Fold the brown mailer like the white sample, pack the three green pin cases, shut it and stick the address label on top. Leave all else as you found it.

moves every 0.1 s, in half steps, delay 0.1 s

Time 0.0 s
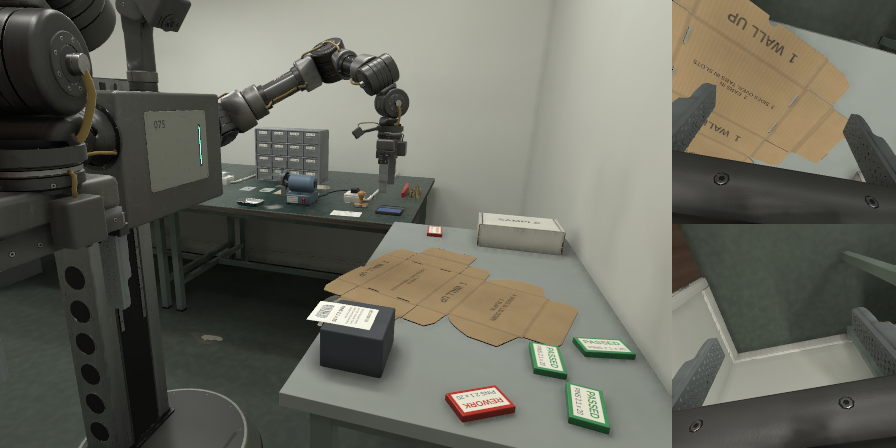C516 R441551330500600500529500596110e387467362 L533558532500600500529500596110e494474579

hold
E501510
E503531
E506553
E506560
E505546
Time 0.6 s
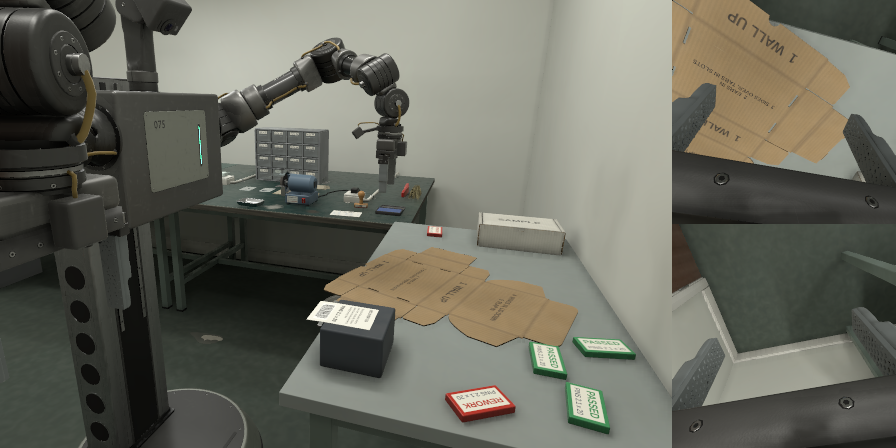C516 R441551330500600500529500596110e387467362 L533558532500600500529500596110e494474579

hold
hold
hold
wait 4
R500494500 L500494500
R500482500e500482500 L500482500e500482500
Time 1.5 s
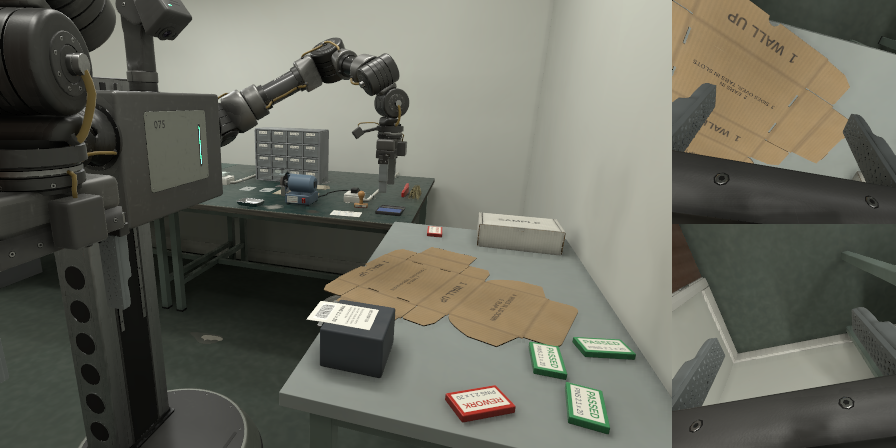C516 R441551330500600500529500596110e387467362 L533558532500600500529500596110e494474579

R500466500e500466500 L500468500e500466500
R500454500e500454500 L500454500e500454500
R498444501e501450502 L498444501e498450501
R498444501e501448502 L500442500e498448501
R501444502e501448502 L500446500e498448501
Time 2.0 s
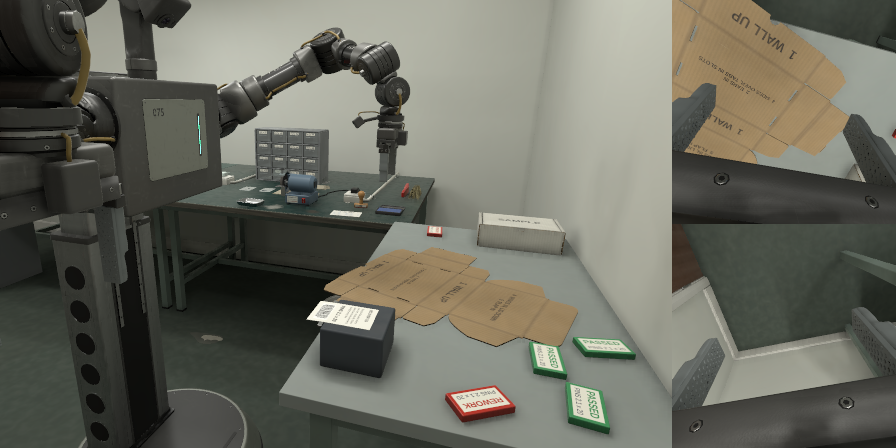C516 R441543330500600500529500596110e387459362 L533549532500600500529500596110e494466578

R501450502e500450500 L501452502e500450500
R500450500e501450502 L500450500e500450500
R500452500e500452500 L500450500e500452500
R500452500e500452500 L500452500e500452500
R500452500e500452500 L498452501e500452500
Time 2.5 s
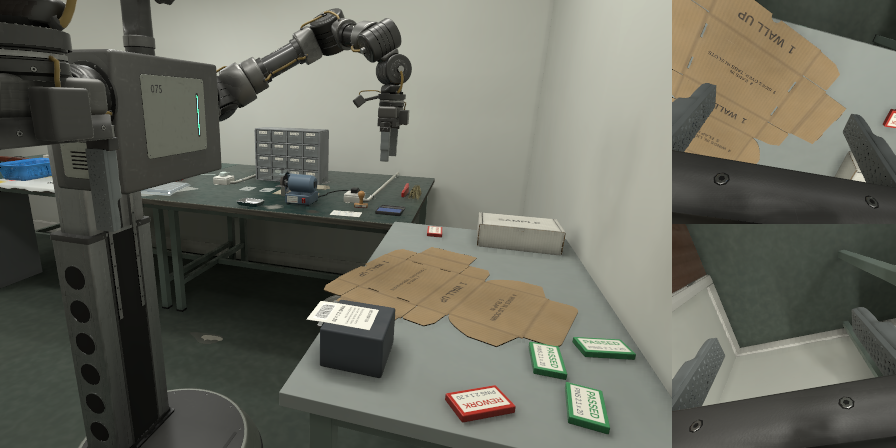C516 R441530330500600500529500596110e387447363 L533537532500600500529500596110e493454578

R500452500e500452500 L498452501e500452500
R500454500e500454500 L500454500e500454500
R500456500e499454498 L501456502e500454500
R500458500e499456498 L501458502e502456501
R500462500e499458496 L500464500e502458501
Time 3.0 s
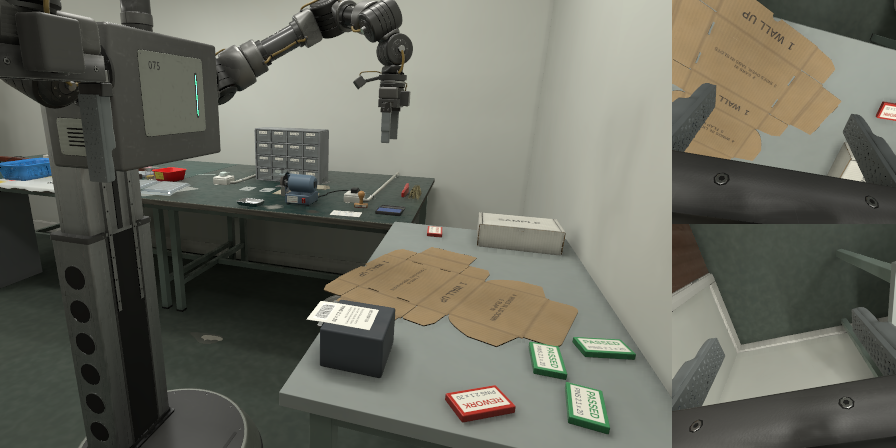C516 R441519330500600500529500596110e387436363 L533526532500600500529500596110e493443578

R498474501e499470496 L500476500e502470501
hold
hold
hold
hold
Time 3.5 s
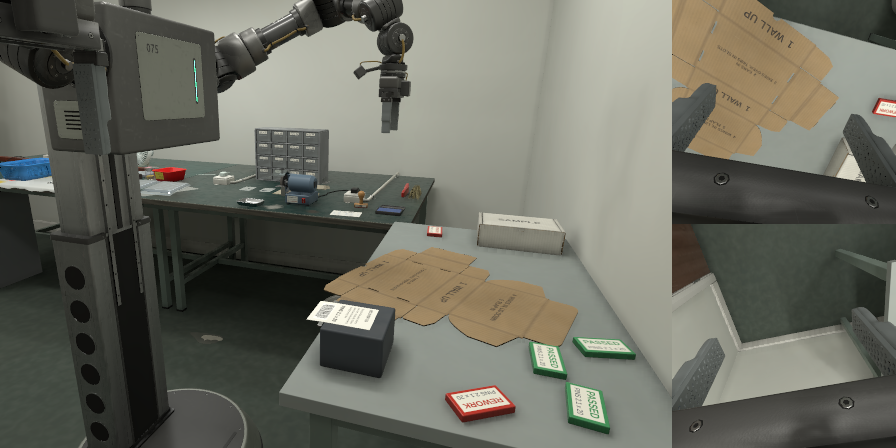C516 R440514330500600500529500596110e387430362 L533521532500600500529500596110e494437579

R501498502
hold
B501500502
B502500506
B504500513
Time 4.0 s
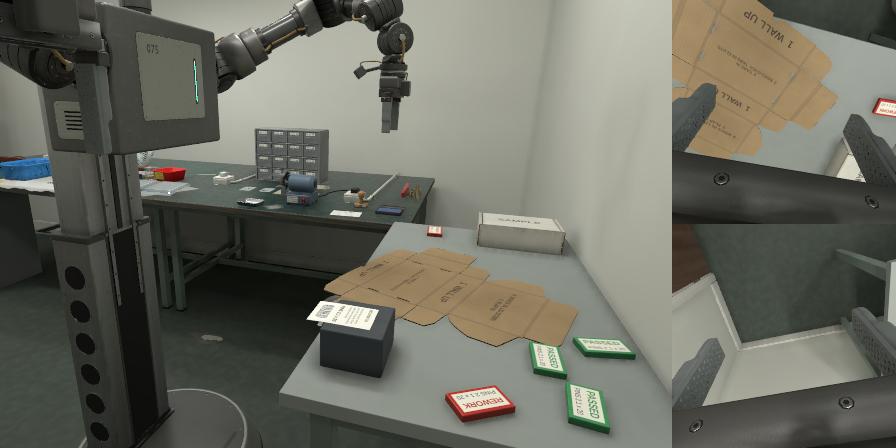C516 R441514330500600500529500596110e387430362 L533520532500600500529500596110e494437579

B507500519
B510500526
R505498503 L503500503 B511500531
R504500501 B513500537
L498500502 B515501542
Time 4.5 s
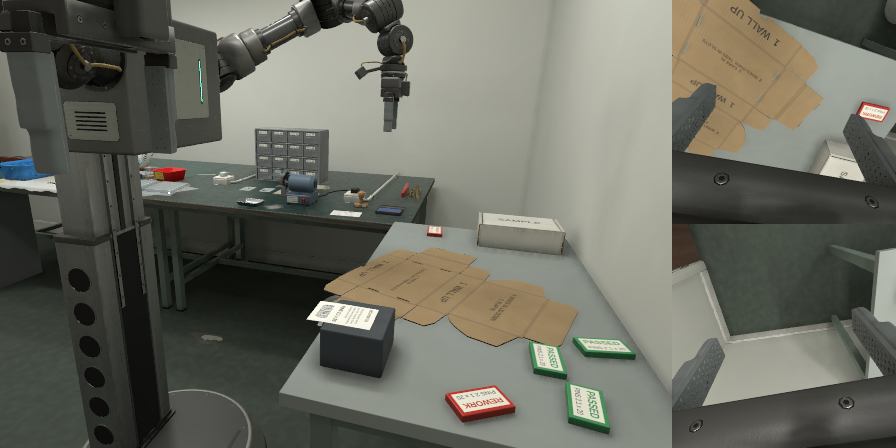C516 R458514334500600500522500598110e402430362 L534520543500600500522500598110e492437586

L498500502 B518501547
R502498502 B519501552
B521501557
B523501562
B525502567
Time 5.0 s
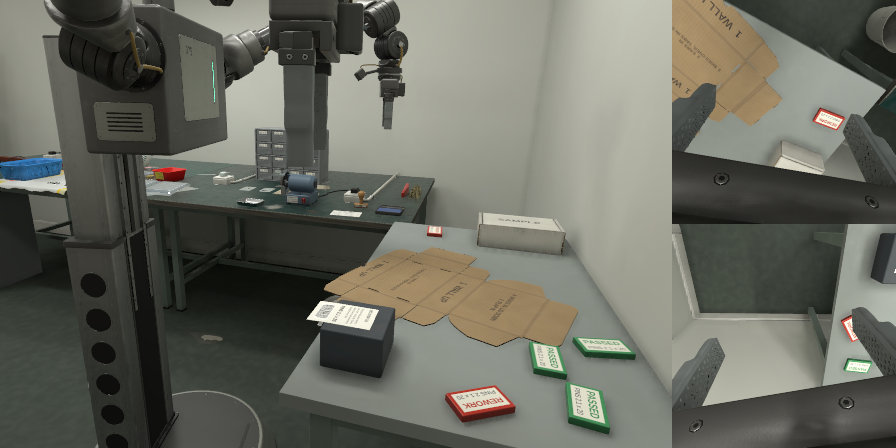C516 R492514347500600500506500600110e436430367 L535520565500600500506500600110e485437604

R502500504 L500500504 B525502570
B526502572
B528502574
B530502579
B530502581
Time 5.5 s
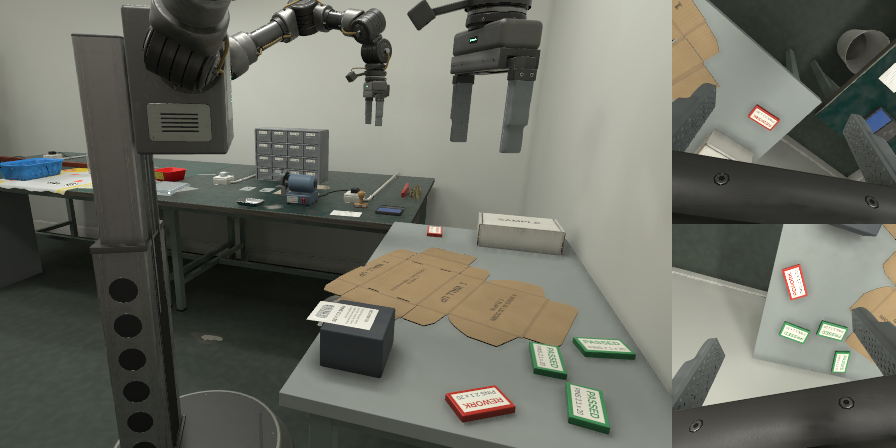C516 R541514379500600500481500598110e484430385 L528520601500600500481500598110e469437626

B531503585
B531503586
R498496504 L497500503 B532503587
B532503585
B532503587
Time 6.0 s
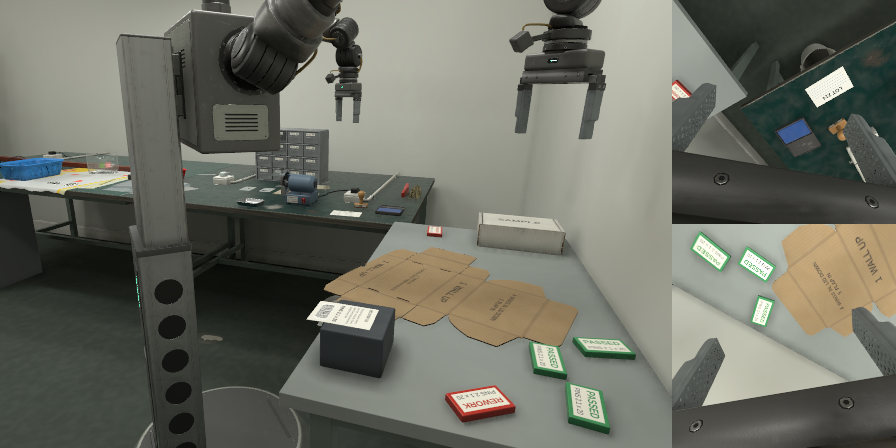C516 R592514440500600500449500586110e533430422 L505520644500600500449500586110e444437646

B533503588
B533503588
B532503587
B531503585
B531503583
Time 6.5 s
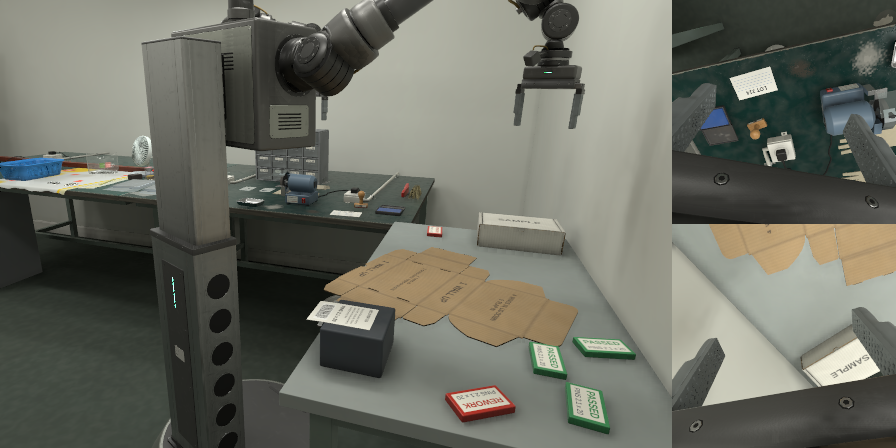C516 R620514510500600500424500565110e568430474 L472520675500600500424500565110e413437658

B530503581
B529503578
B527503574
R498498496 B527503572
B525502567
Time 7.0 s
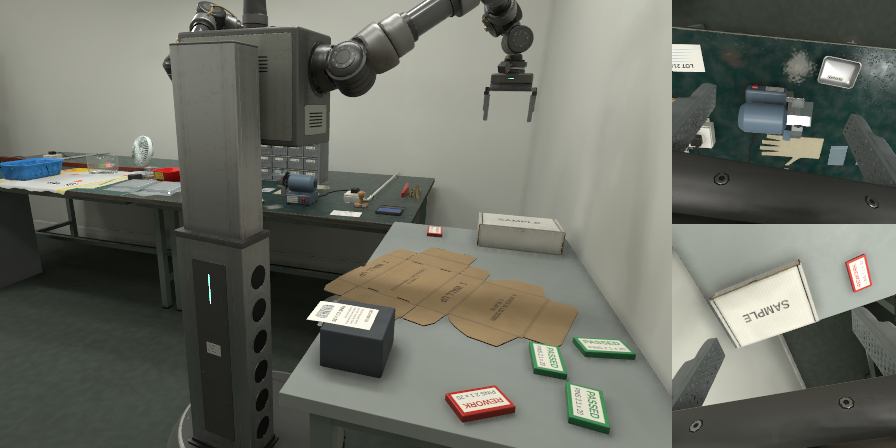C516 R623514579500600500408500540110e585430530 L433520694500600500408500540110e382437660

B524502564
B522502561
B521502557
R500500498 B519502552
R500500498 L500500500 B517502546
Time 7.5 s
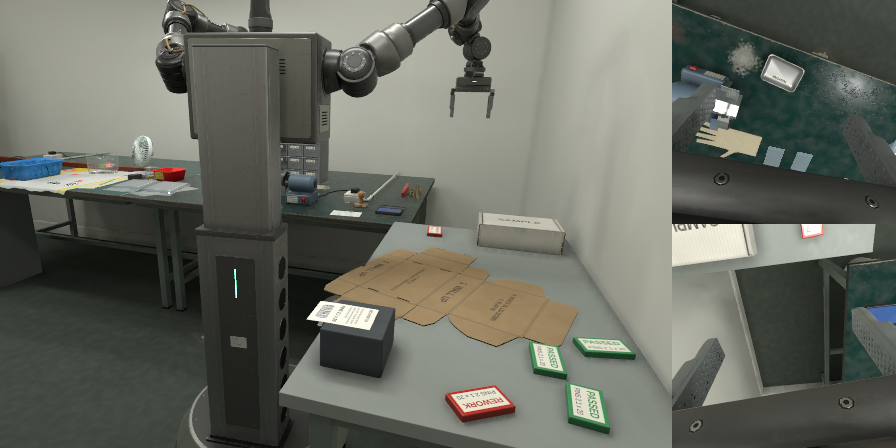C516 R612514632500600500402500518110e586429575 L400520699500600500402500518110e358437655

B515502541
R502498496 L504498498 B513502535
R502498496 B511501529
B508501524
R502500496 B506501519
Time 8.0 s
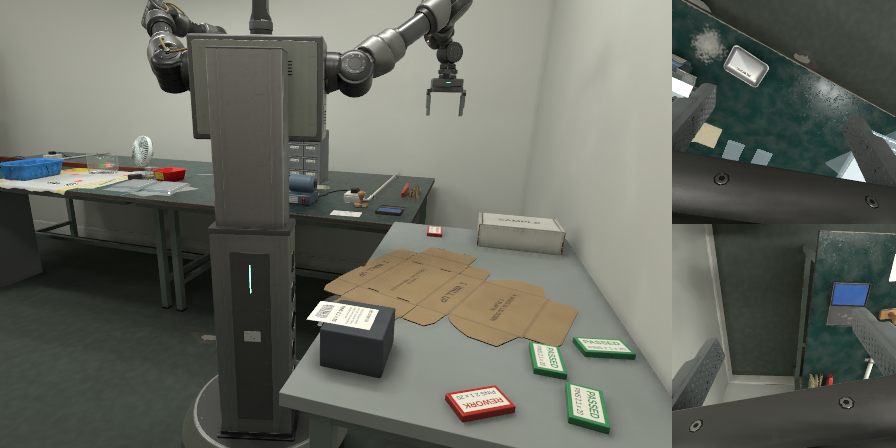C516 R598514663500600500400500503110e581430603 L379520699500600500400500503110e345437649

B504501514
L502498498 B502501508
B501501502
R502500498 B500501497
B501501492
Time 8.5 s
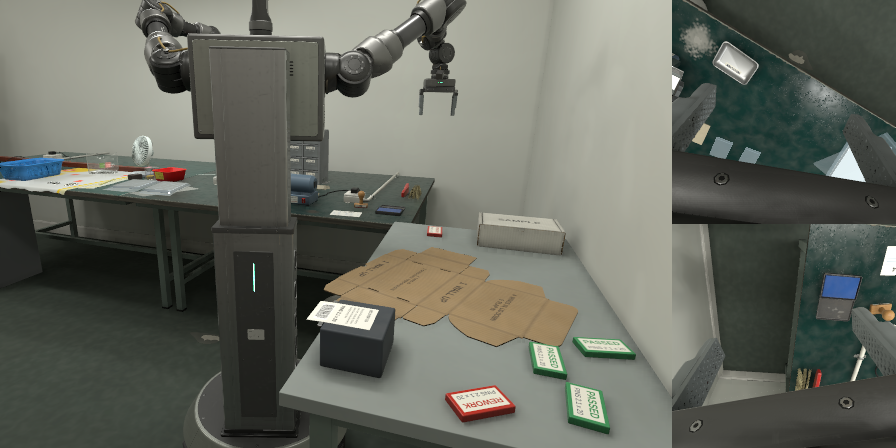C516 R594514670500600500400500500110e580430610 L374520699500600500400500500110e342437648

B501501485
B502501479
R502500498 B502501472
B502501468
L504498500 B503501462
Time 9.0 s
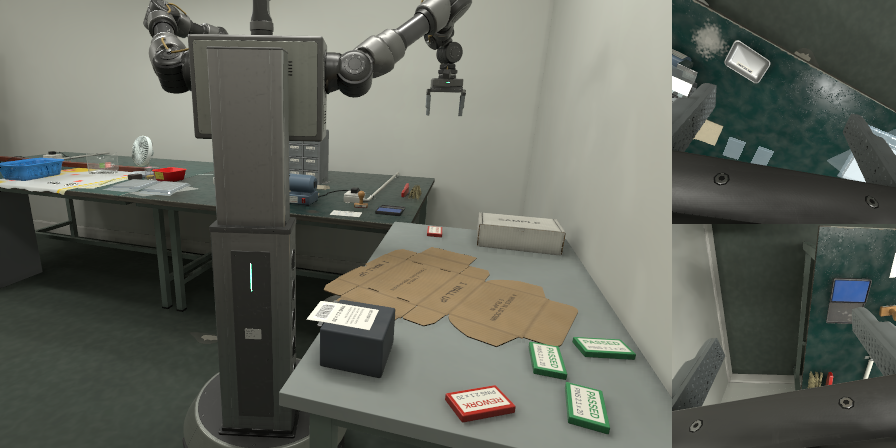C516 R601514662500600500400500505110e583430603 L383520703500600500400500505110e347437654

B503501458
B504501453
R500500500 B504501448
B505501445
R502500498 B505501440
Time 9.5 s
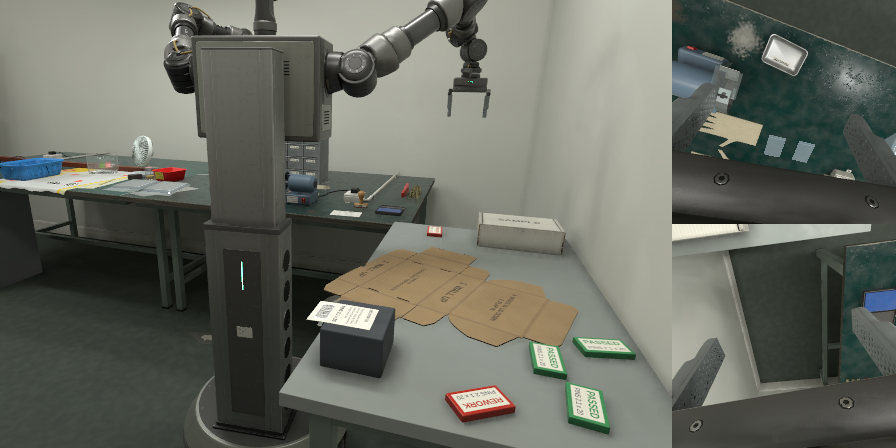C516 R616514637500600500402500521110e588430582 L407520713500600500402500521110e364437670

B505501435
L502500499 B505501431
B506501428
B507501425
B507501421
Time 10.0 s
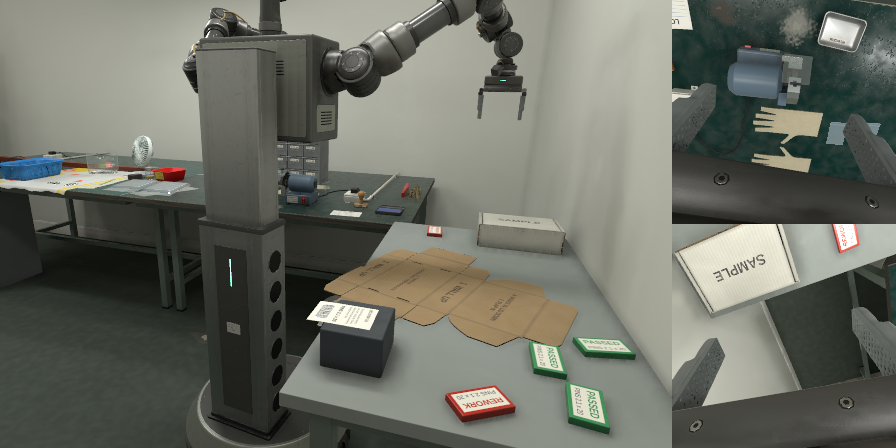C516 R630514598500600500410500543110e590430550 L445520720500600500410500543110e393437688

R499500498 B507501418
B507501415
L500498497 B507501413
B507501411
B507501410
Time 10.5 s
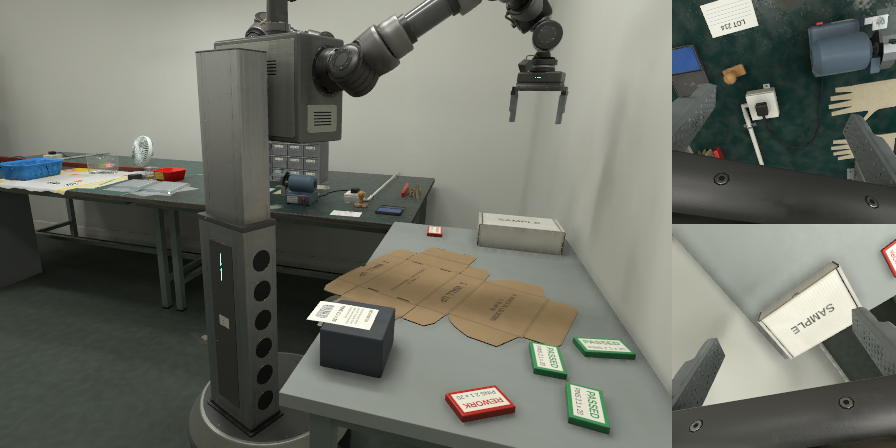C516 R634514546500600500426500567110e582430511 L492520716500600500426500567110e433437701

B507501409
B507501407
B508501406
B508501406
B508501406
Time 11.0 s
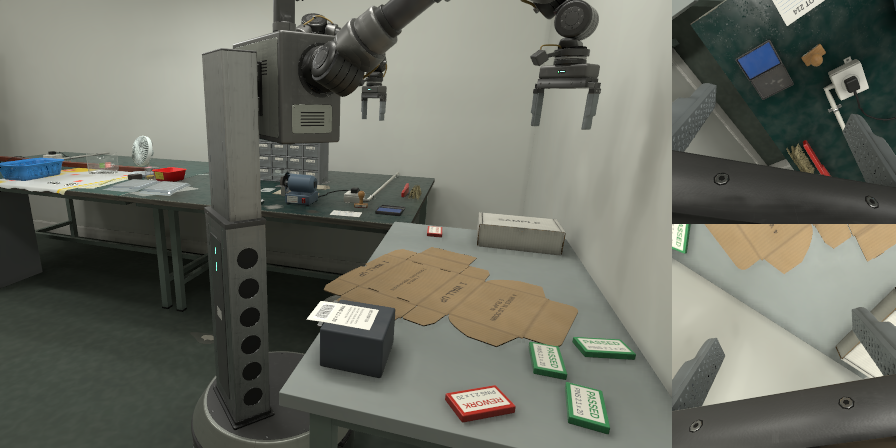C516 R624514495500600500448500586110e561430473 L536520699500600500448500586110e479437700

B507501406
B507501407
B508501409
B508501411
B508501411
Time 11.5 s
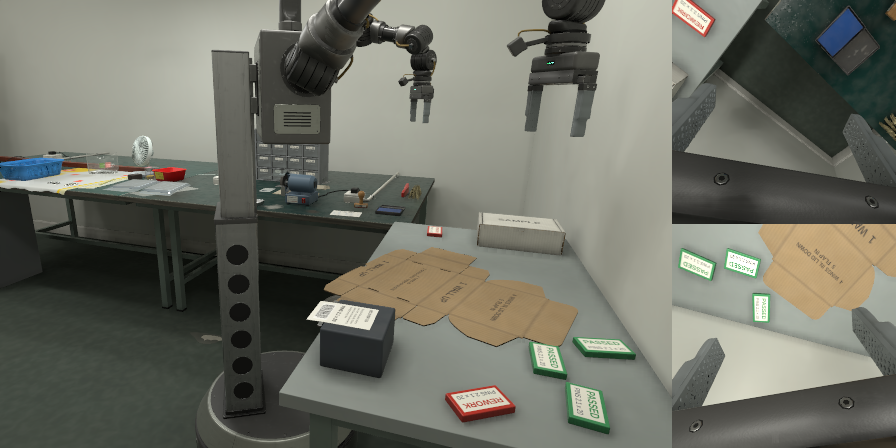C516 R591514440500600500481500598110e529430444 L580520662500600500481500598110e524437685

B508501413
B508501416
B507502419
B507502422
B507502426
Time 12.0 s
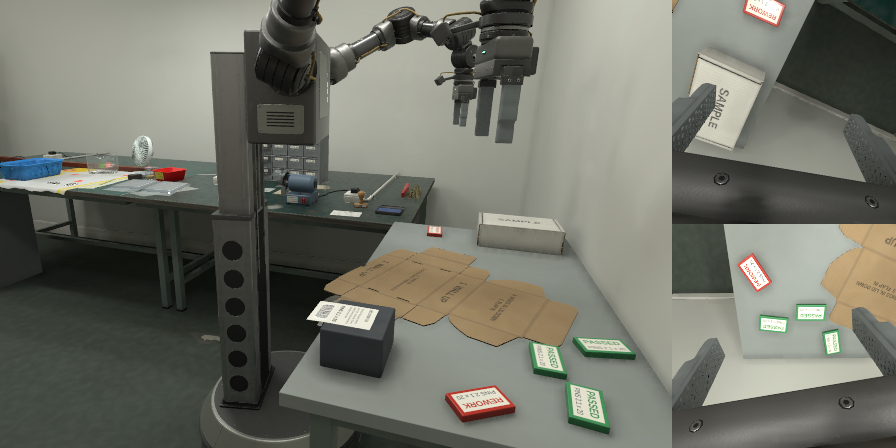C516 R550514405500600500511500599110e492430427 L605520620500600500511500599110e558437659

R500498502 B507502430
B507502433
B506502438
B505502442
L499500503 B505502447
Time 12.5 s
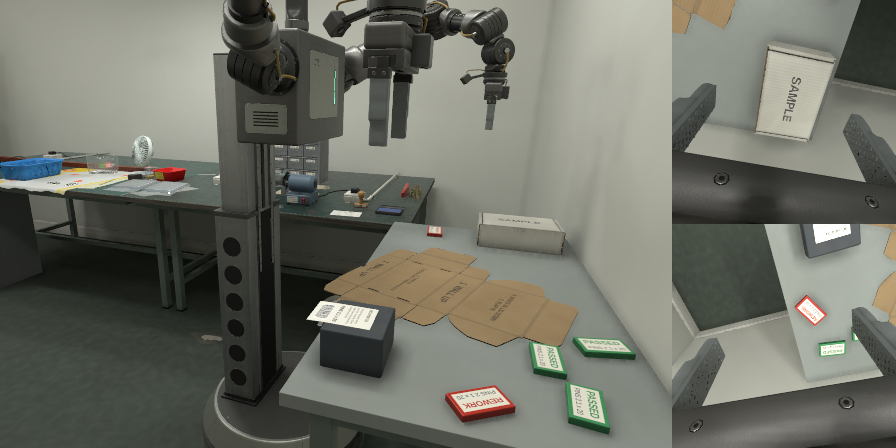C516 R511514386500600500535500594110e460430422 L616520582500600500535500594110e580437631

R499498503 B505502452
L500500504 B504503457
R504500503 B503503462
R503500501 B503503468
B503503473
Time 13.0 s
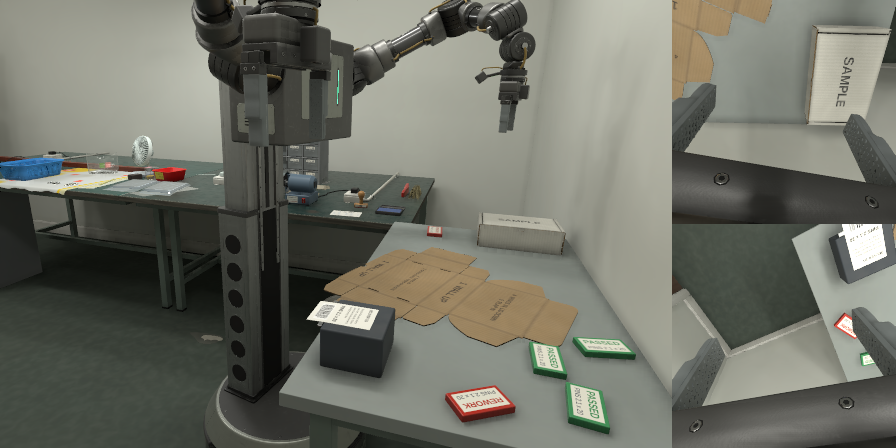C516 R482514380500600500550500587110e437430423 L618520555500600500550500587110e590437609

B502503478
L501500502 B501503483
R503498501 L501500504 B501503490
B500503496
hold
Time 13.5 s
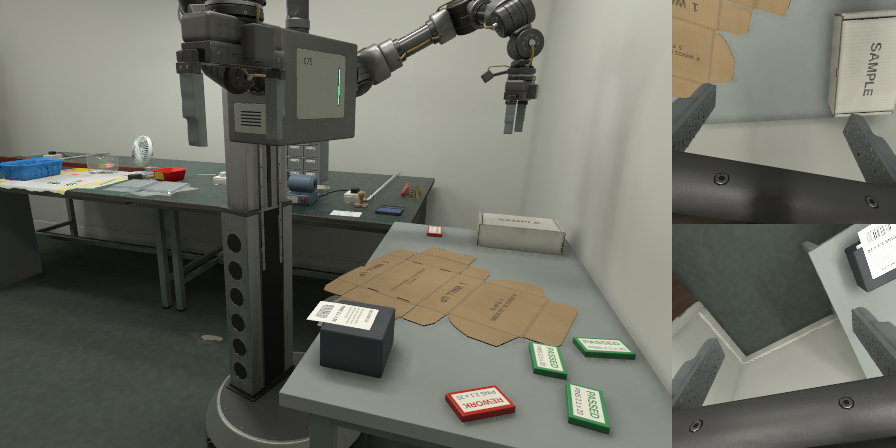C516 R469514378500600500556500583110e428430425 L617520543500600500556500583110e594437599

hold
hold
hold
hold
hold
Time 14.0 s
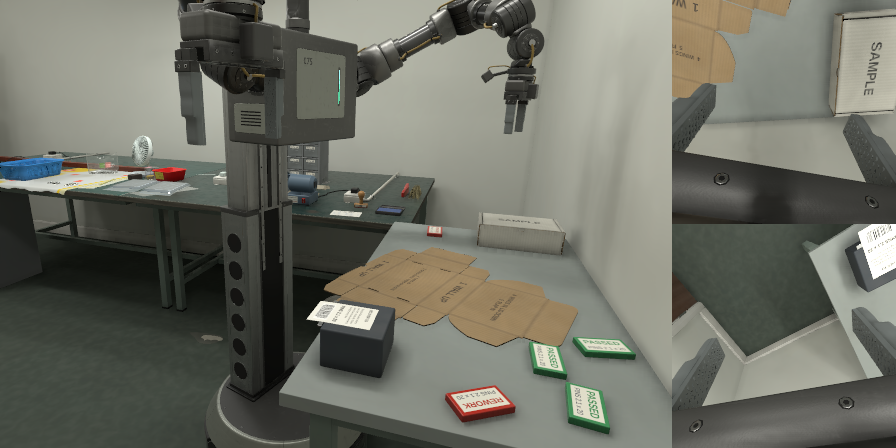C516 R469514378500600500557500582110e428430425 L618520543500600500557500582110e594437599

hold
R475516503502504499497 L495506503500504500500 B500500500
R448534502503506498500 L491512504500508500493
R418554500505510497500 L482520505500514500500
R404562498505512497490 L476522504500518500487
R397568502506514498500 L474528508500522500500
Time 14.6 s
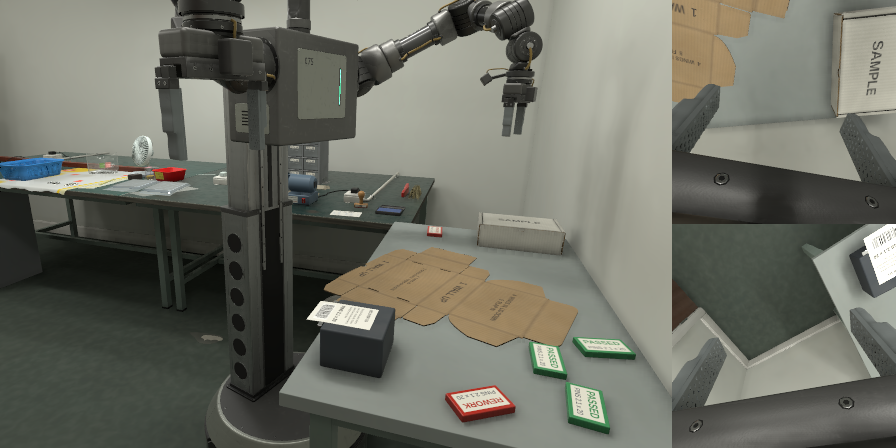C516 R461519378501600502559498580107e420433423 L616523543500600500560500580103e595438600

R400570506506514498496 L474532511500524500495
R408578515508512497500 L475534510500524500500
R419586524508510497495 L475534510500524500495
R434596535509506496500 L474532508500524500500
R447602543512504497495 L472532509500524500495
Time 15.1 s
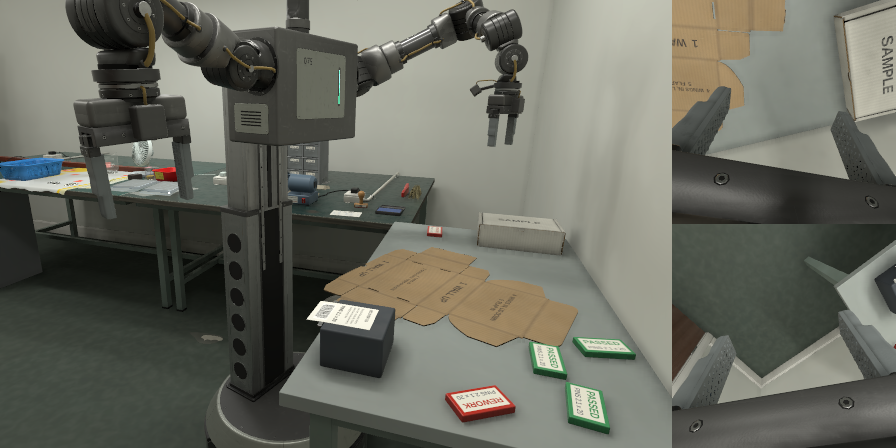C516 R438537380505600507567492573089e399449423 L610530545500600500574500567087e597441603

R457604551514504495500e457556505 L474532508500522500500
R464604557514502495494 L475534510500522500494
R479598565513498494500 L475534510498522501500e505508507
R496596575514496493495 L475532510498524501495
R512590584514492493500 L474532511500524500500
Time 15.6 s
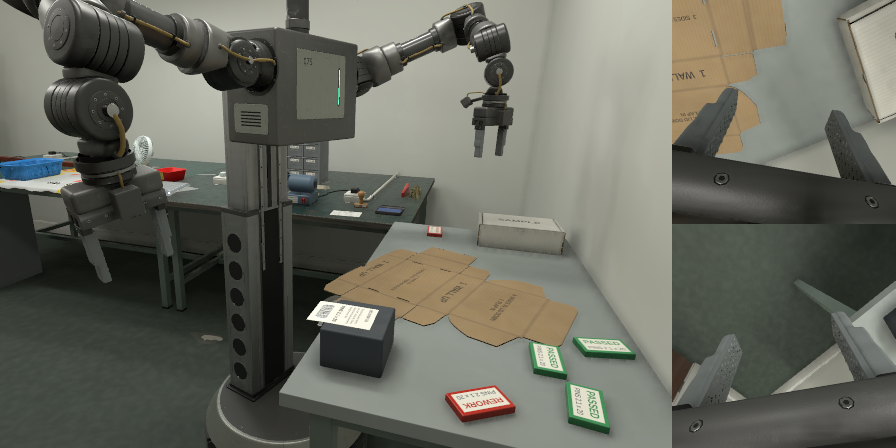C516 R428562392509598518568481571078e389462424 L604538547500600500586500551076e598444604

R525582590514490493494 L474532511500524500495
R541568595516486491500 L475534510500524500500e511526502
R553554599516484491494 L475534510500524500494e515536504
R565534601513480491500 L475534510500524500500e513534501
R572518601512476489495 L475532510500522500495
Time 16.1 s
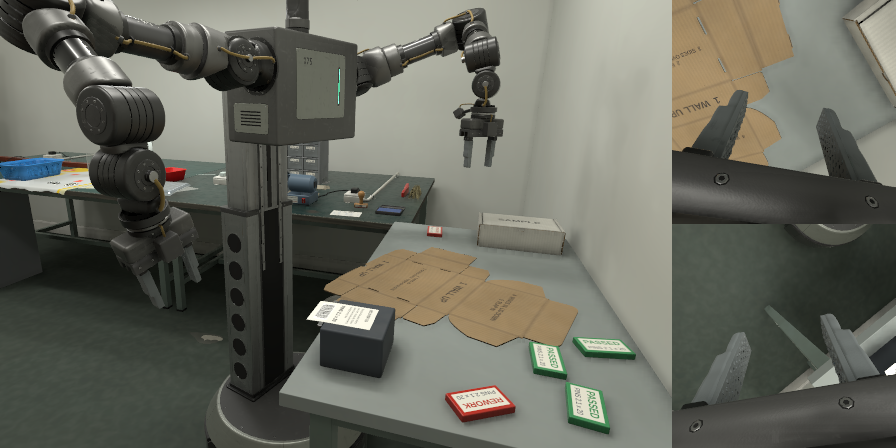C516 R435580414513594531560468573061e388474422 L597546550500600500594500533060e600449605

R577504598509474489500 L474532508500522500500
R581500597509472489494 L472532509500524500495
R584498595508472490500 L472534509500524500500
R585498592508470490495 L475532510500524500494
R586498589505466489500 L475532510500522500500
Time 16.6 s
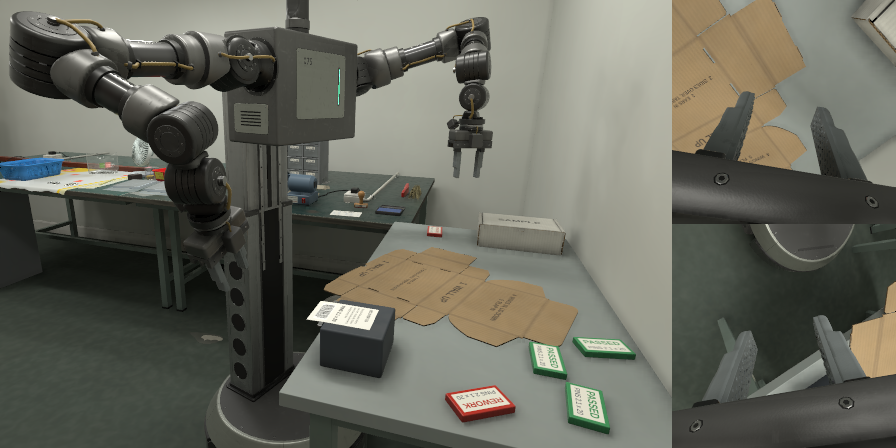C516 R453583438513590541540457581050e391490420 L591554552500600500599500514050e602454604

R586500589502464489494e571604487 L474532508500524500495
R584500588499462488500e592582483 L474532508500524500500
R582500584498460489494e606560478 L474534511501524502495
R576500576495460489500e615546480 L475534510500524500500
R569500569492460488495e617534483 L474534508500524500494
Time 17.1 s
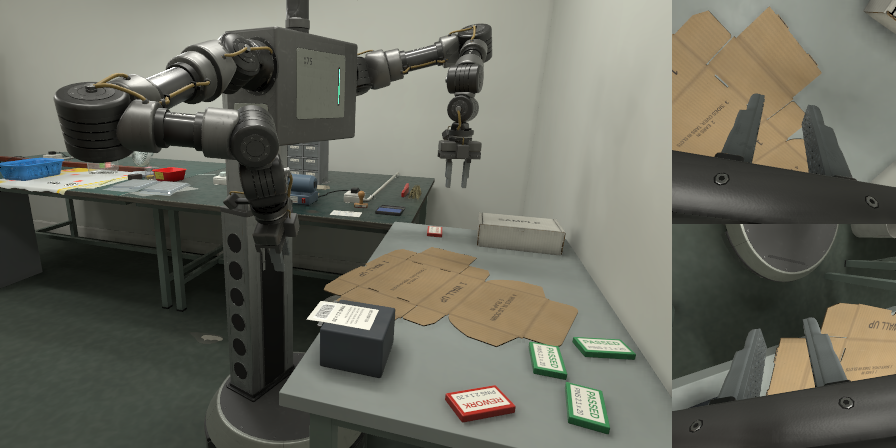C516 R472582457509589545514454588034e410513416 L586561554501600500600499496034e604459602

R561500560490460490500e615522487 L474532508500524500500
R553500553489460491495e617510490 L472532509500522500495
R543502538485460493500e609498493 L474532511500522500500e507536495
R534504525483462492495e600486494 L474532511500522500495e509546499
R529506514480462492500e591476495 L475532510500524500500
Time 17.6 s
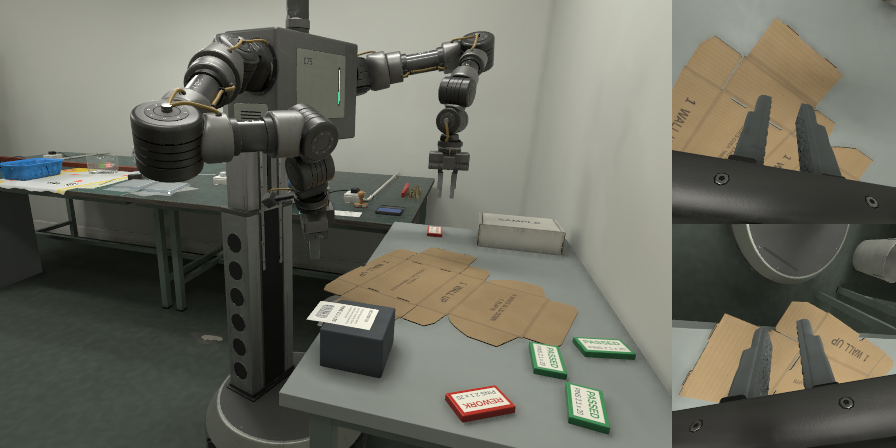C516 R488583472501592539477462590023e437517413 L579569556500600500597500475023e605465599

R523506509480464492495e587470499 L474534508498524501495
R521506505478464493500e585468500 L474532508500524500500
R519506504478464493496e589464507 L472534509500524500496
R521504502478464493500e593458512 L472532509500524500500
R522504504478464493500e593456516 L472532509500522500500
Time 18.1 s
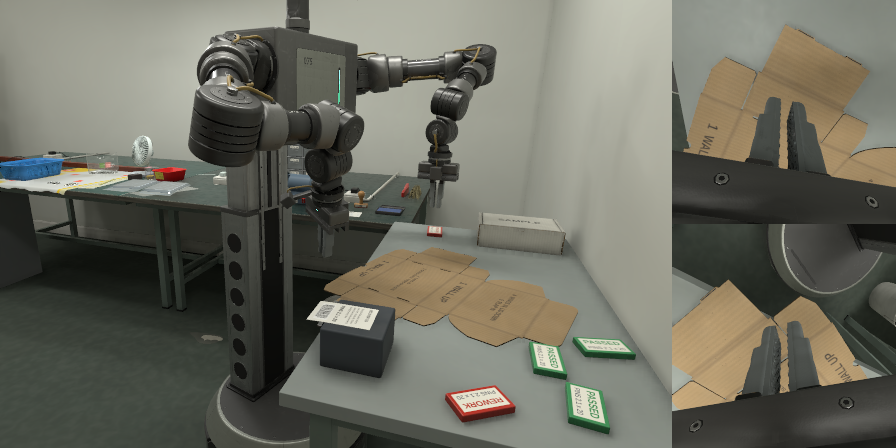C516 R494584475498597522448480583008e459511413 L573577558500600500590500457008e606474596

R522504504478464493500e595456522 L474530508500522500500
R522504504478464493492e594456528 L477528509500520500492
R518504502481468494500e584458530 L481524508500518500500
R516502501485474496500e568464529 L486518505500514500500
R508502502492484498500e542480522 L492510503
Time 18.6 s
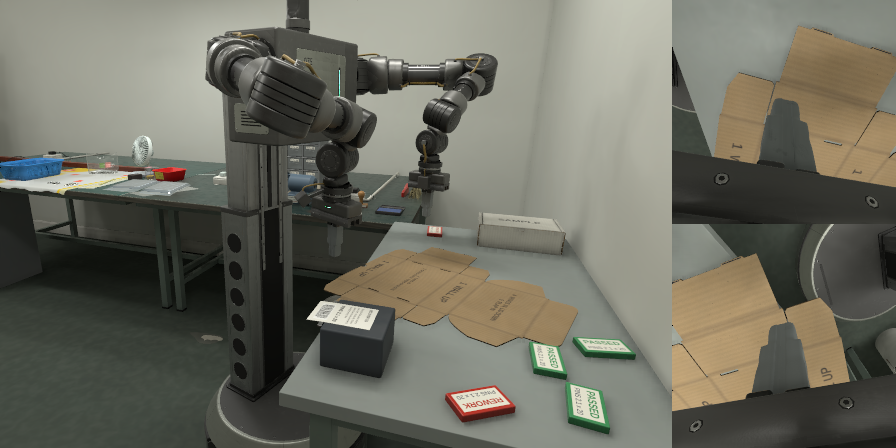C516 R498585475499600506427495568000e480500418 L567584560500600500582500443000e606481593

L496504501
hold
hold
hold
R496520505500496500500e506508505 L495518503500504500500
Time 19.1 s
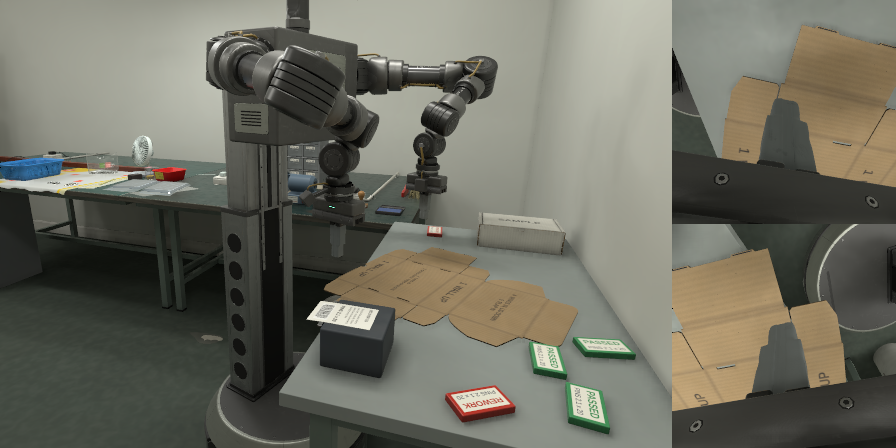C516 R500586475500600500421500561000e485497420 L566586560500600500579500439000e606483592

R490540510500490500500e513516513 L490540507500510500500e500550510
R483566514500484500500 L484566511500516500500e499586516
R481580515500482500500 L483580514500520500500e494592516
R476590519500480500500 L479590515500522500500e488590508
R478588517499480498500 L477588513500522500500e486580505
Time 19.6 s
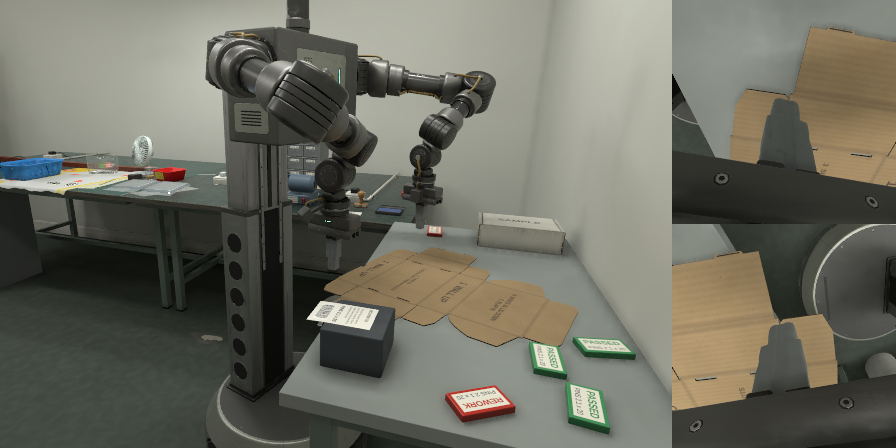C516 R498597478500600500416500554000e486505422 L563597562500600500573500432000e605496594

R485576517500484500500 L478576507500516500500e486566500
R496560515500488500500 L483558500499510498500e487550495
R507534517 L485532493e491528487
R510512518 L487512487
R509498513 L492498488
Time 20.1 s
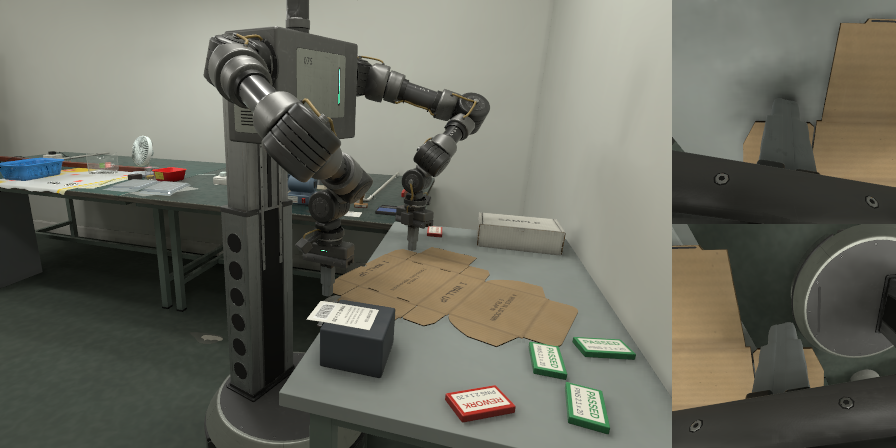C516 R495613481499600500410500544000e484519426 L559612563500600500565500424000e602510593

R507492510 L493494490
R508480512 L492480488
R509466513 L490466485
R514456517 L486456480
R514462517 L485462481
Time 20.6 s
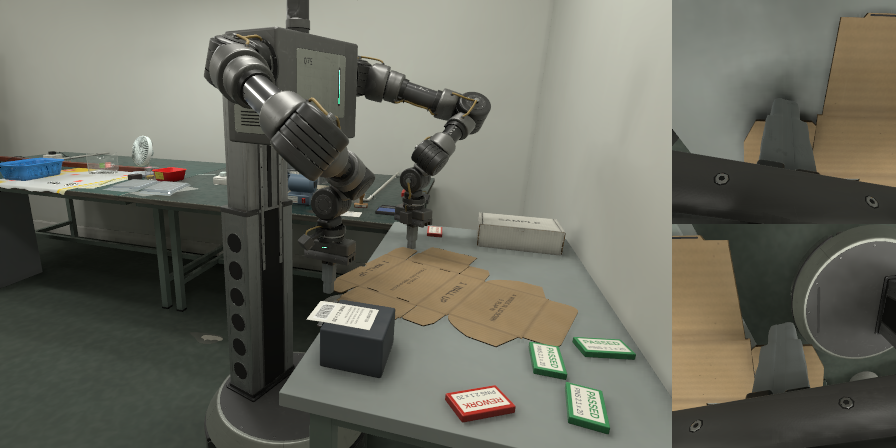C516 R495610483498600499410499543000e487517428 L558610563502600502565500424000e602508590

R499498498 L500498500
R484536477 L516536520496500505500
R484546477 L516548520e500544568
R495530493 L505530507e496538539
R509512513 L490512490
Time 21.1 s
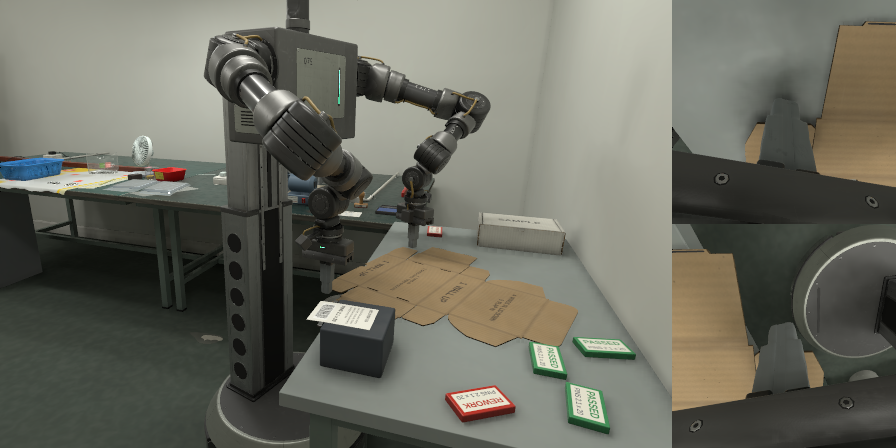C516 R494612480499600500410499544000e483518425 L560611564500600501565500424000e602510596

R514502520503500498500 L486502483497500502500
R511492516514500493500 L487492485489500512500
R508484512527500486500 L489484488481500522500
R511470516538502481500 L487470485473500531500
R516460520540502480500 L483460478469500533500
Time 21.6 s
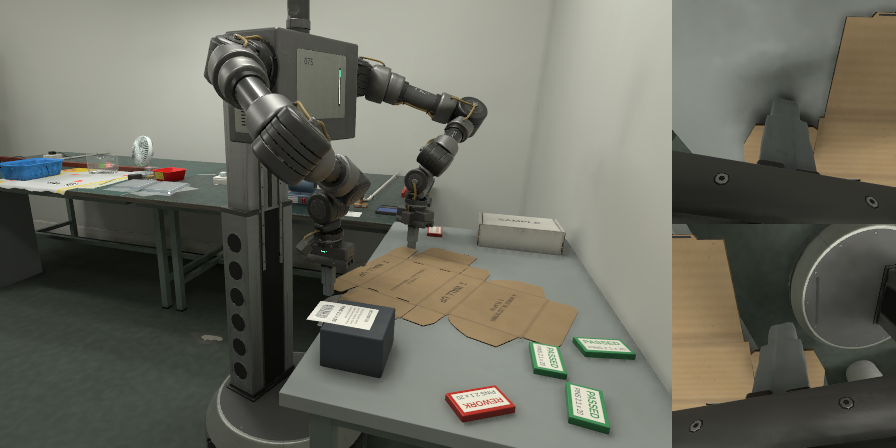C516 R496612483503600507410499543000e477519423 L558612563493600495565501424000e603512603

R524454532540500480500e409482463 L476454468469500533500
R534454542538500481500e439488479 L465456456471500532500
R552468566527500486500e505508504 L449468433480500524500
R563488578511500495500e578520532 L440488420492500510500
R567510583491498504500 L437508415507500493500
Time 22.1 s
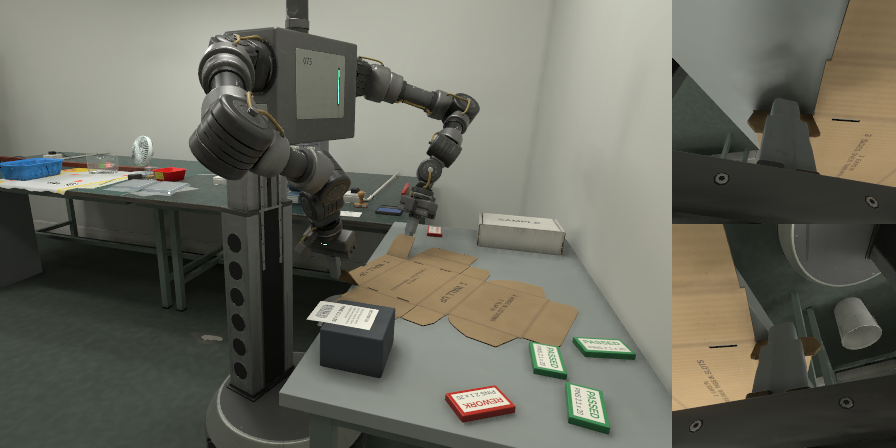C516 R501603490517592535410500544000e459517415 L552603555470592475565500424000e603510620

R560528573475500513500 L444528425519500478500
R543542555464500518500 L458542446526500470500e463518305
R527546535461500517500 L472546466528500466500
R510534515461500517500 L487534485528500466500
R501512502462500516500 L496512498525500469500
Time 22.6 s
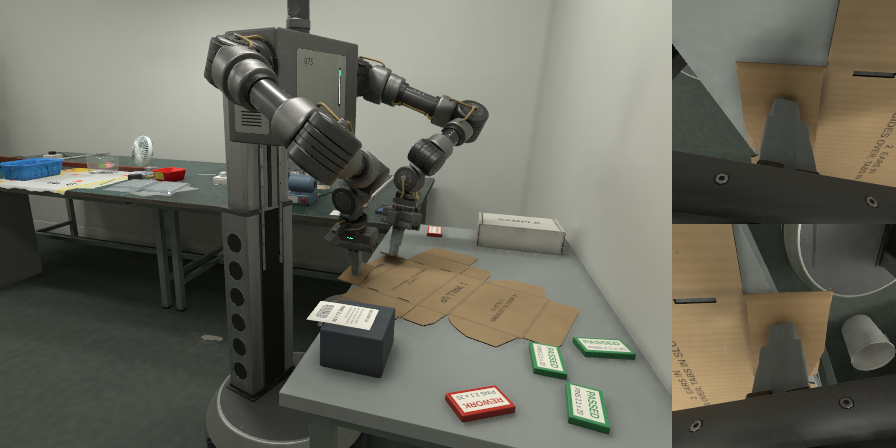C516 R513609505508598518410499544000e496521436 L541609540485598488565500424000e597515581

R493482490475500513500e577452563 L508482509517500479500
R484462477487500506500e543438517 L517462522
R466450451e500436464 L539450546
R447454430 L556456568
R442468409 L575468577
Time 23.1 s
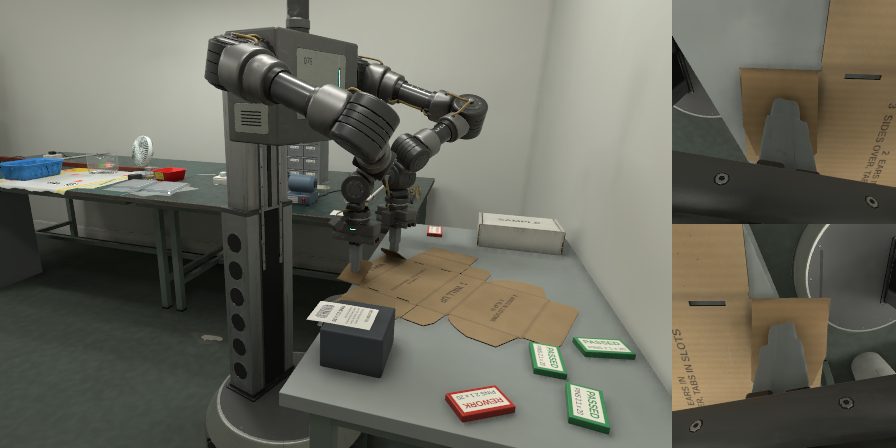C516 R511605502500600500410500544000e510512446 L543605543500600499565500424000e593510567

R454482398 L588482568
R491496392 L600496536
R530506395 L608506499e524472573
R563514404 L609512464e510476529
R577516411 L606516446
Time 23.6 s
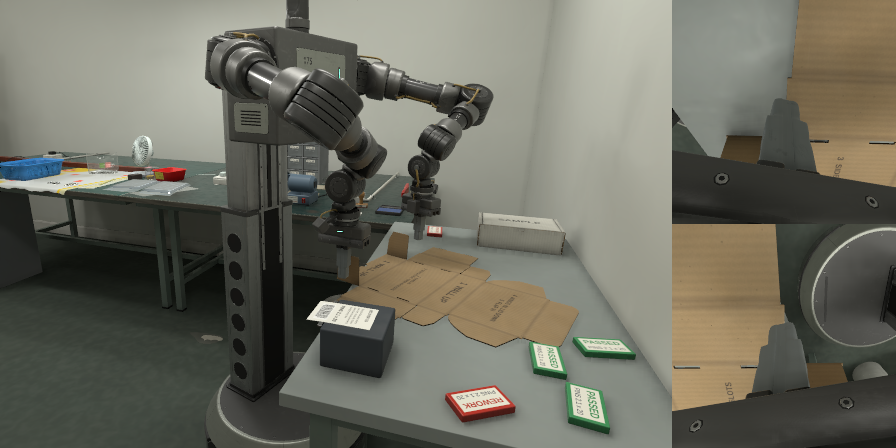C516 R504601481500600500410500544000e491505426 L562601555500600499565500424000e604502591

R585516415 L604516436
R588516416 L602516437
R586516417 L602516437
R584516418 L601516438
R575514429 L588514444e488502450
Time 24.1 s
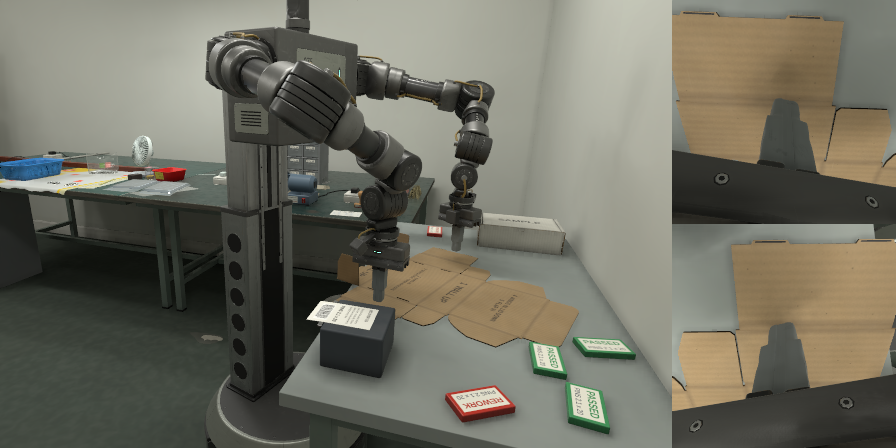C516 R523605460500600500410500544000e488503423 L587605542499600500565500424000e603501589

R561512444 L570510457
R535506466 L542506473
R513502487
hold
hold
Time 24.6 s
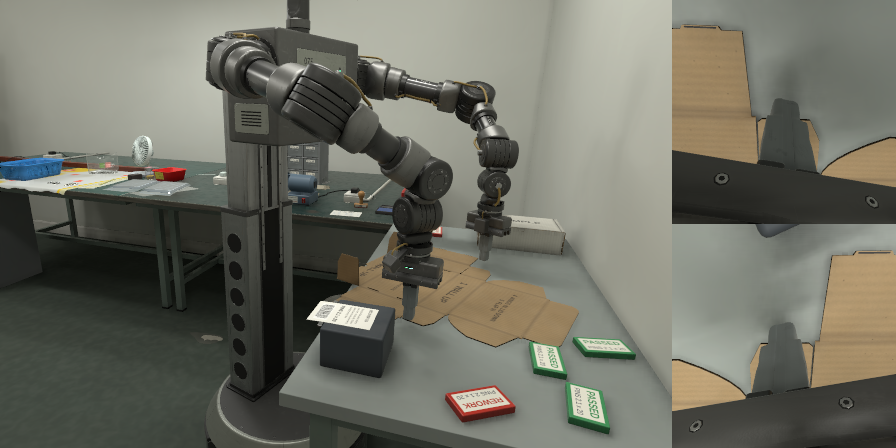C516 R537608446500600500410500544000e491503425 L604608531499600500565500424000e601501581

hold
R502512503 L499510496502502499500
R502522506500502500500 L499520491
R504528509 L497528488500502500500
R506526508 L494528487
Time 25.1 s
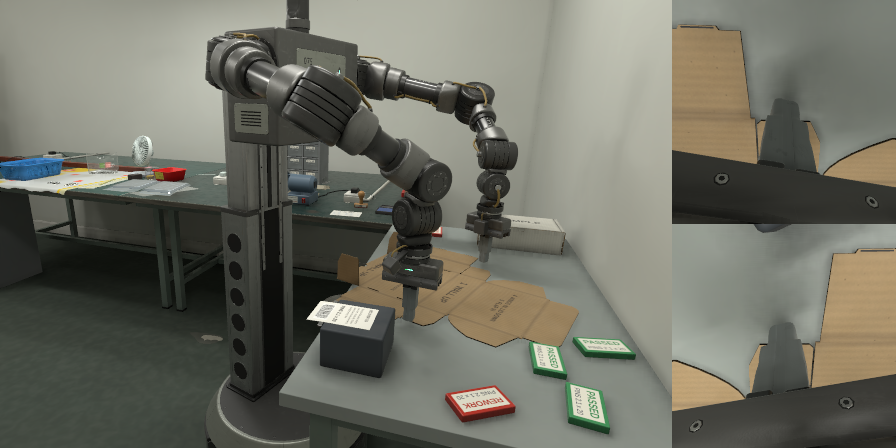C516 R537610447500600500410500544000e492505426 L604609531500600500564500423000e600503579

R509518513 L491518487
R511508516 L488506486
R509498513 L492498488
R507496510 L493494490
R510482510 L492482488
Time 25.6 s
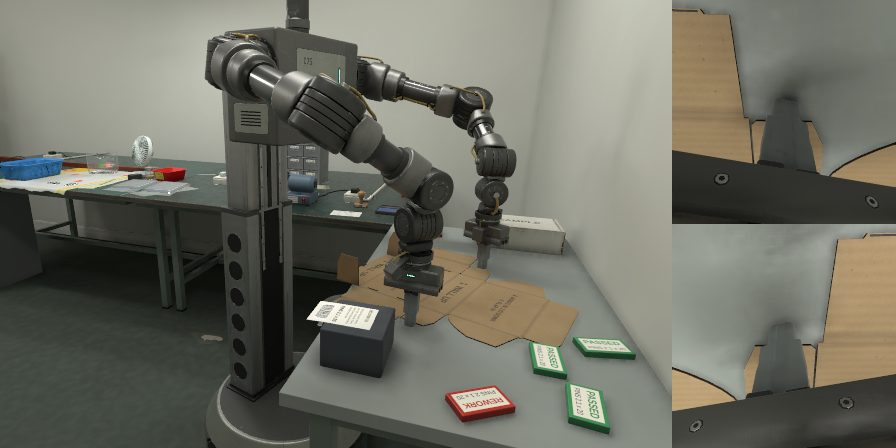C516 R538613448499600499411500545000e494507429 L602613529500600501564500423000e599506576

R511466512 L491466487
R514454517 L486456483
R512460518 L486462483
R499498498 L499498503
R483536478e478516489 L517536522
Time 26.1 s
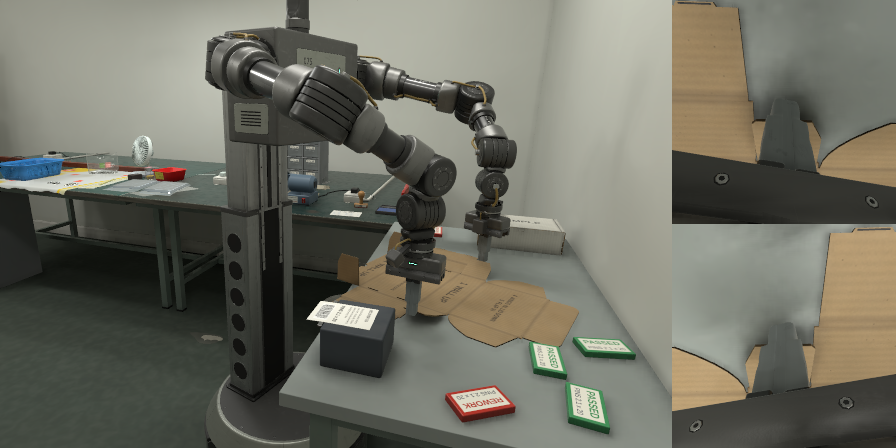C516 R539606450499600498411500545000e495503428 L602606527501600501564500423000e600501576

R479550473e484522494 L520550525
R497532492e498516504 L506532505
R510512515 L489514488
R515500521503500498500 L484500484498500501500
R512494518514500493500 L487492485491500511500
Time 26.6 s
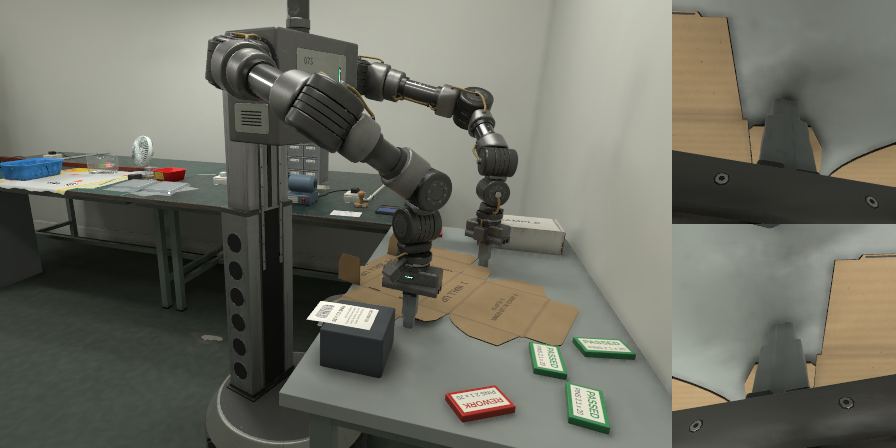C516 R538613447500600500410500545000e493507428 L603613529500600500564500423000e599506578

R510484510527500486500 L491484487480500524500
R513472515538500481500 L489472484473500531500
R516460520540500480500 L483460478471502535500
R524454532541500479500 L474454469471502535500
R534454542537498480500 L465454456472502534500
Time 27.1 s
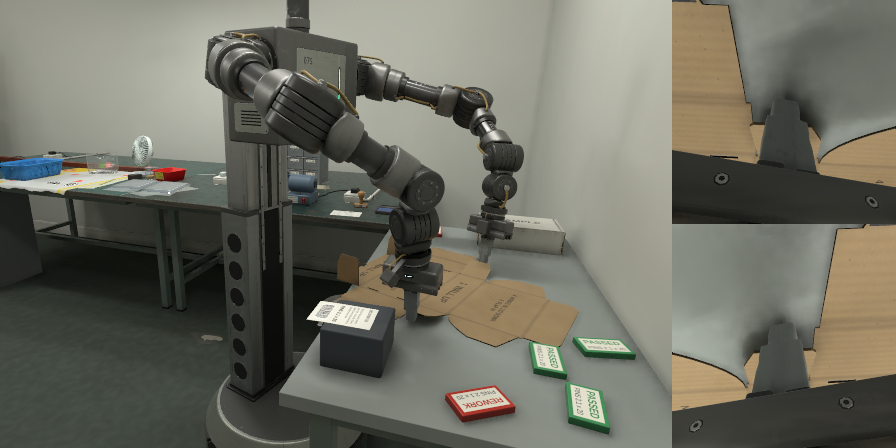C516 R539609450509598520411499545000e484507422 L601609527484598486564500423000e602505586

R551470564526498485500 L448470434481502522500e498502489
R565488577509500496500e549508529 L438490421493500507500e487504453
R567510583490500507500e593506558 L435510416506500491500
R560526573473500514500e612502578 L442526426519500478500
R541544557464500518500 L457544447526500470500
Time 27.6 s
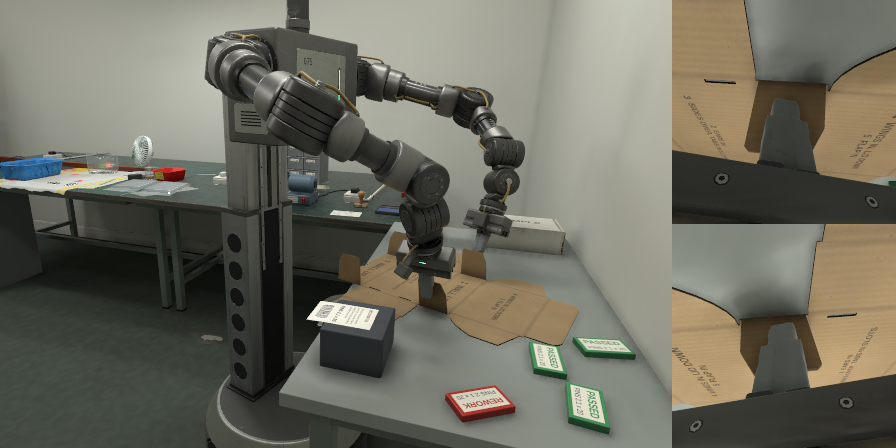C516 R551603464517593534411500545000e488508424 L590603513471593476564500423000e601505582

R527548535462500519500 L472546466526500467500
R512534514462500519500 L488534486528500466500
R501514502464500518500 L499514498525500469500
R493482490474500511500 L508482509517500479500
R484464480 L516464520508500490500
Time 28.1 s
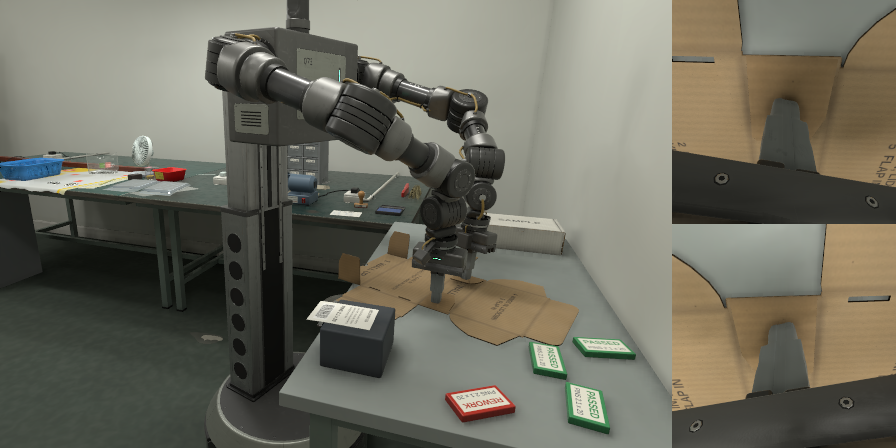C516 R557611472502600505410500545000e510509444 L584611505496600497564500423000e589507558

R468452457 L535452541
R448456439 L549456564
R430468429e436466425 L550468584e551464581
R415482432 L545482598
R403496443 L533496608
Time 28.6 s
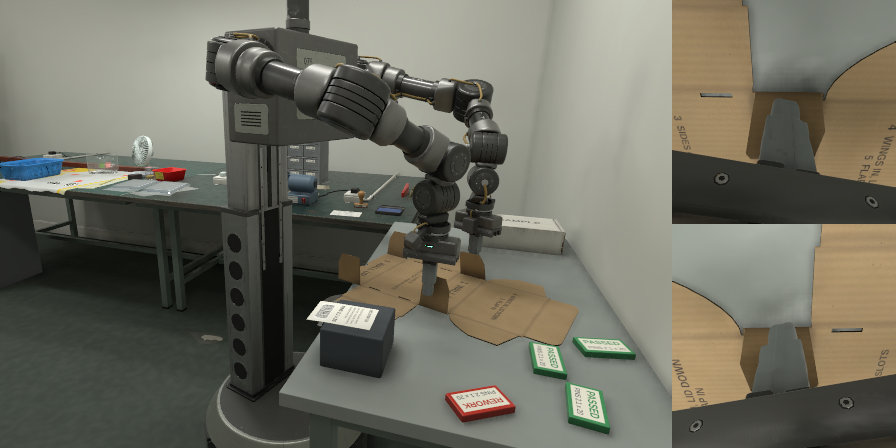C516 R548602462500600500410500545000e503502435 L592602516500600500564500423000e596500567

R395506456 L522506613
R389512462 L512512616
R388514468 L507514616
R389518472e413504455 L499518615e517500600
R392522480e417506464 L494522611e512502596
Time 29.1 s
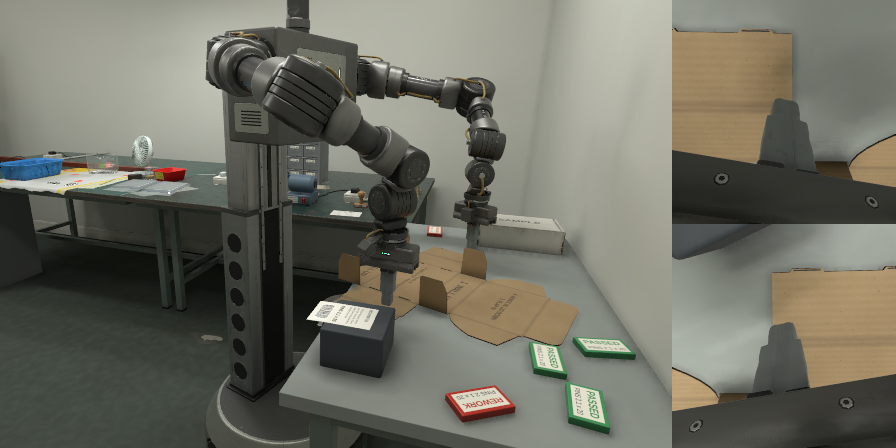C516 R523603451500600500410500545000e482501419 L597603542500600500564500423000e604498592

R404522488 L489522597e505506581
R423518494 L490520577e501508565
R454512497 L492512544
R482506498 L498506518
hold
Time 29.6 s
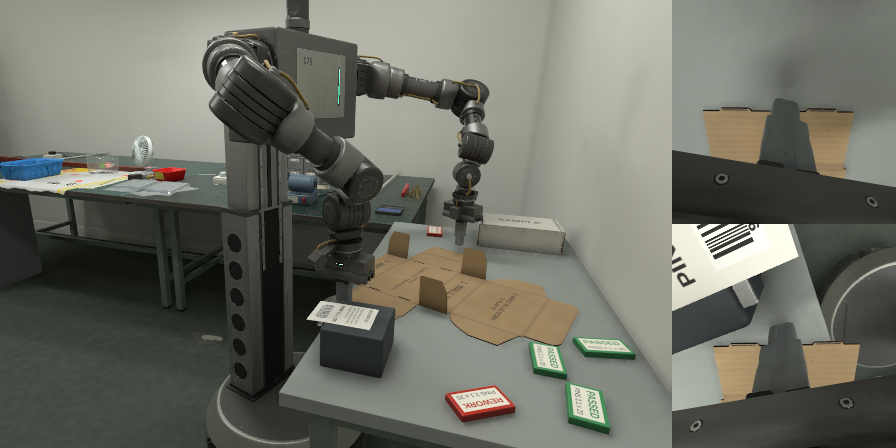C516 R504607448500600500410500545000e466503413 L595607563500600500564500423000e606499610

hold
hold
R505508507 L498510501
R511518512 L498520504
R513528515 L496528501500498500500
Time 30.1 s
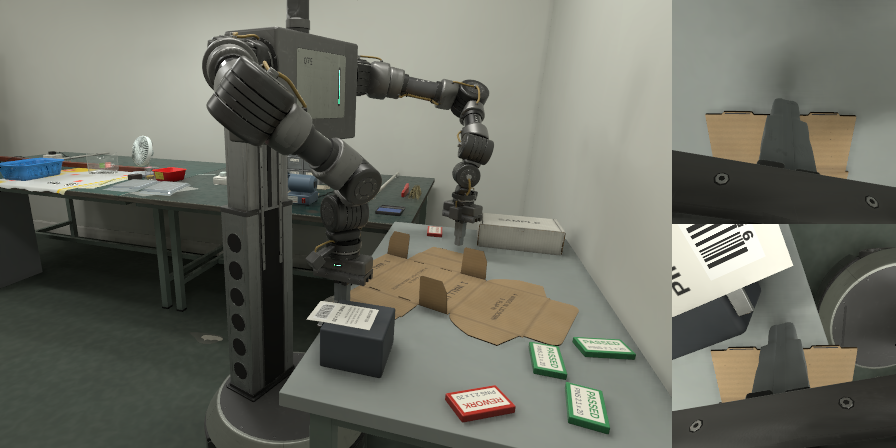C516 R503608448500600500410500545000e466503413 L595608564500600500564500423000e606499610

R512530514 L495528496
R512520514 L490518490
R511508516 L488506486
R509498513 L492498488
R506496508 L494496492
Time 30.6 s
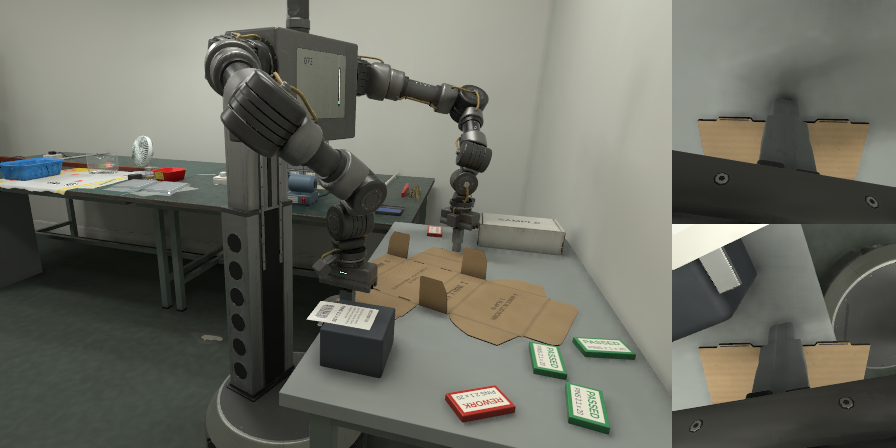C516 R506613451500600500411500545000e471507416 L594613563500600500564500423000e605503608

R506488508502498499500 L494488492
R506482505 L495480493
R502488499 L502486499
R495500493 L506500505
R493510493 L506512508
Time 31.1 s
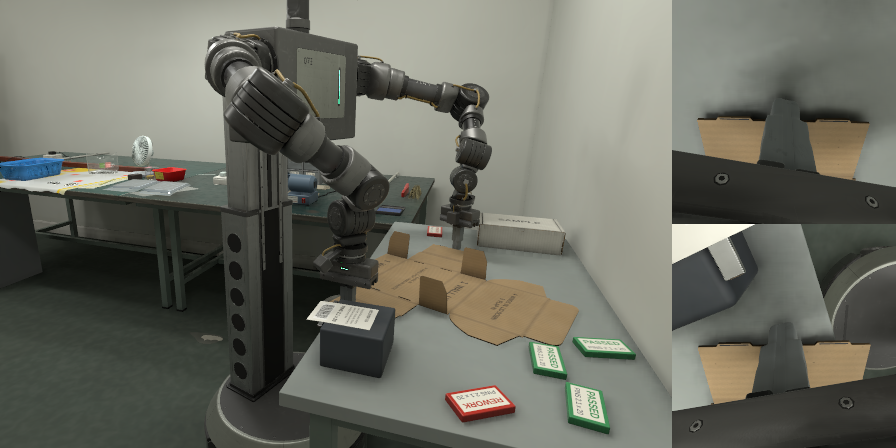C516 R506611451500600499410500544000e471506416 L594611563501600501564500423000e605502608

R497514495 L503516505
R503510505 L495510493
R509502513502500499500 L491502487498500501500
R510494515514500493500 L489492488491500511500
R507486510528500488500 L492484491480500524500
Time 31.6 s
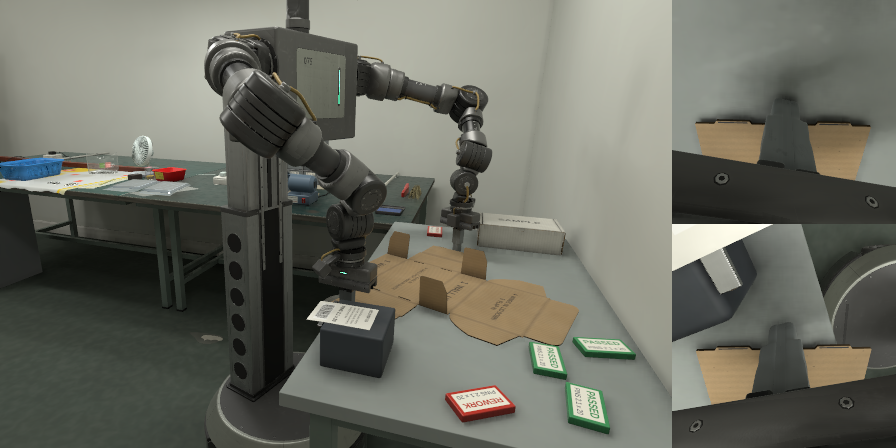C516 R506613451500600500410500544000e470508416 L594613563500600500564500423000e605504608

R511468512538500481500 L489468488471500532500
R513450515540500480500e420474475 L487450485471502535500e501476565
R520434522540500477500e426468478 L481436476471502535500
R525426529537500480500 L479428469473502531500
R534420539527500486500 L469422458480500521500
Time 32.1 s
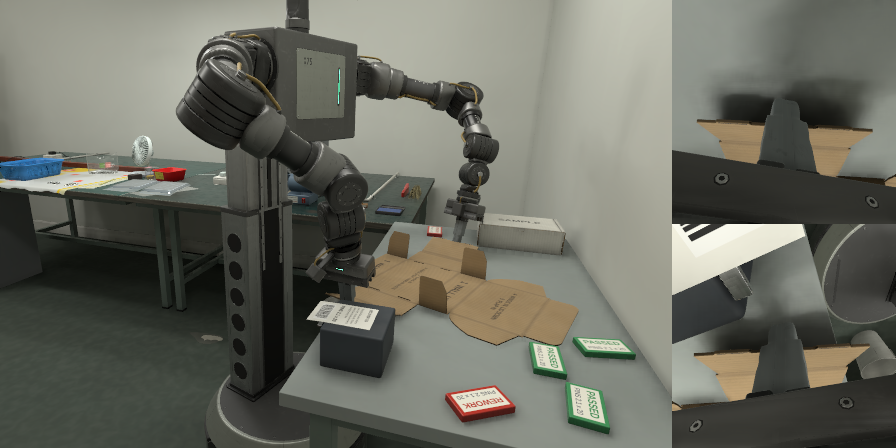C516 R507605453512596526410499544000e454503410 L592605561478596482564500423000e605500622

R543418553513500494500 L458416446
R554422568500500500500 L448422434500500500500
R559432576491498504500 L441432424507500493500
R564448580480498509500e643462535 L437448419516500484500e512462383
R564464580470500516500 L437464419522502475500e504462347
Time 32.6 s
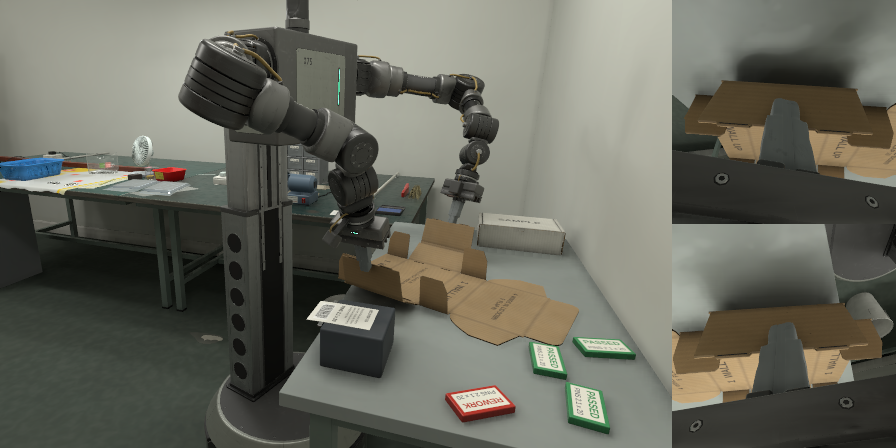C516 R517587466517593534410500544000e460497410 L582587548472593476564500424000e606493619

R563478581464500518500 L438480421526502470500e489462318
R560490577462500519500 L440490423526500467500
R554498572465500517500 L442498430524500471500
R544496557470500513500 L453496445520500476500
R511482526481500508500 L477480487513500487500
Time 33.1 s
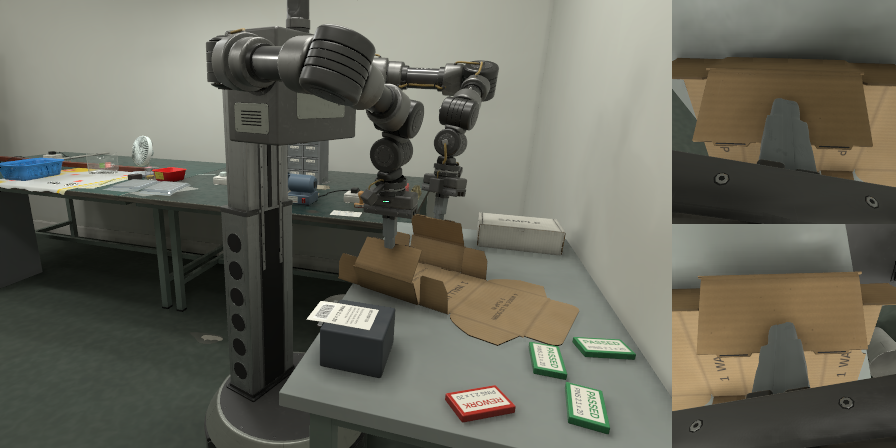C516 R531582484504600508410500544000e501488430 L568582530494600494564500423000e602485579

R476464497492500503517 L495462525505500494520
R449458489502504499500 L483462539502496499500
R440464500506508498536 L453476527501490502540
R444482517509512496500 L427498507502486503532
R450498527509512496529 L418512493502486503540
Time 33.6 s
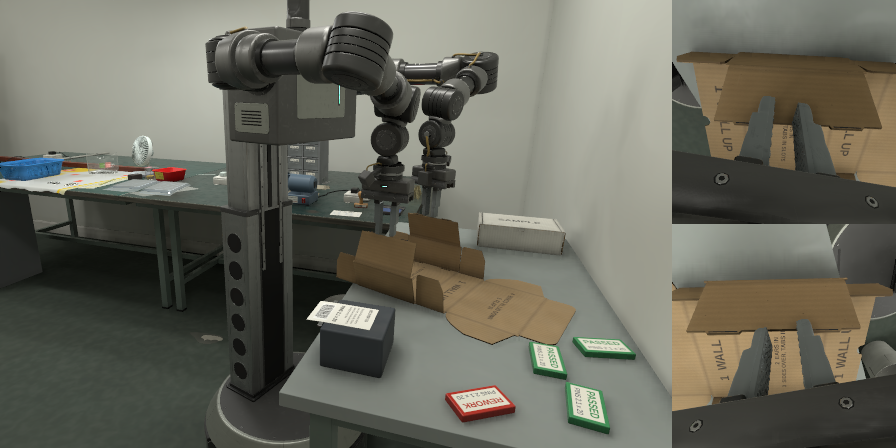C516 R526575486501600501411500546031e505483434 L562576532500600500566500425025e599481571

R456508535509514496500e495514493 L413522487504486502500e463522428
R460508537509514496528 L412524485504486502533e459524426
R458506538509514496500 L411526486503486505500e452528426
R458510538509514496523 L412532488503486505517e453540435
R462528533509512496500 L430560490502490503500
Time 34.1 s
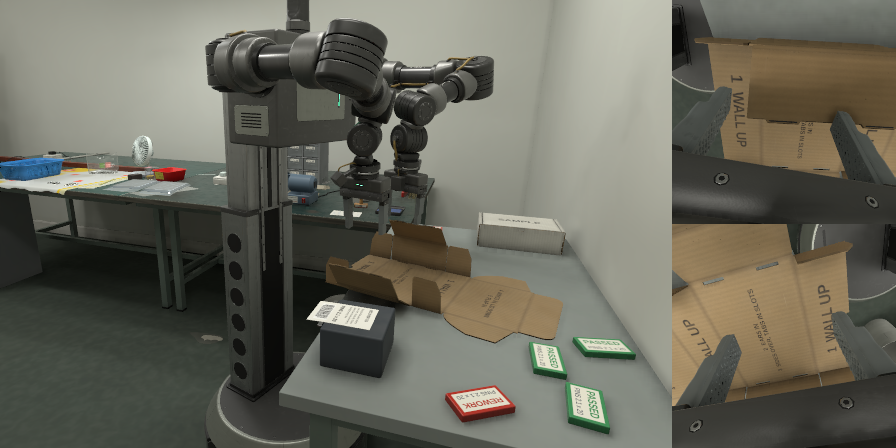C516 R516576494505599509417500556080e503486432 L542580529498600502575503434087e591486556

R466554528508510497500 L449594493502492503500
R481568518 L476602497
R494570509 L493590500
R499548503 L502556503
L501526502
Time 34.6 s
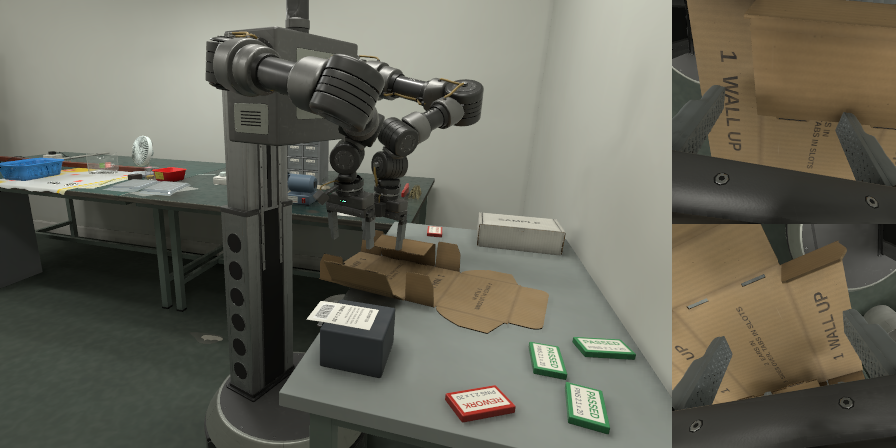C516 R509588500508599513421498562097e502501433 L531598528496600503579505438096e583503549

hold
hold
L501500502
L511500498
L527500486
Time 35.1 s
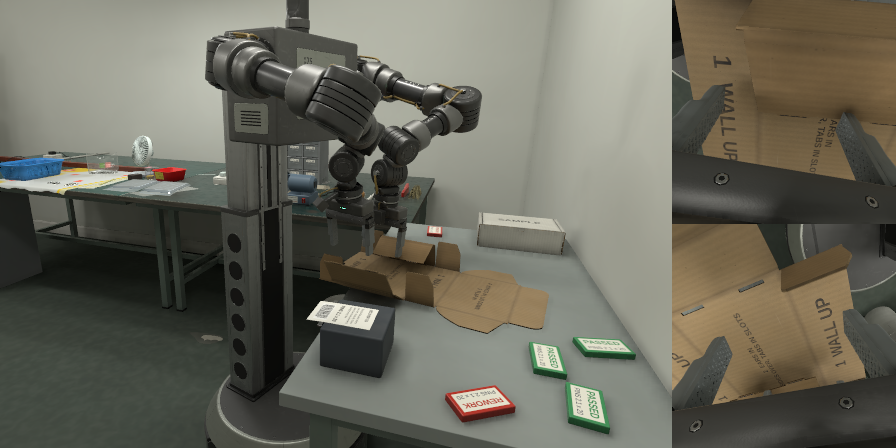C516 R509590500508599513421499562097e501503433 L531601528496600503578505438096e583506550

R500500500 L545500477
L553500471
L550490480e516476513
L540472499
L534456521
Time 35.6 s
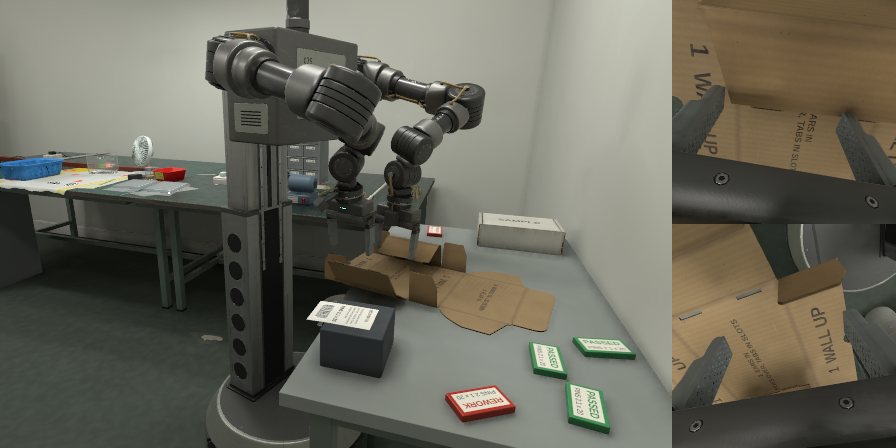C516 R509590500508599513421499561097e501503433 L540601523496600503578505438096e586503553

L528448537
L530448550
L533452562
L539458570
L542466578e539466575
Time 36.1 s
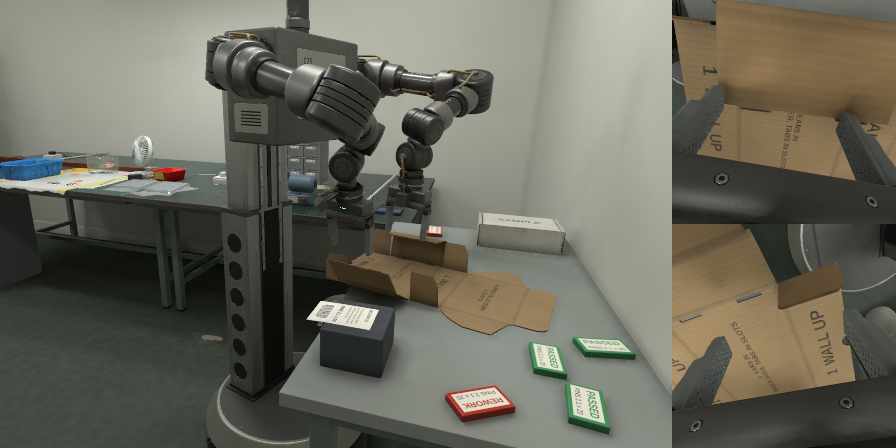C516 R509590500508599513421499561097e501503433 L548589532496600503578505438096e594493562

L545474583e537468582
L547482586
L542474578
L532452561
L518432534
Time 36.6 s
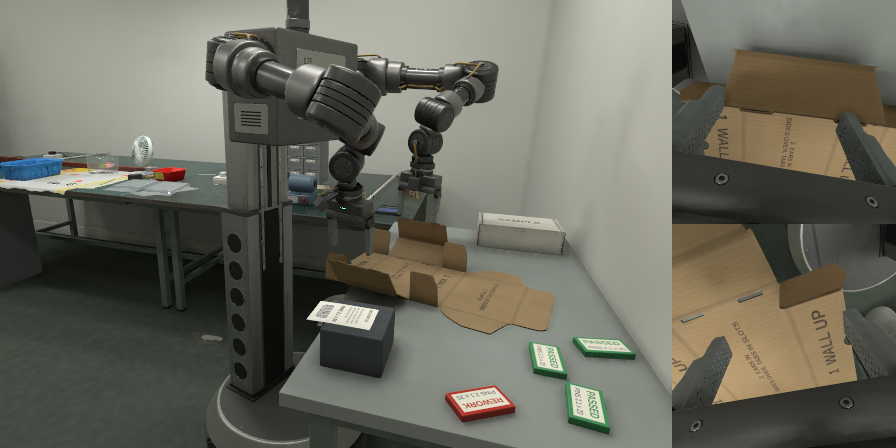C516 R509590500508599513421499561097e501503433 L558582551496600503579505438096e603486583

L504422509
L497438495
L497466495
hold
hold
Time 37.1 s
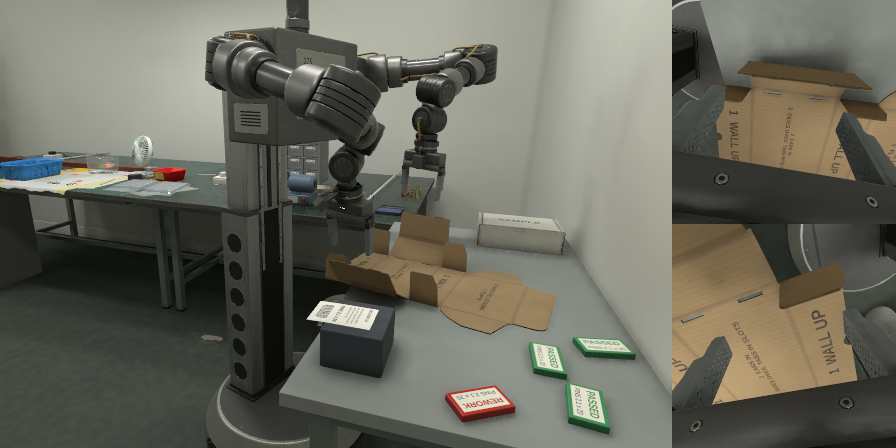C516 R509590499508599513421499561097e501503433 L560568554496600503579505438096e604474589

hold
R496500501 L477508487500498500500
R489500502500496500500 L449516472500496500500
R484500501500494500500 L422526457500494500500e467524392
R479500502502492499500 L409532448500492500500
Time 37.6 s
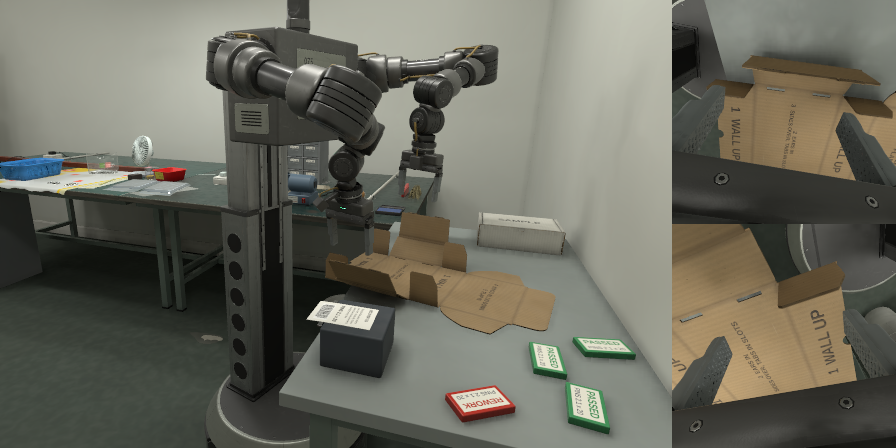C516 R509590500508599513421499561097e501503433 L558569553496600503579505439096e603475583

R476500504502490499500 L404534445500492500500
R475502505501488502500 L399536445500492500500
R476508507500488500500 L402536446500492500500
R479518505500490500500 L403540447500492500500
R485530503 L414558452500492500500
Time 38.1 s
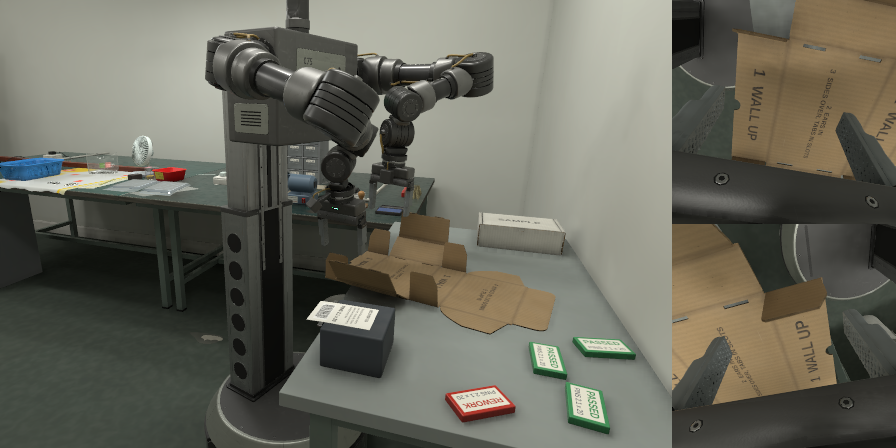C516 R504590501507599514416498555097e500505432 L536577541496600503583505444096e590484554

R494536502 L431578463500494500500
R498540501 L460598477e460588474
R501540502 L482608491e477590499
R501538502 L497604499e487584513
R500536500 L501592502e494574519
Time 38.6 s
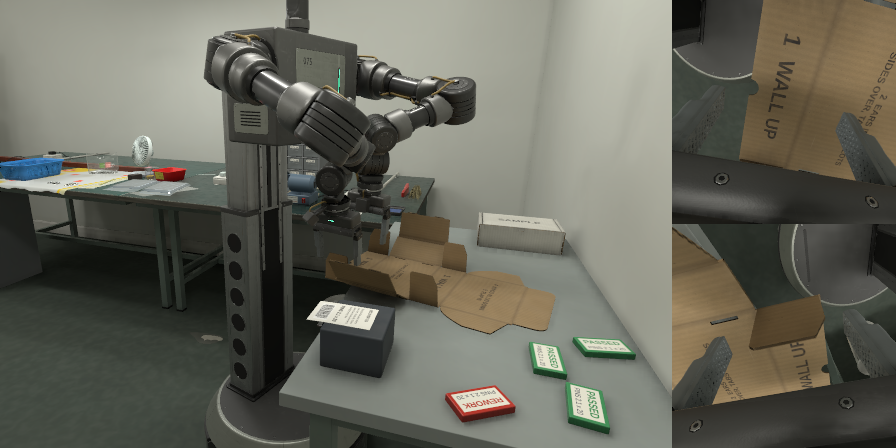C516 R501599501507599515415498552097e496514432 L520597532496600503585505448096e576503542

R500532500 L502564499
R500528500 L500540500
R500522500 L500522500
R502516499 L498518501
R507504495 L500512500
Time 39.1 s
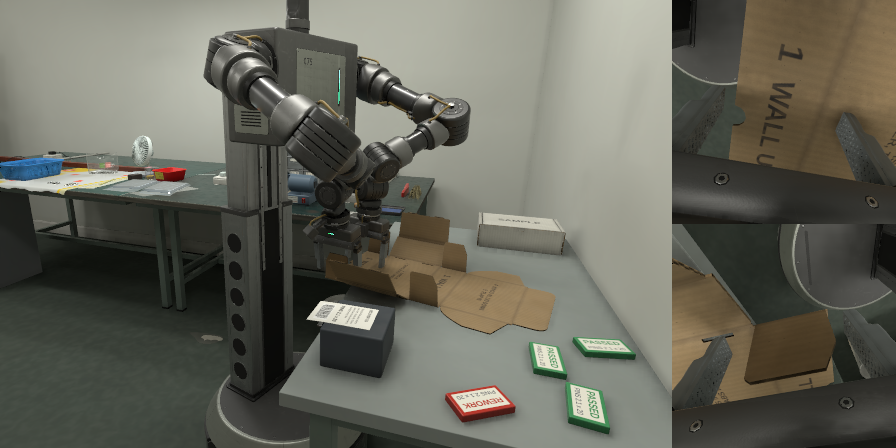C516 R501607501507599514415498552097e492520432 L520612532496600503585505448096e575515545

R512492492
R516476489
R519468489e519458496
R523460487e520450494
R528458484e514452493
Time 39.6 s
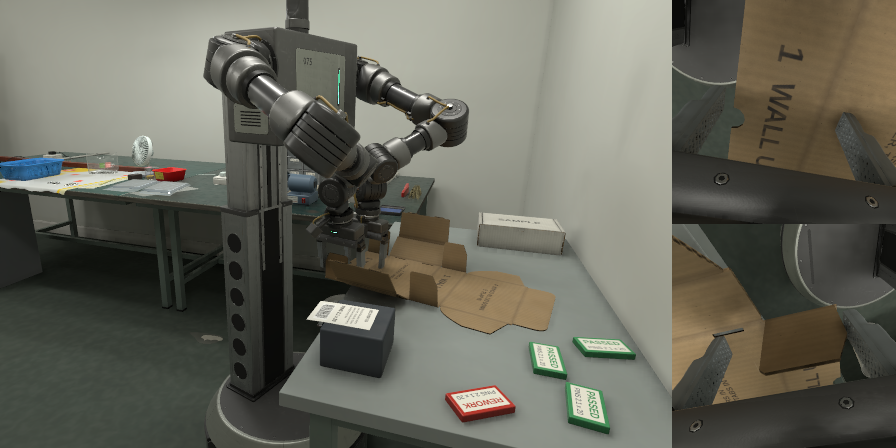C516 R503605500507599514415498552097e493516431 L520612532498600502585503448096e574515544

R539458476
R551462468
R560470464
R565480460
R571494459
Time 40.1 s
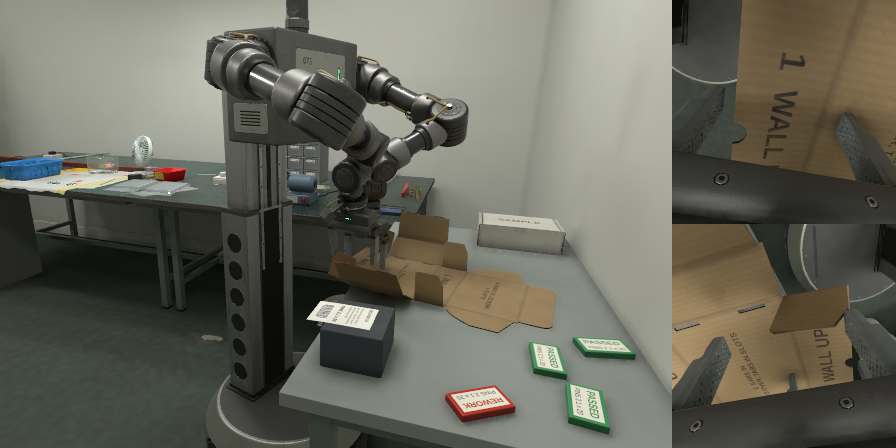C516 R510595496506599515414497552098e494505428 L520612531498600501586502448097e574515544

R570508457 L497506502
R565522460 L497498502
R554532465 L500490500503500505473
R533532477 L523492487500500500500
R513528491 L548496472497500495500
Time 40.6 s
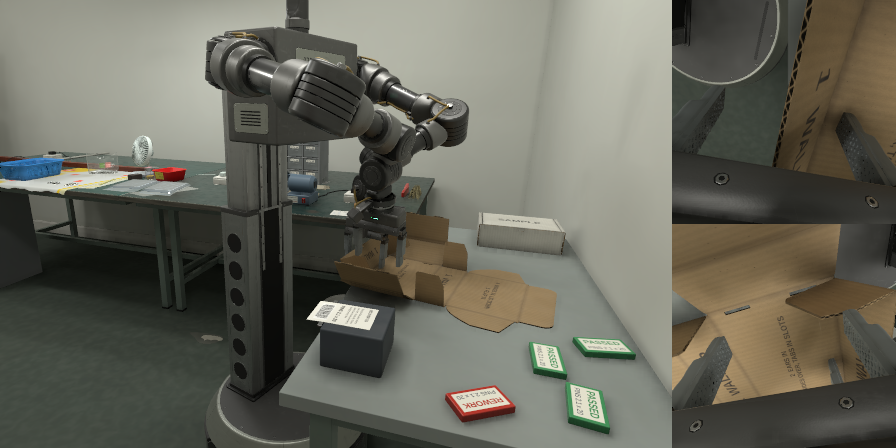C516 R526592487504599516415495552096e494501427 L520612532497600502585503448096e574515544

L542500473495500493500
hold
hold
L500500500500500500460
L500500500500500500460
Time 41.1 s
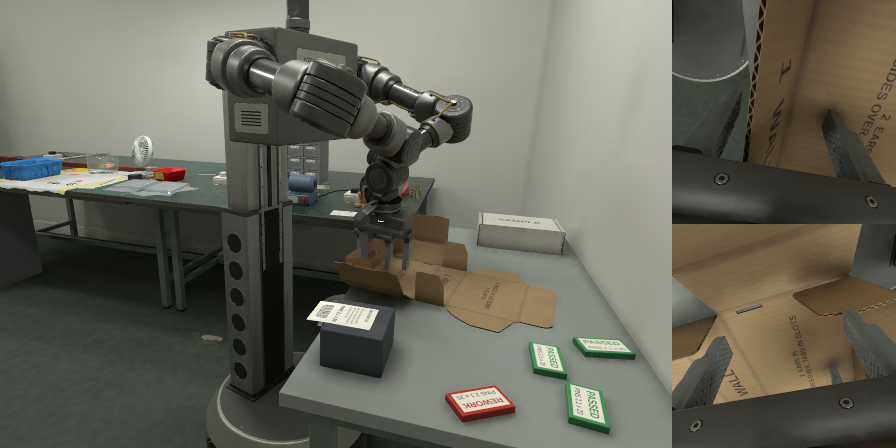C516 R528593485504599516415495552096e494502427 L526611528500600500586500448070e577512546

L502500499500500500460
L502500499500500500460
L502500499500500500473
L499500498501500502500
hold
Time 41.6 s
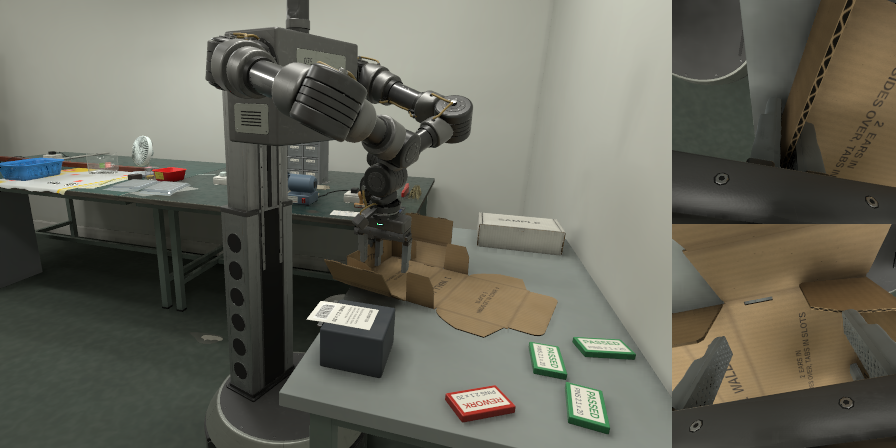C516 R528596485505599515415496552097e494503427 L527611528501600499585499448004e577512546

L500500500
R502498499
R510480493
R525462483 L503502498
R557464466e513460501 L511502495
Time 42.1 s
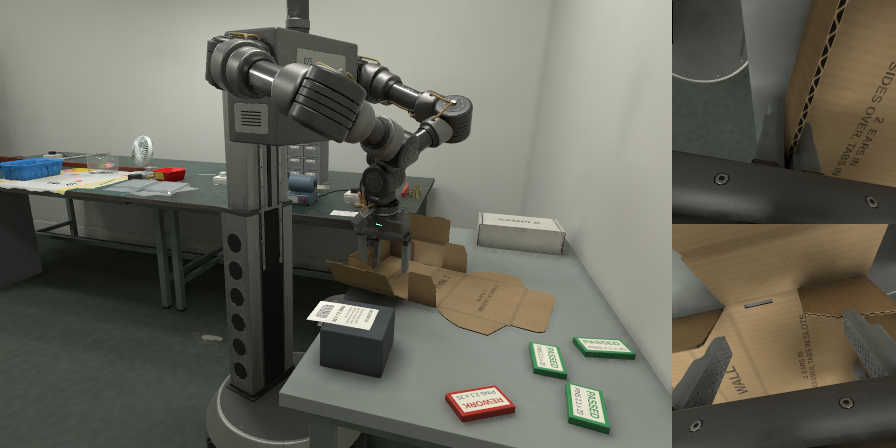C516 R528595485507599515415498552096e494503427 L526611528501600500585499447003e577512545

R585482451e521468510 L518502490
R602496440 L527502486
R605500438 L531502481
R592500444 L532502480e513486508
R575500454 L529502482
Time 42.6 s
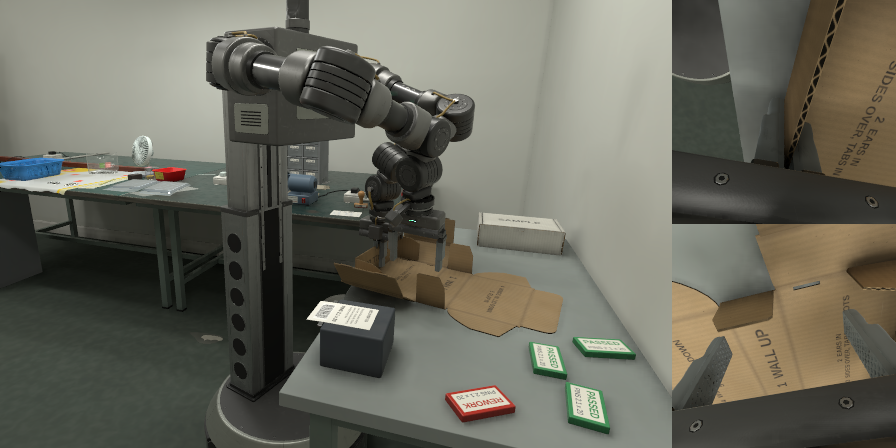C516 R544590475507599515415498552097e499496429 L530611526500600500586499448003e579511547

R544500472 L521502488
R519500489 L514502493
hold
hold
hold
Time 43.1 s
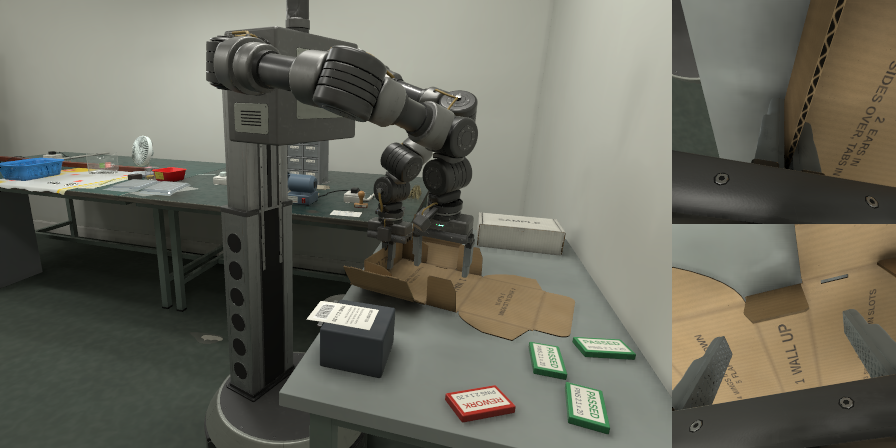C516 R557590468507599515415498552097e503495433 L536611522501600500585499448003e580509548

R500518500 L500506500
R500540500 L500512500
R499564498
R501576497
R502574496
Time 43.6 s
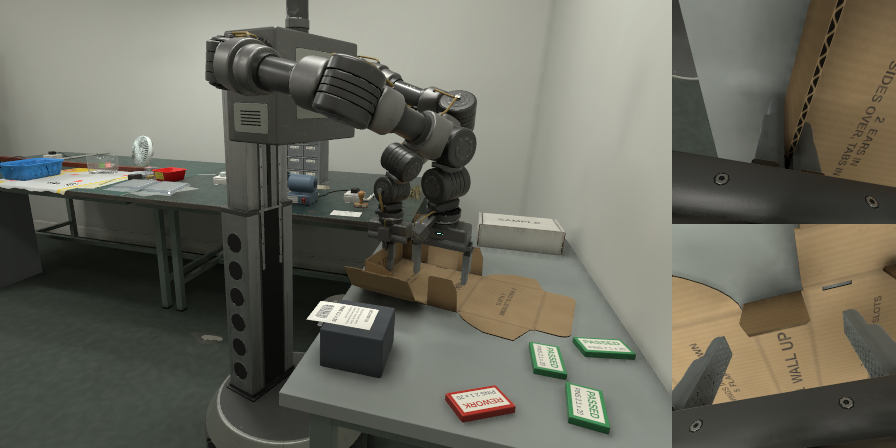C516 R557596468507599514415498552097e503500434 L536611522501600500586499448003e580509548

R502558499
R495528503
R488500508e495494493
R486478507
R484468509
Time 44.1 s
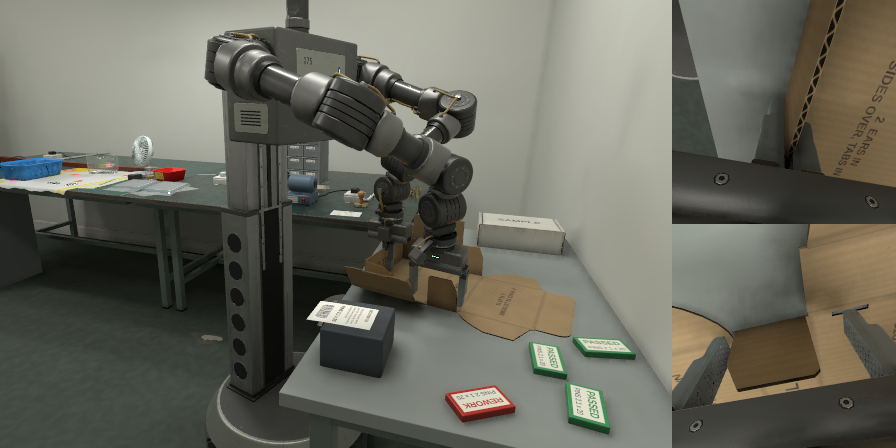C516 R556607468507599514415498552097e503507436 L536611522501600500585499448003e580509548

R477462513
R471460518501498502500
R458460524 L500512500
R450464529501498504488
R445472533
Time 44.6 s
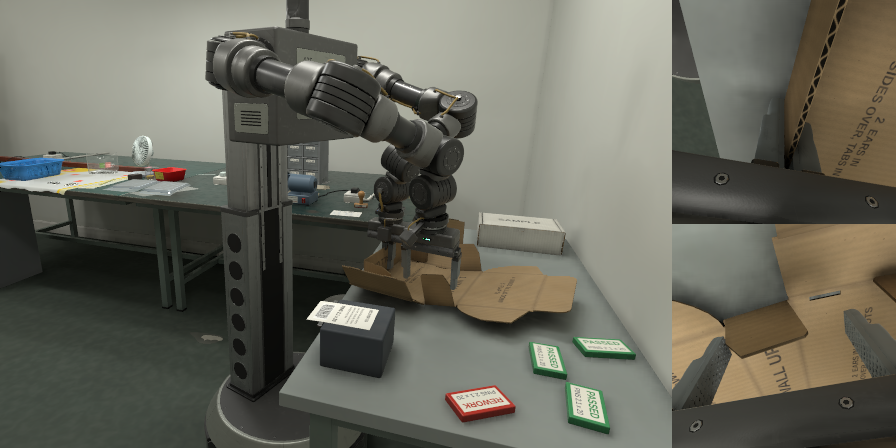C516 R552598470508599514415500552098e500501432 L535611522500600500585500447003e580509548

R443484534502500503480
R442498532
R444508531503500505497e486508490
R452516528504500509500e497510499
R458520524506500513493e499514503
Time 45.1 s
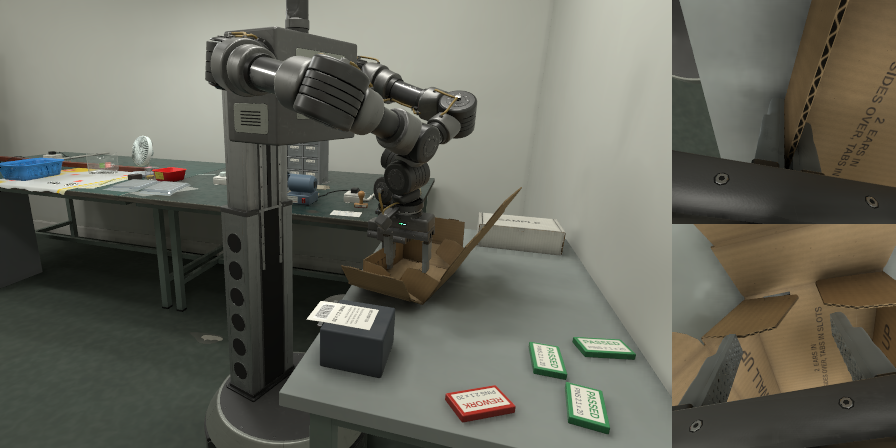C516 R539593478509599513414501552077e496499428 L535611522500600500585500447003e580509548

R474524515503500505500e497518502
R487524506498500497500 L502510499500496500521
R496520501497500495500 L502506496
L501496494
L501470494
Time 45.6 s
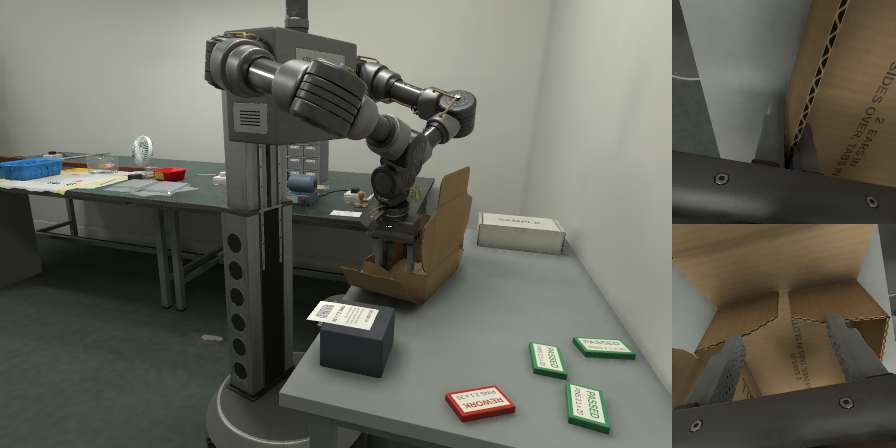C516 R534595482509599513415501552069e495502428 L535611522501600499585499447003e580509548

L501440497
L502410499e513428491
L502398503503502501500e513414491
L516408513503516498500
L530432526503528493500
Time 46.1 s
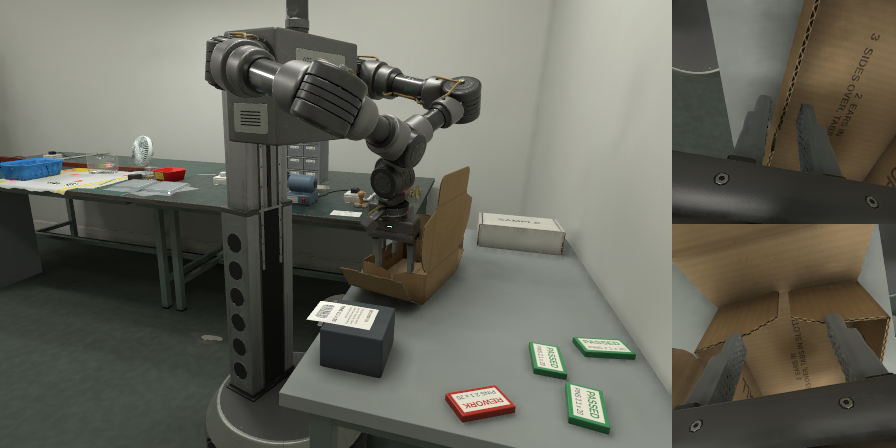C516 R534595482509599513415501552069e495502428 L535596522500600499585499448024e582498547

L540450533503536491503
L542460537503540491500
L544464535503540491500
L544466535503540491500
L545470534503540491500
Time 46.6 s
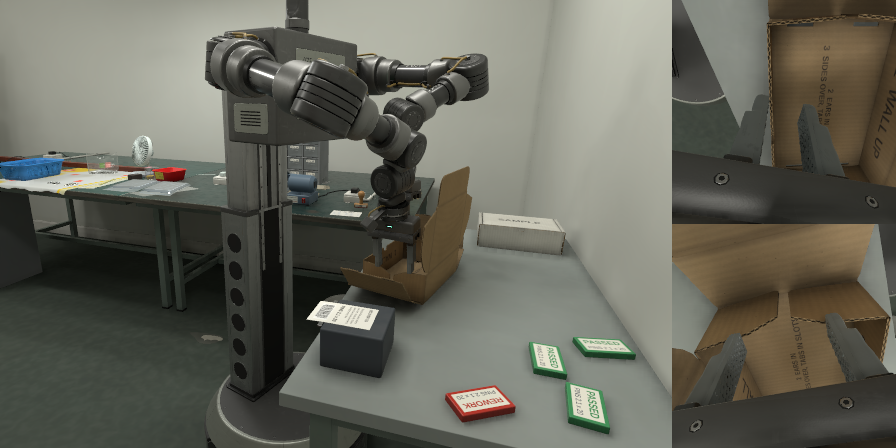C516 R534595482509599513415501552069e495502428 L542584529506600500570496429027e587484550

L547476536503540491500
L549482537503540491503e518470529
L550488538503540491500
L553492539503540491500
L553494539503540491500
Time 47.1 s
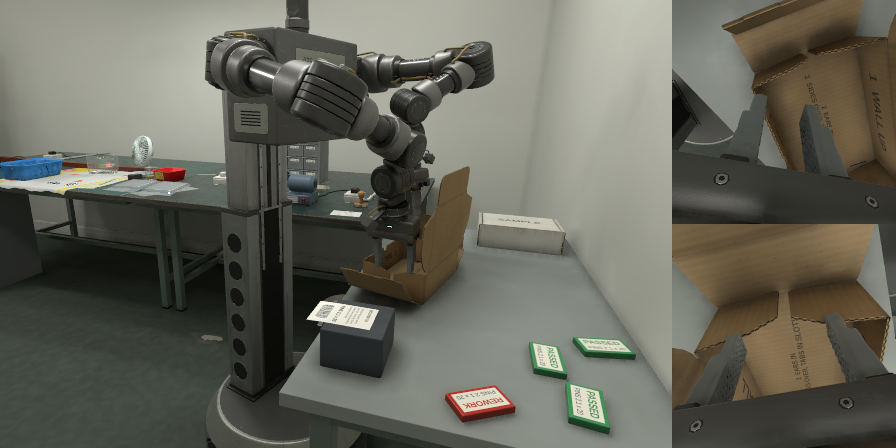C516 R534595482509599513415501552069e495502428 L553577538514599499542493410030e592477558

L555494538503540491500
L555494538503540491500
L553496539503540491503
L553496539502540489500
L552496537502540489500
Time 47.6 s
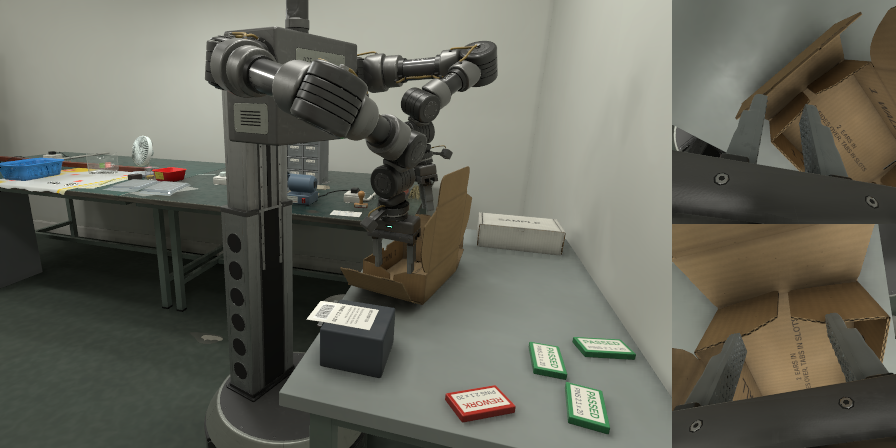C516 R534595482509599513415501552069e495502428 L567576548522597494506493400032e599475571

L551496535502540489500
L549504529503540491500
L545516523503540491503e519518574
L538532510503540491500
L532542500503538491500
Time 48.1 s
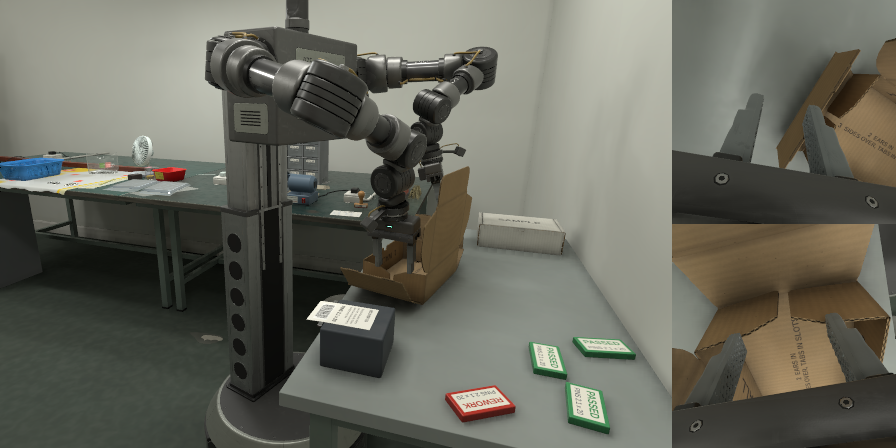C516 R534595482509599513415501552069e495502428 L578576556527596488472496404036e605477589

L526544492502534492500
L522538493502528492500
L514524495501516494500
hold
L501502497500502500500
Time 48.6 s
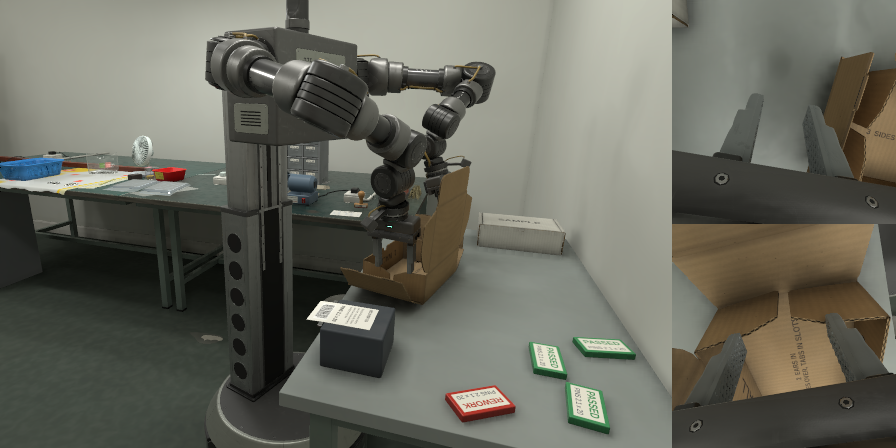C516 R534595482509599513415501552069e495502428 L584585556530594483449500414036e607487598

hold
hold
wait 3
L502502496
hold
L502502496
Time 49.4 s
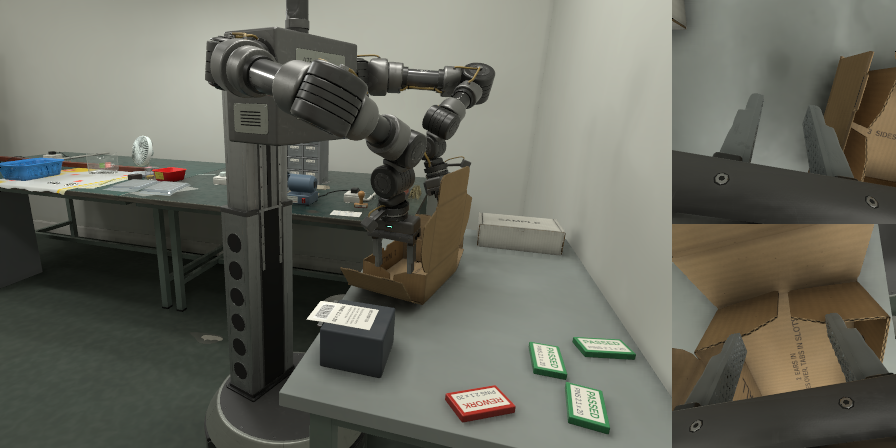C516 R534595482509599513415501552069e495502428 L584585556530594482448500414036e607487599

hold
hold
L491510477500502500512
L481514455500504500529
L465508432
L456496421499502498534
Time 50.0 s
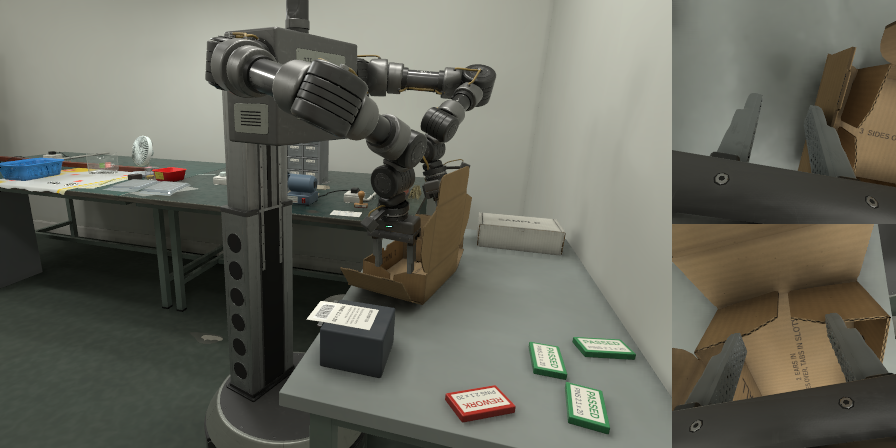C516 R534595482509599513415501552069e495502428 L582587551529594482447500415045e606489594

L450500416497500495500e462502371
L452514419494500492506e453514375
L460534431494500492500e448532395
L468548442494502492491
L477560460495500493500
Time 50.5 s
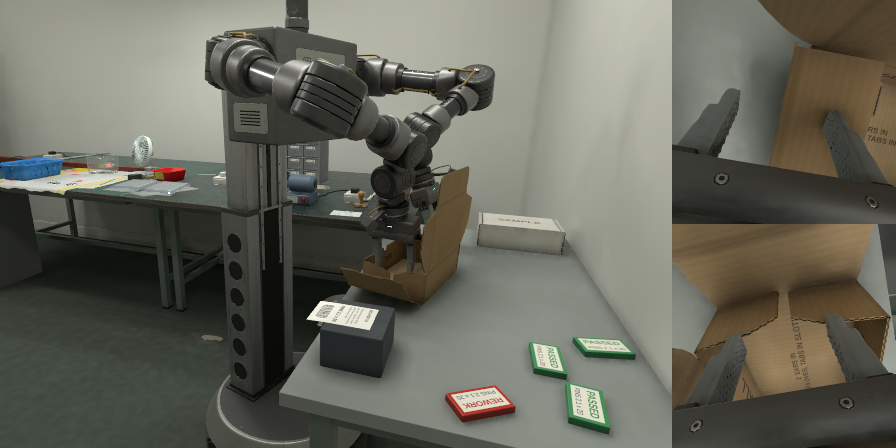C516 R534595482509599513415501552069e495502428 L570590533534592479447500415073e597491566

L485564474495500493474
L493562486497500495500
L497558492499502496479
L501552497
L504548502500500500490
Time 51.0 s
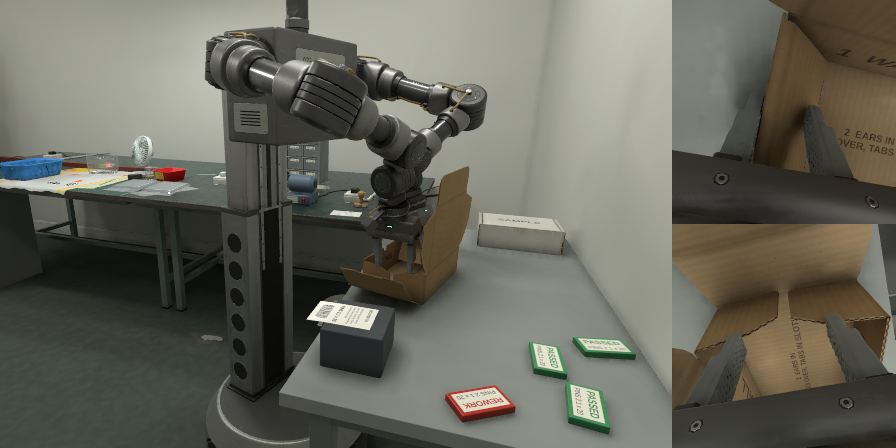C516 R534595482509599513415501552069e495502428 L567602528538589476447500415036e590505559

L506536505
L505522504498500501490
L508512509503500501490
L511508512503500501490e508510519
R501514497 L511506512504500499490e507512517
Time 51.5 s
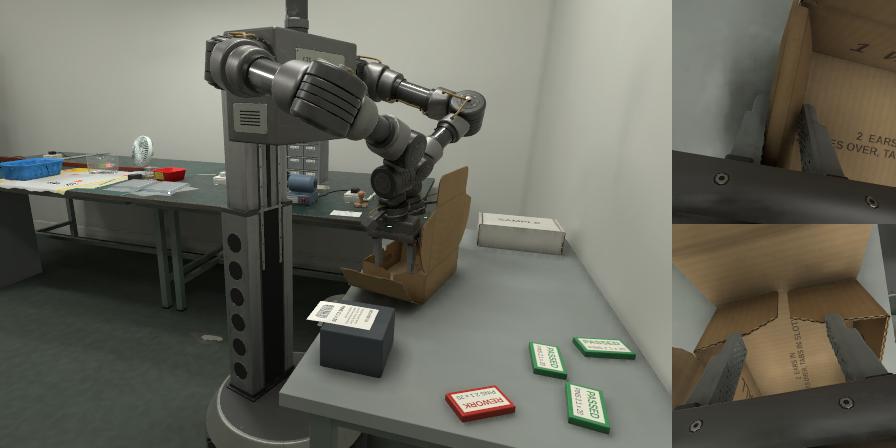C516 R534595482509599513414501552069e495502428 L568607528538589474447498415026e591509563

L511502512504500499490e504512517
L510502510506500498490e501506504
L507504507506500498490e499504498
L506504505506500498491
L505504504504500499491
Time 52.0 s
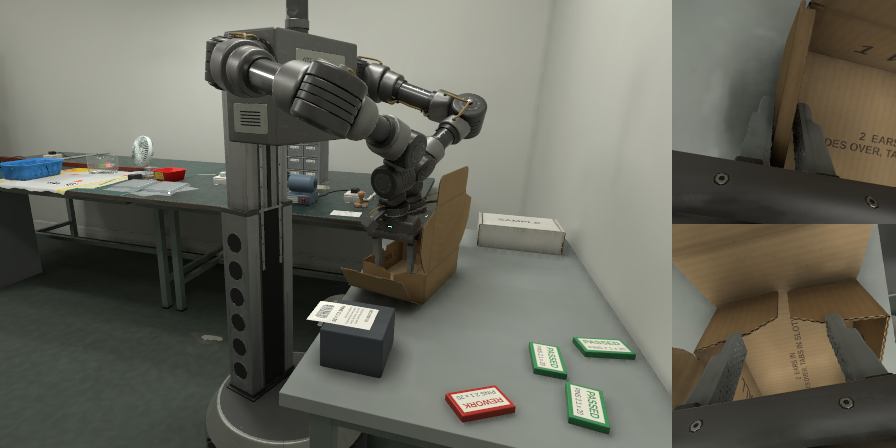C516 R534595482509599513414501552069e495502428 L568607530538589474447498416017e592511566

L505504504504500499492
L503506501504500499494
L502506499503500501495
L502504499501500502495
hold
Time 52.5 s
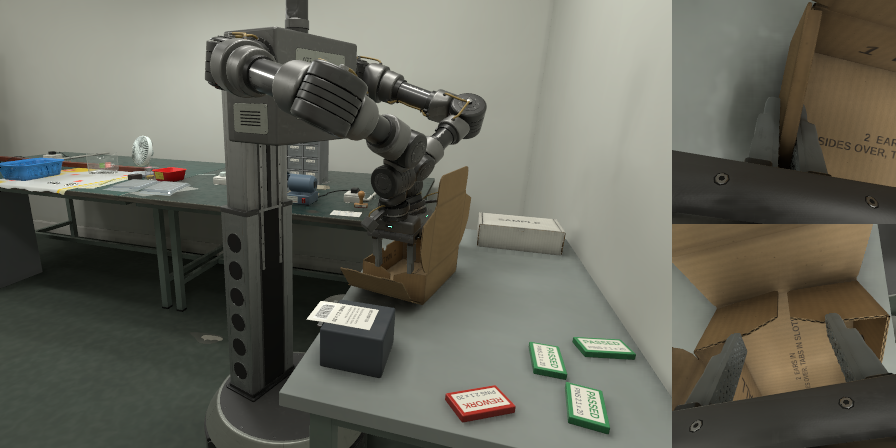C516 R534595482509599513414501552069e495502428 L569607530539589475447500415009e592511565

hold
L502526499
L502544499
L502548499500500500500
L503538498500500500506
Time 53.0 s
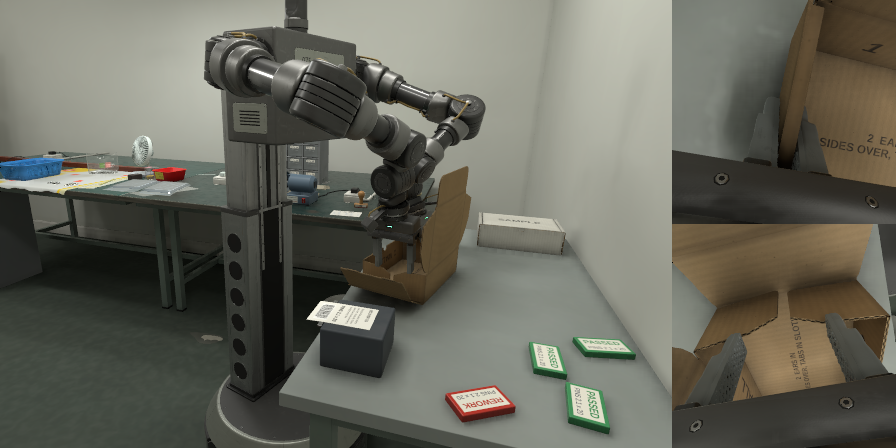C516 R534595482509599513414501552069e495502428 L569609530539589476447500416010e592512566

L503528498
R501510497
R497488495498496501500
R492466491497490499494 L507522495494500495510
R485448486493478500500 L507520495494500495504
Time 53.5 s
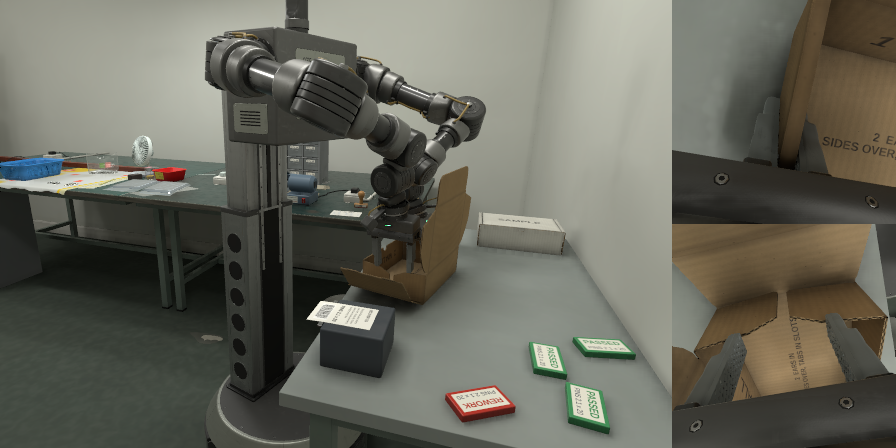C516 R533594482509599512414501550070e495501428 L568610531536591478446501416016e592513567

R479446480490466500489
R476448475486460497500
R474452472486460497495
R472458470484460499500
R473466468484460499495
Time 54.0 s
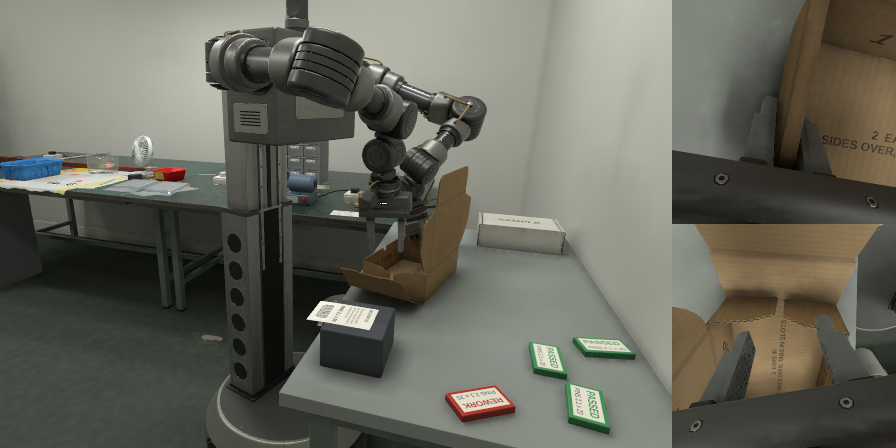C516 R527581477508600505403507524054e494490425 L568610530534591477446499416014e593513568

R473478460486458497500e480464485
R472488452486458497495
R472498444486460497500
R472502444485460496495
R473504443485460496500 L509518496496498491500
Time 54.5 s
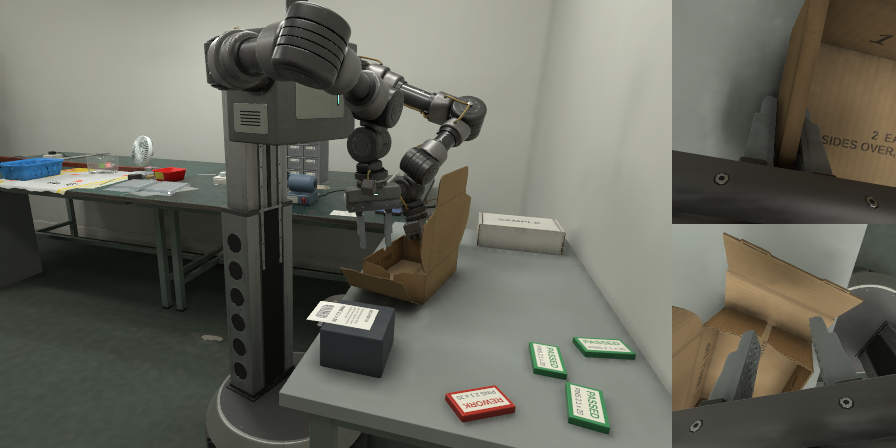C516 R521577468510599497401510493044e488483421 L568610530534591477446499416014e593513568

R472504444484460499495
R473504443484460499500
R474506445486460497496
R478512450485460496500
R486522459485460496495
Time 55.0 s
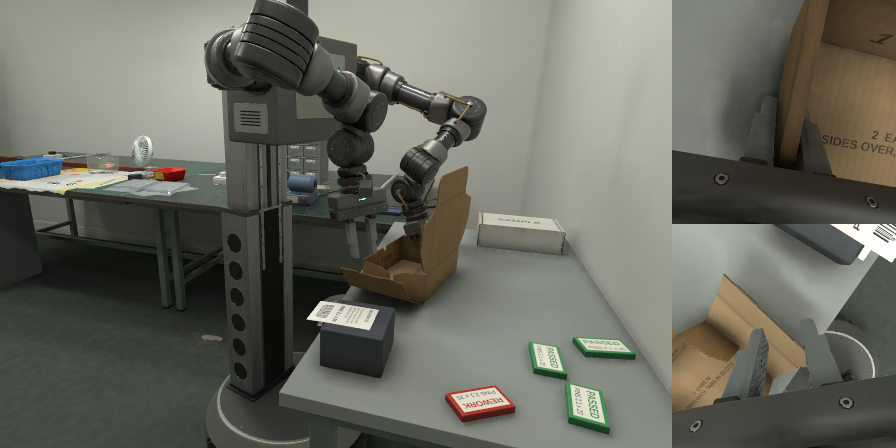C516 R513578453516598488411510456030e476483415 L568610530534591477446499416014e593513568

R498536472486458497500
R509548482486458497495
R516556489486460497500e494542499
R520558494485460496503
R523550499485462496500
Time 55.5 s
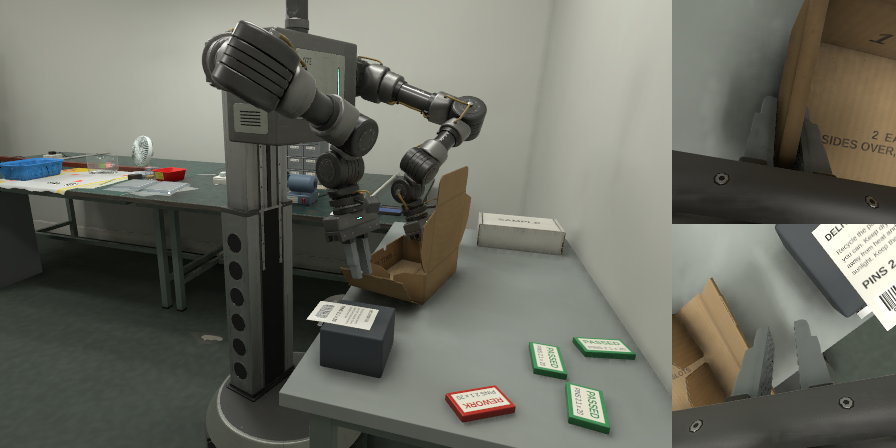C516 R513587448524596484431505428020e469491412 L568610530534591477446499416014e593513568

R525534507488466496524
R529500524492478498500
R534466539497490499522
R547444565
R555440581500500500512
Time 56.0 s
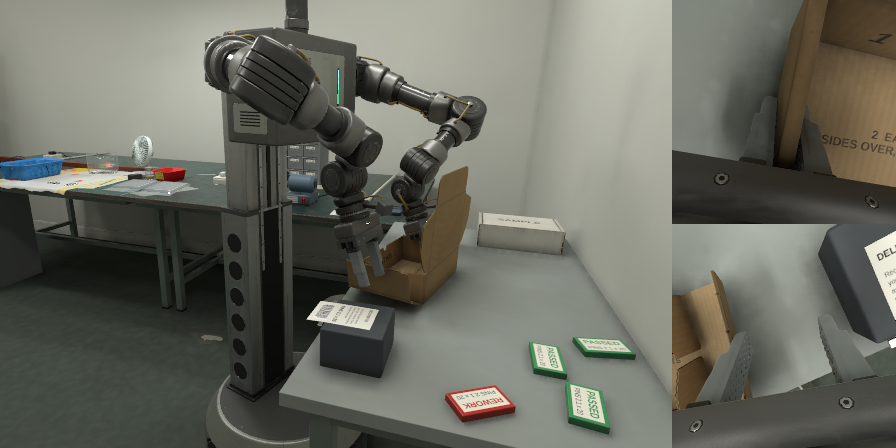C516 R519589453529594482447500415058e475495415 L568610530534591477445499416014e593513569

R563454595498500497500e648442585
R565472598497500495506e648444607
R561500592495500493500
R552526579495502493500
R537554554495502493500
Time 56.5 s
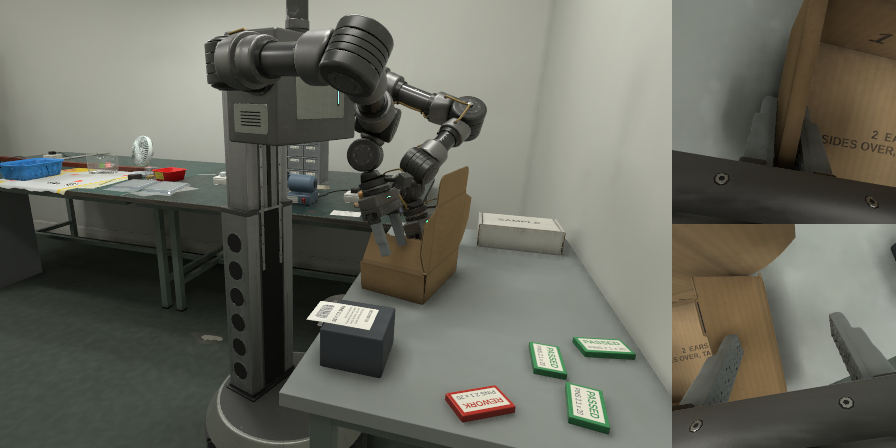C516 R533582475533592479447500415075e506485435 L568610530534591477446499416014e593513568

R525572534497500495491
R514578517497498495500
R507578507497498495475
R505570504497500495500
R503564501498500497482e493550512
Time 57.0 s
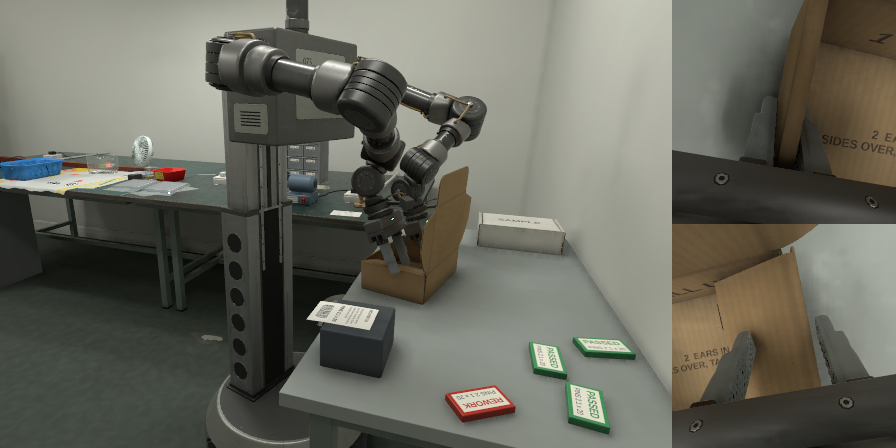C516 R538597482538590477447500415048e514500446 L568610530534591477446499416014e593513568

R502558499e491540504
R501550494500500500490e486536497
R497534492e480532489
R498522494501500502473e480526485
R495512489
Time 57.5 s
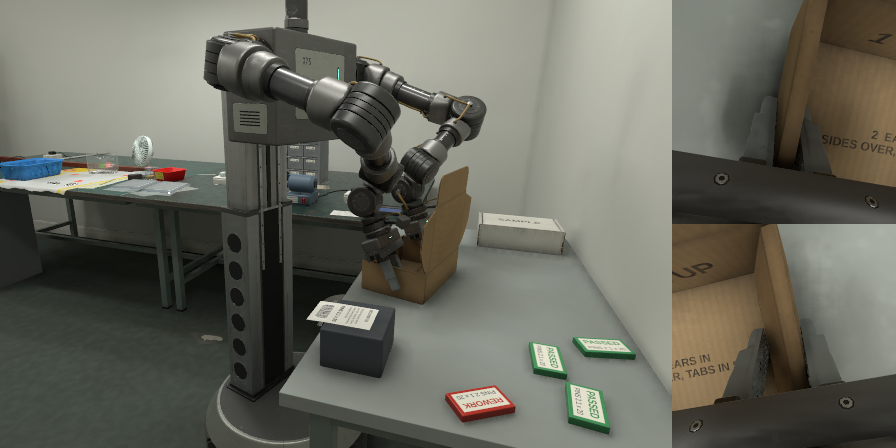C516 R538607482539589475446500416028e512509447 L568610530534591477445499416014e593513569

R493510486
R493506486
R494502487 L511518498
hold
hold
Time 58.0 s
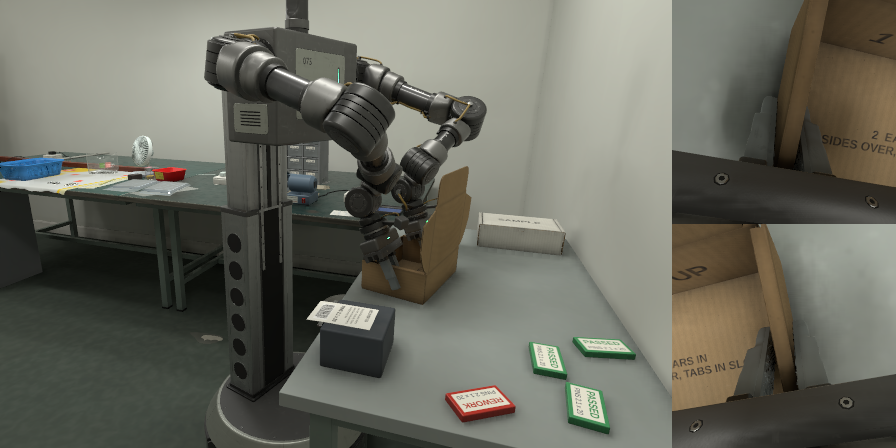C516 R537607480540589477446502416013e508510443 L568610530534591477446499416014e593513568

hold
hold
R502526499
R502544499
R502548499
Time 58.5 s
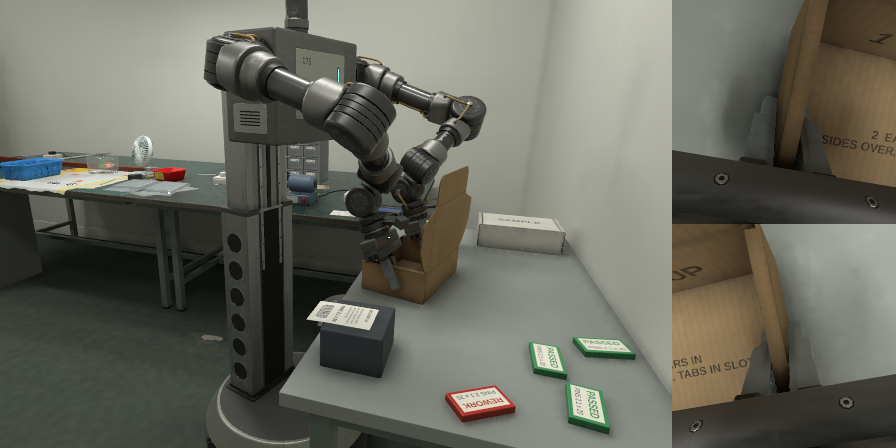C516 R536607480539589475446499416010e509510444 L568610530535591477446499416014e593513568

R502538499503500501506
hold
hold
hold
R507522495497500495510
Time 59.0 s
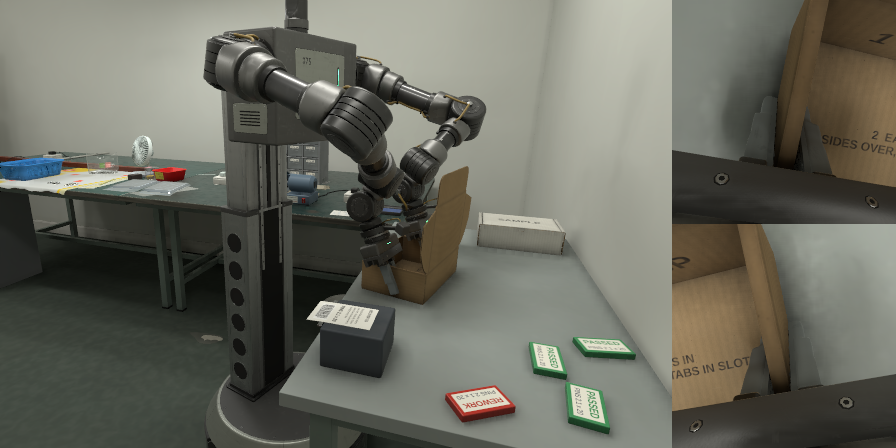C516 R536610480536591477446500416010e508512443 L568610530534591477446499416014e593513568

R507522495495500493504
hold
hold
hold
hold
hold
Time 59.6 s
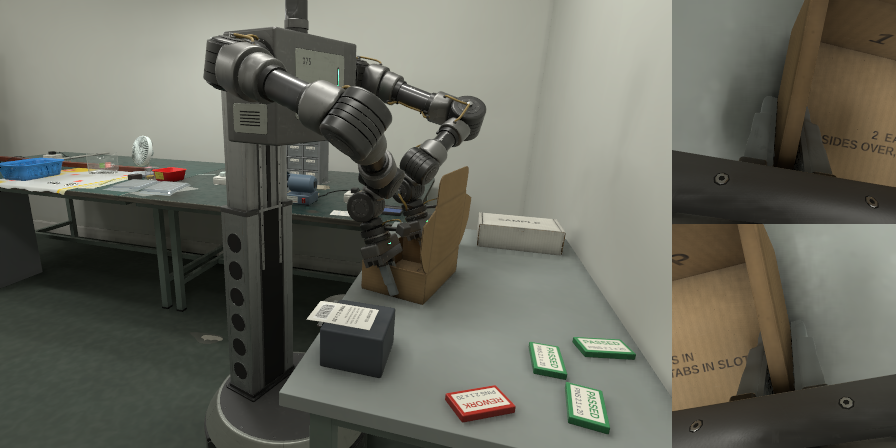C516 R536610481535591478447500415014e507512443 L568610530534591477446499416014e593513568

R508508494 L511508498
R508500494494502492494 L511500498496498491494
R508496494 L508496497
R507494495494502492500 L508494497
R504498495 L505496497
hold
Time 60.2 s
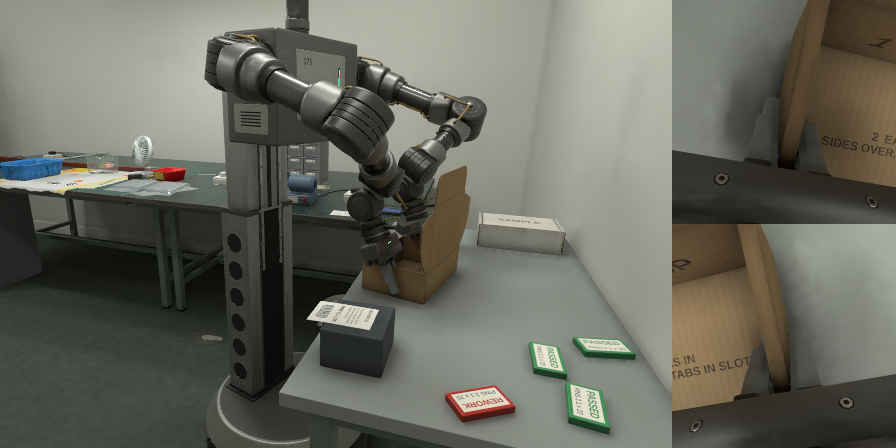C516 R536609480537590476446500416010e508512443 L569609530537590477446500416010e592513567

hold
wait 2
R503502501
hold
hold
B504500505
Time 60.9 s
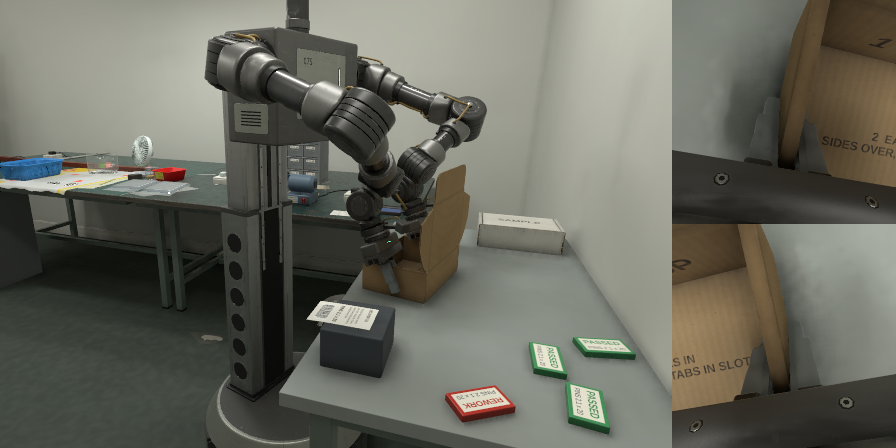C516 R536609480537589476446500416010e508512444 L569609530538589476446500416009e592513567

B516500518
B533501535
L508504497 B545502549
L511506498 B550502554
R510504501500498500500 B545502548
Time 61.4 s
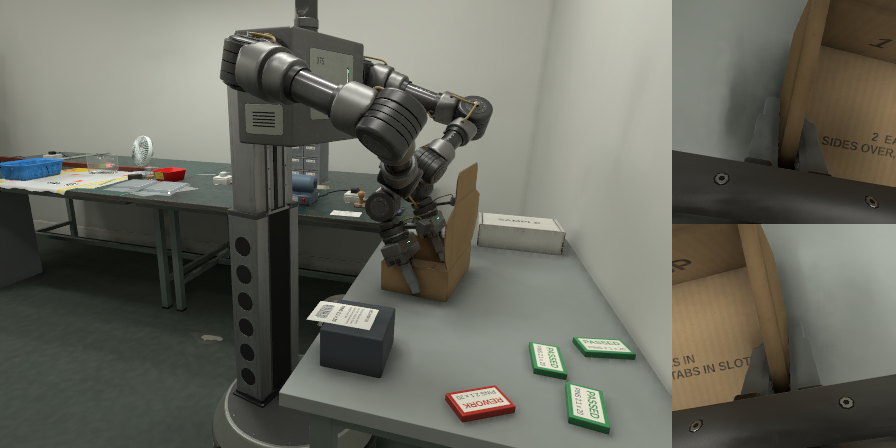C516 R553609481540589479454500411010e529512442 L581609534541589480454501411009e601513572

R502500504 B533501535
B515500518
R494498501
hold
hold
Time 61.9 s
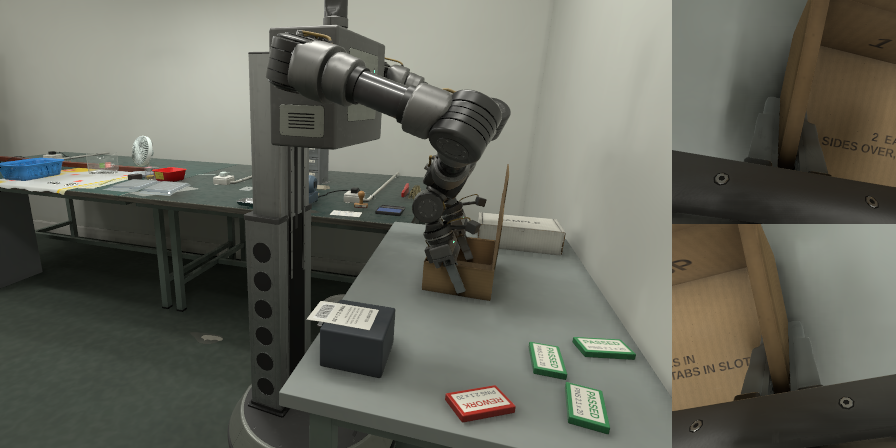C516 R575609483541590484464499407010e553512442 L597609539541590484464500407009e612513580

hold
R504502500500500500500 L506502498
hold
hold
hold
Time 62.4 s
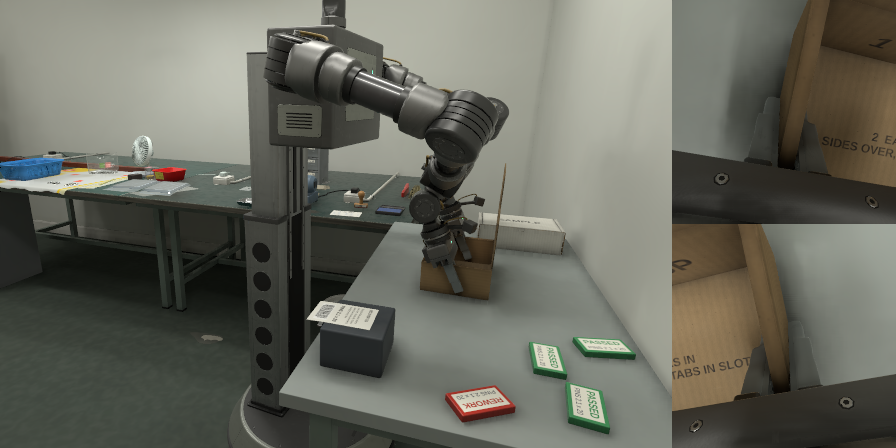C516 R574609483542589484463500407010e553512442 L596609539542590484463500407009e612513580

hold
R500500500500500500515 L500500500500500500515
hold
hold
hold
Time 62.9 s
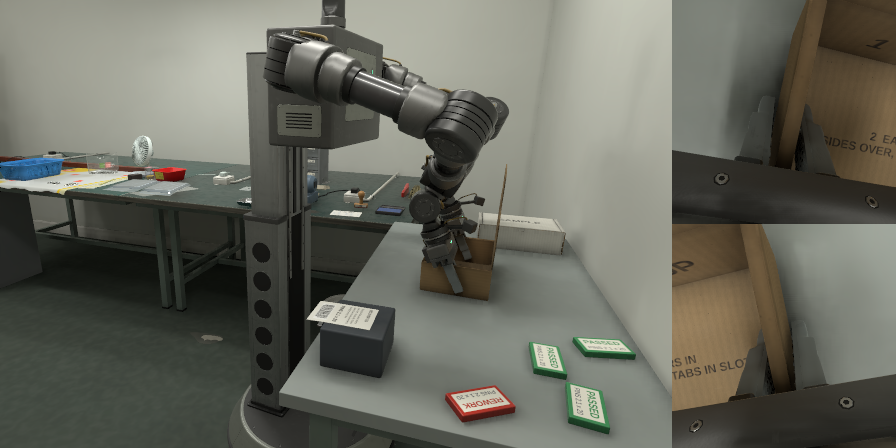C516 R574609483542589484463500407022e553512442 L596609539541590484463500407024e612513580

R500498500500500500506 L500498500500500500506
R500478500 L500480500
R497454499500500500504 L498454501500500500503
R489420500e524440509 L490422502e506422454
R480402493499498498511e533404521 L482404508499498503500e501382432
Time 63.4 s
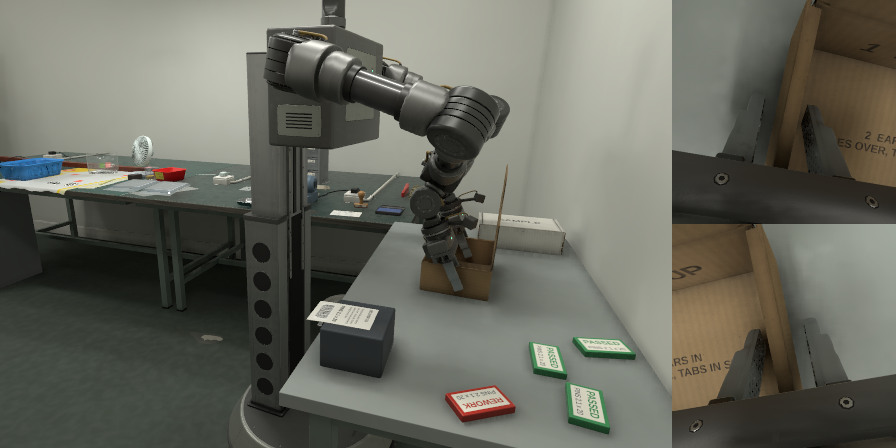C516 R574605483542590484463500407035e554509442 L596605539542589484463500407033e612510579

R472414460499496498500e509404481 L483412512496490511500e512384467
R467442418498494501511 L489438516492482523496e522418536
R469472389499492503500 L495462513487476532500
R482486382500490500512 L498472510486476532494
R511500384500490500500 L496478511486476532500
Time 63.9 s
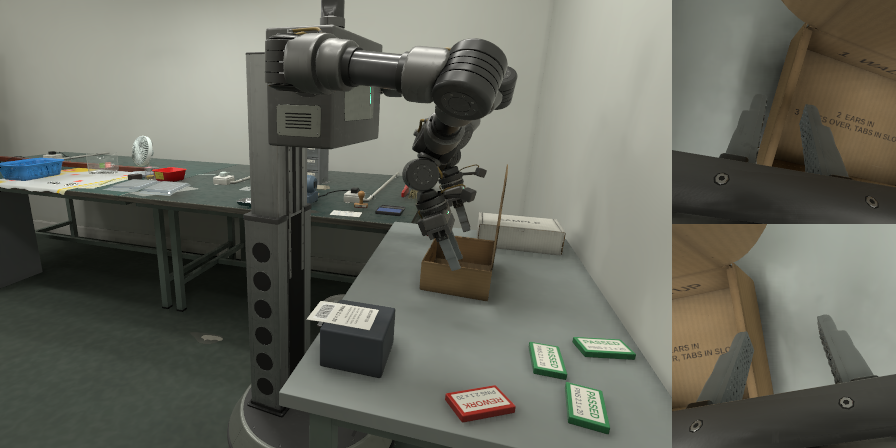C516 R567589472542589485467500406057e550492431 L593588542532593482473491404029e616489579

R543508397500488500509 L496478511486476532500
R577516412500488500500e415506434 L496476511486476532500
R598522434500488500509e464506472 L498478512486476532495
R611528445499488498500e497512499 L500478511486476532500
R613530449499488498509e516514513 L501480513484476533500
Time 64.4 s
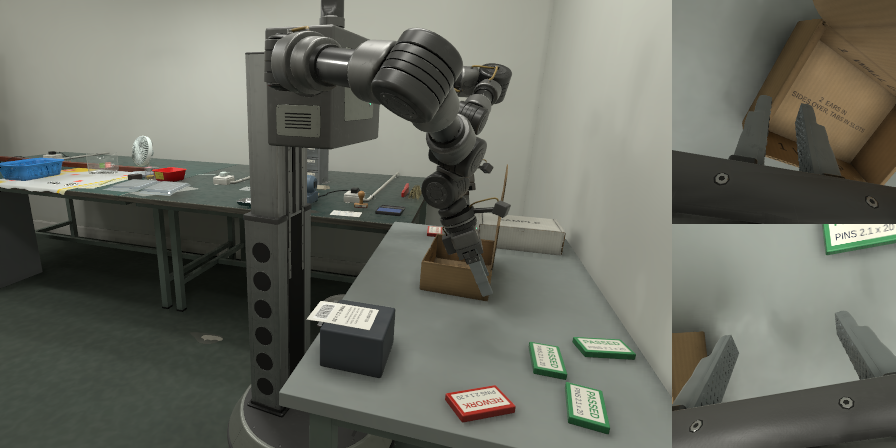C516 R578591448543590489475500403087e526493408 L592582544511596476497476403022e620487603

R612530447501490497500e527516521 L500478511484476533500
R610528448502490499509 L500482511486476532496
R609528451500490500500 L507486510486478532500
R610530452500490500506 L510490513486478532497
R600528459500492500500 L514492513486476532500
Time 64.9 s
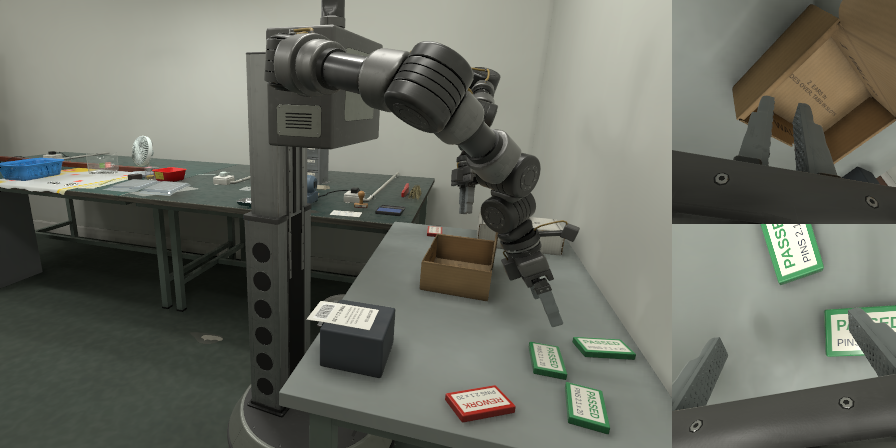C516 R605598435544589493484500401105e532497413 L593578547492593465524467409018e618488624

R582522467500492500500 L514494513486476532500
R551512482 L516494513486476532500
R521506493499498498500 L514494513486476532496
L514494513486476532500
L514494513486476532500
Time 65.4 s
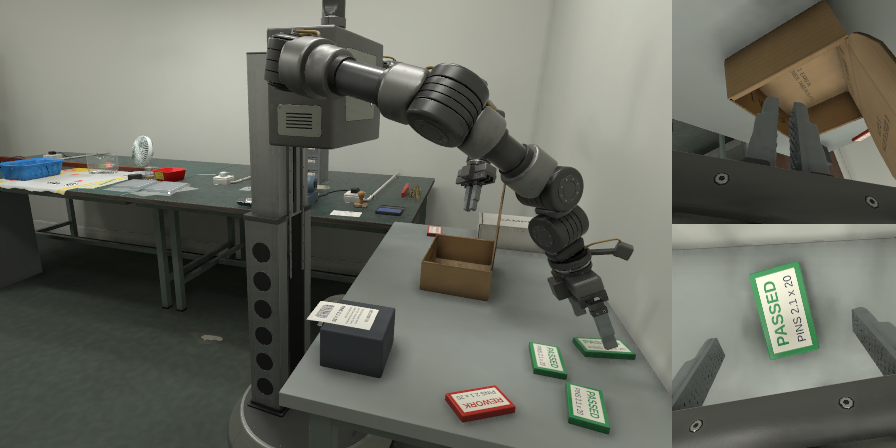C516 R621602428545589495489500401110e540503422 L596576550476584451550467420011e613492641

L516494513486476532500
R501500502 L516494513486476532497
L518492512486476532500
L518492512485476531500
L519492514485476531500
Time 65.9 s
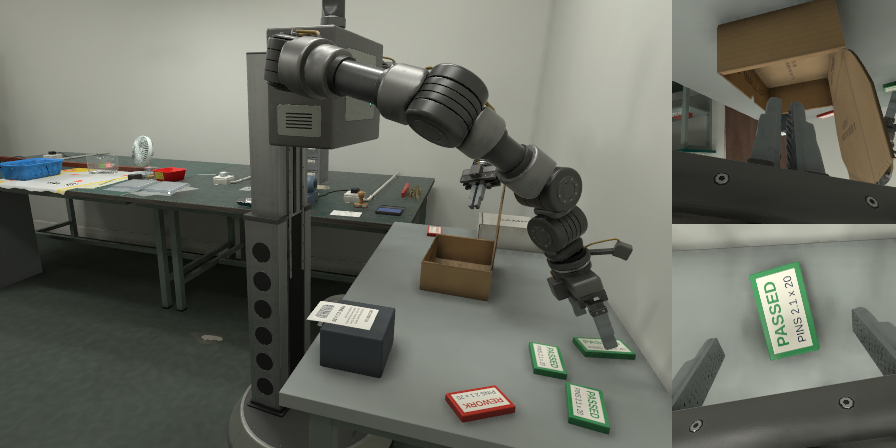C516 R621602428545589495489500401110e540503422 L600575552467571437570474434007e607497651

L519492514486476532493
L519490514486476532500
L521492513486476532500
L532492504487476530500
L543494494488480527500e498518496
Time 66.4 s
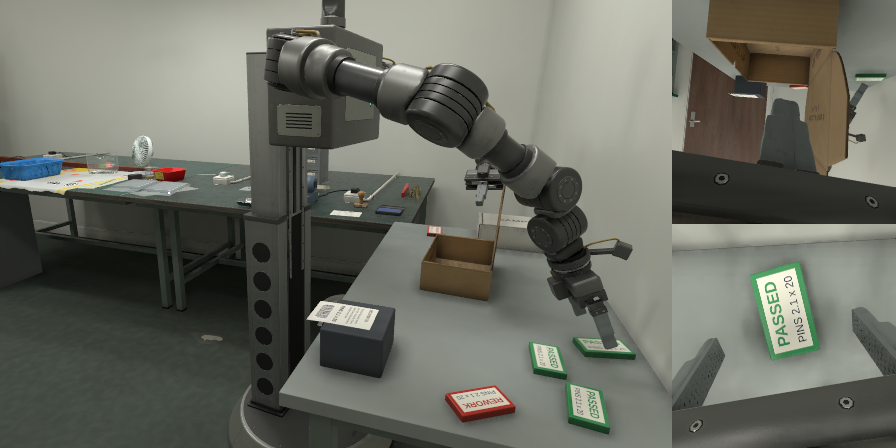C516 R621602428545589495489500401110e540503422 L605573556465552422588490454000e602502659

L555494476491486519500
L558498464
L543498468
L519500483
hold
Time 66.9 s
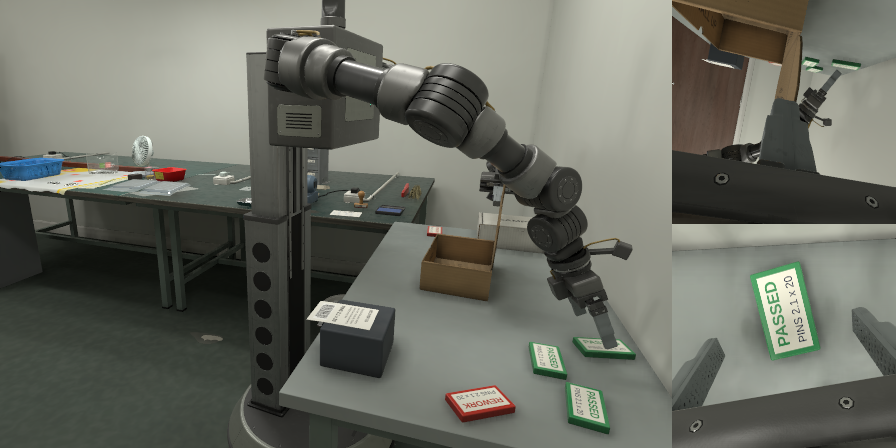C516 R621602428545589495489500401110e540503422 L617572551467542416593500463000e604506654

hold
hold
hold
hold
R501502497 L498500501
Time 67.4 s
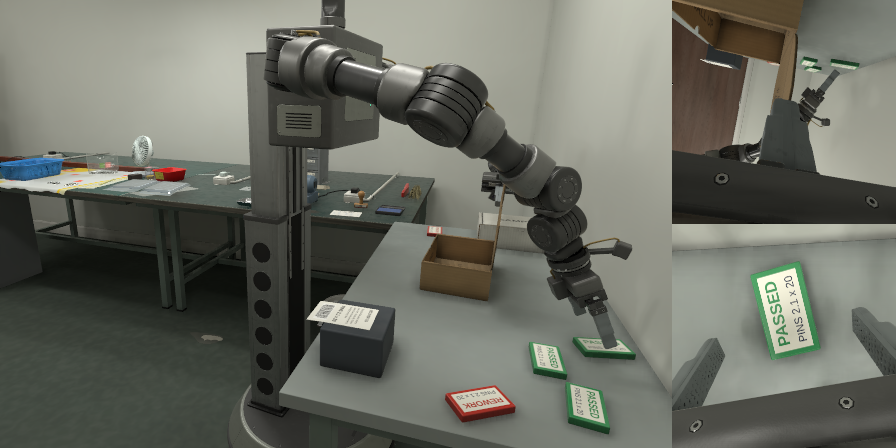C516 R621602428545589495489500401110e540503422 L617572551467542416593500463000e604506653

hold
hold
hold
R504508498500498500495
R510518498500496500500
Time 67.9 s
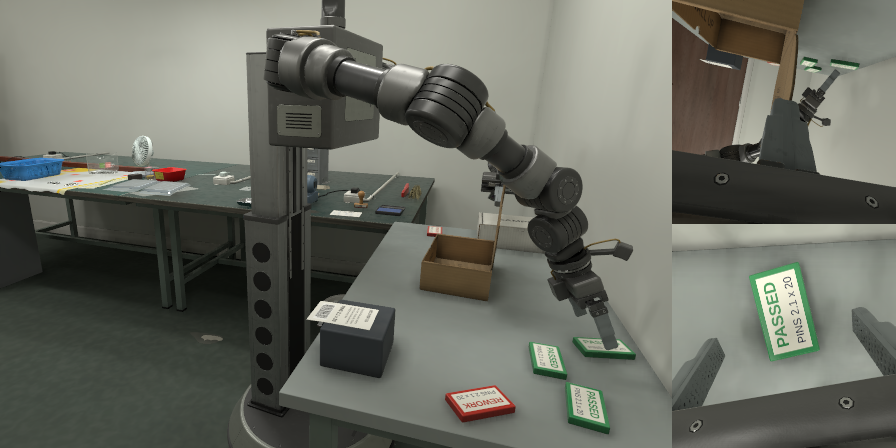C516 R621602427545589495489500401110e540503422 L617572551467542416593500463000e604506653

R515530495500494500495
R518536497500494500495
R518536497500496500495
R515532500500498500495
R511518500500500500495
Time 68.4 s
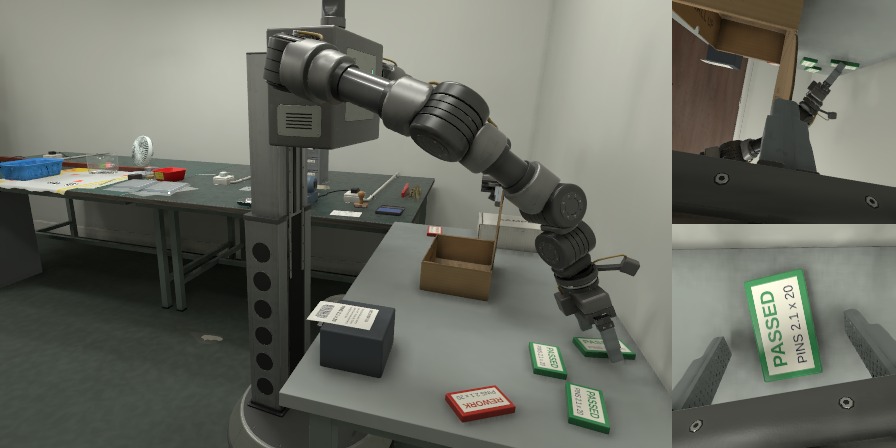C516 R625610427545589497493500400095e543509427 L617572551467542416593500463000e604506653

R503508501500500500495
R502500499499502498495
R500500500500500500495
R500500500500500500495
R500498500500500500495
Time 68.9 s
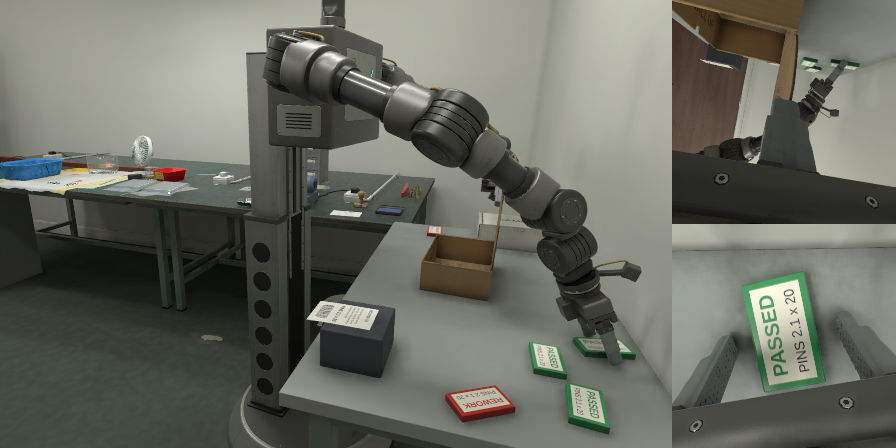C516 R626612427545589497493500400083e544512430 L617572551467542416593500463000e604506653

R500498500500500500495
R500498500500500500495
R500500500500500500495
R500500500500500500495
R500500500500500500495
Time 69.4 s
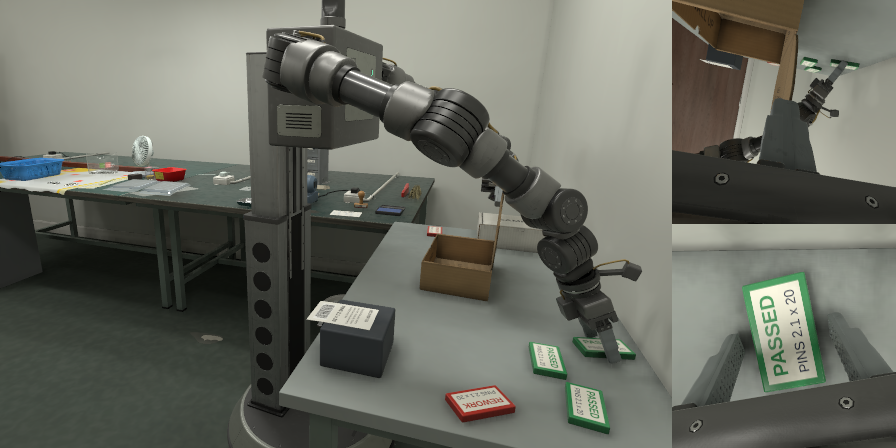C516 R626611427545589497493500400073e544512430 L617572551467542416593500463000e604506653

R500500500500500500495
R500500500500500500495
R500500500500500500495
R498500501500500500495
R498500501500500500495
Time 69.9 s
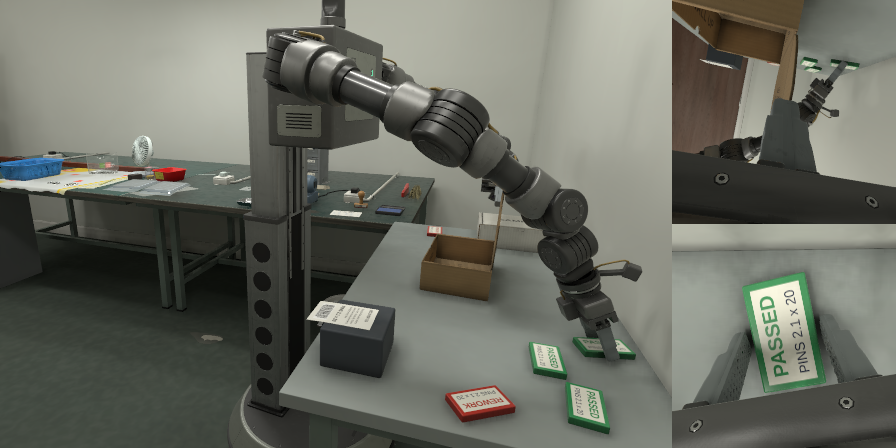C516 R626612427545589497493500400058e545512430 L617572551467542416593500463000e604506653

R499500498500500500495
R499498498500500500495
R500500500500500500495
hold
R500500500500500500495
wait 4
R500498500
hold
hold
R494470502
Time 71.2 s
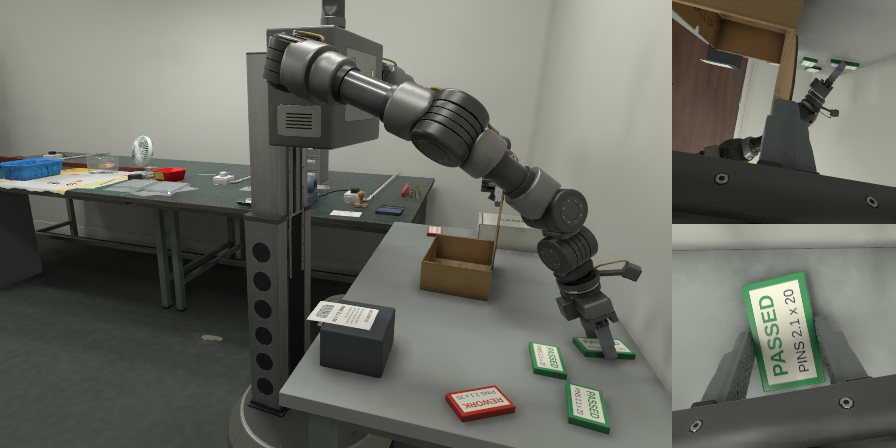C516 R626612427545589497493500400052e544512430 L617572551467542416593500463000e604506653

R485444506500502500500
R454434520500504500500e470430441
R419450539500506500500
R395462550500506500500
R390468552500508500500
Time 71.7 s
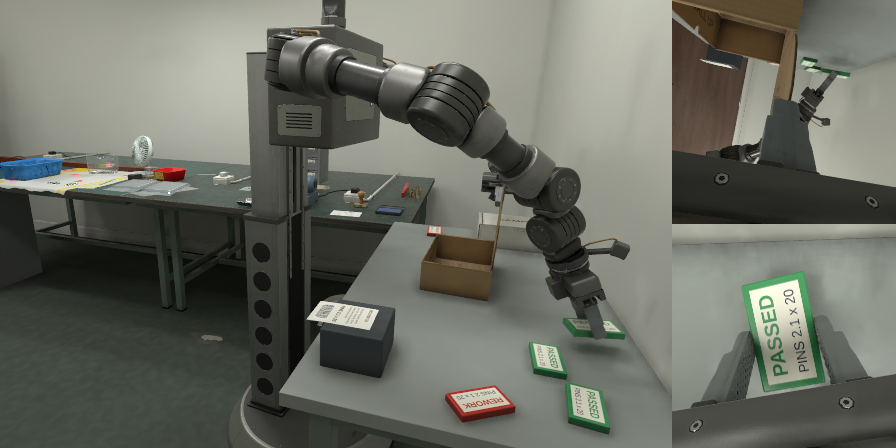C516 R621603429545589496491500400052e539501420 L617572551467542416593500463000e604506653

R389470550500508500500
R389472550501508502500
R390472552501508502500e462480468
R390470552500508500500e470482476
R390472552500508500500e477488482
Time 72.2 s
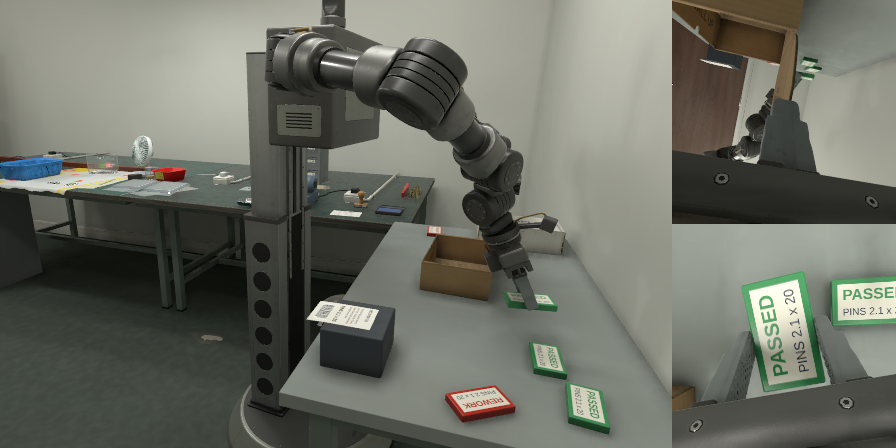C516 R595595441545589493485500401052e527495409 L617572551467542416593500463000e604506653

R391474556501508502500e492490492
R406474569501510502500e531490517
R424478587501510502500e580488559
R463484605500510500500e628488604
R502490615500510500500e647486643
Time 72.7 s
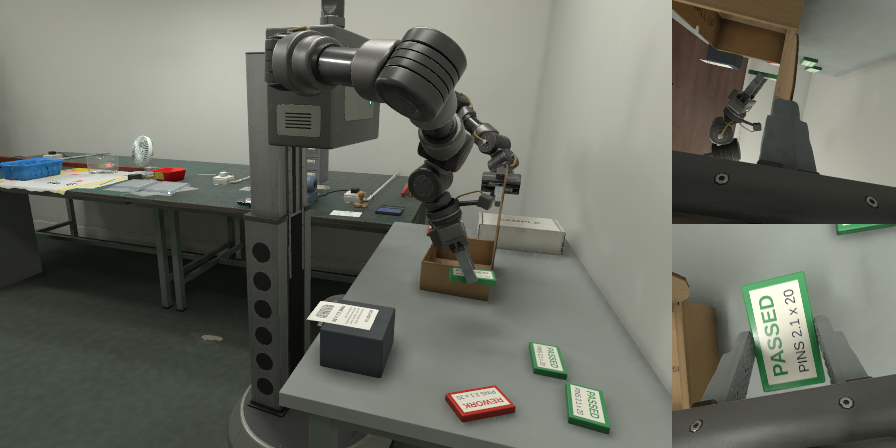C516 R568588457544589490477500403052e530492410 L617572550467542416593500463000e604506653

R531496617498510501500e640490664
R540500618498510501500e617494665
R544500616500508500500e589492655
R544500616500508500500e572478656
R545500615500508500500e553478649
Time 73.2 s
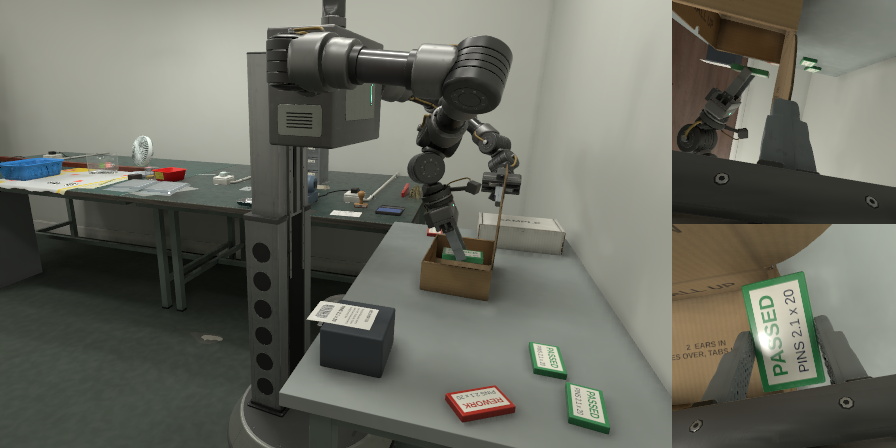C516 R574587485543589486469500405052e559490446 L617572551467542416593500463000e604506653

R545502615500508500500
R537530600500506500500
R529556577500504500500
R516588543e494588537
R507602517502502499500e482606503
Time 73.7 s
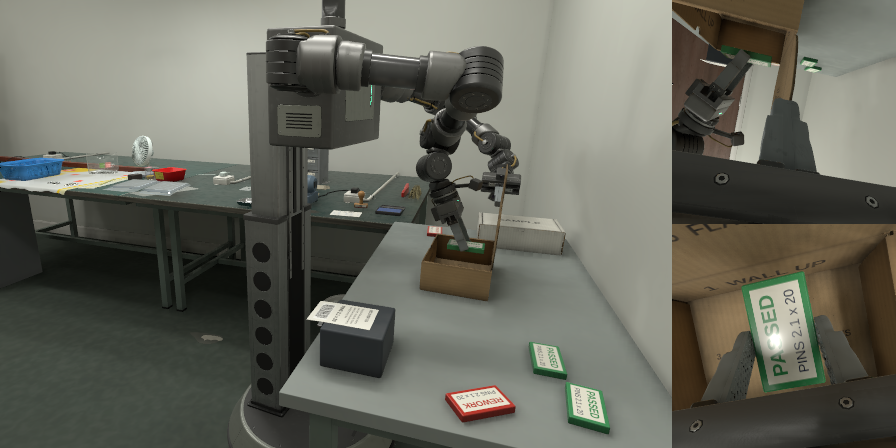C516 R583592510542589483464499407052e567493474 L617572551467542416593500463000e604506653

R500594500e474604481
R498572496e474586476
R498540496e482552484
hold
hold
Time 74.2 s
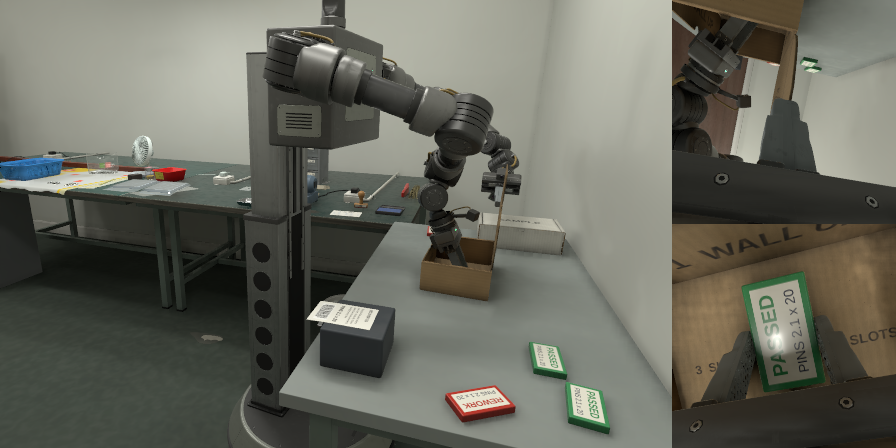C516 R584611512542589483463500407052e563513473 L617572551467542416593500463000e604506653

hold
hold
R499500498500500500516
hold
hold
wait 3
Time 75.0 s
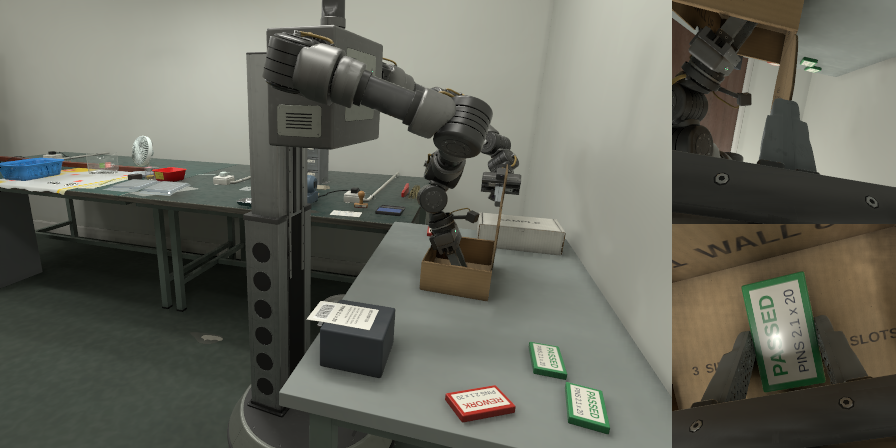C516 R584611512542589483463500407052e562514473 L617572551467542416593500463000e604506653

hold
hold
R498484501
R498458501
R496424502
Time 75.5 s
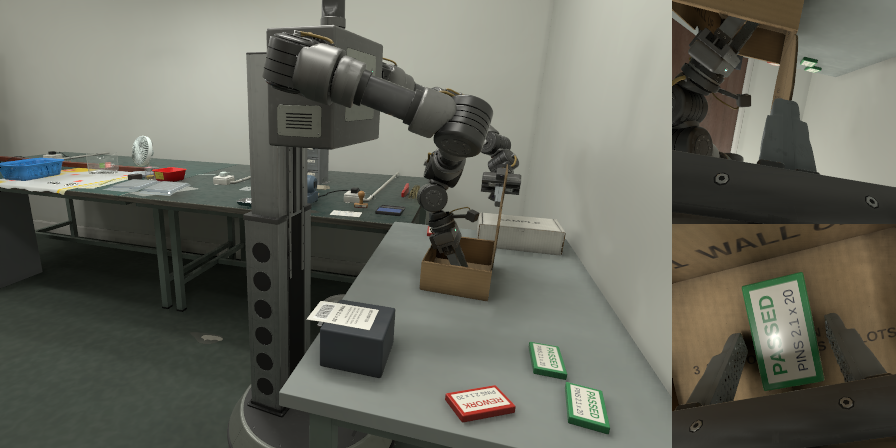C516 R584609512542589483463500407068e563513473 L617572551467542416593500463000e604506653

R496400502e526402515
R486400482e527374512
R470422450500498504500e512390477
R454452420501498508500e494430431
R446478399503498512500
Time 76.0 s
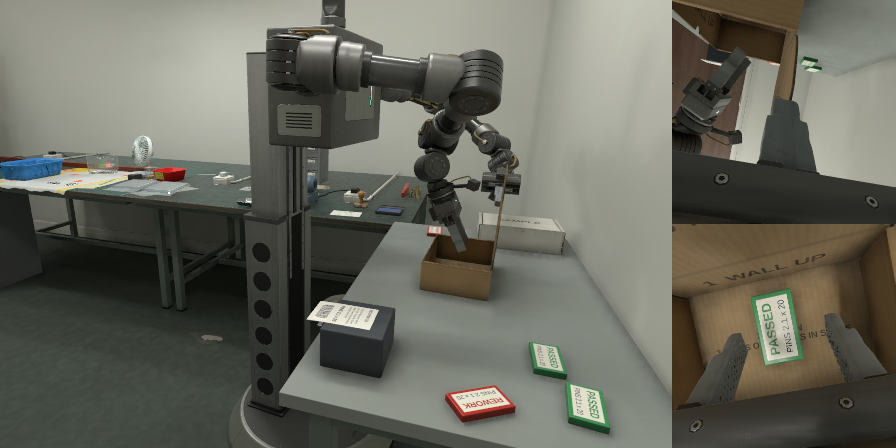C516 R580589507541590484464500407068e567492473 L617572551467542415593500463000e604506653

R444490391505498511500
R444494389505498511500
R453498392503498512504
R468502390503498512500
R490508387503498512510e410494362
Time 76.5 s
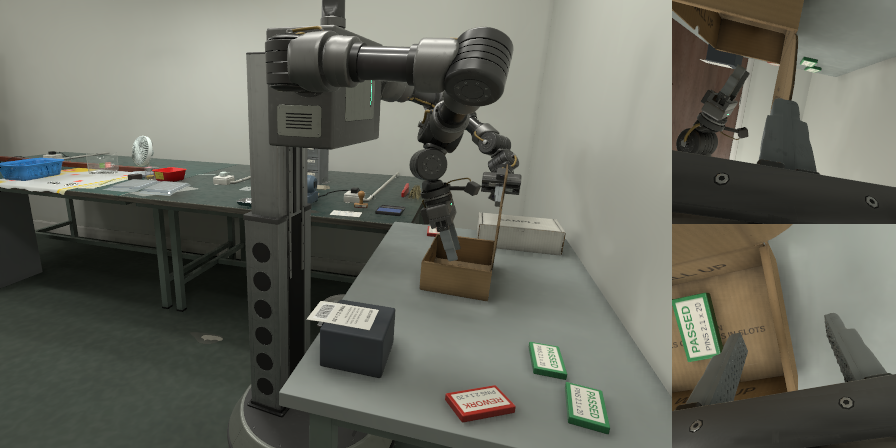C516 R569587484534593487465500406068e558487443 L617572551467542416593500463000e604506653

R514516385505498511500e404496374
R535522389505496511507e414496402
R546526395504496509500
R553526401502496510507
R555528400502498510500
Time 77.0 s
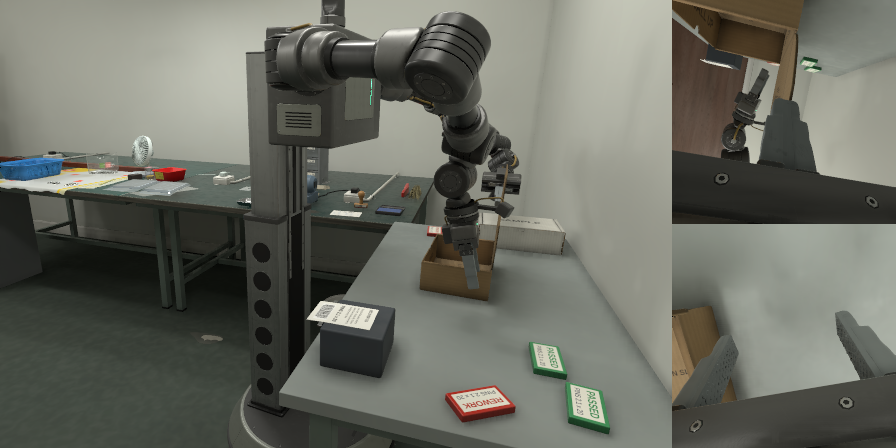C516 R574591455525597491468500405091e538486417 L617572551467542416593500463000e604505653

R557526399504498509507
R554528398504498509500
R555526400504496509507e495530498
R555526400502496510500e503540507
R551526406502498510504
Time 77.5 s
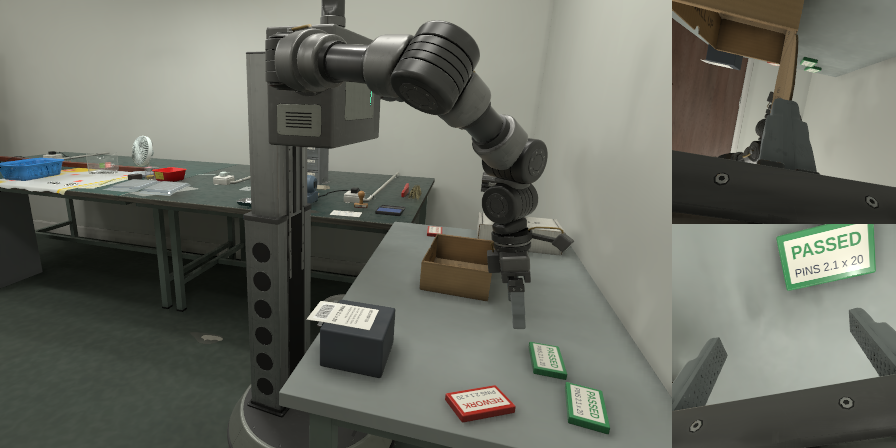C516 R587598431516599495470500405106e533490412 L617572551467542416593500463000e604505653

R544522420503498507500
R531514445
R516506471
R503500492498500501500
hold
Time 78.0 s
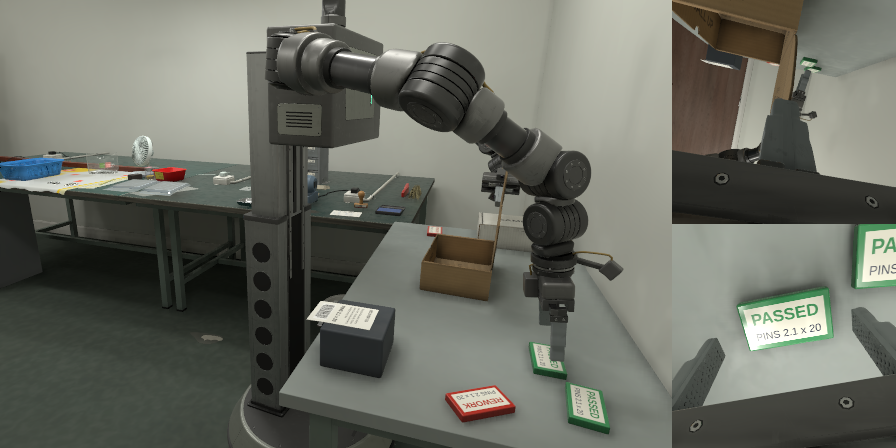C516 R595602416512599497471501404110e536496416 L617572551467542416593500463000e604505653

hold
R496522500500504500500
R490542502500506500500
R492556501500506500500
R498550501
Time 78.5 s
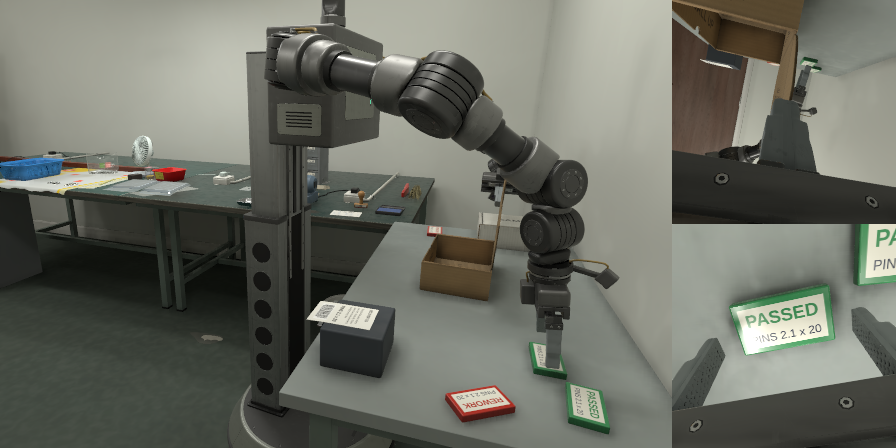C516 R593607417511599497469500405110e537499417 L617572551467542416593500463000e604505653

R502532499
hold
hold
R498500501500500500495
hold
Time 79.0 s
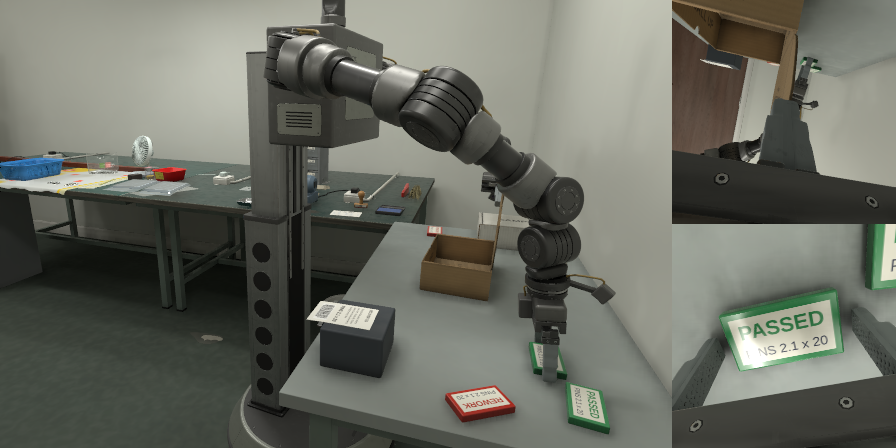C516 R594612417511599496468500405110e537504420 L617572551467542416593500463000e604505653

R500500500500500500495
hold
R500498500500500500495
hold
R500500500500500500495
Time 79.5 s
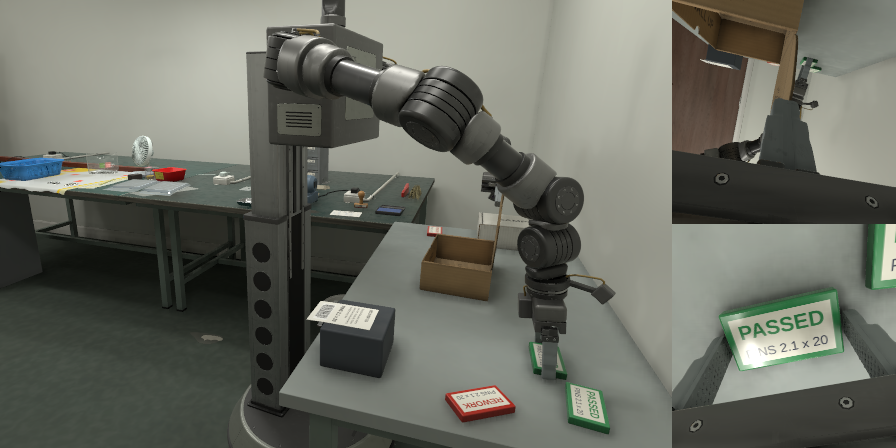C516 R594612417511599496468500405096e538504420 L617572551467542416593500463000e604505653

hold
R500500500500500500495
hold
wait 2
R496472502500502500495
R491446510500506500500
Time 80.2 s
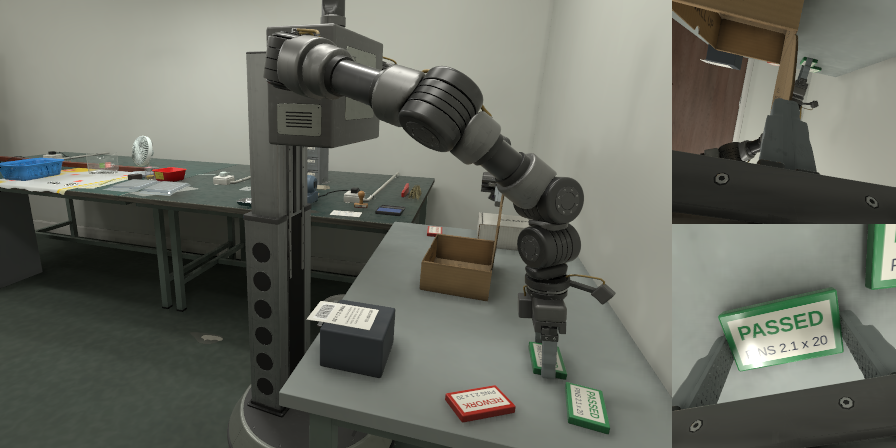C516 R594612417511599496468500405090e538504420 L617572551467542416593500463000e604505653

R471434534499518498500
R446442562500530500500
R430454580500538500500e469470468
R428458586501540502500e481476480
R426464586501542502500e488484488
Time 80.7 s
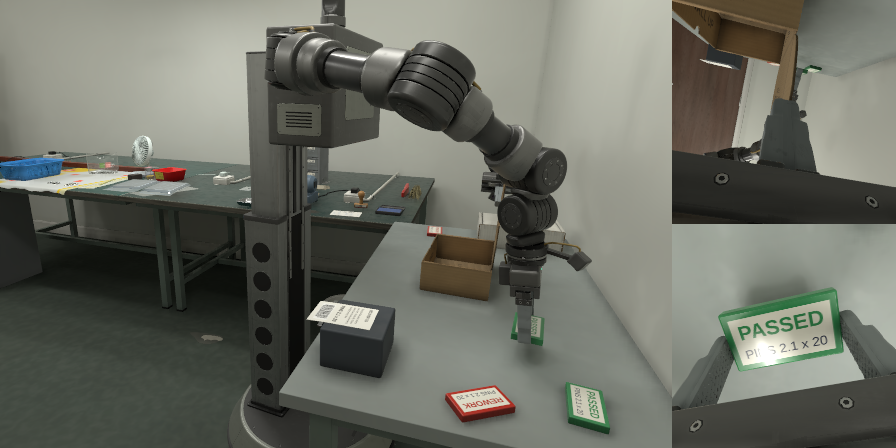C516 R585600426511599494452500412090e531496412 L617572551467542416593500463000e604505653

R426462586501542502500e496488495
R425464589500542500500e505490502
R430464591500542500500e518492512
R444470592501542502500e539494531
R461476597501542502500e563482549
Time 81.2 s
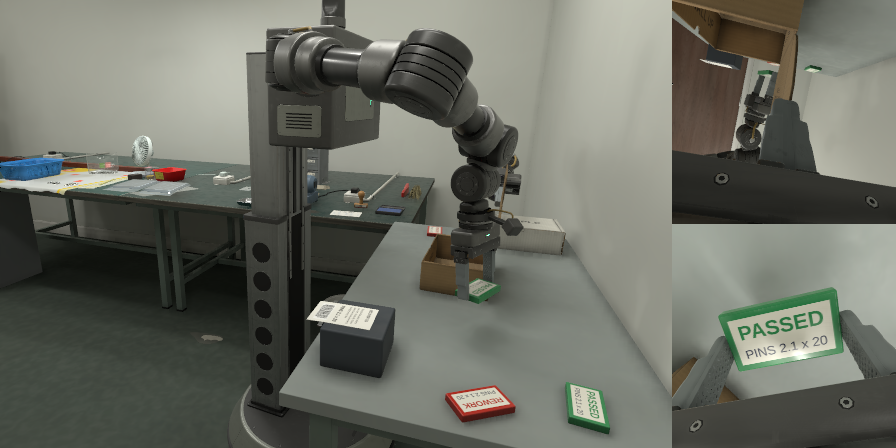C516 R568591447509599491426500433090e530492411 L617572551467542416593500463000e604506653

R485484600501542502500e580476570
R504488605501542502500e586484589
R523494608501542502500e589482605
R533498612500542500500e584490614
R539500612500542500500e574496616
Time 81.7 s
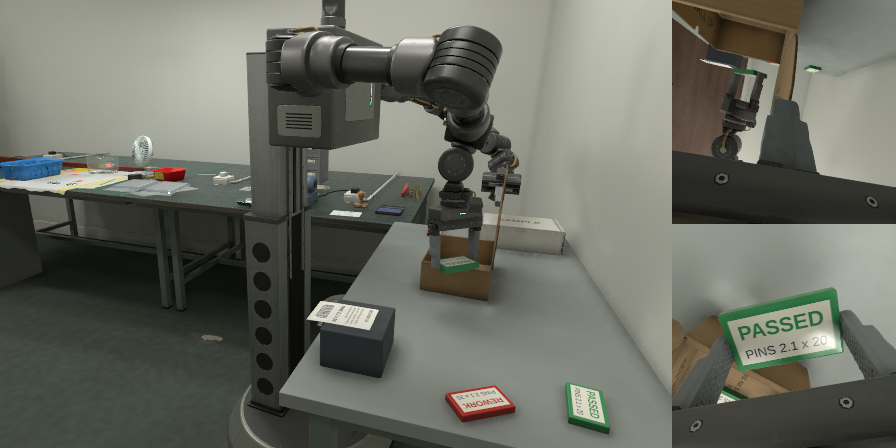C516 R565587471504599489407500463090e548489428 L617572551467542416593500463000e604506653

R540498613500542500500e565492620
R541500611500542500500e556492620
R543498610500542500500e545498614
R541500611502542499500e536514609
R541496611502542499500e529516607
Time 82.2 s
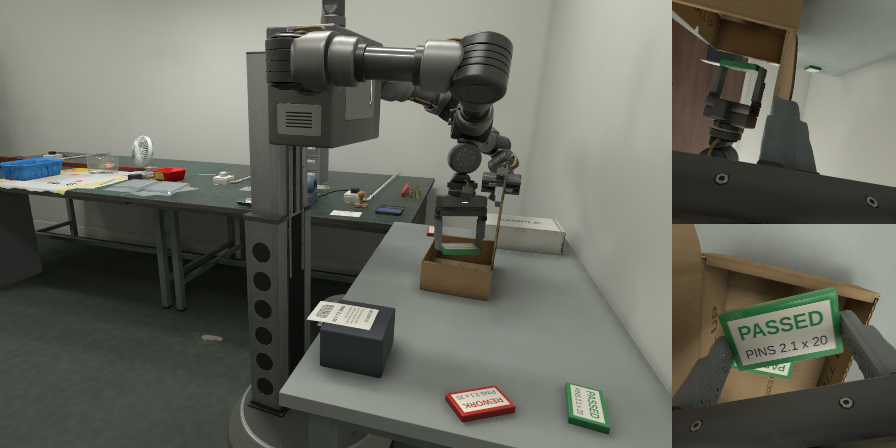C516 R575588497500599487400499497090e563487456 L617572551467542416593500463000e604506653

R539500611499542498500e522520610
R539504610500542500500e514512614
R532530595500534500500e506526604
R526560571501526497500e499548583
R514594538501514497500e493574560
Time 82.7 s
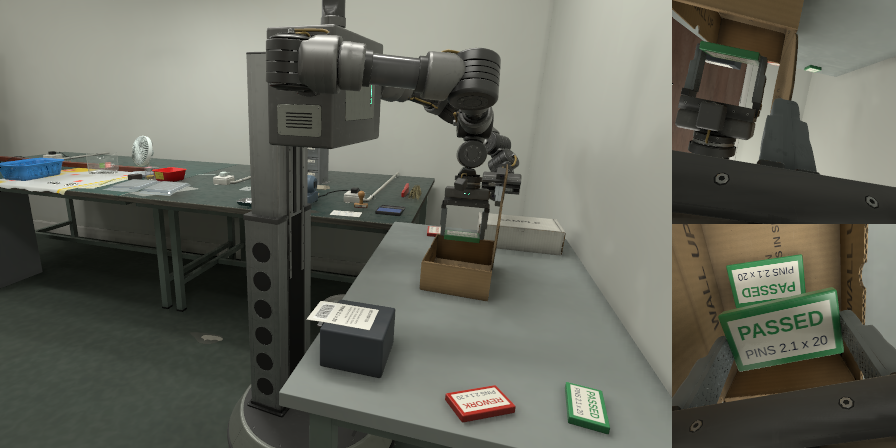C516 R584589523495599488405499531090e568491482 L617571551467542415593500463000e604505653

R508602514e486582534
R502590499e484578518
R497570497e485564511
R497536497
hold
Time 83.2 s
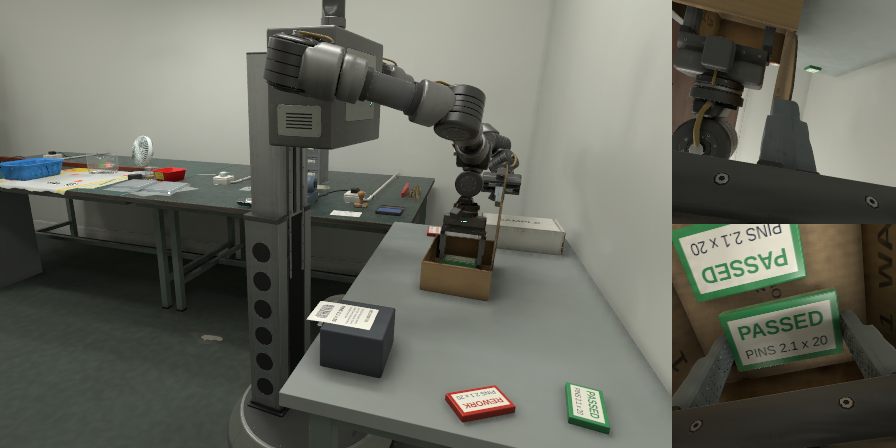C516 R586610528495599489407500537090e565508492 L617572551467542416593500463000e604506653

hold
hold
R502500499500502500510
hold
R500500500
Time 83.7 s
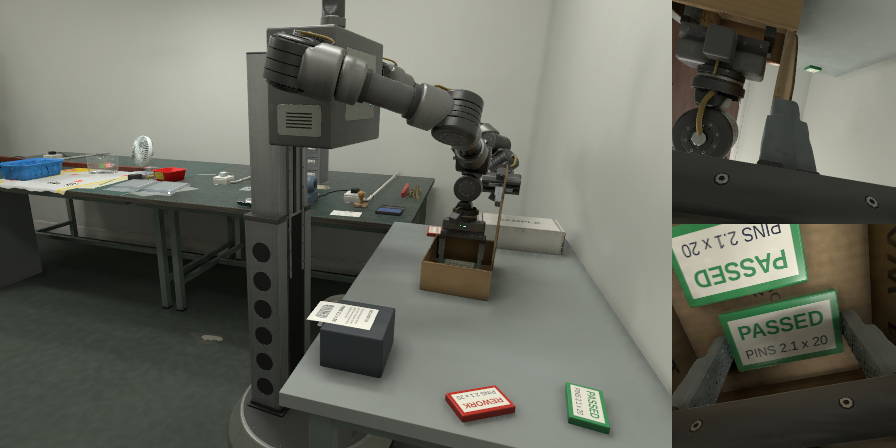C516 R586612528496599489407500537099e564510492 L617572551467542416593500463000e604505653

hold
R497494499
R497470499
R498438501
R496404500
R492390492498496501500e517414473
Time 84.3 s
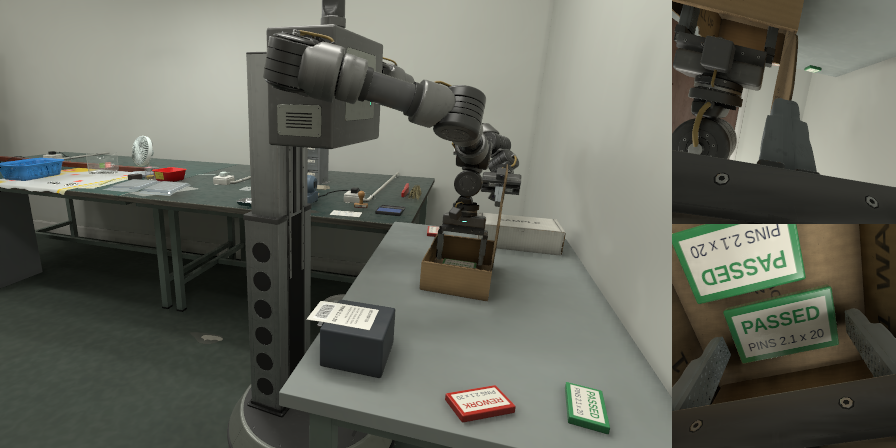C516 R586606528496599489407500537100e565506490 L617572551467542416593500463000e604505653

R483408460498486501500e514412452
R470440421496476500500e506426428
R459472391496470500500
R457490379495468498500
R456500377493466499500
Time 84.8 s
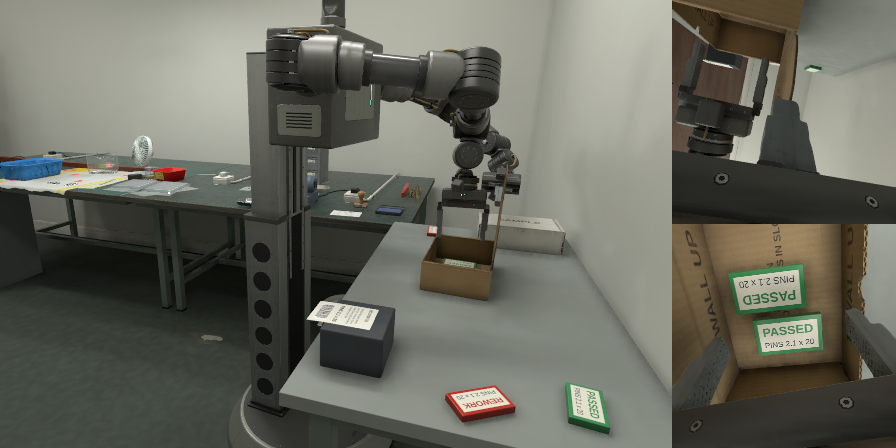C516 R581588516498599486403502524100e568489476 L617572551467542416593500463000e604505653

R457498381493466499500
R457496381493464499500e473474403
R457498381495464498500
R458498379493466499500
R458498379493466499500
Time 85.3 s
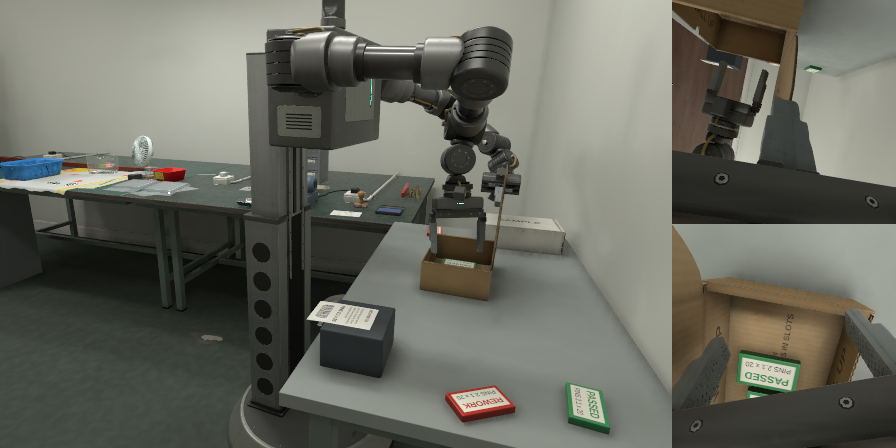C516 R571588488505598482400504495100e562484451 L617572551467542416593500463000e604506654

R462500377493466499500
R468502376495464498500
R485506376495464498500e414504387 Le499500498
R503510377493462499503e403522387
R524516379493462499500
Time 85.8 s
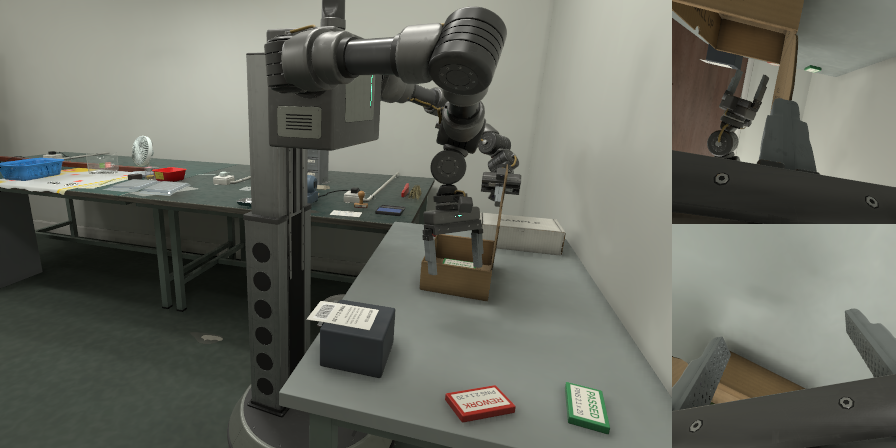C516 R563588458512597480406505466100e546483425 L617572551467542416593500463000e604506654

R538522381493464499500
R550524385494464496500e422522440
R556524387494464496503e428528450
R556522387494464496500
R556522388494464496500
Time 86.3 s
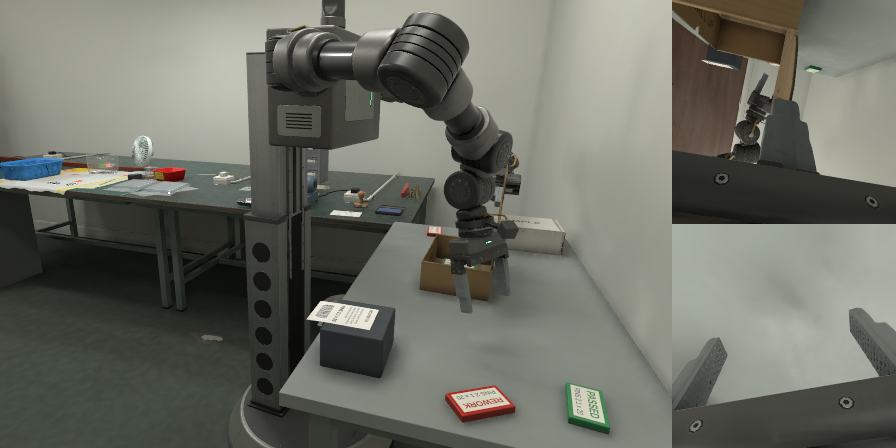C516 R572593430520596480420504440106e526489407 L617572551467542416593500463000e604506654

R555524389494464496500
R557524390494464496503
R557522390494464496500
R556522393494464496500e497536503
R548520405495468498500e504538509
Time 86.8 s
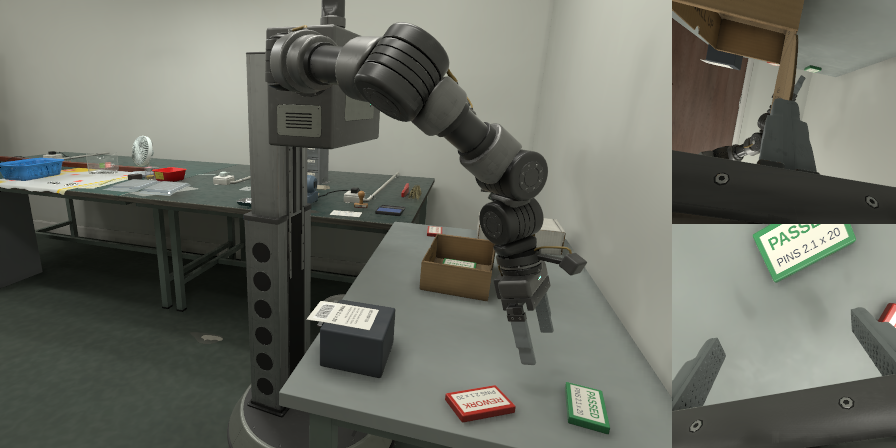C516 R585599402528594482441502419109e520493404 L617572551467542416593500463000e604506654

R541518423497474497500
R527510456497484497500
hold
R505498502
hold
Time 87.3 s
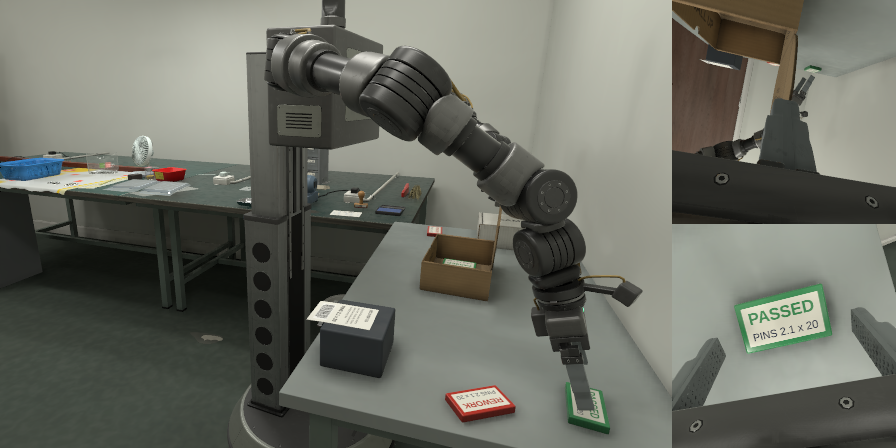C516 R593602386532593484456500410109e521499406 L617572551467542416593500463000e604506654

hold
hold
R502522499500498500500
R503542497500496500500
R507554495
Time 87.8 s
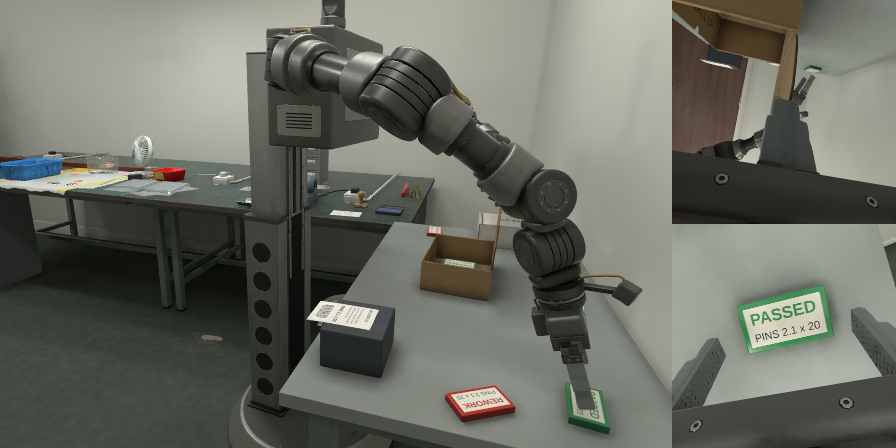C516 R593603387532593484457500410109e522500406 L617572551467542416593500463000e604506654

R513546494500498500500
R510528498
R504512498
hold
R498500501500500500495
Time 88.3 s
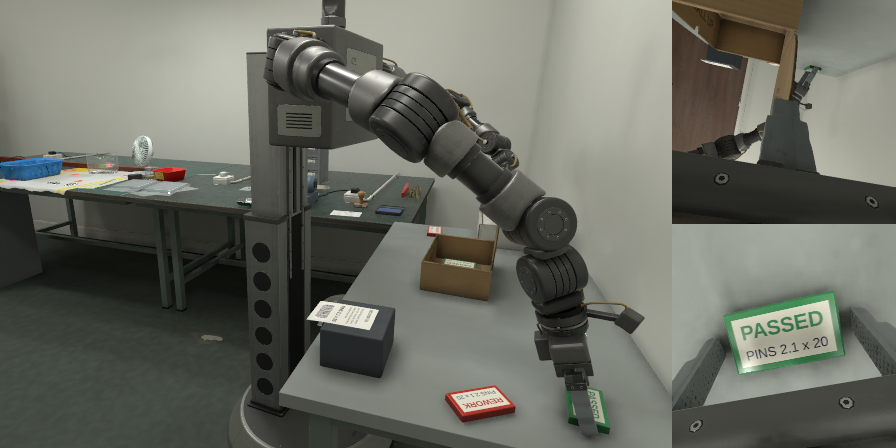C516 R595612386532593485458500409109e526507411 L617572551467542416593500463000e604506654

R500500500
hold
R500500500500500500495
hold
R500498500500500500495
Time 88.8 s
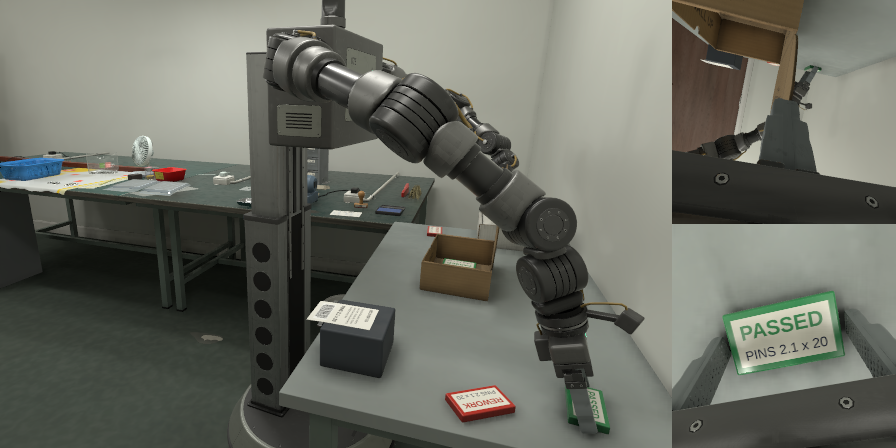C516 R595612386532593485458500409099e526508411 L617572551467542416593500463000e604506654

hold
R500500500500500500495
hold
R500500500500500500495
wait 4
R497472503500502500500
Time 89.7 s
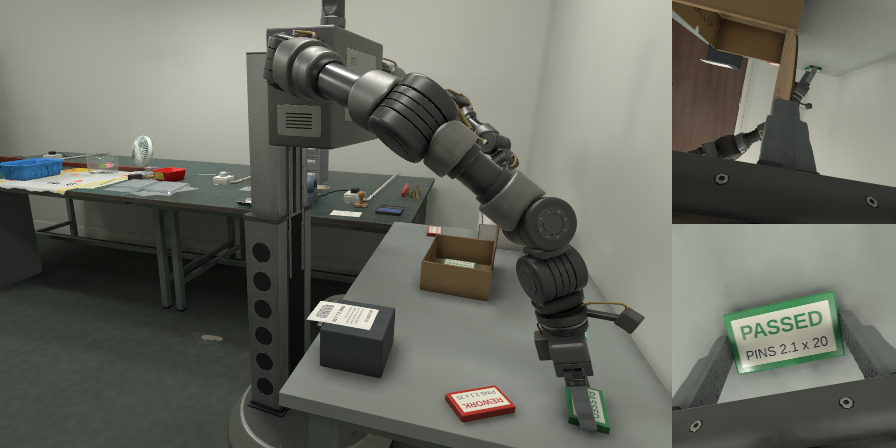C516 R595612386532593485458500409090e526507411 L617572551467542416593500463000e604506654

R492446512500506500500
R479436542500518500500
R460450578500530500500
R449464603500538500500e476468480
R446468606500542500500e492480492
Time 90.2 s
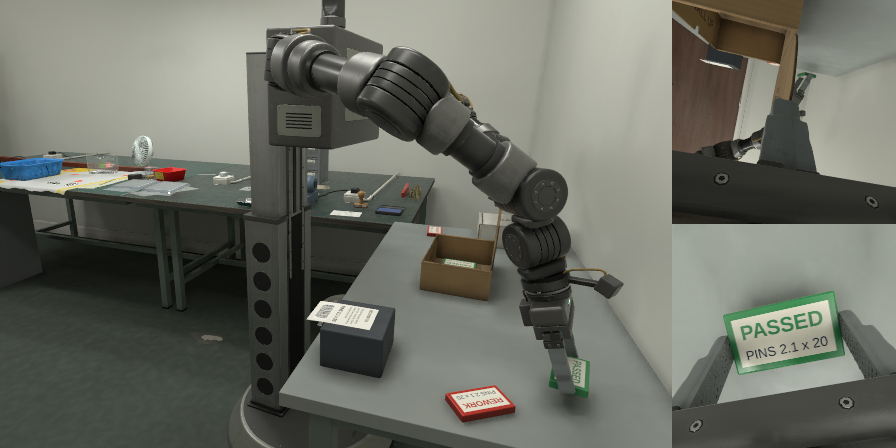C516 R590602396530593480446500416090e521499405 L617572551467542416593500463000e604506654

R446472606500544500500e507486501
R446474608500544500500e522492510
R446476608501542502500e537498521
R445474609501542502500e551500532
R445474609501544502500e564498542
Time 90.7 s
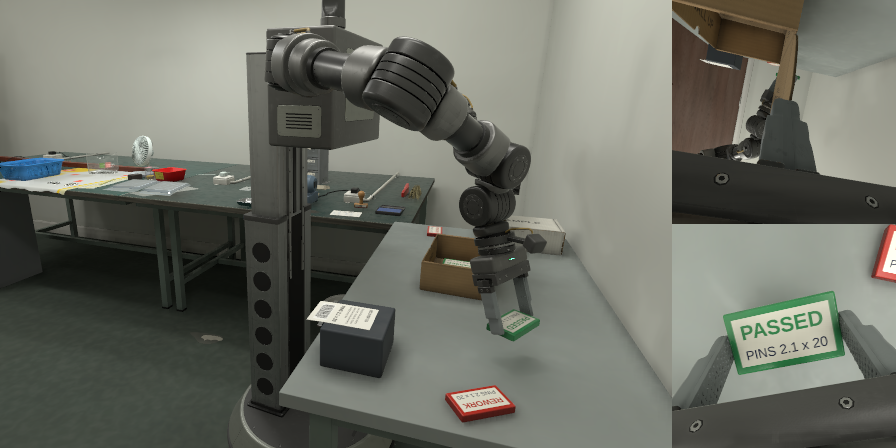C516 R577595421522593471420500439090e522496406 L617572551467542416593500463000e604506654

R445474609500544500500e585478561
R449474609500544500500e603458582
R451476608499544503500e614442603
R461478613499544503500e616440622
R476482611499544503500e604446636
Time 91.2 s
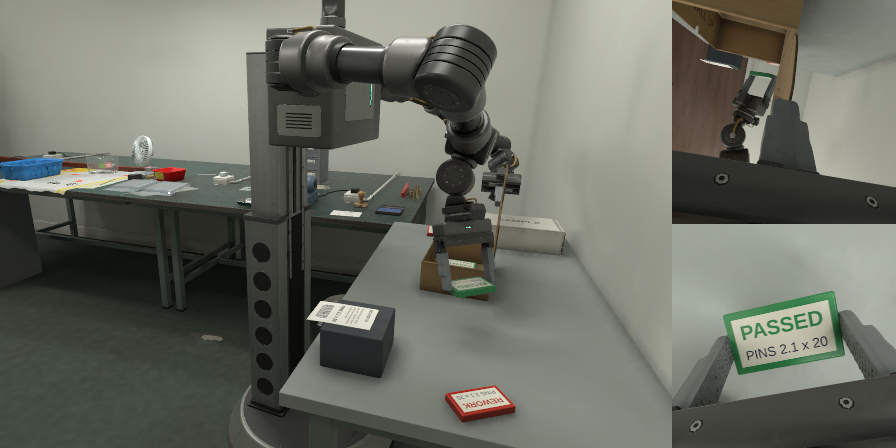C516 R565589447511593466404501471090e542490421 L617572551467542416593500463000e604506654

R496488613501544502500e587462635
R512494614501544502500e570474633
R527498617501544502500e557488626
R534498618500544500500e544502616
R538500619500542500500e534520603
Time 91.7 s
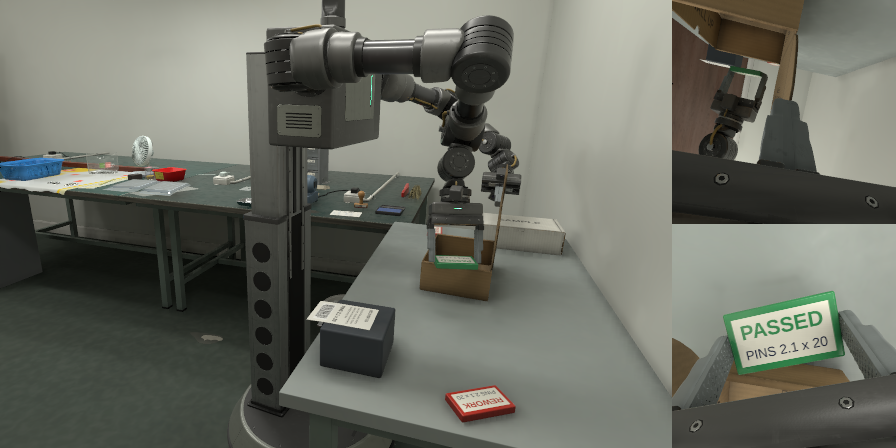C516 R566587474497593464400500507090e562481452 L617572551467542416593500463000e604506654

R538506614500540500500e523534594
R534530599500536500500 Le502496499
R526558576500528500500
R513588545502516499500
R505602517501506497500
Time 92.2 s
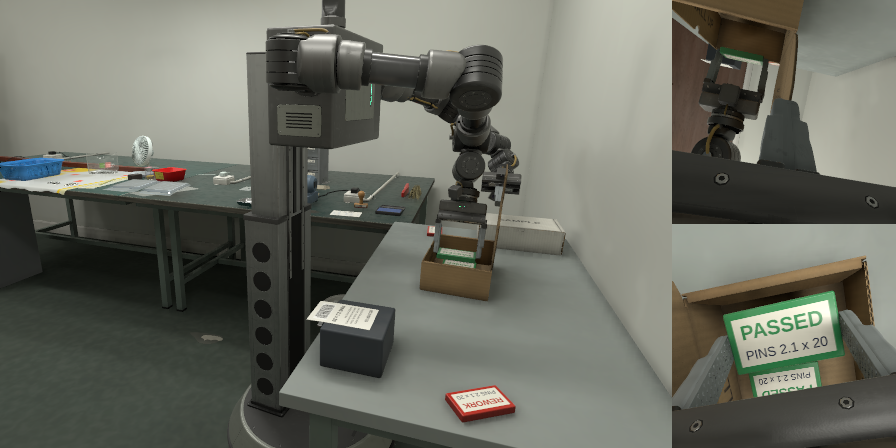C516 R574592496487593466406499534090e567490475 L617572551467542416593500463000e604505653

R500594500
R499570498
R499538498
hold
hold
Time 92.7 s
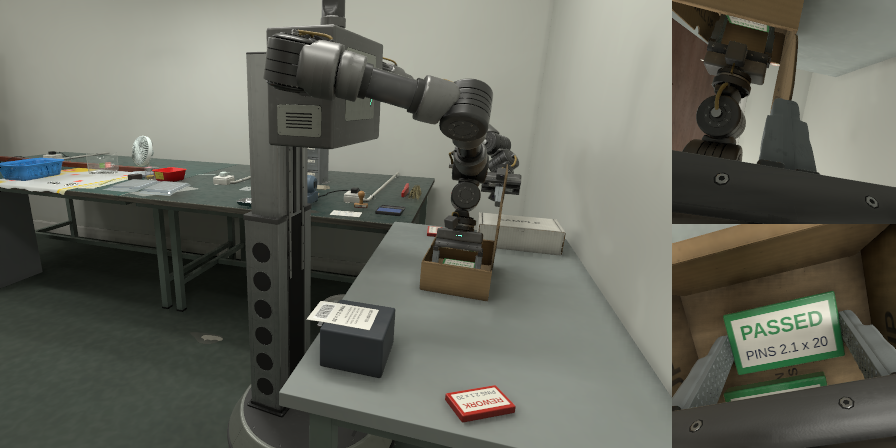C516 R574611498487593467407500537090e566505481 L617572551467542416593500463000e604505653

hold
hold
hold
R500500500500500500510
hold
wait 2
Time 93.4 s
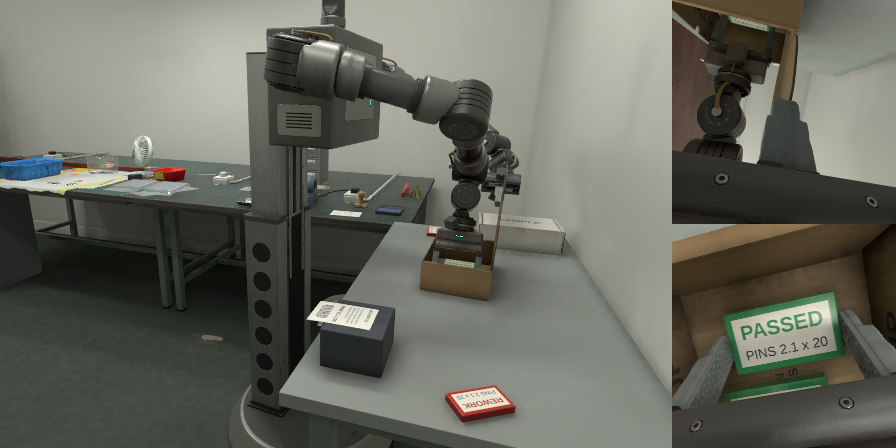C516 R574611498487593467407500537092e566506481 L617572551467542416593500463000e604505653

R499496498
R497472499
R498442501
R496410502e512426482
R496394500502500499492e512400482
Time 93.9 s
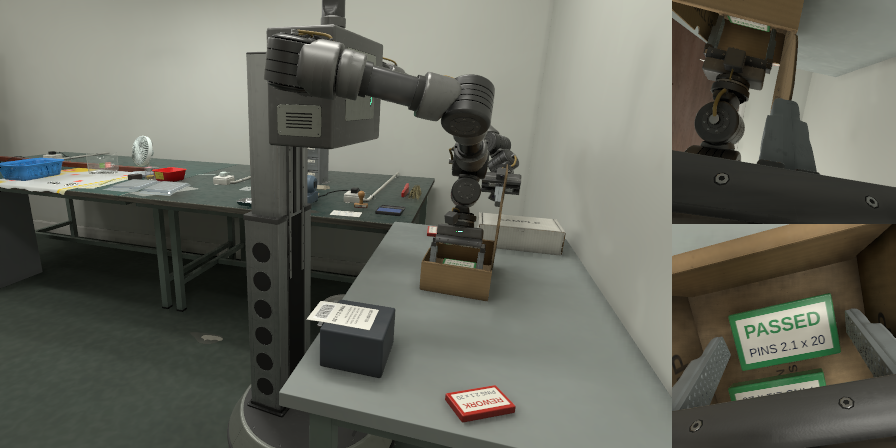C516 R574608498487593467407500537100e566502479 L617572551467542416593500463000e604505653

R492406491512500497500e501402447
R488428481525500492483e489422404
R485458471534502488500e475450371
R486474467538502486487
R486482467540500487500
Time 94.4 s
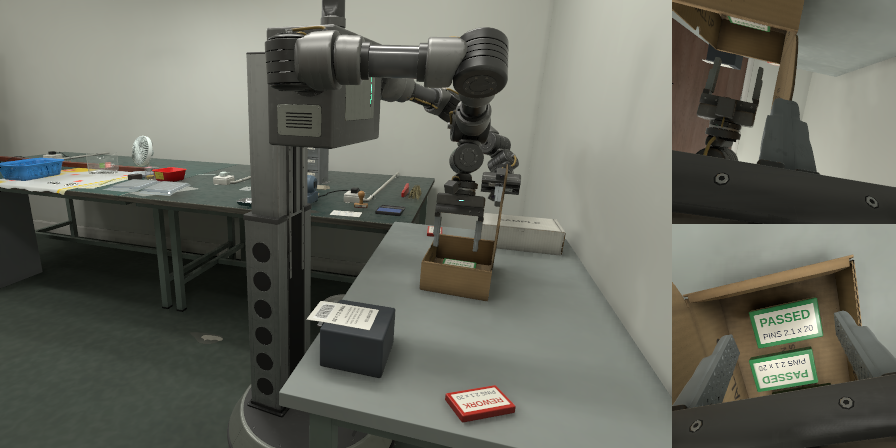C516 R572587496492598479407500536083e565483463 L617572551467542416593500463000e604505653

R485480470539500485491
R485480471539500485500
R485480471539500485491
R487480469541500484500
R486480467541500484491
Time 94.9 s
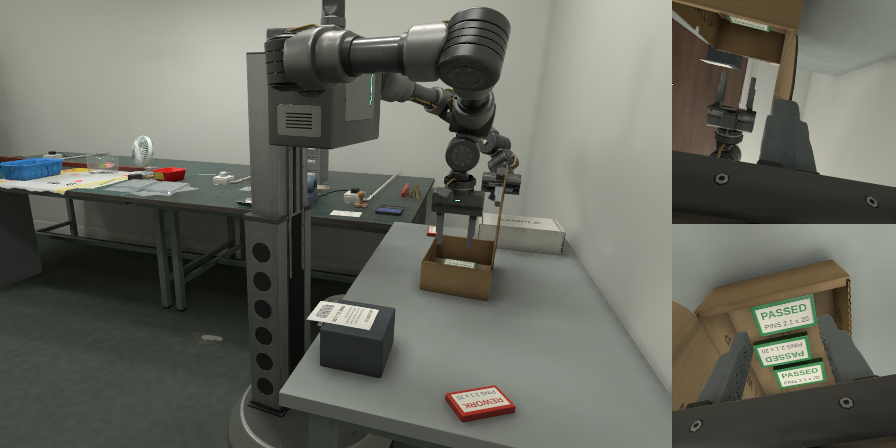C516 R569583489503600508407500537057e550482430 L617572551467542416593500463000e604505653

R490480467539500485500
R493482468539500485490
R499484468539500485500e386528423
R502486464539500485491e392528438
R505488461539500485500e397526449
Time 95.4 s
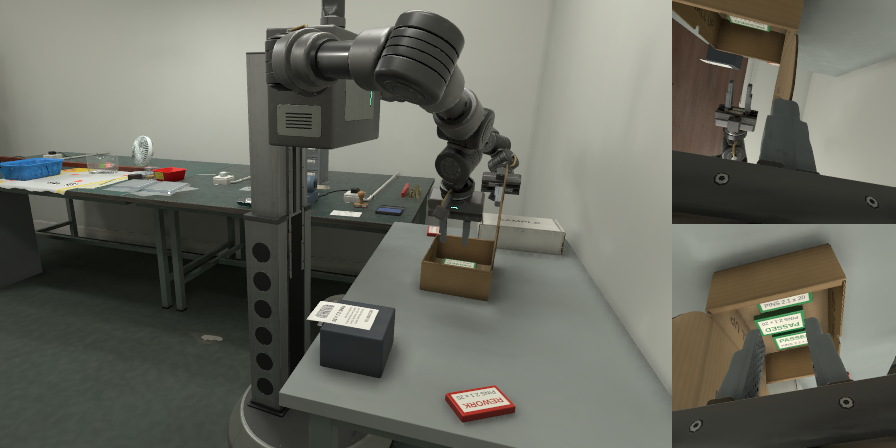C516 R567578481515590540407500537036e523488406 L617572551467542416593500463000e604505653

R507488460541500484491
R509488459540502483500
R509488459539502483491
R509488459539500485500
R510486458539500485493
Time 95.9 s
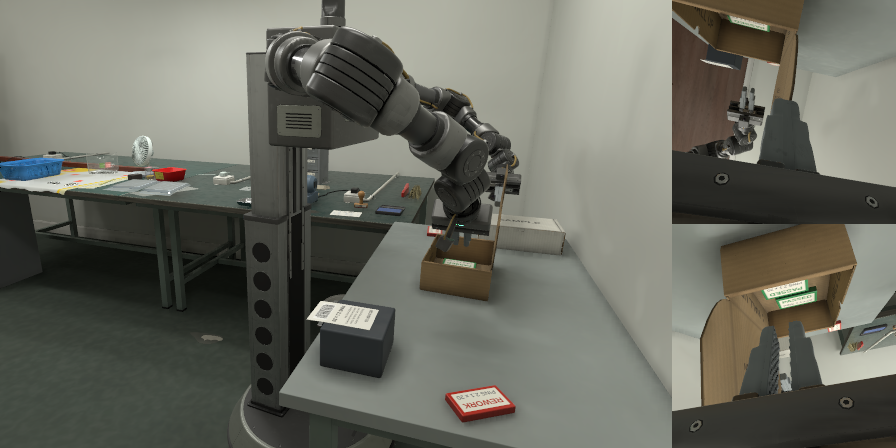C516 R568575471527568568407500537007e502495396 L617572551467542416593500463000e604505653

R524488459537500484500
R540488461533500486500
R557494471522500490500
R565496485
R548498495
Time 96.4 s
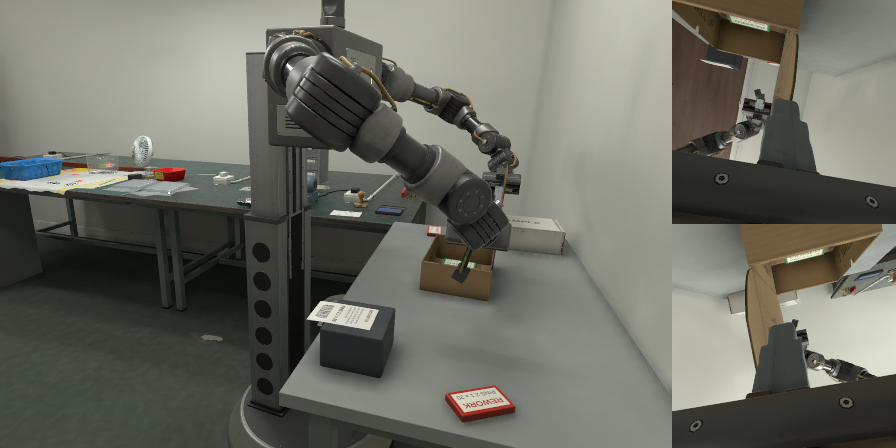C516 R575572461533543584407500536000e498503397 L617572551467542416593500463000e604505653

R522498499
hold
R498500501
hold
R504502505 L499500494
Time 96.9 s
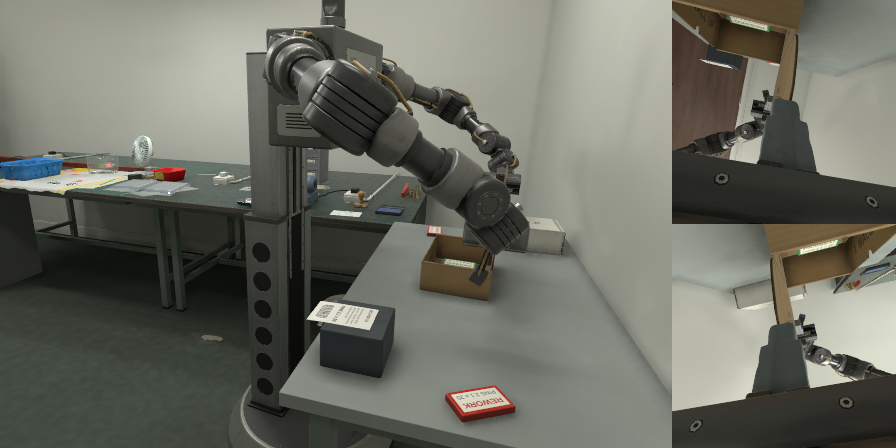C516 R581572461533542584407500537000e502504398 L617572551467542416593500463000e604505653

R509500516 L498500481
R511500521e518498505 L495498474
R509500520 L494498476
R506500513 L494498485
R500500511 L492500492
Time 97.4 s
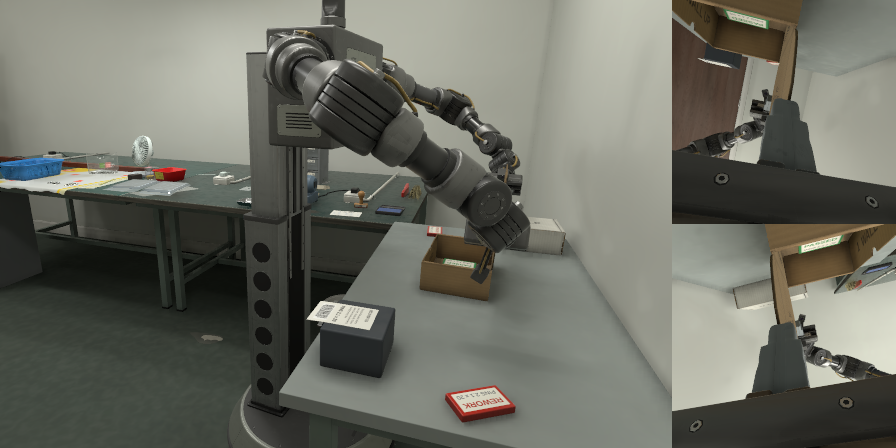C516 R583572464533542584407500537000e504504399 L616572547467542416593500464000e605506651

R497498512 L489498494
R491498515 L483498496
R484498518 L475498498
R476498521 L470498500
R474498526 L462498499
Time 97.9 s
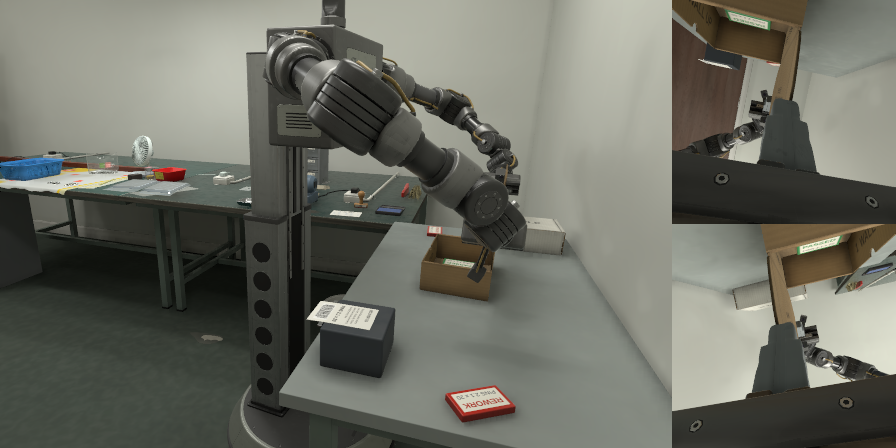C516 R582572465534543584407500537000e503504398 L614572547467543416593500464000e604506653

R472498532 L459500496
R473500538 L455500491
R476500541 L454500485
R482500545 L456500480
R488500549 L458502473
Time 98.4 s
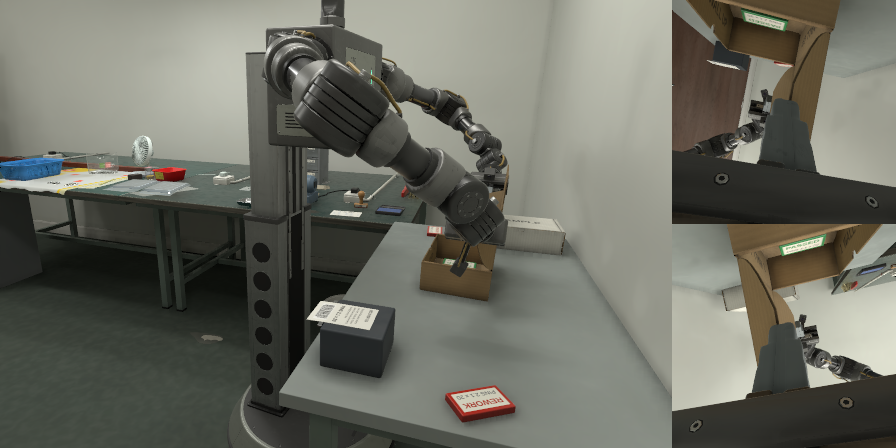C516 R575572471534542584407500537000e499505397 L605571547467542416593500464000e602507655

R496502552 L462502466
R504502550 L467502460
R515502550 L478500453
R527500547e542508517 L488500446e521510458
R518500521 L499500472
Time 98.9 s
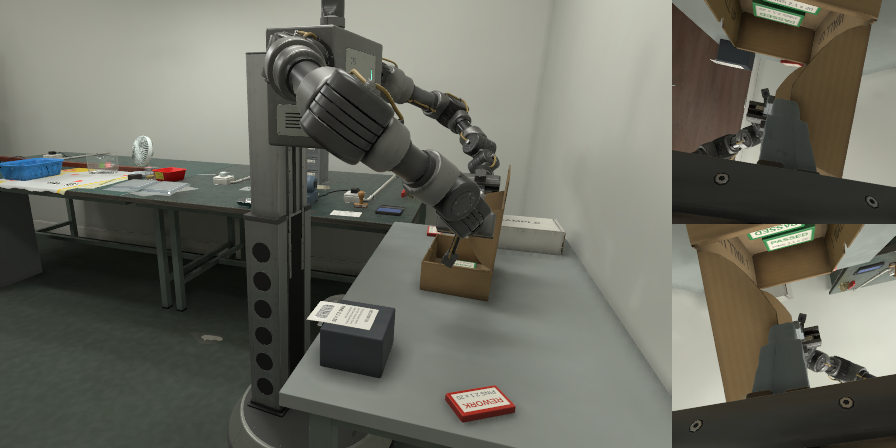C516 R575572483533542584407500537000e502507399 L597571539467542416593500463000e604510652

R493500473 L515502524
R475502426500500500512 L534502573500500500512
R475500402500500500500 L547500589
R509498411500500500540 L565498559500500500540
R559500435500500500532 L587500506500500500536
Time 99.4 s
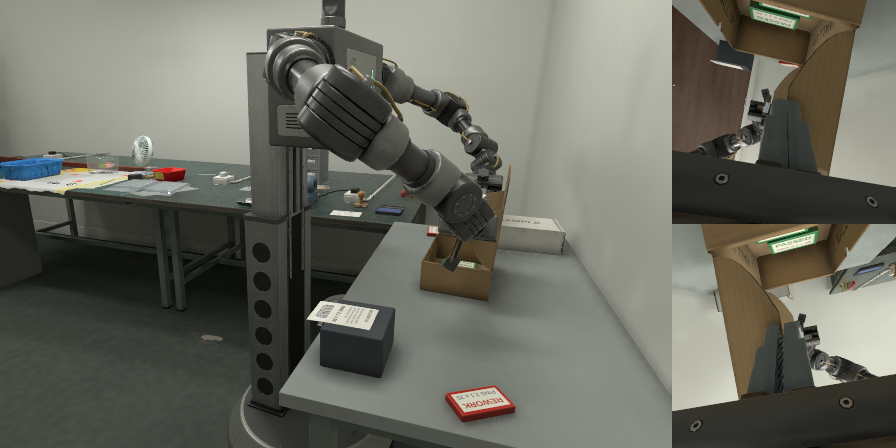C516 R573572475533542584407500537011e499505397 L601572546467542416593500463006e602508655

R579500466 L582500473
R555502485 L550502474
L516500491
hold
hold
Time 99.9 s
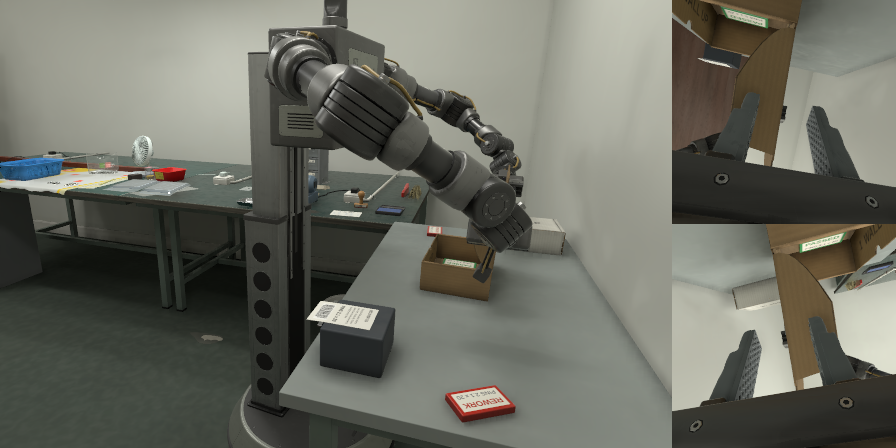C516 R585572466533542585407499537043e505505399 L616572545466542416593501463042e605507650

hold
hold
R504502498 L504504498
R502502499 L502502499
hold
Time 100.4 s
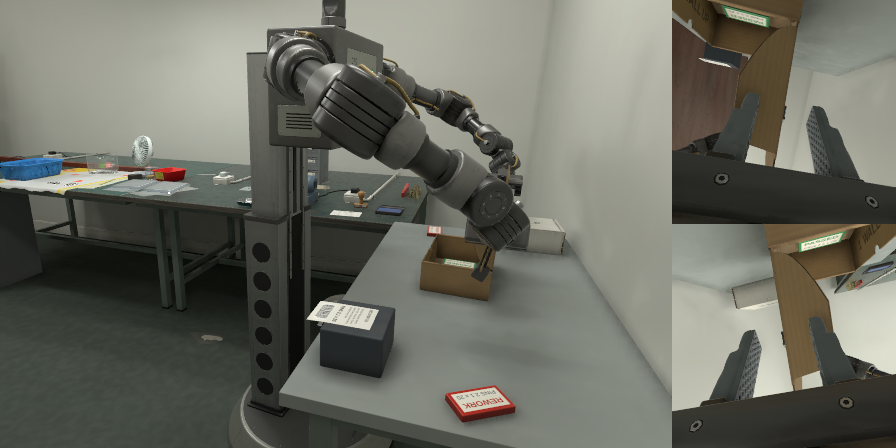C516 R584572466533542584407500537043e505505399 L616572545467542416593500463042e605507650

hold
R502500499
hold
R501500502500500500504 L500500500500500500504
R507500517e512496503 L494500485e506496489
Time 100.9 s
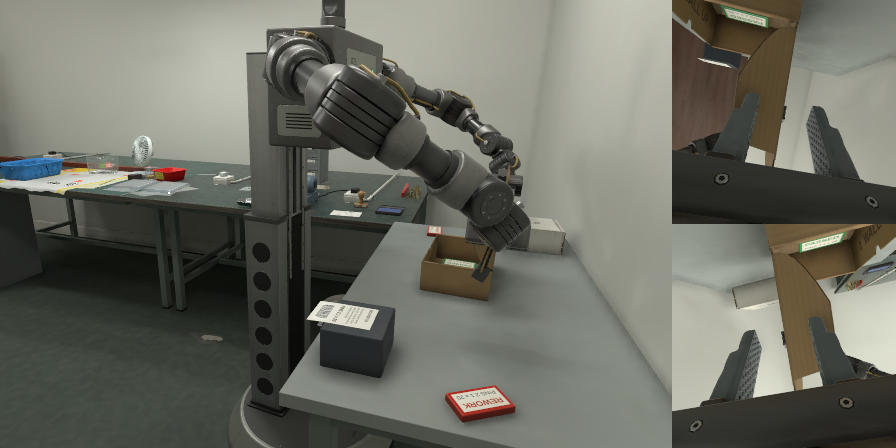C516 R584572466533542584407500537043e505505400 L616572545467542416593500463042e606508650

R515500535500500500509 L487500464500500500509
R518500547 L479500452
R514500546500500500503 L478500455500500500503
R510500544 L478500459
R510498544500500500487 L479500461500500500487
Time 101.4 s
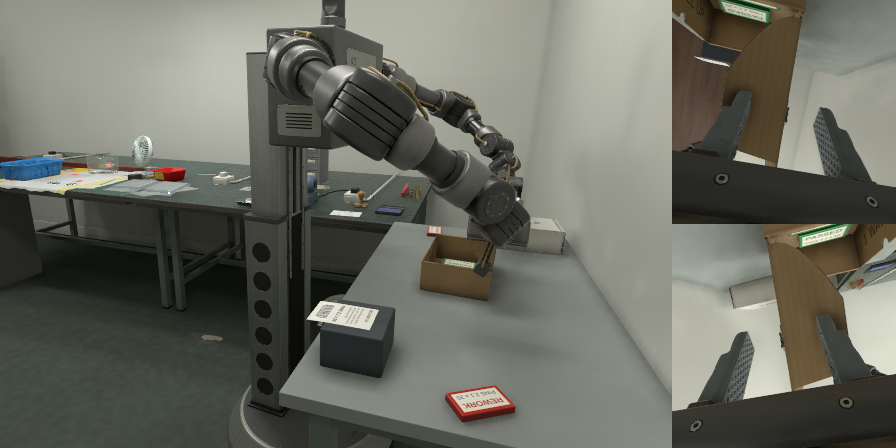C516 R587572473533542584407500537055e509506401 L613572538467542416593500463055e607509646

R513500545 L481500460
R516500543500500500466 L484500457500500500472
R519500540 L486500458
R521500533500502500480 L490500461500500500480
R520500526 L496498467
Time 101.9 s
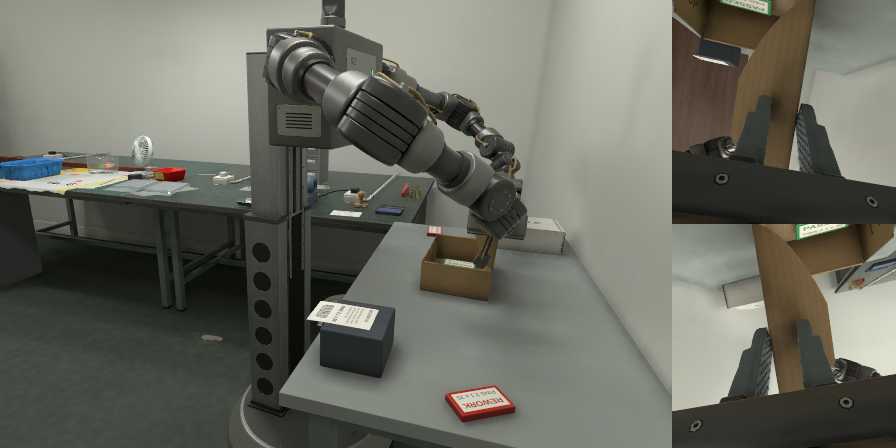C516 R590572483533542584407500536022e514508404 L608572528466542416593500463022e609511640

R518500516 L502498475
R512500508500500500497
hold
L500500496
hold
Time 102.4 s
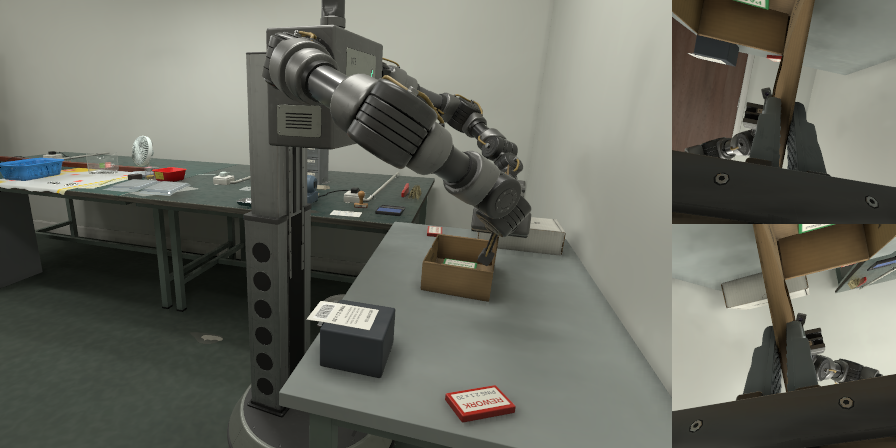C516 R593572486533542585407499536007e518509406 L608572524466542416593500463008e610512636

hold
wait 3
L502500499500498500495
hold
hold
hold
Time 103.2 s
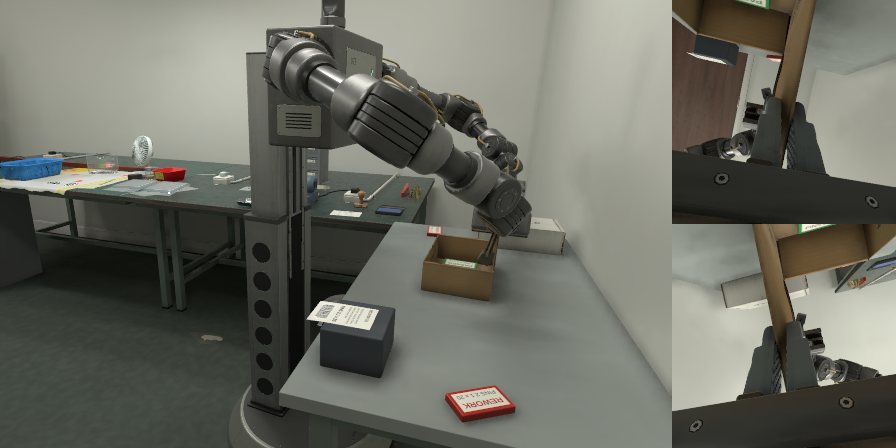C516 R593572486532542585407499536007e518509406 L608572524466542416593501463007e610512636

hold
R503508501 L501500502499498498513
R503516501 L500500511499498498531
R503518501 L499500522
L501500537500496500531
L512502554
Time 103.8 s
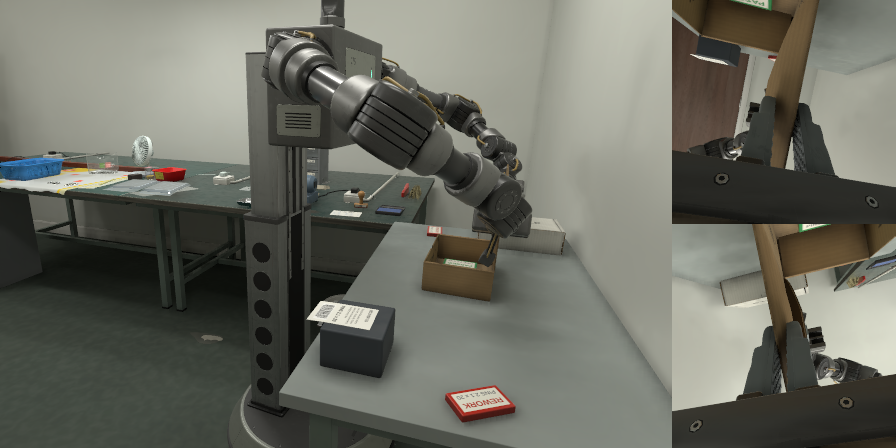C516 R594572486532541585407500536007e518510407 L608572525466542416593500462023e610512638

L524500560503498501500e490476542
L543482538515500500500
L557462506528502499500
L568448481538504497500
L566446471541504495500
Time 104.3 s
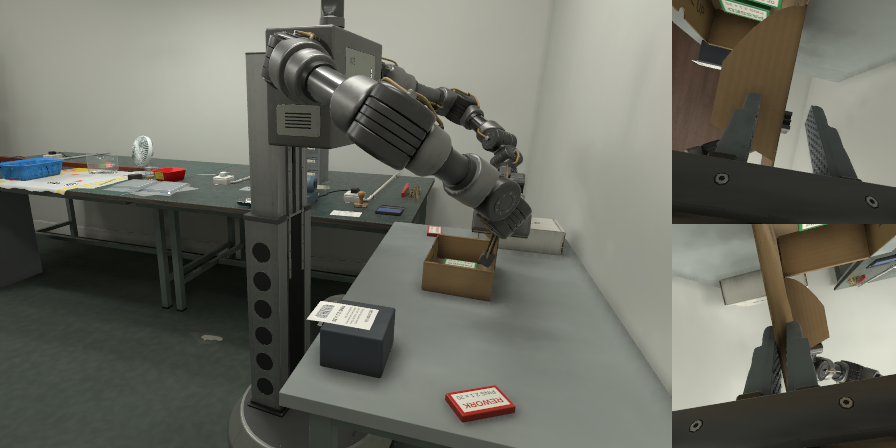C516 R594572486533541585407500536007e518510407 L612570535467547418593502464040e610504642

L544446455541502495503
L514452437541504495506
L486458417541504495500
L470462406541506495505e519426352
L462464401541506495500e508424342
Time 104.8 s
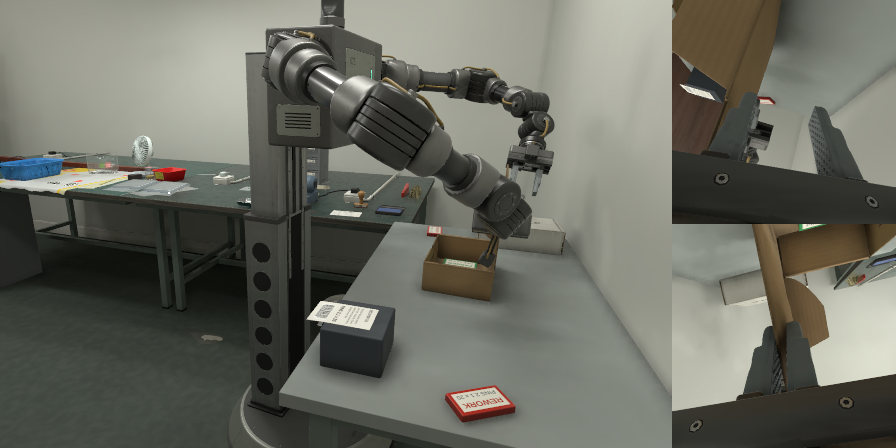C516 R594572486533541585407500536007e518511407 L621556523467574441592511463046e619486620

L460462402539506494503e489424333
L461462404539506494500
L456466412537506495500
R500516500 L441480449527504497500
L426502490
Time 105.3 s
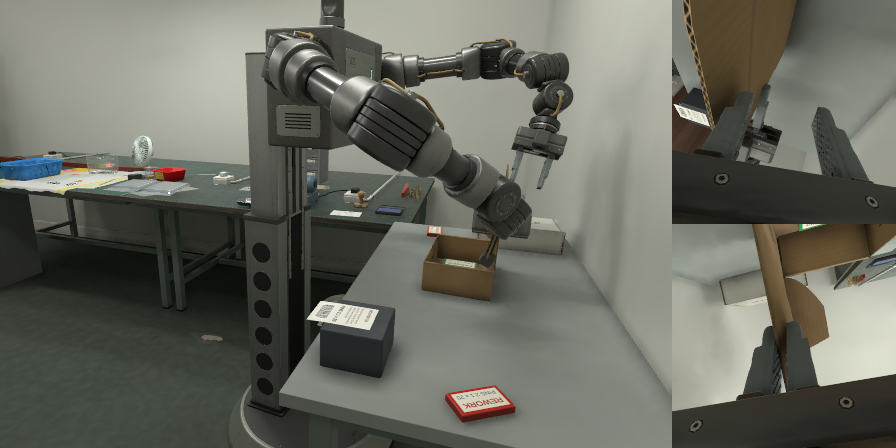C516 R594572486533540585407500536007e518511407 L611547500469590470591519464052e616469581

L428532520
R506514498494504502513 L438552522
R507506495 L462562514
R503498488497504503530 L483556505501500502500
R493496479e486486488 L497542499
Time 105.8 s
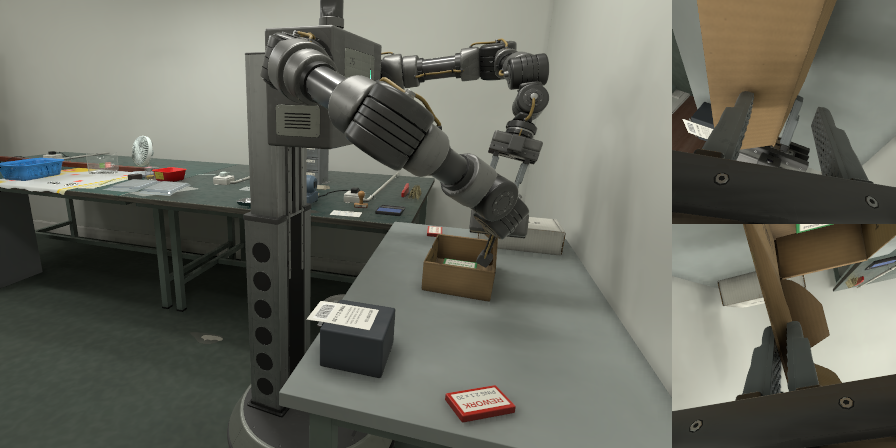C516 R592573487533541585406501535009e517511407 L596553501469592475591521464052e615473579

R479494472498502501517e478482484 L500530500
R468498457e467484479 L500518500
R475502441498500501517e467484479 L500512500
R515510439493500505500e503484497 L502510499
R560520448489500509522e550482520 L502510499
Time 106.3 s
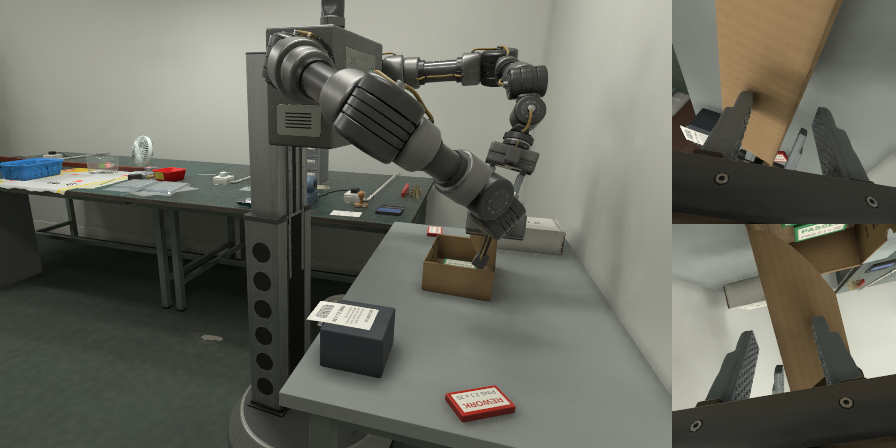C516 R588572479533543584407500537054e512507403 L596558502469592476591522464052e616476578

R591532467482500514500 L504510498
R593544488477500517518 L502510499
R578558523475498517500 L502510499
R562570552473498518515
R550578570473498518500 L500508500
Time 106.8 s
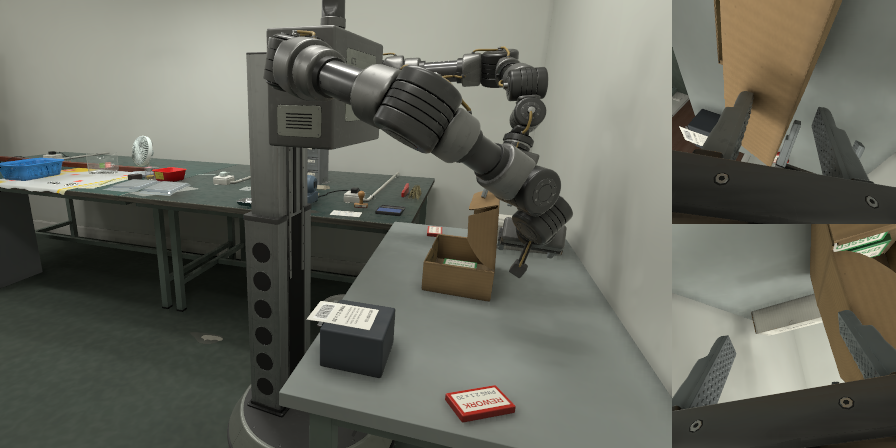C516 R605580472527557577407496536089e529505413 L596559501469592476591522464052e616477578

R546578576472498516507 L500508500
R538572573476500515500 L500510500
R530566570480500513500
R518554562484500509500 L500508500
R510544552487498506500 L500508500
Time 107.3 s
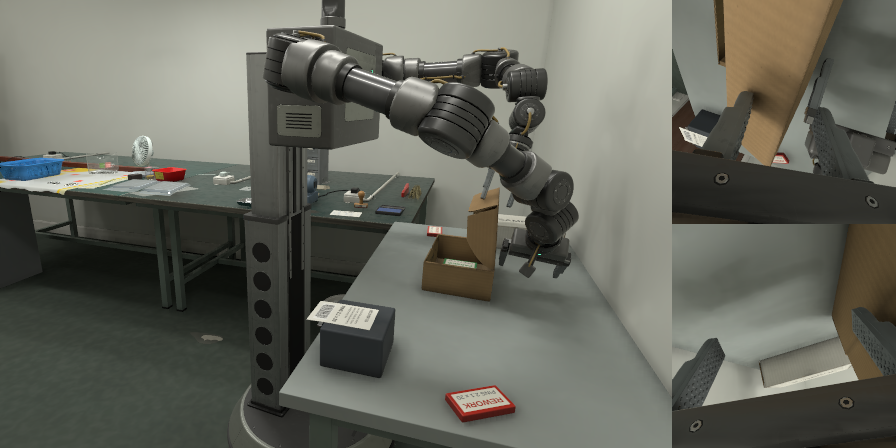C516 R615598489517574564407490536110e549510435 L595560502469592476591522464052e616477578

R503526532493500503500
hold
hold
R500500500
hold
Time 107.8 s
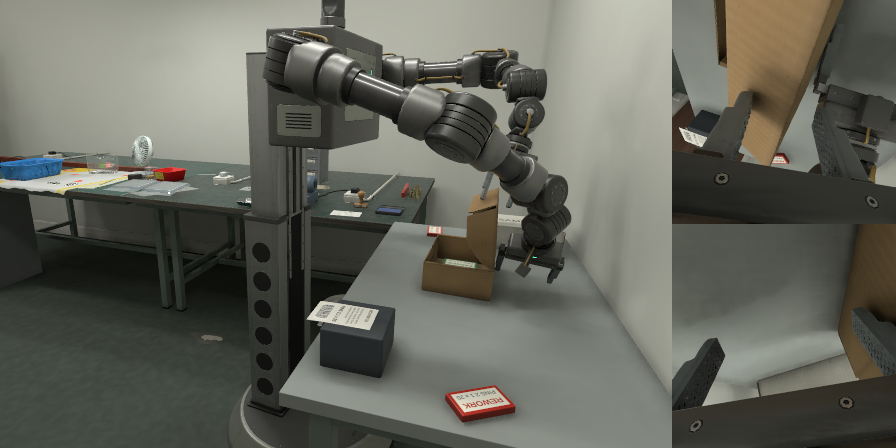C516 R617603497515578560408490537110e553512443 L595560502469592476591522464052e616478578

hold
hold
R498498501
hold
hold
hold
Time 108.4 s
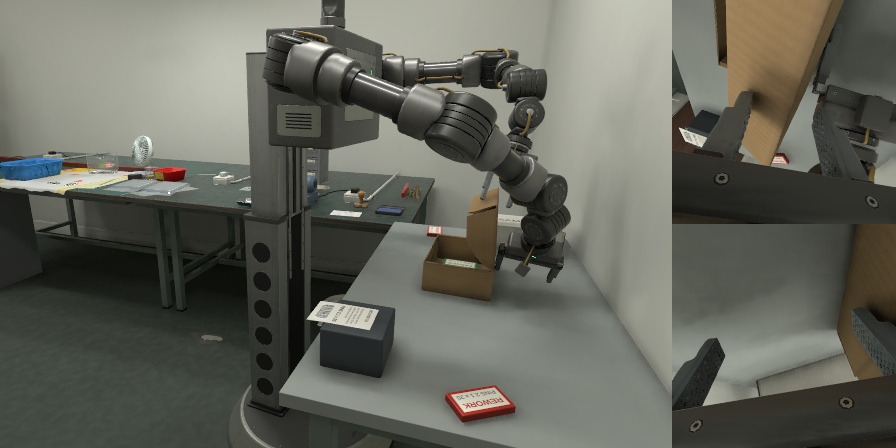C516 R616603497515578560408490537110e553512443 L595560502469592476591522464052e616478578

L482514508e504504509
L460524517
L443536525
L441542525498498496500
L447546523495498489500
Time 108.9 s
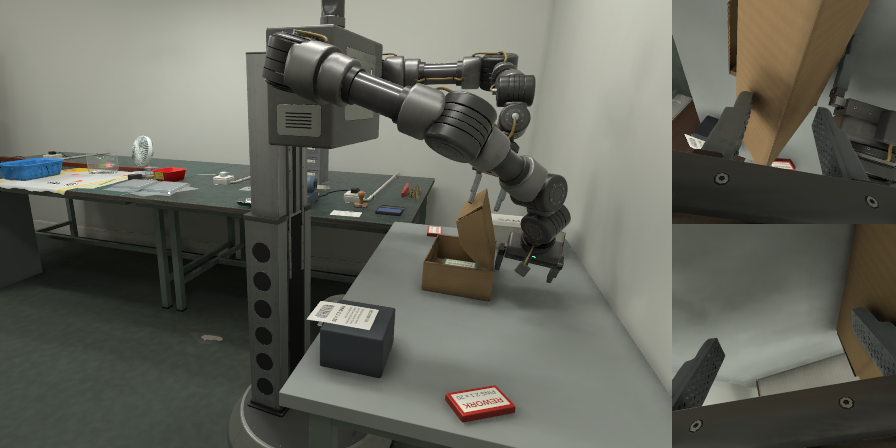C516 R616603497515578560408490537110e553512443 L588564505469592476591521464052e616479580

L452544521492500482500
L458544518488502472500
R498500501 L463540516488500466500
L469540513486500462500e490518472
L472540512485500461500
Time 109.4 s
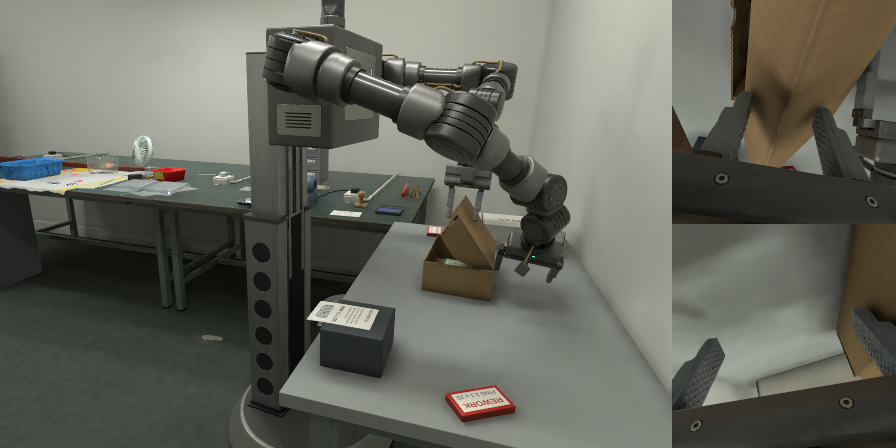C516 R616603497515578560408490537110e553512443 L577573509488594468593499464053e617486580

L476540510485500461500
L478540510486500462500
L482540508487500464500
L483540507486500467500
L487538506487500469500
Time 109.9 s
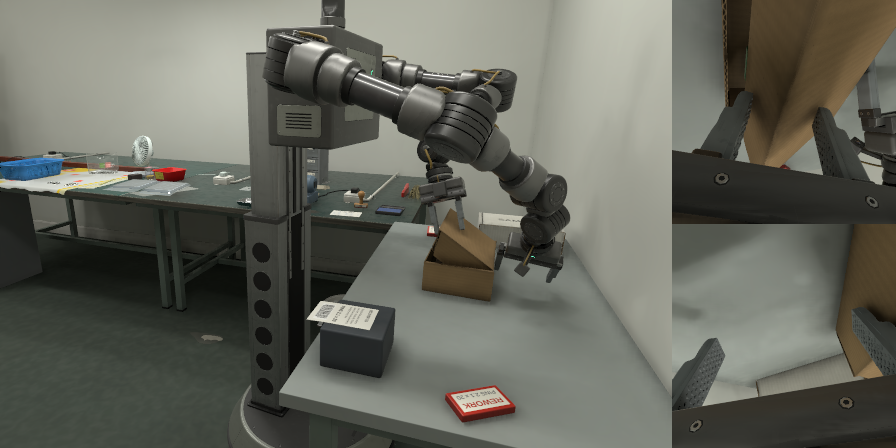C516 R616603497515578560408490537110e553512443 L572582511518588457588466466053e612493568

L489534505491500474503
L487528506500500496500e484522479
R501496497 L483522507509500520505e520512541
R503480481 L488518507513500536500
R501458462502498499490 L490516507516502541500
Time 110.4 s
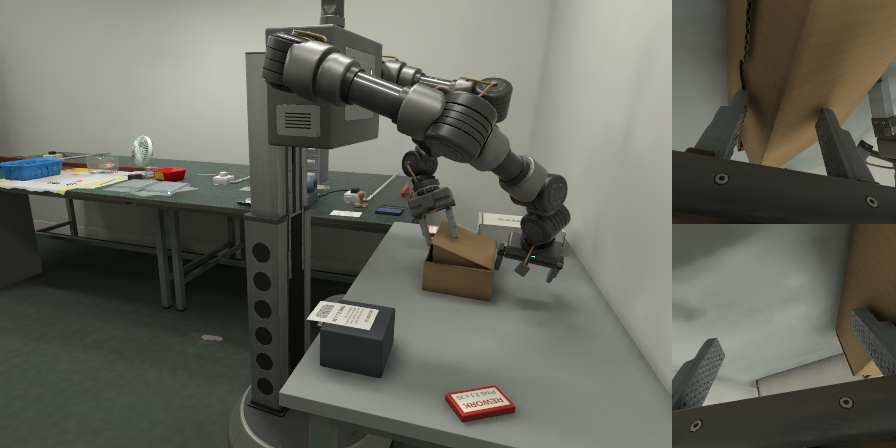C516 R616603496515578560408490537110e553512443 L569589512523586455586460467058e606500559

R490432441510500493500 L491514504516502541500
R471418432519500488480e441458399 L489514500514500542500
R453420422525502483500e417470383 L490518498515500544500
R440434421525502483491e402480390 L495520498513500540503
R424454426510504478500 L499516498509500526500
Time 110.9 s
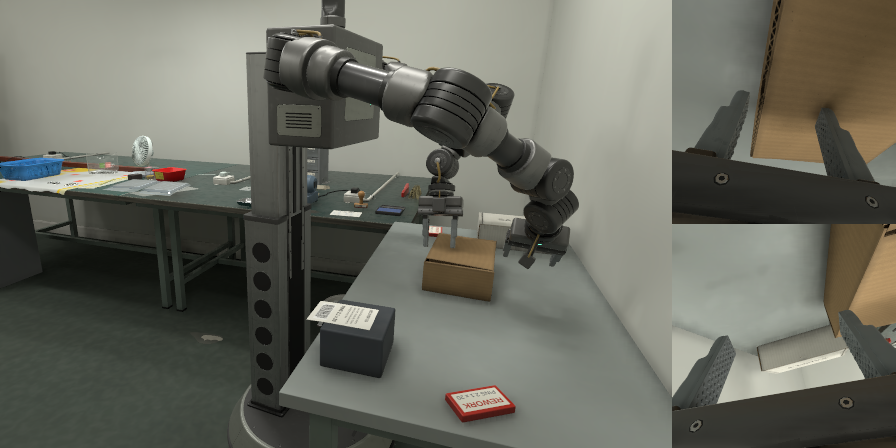C516 R611587482522569569407493536086e543504425 L567593513492594467593495464058e613502575

R409468437492506475495 L500504500
R399474443480508474500 L500482500
R394476441477508473495 L502458506
R396476440477508473500e369472434 L513444531
R394476441477508473495e365474445 L525446563
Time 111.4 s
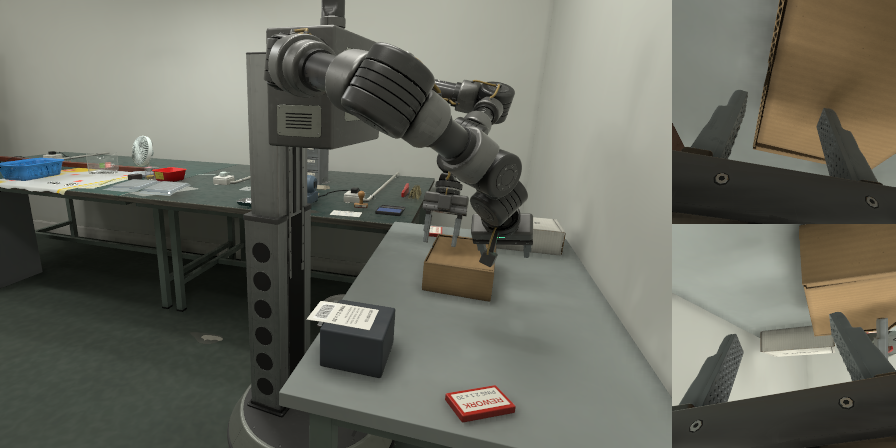C516 R588579466540569561410516541076e515498402 L567589514485594469593503464061e614501578

R395474443477508473500e359478456 L534458588e526456591
R393474444477508473495e350486467 L535468596e519464601
R393478444477508471500e343492479 L532476584e515470596
R390486447477508471495 L524482566
R389494450477508471500 L514490538
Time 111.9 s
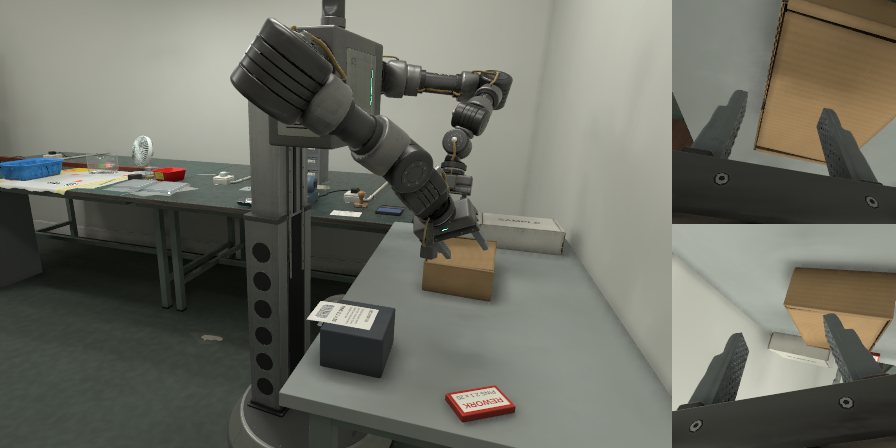C516 R565574453558568545419542541066e480494392 L574581532485594469593503464061e619491598

R386502453477508473495
R387510460477508473500
R385516465477508471495
R384520468477510471500
R384520469477510471495
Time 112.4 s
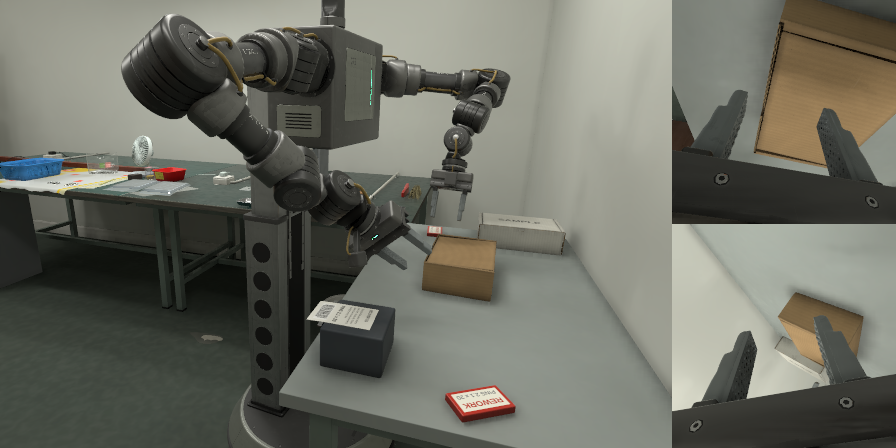C516 R535575442577558527436569535051e445493396 L576580536485594469593503464061e620490604

R386520469475510472500
R385522467475508472495
R384522467475508472500e506542504
R387520470477508471495e499562509
R411516480482506477500e495562513
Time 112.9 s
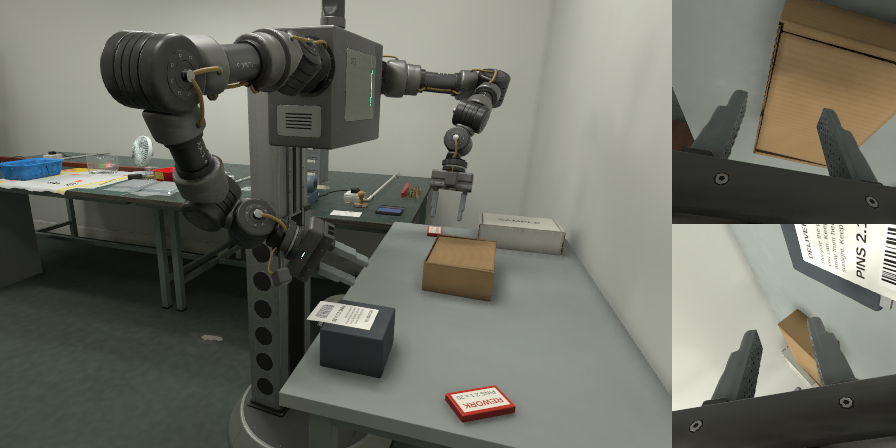C516 R508579434590543510456587523036e437494399 L576580536485594469593503464061e620490604

R433510485488506481500e491556515
R446508491490504487500e491548515
R465506494493504490500e492536512
R467508495493502490500e488532514
R466508493493502490500e476530519
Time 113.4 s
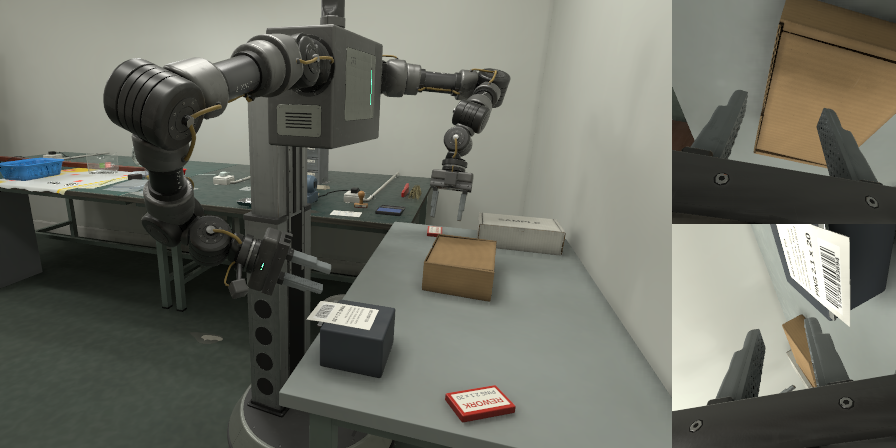C516 R494581431595532503468593516036e436504402 L576580536485594469593503464061e620490604

R466508493493502490495e461524526
R464508492492504491500e450516530
R462510492492504492500e447516534
R461512491492504492500e450516535
R462512488492504491500e449518539
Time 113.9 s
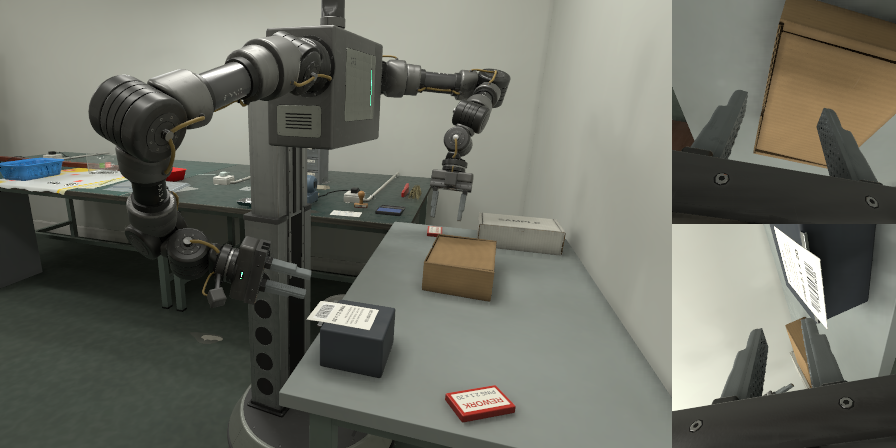C516 R485583429597525500475596510031e427509408 L576580536485594469593503464061e620490604

R464512487492504491500e449520544
R479526492494504492500e456528545
R505548496496502495500e467540545
R518548497e478538536
R514528496
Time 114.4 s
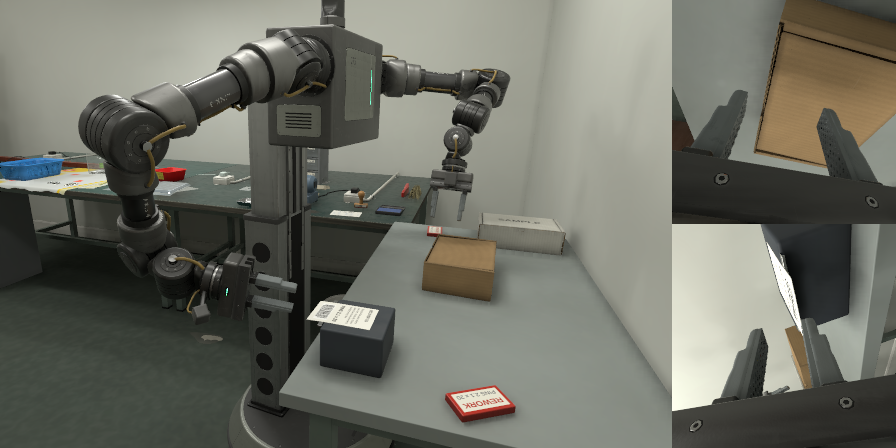C516 R481590427598518496482598506031e416516418 L576580536485594469593503464061e620490604

hold
hold
R501500502
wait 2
L498498501
L497496503
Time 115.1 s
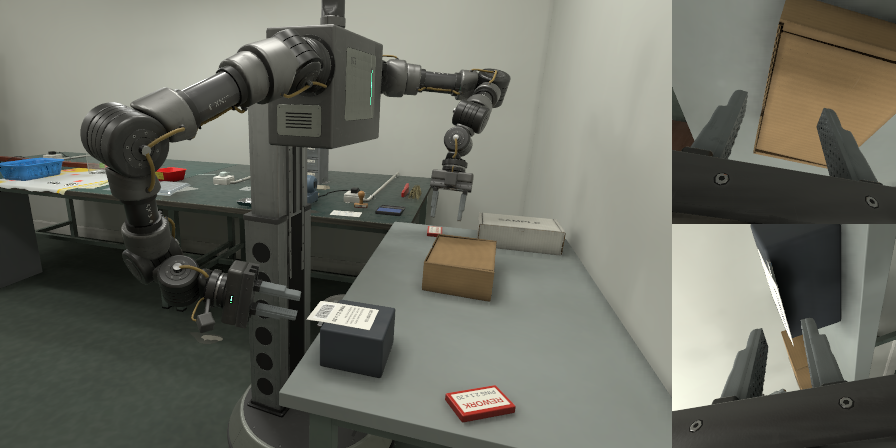C516 R482593427598519496481598506031e415518420 L576580536485594469593503464061e620490604

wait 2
L500500500
hold
R504500498
R519502498
R539506499e502504499
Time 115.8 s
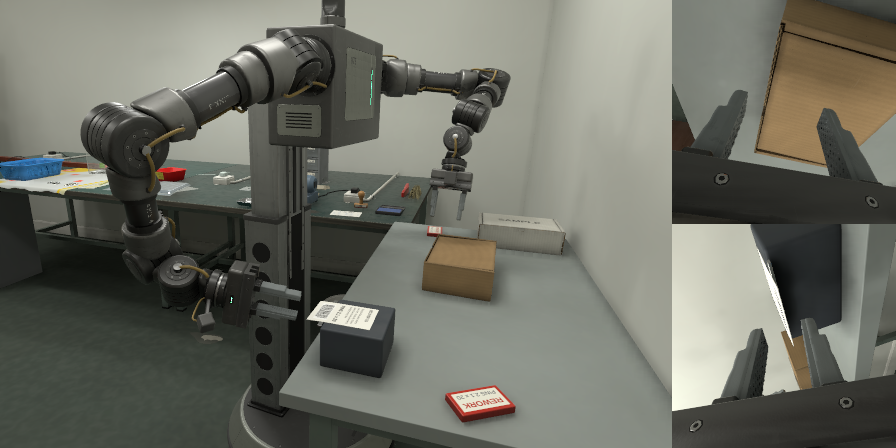C516 R483593427598519496481598506031e415518420 L575579537485594469593503464061e620490604

R551508497
R549510498
R533506496
hold
hold
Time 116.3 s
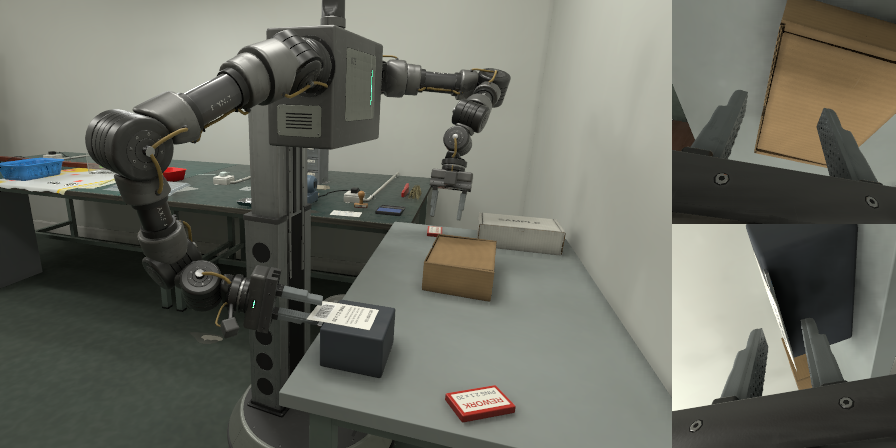C516 R492594426598519496482598506031e417520419 L575579537485594469593503464061e620490604

R499500503500500500470
hold
hold
hold
hold
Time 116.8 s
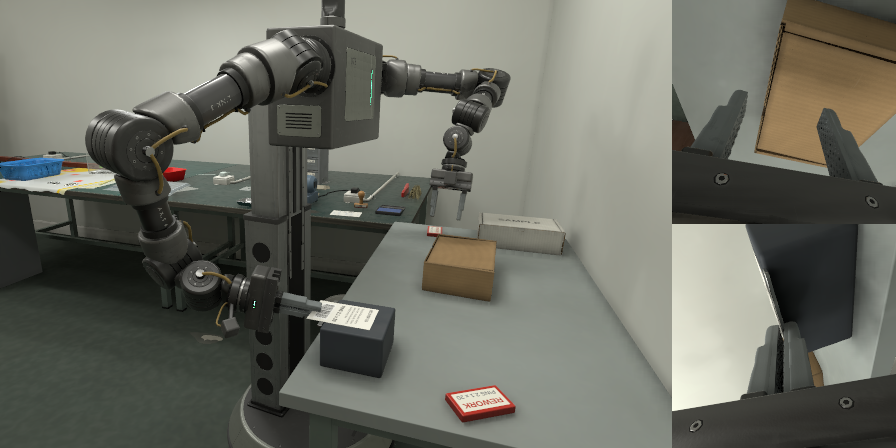C516 R492594426598518496482598505002e417520419 L575579537485594469593503464061e620490604

hold
R497504499
R494484501
R487458501
R481438502
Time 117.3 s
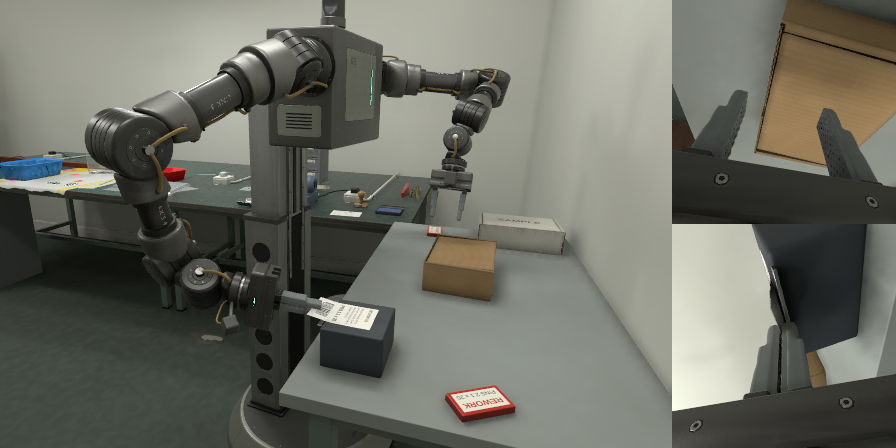C516 R492592426598518496482598505000e417519419 L576579537485594469593504464061e620490604

R479438502
R487458501
R496480502
hold
R500500500
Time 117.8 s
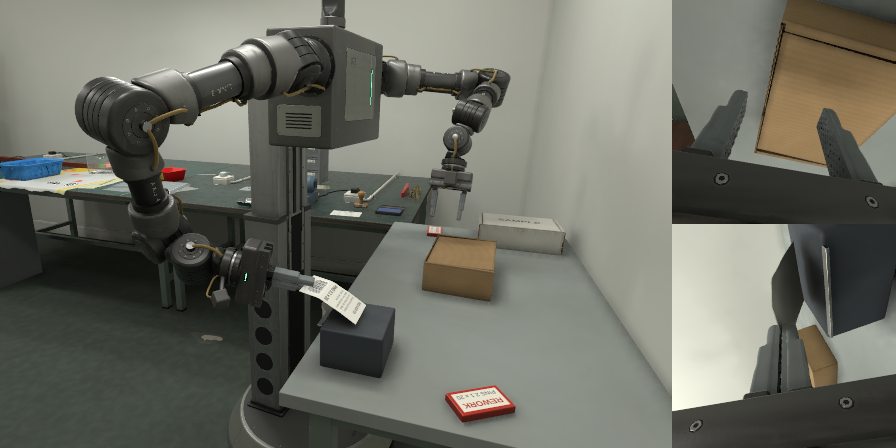C516 R489582426598519496481598506000e418509413 L575579537485594469593503464061e620490604

hold
R509500511 L501500497500506500497
R528498529 L506500493501514497500
R549498553500502500500 L510502487502526495500
R567498569501502502500 L513502484503534492500
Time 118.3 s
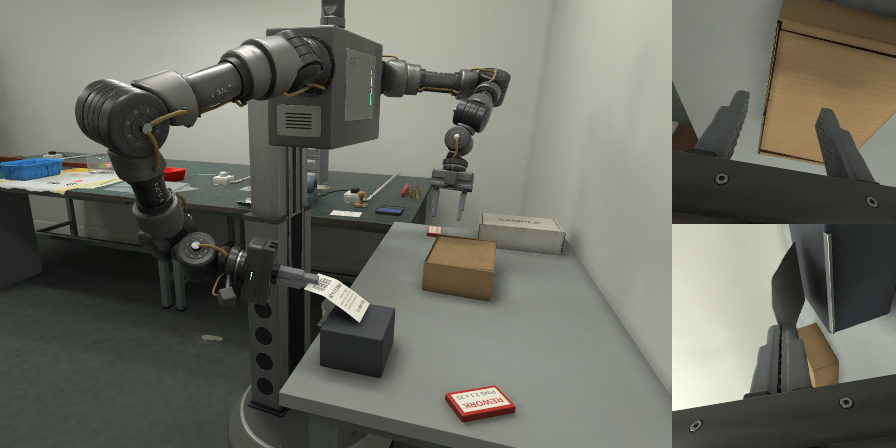C516 R492582430598519496482598506000e418510414 L576579536484594471591503459058e620490603

R577498582 L514502481502540490495
R579498586501500502500 L515502480502540490500
R579498586 L516502482504540489497
R579498588501502502500 L516502482504542489500
R581498587 L514502481504542489500e494476455
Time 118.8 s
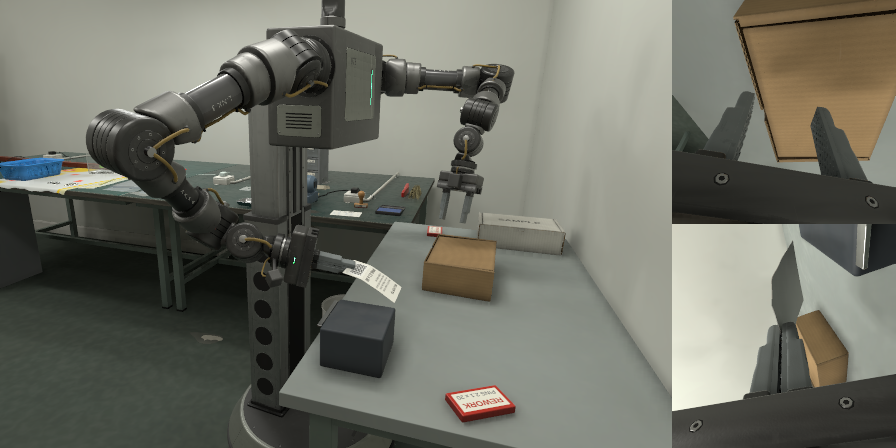C516 R510581449598520494481598506000e418520419 L579580531483596479573498432050e619487595

R581498587 L514502481502540490500
R581496587501500502500 L515500480502540490495
R579498588e524596566 L518502481502542490500
R579498586501500502500e532598573 L516502482502542490500
R580498585501502502500e539598581 L515502480502540490500
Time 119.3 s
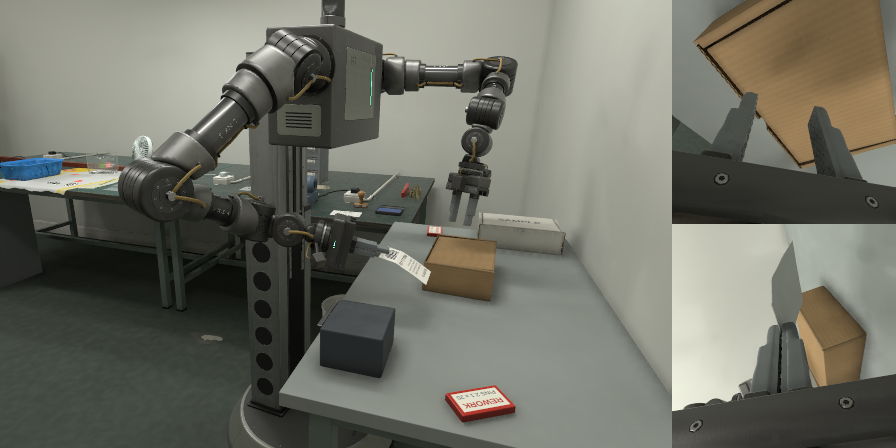C516 R529581470598521493480598507000e420541433 L583580527485598487545495411045e618483585

R579498588 L517500479504540489495
R579498586 L517500479504540489500
R579498586501500502500 L516502482504542489497
R580498585 L515502480502540490500
R581498587501502502500 L517502479502540490500
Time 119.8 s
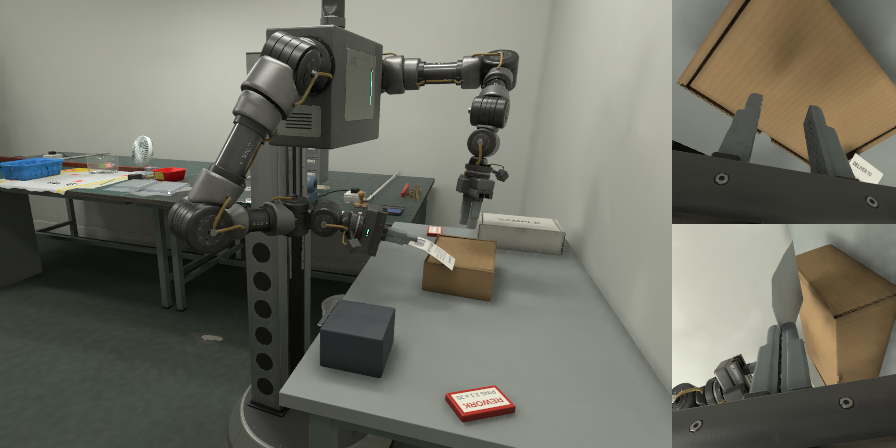C516 R549580490597522492479597508000e431562455 L587581522489599494512495401037e615479575

R579498586501502502500 L518502481502540490500
R578498584e577544602 L518500481502542490495
R578498584501500502500e578534595 L517500479502542490500
R568510573502500504500e571524583 L515510474504538489500
R550532555504500509500e551512558 L510530467502534490500
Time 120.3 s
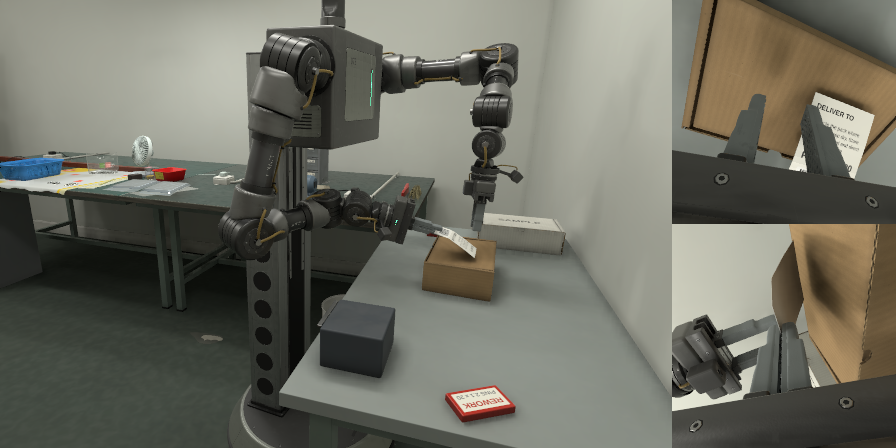C516 R568580510597523491478597509000e448575481 L591581517496600499478498403032e611477567

R526552530503500512500e532506530 L501548462501524493500
R509558511506500513500 L492562462500514496500
R501548502505500511500 L489558470499504498497
R500526500 L494544485500500500497
L498524496500500500497
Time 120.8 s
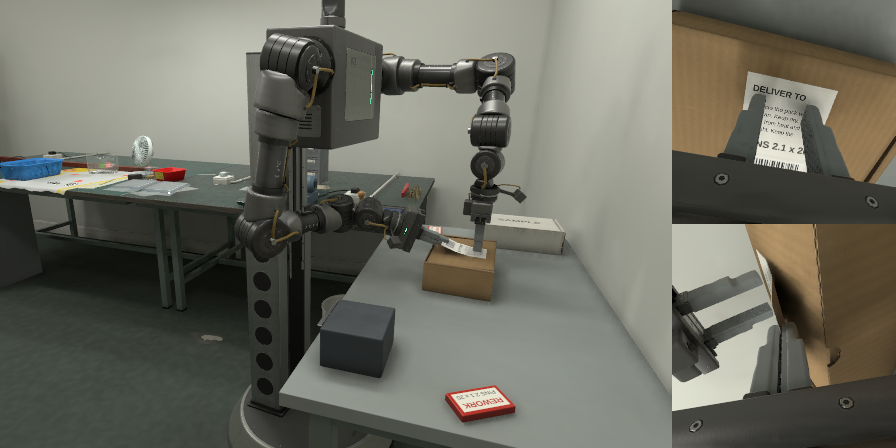C516 R573591516595531491470595512000e456577488 L591593509500600500464500407029e606484556

L498512501500500500500
hold
hold
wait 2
R500500500
hold
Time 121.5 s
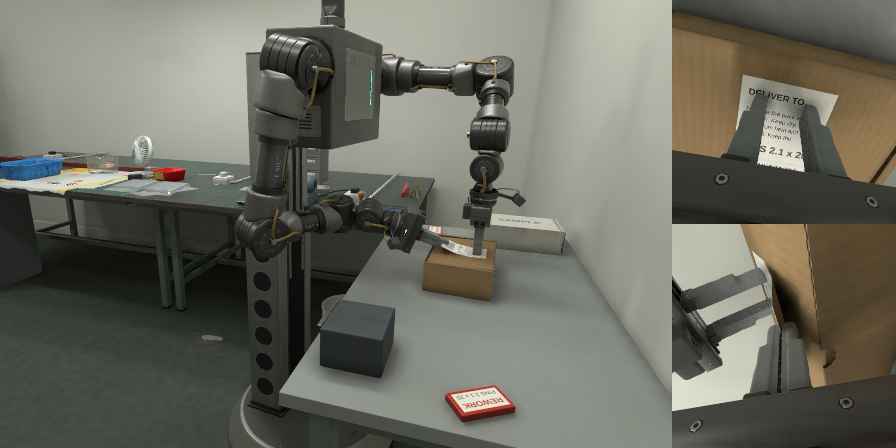C516 R573591516594532491470594512000e456577488 L591594509500600500464500407029e605486555

hold
R500500500500500500510
hold
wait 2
R491496504
R470490511
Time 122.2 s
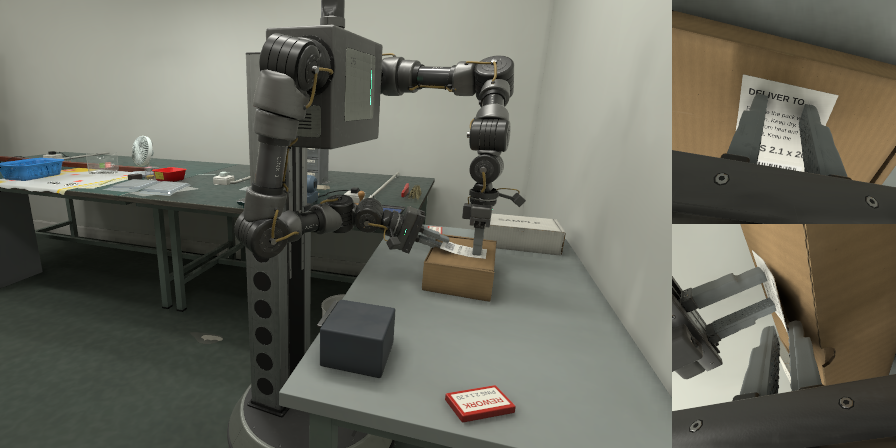C516 R573591516594532491470595512010e456577488 L591594509500600500464500407029e605486555

R453488518500500500518
R449490518
R453496503500500500523 L491498504e499492498
R456496480 L476484510
R456492449500500500518 L461480515
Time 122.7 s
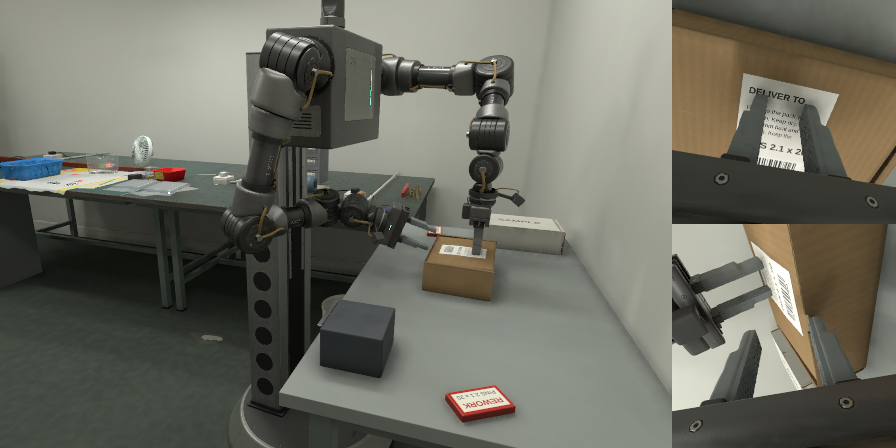C516 R562589519594532491469594512047e447575490 L590594510500600500464500407029e605486555

R454484424 L453492518
R452480410500500500512 L461512515
R454480404e459472396 L477522508
R459482411500500500508 L494518502
R467484425 L502510499
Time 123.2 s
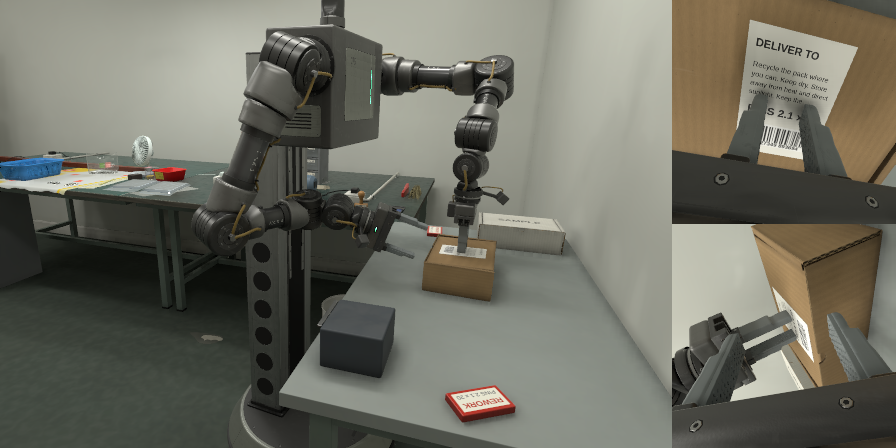C516 R552586502594532491469594512072e436570473 L582594513500600500464500407029e605486554

R478490449 L493498503
R489494474 L476482510
L461478517
L456490519
L461512515
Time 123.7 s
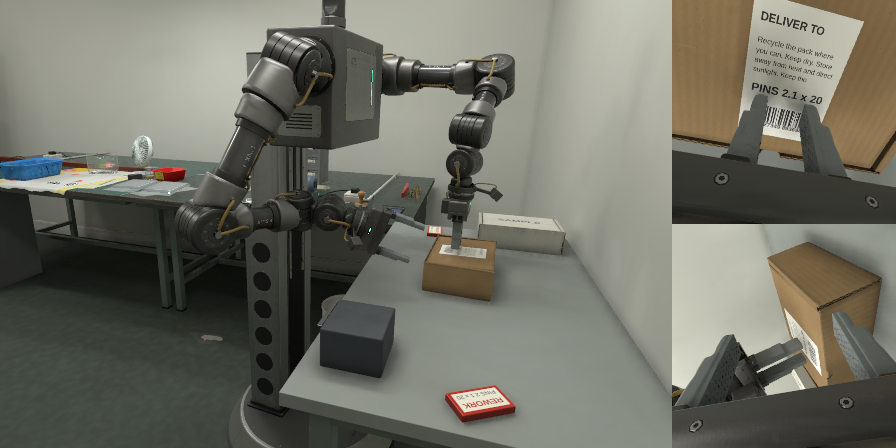C516 R547583491594532492469594512080e432565460 L577592514500600500464500407029e605485554

L477522508
L494520502
hold
hold
Re500500500 L501478502e500476500
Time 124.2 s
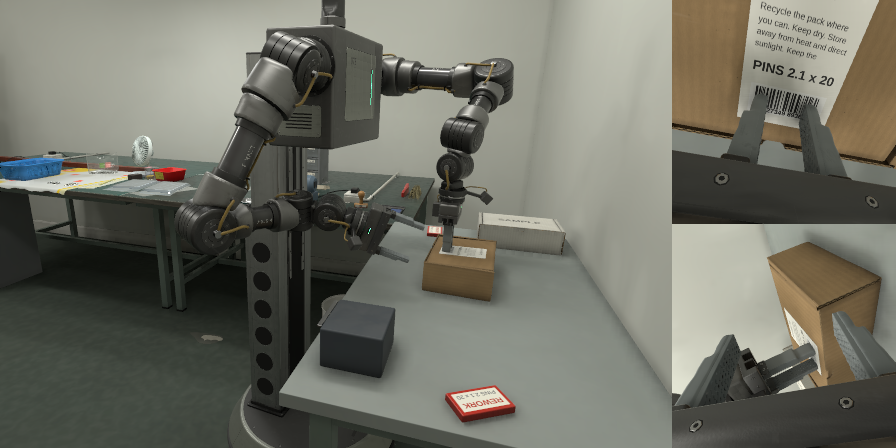C516 R547583491594532491469594512080e432565460 L573595516500600500464500407029e604488553

L503452507500500500513
L514436533
R500500500 L526442565500500500528
L535452592
L540462603500500500522e544460597
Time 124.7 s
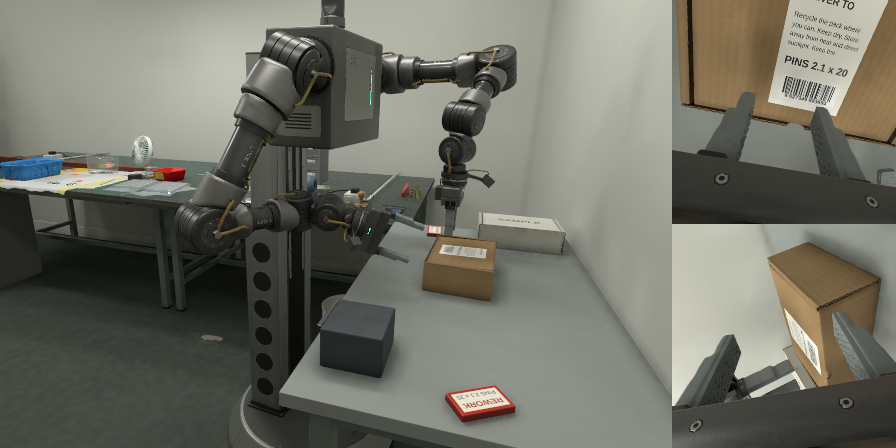C516 R547583491594532491470594512080e432565460 L576584524500600500464500407056e607479559

L542470606e539462601
L540472603501500502510e531466602
L534474590
L525480574
L515486544
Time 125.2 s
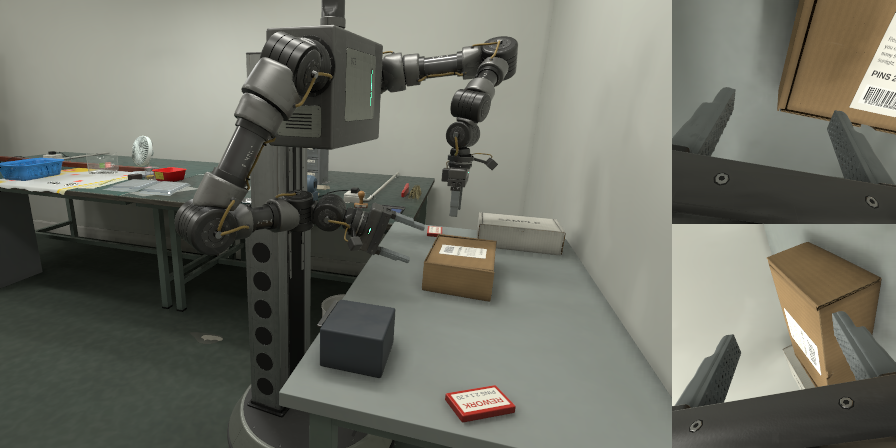C516 R547583491594532491469594512080e432565460 L585577547500600500464499407080e616470582

hold
L503500501
hold
L500500500
R493494488
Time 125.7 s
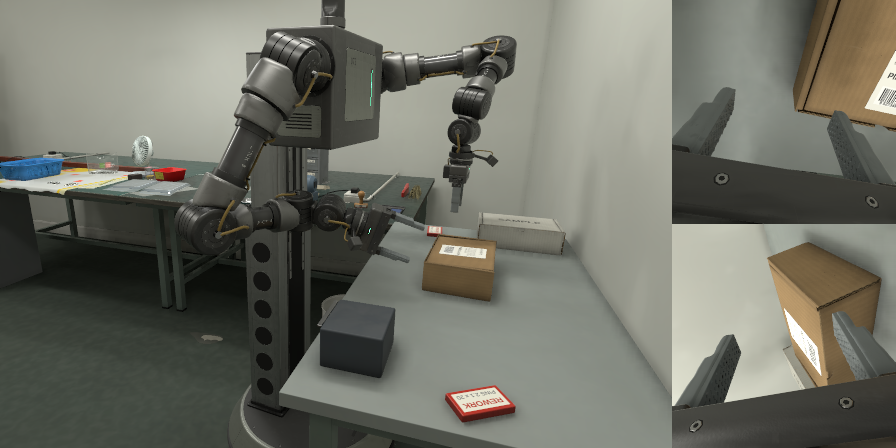C516 R547583491594532491469594512080e432565460 L587576551500600500464500407080e617469589

R479486466
R466478447
R462474438
R469478448
R484488472
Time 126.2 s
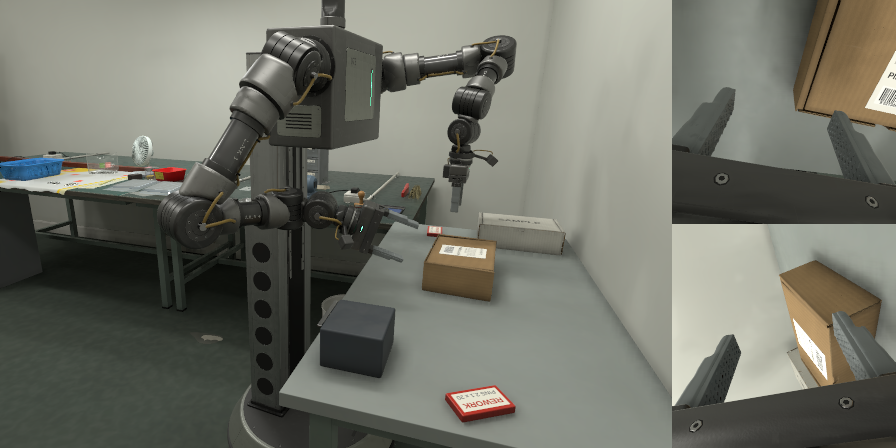C516 R541579481594532492469594512080e427559451 L586576551500600500464500407080e617469589

hold
hold
hold
hold
hold
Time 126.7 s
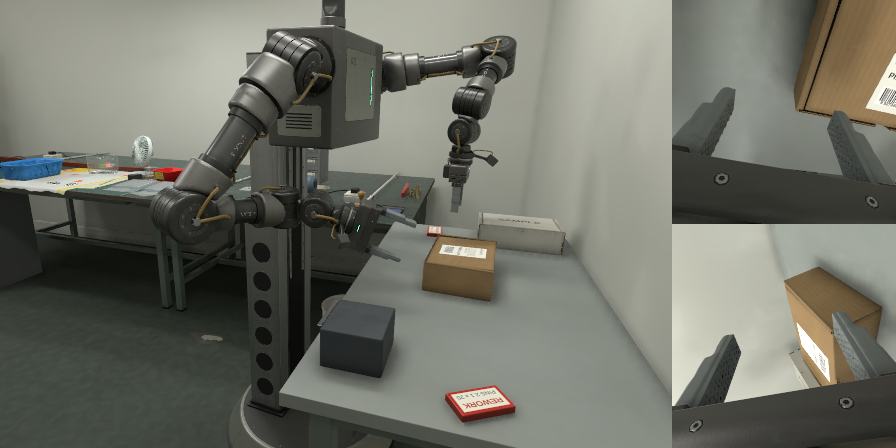C516 R540578479594532491469594512080e426556447 L587576551500600500464500407080e617469589

hold
hold
hold
hold
hold
hold
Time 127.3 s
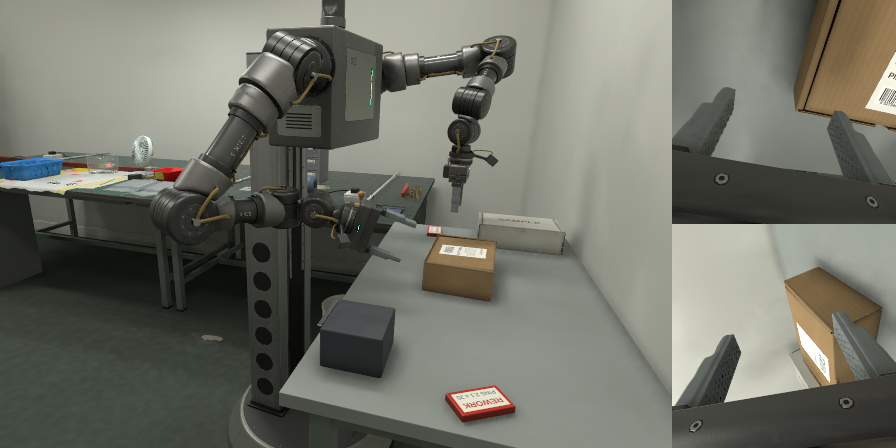C516 R540578479594532491469594512080e426556447 L586576551500600500464500407080e617469589

hold
hold
hold
hold
hold
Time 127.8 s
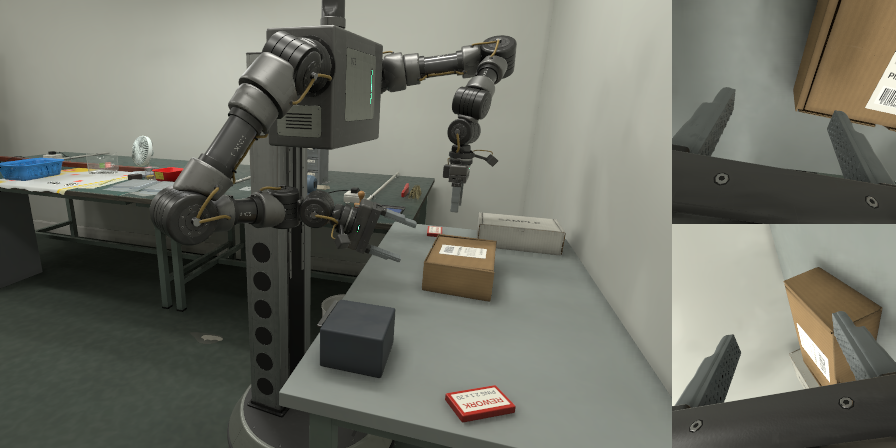C516 R540578479594532491469594512080e426556447 L586576551500600500464500407080e617469589

done
